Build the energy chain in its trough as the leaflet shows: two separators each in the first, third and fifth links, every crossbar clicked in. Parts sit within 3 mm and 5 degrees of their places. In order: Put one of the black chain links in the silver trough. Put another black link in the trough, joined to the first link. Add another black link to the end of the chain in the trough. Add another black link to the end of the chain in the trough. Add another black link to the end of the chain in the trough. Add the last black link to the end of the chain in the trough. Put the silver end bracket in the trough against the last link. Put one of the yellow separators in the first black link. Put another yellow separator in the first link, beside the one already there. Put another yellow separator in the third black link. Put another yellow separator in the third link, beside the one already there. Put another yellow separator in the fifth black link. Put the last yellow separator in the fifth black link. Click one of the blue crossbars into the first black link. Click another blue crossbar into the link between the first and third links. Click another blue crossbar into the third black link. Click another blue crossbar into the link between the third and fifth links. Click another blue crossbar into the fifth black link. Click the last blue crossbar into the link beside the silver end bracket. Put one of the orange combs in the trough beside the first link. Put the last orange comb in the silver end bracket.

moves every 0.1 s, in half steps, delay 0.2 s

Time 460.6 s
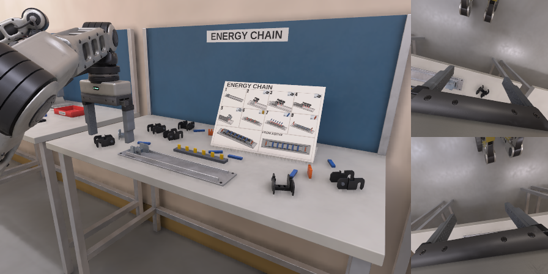C518 R448550399500600500413500549110e446513329 L378536463500600500413500549110e320514436

hold
L500502500
L498508499498498501500
L497520497495498503500
L493534494494498507500e486516523
L490546489492496506500e480524534
L485552486492494508500e476530537
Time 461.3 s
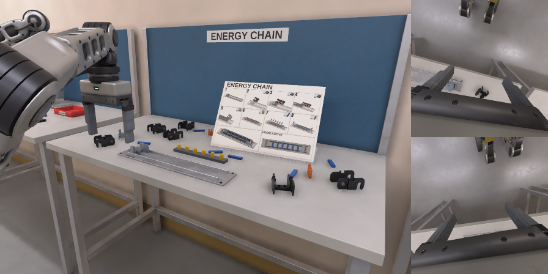C518 R448550399500600500413500549110e446512329 L377540462497600497412499548110e319516439

L480556482492492508500e473534540
L477556477494492507500e466540543
L474556474497492505500e462544542
L470554473499492502500e461548539
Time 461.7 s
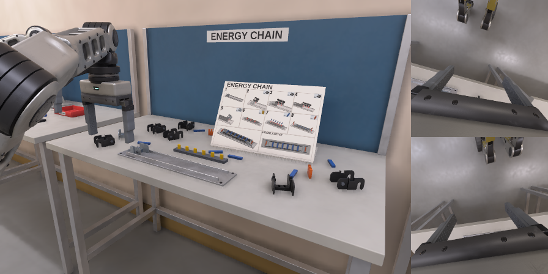C518 R448550399500600500413500549110e446512329 L374551459493599492410497543110e312524447

L466548474502490501500e457550536
L463542476504490499500e458550532
L463538476505488495500e457548528
L464534478506488493500e459544522
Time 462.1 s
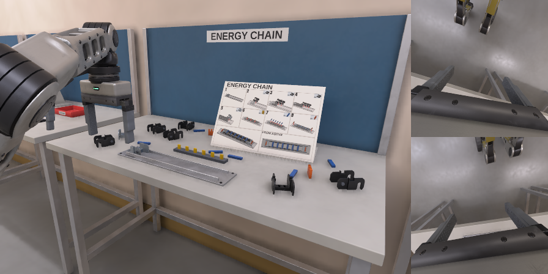C518 R448550399500600500413500549110e446512329 L367562453492599492407495537110e303534455

L467526483506488493500e465538515
L473522486508490494500e470532511
L478518490505492495500e477526508
L485510494503494497500e486516505
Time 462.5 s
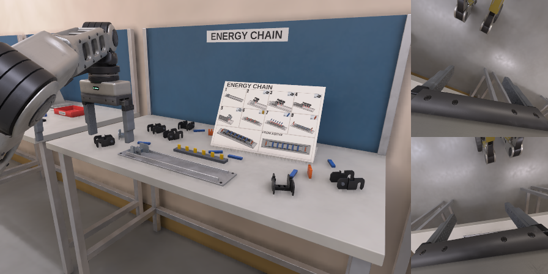C518 R448550399500600500413500549110e446513329 L360569449497600497404498528110e294543459

L493506496502496499500e493508502
hold
hold
hold
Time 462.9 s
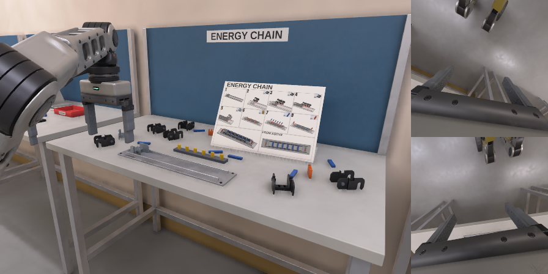C518 R448550399500600500413500549110e446512329 L357571447500600500403500524110e292545460

hold
R503498497500502500500
R507498489502506501500
R511496482504510501500
R514496477504514501500
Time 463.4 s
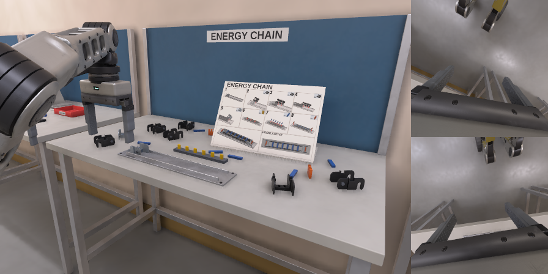C518 R448550398500600500413500550110e446513327 L357571447500600500403500524110e292545460

R518494472504516501500
R522494464503520503500e498508462
R524496459505524503500e497510456
R523498454507526506500e501518451
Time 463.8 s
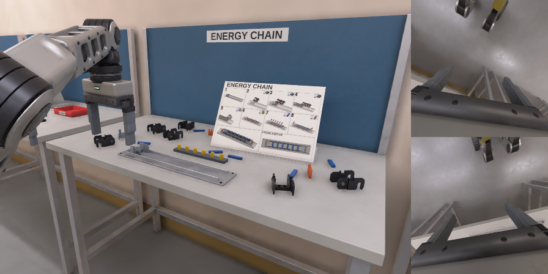C518 R452549391499600504421497561110e446515321 L357571447500600500403500524110e292545460

R524502450508528508500e504526447
R522504450508528508500e506532446
R520508449508528510500e506536446
R518516449507530512500e508542448
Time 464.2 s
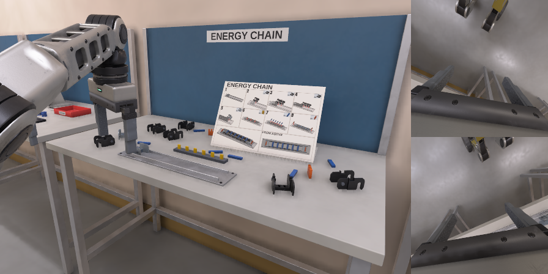C518 R457549382495599510433489574110e447520309 L357571447500600500403500524110e292545459

R513520450506530516500e510550449
R508526455507528519500e512554454
R504530462507526519500
R500534471505522520500
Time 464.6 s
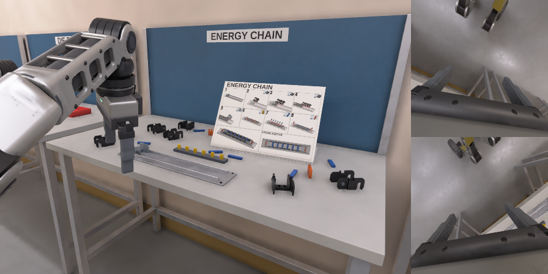C518 R461553370486597519456477587110e450531298 L357571447500600500403500524110e292545460

R495536480504520522500
R489538487504516522500e523570485
R483538495503512521500e526572497
R478536504499510520500e529570508
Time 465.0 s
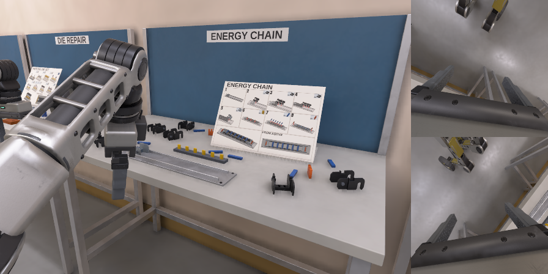C518 R460561365474593526474467591110e454546292 L357571447500600500403500524110e292545460

R472532513497506518500e529562516
R466528520498502516500e530556527
R463524523494500513500e532550535
R462518527494496509500e531542546
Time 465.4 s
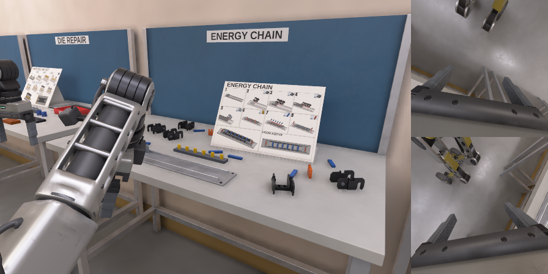C518 R453568368463589527484465592110e460560295 L357571447500600500403500524110e292545459

R457514528492494506500e530534551
R455512527491494502500e529524555 Le501498498
R455506527490494497500e526514559
R453502529489492493500e524502564 Le496498499
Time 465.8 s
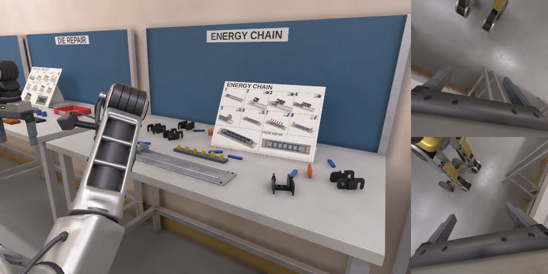C518 R446572373458588521483469594110e466568305 L357571447500600500403500524110e292545459

R456502525489492489500e517492559
R460498518489494487500e515484554
R463498515492496485500e510480555
R466498512493498481500e508478548
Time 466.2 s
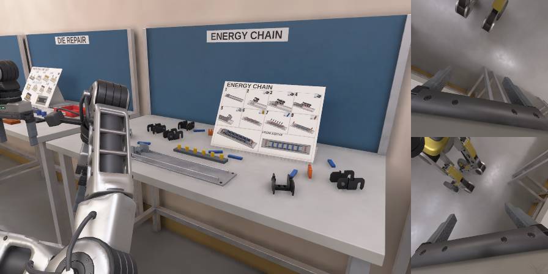C518 R435572379464593510475480595110e471566319 L357571447500600500403500524110e292545459

R471498509493498481500e503468544
R475496508493498481500e502468540
R478496506493500480500e500468537
R481498503495500480500e496464530
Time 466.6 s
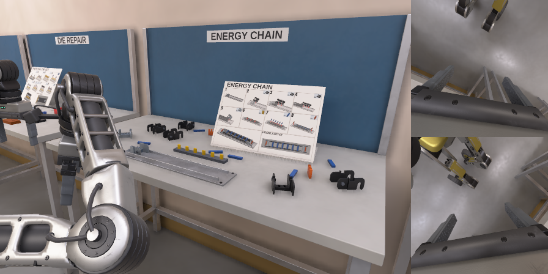C518 R428572381478597504472489595110e472560329 L357571447500600500403500524110e292545459

R485498502496500482500e496470524
R487498501498502485500e494474521
R489498501497502487500e495476517
R494498500497502489500e494478513
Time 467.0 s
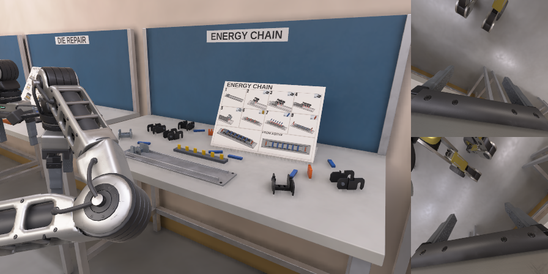C518 R425571381492600501472496596110e471554335 L357571447500600500403500524110e292545459

R496498499498502491500
R498498499500500494500
R498500499501500496500
hold
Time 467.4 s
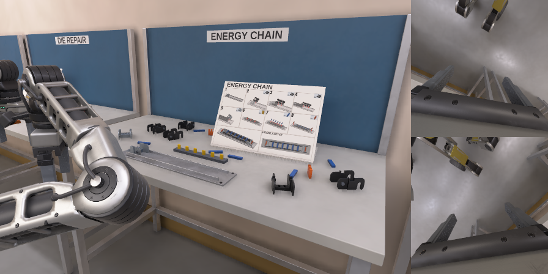C518 R423571381499600500473500596110e470550338 L357571447500600500403500524110e292545459

R500500500500500500500
hold
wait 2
R500494500e500490500 L500494500e501498502
R500482500e500480500 L500482500e501486502
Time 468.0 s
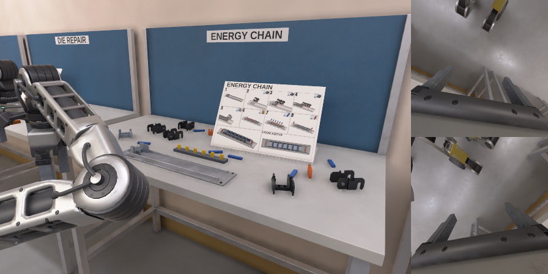C518 R423571381500600500473500596110e470550338 L357571447500600500403500524110e292545459

R500472500e500470500 L500472500e500472500
R500462500e500462500 L500462500e498464499
R500452500e499454502 L500454500e500458500
R500446500e499450504 L500446500e502452499
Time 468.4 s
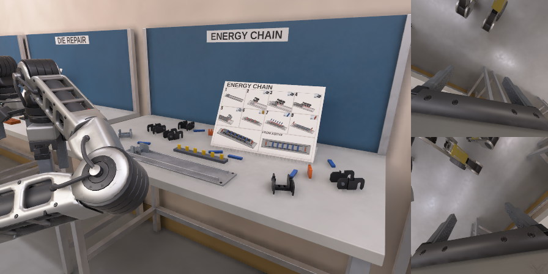C518 R423566381500600500473500596110e470544338 L357566447500600500403500524110e292539459

R500448500e499452502 L500448500e501452498
R500454500e499456502 L500454500e498456499
R500458500e500458500 L500458500e498458499
R500460500e500458500 L500458500e498460499
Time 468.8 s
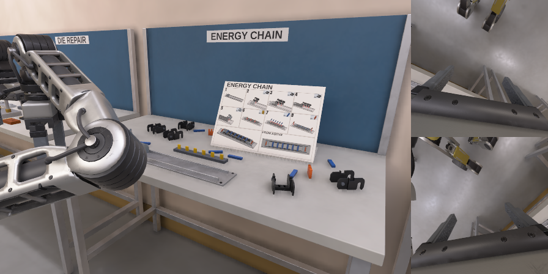C518 R423553381500600500473500596110e470533338 L357553447500600500403500524110e293529459

R500462500e500460500 L500462500e498462499
R500464500e500462500 L500464500e498464501
R500462500e500460500 L500462500e498462501
R500456500e500456500 L500456500e498458499
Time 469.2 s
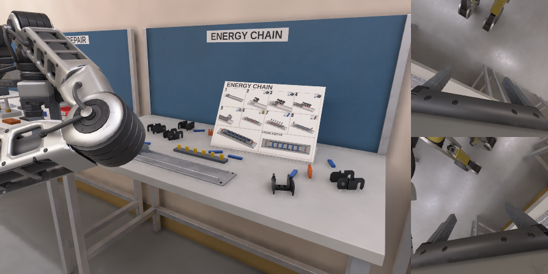C518 R423546381500600500473500596110e470524338 L357546447500600500403500525110e293520459

R500458500e500456500 L500458500e498458499
R500458500e500458500 L500458500e498458499
R500462500e500460500 L500462500e498460499
R500460500e500460500 L500460500e500462500
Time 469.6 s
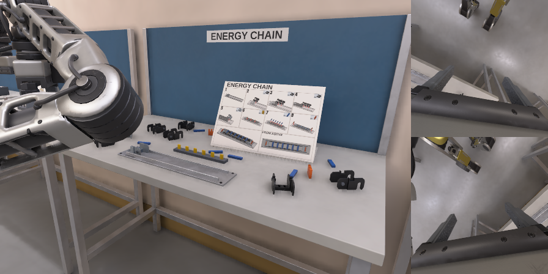C518 R423535381500600500473500596110e470515338 L357535447500600500403500524110e293511459

R500460500e500460500 L500460500e500462500
R500462500e500460500 L500462500e500462500
R500468500e501462498 L500466500e498464501
R500476500e503468497 L500476500e495470503
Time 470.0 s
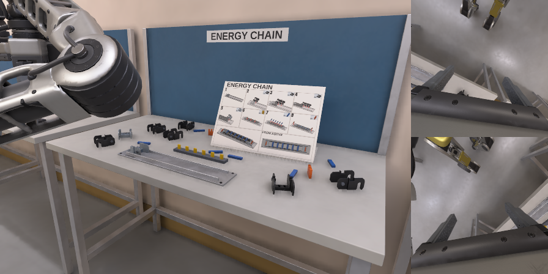C518 R423528381500600500473500596110e470506338 L357528447500600500403500524110e293502459

R500488500 L500488500e496482501
hold
hold
hold
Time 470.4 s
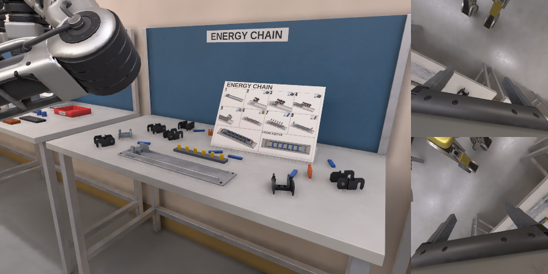C518 R423524381500600500473500596110e470502338 L357524447500600500403500524110e292498459

hold
hold
B503500496
L500500500 B510500487
B519500475
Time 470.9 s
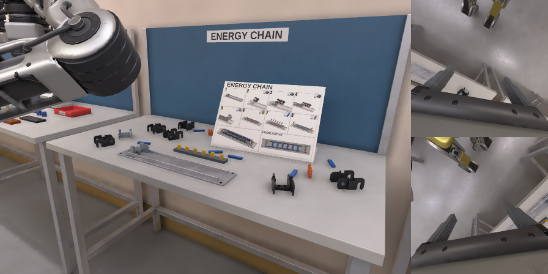C518 R423524381500600500473500596110e470502338 L357523447500600500403500525110e293498460

B529499463
R502500501 B537498452
L504500501 B544498442
B550497434
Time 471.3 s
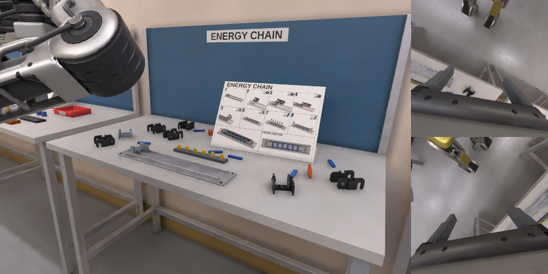C518 R430524382500600500481500598110e474502334 L370523454500600500406500533110e311498475

B554496429
B556496426
L502500499 B557496425
R501500498 B556496426
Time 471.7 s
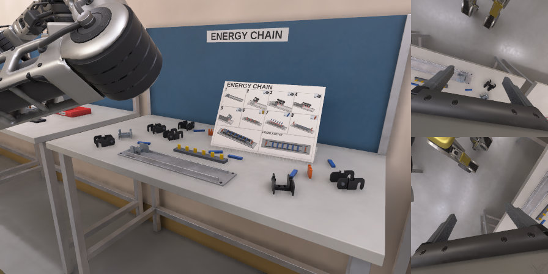C518 R448524382500600500502500600110e481502326 L404524465500600500414500552110e351498498

B553496429
B549497434
B544498442
B537498451
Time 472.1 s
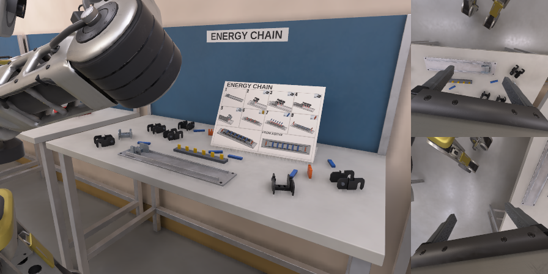C518 R467524378500600500524500597110e486502316 L442524468500600500428500569110e397498512

B529499461
L496498499 B520499473
R498498501 B510500486
B504500500
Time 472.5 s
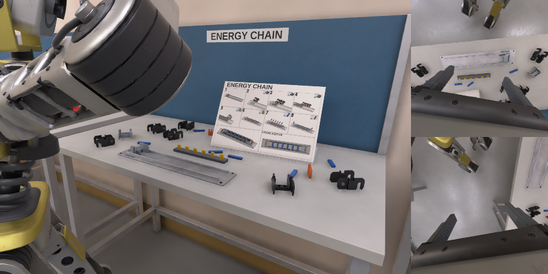C518 R478524373500600500537500593110e487502310 L466524466500600500438499579110e423498515

B506500515
L499500502 B514500531
R503502503 L503502505 B522501545
R505502505 B528502556
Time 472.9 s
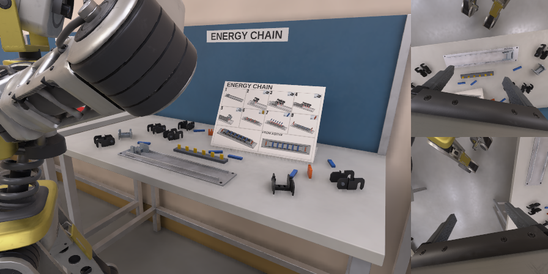C518 R482523377500600500534500594110e494502315 L466523469500600501436500577110e422498518

R501500504 B532502564
B534502569
L500500500 B534502569
B532502565
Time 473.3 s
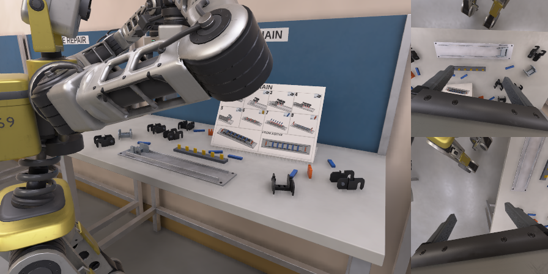C518 R496524400500600500516500599110e520502341 L464523488500600500423500563110e410498527

B528502558
B522501547
B516500533
B508500518
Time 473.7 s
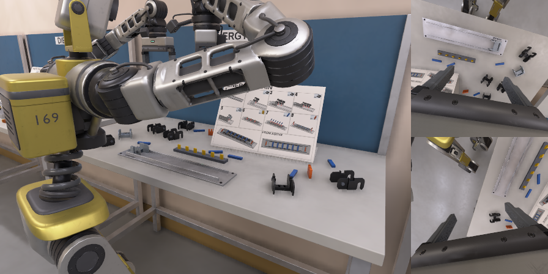C518 R505524422500600500500500600110e540502370 L459524503500600500413500550110e399498533

R499500496 L501500496
hold
L501500498
R502500501
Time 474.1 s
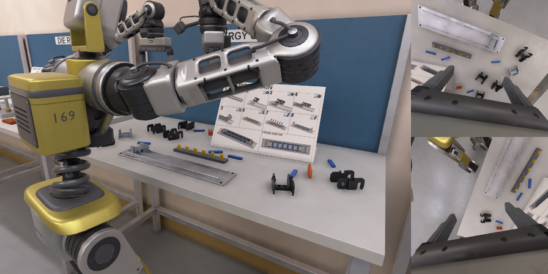C518 R506524428500600500495500600110e542502375 L457523507500600500411500546110e396498533

hold
hold
hold
L497496510500490500466e488490497
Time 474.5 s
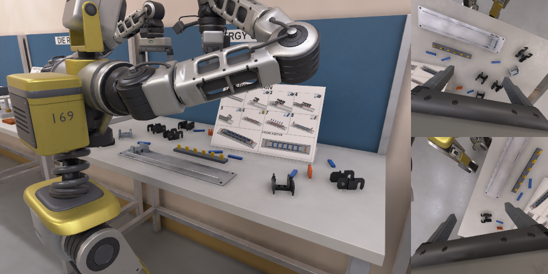C518 R507524428500600500495500600110e542502375 L457524507500600500411500546110e397498533

L494496523500474500500e472478495
L489512542500452500500e453470491
L483534562500432500500e442480493
L480552582500412500500e446506502
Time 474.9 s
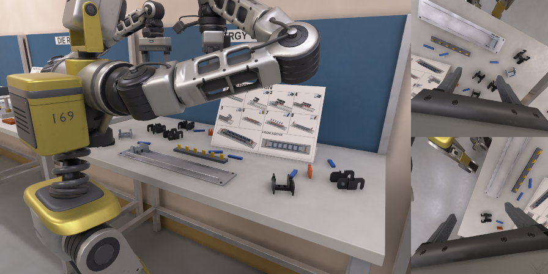C518 R507523428500600500495500600110e542502375 L456524512499600500404499527076e391494532

L480562592500402500500e452526508
L477574593500398500500e458534509
L478578589502396499500e462538509
L478578589502396499500e471534507
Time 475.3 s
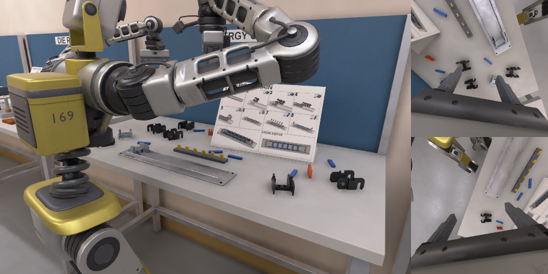C518 R507523428500600500495500600110e542502375 L450540533500600499414499448076e380498533

L480578592500398500500e482530506
L485580595500398500500e494530507
L487584596502398501500e504538509
L486588591502398501500e506536508
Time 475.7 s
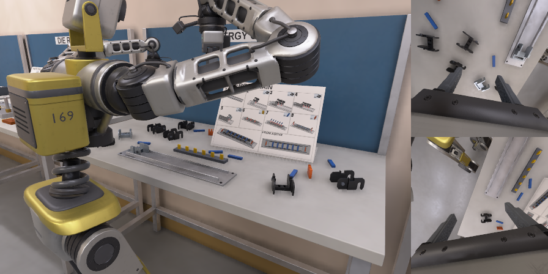C518 R507524428500600500495500600110e542502375 L446555551500600499467499406076e376505535

L483592587502398501500
L483586580502408499500
L485578571502422499500
L491566549500444500500
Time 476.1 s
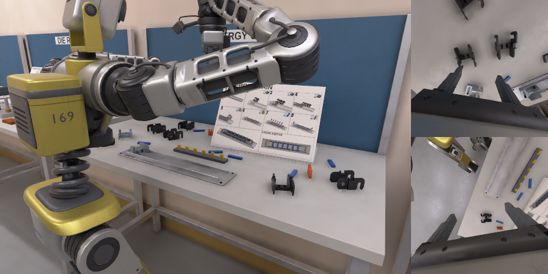C518 R507524428500600500495500600110e542502375 L442575570500600500540500409076e379513536

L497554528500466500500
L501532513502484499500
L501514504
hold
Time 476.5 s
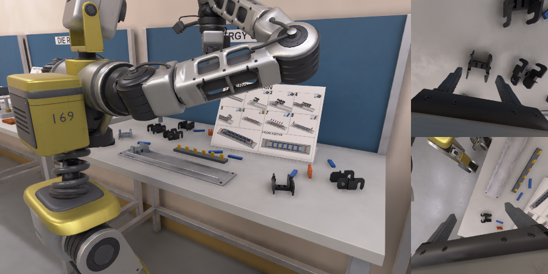C518 R507524428500600500495500600110e542502375 L440587578500600500566500425076e382518537

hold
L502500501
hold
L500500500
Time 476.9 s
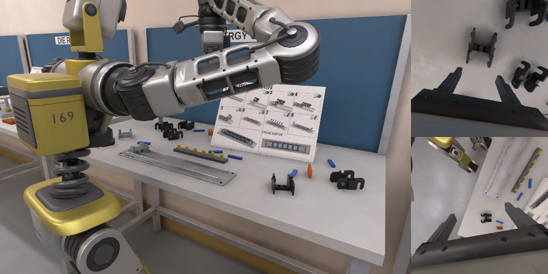C518 R507524428500600500495500600110e542502375 L440587578500600500566500425076e382518537

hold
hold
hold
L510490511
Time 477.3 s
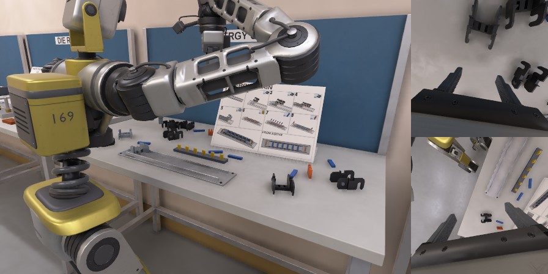C518 R507524428500600500495500600110e542502375 L440587578500600500566500425076e382518537

L522482525500498500500
L542486538
L551496549500496500500
L542508542500496500500
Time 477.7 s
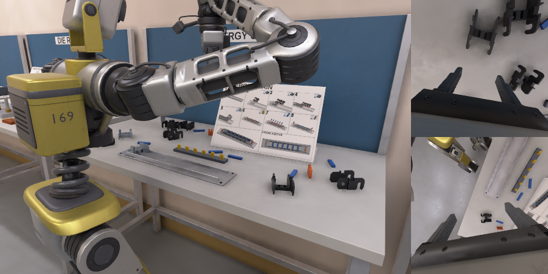C518 R507523428500600500495500600110e542502375 L445585583500600500566500425076e390518538

L525516531
L510516517500498500500
L503510505
hold
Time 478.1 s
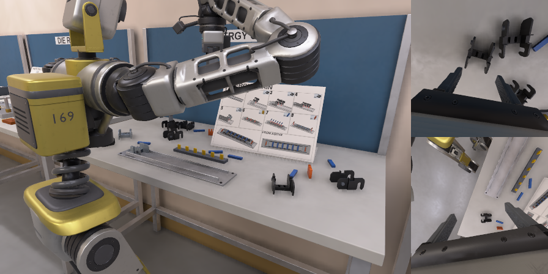C518 R507524428500600500495500600110e542502375 L451587590500600499568499427076e405522536

L500502500
hold
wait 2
L495486503
L489470503
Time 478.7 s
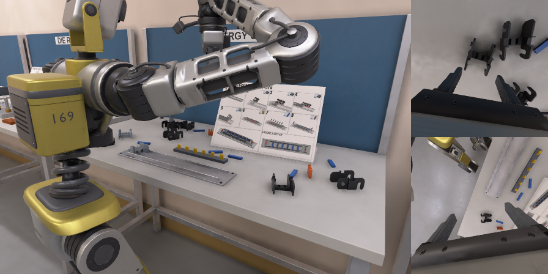C518 R507524428500600500495500600110e542502375 L451588590500600500568500427076e404523536

L482458506500498500500
L478454506
L482466506500498500500
L487482503
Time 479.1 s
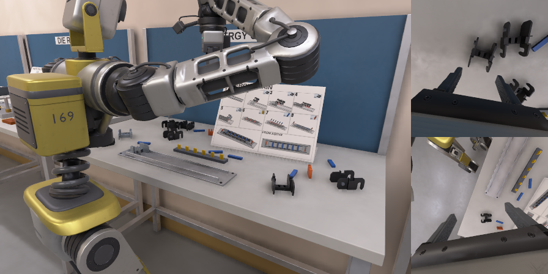C518 R507524428500600500495500600110e542502375 L448581591500600500569500428076e401519537

hold
hold
L500500500
hold
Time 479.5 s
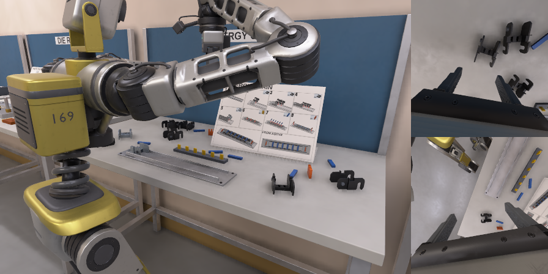C518 R507524428500600500495500600110e542502375 L446577591500600500569500428076e399517537

B500500499
B503500489
B508500471
L504500499 B513500456
L506500500 B515499450
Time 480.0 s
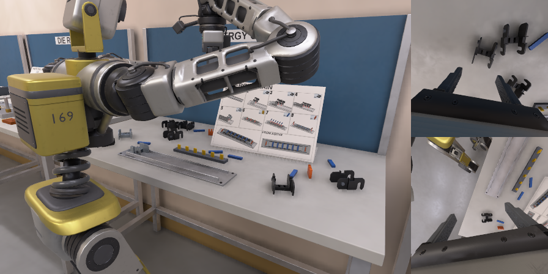C518 R508523426500600500499500600110e542502371 L454577592500600500567500425076e405517539

R501500498 B514499454
B510500468
R498500499 B504500487
R497500503 L493502502
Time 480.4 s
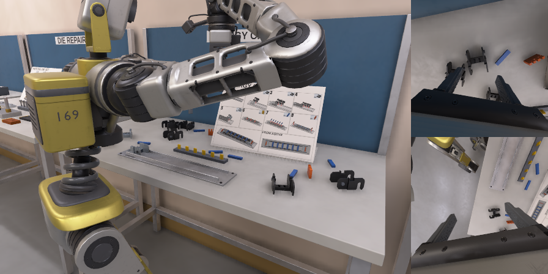C518 R513524418500600500513500599110e539502360 L483577589500600500556500417076e426517544

hold
L500500500
hold
hold
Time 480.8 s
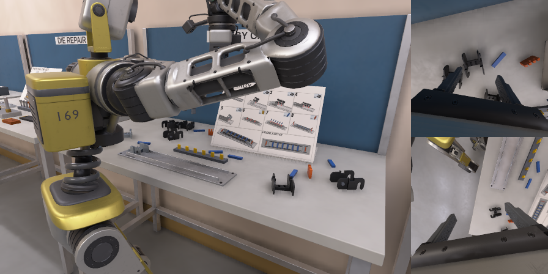C518 R513524418500600500512500599110e539502360 L481577590500600500556500417076e426517544

hold
L486490507500498500460
L469486516500496500460
L438500529500494500460
L413522537500492500484
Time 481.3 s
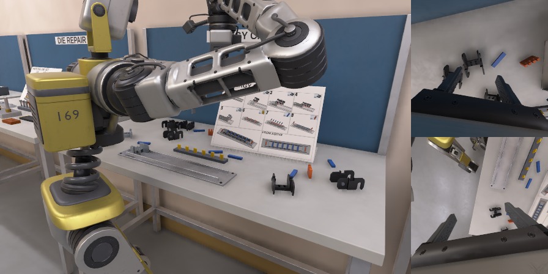C518 R513524418500600500512500599110e539502360 L479576591500600500557500418055e423517545

L401538544500492500500
L405542545500492500500
L429544533500494500500
L457542520500496500500
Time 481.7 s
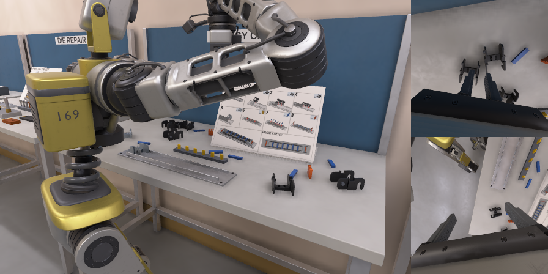C518 R513524418500600500512500599110e539502360 L461581599500600500561500421024e410520547

L481526509
L495510503
hold
L502502499
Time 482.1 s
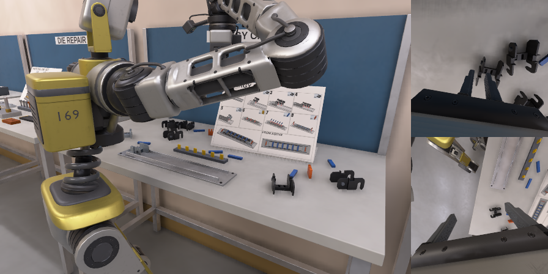C518 R513524418500600500512500599110e539502360 L452589603500600500563500423024e407522548

hold
hold
hold
L501508498
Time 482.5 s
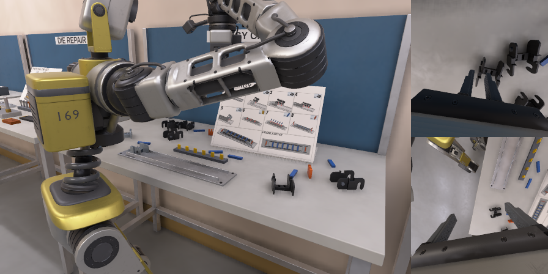C518 R513524418500600500512500599110e539502360 L453589603500600500563500423024e407522548

L503518497
L503528497
L502532499
L502530499
L502522499
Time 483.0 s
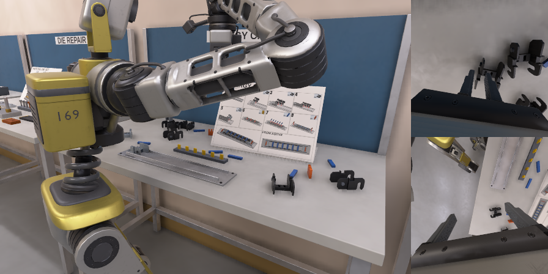C518 R513524418500600500512500599110e539502360 L453594602500600500563500423024e408525548

L500512500500498500500
L500504500
hold
hold
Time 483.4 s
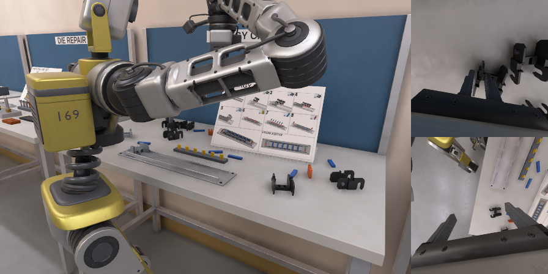C518 R513524418500600500512500599110e539502360 L453597602500600500564500423024e409526547

hold
L500500500500500500476
hold
hold
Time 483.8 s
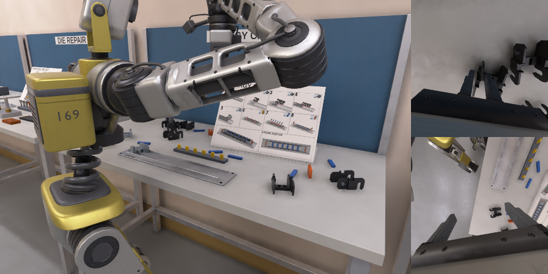C518 R513524418500600500512500599110e539502360 L453597602500600500564500423008e409526547

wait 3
L500480500
L500454500
L501428498
L503414497
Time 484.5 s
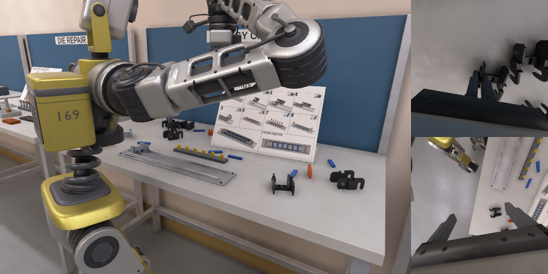C518 R513524418500600500512500599110e539502360 L453593602500600500564500423008e408524548

L501422496500500500500
L499444498
L499472498
hold
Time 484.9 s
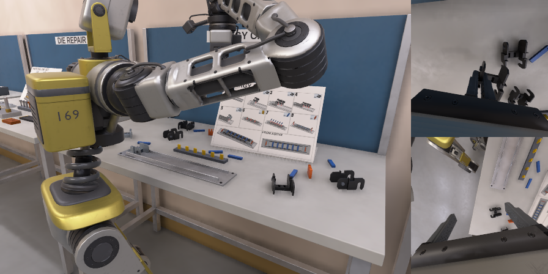C518 R513524418500600500512500599110e539502360 L454578601500600500564500423008e405518548

hold
L500500500
B499500501
B496500511
B490500528
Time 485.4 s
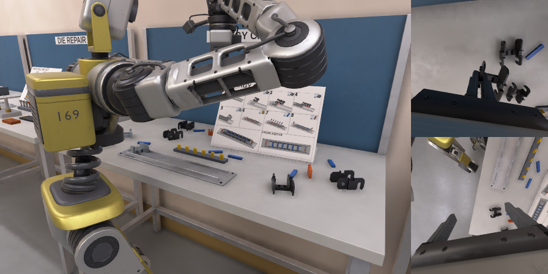C518 R513524418500600500512500599110e539502360 L453576601500600500564500423008e405517547

L496500501 B485499544
R496498501 L494500500 B482499551
B483499547
B488500533
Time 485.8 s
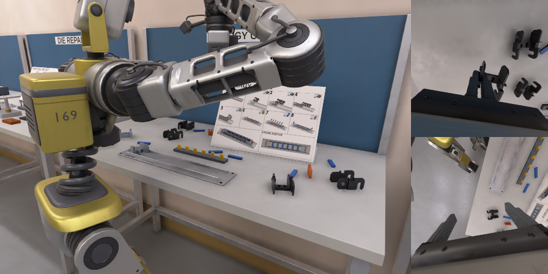C518 R508524424500600500501500600110e541502369 L428576599500600500572500431008e386517540

B495500515
R504502499 L506500502
hold
hold
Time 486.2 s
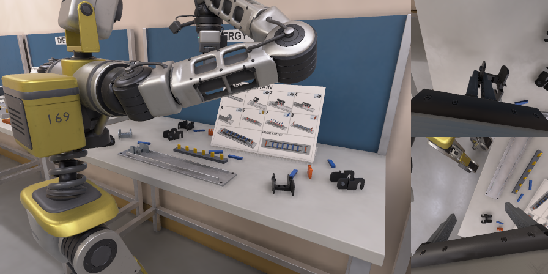C518 R505523427500600500494500600110e541502374 L414576596501600500577500436008e376517535

hold
hold
hold
L504488486500506500500
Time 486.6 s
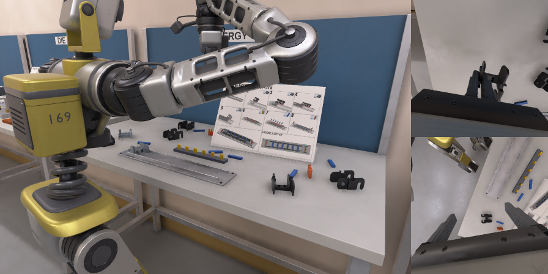C518 R505524427500600500494500600110e541503374 L415576597500600500576500436008e377517535

L510476470500514500500
L524478442498524499500
L537488417498536499500
L543498395499544498500
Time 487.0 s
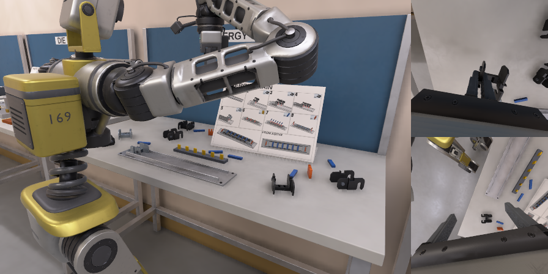C518 R505524427500600500494500600110e541503374 L417573592500600500572500430008e372516534

L547506380497550497500
L549510370494554498500
L548514366494554500500
L545518365496554499500e500498500
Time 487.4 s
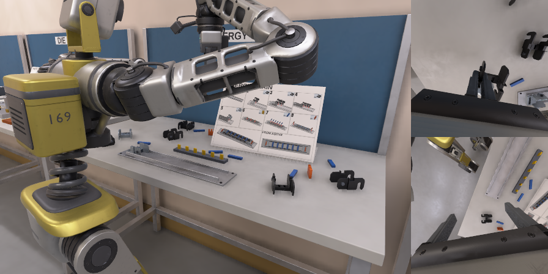C518 R505524427500600500494500600110e541503374 L427573568501600499543499410008e364516532

L544518367496554499500e515494504
L544516367496554499500e531496508
L543514369496554501500e544498512
L543518369496554501500e560496514
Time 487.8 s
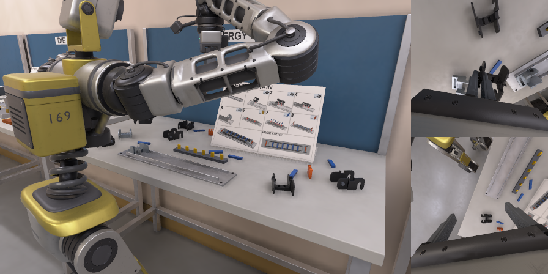C518 R505524427500600500494500600110e541503374 L437576540500600497504497400008e366516533

L545522371494552500500
L544524383496548501500
L540526399496542501500
L528528427496530499500
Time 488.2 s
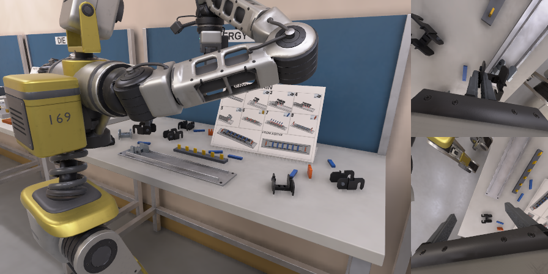C518 R505524427500600500494500600110e541503374 L446580512498600495465494406008e382515536

L514526456498518499500
L506520479
L502510492
L498504499500500500500
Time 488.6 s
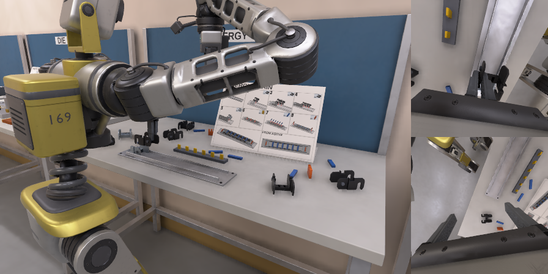C518 R505524427500600500494500600110e541503374 L452586498496600494447493415008e392518536

hold
L500500500
hold
hold
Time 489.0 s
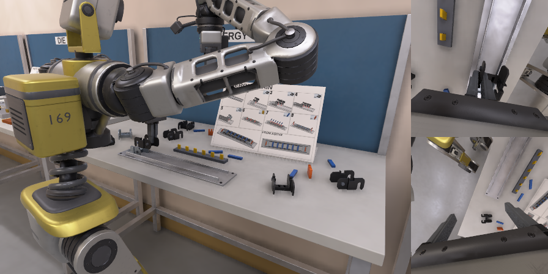C518 R505524427500600500494500600110e541503374 L451587498497600494447493415008e392518536

hold
L496500501
L491502502
L493504502
L498504501
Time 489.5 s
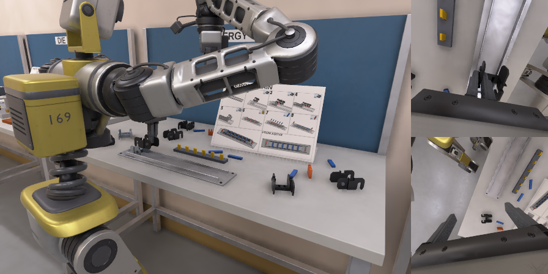C518 R506524427500600500494500600110e541503374 L451587498497600494447493415008e391518536

L499502498
L497502495
L497504497
L499506498
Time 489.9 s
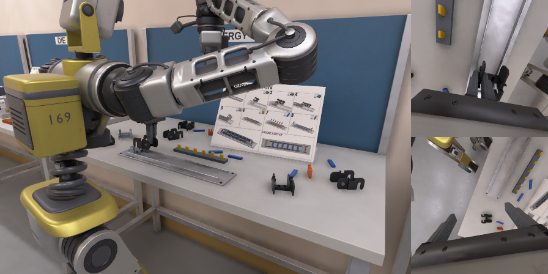C518 R506524427500600500494500600110e541503374 L450588498497600494447493415008e391519536

L501508498
L502506501
hold
hold
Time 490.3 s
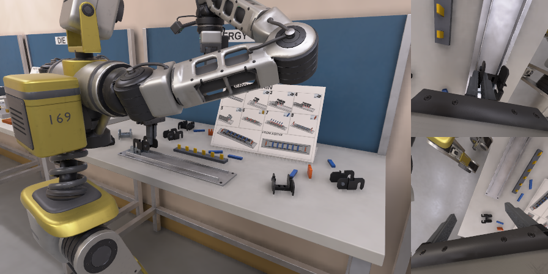C518 R506524427500600500494500600110e541503374 L450589498497600494447493416008e391519536

hold
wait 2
L498510499507500498500
L499520498510500492500
L499526498508500494500
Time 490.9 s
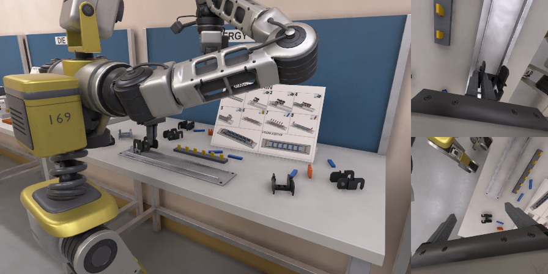C518 R506524427500600500494500600110e541503374 L450590498497600496447495415008e391519536

L499526498e506508500
L498524499e506504500
L498520499
L498514499
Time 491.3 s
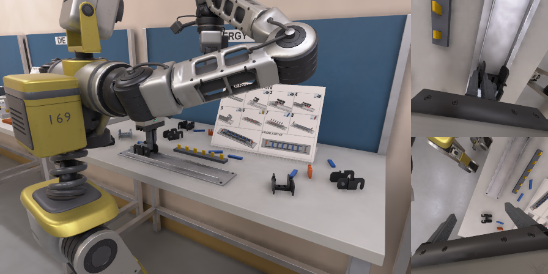C518 R506524427500600500494500600110e541503374 L450595497500600499447500415008e392521536

L498510499
hold
hold
hold
L498510499500500500514
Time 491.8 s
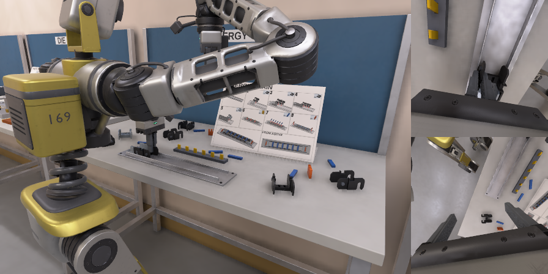C518 R505524427500600500494500600110e541503374 L450596497500600500447500415008e393522536

L498510499500500500510
hold
hold
hold
hold
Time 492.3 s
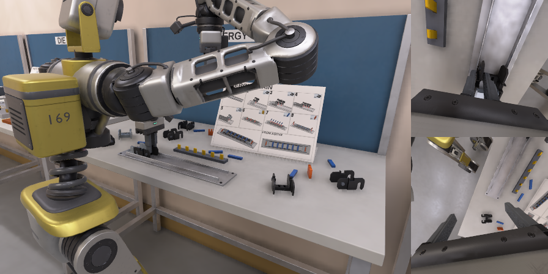C518 R505524427500600500494500600110e541503374 L450596497500600500447500415018e393522536

L501498502
L501486504
L501470502
L498462499500500500540
L491460504500494500540
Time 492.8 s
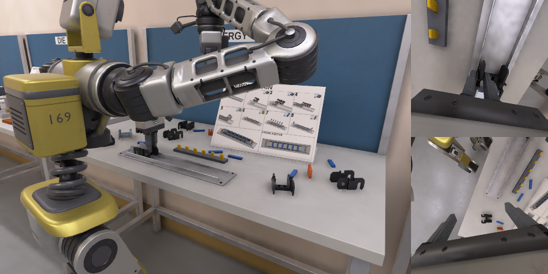C518 R506524427500600500494500600110e541503374 L450594498500600500447500415018e392520536

L478462513500486500540
L452470526500474500518
L430478537500462500500
L413484547500452500500
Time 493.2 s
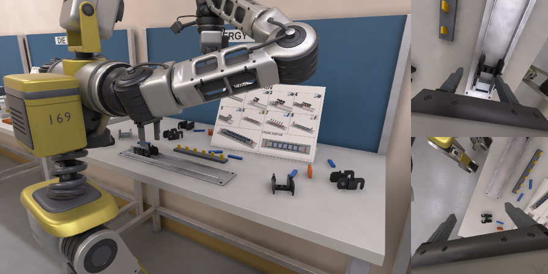C518 R506524427500600500494500600110e541503374 L445585500500600500457500410076e383517536

L403488555500446500500
L395492559499442502500
L393496558499442502500
L394498563500444500500
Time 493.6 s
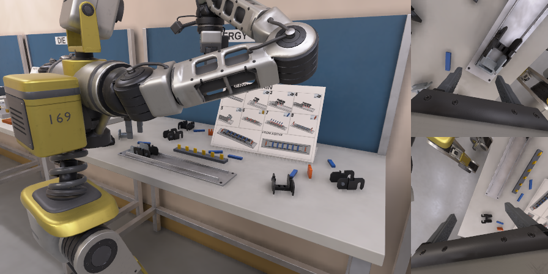C518 R506524427500600500494500600110e541503374 L427582510501600500489500401076e353519528

L397502566502444501500
L406508558501448502500
L418512544499456502500e446520432
L440520530499470502500e467516454
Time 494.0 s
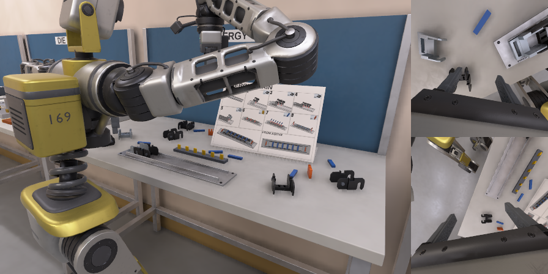C518 R505524427500600500494500600110e541503374 L401583524501600500536500407076e330524509

L464526517501482502500e484510475
L482522506
L496510501500498500500
hold
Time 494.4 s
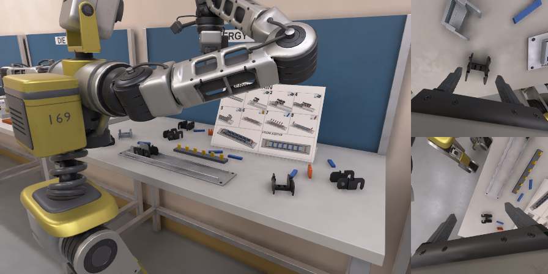C518 R505524427500600500494500600110e541502374 L392587529500600500551500414076e325527502

L500500500
hold
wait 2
L500510500
L498522499
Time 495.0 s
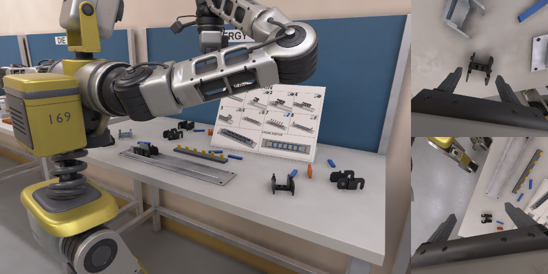C518 R506524427500600500494500600110e541503374 L392588528500600500551500414076e325527502

L499530498502500501500
L501532498
L500528500
L500522500
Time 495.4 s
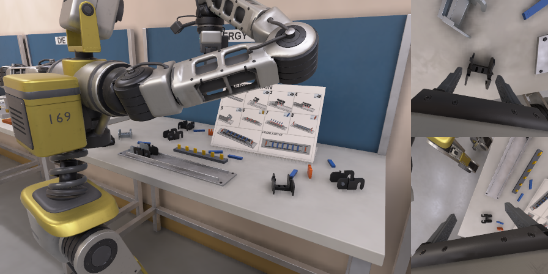C518 R505524427500600500494500600110e541503374 L392593528500600500551500414076e326526502

L500514500
L500508500
hold
hold
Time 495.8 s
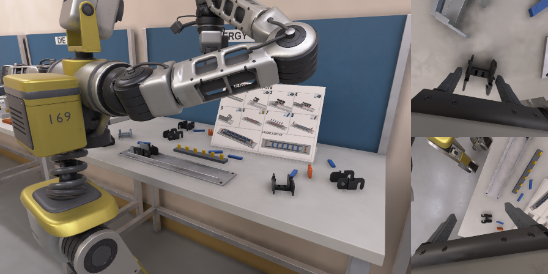C518 R506524427500600500494500600110e541503374 L392597528500600500551500414076e326526503

L500500500500500500474
hold
hold
hold
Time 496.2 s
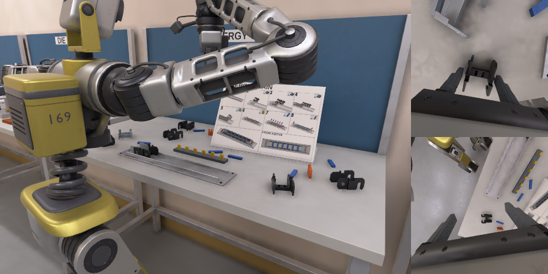C518 R506524427500600500494500600110e541503374 L392597528500600500551500414058e326526503

hold
L500500500500500500491
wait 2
L499478498
L499456498
L501444498
L502444499
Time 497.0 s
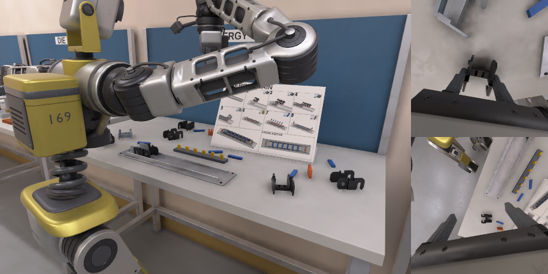C518 R505524427500600500494500600110e541503374 L392591528500600501551500414058e325526502

L501464498
hold
L500498500
hold
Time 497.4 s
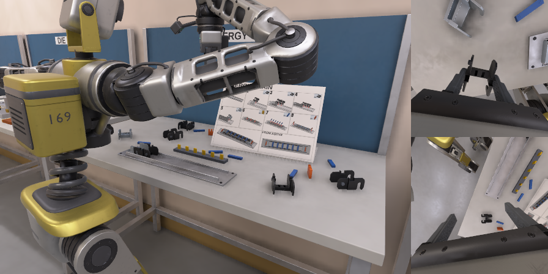C518 R505524427500600500494500600110e541503374 L392584527500600500551500414058e325526501

L502496499
L513484491500506500500
L528472481498514499500
L556476461498526499500
L583486446498538499500
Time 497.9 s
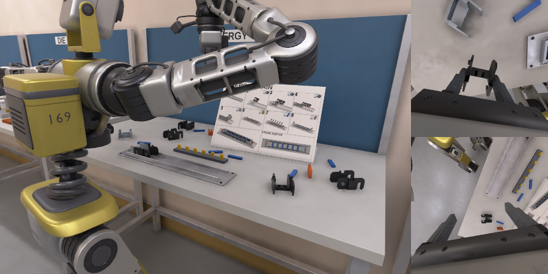C518 R505524427500600500494500600110e541503374 L395581525500600500546500411058e326526503

L603494434496548499500
L612496431494554498500e615466597
L616498430494558498500e637460593
L619502428496558499500e659460578
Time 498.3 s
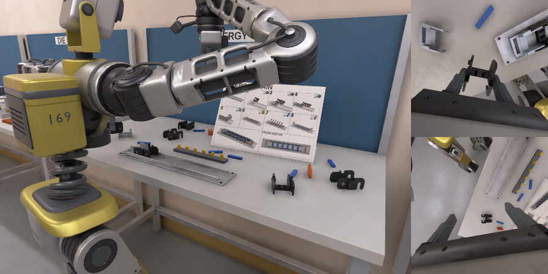C518 R505524427500600500494500600110e541502374 L416579512500600498514498401058e345520522

L619506426496556499500
L618508424494556498500
L607512427494552498500
L591514439496544499500
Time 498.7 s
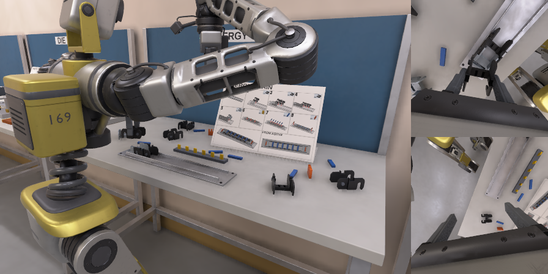C518 R506524427500600500494500600110e541503374 L442580496498600495470495405058e382514536

L563522457499530498500
L538528475499518498500
L517520490498508499500
L506508500
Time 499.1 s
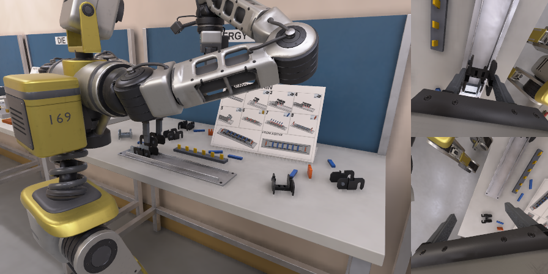C518 R506524427500600500494500600110e541503374 L456584486497600494448493415058e403517535

hold
hold
L500502500
hold
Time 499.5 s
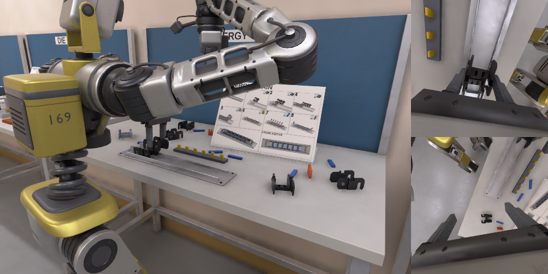C518 R505524427500600500494500600110e541503374 L457586486496600494447493415058e404517535

L500500500
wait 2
L499500504
L497500505
L497502503
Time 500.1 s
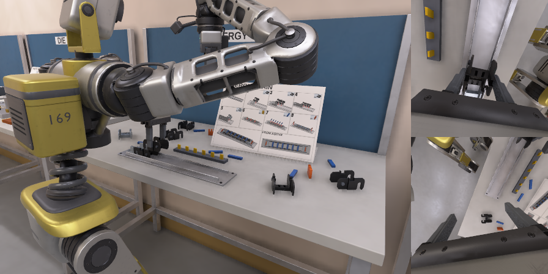C518 R506524427500600500494500600110e541503374 L457586486496600494447493415058e404517535

L500504500
L499502498
Le500492500
L498504499
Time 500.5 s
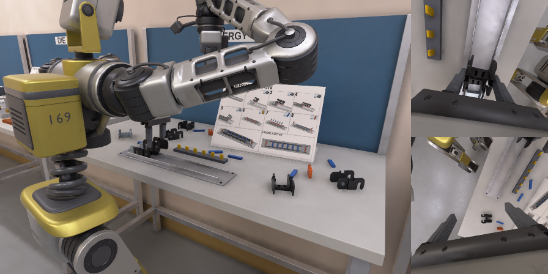C518 R506524427500600500494500600110e541503374 L456586487496600494447493415058e404518535

L500508500
L501508504
L501506504
hold
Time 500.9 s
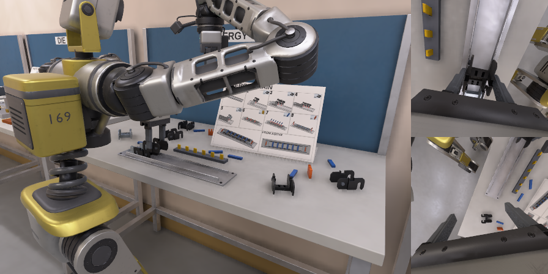C518 R506524427500600500494500600110e541502374 L456587487496600494447493415058e404517535

hold
L499500502
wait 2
L499510498508500494500
L497520495515500492500
L497526497510500494500
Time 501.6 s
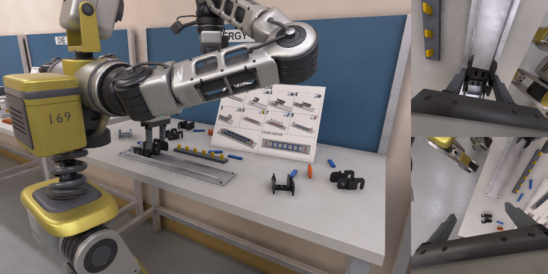C518 R506524427500600500494500600110e541502374 L456589487498600496447495415058e404518535

L498528499
L498524499
L498518499
L498510499
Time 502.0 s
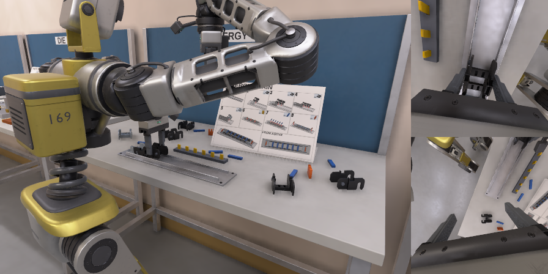C518 R506524427500600500494500600110e541502374 L456594486501600500447501415058e405520534

L498506499
hold
L498504499500500500500
hold
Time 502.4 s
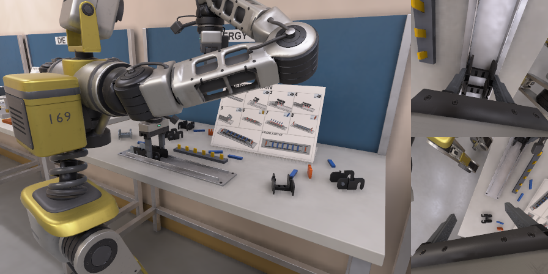C518 R506524427500600500494500600110e541502374 L456595486501600500447501415058e406521534

hold
L498504499500500500515
hold
hold
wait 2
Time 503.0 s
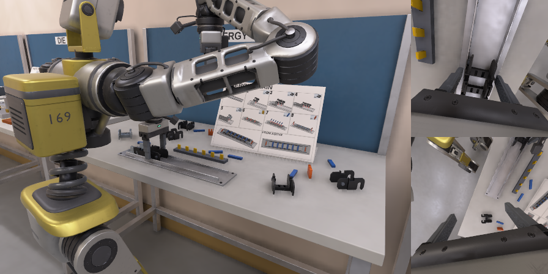C518 R506524427500600500494500600110e541503374 L456596486500600500447501415073e406521534

hold
L499490502
L498478501
L498468501
L501464502500498500504
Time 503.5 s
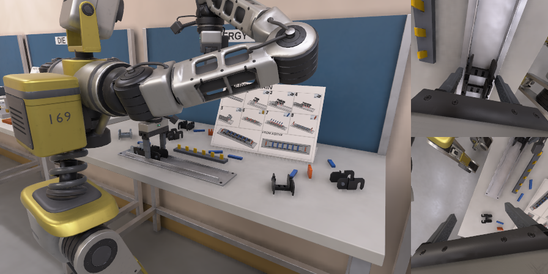C518 R506524427500600500494500600110e541502374 L456594486501600500447501415073e405520535

L505464514499494498500
L508468531499486498500
L516474562497472495500
L525480594496460491500e442494507
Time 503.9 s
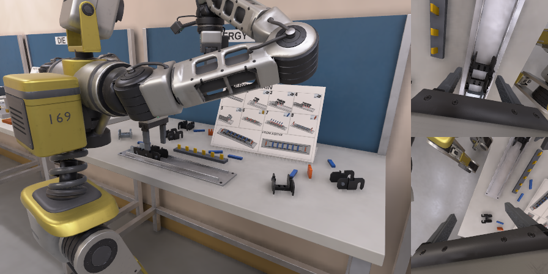C518 R505524427500600500494500600110e541502374 L457586490502600500452501413077e401516535

L532484620495450486500e436496506
L536488636496444484500e448502502
L534492637498440485500e465506501
L531494632500440485500
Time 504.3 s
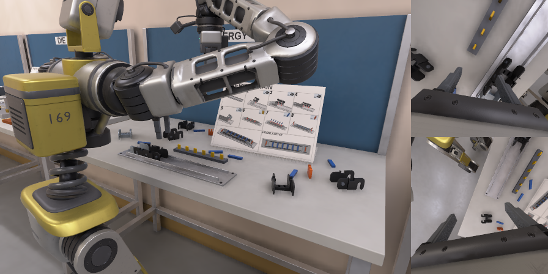C518 R505524427500600500494500600110e541503374 L463582515511599499486500401077e389516536

L530494636502440484500
L528494642504440485500
L532494643506440485500
L537496640508440486500
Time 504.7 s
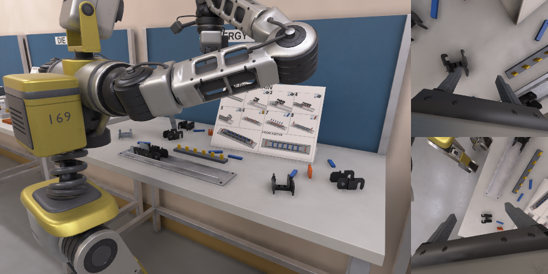C518 R505524427500600500494500600110e541503374 L470581549522597508537500407077e386518536

L535500640510440486500
L529504638512440487500e559504495
L523510624513446489500
L519514607513454491500
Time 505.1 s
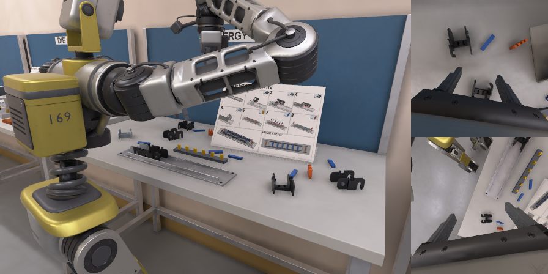C518 R505524427500600500494500600110e541503374 L476581579524594525574500432077e396520536

L513522574508468494500
L509528544505480497500
L507522520504490499500
L505512505
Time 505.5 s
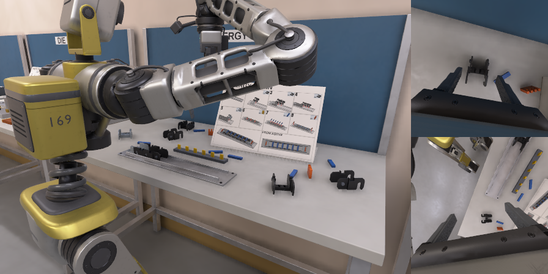C518 R505524427500600500494500600110e541503375 L477585593521592534586499449077e407524534

hold
hold
hold
hold
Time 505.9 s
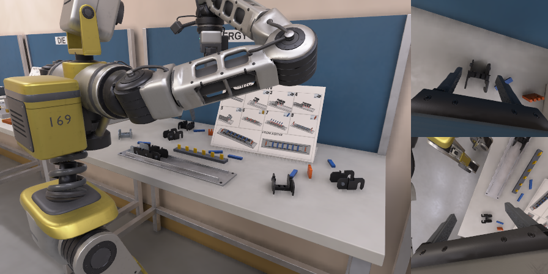C518 R506524427500600500494500600110e541503375 L478586594520591535587500450077e409525534

hold
Re501492496 L502510501
L502522501
L501532498500502500500
L501536498
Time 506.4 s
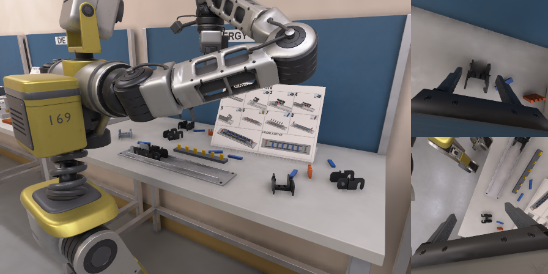C518 R505523427500600500495500600110e541502374 L478589594520591535587500450077e410525533

L502528501
L500522500
L498512501
L498506501
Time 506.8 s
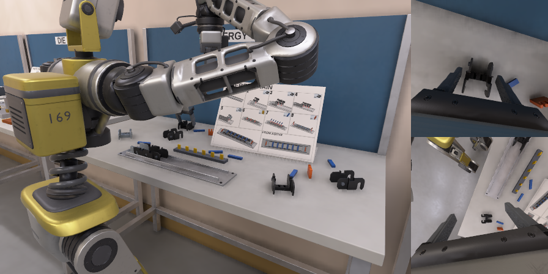C518 R506524427500600500494500600110e541502374 L478596594521591535586500449077e411528533

hold
L500500500
L500498500500500500474
hold
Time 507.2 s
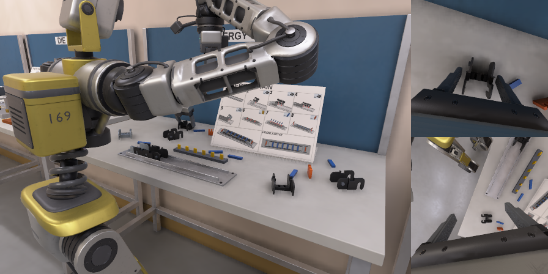C518 R506524427500600500494500600110e541502374 L478596594521591535586500449077e411529533

L500500500
hold
hold
L500500500500500500491
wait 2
L500480500
L498460499
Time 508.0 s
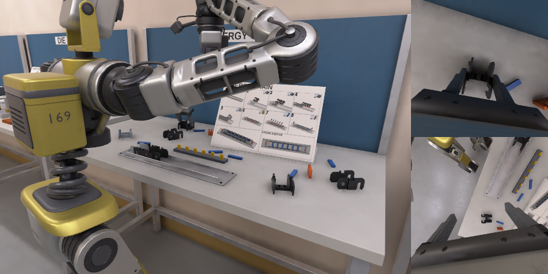C518 R505524427500600500494500600110e541502374 L478596594521591535586500449058e410529533

L498442501
L500442500
L502462501
hold
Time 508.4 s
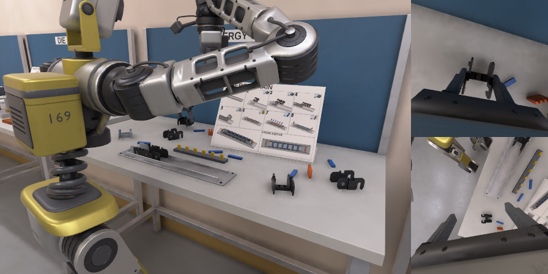C518 R505524427500600500494500600110e541502374 L478585594521591535586500449058e408523534

L500500500
L500500500
L501498498
L500488485500506500500
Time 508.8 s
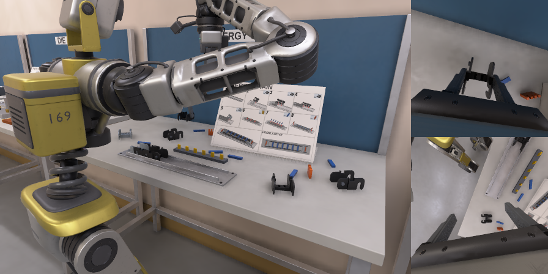C518 R505524427500600500494500600110e541502374 L478583594521591535586500449058e408523534

L500478469500512500500
L500478440499524498500
L499486413499536498500
L496488391498544499500
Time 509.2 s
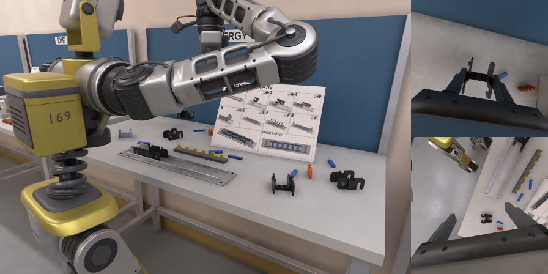C518 R506524427500600500494500600110e541502374 L478580587525591533581500441058e402520535

L492488376498550499500
L490492369496554499500
L486498368496554499500e451492499
L486500368496554499500
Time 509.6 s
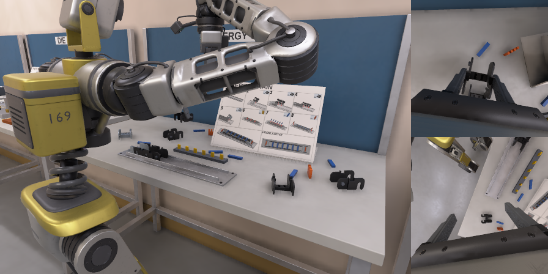C518 R505524427500600500494500600110e541502374 L476578558537591519550498414058e387518536

L484498365496554499500
L484500365496554501500
L484502365496552501500
L484504365496552501500
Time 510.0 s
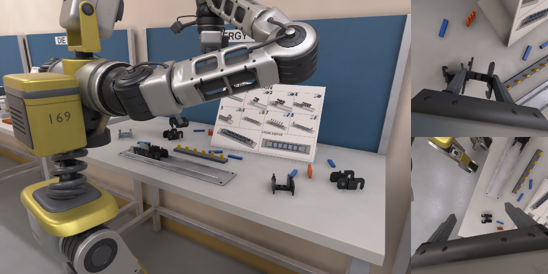C518 R505524427500600500494500600110e541502374 L473577532541591504517497402058e380517536

L486504368496554499500e516500500
L487506370496554499500e531496500
L486508374498552501500
L489512385498548501500
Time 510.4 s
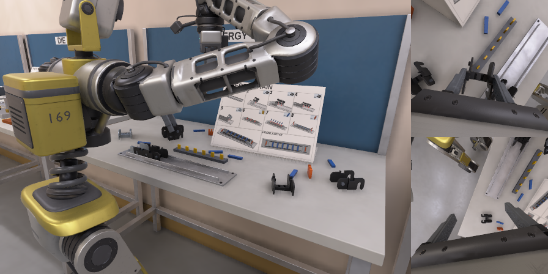C518 R505524427500600500494500600110e541502374 L470579500538591484473495404058e382517536

L495516403498542501500
L496522431498530501500
L495522457498516499500
L495516480498508499500
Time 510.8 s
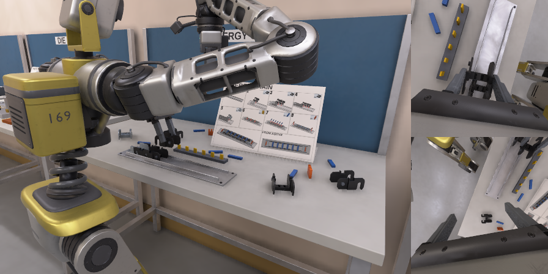C518 R506524427500600500494500600110e541502374 L469582482532591474449494414058e393519536

L500510494
hold
hold
hold
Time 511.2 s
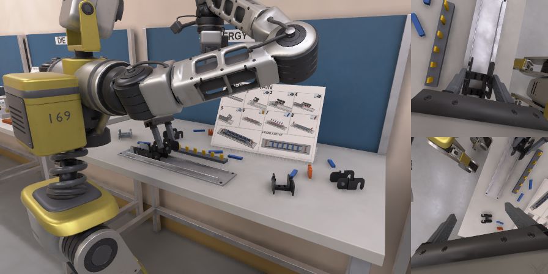C518 R506524427500600500494500600110e541502374 L469584480531591472446493416058e394521536

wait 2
L498500499
L494500498
L496504499
L500506500
L498504499
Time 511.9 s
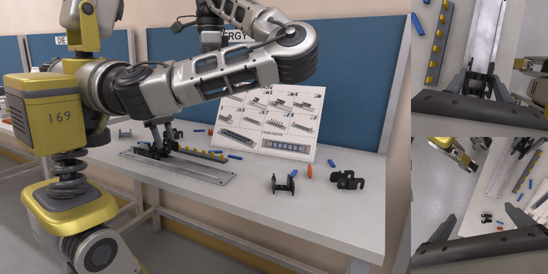C518 R505524427500600500494500600110e541502374 L468585479531591472446493416058e394521536

L497502497
L497504495
L501508496
L500508500
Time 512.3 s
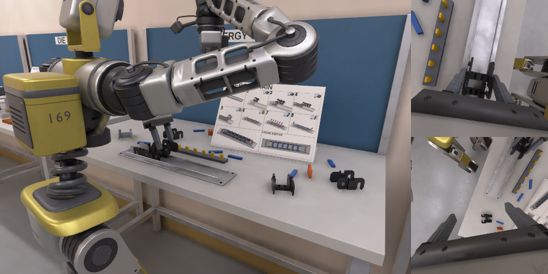C518 R505524427500600500494500600110e541502374 L468586479531591473446493416058e394522536

L499506502
hold
hold
hold
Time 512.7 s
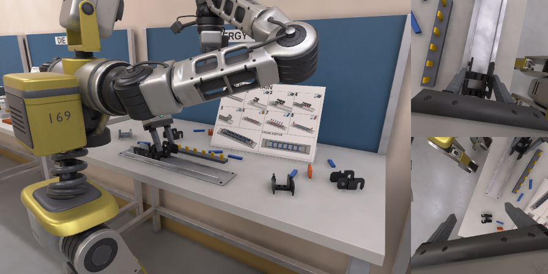C518 R506524427500600500494500600110e541502374 L468587479531591472446493416058e394522536

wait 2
L499508502507500496500
L501518502513500491500
L500524500510500494500e506504502
L498526499
L498522499
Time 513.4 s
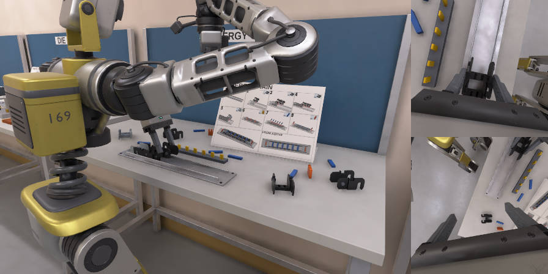C518 R505524427500600500494500600110e541503374 L468590479535591478446500416058e395523536

L499516502
L499512502
L499508502
hold
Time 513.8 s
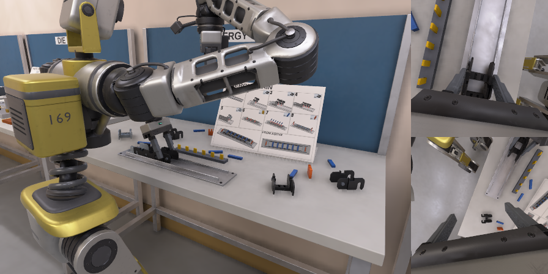C518 R506524427500600500494500600110e541503374 L468594479535591478446500416058e395525536

hold
hold
L498502499500500500515
hold
L500500500
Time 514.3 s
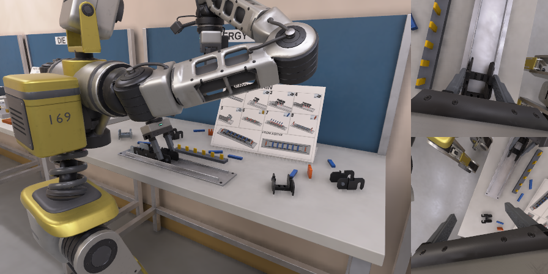C518 R506524427500600500494500600110e541503374 L468595479534591478446500416073e396526536

hold
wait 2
L500490500
L498480499
L499470498
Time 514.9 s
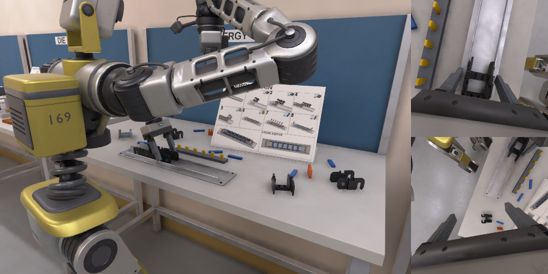C518 R506524427500600500494500600110e541503374 L468594479535591478446500416073e395525536

L501466502500502500503
L500464515502510501500
L499466529503522503500
L499474551506540508500
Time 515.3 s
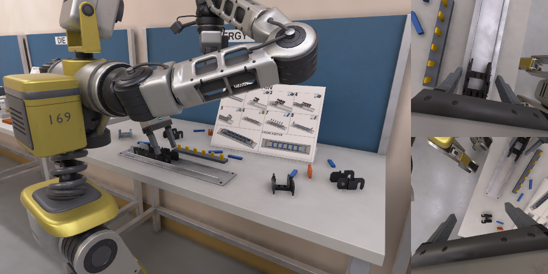C518 R506524427500600500494500600110e541503374 L468587480534591478444501417076e394521536

L499482572510556509500
L496488586512566509500
L493492597514576508500e502506501
L492494606517582507500e510512501
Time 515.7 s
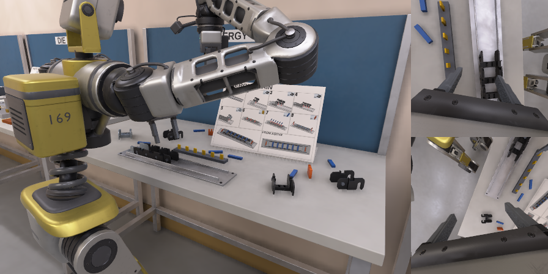C518 R505524427500600500494500600110e541503374 L467582498516595474413501451076e391518536

L491494618519590505500e519502499
L491494628522598502500e517492498
L492498637523602498500
L495502635524600494500
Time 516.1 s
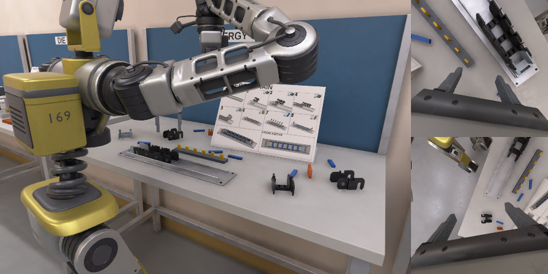C518 R506524427500600500494500600110e541502374 L465580520499598481400501508076e393518536

L498510622521590491500
L499516603517576490500
L499526572512554493500
L501532544507532496500
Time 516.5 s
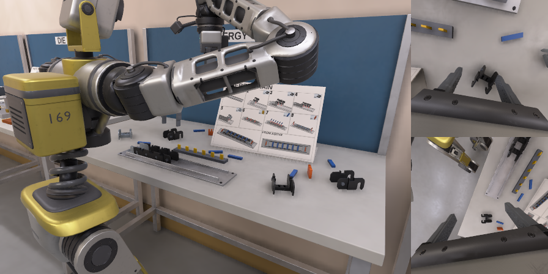C518 R506524427500600500494500600110e541502374 L464582548498600497431501572076e394519536

L503524521505516497500
L502512507
L501504502
hold
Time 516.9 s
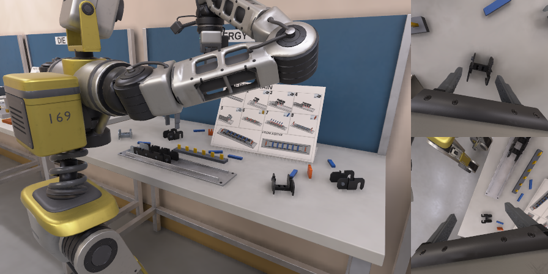C518 R506524427500600500494500600110e541502374 L464587552500600500439500579076e394522536

hold
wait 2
L499512502
L499524504
L499534504
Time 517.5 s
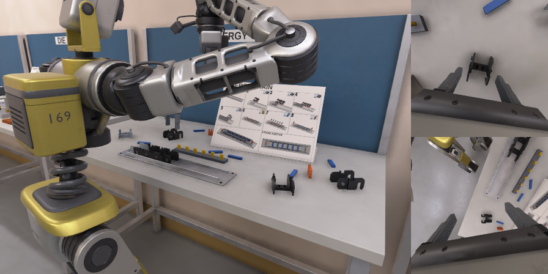C518 R506524427500600500494500600110e541502374 L464587552500600500439500579076e394522536

L499536502
L501532502
L501524502
L499512502
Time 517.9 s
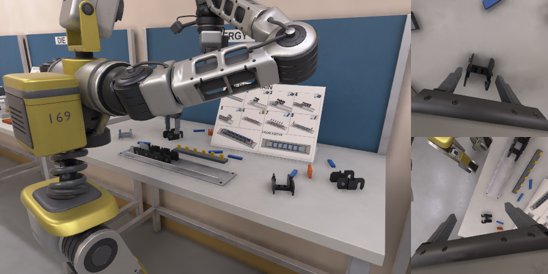C518 R506524427500600500494500600110e541502374 L464595553500600500439500579076e395525536

L500504500
L500502500
L500502500500500500475
hold
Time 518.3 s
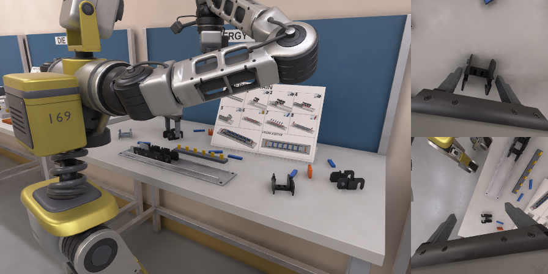C518 R505524427500600500494500600110e541502374 L464597553500600500439500579076e396526536

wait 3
L500500500500500500491
hold
hold
L500478500
L500458500
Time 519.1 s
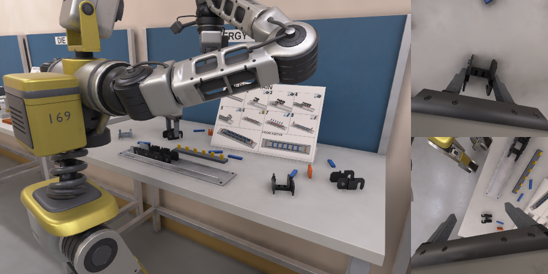C518 R506524427500600500494500600110e541502374 L464597554500600500439500579058e396526536

L502442501e495470503
L500442500e494470500
L500462500e498480499
L500488500
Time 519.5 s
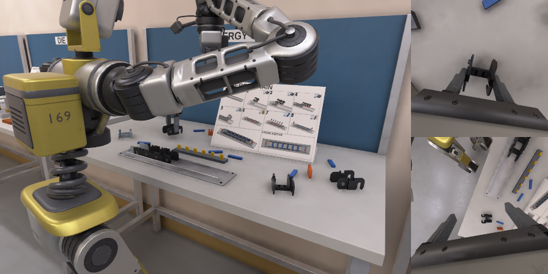C518 R505524427500600500494500600110e541502374 L464587554500600500439500579057e394521536

hold
hold
L501484488500492500500
L504472470500480500500
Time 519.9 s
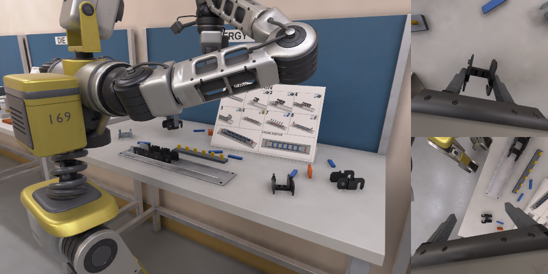C518 R506524427500600500494500600110e541502374 L464584554500600500439500579057e394520536

L507476442502462501500
L510488416501444502500
L513492398501430502500
L513492390499420502500
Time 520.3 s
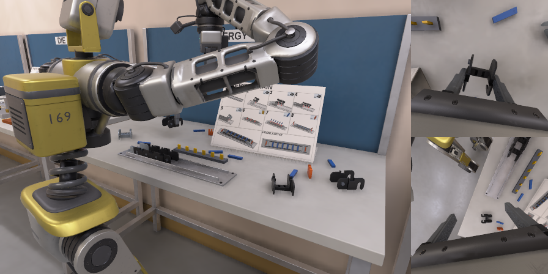C518 R505524427500600500494500600110e541502374 L465580544499600501423499564057e394518536

L513494383499416504500
L516496380499414504500e546486492
L520498379499414502500e557486486
L524498378498416501500e565490482
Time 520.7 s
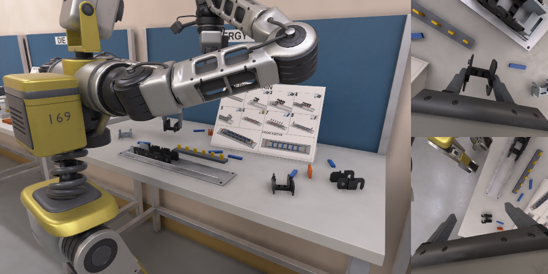C518 R505524427500600500494500600110e541502374 L468579520497600500401497510058e402515535

L525504376497416503500e570494477
L524510378497416503500
L519514391498422501500
L516514409498434499500
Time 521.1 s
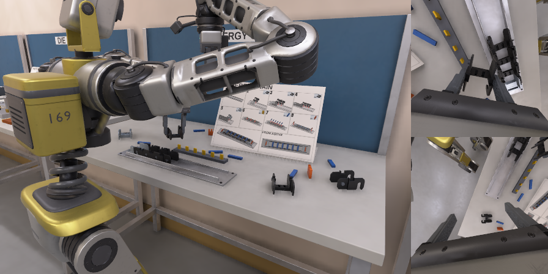C518 R505524427500600500494500600110e541503374 L474579493495600497414494449058e417514530

L511522437498454499500
L506528462498472501500
L505520483498486499500
L503508495
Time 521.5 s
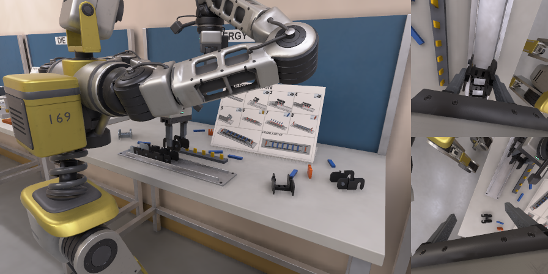C518 R506524427500600500494500600110e541503374 L477583475496600494443493418057e427516525

L500502500500500500500
hold
L500500500
hold
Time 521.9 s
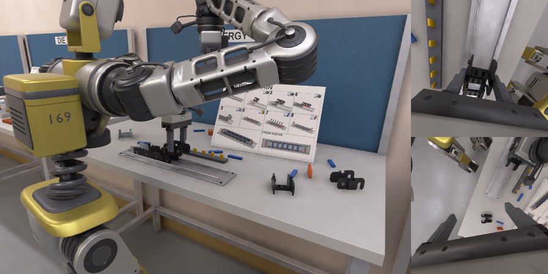C518 R506524427500600500494500600110e541503374 L477585474497600494447493416057e427517525

hold
L500502500
L500504500
L500504500
L500506500
L499506498
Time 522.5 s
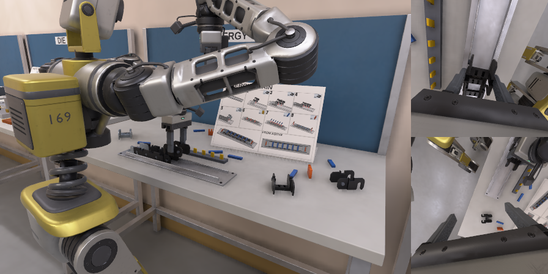C518 R506524427500600500494500600110e541503374 L477586474497600494447493416057e427517525

L497504497
L499504498
L500506500
L501506502
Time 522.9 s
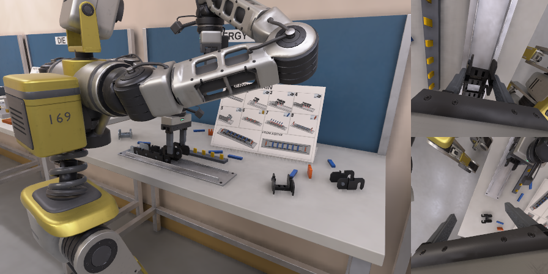C518 R506524427500600500494500600110e541503374 L477587473497600494446493416057e427518525

L501504502
hold
L499502502
hold
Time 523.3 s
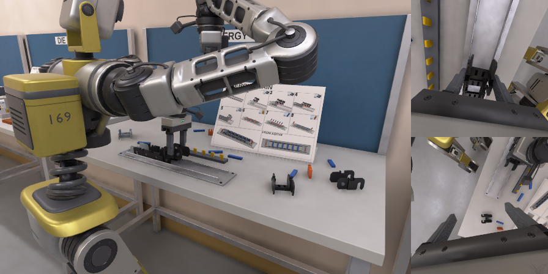C518 R506524427500600500494500600110e541503374 L477588474497600494447493416057e428518525

L500500500
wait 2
L501508498507500496500
L499518498513500491500
L498524499510500494500
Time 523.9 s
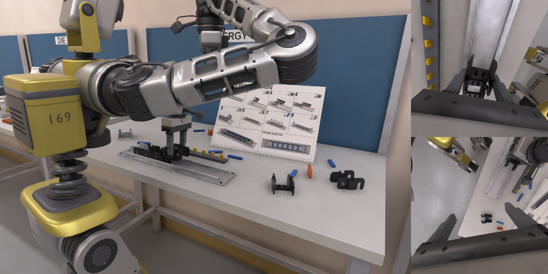C518 R505524427500600500494500600110e541503374 L477589474498600496447495416057e428518525

L500526500
L500524500
L498518499
L500512500
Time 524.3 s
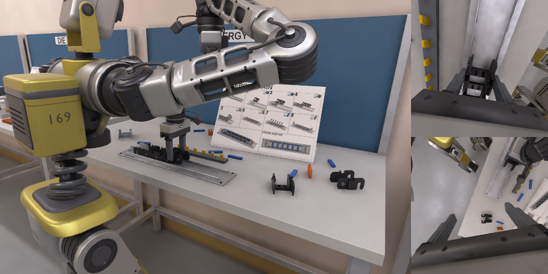C518 R506524427500600500494500600110e541503374 L477594473500600500446500416057e429520524

L500508500
hold
hold
hold
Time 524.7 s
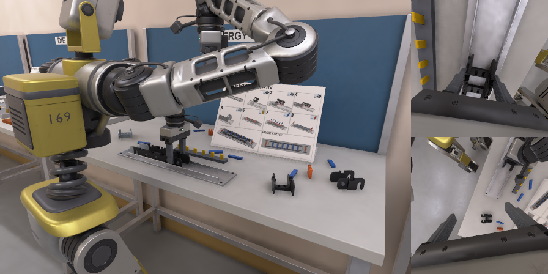C518 R505524427500600500494500600110e541503374 L477595473500600500446500416057e430521524

L500506500501500498515
hold
hold
hold
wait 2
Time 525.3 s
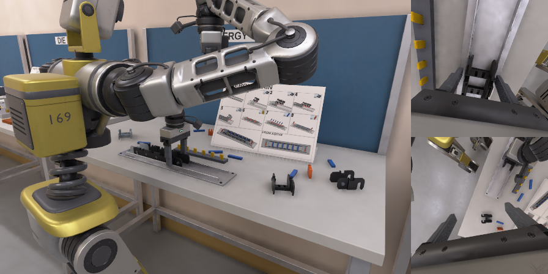C518 R506524427500600500494500600110e541503374 L477596473501600500446501416072e430521524

R510496501500510500466e496492493 L500486500
R524494502499522502500e493490480 L500472500
R547506504501542502500e491498464 L500464500
R567524506501562504500e493514457 L499460502
R591540510503578505500 L493464512499496502500
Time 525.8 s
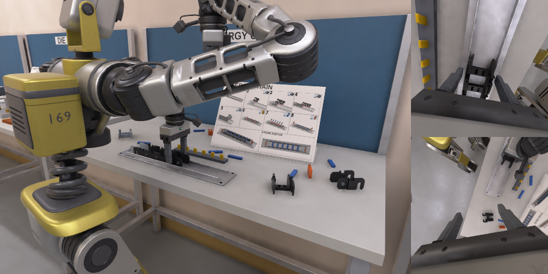C518 R511524428499600500512500599076e540502370 L477591473501600500447501416072e429518524

R606552514503586505500 L485470527499488502500
R610558515503590505500 L473472553500478500500
R608560514503592503500 L460470580500470500500
R608560513506592502500 L445466605500462500500
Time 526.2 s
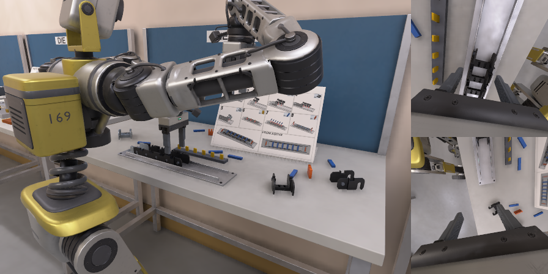C518 R530533430495600503562500579076e540509363 L475585478500600500452500412072e422514528

R608564513506592500500 L437464618500458500500e377476533
R611566511506592500500 L435468611499460502500e385484521
R613566512506592500500 L441474596499464502500
R615564512507592498500 L461488568499474502500
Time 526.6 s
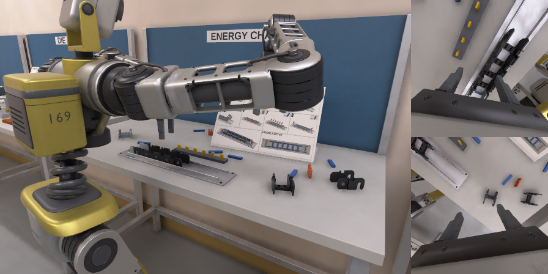C518 R556548433498600510599501512076e540514361 L460576503501600500483500402072e396510535

R615562512505592495500 L481502540502486501500
R613564510505592495500 L493506519502494501500
R609568511505592495500
R607572512506592493500
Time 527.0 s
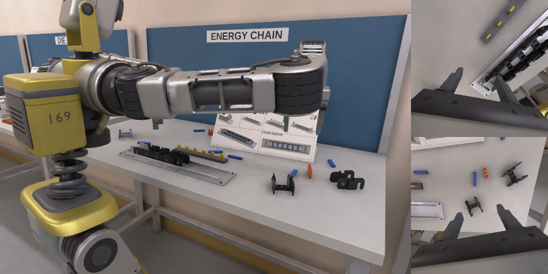C518 R578560435506599512588500453076e542517367 L455575513501600500495500400072e386511536

R608574514504590493500e514516572
R598572514504582493500e513518582
R584564512502570492500e508522587
R561552506502550494500
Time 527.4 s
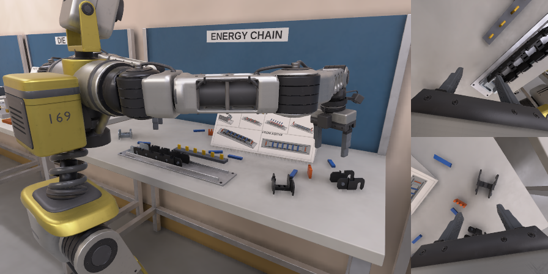C518 R602576437516599507538500408076e545521382 L454575514500600500496500400072e386511536

R538538504501532496500
R520524503
R507510504501504498500
hold
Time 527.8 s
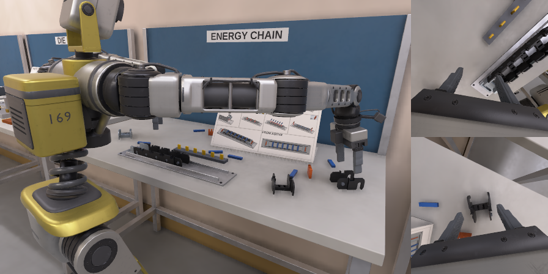C518 R613586438520598501505500400076e545525394 L454575514500600500496500400072e386511536

R499502502
hold
hold
hold
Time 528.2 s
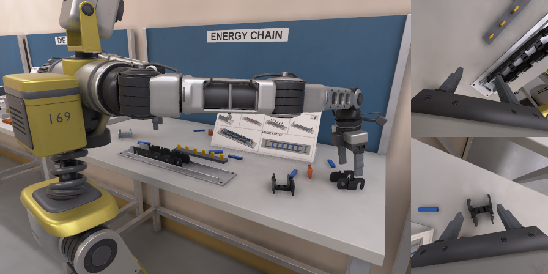C518 R614587438521598501505500400076e545525395 L454575514500600500496500400072e386511536

R494508500
R490520499
R492532498
R496536499
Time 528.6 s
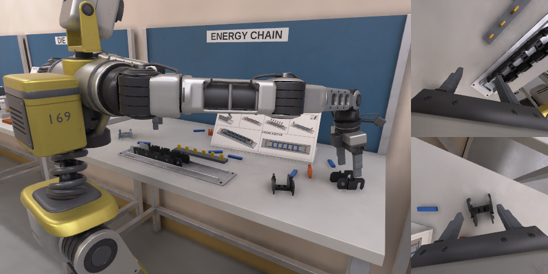C518 R613590438521598501505500400076e545526393 L454575514500600500496500400072e386511536

R498530499
R499522502
R499514502
hold
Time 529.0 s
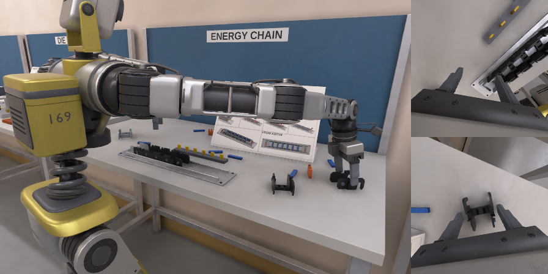C518 R612596438521598501505500400076e545529394 L454575514500600500496500400072e386511536

hold
R500500500500498500474
hold
hold
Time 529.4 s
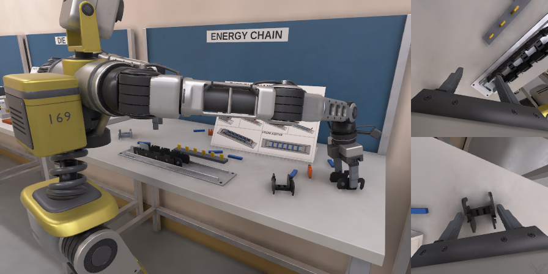C518 R612596438521598501505500400071e545529394 L454575514500600500496500400072e386511536

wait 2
R500500500500502500491
hold
R500500500500500500500
hold
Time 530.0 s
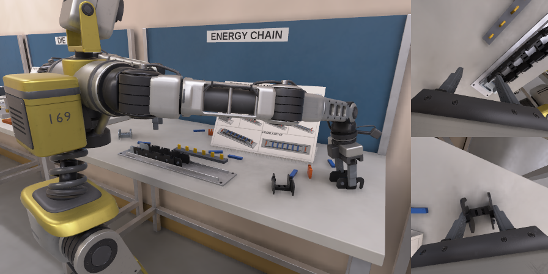C518 R612597438521598501505500400057e545529394 L454575514500600500496500400072e386511536

R500496500
R500480500
R500458500
R498444499
R496442499
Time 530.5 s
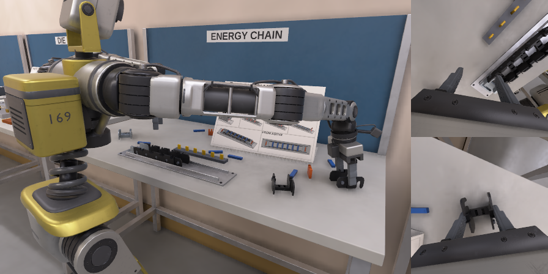C518 R612594438521598501505500400057e545527393 L454575514500600500496500400072e386511536

R498462499
hold
hold
hold
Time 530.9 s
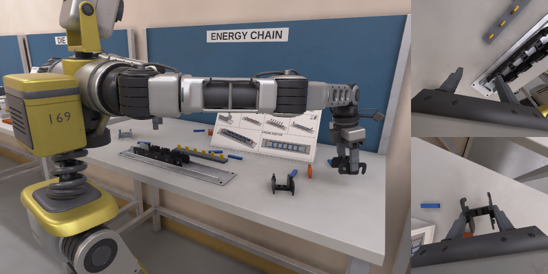C518 R612584438521598501505500400057e545524391 L454575514500600500496500400072e386511536

R487490503500492500500
R471480509500482500500
R446476517502466501500
R419480526502450501500
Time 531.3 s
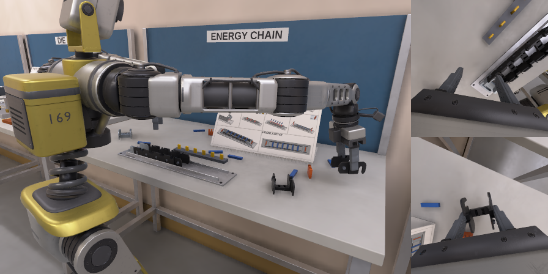C518 R610582439521598502509500400057e545522388 L454575514500600500496500400072e386511536

R394484532502438501500
R375488533501430502500
R371490534501426502500
R373494534501426504500e492492469
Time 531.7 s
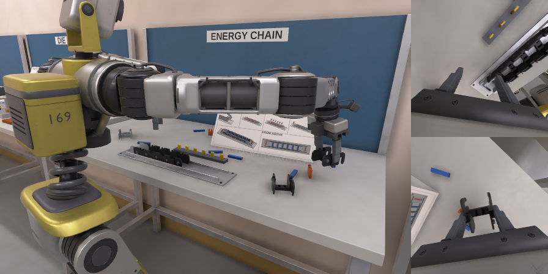C518 R587578445518598512553501415057e544521374 L454575514500600500496500400072e386511536

R376496537501426504500
R376498539501424504500
R377500535501424504500
R376502529501426504500
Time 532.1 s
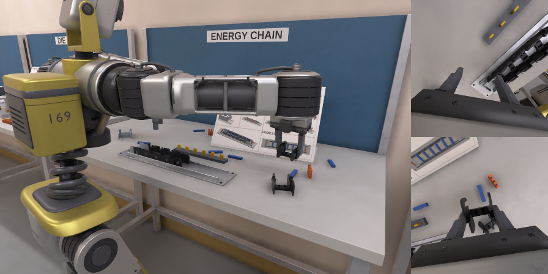C518 R563577451508598519587502450057e543520371 L454575514500600500496500400072e386511536

R372502528501426502500
R369500531501426502500e508494539 Le500502500
R371502532499426504500
R372508530499426504500
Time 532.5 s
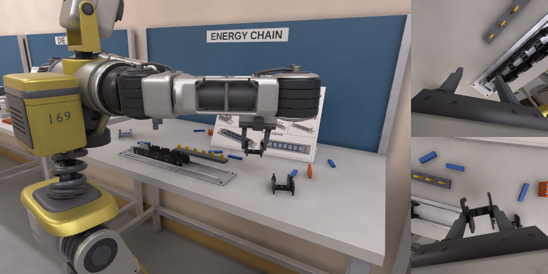C518 R535577458495598521600504505057e544520376 L454575514500600500496500400072e386511536

R375510526499426504500
R380506524499428502500
R390508522499436502500
R405516522499444502500
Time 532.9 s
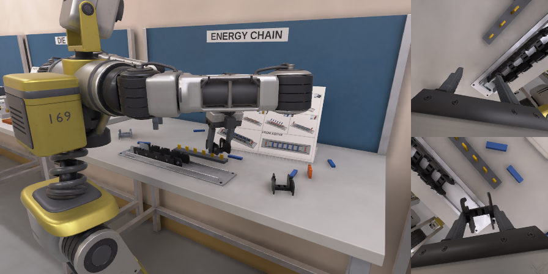C518 R504579464483598512577506563057e545521393 L454575514500600500496500400072e386511536

R433520517499460502500e489506565
R461522508499478502500
R483518502500490500500
R494512498
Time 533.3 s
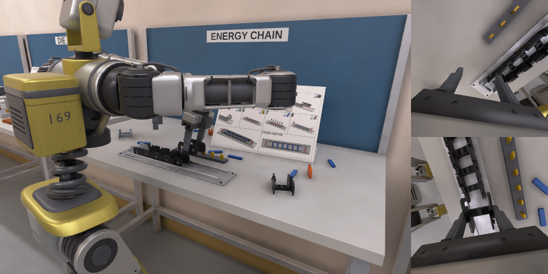C518 R489583468479598505554507584057e543523407 L454575514500600500496500400072e386511536

hold
hold
hold
hold
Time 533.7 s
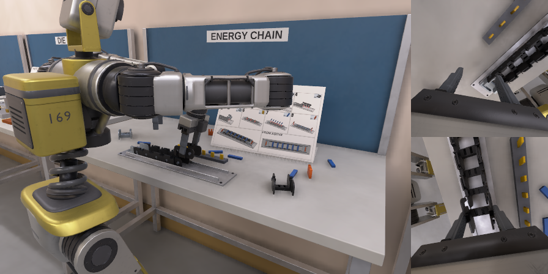C518 R488584467479598505553507585057e543524407 L454575514500600500496500400072e386511536

hold
R501504498
R501510498
R501510498
R501508498
hold
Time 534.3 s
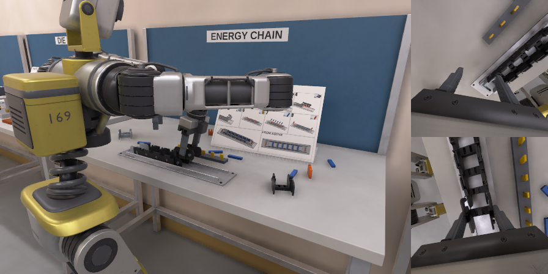C518 R488586467479598505553507585057e543524407 L454575514500600500496500400072e386511536

R499502496
R499504498
R500508500
R502508501
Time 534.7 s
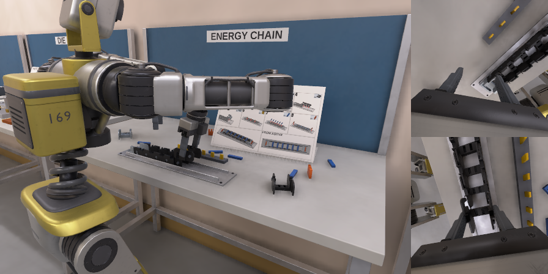C518 R488587467479598505553507585057e543525407 L454575514500600500496500400072e386511536

R502506501
hold
hold
R499500502
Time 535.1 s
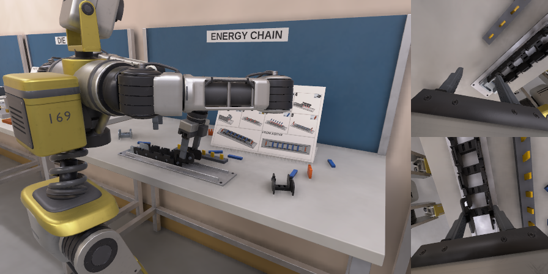C518 R488588467479598505553507585057e543525407 L454575514500600500496500400072e386511536

hold
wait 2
R499508498507500496500
R499518498512500493500
R499524498510500494500
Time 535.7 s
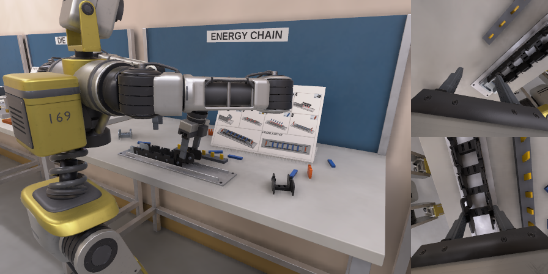C518 R488590467481598509553503585057e543526406 L454575514500600500496500400072e386511536

R500526500
R500524500
R501518502
R500510500
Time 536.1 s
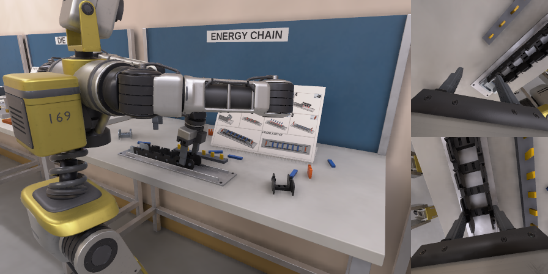C518 R488594467483598511553500585057e543528406 L454575514500600500496500400072e386511536

hold
R502506501
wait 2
R502506501500500500515
hold
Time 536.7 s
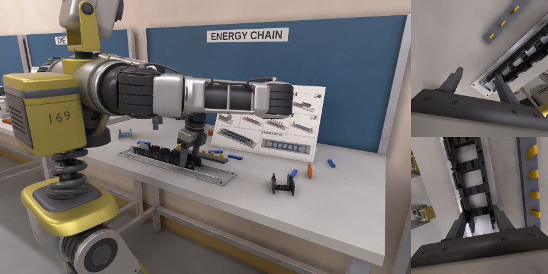C518 R488595467482598511553500585057e543529406 L454575514500600500496500400072e386511536

hold
hold
hold
hold
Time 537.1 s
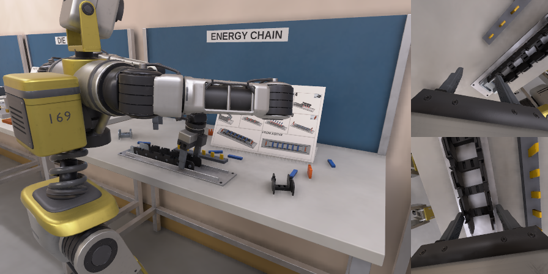C518 R488596467482598511553500585072e543529406 L454575514500600500496500400072e386511536

R500488500
R498474499
R498464499
R502462501500502500504
R512464495499506498500
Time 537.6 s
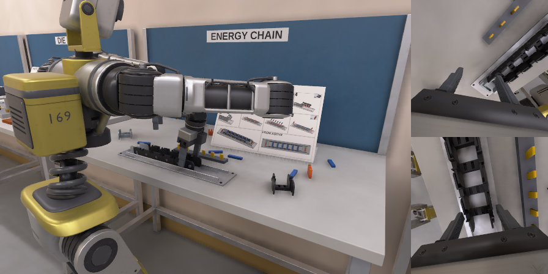C518 R488591467483598511553500585072e543527405 L454575514500600500496500400072e386511536

R526468486497512497500
R552474477495522495500e509476459
R575482466492532490500e509474442
R597488456489542489500
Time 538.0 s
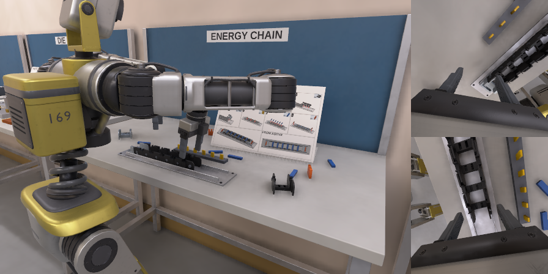C518 R494584464486598511561500579076e544522400 L454575514500600500496500400072e386511536

R609492448487548488500
R614492446484548490500
R614492444484548490500
R611492443484550491500
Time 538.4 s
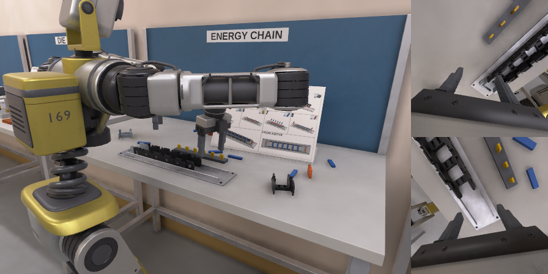C518 R517582453497600504584500554076e545519384 L454575514500600500496500400072e386511536

R611494443481550493500
R610496445481550495500
R608500446482548497500e495492480
R598510450482544497500
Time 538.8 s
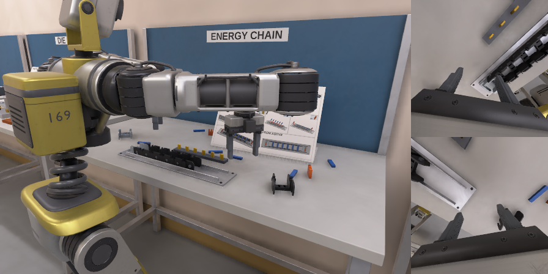C518 R539580443501600493597501524076e544519374 L454575514500600500496500400072e386511536

R584518458484538498500
R557528472490526499500
R534530482494514498500
R515520492496506499500
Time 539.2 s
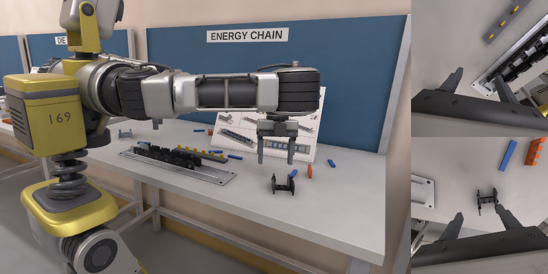C518 R559583433498598481600501492076e544520373 L454575514500600500496500400072e386511536

R505510497
R500504500
hold
hold
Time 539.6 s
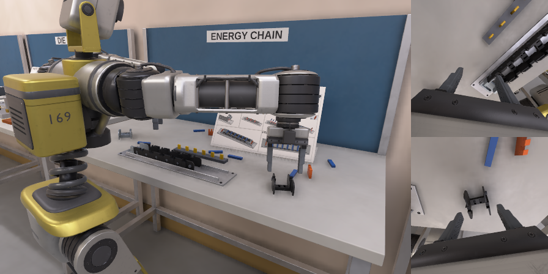C518 R562587431497598479599500488076e544521374 L454575514500600500496500400072e386511536

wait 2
R498510499
R495522497501502498500
R495532497
R497536497
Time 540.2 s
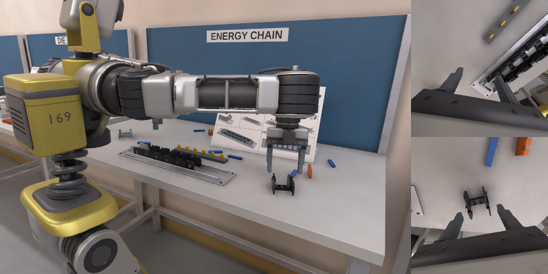C518 R561589431498598479599500487076e544521373 L454575514500600500496500400072e386511536

R498532499
R500524500
R500512500
R500504500
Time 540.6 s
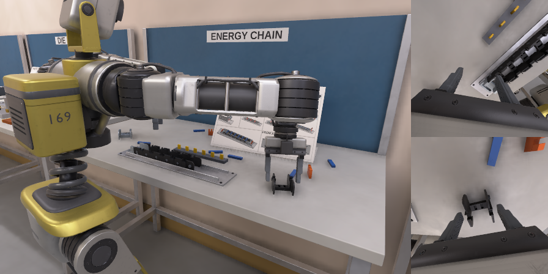C518 R561595430498598479599499487076e544523374 L454575514500600500496500400072e386511536

hold
R500500500500500500474
hold
hold
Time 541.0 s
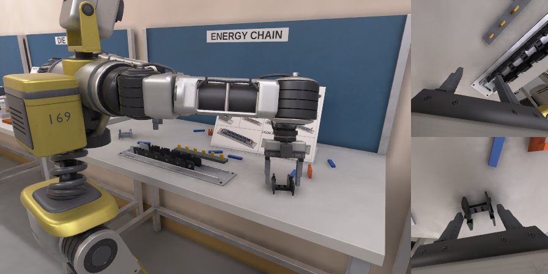C518 R561596430498598479599499487065e544524374 L454575514500600500496500400072e386511536

hold
hold
R500500500500500500491
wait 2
R499480502
R501458502
R500444500
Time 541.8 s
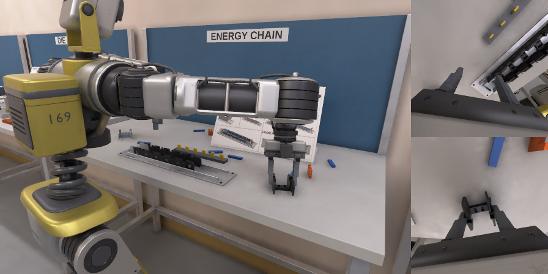C518 R561593431498598479599499487057e544523374 L454575514500600500496500400072e386511536

R498442499
R498462499
hold
R500500500
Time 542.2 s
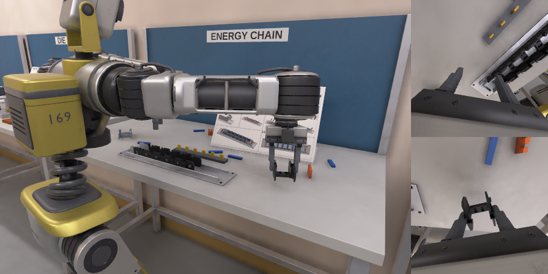C518 R560584430498598479599499487057e544520372 L454575514500600500496500400072e386511536

hold
R498498501
R490486506500508500500
R478474513500522500500
R457474522500540500500e501484511
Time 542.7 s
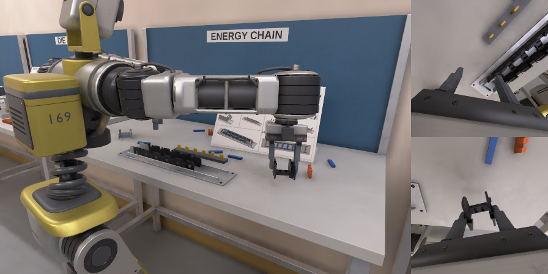C518 R560584430498598479599499486057e544520373 L454575514500600500496500400072e386511536

R436480530501558498500
R417486538499574498500
R408492544498584499500
R406496549498588499500
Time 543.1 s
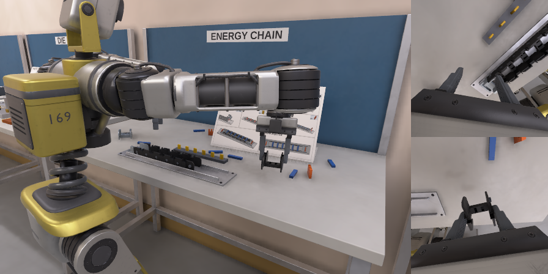C518 R546578437491598482584498446057e544518375 L454575514500600500496500400072e386511536

R407498552498588499500
R406500549496588499500
R405502547496588499500e503494536
R407502547498590499500e501488535
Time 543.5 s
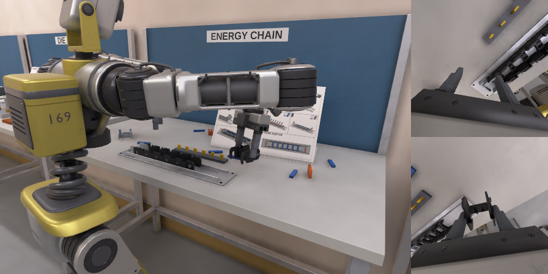C518 R528578446483598488541496409057e545518382 L454575514500600500496500400072e386511536

R411504547498588501500
R421508541498580501500
R432512536498568501500
R454522525499548502500
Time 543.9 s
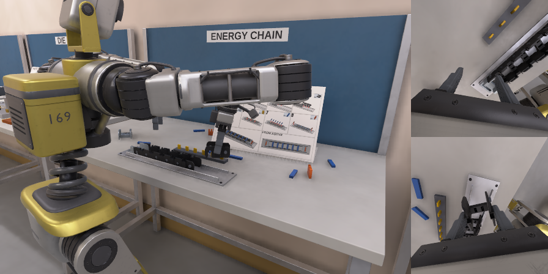C518 R508578456479598499477494403057e545516391 L454575514500600500496500400072e386511536

R473528516499530502500
R488522507500514500500
R496512501500504500500
hold
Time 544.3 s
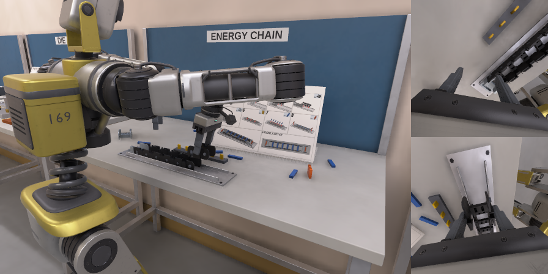C518 R499583461479598505447492415057e545518396 L454575514500600500496500400072e386511536

hold
hold
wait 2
R501504498
R501508496
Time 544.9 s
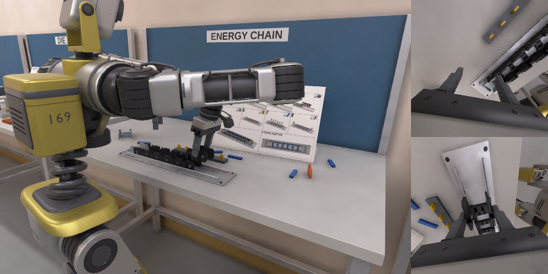C518 R499584461479598505447492416057e545518396 L454575514500600500496500400072e386511536

R501508496
R501506498
R499504498
R497502497
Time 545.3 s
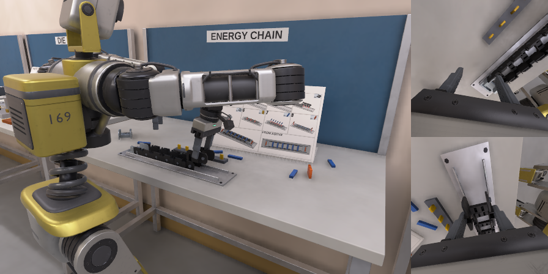C518 R499586460479598505447492416057e545519396 L454575514500600500496500400072e386511536

R499504498
R500508500
R502510501
R502508501
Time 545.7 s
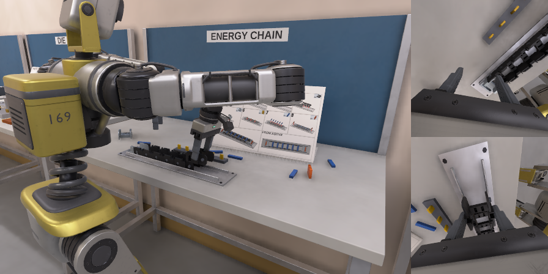C518 R498587460478598505447492416057e545519396 L454575514500600500496500400072e386511536

hold
R502500501
hold
hold
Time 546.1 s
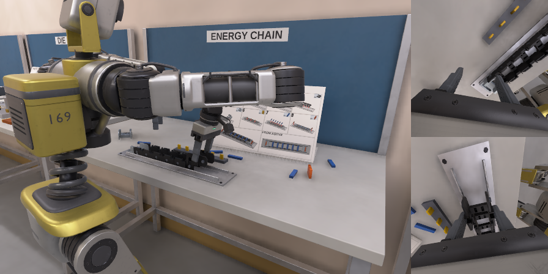C518 R499588460479598505447492416057e545520396 L454575514500600500496500400072e386511536

hold
R498510499507500496500
R496518501513500491500
R496520501
R498520501502500499500
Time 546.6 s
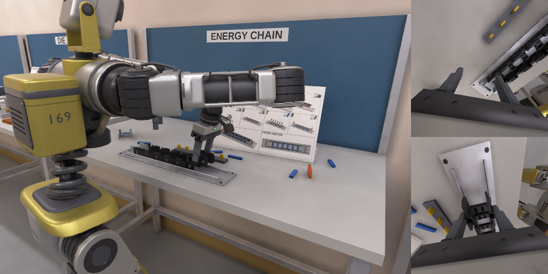C518 R498590460482598509447498415057e545521395 L454575514500600500496500400072e386511536

R499520502
R500516500
R500512500
R500508500
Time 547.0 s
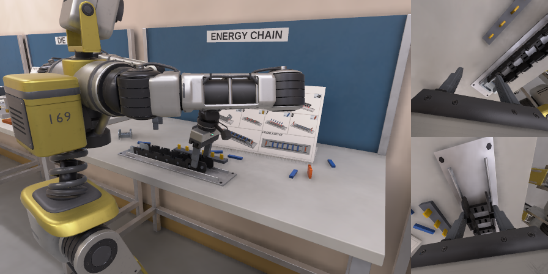C518 R498594460482598510447499415057e545523395 L454575514500600500496500400072e386511536

hold
hold
hold
R500502500500500500515
hold
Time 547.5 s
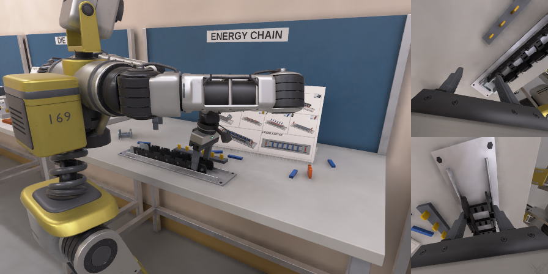C518 R498595460482598511447499415057e545523395 L454575514500600500496500400072e386511536

hold
hold
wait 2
R500490500 L492488508500490500504
R502478501 L481476518501476498500
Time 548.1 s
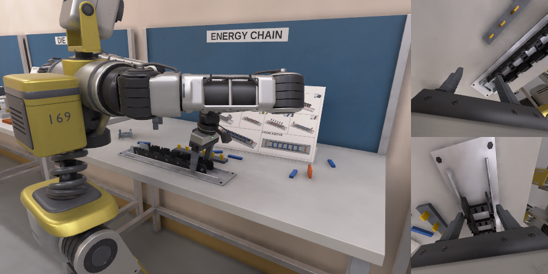C518 R498595460482598511447499415072e545523395 L454575514500600500496500400072e386511536

R502468501 L462480535502456494500
R500464500e499476496 L442492553500436492500e412500489
R512470495501500498500 L428504568502420492500
R528476487499500498500 L421510578505410491500
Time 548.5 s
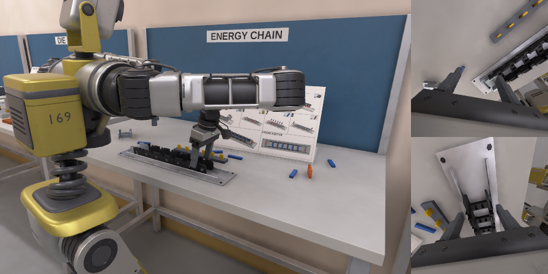C518 R498590460482598511447499415072e545520394 L448572519503600501521500402076e374511534

R559478474497500495500 L417516579506406491500
R585476461496500493500 L417522579508406494500
R607476450494500492500 L415524577509406496500
R622476448494500492500 L416524575511406497500
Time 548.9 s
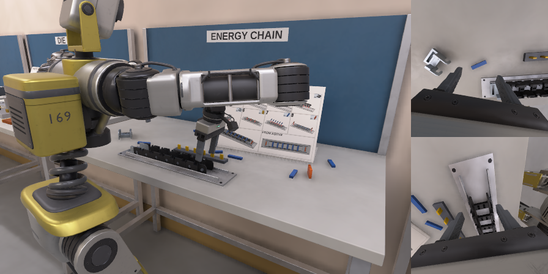C518 R508584456485598510447500415072e545517384 L431574536507599508578499438076e353517527

R628476447494500490500 L423526570511416499500
R632476446494500490500e487492449 L436528560508428500500
R633474445492500490500 L454532541506448502500
R629474445492500490500 L469536525506468502500
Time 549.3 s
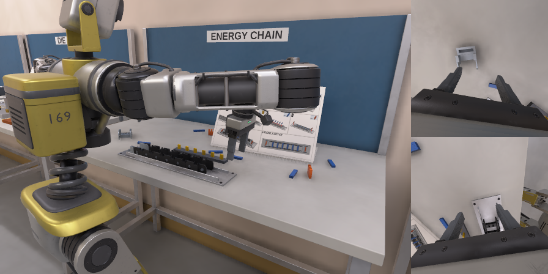C518 R534579445491599506447500415072e543517369 L413580551500598518600500499076e343521521

R616482453494500490500 L485528510504486501500
R601492463496500491500 L497514503
R572502472496500493500
R543506480
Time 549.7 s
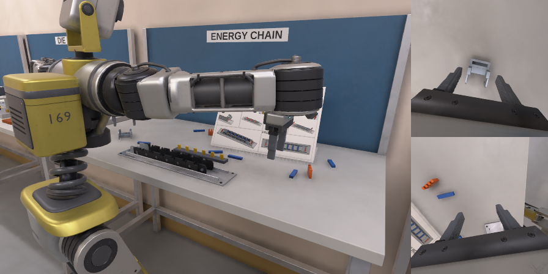C518 R563574433498600502447500415072e541517364 L407587556496598521598500520076e342522521

R519506491
hold
hold
hold
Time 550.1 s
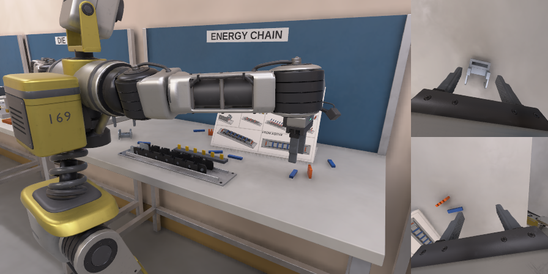C518 R569575430499600501447500415072e541517364 L407587556496598521598500520076e343522521

hold
L500510500
L500522500
R502500501 L500532500
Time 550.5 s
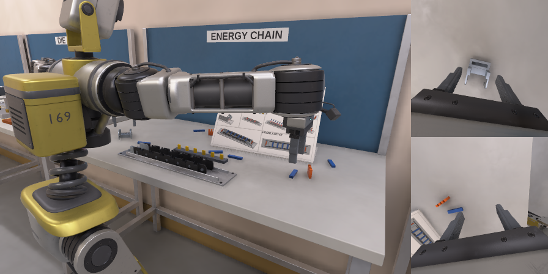C518 R569575431500600500447500415072e541517364 L407587556496598521598500520076e343522521

L500536500
R500500500 L500532500
L498524499
L498514499
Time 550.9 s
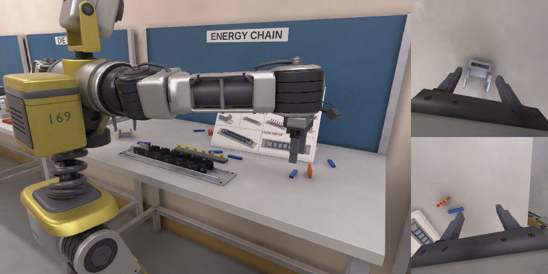C518 R569575431500600500447500415072e541517364 L407595556496598521598500520076e344523522

L500506500
hold
hold
L500500500498500499474
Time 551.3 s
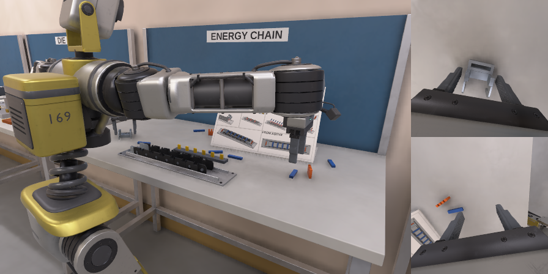C518 R569575431500600500447500415072e541517364 L407596556496598521598500520076e344523522

hold
hold
hold
hold
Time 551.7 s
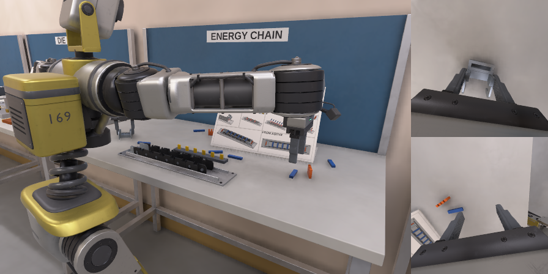C518 R569575431500600500447500415072e541517364 L407597556496598520598500520058e344523522

hold
L500478500501502498490
L498456499
L498442499500500500500
L500440500
L500460500
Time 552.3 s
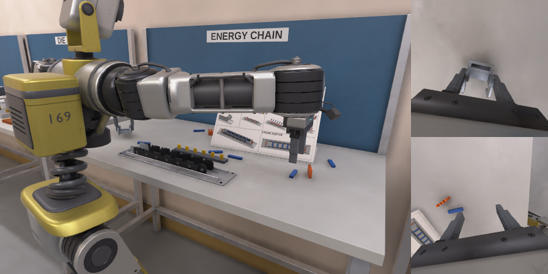C518 R569575431500600500447500415072e541517364 L407587556497598520598499519058e342522521

hold
hold
hold
hold
L511490490500506500500
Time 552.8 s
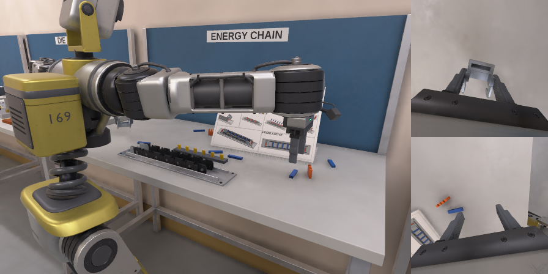C518 R569575431500600500447500415072e541517364 L407584556496598520598500519058e342522520

L525480478500514500500
L545480456502528501500e518488511
L565488437501542498500e528484518
L583490421499552498500e542484528
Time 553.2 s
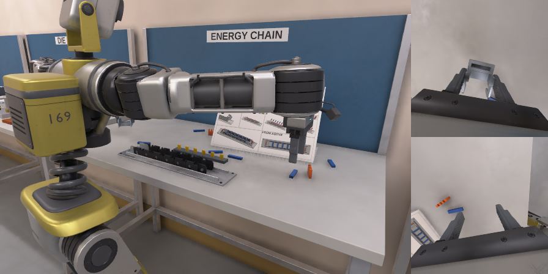C518 R569575431500600500447500415072e541517364 L412581551499598521600500508058e344521522

L595488409499558498500e561482535
L599490402499560498500e575478539
L595494401499560498500e588476536
L590498402499560498500
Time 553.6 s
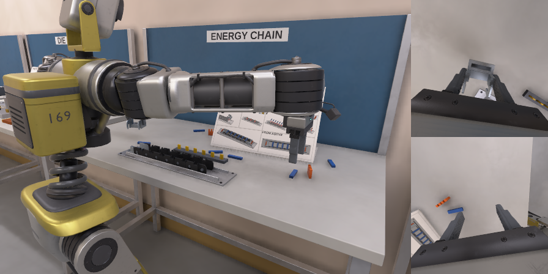C518 R569575431500600500447500415072e541517364 L432579532509598519594498466058e356516529

L590498404499562498500
L590498404497562497500
L590500404498560499500e615486512
L591500406498560499500e622484500
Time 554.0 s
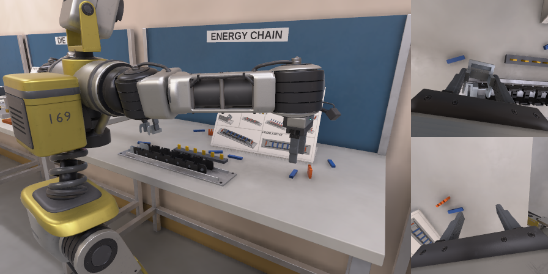C518 R569575431500600500447500415072e541517364 L452578511517598512569497427058e379513535

L593498409497560497500
L595500408497560497500
L596500406499562498500
L596500406498562499500
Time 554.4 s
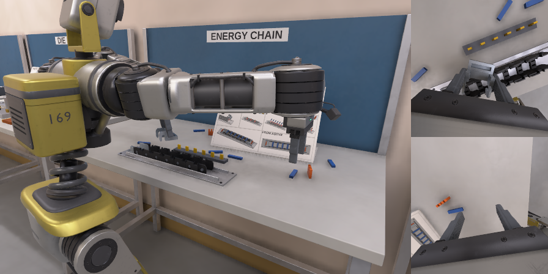C518 R569575431500600500447500415072e541517364 L475578488521598501524496403058e405511534

L595498408496560499500e606510452
L593498409496560499500e600508442
L590500410498560499500
L582508417498554499500
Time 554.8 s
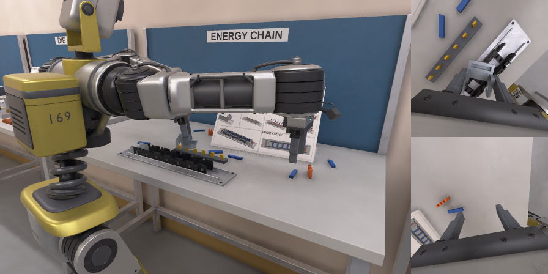C518 R569575431500600500447500415072e541517364 L495578468518598490477494403058e430513523

L571514428496546499500
L550520451497532497500
L530522473499520498500
L515518490
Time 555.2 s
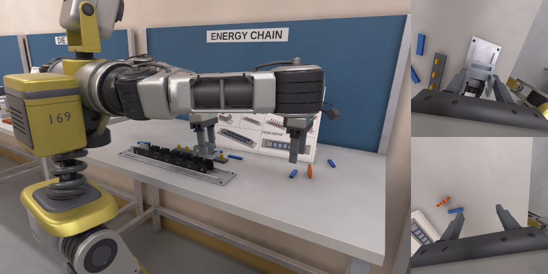C518 R569575431500600500447500415072e541517364 L508582454514598483449493414058e445519510

L506510500
hold
hold
L499500502
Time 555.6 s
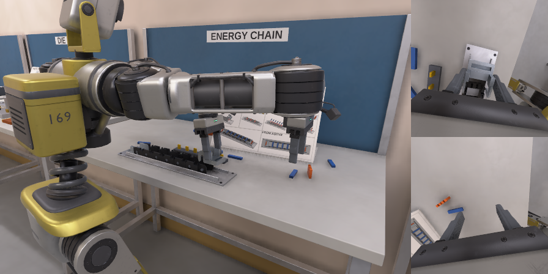C518 R569575431500600500447500415072e541517364 L510584454514598483447493415058e447521508

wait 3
L500504500
L500510500
L502510499
L502508499
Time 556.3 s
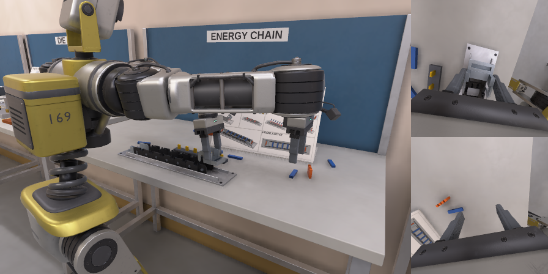C518 R569575431500600500447500415072e541517364 L510585454514598483447493415058e447522508

L499504498
L497502495
L499506498
L501510498
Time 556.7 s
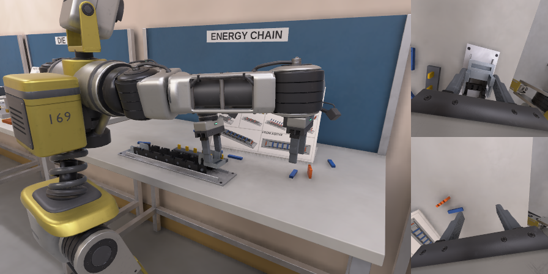C518 R569575431500600500447500415072e541517364 L510587453514598483447493415058e447522508

L500514500
L501512502
hold
L499500502
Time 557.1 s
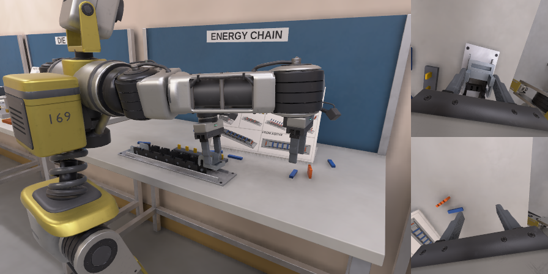C518 R569575431500600500447500415072e541517364 L510589453514598483447493415058e447523508

hold
hold
hold
L501506498507500496500
L499514498513500491500
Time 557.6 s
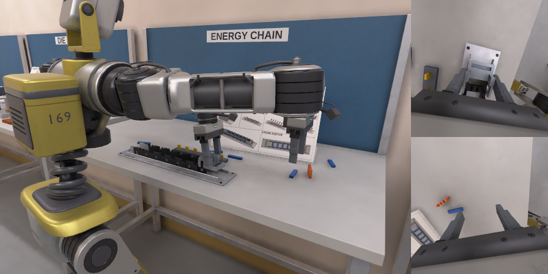C518 R569575431500600500447500415072e541517364 L510589453514598483447492415058e447523508

L499520496510502494500
L499522498
L499520498500500500500
L498516499
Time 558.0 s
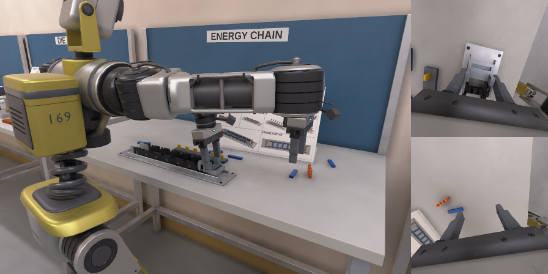C518 R569575431500600500447500415072e541517364 L510593453517598489447500415058e448523506

L500510500
L500506500
hold
hold
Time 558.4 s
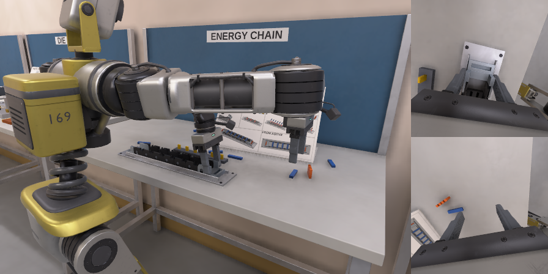C518 R569575431500600500447500415072e541517364 L509595453517598489447500415058e448525506

hold
L500504500500500500514
hold
hold
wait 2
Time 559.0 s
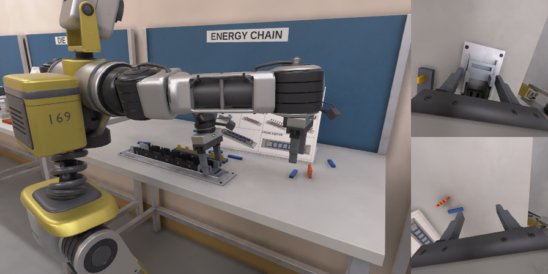C518 R569575431500600500447500415072e541517364 L509596453517598489447500415072e448525506

hold
L500490500
L500478500
L500468500
L498462501500502500460
L493458511501510502460
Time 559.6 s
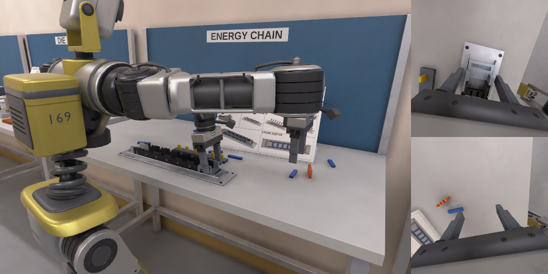C518 R569575431500600500447500415072e541517364 L509591453517598489447500415072e448523506

L489460526501524502469
L475472555505548503500
L459490592511568507500
L449498627515586506500
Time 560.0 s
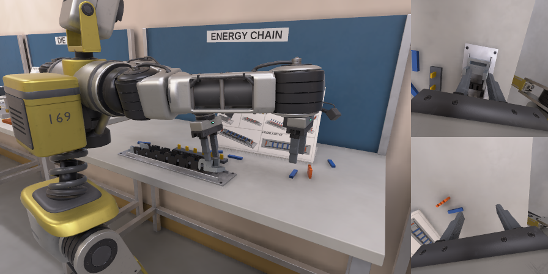C518 R569575430500600501447500415072e541517364 L508583453515598485435499424028e445519510

L438496614513600506500
L440498614514604504500
L446506618514602504500
L454512608514592502500
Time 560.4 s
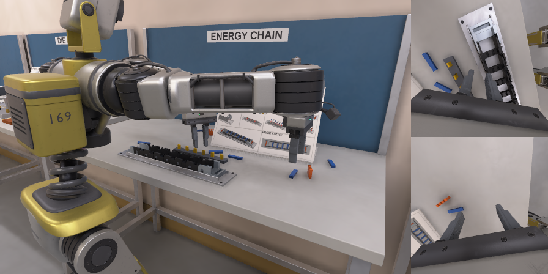C518 R569575431500600501447500415072e541517364 L494582482502600491401501490026e431518523

L464514590513580499500
L473522563509558498500
L483528539504536499500
L493522519502518499500
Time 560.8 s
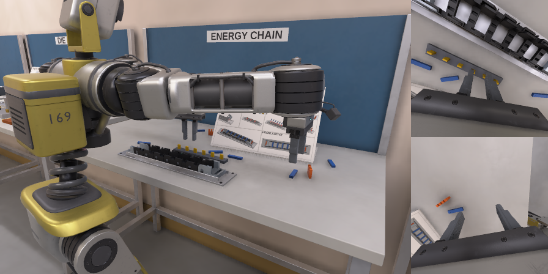C518 R569575431500600500447500415072e541517364 L486584500499600499410500543026e420519529

L498512506
hold
hold
hold
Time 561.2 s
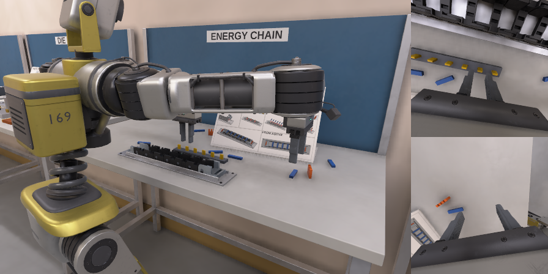C518 R569575431500600500447500415072e541517364 L484588504500600500416500554026e418521530

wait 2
L500508500
L500516500499500502500
L498524499
L498528499
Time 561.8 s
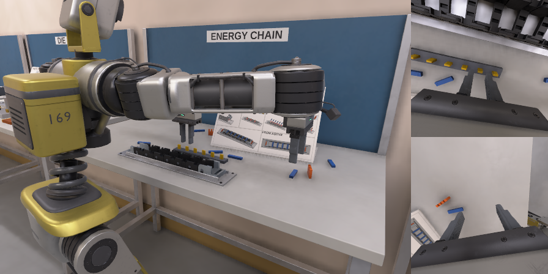C518 R569575431500600500447500415072e541517364 L484591504499600500416499554026e419522530

L499526502
L499520502e500502500
L500512500
L500504500
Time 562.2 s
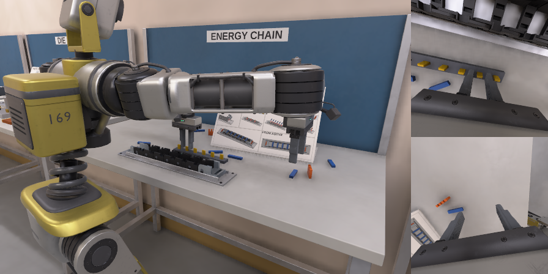C518 R569575431500600500447500415072e541517364 L484596504499600500416499554026e419524530

hold
L500500500500498500481
L500500500
hold
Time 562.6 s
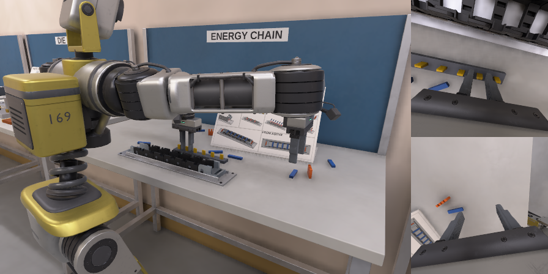C518 R569575431500600500447500415072e541517364 L484596504499600500415499553015e419524530

hold
hold
L500500500500500500495
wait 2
L500482500
L501462502
L503448503
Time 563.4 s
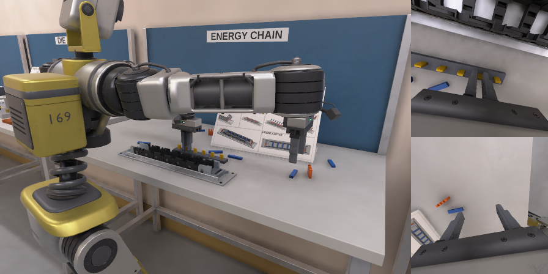C518 R569575431500600500447500415072e541517364 L484595504499600500415499553012e419523530

L502446499
L502466499
hold
L500500500
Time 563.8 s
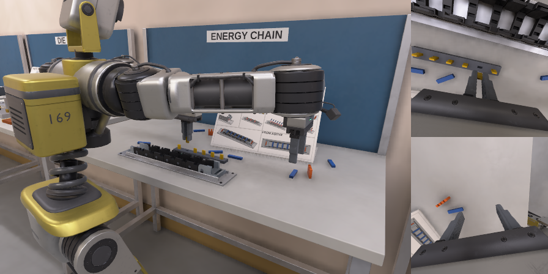C518 R569575431500600500447500415072e541517364 L485585504499600500415499553012e419518530

hold
L498498499
L486486496
L471472494
L445474489
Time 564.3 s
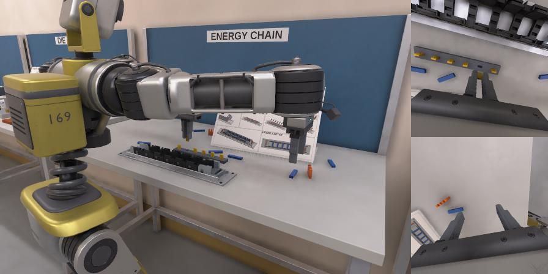C518 R569575431500600500447500415072e541517364 L484584504499600500415499553012e418518530

L421484485
L402494480
L393500475
L396506478
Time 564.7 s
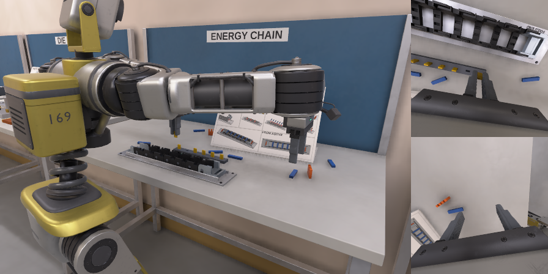C518 R569575431500600500447500415072e541517364 L465580500500600500415500553012e405515534

L410512482e427500509
L438522485
L463532490
L485544496
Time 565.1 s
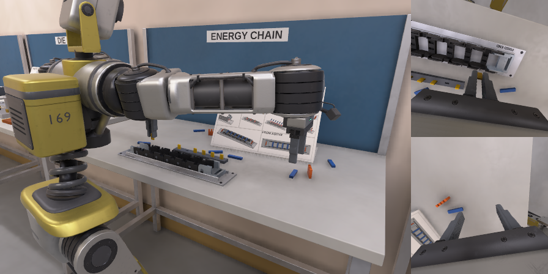C518 R569575431500600500447500415072e541517364 L449582496500600500415500553012e390516536

L496548501
L500536500
L501518498
hold
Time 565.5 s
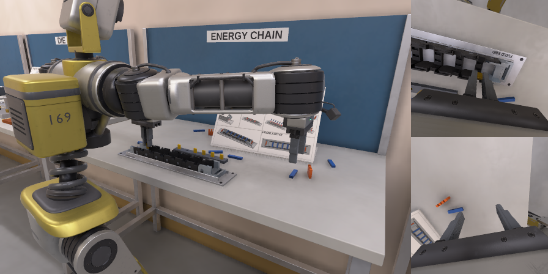C518 R569575431500600500447500415072e541517364 L447591496499600500415499553012e390521536

hold
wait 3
L501504496
L502506492
L502510492
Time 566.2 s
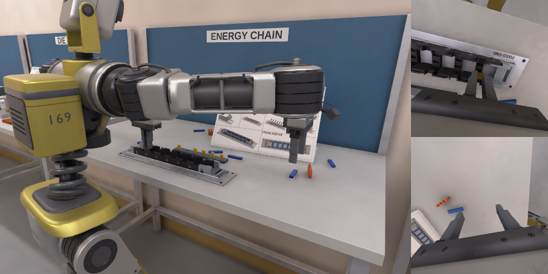C518 R569575431500600500447500415072e541517364 L447592495499600500415499553012e390521536

L501514496
L500514500
L500512500
hold
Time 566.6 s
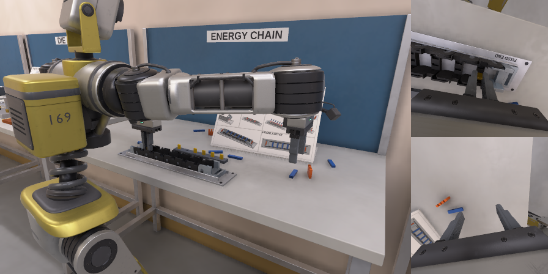C518 R569575431500600500447500415072e541517364 L447595494499600500415499553012e392523536

L500504500
hold
hold
L500504500500500500514
L500504500500500500509
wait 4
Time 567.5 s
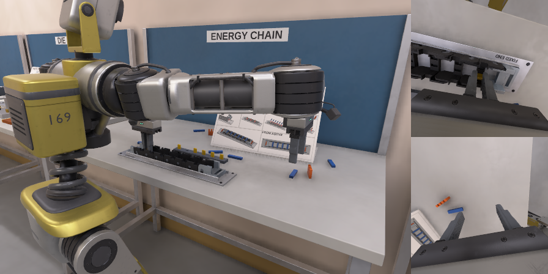C518 R569575431500600500447500415072e541517364 L447595494499600500415499553021e392523536

hold
hold
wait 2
L498490499
L498478499
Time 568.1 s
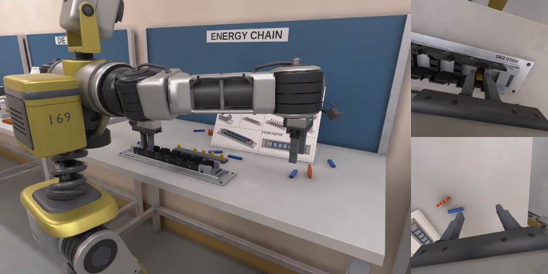C518 R569575431500600500447500415072e541517364 L447596494499600500415499553021e392523536

L500466500
L506462502500502500505
L517462507
L533466517e517476498
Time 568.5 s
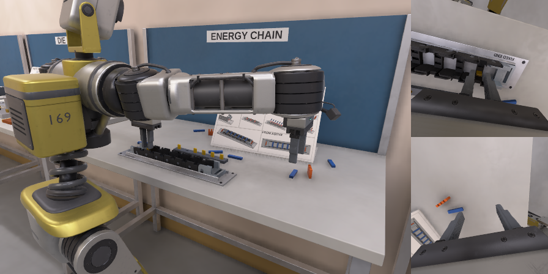C518 R569575431500600500447500415072e541517364 L447589494500600500415500553026e391520536

L562476533e534482497
L589490547e553494494
L601498550e560502491
Re499494502 L595502548e561504489
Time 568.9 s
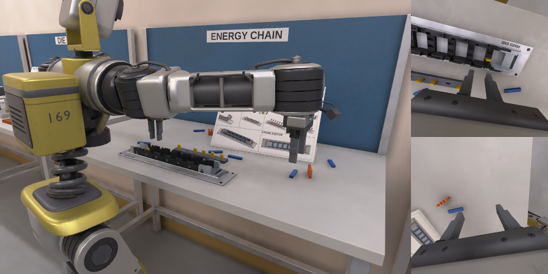C518 R569575431500600500447500415072e541517364 L463584502499600500416499554026e398517536

L571514536501500498500e546508490
L543526524
L522524512
L507512504
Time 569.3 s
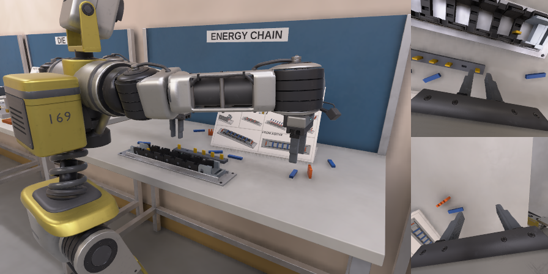C518 R569575431500600500447500415072e541517364 L476587509499600500416500554026e409519533

hold
hold
hold
hold
hold
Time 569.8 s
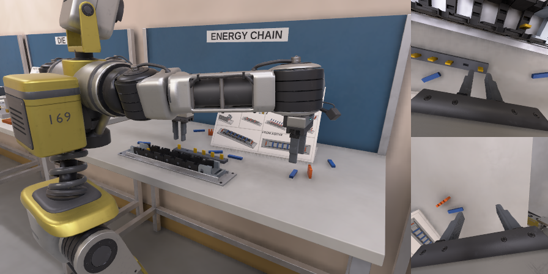C518 R569575431500600500447500415072e541517364 L477588510500600500416500553026e410519533

L498508499
L498518499
L498526499
L498530499
L498526499
L500518500
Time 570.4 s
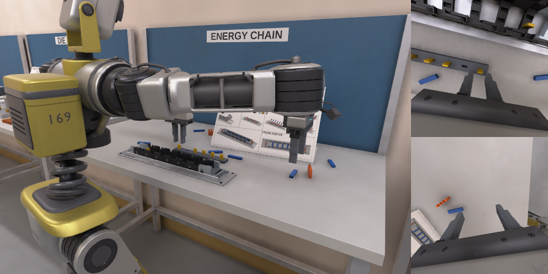C518 R569575431500600500447500415072e541517364 L476592510500600500416500554026e410522533

L500510500
L500506500
hold
hold
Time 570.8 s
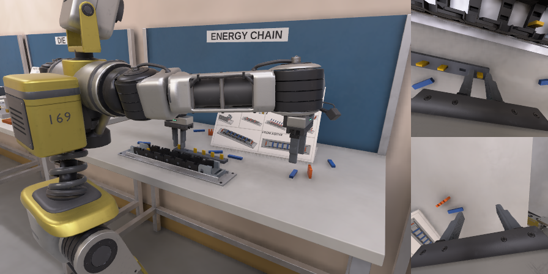C518 R569575431500600500447500415072e541517364 L476596509500600500416500554026e410523533

L500500500500500500482
hold
hold
hold
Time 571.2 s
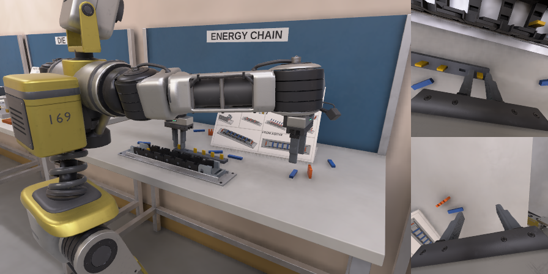C518 R569575431500600500447500415072e541517364 L476596509500600500416500554012e410524533

hold
L500500500500500500495
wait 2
L498480499
L498460499
L500446500
L500446500
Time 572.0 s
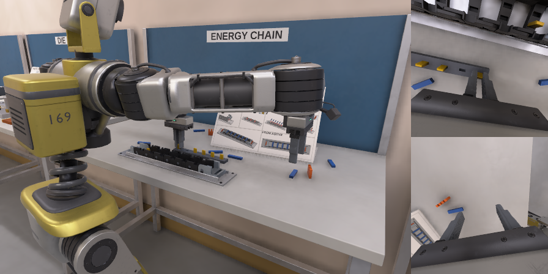C518 R569575431500600500447500415072e541517364 L476592509500600500415500553012e409521533

L500466500
L500488500
hold
hold
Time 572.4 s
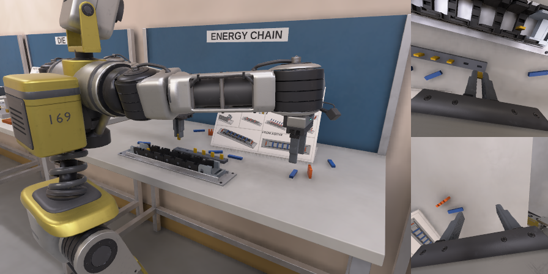C518 R569575431500600500447500415072e541517364 L476584509500600500416500554012e409518533

L491486495
L478474488
L457478476
L437490464
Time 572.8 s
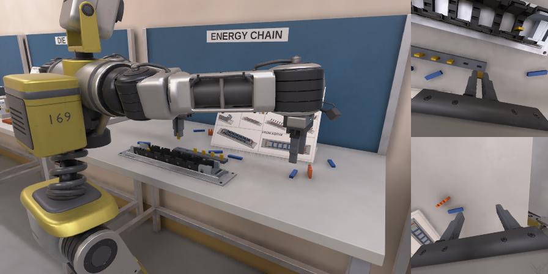C518 R569575431500600500447500415072e541517364 L474581508500600500416500554012e407516534

L419496455
L410500451500500500500e444492508
L415506452e451494505
L430512459500500500500
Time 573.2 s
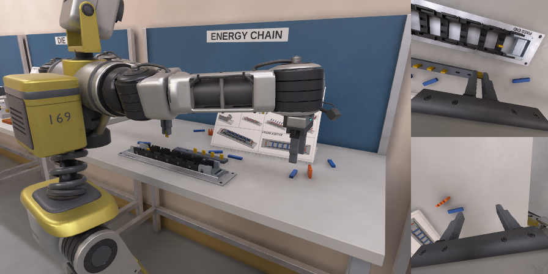C518 R569575431500600500447500415072e541516364 L460580500501600501416500554012e396515536

L450520470
L468530481
L484540490
L497544497
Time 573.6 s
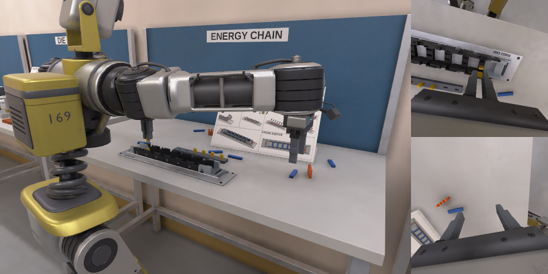C518 R569575431500600500447500415072e541516364 L445584492501600501416500554012e390517536

L500534500
L500516500
hold
L500502500
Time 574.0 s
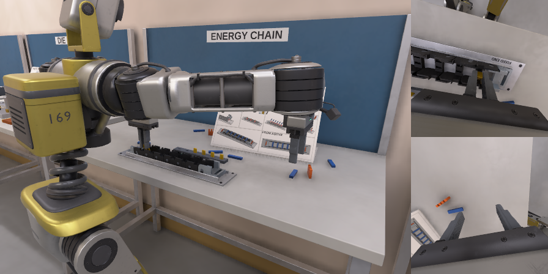C518 R569575431500600500447500415072e541516364 L445591491501600501416500553012e390521536

hold
hold
hold
L501504498
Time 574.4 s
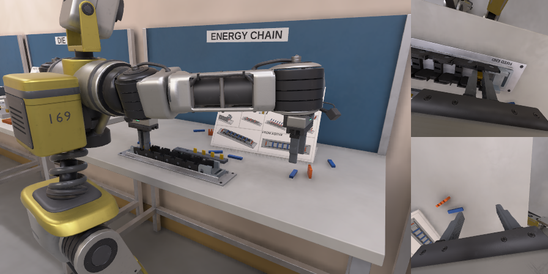C518 R569575431500600500447500415072e541516364 L445592491501600501416500554012e390521536

L501510498
L500514500
L500514500
L502512501
L502510501
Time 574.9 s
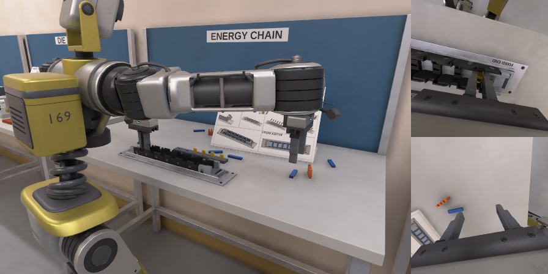C518 R569575431500600500447500415072e541516364 L445594491501600501416500554012e391523536

hold
hold
hold
L500504500500500500514
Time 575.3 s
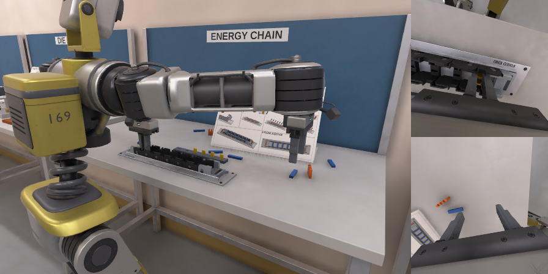C518 R569575431500600500447500415072e541516364 L445595491501600501416500554012e391523536

L500504500500500500509
hold
hold
hold
hold
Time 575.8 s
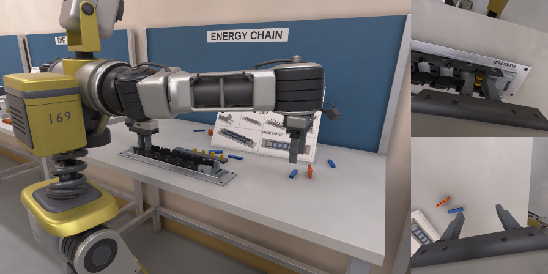C518 R569575431500600500447500415072e541516364 L445596491501600501416500554021e391523536

L500488500
L502476501
L502468501
L502462501502500501505
L515460500e513470499
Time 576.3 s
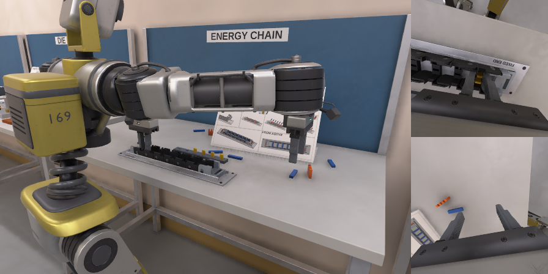C518 R569575431500600500447500415072e541516364 L445592491501600501416500554021e391521536

L536460504500500500500
L567470512
L595482517
L620494524
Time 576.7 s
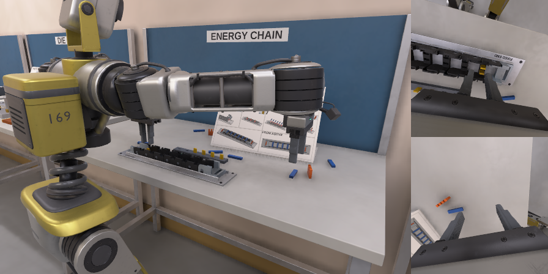C518 R569575431500600500447500415072e541516364 L453583493501600501415500553026e397516536

L633504528498500499500
L627510522
L608512513500500500500
L578522509
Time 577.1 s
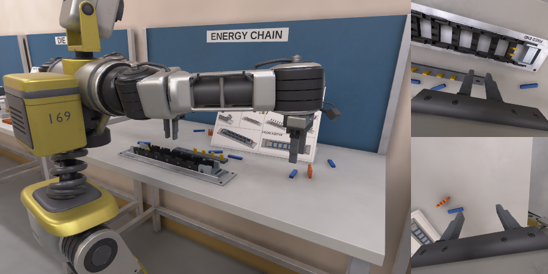C518 R569575431500600500447500415072e541516364 L480583498500600500415500553026e417518531

L550530507
L523524506
L506514502
hold
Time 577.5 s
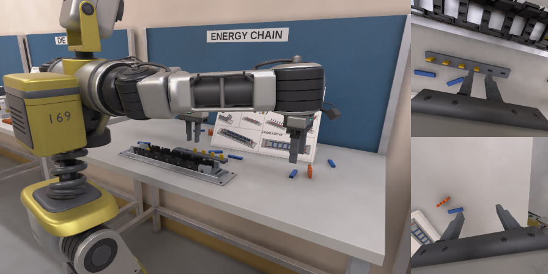C518 R569575431500600500447500415072e541516364 L492587499499600500415499553026e427521526

hold
hold
hold
hold
L499508496
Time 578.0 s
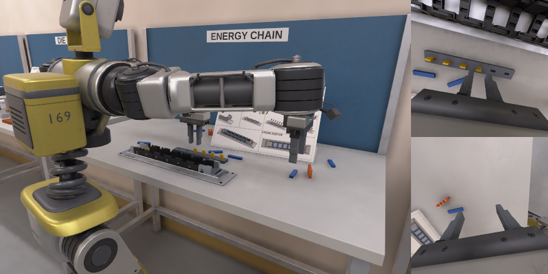C518 R569575431500600500447500415072e541516364 L493589499500600500415500553026e427522526

L500516492498500499500
L500526494
L499530498
L499528498
L501520498
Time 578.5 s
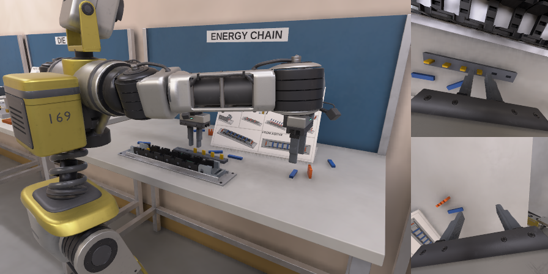C518 R569575431500600500447500415072e541516364 L492594498500600500415500553026e427524526

L502510499
hold
hold
L500500500500500500482
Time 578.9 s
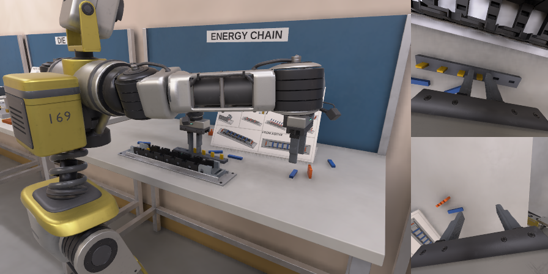C518 R569575431500600500447500415072e541516364 L493596498500600500415500553026e427526525

hold
hold
hold
L501500498500500500495
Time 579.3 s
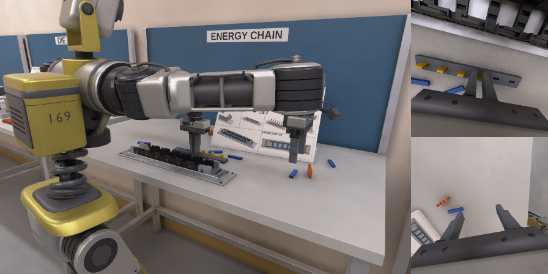C518 R569575431500600500447500415072e541516364 L493596498500600500415500553012e427526525

hold
hold
L501480498e499480502
L501458498e497472503
L501446498e495472503
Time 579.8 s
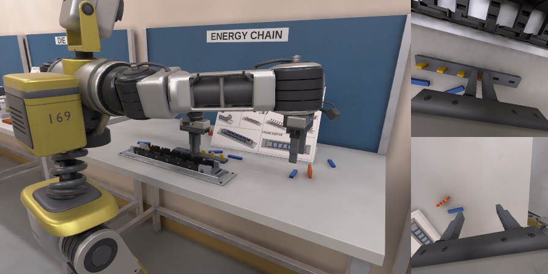C518 R569575431500600500447500415072e541517364 L493593498500600500416500553012e428524525

L500448500
L500470500
L502490501
hold
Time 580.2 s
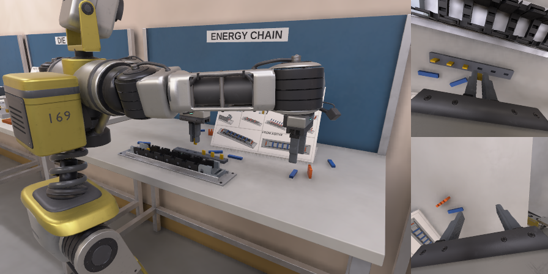C518 R569575431500600500447500415072e541516364 L493585498500600500415500553012e427519526

hold
L486486492
L470474482
L443476464
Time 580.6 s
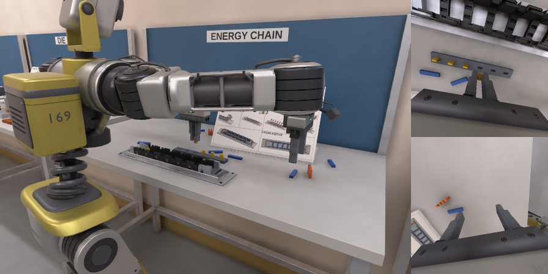C518 R569575431500600500447500415072e541516364 L492584497500600500415500553012e426518526

L421490448500500500500
L412500441
L418510443502498501500
L439520457
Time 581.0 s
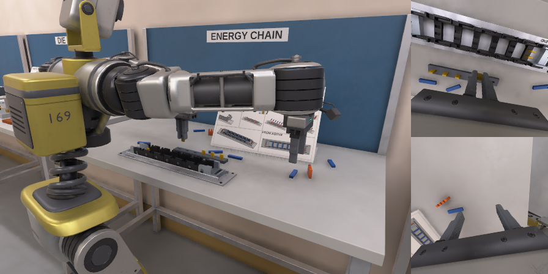C518 R569575431500600500447500415072e541516364 L477581487501600500416501554012e419516530

L464528474
L483542487
L495548497
L500536500e502516501
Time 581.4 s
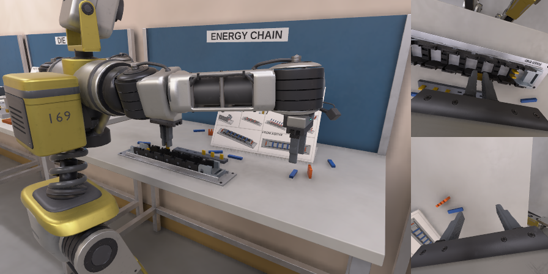C518 R569575431500600500447500415072e541516364 L467588480500600501415500553012e418518530

L502518501e499502502
hold
L500500500
hold
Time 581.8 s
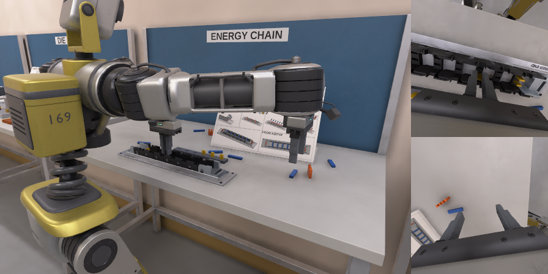C518 R569575431500600500447500415072e541517364 L467592480501600501415500553012e418521530

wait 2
L501504502
L505508505
L503512505
L501514502
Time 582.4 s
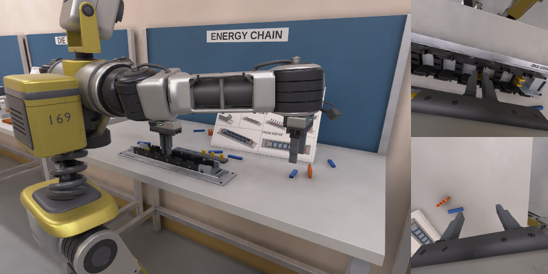C518 R569575431500600500447500415072e541517364 L468593481501600501415500553012e418521530

L500512500
L500514500
hold
L501504502
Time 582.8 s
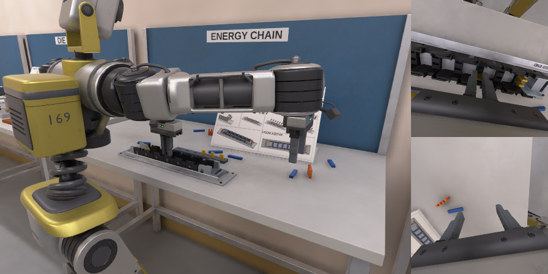C518 R569575431500600501447500415072e541517364 L468594481500600501415500553012e418522530

hold
hold
hold
L502502501501500498514
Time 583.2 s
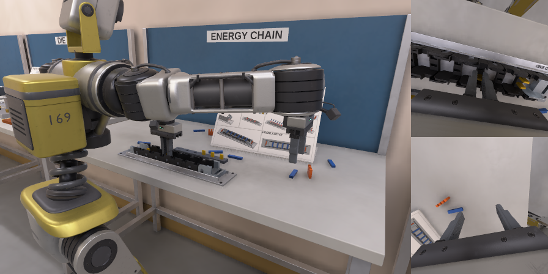C518 R569575431500600500447500415072e541517364 L468595481500600501415500553012e418522530

L502502501501500498509
hold
hold
hold
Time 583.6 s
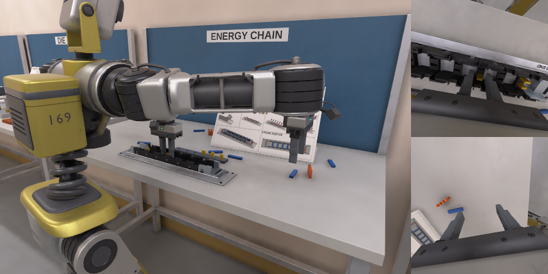C518 R569575431500600500447500415072e541517364 L468595481501600501415500553021e418523530

hold
L500490500
L500480500
L500472500
L502468501500500500505
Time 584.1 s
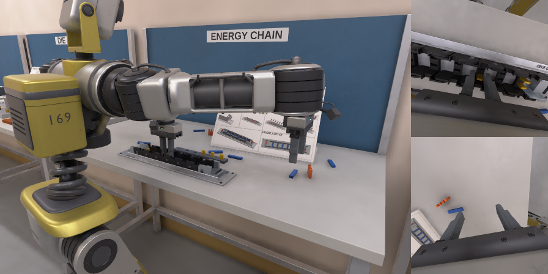C518 R569575431500600500447500415072e541517364 L468594481501600501415500553021e418521530

L511466505
L526466511
L549476519499500502500
L571486527
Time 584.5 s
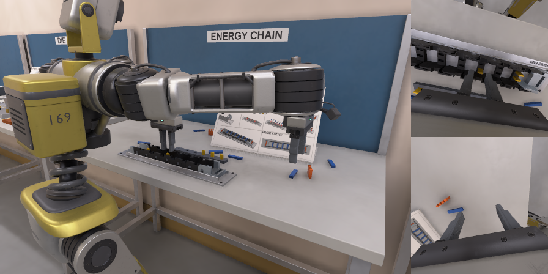C518 R569575431500600500447500415072e541517364 L471586482501600501415501553026e418518530

L585492531
L591496531
L589500532
L579506531500502500500
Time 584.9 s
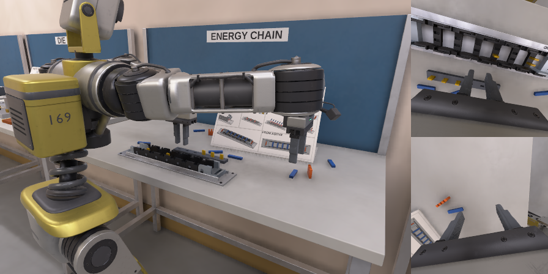C518 R569575431500600500447500415072e541517364 L486584488500600501415500553026e427518525

L556518523
L536526514
L517522505
hold
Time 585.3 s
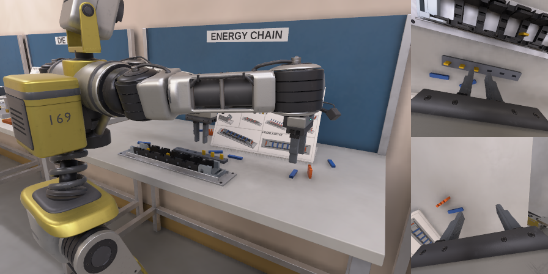C518 R569575431500600500447500415072e541517364 L500586494499600500416499553026e435521520

L500502500
hold
hold
hold
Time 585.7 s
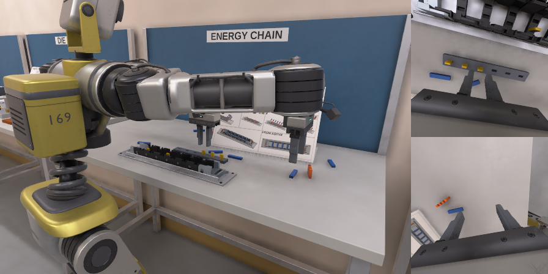C518 R569575431500600500447500415072e541517364 L502588494500600500416500554026e435522520

hold
L498508499
L496516499
L494524498498498501500
L496528499
L498526499500500500500
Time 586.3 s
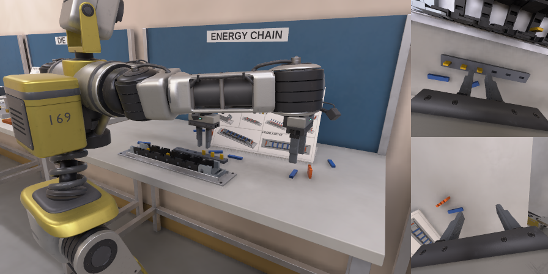C518 R569575431500600500447500415072e541517364 L501591494500600500415500553026e435524520

L500520500
L501512498
L501506498
hold
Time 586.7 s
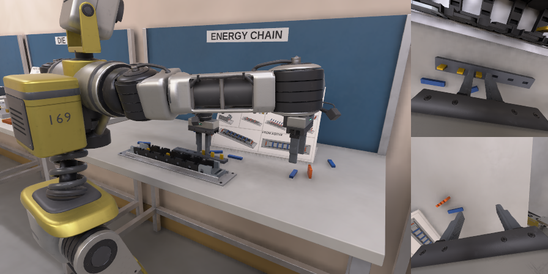C518 R569575431500600500447500415072e541517364 L501596493500600500415500553026e435526520

hold
L500500500500500500482
hold
hold
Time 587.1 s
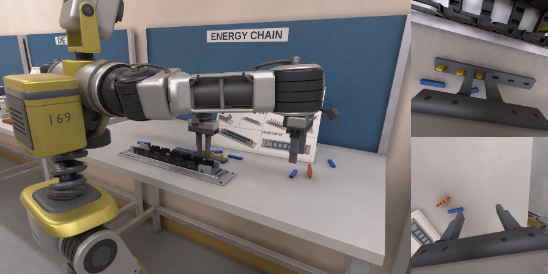C518 R569575431500600500447500415072e541517364 L501596493500600500415500553012e435526520

hold
L500500500500500500495
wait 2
L498480499
L498460499
L499446502
L499446502
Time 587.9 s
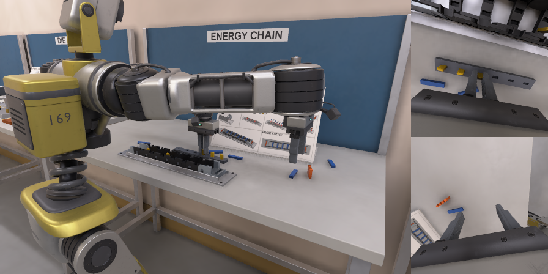C518 R569575431500600500447500415072e541517364 L501593493500600500415500553012e435524520

L499466502
hold
L500500500e502494499
Le502494499
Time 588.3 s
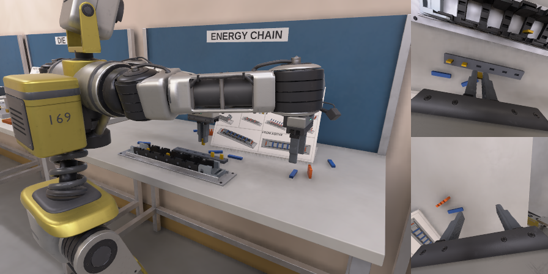C518 R569575431500600500447500415072e541517364 L501584494500600500415500553012e434520520

hold
hold
hold
L489486495
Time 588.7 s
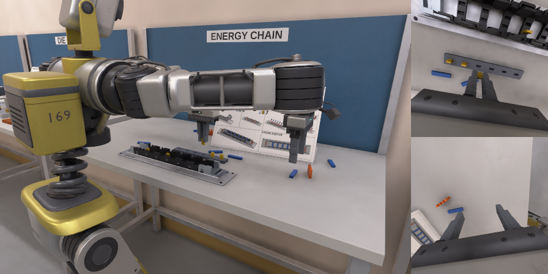C518 R569575431500600500447500415072e541516364 L501584494500600500415500553012e434519520

L476474487
L454476479
L432486469500500500500
L413494462
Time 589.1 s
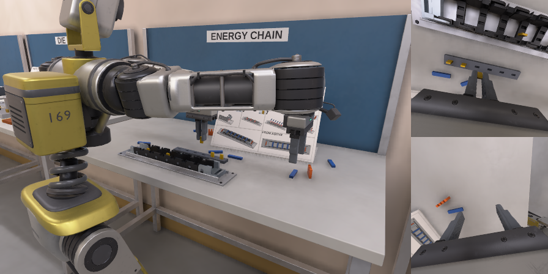C518 R569575431500600500447500415072e541516364 L495580491500600500415500553012e431517523

L404496458500500500500
L408502459
L419508464e469494515
L441518474e481496507
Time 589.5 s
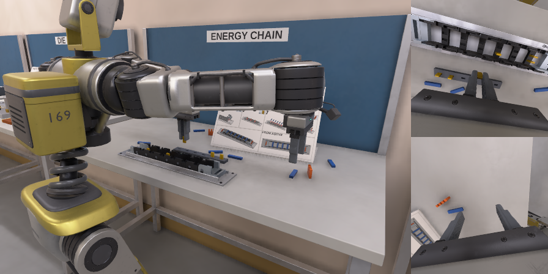C518 R569575431500600500447500415072e541516364 L478579483501600501415501553012e421515529

L462530486e488510507
L483540495500500500500
L496546499
L502534499
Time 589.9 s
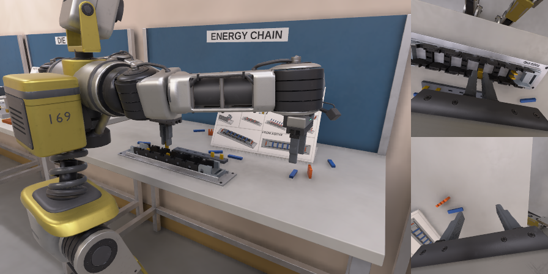C518 R569575431500600500447500415072e541516364 L467584478501600500415500553012e418517530

L502518499
L500506500
hold
hold
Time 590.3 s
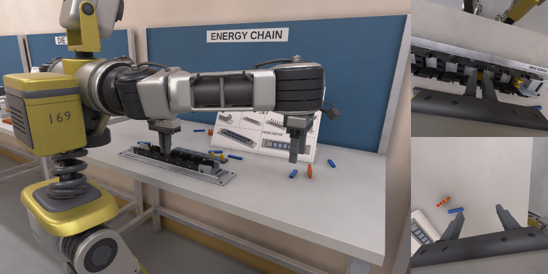C518 R569575431500600500447500415072e541516364 L467591478501600501415500553012e419520530

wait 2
L496502499
L492504498
L492508498
L496512499
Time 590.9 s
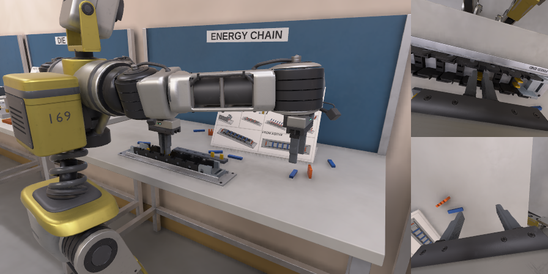C518 R569575431500600500447500415072e541516364 L466591478501600501415500553012e419520530

L500514500
L499516502
L500514500
L498512499
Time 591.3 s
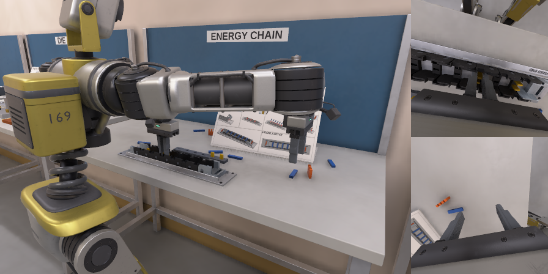C518 R569575431500600500447500415072e541516364 L466593478501600501415500553012e419522530

L500508500
hold
hold
L498506499500500500515
L498506499500500500509
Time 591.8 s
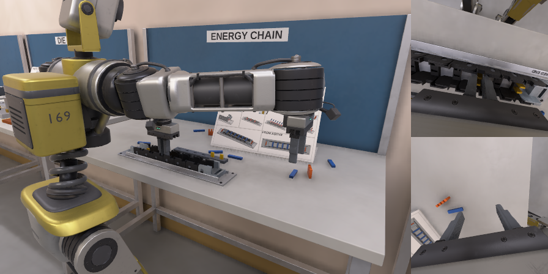C518 R569575431500600500447500415072e541516364 L466595478501600501415500553012e419522530

L500504500
hold
hold
hold
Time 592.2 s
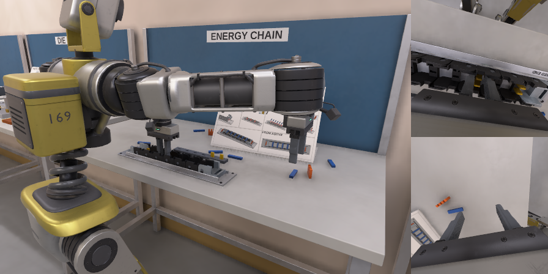C518 R569575431500600500447500415072e541516364 L465596478501600501415500553021e419523530

L500488500
L499476502
L499468502
L504464501500500500505
L515462504
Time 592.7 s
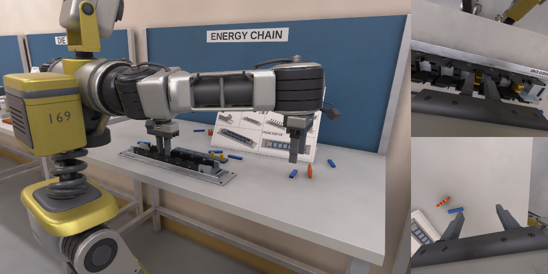C518 R569575431500600500447500415072e541516364 L465591478501600501415500553021e418520530

L535462507
L565472511
L595480515
L617490519499500502500
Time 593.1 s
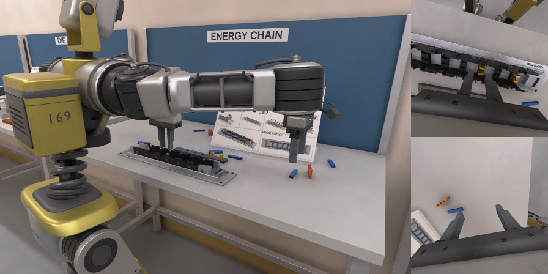C518 R569575431500600500447500415072e541516364 L473584480501600501415500553026e421517528

L626500524
L620508524
L603514524
L573524520
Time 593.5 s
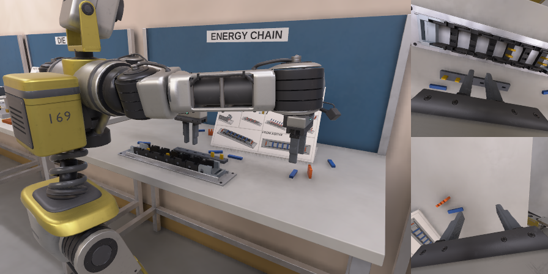C518 R569575431500600500447500415072e541516364 L496583484499600500415499553026e437519519

L545530516
L520524510501500498500
L503512503
L498506499
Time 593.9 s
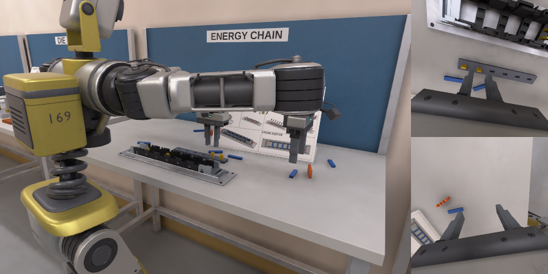C518 R569575431500600500447500415072e541516364 L510588488499600500415499553026e443523512

hold
hold
hold
hold
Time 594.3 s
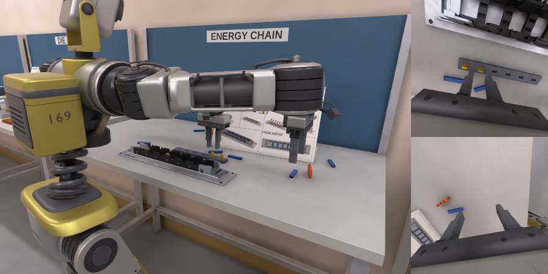C518 R569575431500600500447500415072e541516364 L510589488500600500415500553026e443523512

L498508499
L495516497
L495524497
L497526497
L498524499
L498518501
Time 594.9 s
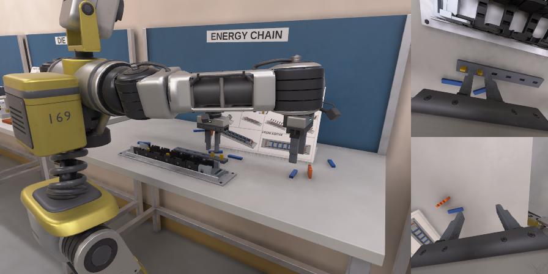C518 R569575431500600500447500415072e541516364 L509593487500600500415500553026e443526512

L498512501
hold
hold
L500500500498500499482
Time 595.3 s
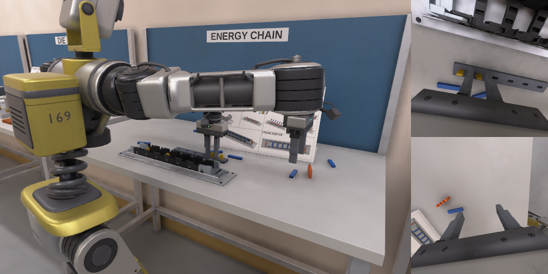C518 R569575431500600500447500415072e541516364 L509596488500600500415500553026e443527513

hold
hold
hold
hold
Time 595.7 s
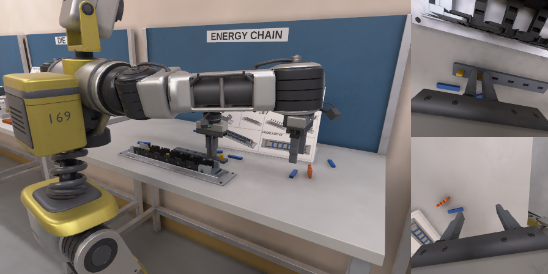C518 R569575431500600500447500415072e541516364 L509596488500600499415500553012e443527513

L500500500500500500495
hold
hold
L500480500
L500460500
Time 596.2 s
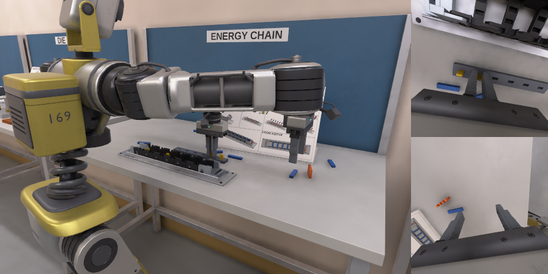C518 R569575431500600500447500415072e541516364 L509596488500600499415500553012e443527513

L500446500
L499446502
L499466502
hold
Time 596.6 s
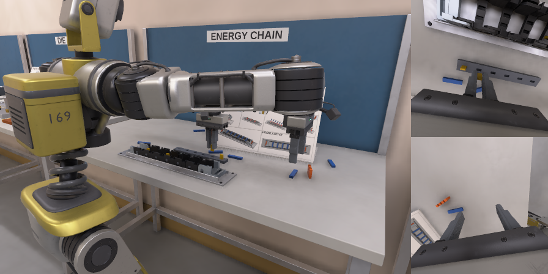C518 R569575431500600500447500415072e541516364 L509586488500600500415500553012e442522514

L500500500
hold
L498498499
L490486491
L477476477502500501500
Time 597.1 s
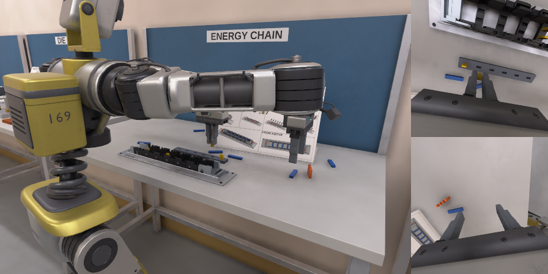C518 R569575431500600500447500415072e541516364 L509584488500600499415500553012e442521514

L456482457
L437496440e484480514
L429504431500500500500e487482511
L433510434e489494510
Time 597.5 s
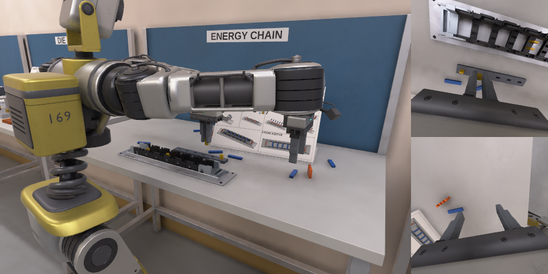C518 R569575431500600500447500415072e541516364 L500581479500600501415500553012e439517516

L451518452500500500500e497506503
L468528471
L487540486
L497546495
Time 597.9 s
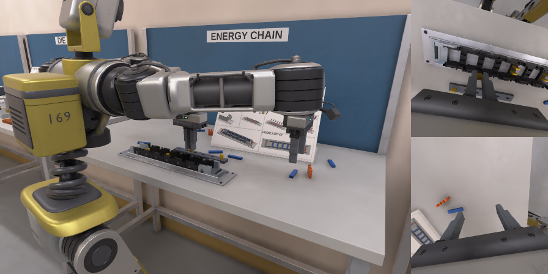C518 R569575431500600500447500415072e541517364 L489585468501600501415500553012e438517517

L500534500
L501516502
hold
hold
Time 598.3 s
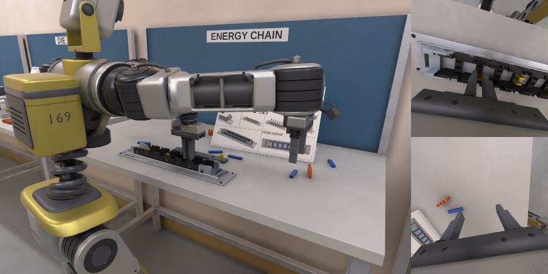C518 R569575431500600500447500415072e541516364 L489592468500600501415500553012e438521517

L500500500
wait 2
L501502498
L502502494
L501506496
L501512498
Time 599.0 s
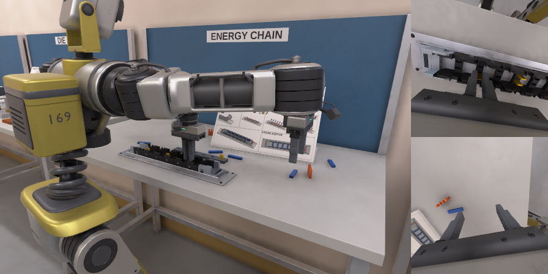C518 R569575431500600500447500415072e541516364 L489592467500600501415500553012e439522517

L500514500
L500512500
hold
hold
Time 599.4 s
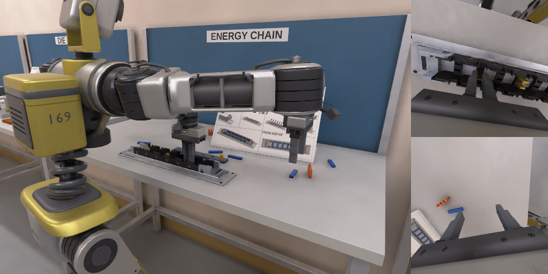C518 R569575431500600500447500415072e541516364 L489595467500600501415500553012e439523516

L500502500
hold
hold
L500502500500500500515
L500502500500500500509
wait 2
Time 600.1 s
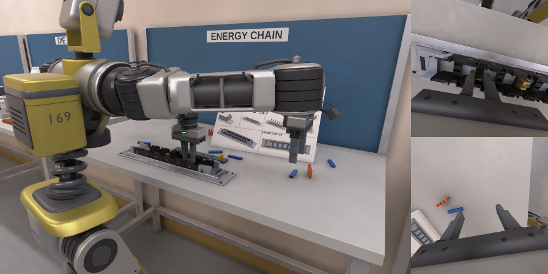C518 R569575431500600500447500415072e541517364 L489595467500600501415500553021e439523516

hold
hold
L500490500
L498480499
L498470499
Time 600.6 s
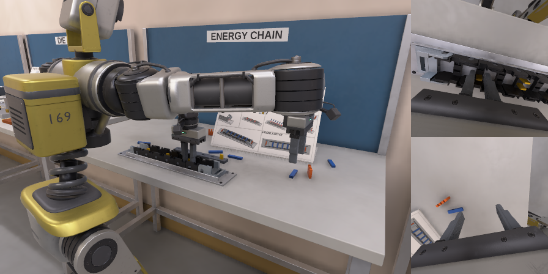C518 R569575431500600500447500415072e541517364 L489595467500600501415500553021e439523516

L499466502500500500505
L509466506
L520472510
L540480519
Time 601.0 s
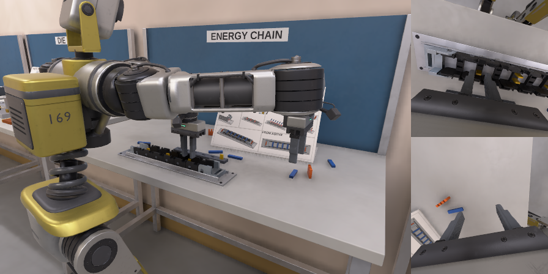C518 R569575431500600500447500415072e541516364 L489588467501600501415500553026e438519517

L560486531
L578490540
L588496544
L580500542500500500500
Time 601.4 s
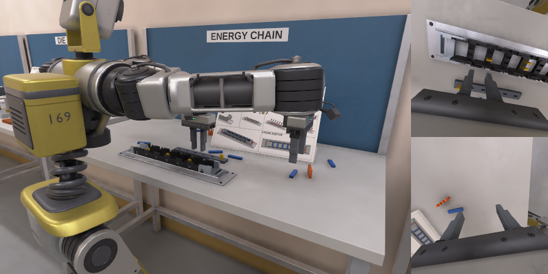C518 R569575431500600500447500415072e541516364 L504584475500600501415500553026e442519513

L569504537
L549516528500500500500
L531526517
L514520508
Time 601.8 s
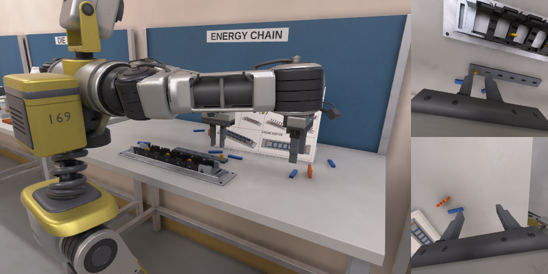C518 R569575431500600500447500415072e541516364 L516585482499600500415499553026e449522505

L505510503
hold
L500502500
hold
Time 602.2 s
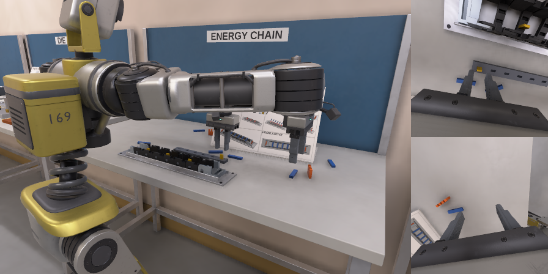C518 R569575431500600500447500415072e541516364 L518588483500600500415500553026e450524504

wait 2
L500508500
L500516500498500499500
L499524498
L498528499
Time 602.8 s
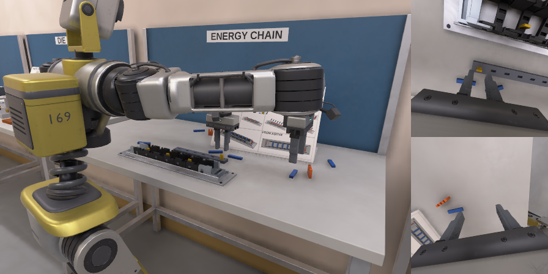C518 R569575431500600500447500415072e541517364 L518589483500600500415500553026e450525504

L500526500
L502518501
L500512500
L500508500
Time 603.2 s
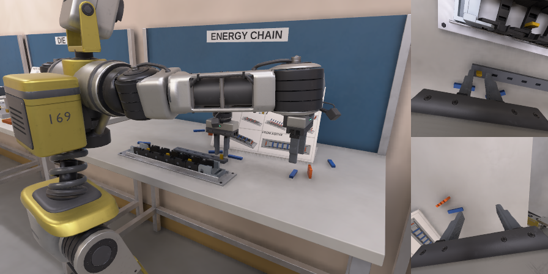C518 R569575431500600500447500415072e541516364 L518595483500600500415500553026e450528503

hold
hold
L501500498500500500482
hold
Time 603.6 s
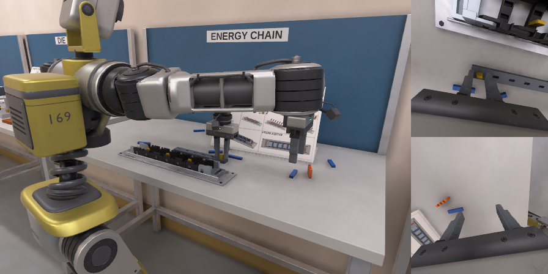C518 R569575431500600500447500415072e541516364 L518596483500600500415500553026e450528503

hold
hold
L498498499500500500495
hold
L500500500
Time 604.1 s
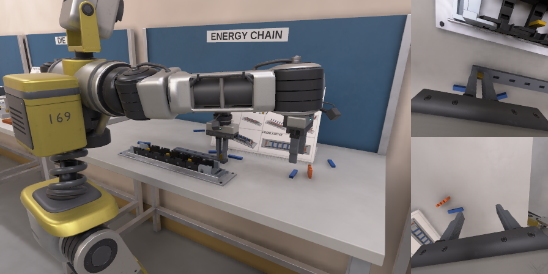C518 R569575431500600500447500415072e541516364 L518596483500600500415500553012e450528503

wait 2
L500480500
L501460498
L502448499
L502448501
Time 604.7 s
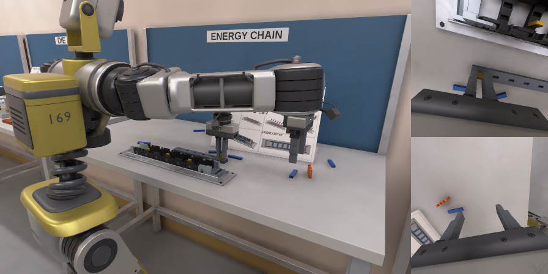C518 R569575431500600500447500415072e541516364 L518592483500600500415500553012e450526504

L500466500
hold
hold
hold
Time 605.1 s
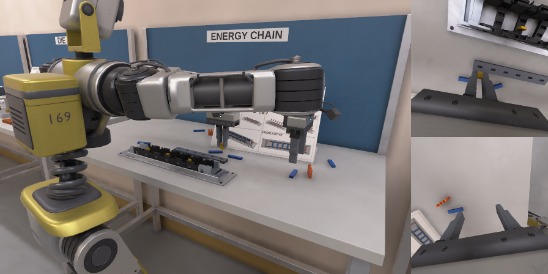C518 R569575431500600500447500415072e541517364 L518585482500600500415500553012e450522504

L491486495
L479474486
L457474474
L434484460502500501500
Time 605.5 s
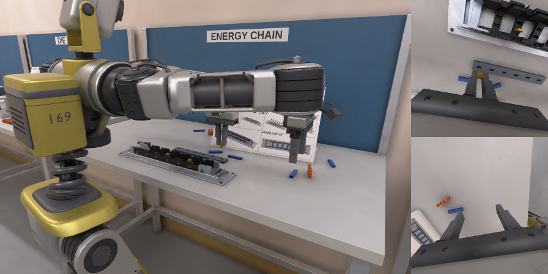C518 R569575431500600500447500415072e541516364 L516582481500600500415500553012e448520506

L419490455
L412498456500500500500
L415504461500500500500
L424512465
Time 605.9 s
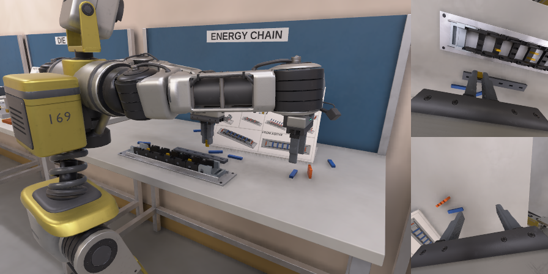C518 R569575431500600500447500415072e541517364 L500579472501600501415501553012e441516514

L448522471
L468530479
L484540490
L495546497
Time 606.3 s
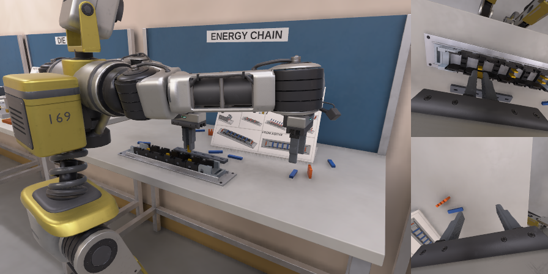C518 R569575431500600500447500415072e541517364 L488584466501600501415500553012e438517517

L501536498e505508495
L502516501e503498497
L502504501e500500500
Le500502500
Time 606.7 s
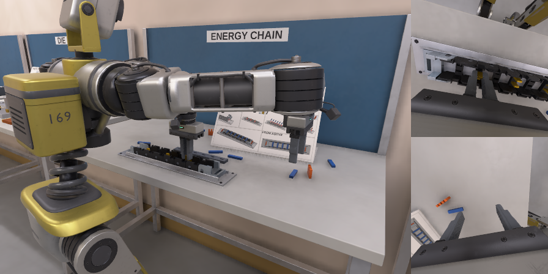C518 R569575431500600500447500415072e541517364 L487591465501600501415500553012e439520516

hold
hold
hold
L499502498
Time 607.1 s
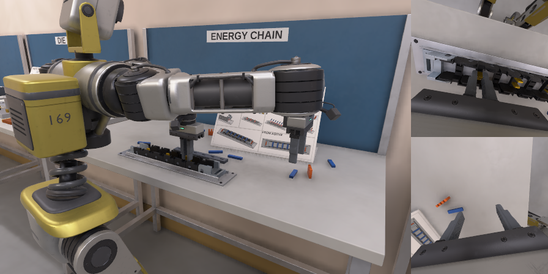C518 R569575431500600500447500415072e541517364 L487591465501600501415500553012e439520516

L499504496
L499508498
L500510500
L499512502
L500516500
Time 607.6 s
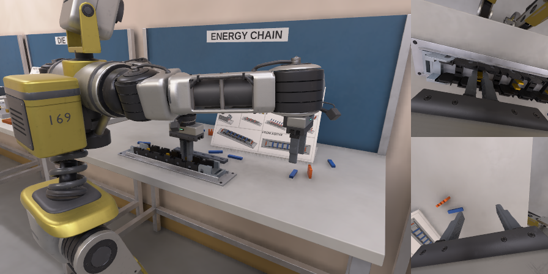C518 R569575431500600500447500415072e541517364 L487592465501600501415500553012e439521516

L500516500
L501512498
hold
hold
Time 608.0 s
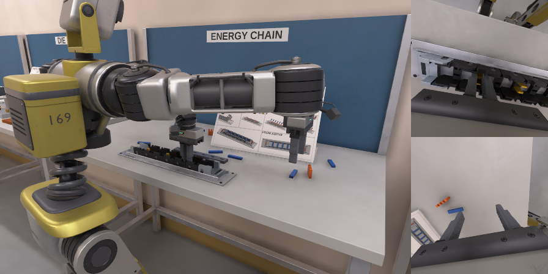C518 R569575431500600500447500415072e541517364 L487595465501600501415500553012e440522516

L500504500
hold
hold
L500504500500500500514
L500504500500500500509
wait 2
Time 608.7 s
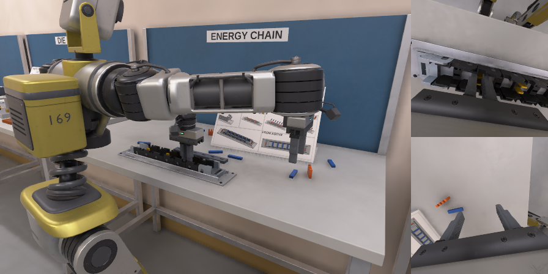C518 R569575431500600500447500415072e541517364 L487596465501600501415500553024e440523516

hold
hold
L500482500
L500462500
L501438498
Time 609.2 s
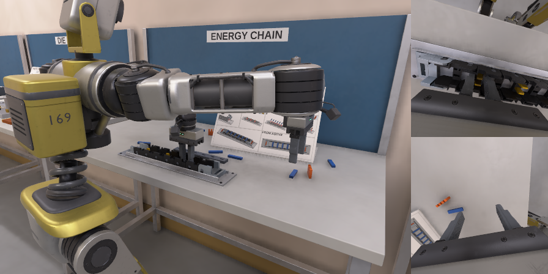C518 R569575431500600500447500415072e541517364 L487594465501600501415500553021e440522516

L502426499
L502432499
L500452500
L498474499
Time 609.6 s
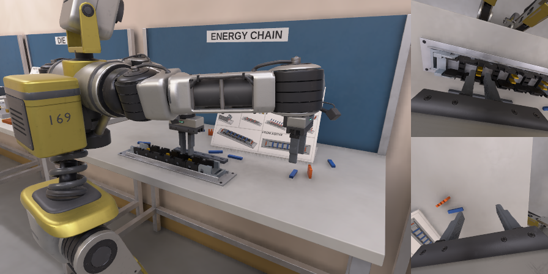C518 R569575431500600500447500415072e541517364 L488580464501600501415500553021e439515516

hold
hold
hold
B504500505
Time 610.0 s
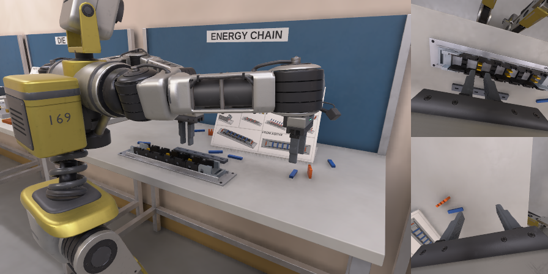C518 R569575431500600500447500415072e541517364 L487577464501600501415500553021e438513516

B516500519
B531501537
R502502509498500499500 B542502549
L500502506 B543502549
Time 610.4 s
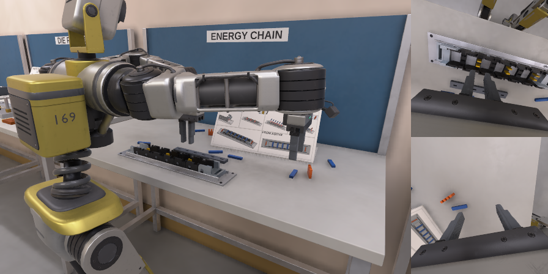C518 R572575443500600501452501412072e548517376 L489576472501600501412500548021e437513522

B534501540
B518500522
R500498494 L500498494
R500498492
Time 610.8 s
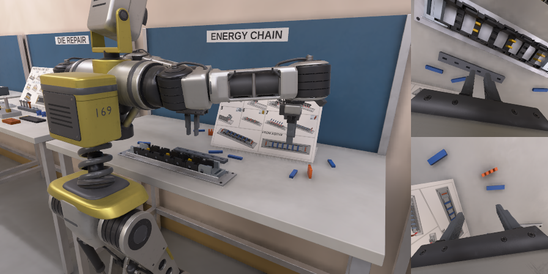C518 R577575474500600500463500407072e561517403 L491577493501600501407500537021e433513535

hold
hold
hold
hold
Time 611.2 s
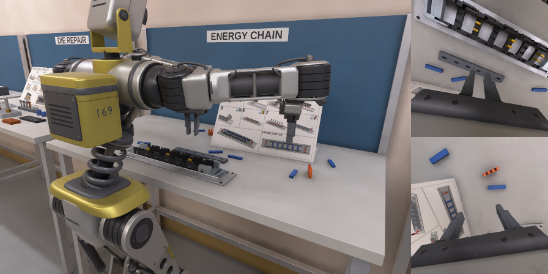C518 R577575472500600500462500407072e561517402 L491577492501600501407500538021e433513534

L499498502500498500509
L500488515498490501500
L502478532496478501500
L504480561491458502500
L507490591487438503500
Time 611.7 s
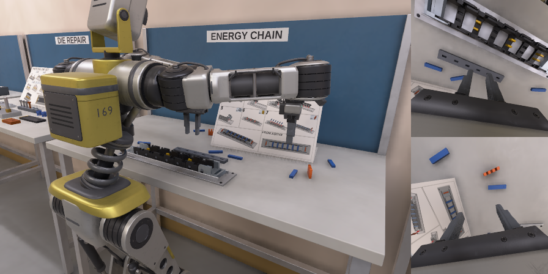C518 R577575473500600500462500407072e561517402 L491574495500600500405500530030e431512536

L505502611484422500500
L503510621484410498500
L504516623483406495500
L509520627484408491500
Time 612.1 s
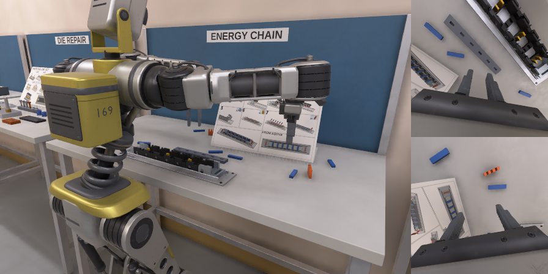C518 R577575473500600500462500407072e561517402 L492574518504599489404500474030e420515542

L511520629485408488500
L510518631487406486500
L509518637492406485500
L508520639494410482500e480514507
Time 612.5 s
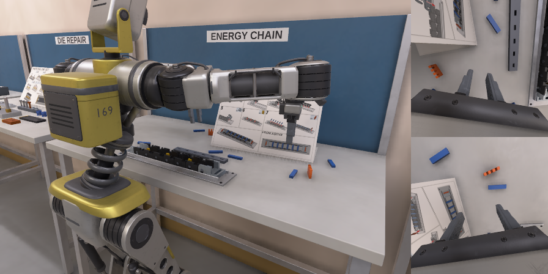C518 R577575473500600500462500407072e561517402 L493578543519597484437500422030e410521545

L510522631498418483500e491510502
L509526614500428485500
L508530579501450488500
L506530547504470493500
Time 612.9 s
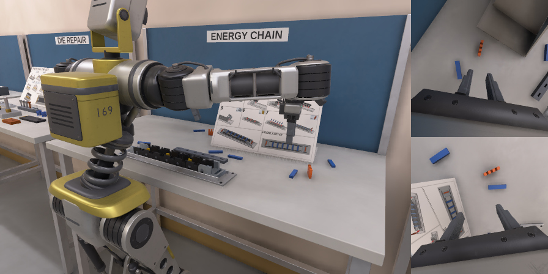C518 R577575473500600500462500407072e561517402 L494583574537593501504499400030e408525545

L503520521503486497500
L503508505
L502502501
hold
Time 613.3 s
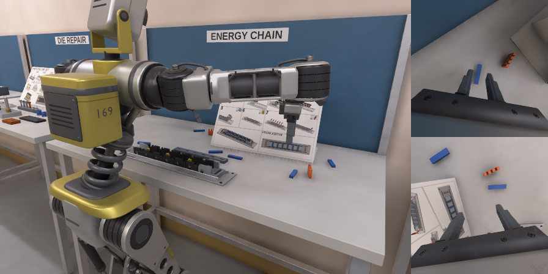C518 R577575473500600500462500407072e561517402 L495588581540591507519499402030e409527545

hold
hold
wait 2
L502512501
L502524499
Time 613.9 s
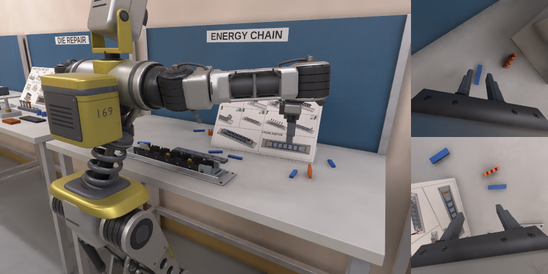C518 R577575473500600500462500407072e561517402 L495588581540591507518500402030e409527545

L502536499
L500542500
L500536500
L501528502
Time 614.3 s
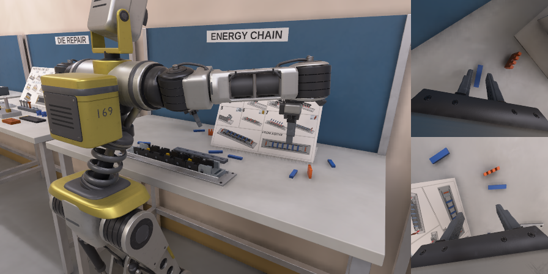C518 R577575473500600500462500407072e561517402 L495595581540591507518500402030e410531544

L504514501
L502506501
hold
L500500500
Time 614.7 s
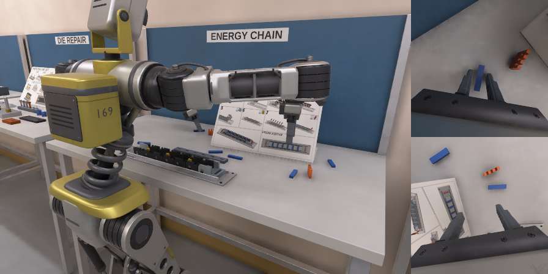C518 R577575473500600500462500407072e561517402 L496599581540591507518500402030e411533544

L501500498500500500477
hold
hold
hold
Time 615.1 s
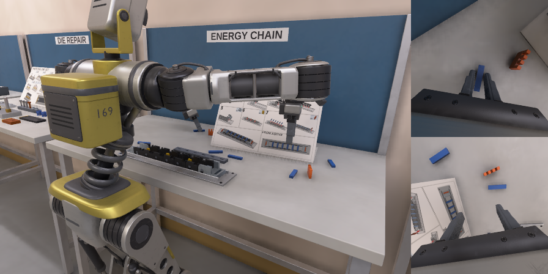C518 R577575473500600500462500407072e561517402 L496599581540591507518500402012e411533544

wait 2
L500478500
L500456500
L502442501
L502444499
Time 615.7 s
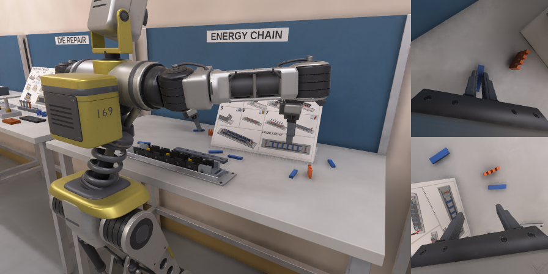C518 R577575473500600500462500407072e561517402 L496594581540591508518500402012e411531544

L502464501
L500488500
hold
hold
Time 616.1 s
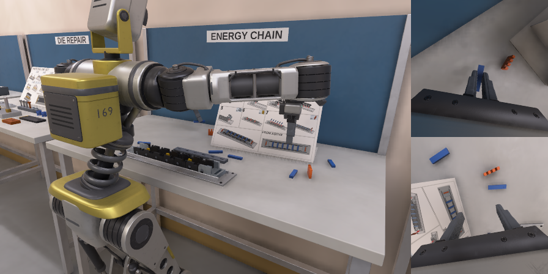C518 R577575473500600500462500407072e561517402 L496586581540591507518500402012e410527545

L495486488500508500500
L487474472500522500500
L471472447500540500500
L457482422500558500500
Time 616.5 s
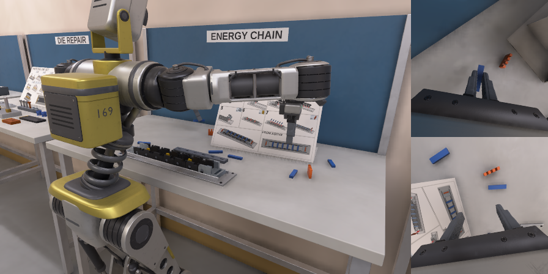C518 R577575473500600500462500407072e561517402 L494583577541591503507500400012e407525545

L444490400498574499500
L436494383498584501500
L432496376498586501500e448502501
L430496376498588499500e459500499
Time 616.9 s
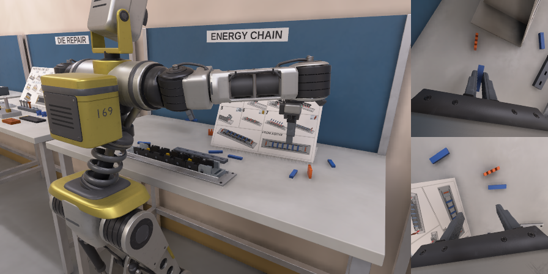C518 R577575473500600500462500407072e561517402 L484580557538591484460501408012e394526547

L429498378498588499500e469504498
L430500382498588501500e480502499
L434498385498588501500
L435500385498588501500
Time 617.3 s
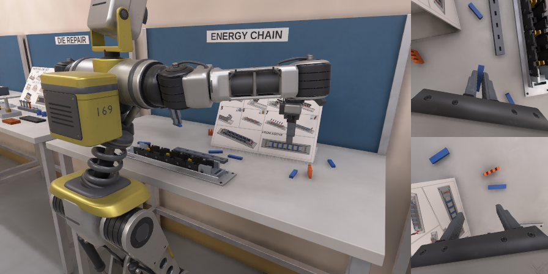C518 R577575473500600500462500407072e561517402 L469579531520591464412501452012e386525546

L435502385498590501500
L433506387498588501500
L438512399498578501500
L446516415498568501500e539504500
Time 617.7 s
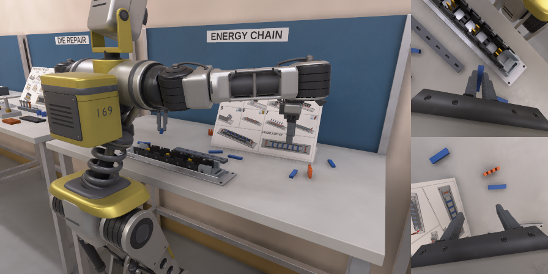C518 R577575473500600500462500407072e561517402 L453580503491591459403500523012e388527546

L462522440498548501500e531510500
L476526465499528502500e523516498
L488522482499514502500e513512499
L496512493
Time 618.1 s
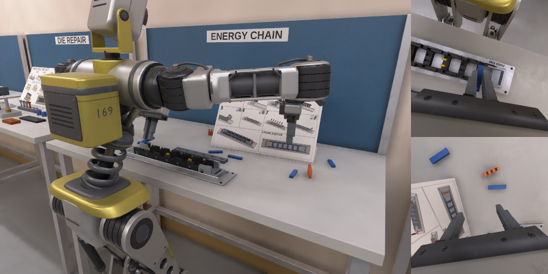C518 R577575473500600500462500407072e561517402 L446584492478590464414500552012e395529546

hold
L500502500
hold
hold
hold
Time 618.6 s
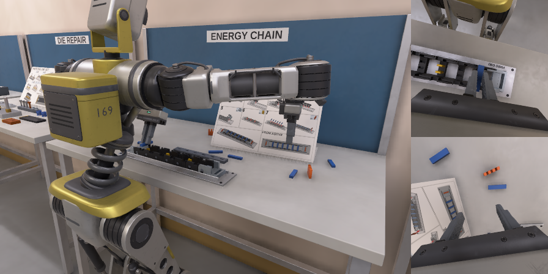C518 R577575473500600500462500407072e561517402 L445586492477590464415500553012e395530546

L500504500
L498508499
L498512499
L498516499
L500518500
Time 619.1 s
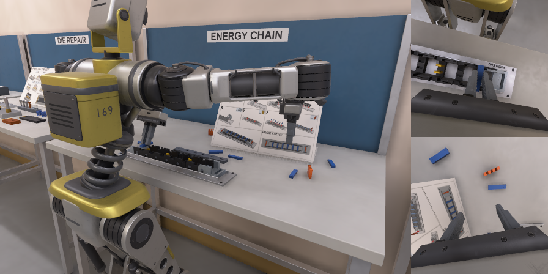C518 R577575473500600500462500407072e561517402 L445588491477590464415499553012e395531546

L500516500
L500514500
L500516500
L500516500
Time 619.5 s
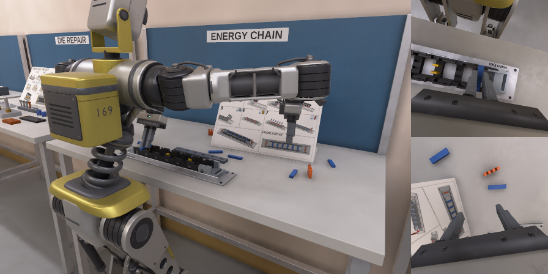C518 R577575472500600500462500407072e561517402 L445590491477591464415500553012e395532546

L500514500
L501506498
L501498498
L501496498
L501496498
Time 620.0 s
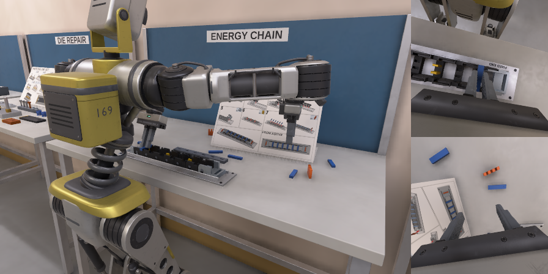C518 R577575473500600500462500407072e561517402 L445590491477590464415499553012e395532546

hold
hold
hold
L501502498
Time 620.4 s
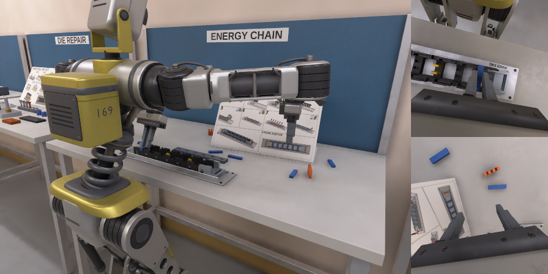C518 R577575473500600500462500407072e561517402 L445590491477590464415499553012e395532546

L501504498
hold
L501502498498500499514
L501502498498500499512
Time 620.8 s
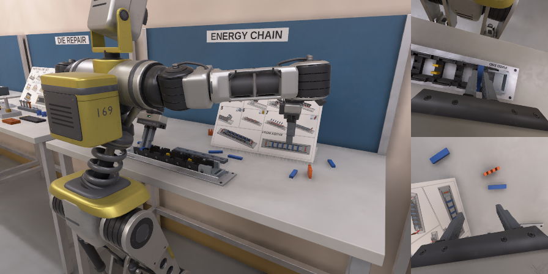C518 R577575473500600500462500407072e561517402 L445590491477590464415499553012e396532546

hold
L500500500
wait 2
R488486507500498500460 L499490502
R471474517500494500460 L497478503502500499500
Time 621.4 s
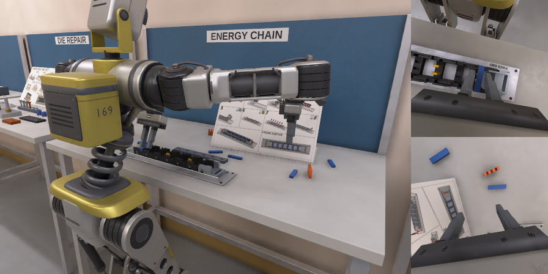C518 R577575473500600500462500407072e561517402 L445590491477590464415500553024e395533546

R447480529500490500478 L493474512505500497500
R423496539500486500500 L489474526507500496500
R402510550500480500500 L476472558513500491500
R387520557500478500500 L462470587521500485500
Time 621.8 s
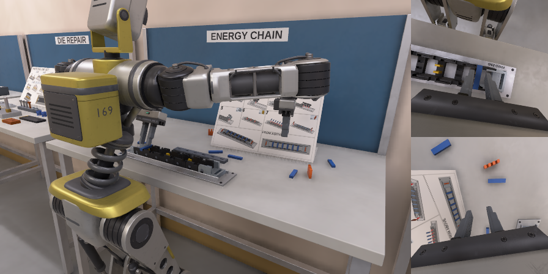C518 R566571478500600500469500405030e561515406 L444585494479592467415500553024e392529547

R383522560500478500500e499488574 L448470608527500483500
R384522560499478502500 L442470617532500482500
R387524559499478502500 L444474607529500483500
R391528558500478500500 L453478589525502484500e406484458
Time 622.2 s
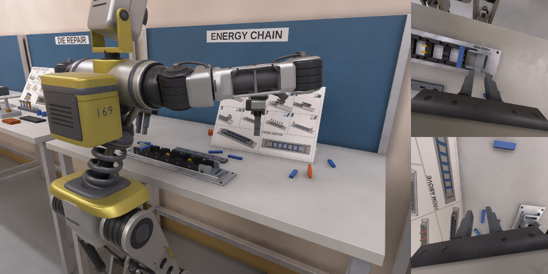C518 R541576491501600500486500401030e561514422 L433578516491599485415500553024e368523542

R403530555502480501500 L468490564519502491500
R419532549501482502500 L481502538512500495500
R443536534499488502500 L491506518
R464538519500494500500
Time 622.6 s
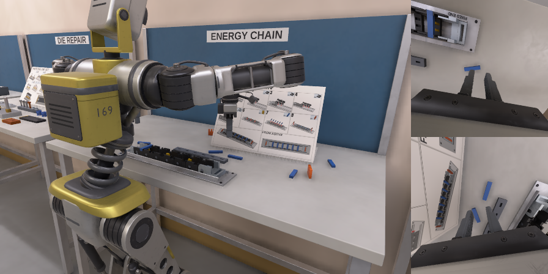C518 R521582501501600500499500400030e556515442 L426576530499600499416500554024e354521535

R481528507502496501500
R495514503
hold
hold
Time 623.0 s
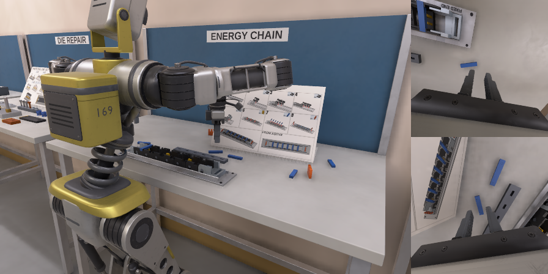C518 R514588505500600500504500400030e554518447 L425576531500600500416500554024e353521535

hold
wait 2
R498512499
R496526501
R496536501
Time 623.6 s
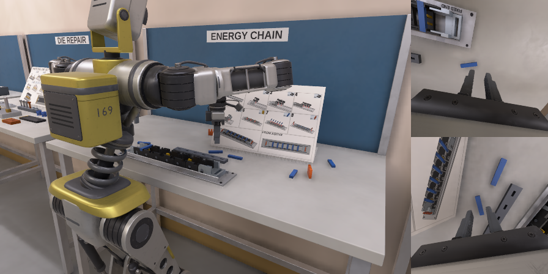C518 R514590505500600500504500400030e554519447 L425576531500600500416500553024e353521535

R496540501
R498536499
R501528498
R500516500
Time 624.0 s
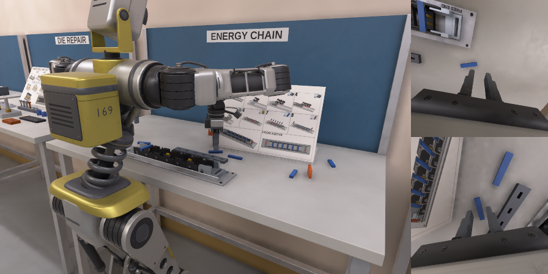C518 R513597505500600500504500400030e553523449 L425576531500600500416500553024e353521535

R498508499e499496504
hold
hold
hold
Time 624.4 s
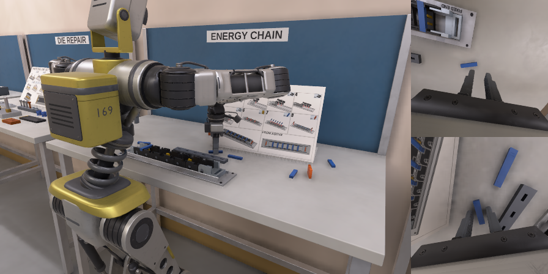C518 R513600505500600500504500400030e553523449 L425576531500600500416500553024e353521535

R500500500500500500478
hold
hold
hold
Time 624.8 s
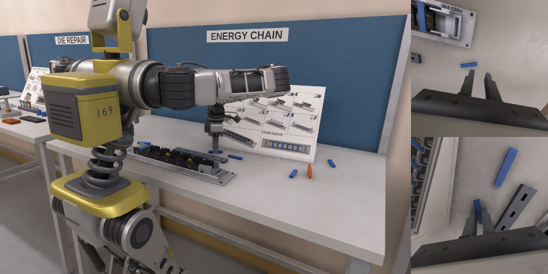C518 R513600505500600500504500400012e553523449 L425576531500600500416500553024e353521535

R500500500500500500495
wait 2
R500478500
R500454500
R498440499
R496440499
R499462498
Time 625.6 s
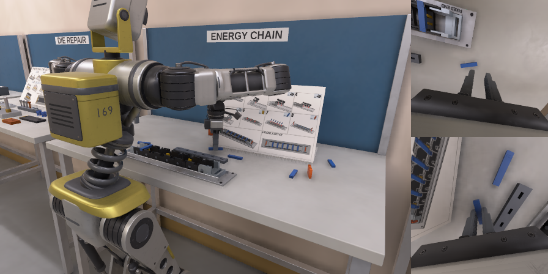C518 R513593505500600500504500400012e554519448 L425576531500600500416500553024e353521535

hold
hold
hold
R486484496500494500500
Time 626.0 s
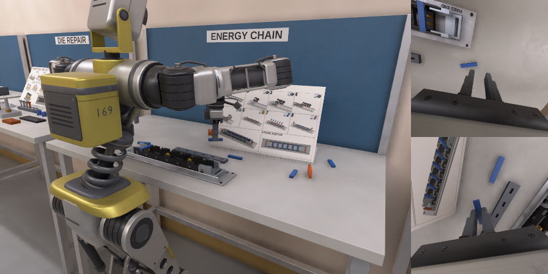C518 R513587505500600500504500400012e554517447 L425576531500600500416500553024e353521535

R469468492500486500500
R442468486500472500500
R415480477500456500500
R391486467500446500500
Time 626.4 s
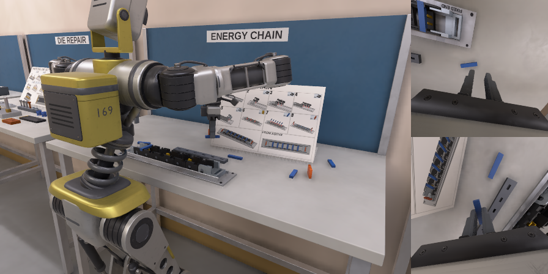C518 R506582503500600500516500401012e552515449 L425576531500600500415500553024e353521535

R377490459500440500500e454486562
R371496455500438500500e444488570
R373504458499438502500e435498574
R386510463499444502500
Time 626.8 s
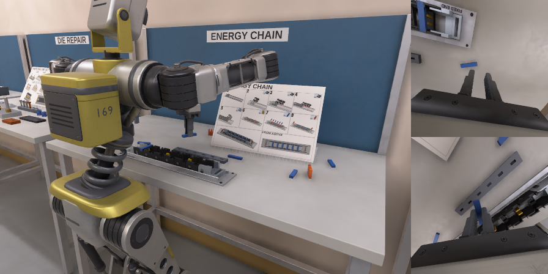C518 R480580494501600501557500418012e543512462 L425576531499600500416500553024e353521535

R405516468499452502500
R432526476499466502500
R459532485500480500500
R483526493500490500500
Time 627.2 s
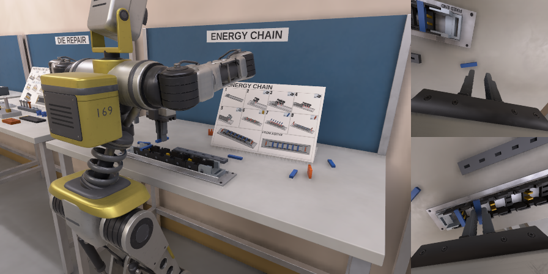C518 R458584487500600500583500444012e529514475 L425576531500600500416500553024e353521535

R496514499
hold
hold
hold
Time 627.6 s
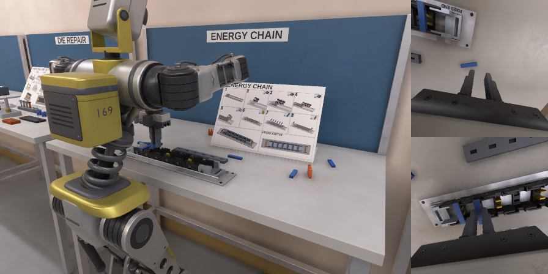C518 R457587486500600500585500447012e527516477 L425576531500600500416500553024e353521535

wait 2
R499502502
R499506502
R498510499
R498514499
R500516500
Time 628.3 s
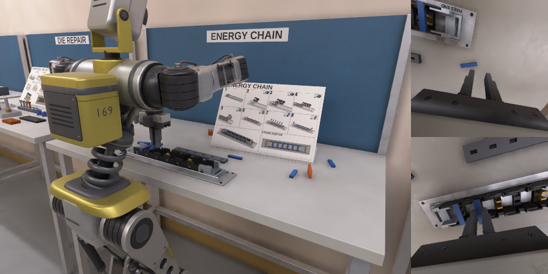C518 R457589486500600500585500447012e526517477 L425576531500600500415500553024e353521535

R500516500
R500512500
R498508499
hold
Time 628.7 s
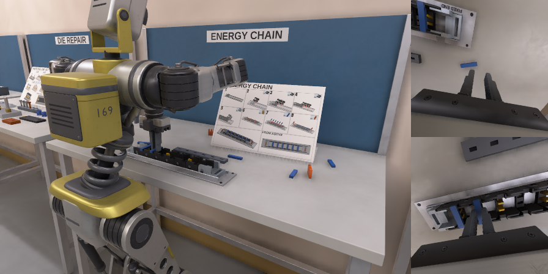C518 R457591486500600500585500447012e526519477 L425576531500600500416500553024e353521535

hold
R498496499
R499486498
R501486498
hold
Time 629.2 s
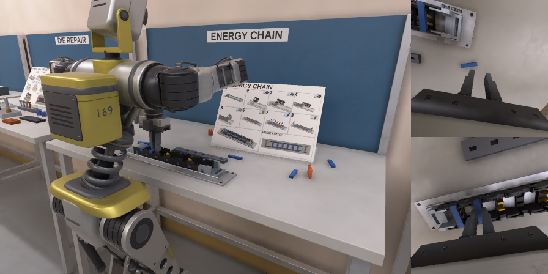C518 R456590486500600500585500447012e526518477 L425576531500600500415500553024e353521535

R500498500
hold
hold
hold
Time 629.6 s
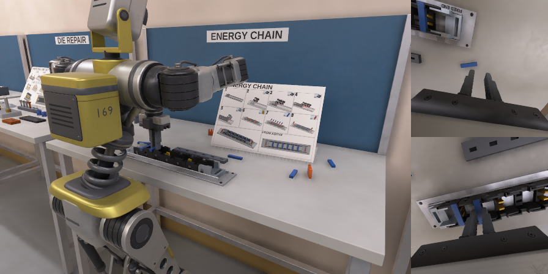C518 R456589486500600500585500447012e526518477 L425576531500600500416500553024e353521535

R500508500
R500514500
R500510500
R500504500500500500514
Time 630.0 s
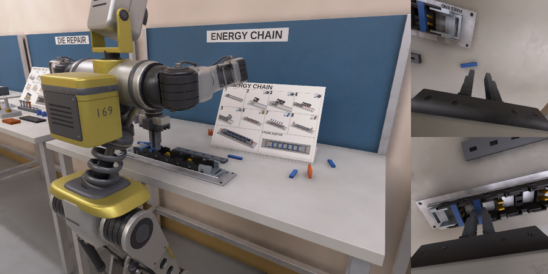C518 R456591486500600500585500447012e526519477 L425576531500600500416500553024e353521535

R500500500500500500512
hold
hold
hold
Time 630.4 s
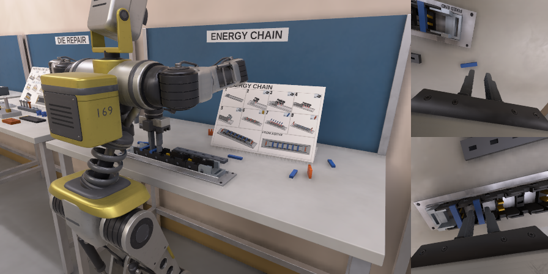C518 R456591486500600500585500447024e526519477 L425576531500600500416500553024e353521535

hold
R500490500
R504480501500498500506
R516472500500492500500
R534468503500480500500
R563472504500462500500
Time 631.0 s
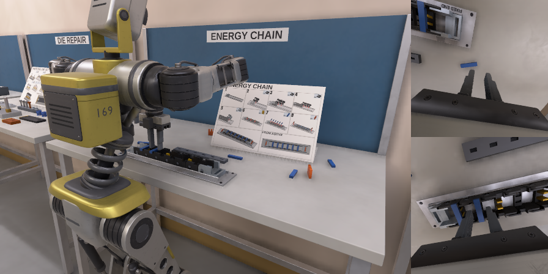C518 R458587486500600500586500449030e528516476 L425576531500600500416500553024e353521535

R589482507500444500500
R611490509498430499500
R628494509498420499500
R633496507500418500500
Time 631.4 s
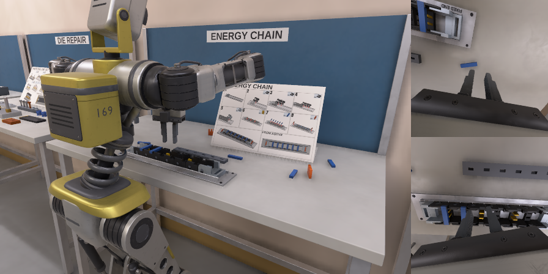C518 R476583488500600500599500486030e543514463 L425576531500600500416500553024e353521535

R633498505500418500500e559498396
R629498506501418498500
R625500506501420498500 L500500500
R621506505501426498500
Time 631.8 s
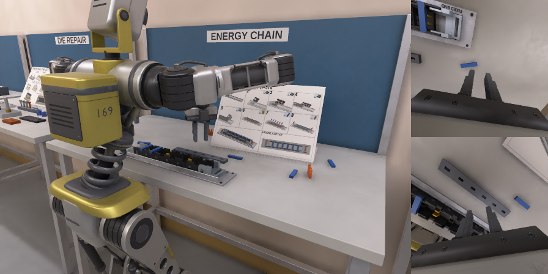C518 R505582490499600500589501545030e557514440 L425576531500600500416500553024e353522535

R612514505500432500500
R586522504500448500500
R553530502501468498500
R524526502501484498500
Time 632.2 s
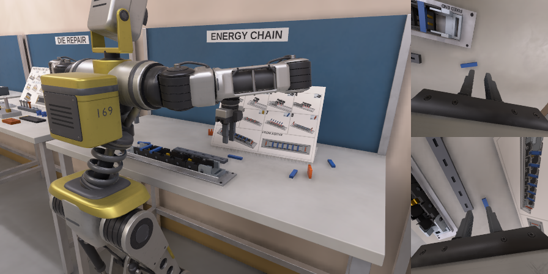C518 R530586491499600500555500583030e561518427 L425576531500600500415500553024e353522535

R508514502
hold
hold
R500500500
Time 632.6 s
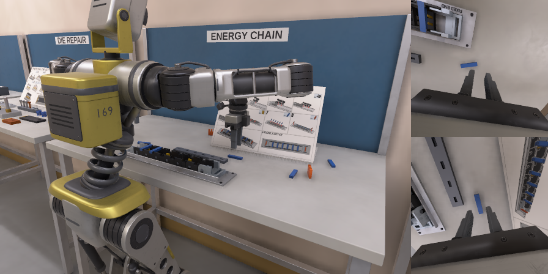C518 R532589491500600500552500586030e561519426 L425576531500600500416500553024e353522535

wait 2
R498512499
R498526499
R498538499e500510506
R498542499e498510508
R498536499
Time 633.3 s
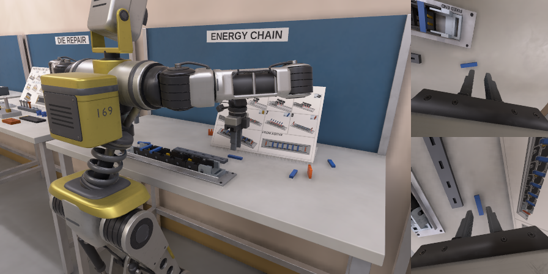C518 R532592491500600500552500586030e561521427 L425576531500600500416500553024e353521535

R500526500
R501514502
R502508501
hold
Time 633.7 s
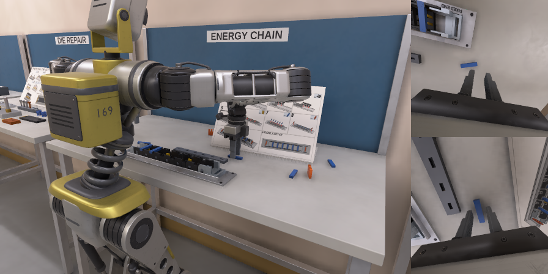C518 R532599491500600500552500586030e561523428 L425576531500600500416500554024e353521535

hold
R500500500500500500477
hold
hold
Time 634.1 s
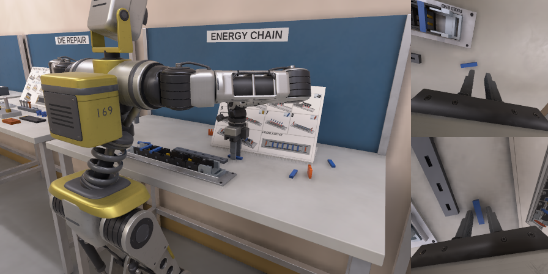C518 R532600491500600500552500586030e561523428 L425576531500600500416500553024e353521535

hold
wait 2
R498480499
R499460498
R498446499
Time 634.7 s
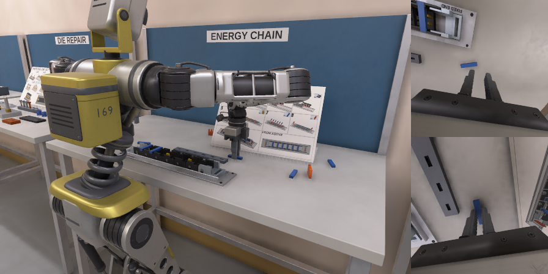C518 R532598491500600500552500586012e561523428 L425576531500600500416500553024e353521535

R498444501
R498462501
hold
hold
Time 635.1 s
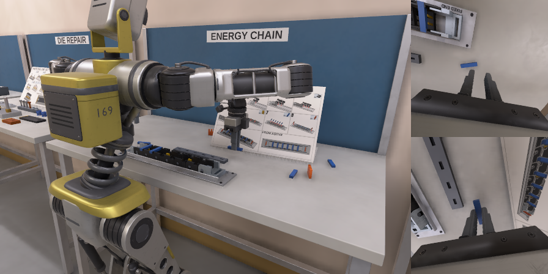C518 R531588491500600500552500586012e561519427 L425576531500600500415500553024e353521535

hold
R488484497500508500500
R472470495500520500500
R446470492500538500500
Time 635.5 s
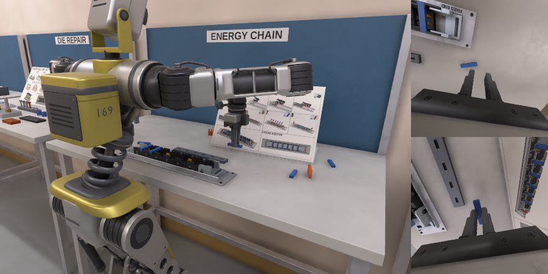C518 R530586491500600500554500584012e561518427 L425576531500600500416500553024e353521535

R420478489500556500500e492482531
R400484486500570500500e488480544
R389490481499580502500e483484556
R386494478501582502500
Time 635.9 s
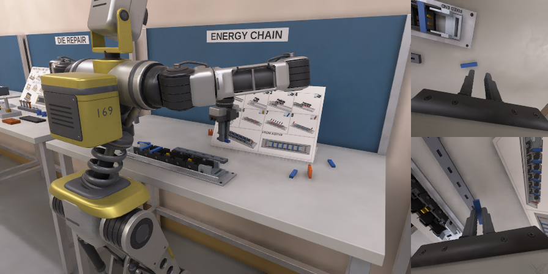C518 R511581488500600500586500551012e559514433 L425576531499600500416500553024e353522535

R388496478502582501500
R387498480500582500500
R387502482499580502500
R396510485501574502500
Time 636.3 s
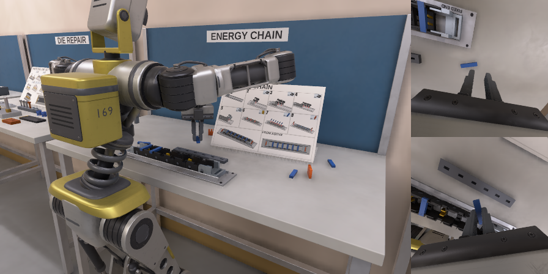C518 R489580483501600501600499500012e552512450 L425576531499600500416500553024e353522535

R409516486502568501500e437500580
R430524490500552500500e444504564
R456532494499532502500
R480526497499516502500
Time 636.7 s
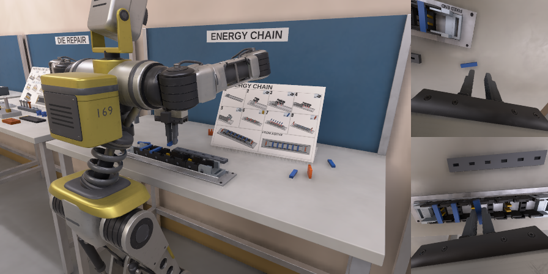C518 R469584480501600501588499453012e538512467 L425576531500600500416500553024e353521535

R494512498
R498504499
R500502500
hold
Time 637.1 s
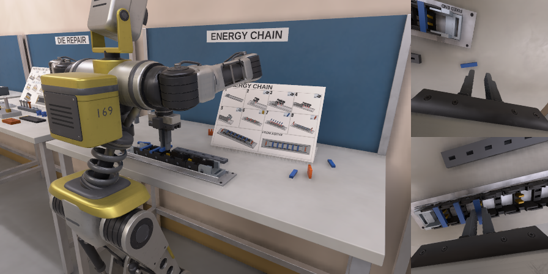C518 R467587480501600501585500447012e536515470 L425576531500600500416500554024e353521535

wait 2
R502502499500502500500
R504506499
R502510499
R500514500
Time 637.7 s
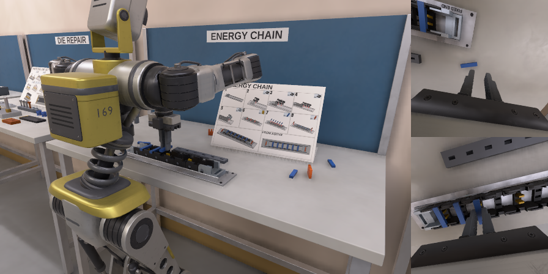C518 R467588479501600501584500446012e536515469 L425576531500600500416500553024e353521535

R500516500
R500516500
R498512499
R498510499
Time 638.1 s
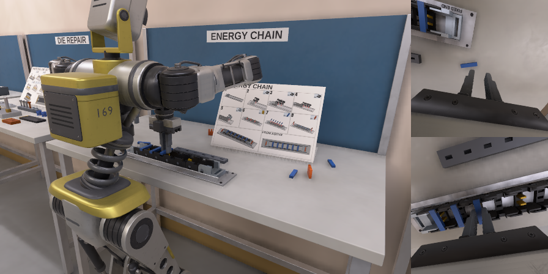C518 R467591479501600501584500446012e536517470 L425576531500600500415500553024e353521535

hold
hold
R498498499
R498490499
R500488500
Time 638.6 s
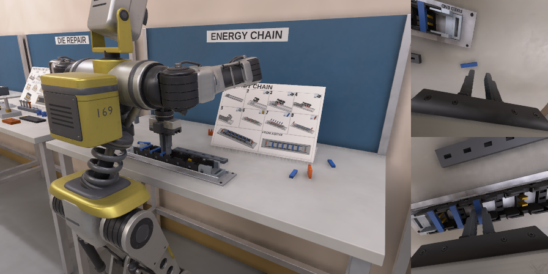C518 R467591479501600501584500446012e536517470 L425576531500600500416500553024e353522535

hold
hold
hold
hold
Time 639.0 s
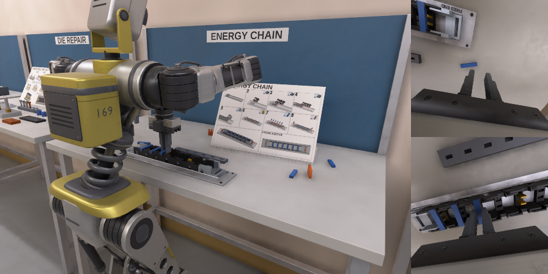C518 R467590479501600501584500446012e536517470 L425576531500600500416500553024e353521535

R500508500
R499514502
R499510502
R500504500500500500514
R500504500502502501512
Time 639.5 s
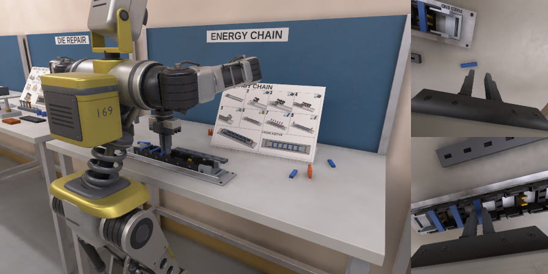C518 R467591479501600501584500446012e536518470 L425576531500600500416500553024e353521535

hold
R500500500501500498500
hold
hold
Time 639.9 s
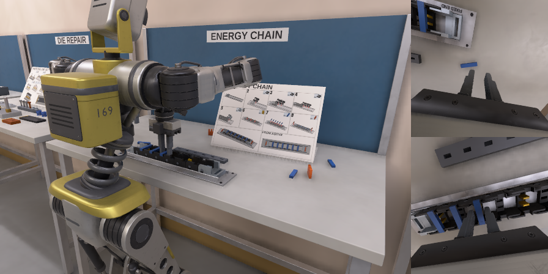C518 R467592479500600502584501446024e536518470 L425576531500600500416500553024e353521535

hold
R500486500 L502496501501490498506
R502474501 L506494502501474498500
R514472502 L508500500500452500500
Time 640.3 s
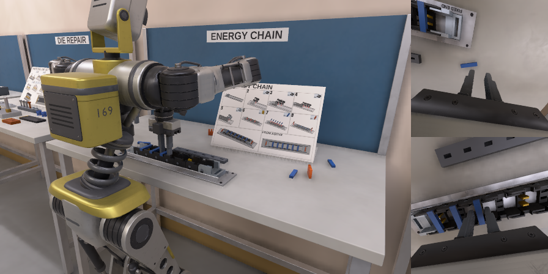C518 R467591479501600501584500446024e535517470 L425576531500600500415500553025e353521535

R531476500 L513508499500432500500
R558476501 L515514500500416500500
R582474501 L516516500500404500500e518502509
R606476499498500501500 L516518500500400500500e520502510
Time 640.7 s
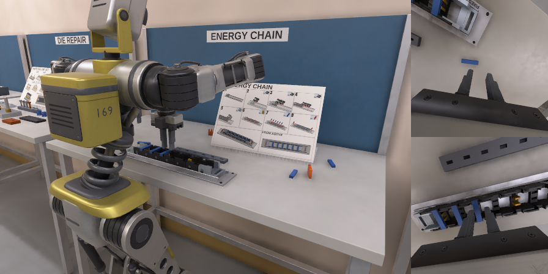C518 R472585480501600501584500446024e542513463 L427577531500600500401500514030e356522537

R618478499 L517520498500398500500e520504511
R622478500 L518522496500398500500e522506512
R620478501 L517522498500400500500e520504511
R622482502 L516522500500408500500e516508509
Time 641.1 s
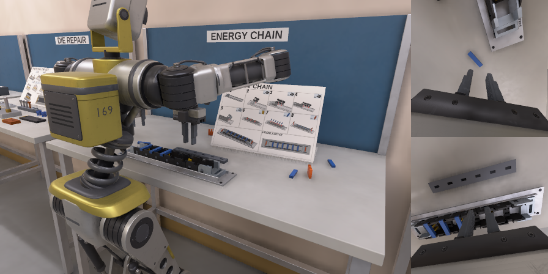C518 R499580480500600501584500446024e557511439 L432581531500600500425500434030e360523539

R622486502 L515520500500422500500
R610490498 L511520499500444500500
R591492500 L506516500500466500500
R564498503 L502512501500484500500
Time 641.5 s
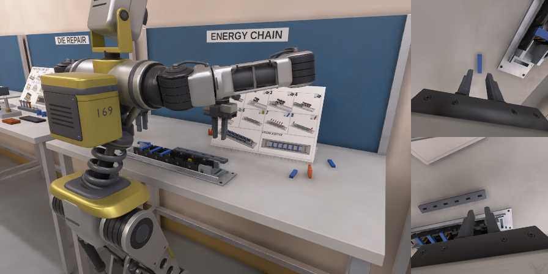C518 R524576480500600501584501446024e561513418 L435586531499600500473500404030e364525541

R540504505 L502508501
R520504501498500499500
R506502500
hold
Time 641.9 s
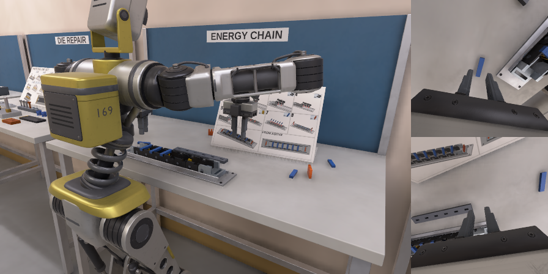C518 R535576481500600500584500446024e562514414 L435588531499600500480500402030e364526541

hold
hold
L498512499501500498500
L496528499
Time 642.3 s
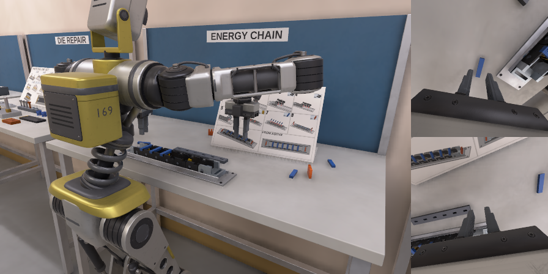C518 R535576481500600500584500446024e562515414 L435588531499600500480500402030e364526541

L497540497
L499544498
L498538499
L498528499
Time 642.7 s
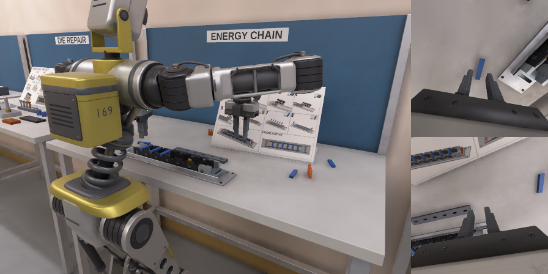C518 R535576481500600500584500446024e562514414 L435596531500600500480500402030e364529540

L500516500
L502508501
hold
hold
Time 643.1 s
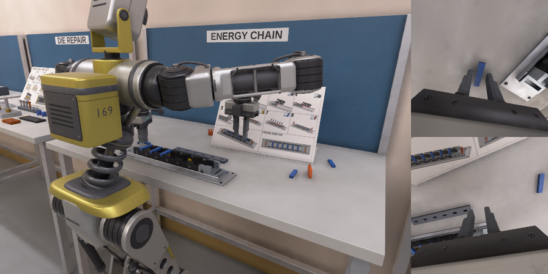C518 R535576481500600500584500446024e562514414 L434600531500600500480500402030e364531540

L501500498502500501477
hold
L500500500
hold
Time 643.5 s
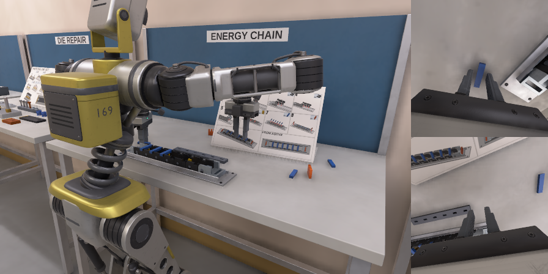C518 R535576481500600500584500446024e562514414 L435600530500600501480501402012e365531541

hold
hold
L498480499
L498458499
L501444498
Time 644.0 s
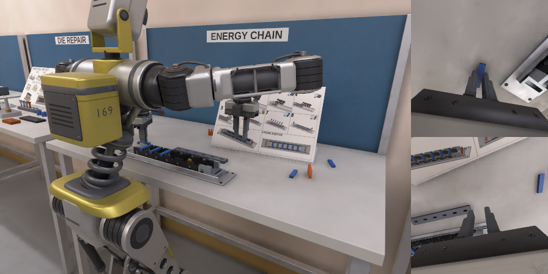C518 R535576481500600500584500446024e562515414 L434598530500600501480501402012e364530540

L503442497
L503462497e501480502
hold
hold
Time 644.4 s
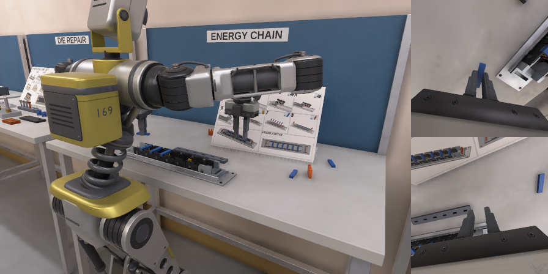C518 R535576481500600500584500446024e562515414 L435588530500600501480501402012e364526541

hold
L509486490500494500500
L521470477500484500500
L535470454500472500500
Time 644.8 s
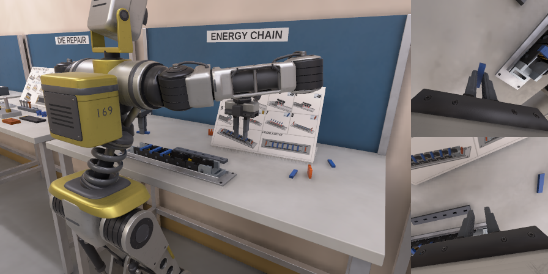C518 R534576481500600500584500446024e562515414 L436585528500600501483501401012e365525541

L550480431498458499500
L565488412498446499500
L575490398500440500500e638492518
L580494393500436500500
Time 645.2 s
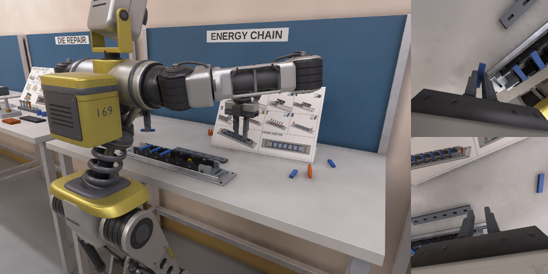C518 R534576481500600500584500446024e562514414 L448581512500600500517500401012e381525546

L580498393501434498500
L576500396499434498500
L572500401499436498500
L568508409498442499500
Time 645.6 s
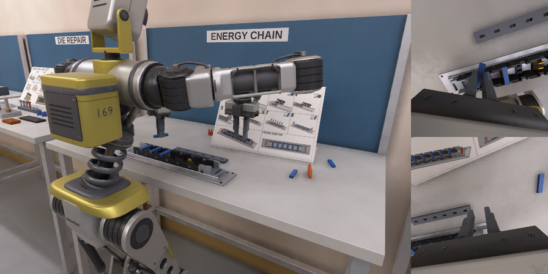C518 R535576481500600500584500446024e562515414 L464581492500600501556501417012e414524544

L561516419500450500500
L545528442501464498500
L526534466499478498500
L510526484
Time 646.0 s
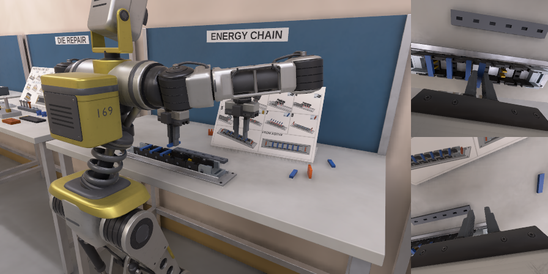C518 R535576481500600500584500446024e562515414 L477584475500600501582501443012e436527533

L503512497
L500504500
L499502502
hold
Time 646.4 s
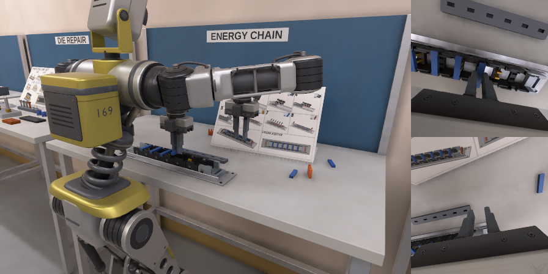C518 R535576481500600500584500446024e562515414 L478588473500600500585500447012e437530532

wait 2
L498502499
L498506501
L498510501
L500516500
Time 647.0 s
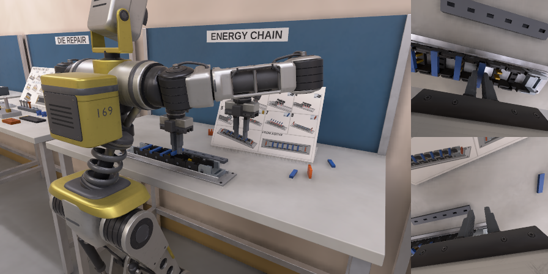C518 R535576481500600500584500446024e562515414 L478588473500600500585500447012e437530532

L500518500
L499516502
L499512502
L499512502
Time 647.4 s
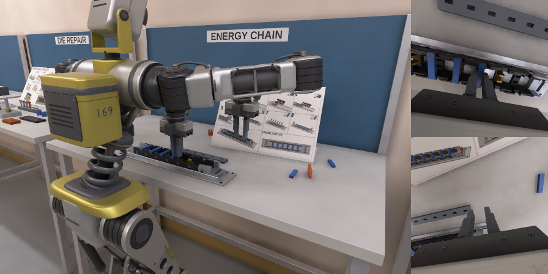C518 R534576481500600500584500446024e562515414 L478591473500600500584500446012e437531532

L499514502
L499512502
L498502499
L498494499
L498492499
hold
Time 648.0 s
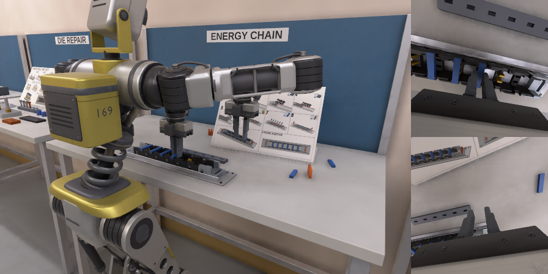C518 R535577481500600500584500446024e562515414 L477591473500600500584500446012e437531532

hold
hold
hold
L499502502
L499506502
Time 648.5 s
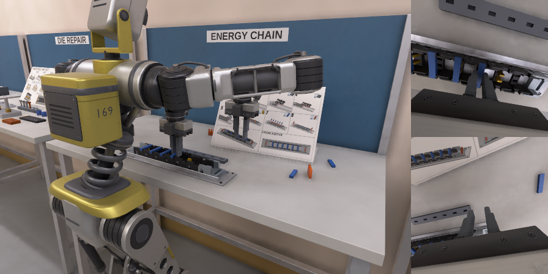C518 R535576481500600500584500446024e562515414 L477590473500600500585500447012e437531532

hold
L498502499502498501514
L498500499502498501512
L500500500500500500500
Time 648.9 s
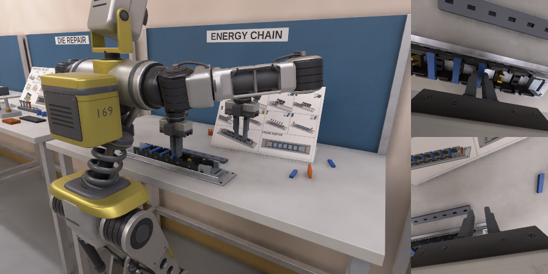C518 R535576481500600500584500446024e562515414 L477591473501600500585500447012e437531532

hold
L500500500
hold
hold
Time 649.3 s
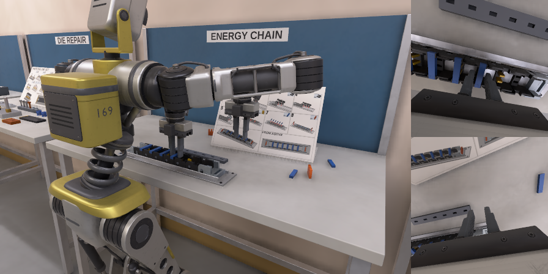C518 R535576481500600500584500446024e562515414 L477591473500600501585500447024e437531532

R512484495499500502506 L500490500
R524472488498500501500e499490479 L499478502
R544478475495498503500e499496467 L499474510
R564496461493498504500e497504456 L497478526
R581510451490500508500 L492478554
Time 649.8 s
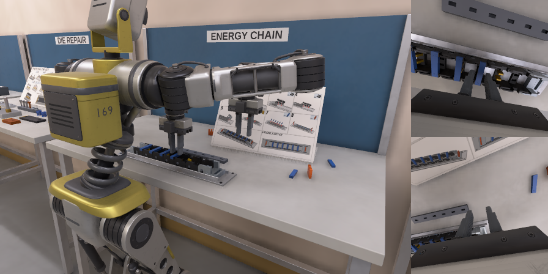C518 R540572478499600498584500446030e562514410 L477587474501600501585500447024e436529533

R591518446488500507500 L489474580
R599526442488498507500 L485470602
R602530443488498507500 L483468611
R593530446490500506500 L476470612
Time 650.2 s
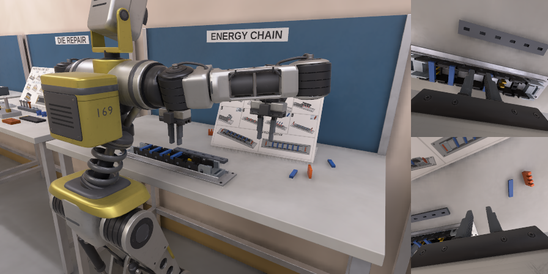C518 R563577465492599489585501447030e561517400 L474581493501600500585500447024e423525541

R576532454491500504500 L473472607
R552538466493498502500 L476474597
R530540479 L482478584499500502500
R513528489498500499500 L487492563
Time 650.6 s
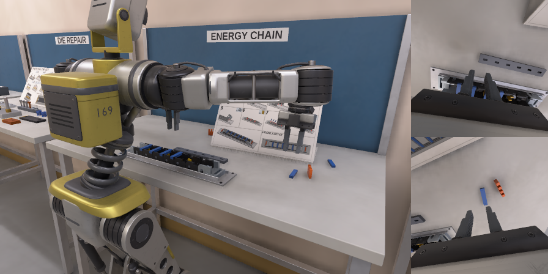C518 R577584456489598483585501448030e560520398 L469575516500600500585500447024e405522546

R504514499 L492504539
L497506518
hold
hold
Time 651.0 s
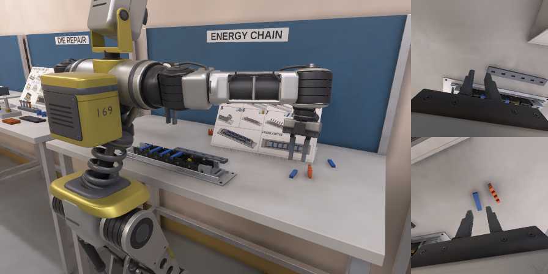C518 R578587455489598482585500447030e561521398 L467575523500600500585500447024e399522547

hold
hold
R496502499
R493506496
R489516493
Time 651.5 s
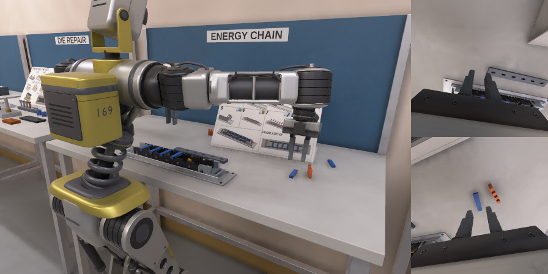C518 R578587456489598482585500447030e561521398 L467575523500600500585500447024e399522547

R489526493
R493536496
R497542497e500502506
R498538499
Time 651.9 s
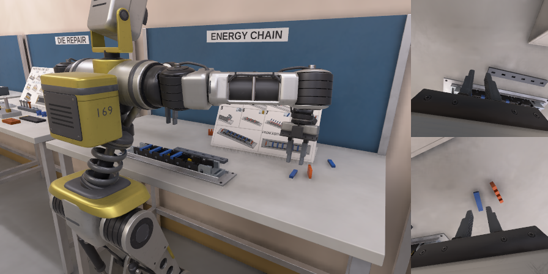C518 R576592454489598482585500447030e560522397 L467575523500600500585500447024e399522547

R498528499
R500516500
hold
hold
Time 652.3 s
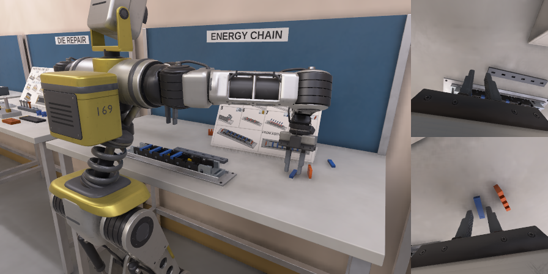C518 R576599454489598482585500447030e561523399 L467575523500600500585500447024e399522547

R501500498500502500477
hold
R500500500500500500500
hold
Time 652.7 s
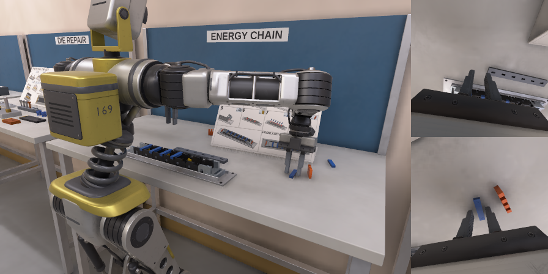C518 R576599454489598482585500447012e561523398 L467575523500600500585500447024e399522547

hold
hold
R500480500
R498458499
R498444499
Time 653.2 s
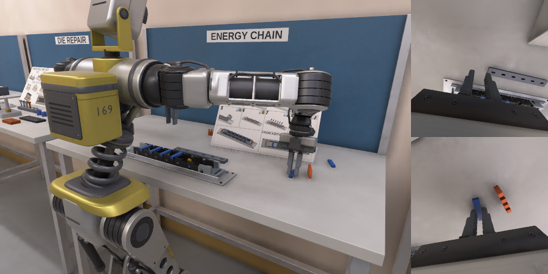C518 R576598454489598482585500447012e561522398 L467575523500600500585500447024e399522547

R498444499
R500466500
R500490500
hold
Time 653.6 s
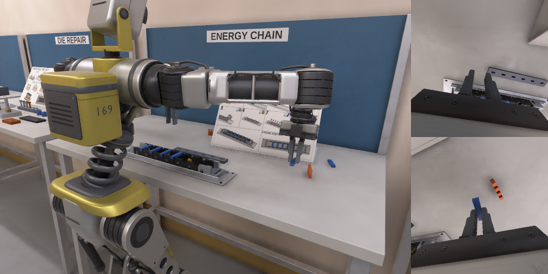C518 R575587454489598483585500447012e560521396 L467575523500600500585500447024e399522547

R500500500
R498498499
R485486502
R465476507
R435476511
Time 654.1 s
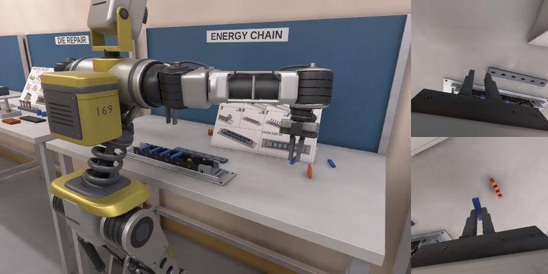C518 R574586454489598482585500447012e560520395 L467575523500600500585500447024e399522547

R409484515
R386490515
R372492515e502492515
R367494516e506486533
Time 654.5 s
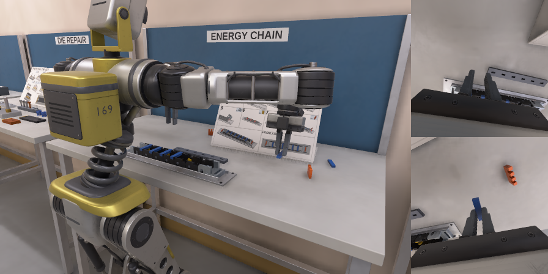C518 R555582457490598482585500447012e560520395 L467575523500600500585500447024e399522547

R369496519
R366498520
R362498519
R363502517e504484602
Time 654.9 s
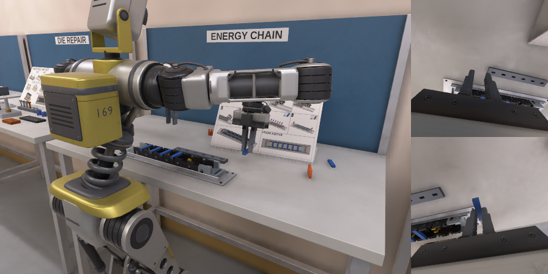C518 R526581460490598482585499447012e561517405 L467575523500600500585500447024e399522547

R366504514e494482616
R379508511e485490616
R397512512e474498611
R427522511 L500500500
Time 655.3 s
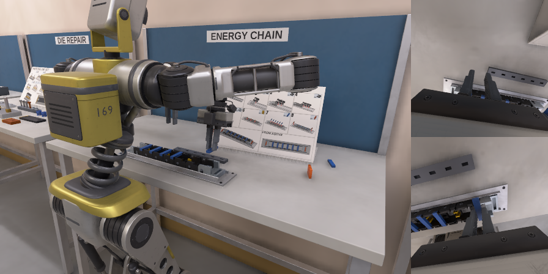C518 R501581463490598482585499447012e560514429 L467575523500600500585500447024e399522547

R454528510
R478522506
R495512505
hold
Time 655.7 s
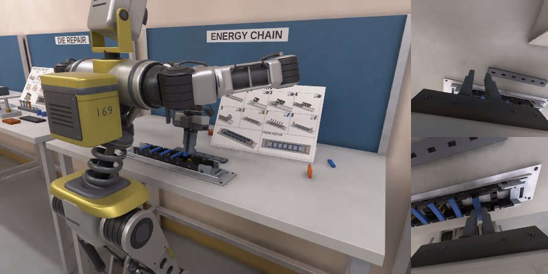C518 R487586464489598482585500447012e556516443 L467575523500600500585500447024e399522547

hold
hold
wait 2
R503502503
R505506505
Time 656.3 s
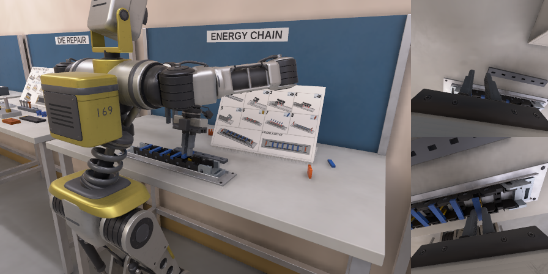C518 R487587465489598482585500447012e556517443 L467575523500600500585500447024e399522547

R503512503
R500514500
R498516499
R500516500
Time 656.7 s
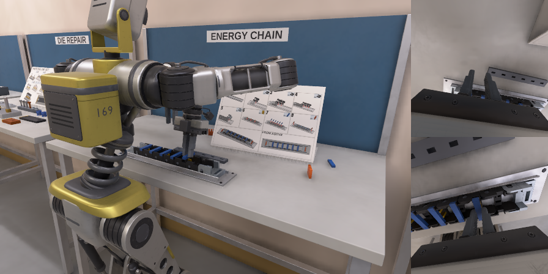C518 R488589465489598482585500447012e556518443 L467575523500600500585500447024e399522547

R500512500
R502512501
R502512501
R502510501
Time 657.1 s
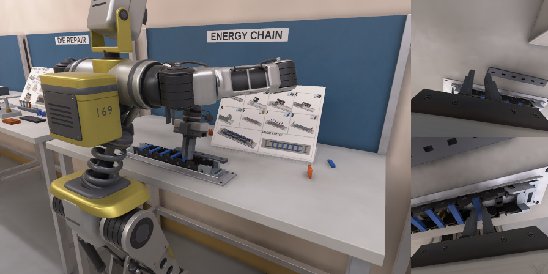C518 R487590465489598482585500447012e556519443 L467575523500600500585500447024e399522547

R502500501
R502490501
R500488500
R500492500500500500500
hold
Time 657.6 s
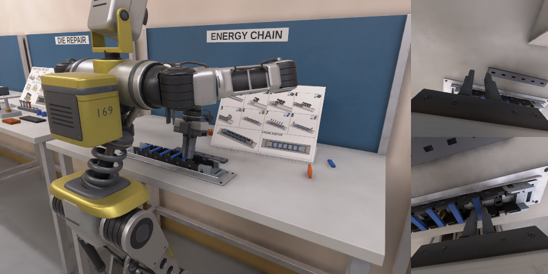C518 R487589465489598482585500447012e556518443 L467575523500600500585500447024e399522547

hold
hold
R500508500
R500514500
R500512500
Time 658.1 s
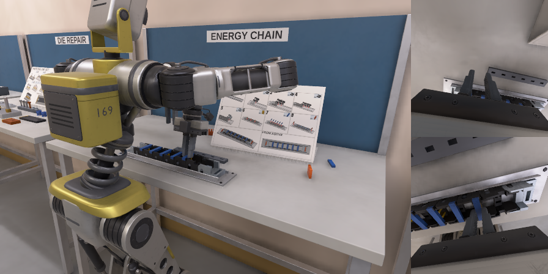C518 R487589465489598482585500447012e556518443 L467575523500600500585500447024e399522547

R500504500500500500514
R500504500500500500512
hold
hold
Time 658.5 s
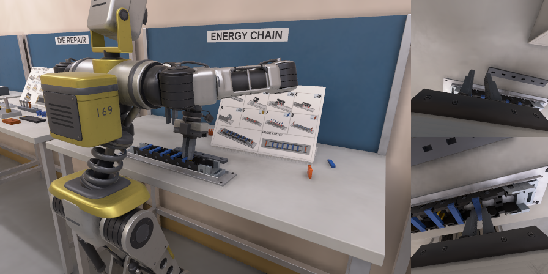C518 R488591465489598482585500447026e556519443 L467575523500600500585500447024e399522547

hold
hold
R499490502
R502478501500500500506
R514474493
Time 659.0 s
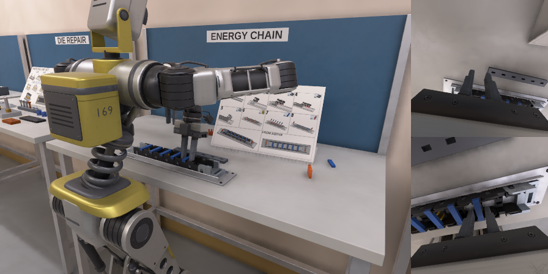C518 R487590465489598482585500447024e556519443 L467575523500600500585500447024e399522547

R529476483
R556480469 L500500500
R582484456e524492380
R603486447e515498351
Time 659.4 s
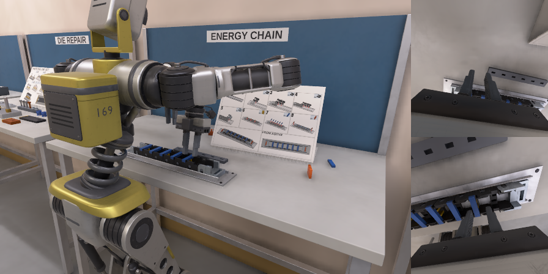C518 R492585463489598482585500447030e559516432 L467575523500600500585500447024e399522547

R616488446
R623494452
R625500459
R629500468501498498500
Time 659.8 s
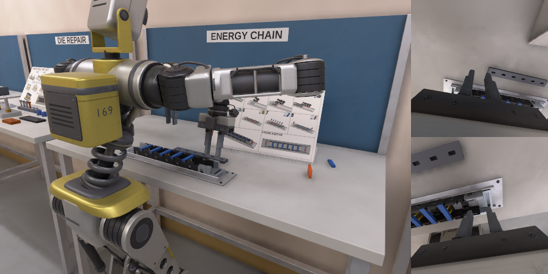C518 R515582452488598483585501447030e560519398 L467575523500600500585500447024e399522547

R630496477503496497500
R630498487508494492500
R629500499513490489500
R625500513518486486500
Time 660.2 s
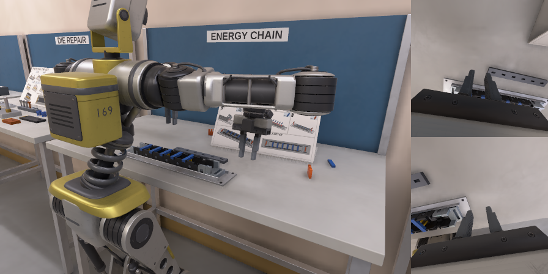C518 R546582446490599486586501449030e555522382 L467575523500600500585500447024e399522547

R624500525523482485500
R623498535524480486500
R621496543526482486500
R621496551528482487500
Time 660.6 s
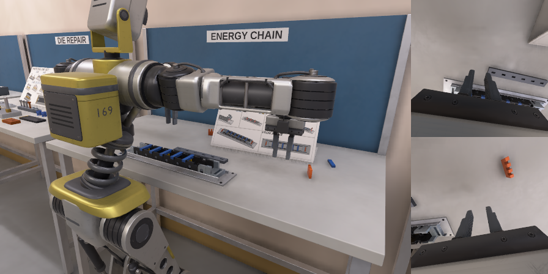C518 R570582449498600499591501458030e554523380 L467575523500600500585500447024e399522547

R621500559528480487500e517488544
R618504571528480489500e522484564
R613504580528482489500
R604506582525484490500
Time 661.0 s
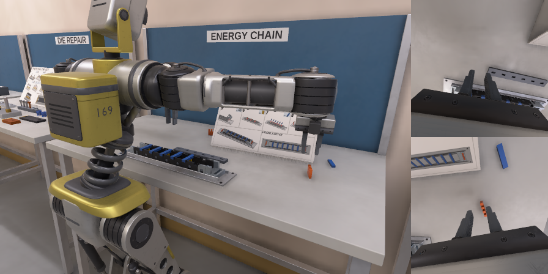C518 R595582461504598519596501472030e558520390 L467575523500600500585500447024e399522547

R591512576523486492500
R565520557516490494500
R540524538509494496500
R518518519505498497500
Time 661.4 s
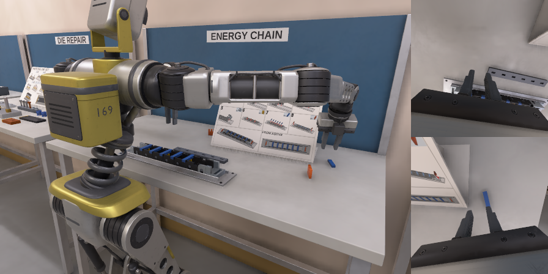C518 R616584477506593537599501483030e562522408 L467575523500600500585500447024e399522547

R507512506
hold
hold
hold
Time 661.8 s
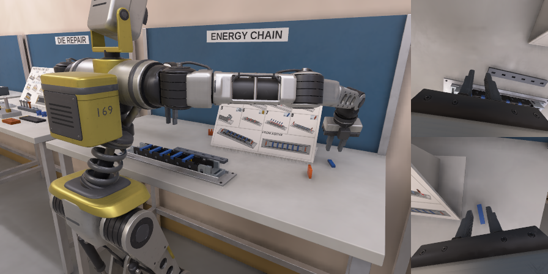C518 R620587480506592540599500485030e562524412 L467575523500600500585500447024e399522547

hold
hold
R499504498
R495508495502500501500
R494514492
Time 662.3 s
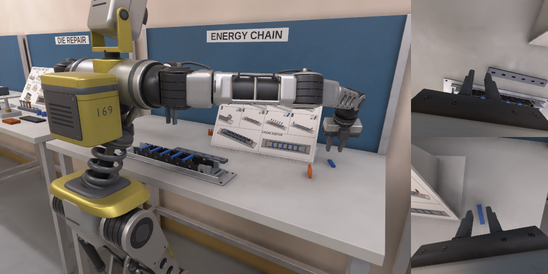C518 R620587480506592540599500485030e562524412 L467575523500600500585500447024e399522547

R494522492
R498536493500502500500
R499544498
R500540500
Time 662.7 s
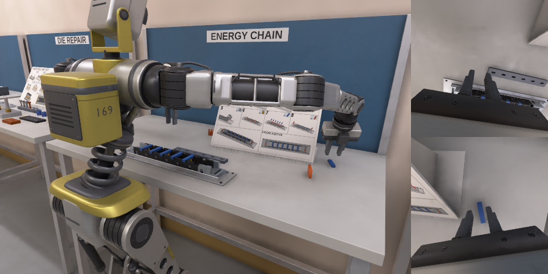C518 R619594478506591540599500484030e562526410 L467575523500600500585500447024e399522547

R500528500
R501514498
R500504500
hold
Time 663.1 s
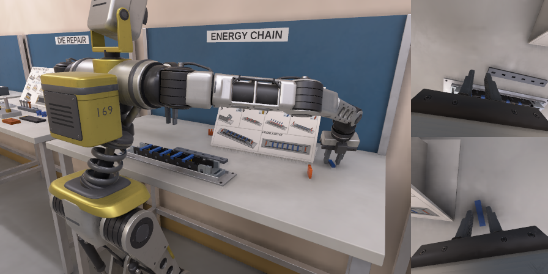C518 R619599478507591540599500484030e562529411 L467575523500600500585500447024e399522547

R500500500500500500477
hold
hold
hold
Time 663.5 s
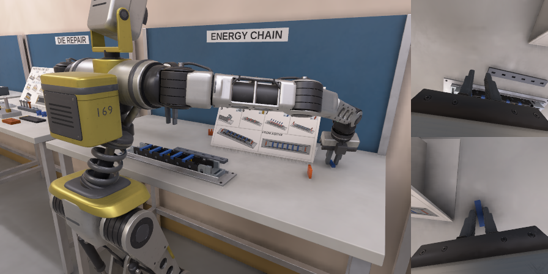C518 R619599478506591541599500484012e562529411 L467575523500600500585500447024e399522547

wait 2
R500480500
R502460501
R500444500
R499442498
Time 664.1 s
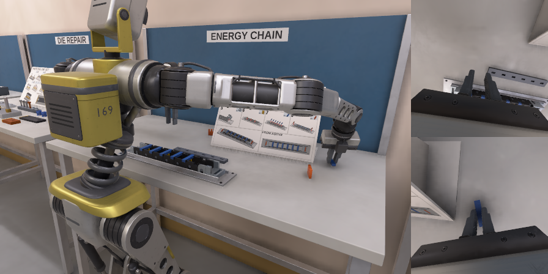C518 R619595478507591541599500484012e562527410 L467575523500600500585500447024e399522547

R498464499
R500488500
hold
hold
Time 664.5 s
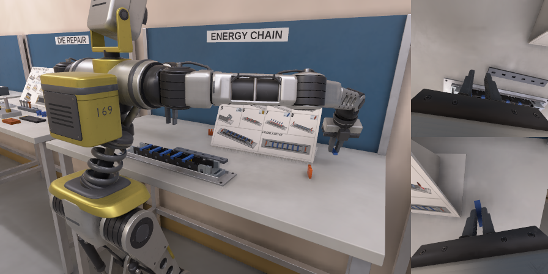C518 R618587478507591540599500484012e562524408 L467575523500600500585500447024e399522547

R489490489500492500500
R474480474500480500500
R450476455500462500500
R425480440500446500500
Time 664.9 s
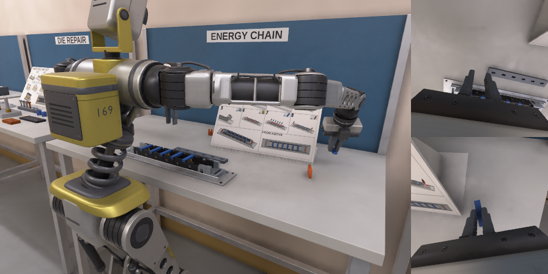C518 R615584474502591541600500494012e562523404 L467575523500600500585500447024e399522547

R399484427500432500500
R381490420499424502500
R375492425499420502500
R376494436499418502500
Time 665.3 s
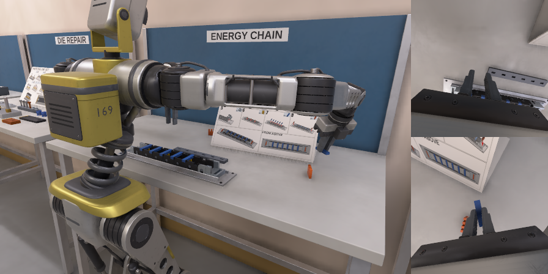C518 R592581458483591537590499544012e557523385 L467575523500600500585500447024e399522547

R375498448499418502500
R375500458499418504500e480506468
R374500466499418504500e487508480
R376498475499418502500e492504490
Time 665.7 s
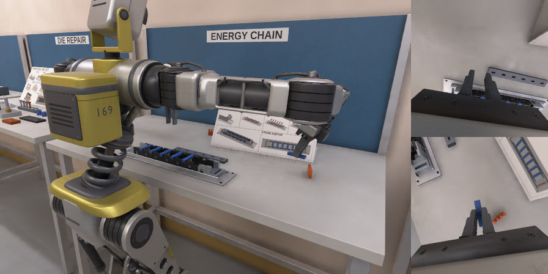C518 R569580448466591523554499584012e551524374 L467575523500600500585500447024e399522547

R378496486500418500500e505498505
R379498496498418501500
R380502509498420501500
R378504521499420502500e542492575
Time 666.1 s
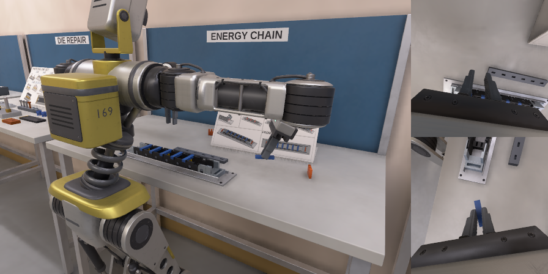C518 R542580444460592499496500600012e551524374 L467575523500600500585500447024e399522547

R375508533499420502500
R377512543499420502500
R388516553500428500500
R404518555502440501500
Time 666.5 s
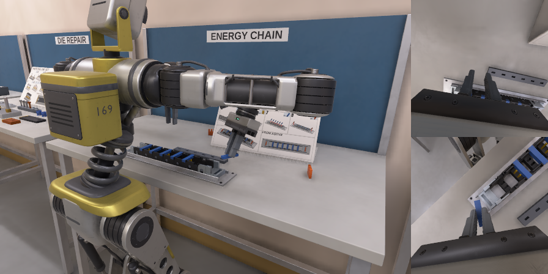C518 R515582451468591475440501580012e561524398 L467575523500600500585500447024e399522547

R431524542501458502500
R456526524501474502500
R478518511502488501500
R493508502e498458524
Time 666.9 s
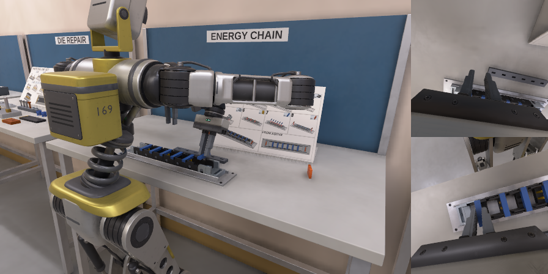C518 R500586459478591466416500554012e561528426 L467575523500600500585500447024e399522547

R500504500e497452512
hold
hold
hold
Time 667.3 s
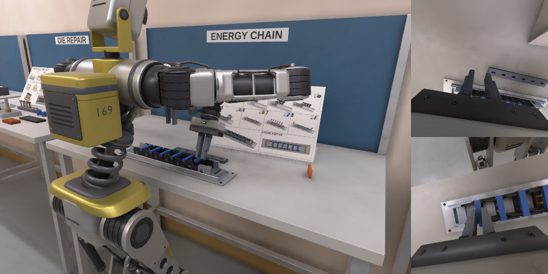C518 R499588459478591466415500553012e561522428 L467575523500600500585500447024e399522547

hold
R500498500
R499498498
R499504498
R501510498
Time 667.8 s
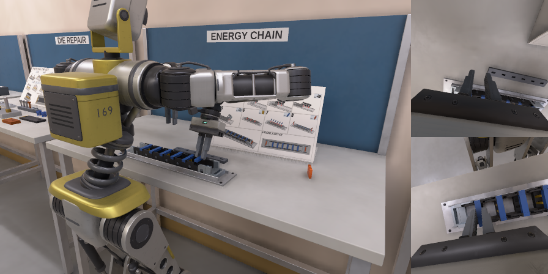C518 R499587459478591466415500553012e561522428 L467575523500600500585500447024e399522547

R500514500
R500516500
R498512499
R498508499
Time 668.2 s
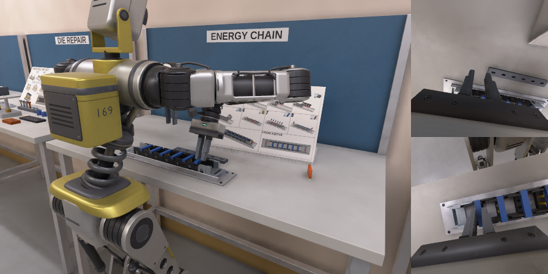C518 R498590459478591466415500553012e561523429 L467575523500600500585500447024e399522547

hold
R498504499
R498494501
R498484501500500500500
R500484500
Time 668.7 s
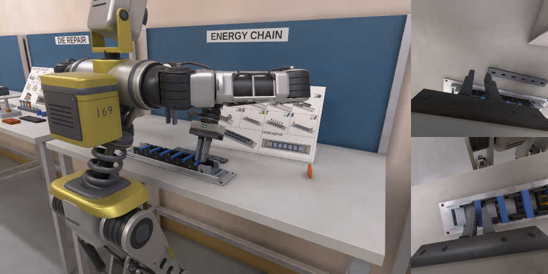C518 R498590459478591465415500553012e561524429 L467575523500600500585500447024e399522547

hold
hold
hold
hold
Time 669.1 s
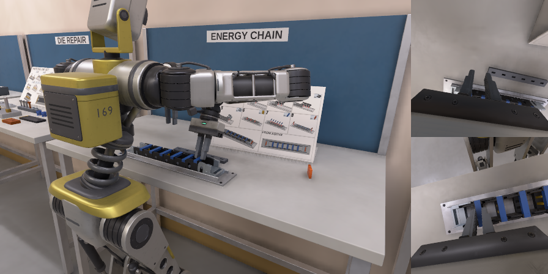C518 R498588459478591466415500553012e561523429 L467575523500600500585500447024e399522547

R500510500
R500518500
R500512500
R500504500500500500514
R500502500500500500512
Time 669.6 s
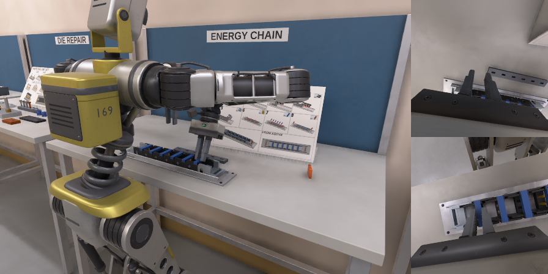C518 R498590459478591465415500553012e560524429 L467575523500600500585500447024e399522547

hold
hold
hold
hold
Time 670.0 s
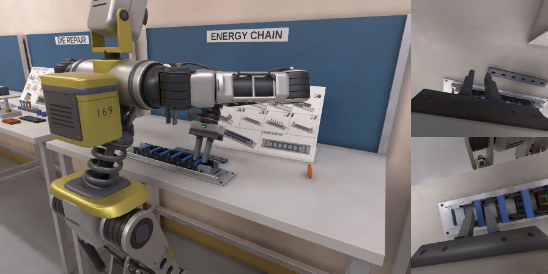C518 R498591459478591465415500553024e560524429 L467575523500600500585500447024e399522547

R500488500 L504486516502506499505
R502476501 L509476538505514497500
R506470508505500497500 L514482564508528494497
R513466520512500493500 L523496585511542489500
R526460540520500487500 L539508595512552485500
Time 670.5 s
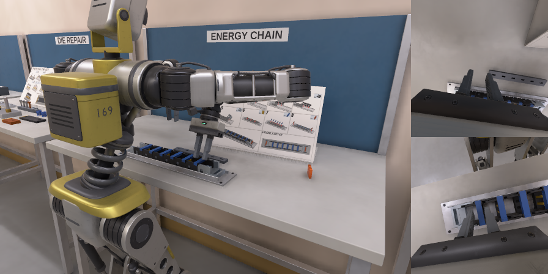C518 R499586460479592467415500553024e561522428 L469572531502600504578500438026e398521547

R538456558530500481500 L554514599513558483500e506508500
R543458565535500478500e498462493 L572518594511560480500
R539464562533500478500 L586520581511560480500
R529480547525500484500 L599520564508562477500
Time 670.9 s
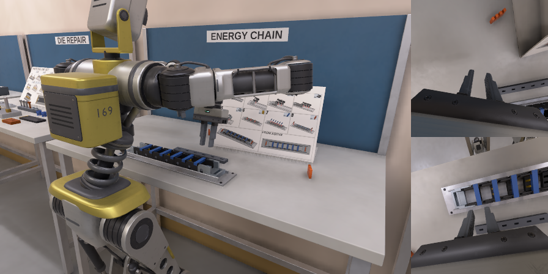C518 R506577471491599487415500553024e561515427 L480574552517598508546499411026e398523547

R517496529515500490500 L607520547506560477500
R507502514 L608526529504554478500
R501502504502500499500 L600532514501548482500
L573538507502534486500
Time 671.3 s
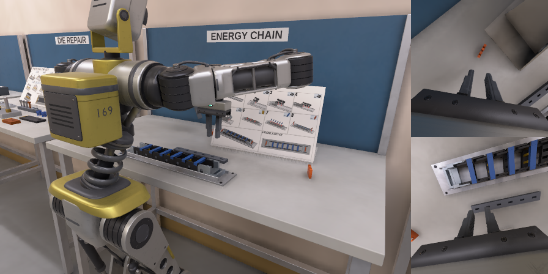C518 R510575478500600500415500553024e560513427 L504580564536593499499499400026e413529544

L547542502501520490500
L523530500
L508514500501502498500
hold
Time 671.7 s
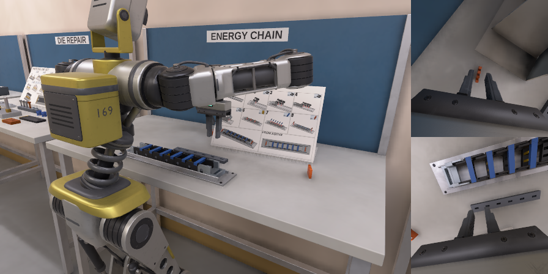C518 R510575478500600500415500553024e560513427 L513587565540591494486500401026e425534539

hold
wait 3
L498508499500502500500
L498518499
L499528498
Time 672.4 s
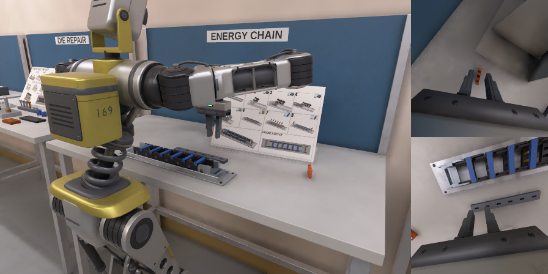C518 R510575478500600500415500553024e560513427 L513587565540591494485500401026e425535539

L499532496500502500500
L499530498
L500522500
L501512502
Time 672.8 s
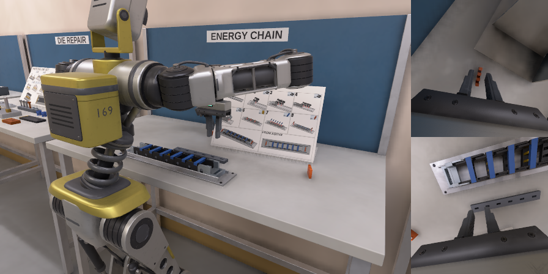C518 R510575478500600500415500553024e560513427 L512594564540591493484500401026e425538538

hold
hold
L500500500500500500474
hold
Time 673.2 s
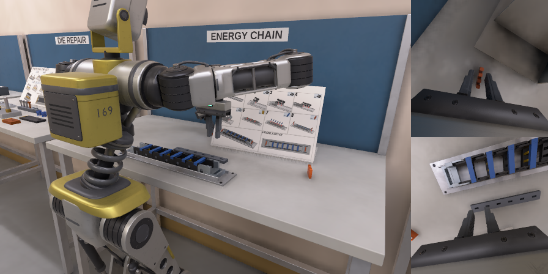C518 R510575478500600500415500553024e560513427 L513596564540591493484500401026e425538538

hold
hold
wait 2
L500482500
L500460500
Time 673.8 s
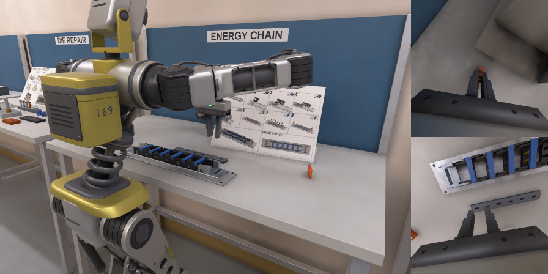C518 R510575478500600500415500553024e560513427 L513596564540591493484500401007e425538538

L500444500
L500444500
L500464500
hold
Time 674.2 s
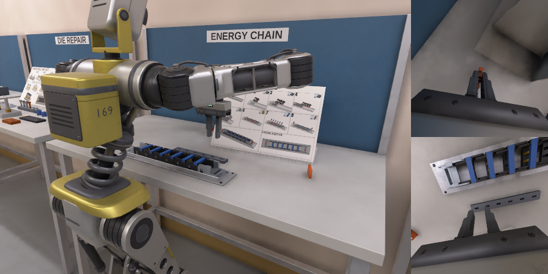C518 R510575478500600500415500553024e560513427 L513585564540591494484500401007e424533539

hold
hold
L486488496500508500500
L467474491500518500500
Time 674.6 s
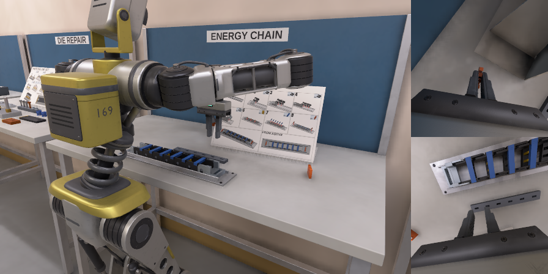C518 R510575478500600500415500553024e560513427 L512584564540591493483500401007e424533539

L435470480500534500500
L407474469500550500500
L385484457498562499500
L373492447498570501500
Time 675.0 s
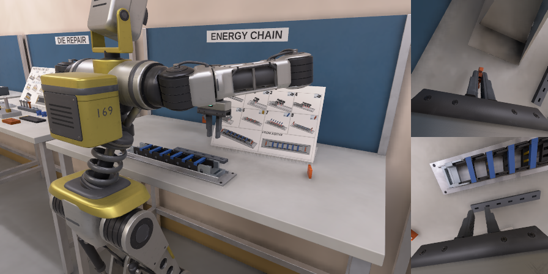C518 R510575478500600500415500553024e560513427 L496577559537591483455501411007e411531544

L372500437498574501500
L376502429498576501500
L385504426499576502500
L392506423499576502500
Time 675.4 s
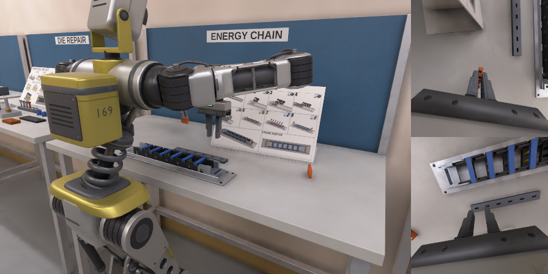C518 R510575478500600500415500553024e560513427 L473577547525591467419501441007e390533546

L396504418498576501500
L398502410498576501500e453496491
L404502402499576502500e463494492
L414504396499574502500e477500494
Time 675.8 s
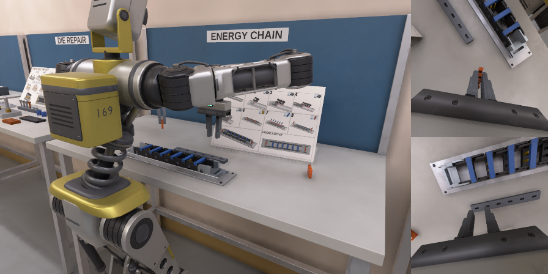C518 R510575478500600500415500553024e560513427 L447578526500592460400501501007e377534544

L430510398499568502500e490508497
L444514408498558501500e504512499
L458522431498542501500
L473530455499524502500
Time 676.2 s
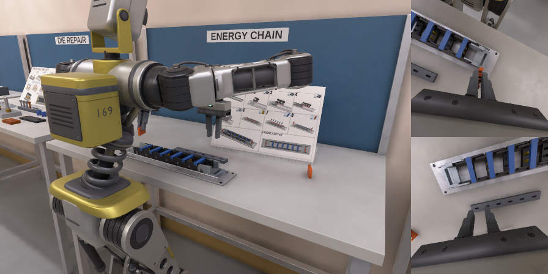C518 R510575478500600500415500553024e560513427 L433580505482592464411500546007e373534543

L487538480499512502500
L497540495
L502530501
L500516500
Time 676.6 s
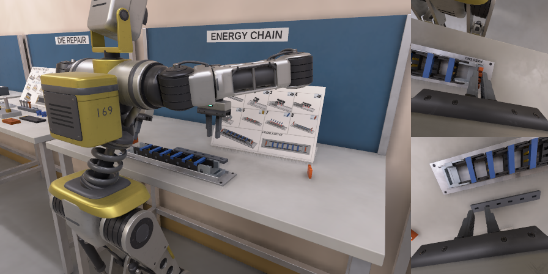C518 R510575478500600500415500553024e560513427 L431588502477591465416499554007e374539543

L500506500
hold
hold
hold
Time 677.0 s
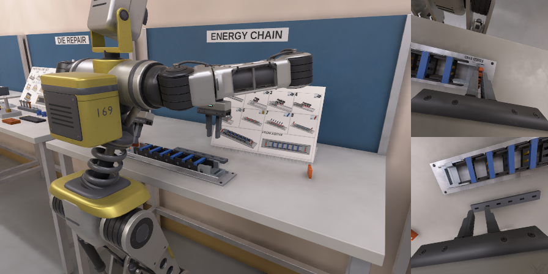C518 R510575478500600500415500553024e560513427 L431589501478591466415500553007e374540542

hold
L498502499
L499504498
L499510498
L500514500
L499518502
L500518500
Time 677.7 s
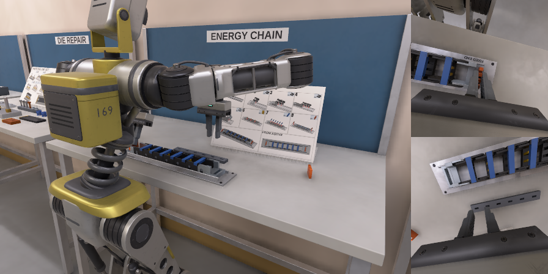C518 R510575478500600500415500553024e560513427 L431591501478591466415500553007e374541542

L500516500
L500512500
hold
hold
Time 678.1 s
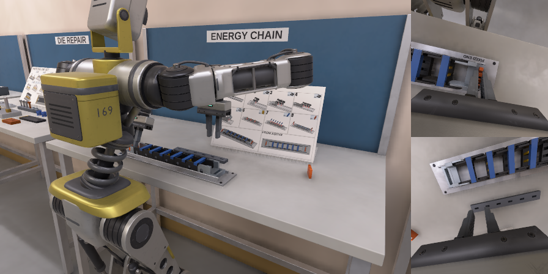C518 R510575478500600500415500553024e560513427 L431594501478591466415500553007e374542542

hold
L500506500500500500514
L500506500500500500512
hold
hold
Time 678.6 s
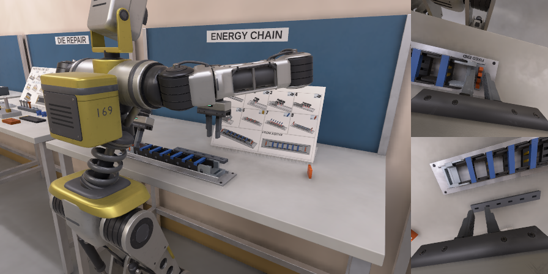C518 R510575478500600500415500553024e560513427 L431594501478591466416500553019e374542542

hold
hold
R509492496498510501505 L498494499
R521484491498522501500 L499482498
R542486484497542503500 L501470498
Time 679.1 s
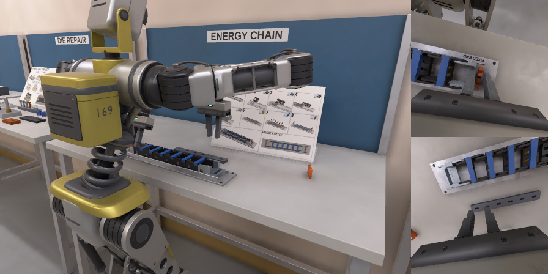C518 R511574478499600499417500556028e560513426 L430594501478591465416500553019e374542542

R558492476494562507497 L502466501501500498500
R574498472493578511500 L506466510505500497500
R582500472493586512507 L513466522510500492500
R586506473494590513500 L526460542520500487500
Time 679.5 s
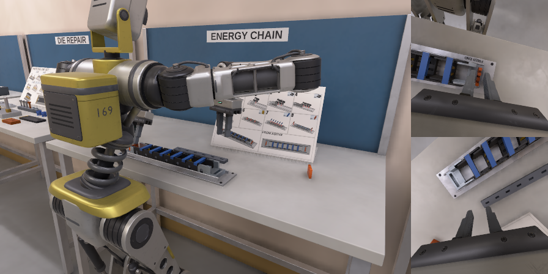C518 R523572474493600497449499586026e562515412 L431587502479592467415500553019e374539542

R586510473497592512500 L537456562530500481500e506460508
R590514474499592512500 L542458567535500478500
R590514474503590513500 L539464564533500478500
R590514474505590512500 L528480549525500484500
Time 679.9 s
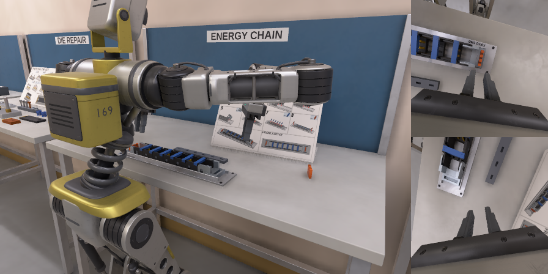C518 R545575467481598505525500597026e560520395 L439577516494599490415500553019e374531544

R590512474508590510500 L518496532515500490500
R592512475510590509500 L508502515507500496500
R592514475511590507500
R594516475511592505500
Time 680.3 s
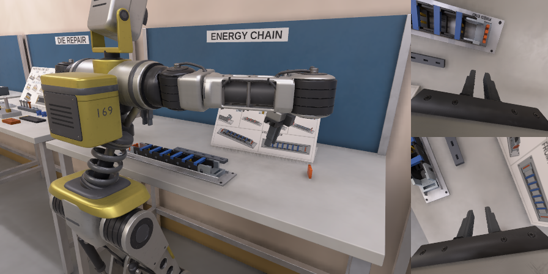C518 R565577462483596524581500559026e555523381 L442576522500600500415500553019e374530544

R595520476514590504500
R589522478512580501500
R576524481510570501500
R553528487506550500500
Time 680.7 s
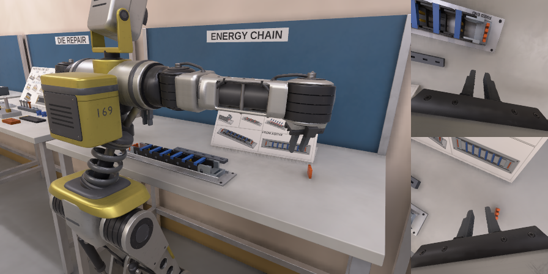C518 R583581457498593537600500505026e550524373 L442576521500600500415500553019e374530544

R534528490504530499500e497508495 Le501500498
R516520496502514499500
R504510499
R498506499
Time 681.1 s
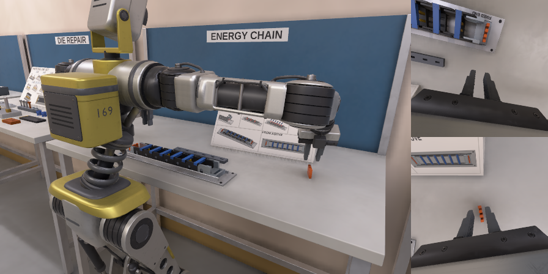C518 R591587455509591540598501478026e550525372 L442576521500600500415500553019e374530544

hold
hold
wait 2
R498510499
R496520499
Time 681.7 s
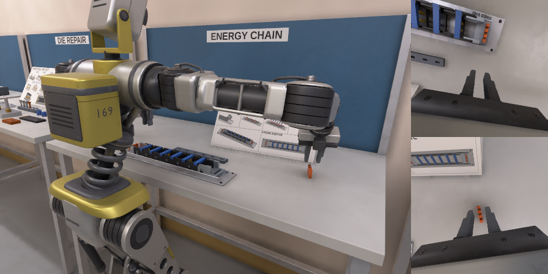C518 R591587455509591540598500478026e550525372 L442576521500600500415500553019e374530544

R496526499
R496528499498500499500
R498526499
R500520500
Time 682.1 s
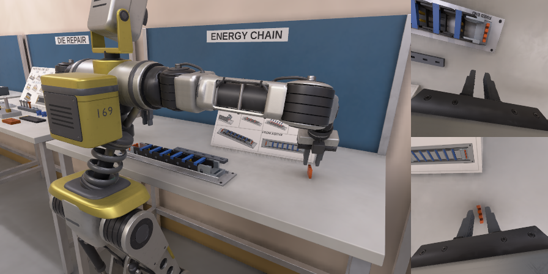C518 R590592455509592539598500478026e550525373 L442576521500600500415500553019e374530544

R502512501
R500506500
hold
hold
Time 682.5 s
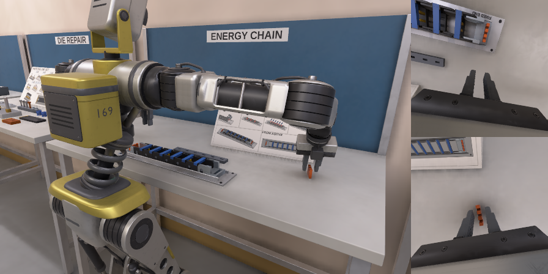C518 R590595455509592539598500478026e551525374 L442576521500600500415500553019e374530544

R501500498500500500474
hold
R500500500
hold
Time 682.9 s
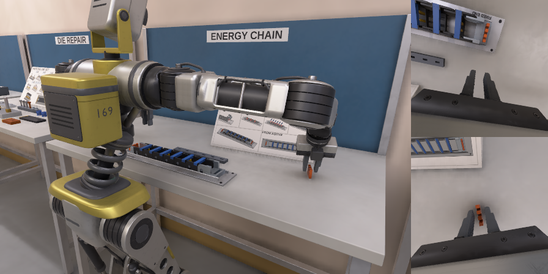C518 R590596455509592539598500478007e551525373 L442576521500600500415500553019e374530544

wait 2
R500478500
R500456500
R500442500
R501440502
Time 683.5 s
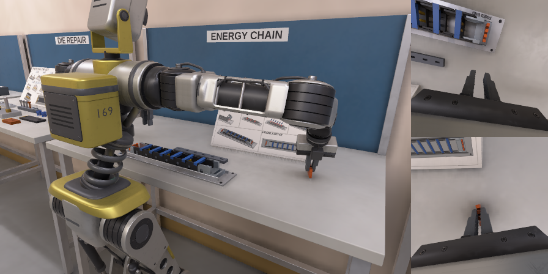C518 R590591455509592539598500478007e550525372 L442576521500600500415500553019e374530544

R501460502
hold
hold
hold
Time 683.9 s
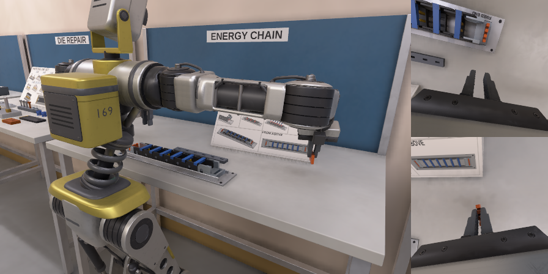C518 R590582455509592539598500478007e549525372 L442576521500600500415500553019e374530544

hold
R490490499500490500500
R475480500500476500500
R454478500500458500500
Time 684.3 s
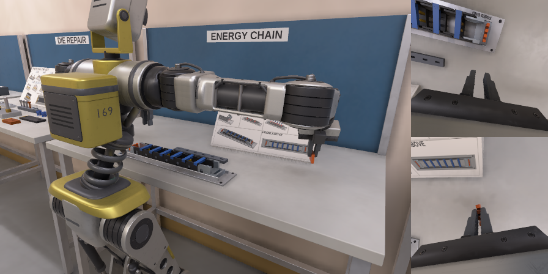C518 R590582455508592539598500481007e549525371 L442576521500600500415500553019e374530544

R435482501500440500500
R418488499500422500500
R406492495499412502500e498508499 Le501500498
R406496495499408502500
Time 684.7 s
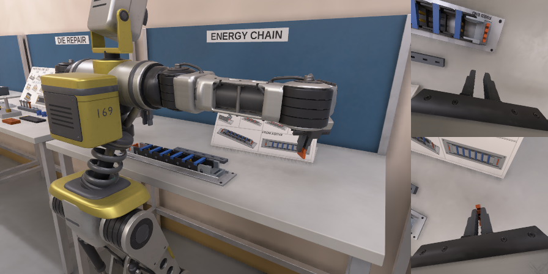C518 R573578455488592538595499533007e548525370 L442576521500600500415500553019e374530544

R410496497502408501500
R408500494499408502500
R408500494499408502500
R412502495500408500500
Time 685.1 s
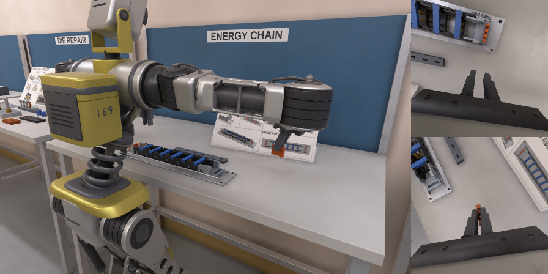C518 R556577454468592524559500581007e550525372 L442576521500600500415500553019e374530544

R415506494500408500500
R415504494499408502500
R415500494499408502500
R417502492500410500500e527484567 Le500502500
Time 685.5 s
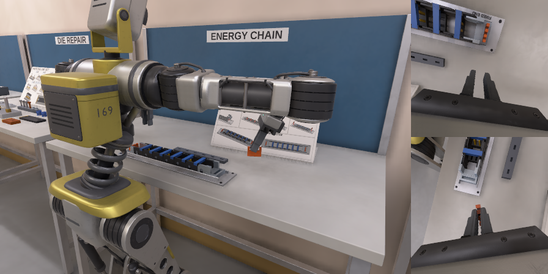C518 R536578452460591497492500600007e555523382 L442576521500600500415500553019e374530544

R422506489500412500500
R430512492500420500500
R439518494500430500500
R458520495499450502500
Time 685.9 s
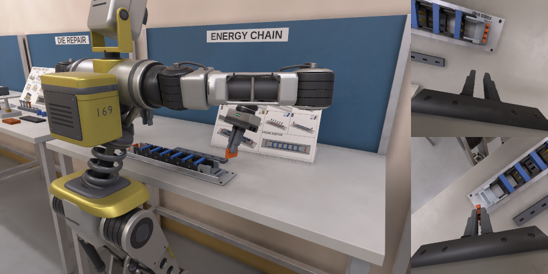C518 R519579450470592473432500573007e560520398 L442576521500600500415500553019e374530544

R476522496499472502500
R489530495500488500500
R495536497e502504509
R498528499
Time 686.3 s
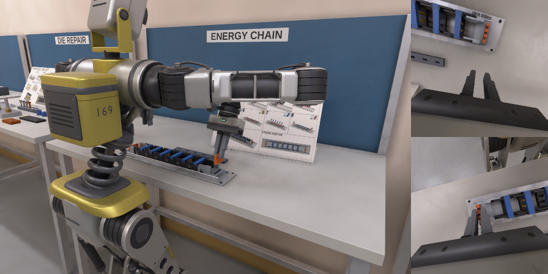C518 R513586449478591465415500553007e562521407 L442576521500600500415500553019e374530544

R502514501
R502506501
hold
hold
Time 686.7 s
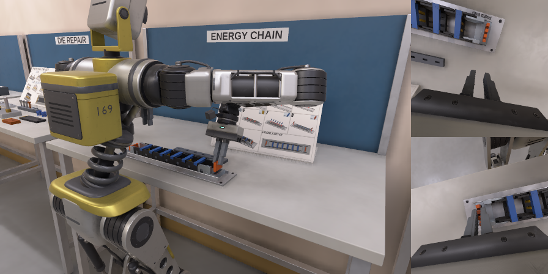C518 R513589449478591465415500553007e562522408 L442576521500600500415500553019e374530544

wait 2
R498504501
R497508505500502500500
R499512504
R499516502
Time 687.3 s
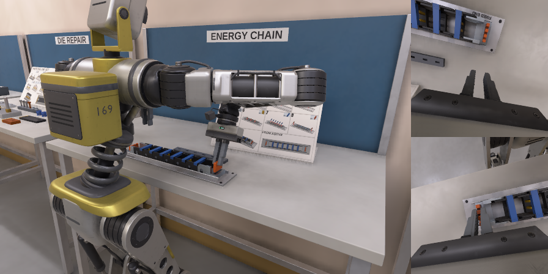C518 R512590449478591466416500554007e562522409 L442576521500600500415500553019e374530544

R501516498
R502512499
R502510499
R502508499
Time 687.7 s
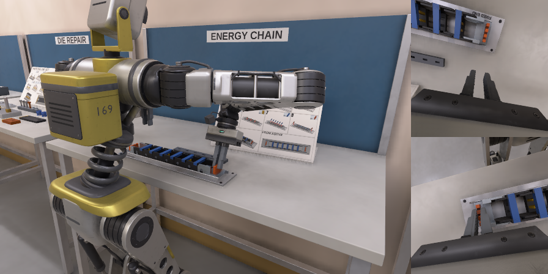C518 R513593449478591466416500554007e562523409 L442576521500600500415500553019e374530544

hold
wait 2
R502504499
R505504497
hold
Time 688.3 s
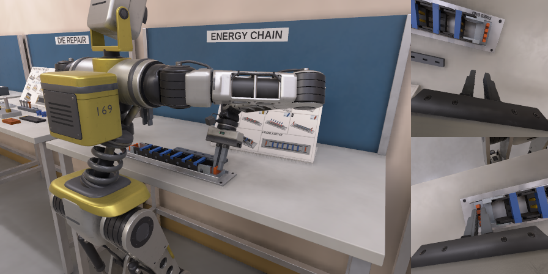C518 R513593449478591466416500554007e562524409 L442576521500600500415500553019e374530544

hold
hold
hold
R505504497
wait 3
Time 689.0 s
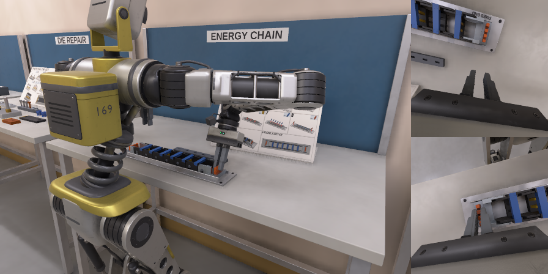C518 R513593449478591466416500554007e562524408 L442576521500600500415500553019e374530544

R502504499500502500514
R502504499500502500512
hold
hold
L500500500
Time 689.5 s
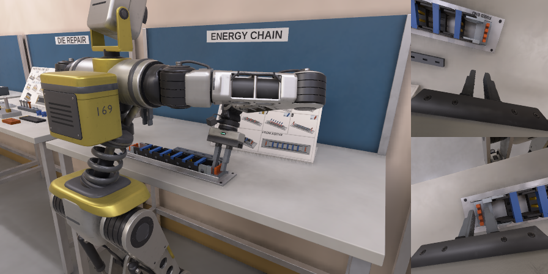C518 R514594449478591466416500554019e562524408 L442576521500600500415500553019e374530544

hold
hold
R500490500
R500480500
R502472501
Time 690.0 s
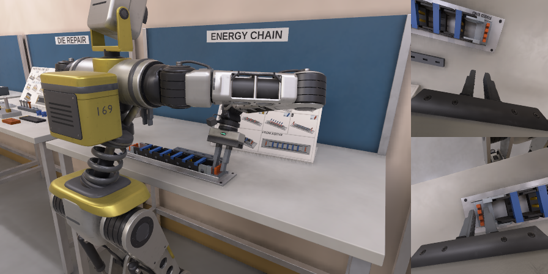C518 R514592449478591466416500555019e562523408 L442576521500600500415500553019e374530544

R504468501500500500540
R506466510503500497540
R513468522510500492540
R526466540520498487540
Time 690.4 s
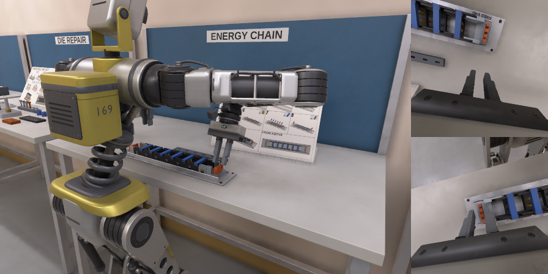C518 R515585450479593468416500555059e562521407 L442576521500600500415500553019e374530544

R541462556530500481540
R545462564535500478519
R543466563533500478500e497478497
R532480550526500482500e497482503
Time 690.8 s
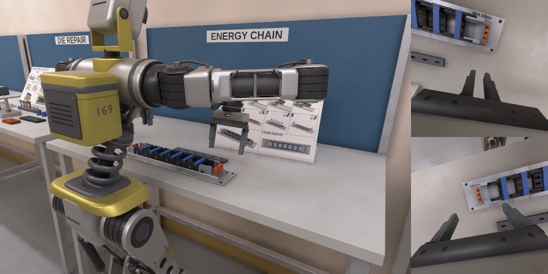C518 R523577463493599490416499554110e562518405 L442576521500600500415500553019e374530544

R521496530515500490500e500498500
R509502513507500496500
R503502503
hold
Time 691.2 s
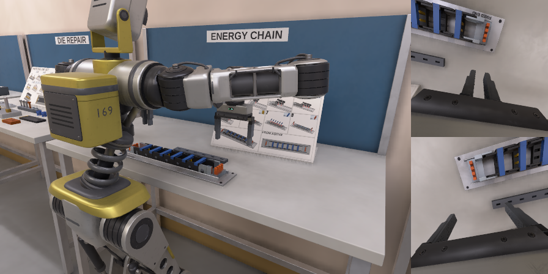C518 R527576468500600500416500554110e561516405 L442576521500600500415500553019e374530544

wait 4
R500502500
hold
hold
hold
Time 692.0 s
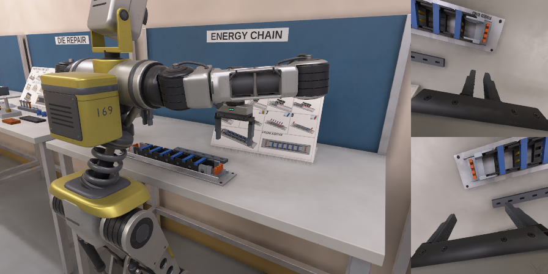C518 R527576468500600500416500554110e561516405 L442576521500600500415500553019e374530544

hold
hold
hold
hold
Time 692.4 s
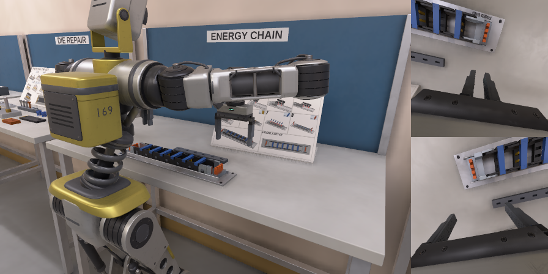C518 R527576468500600500416500554110e561516405 L442576521500600500415500553019e374530544

hold
hold
hold
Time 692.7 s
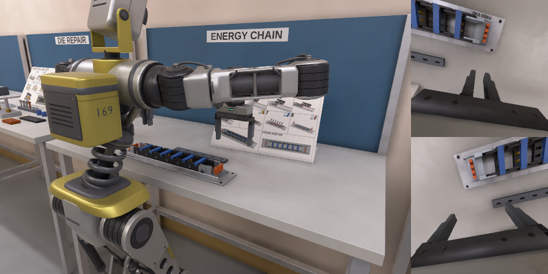C518 R527576468500600500416500554110e561516405 L442576521500600500415500553019e374530544

hold
hold
hold
hold
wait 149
done
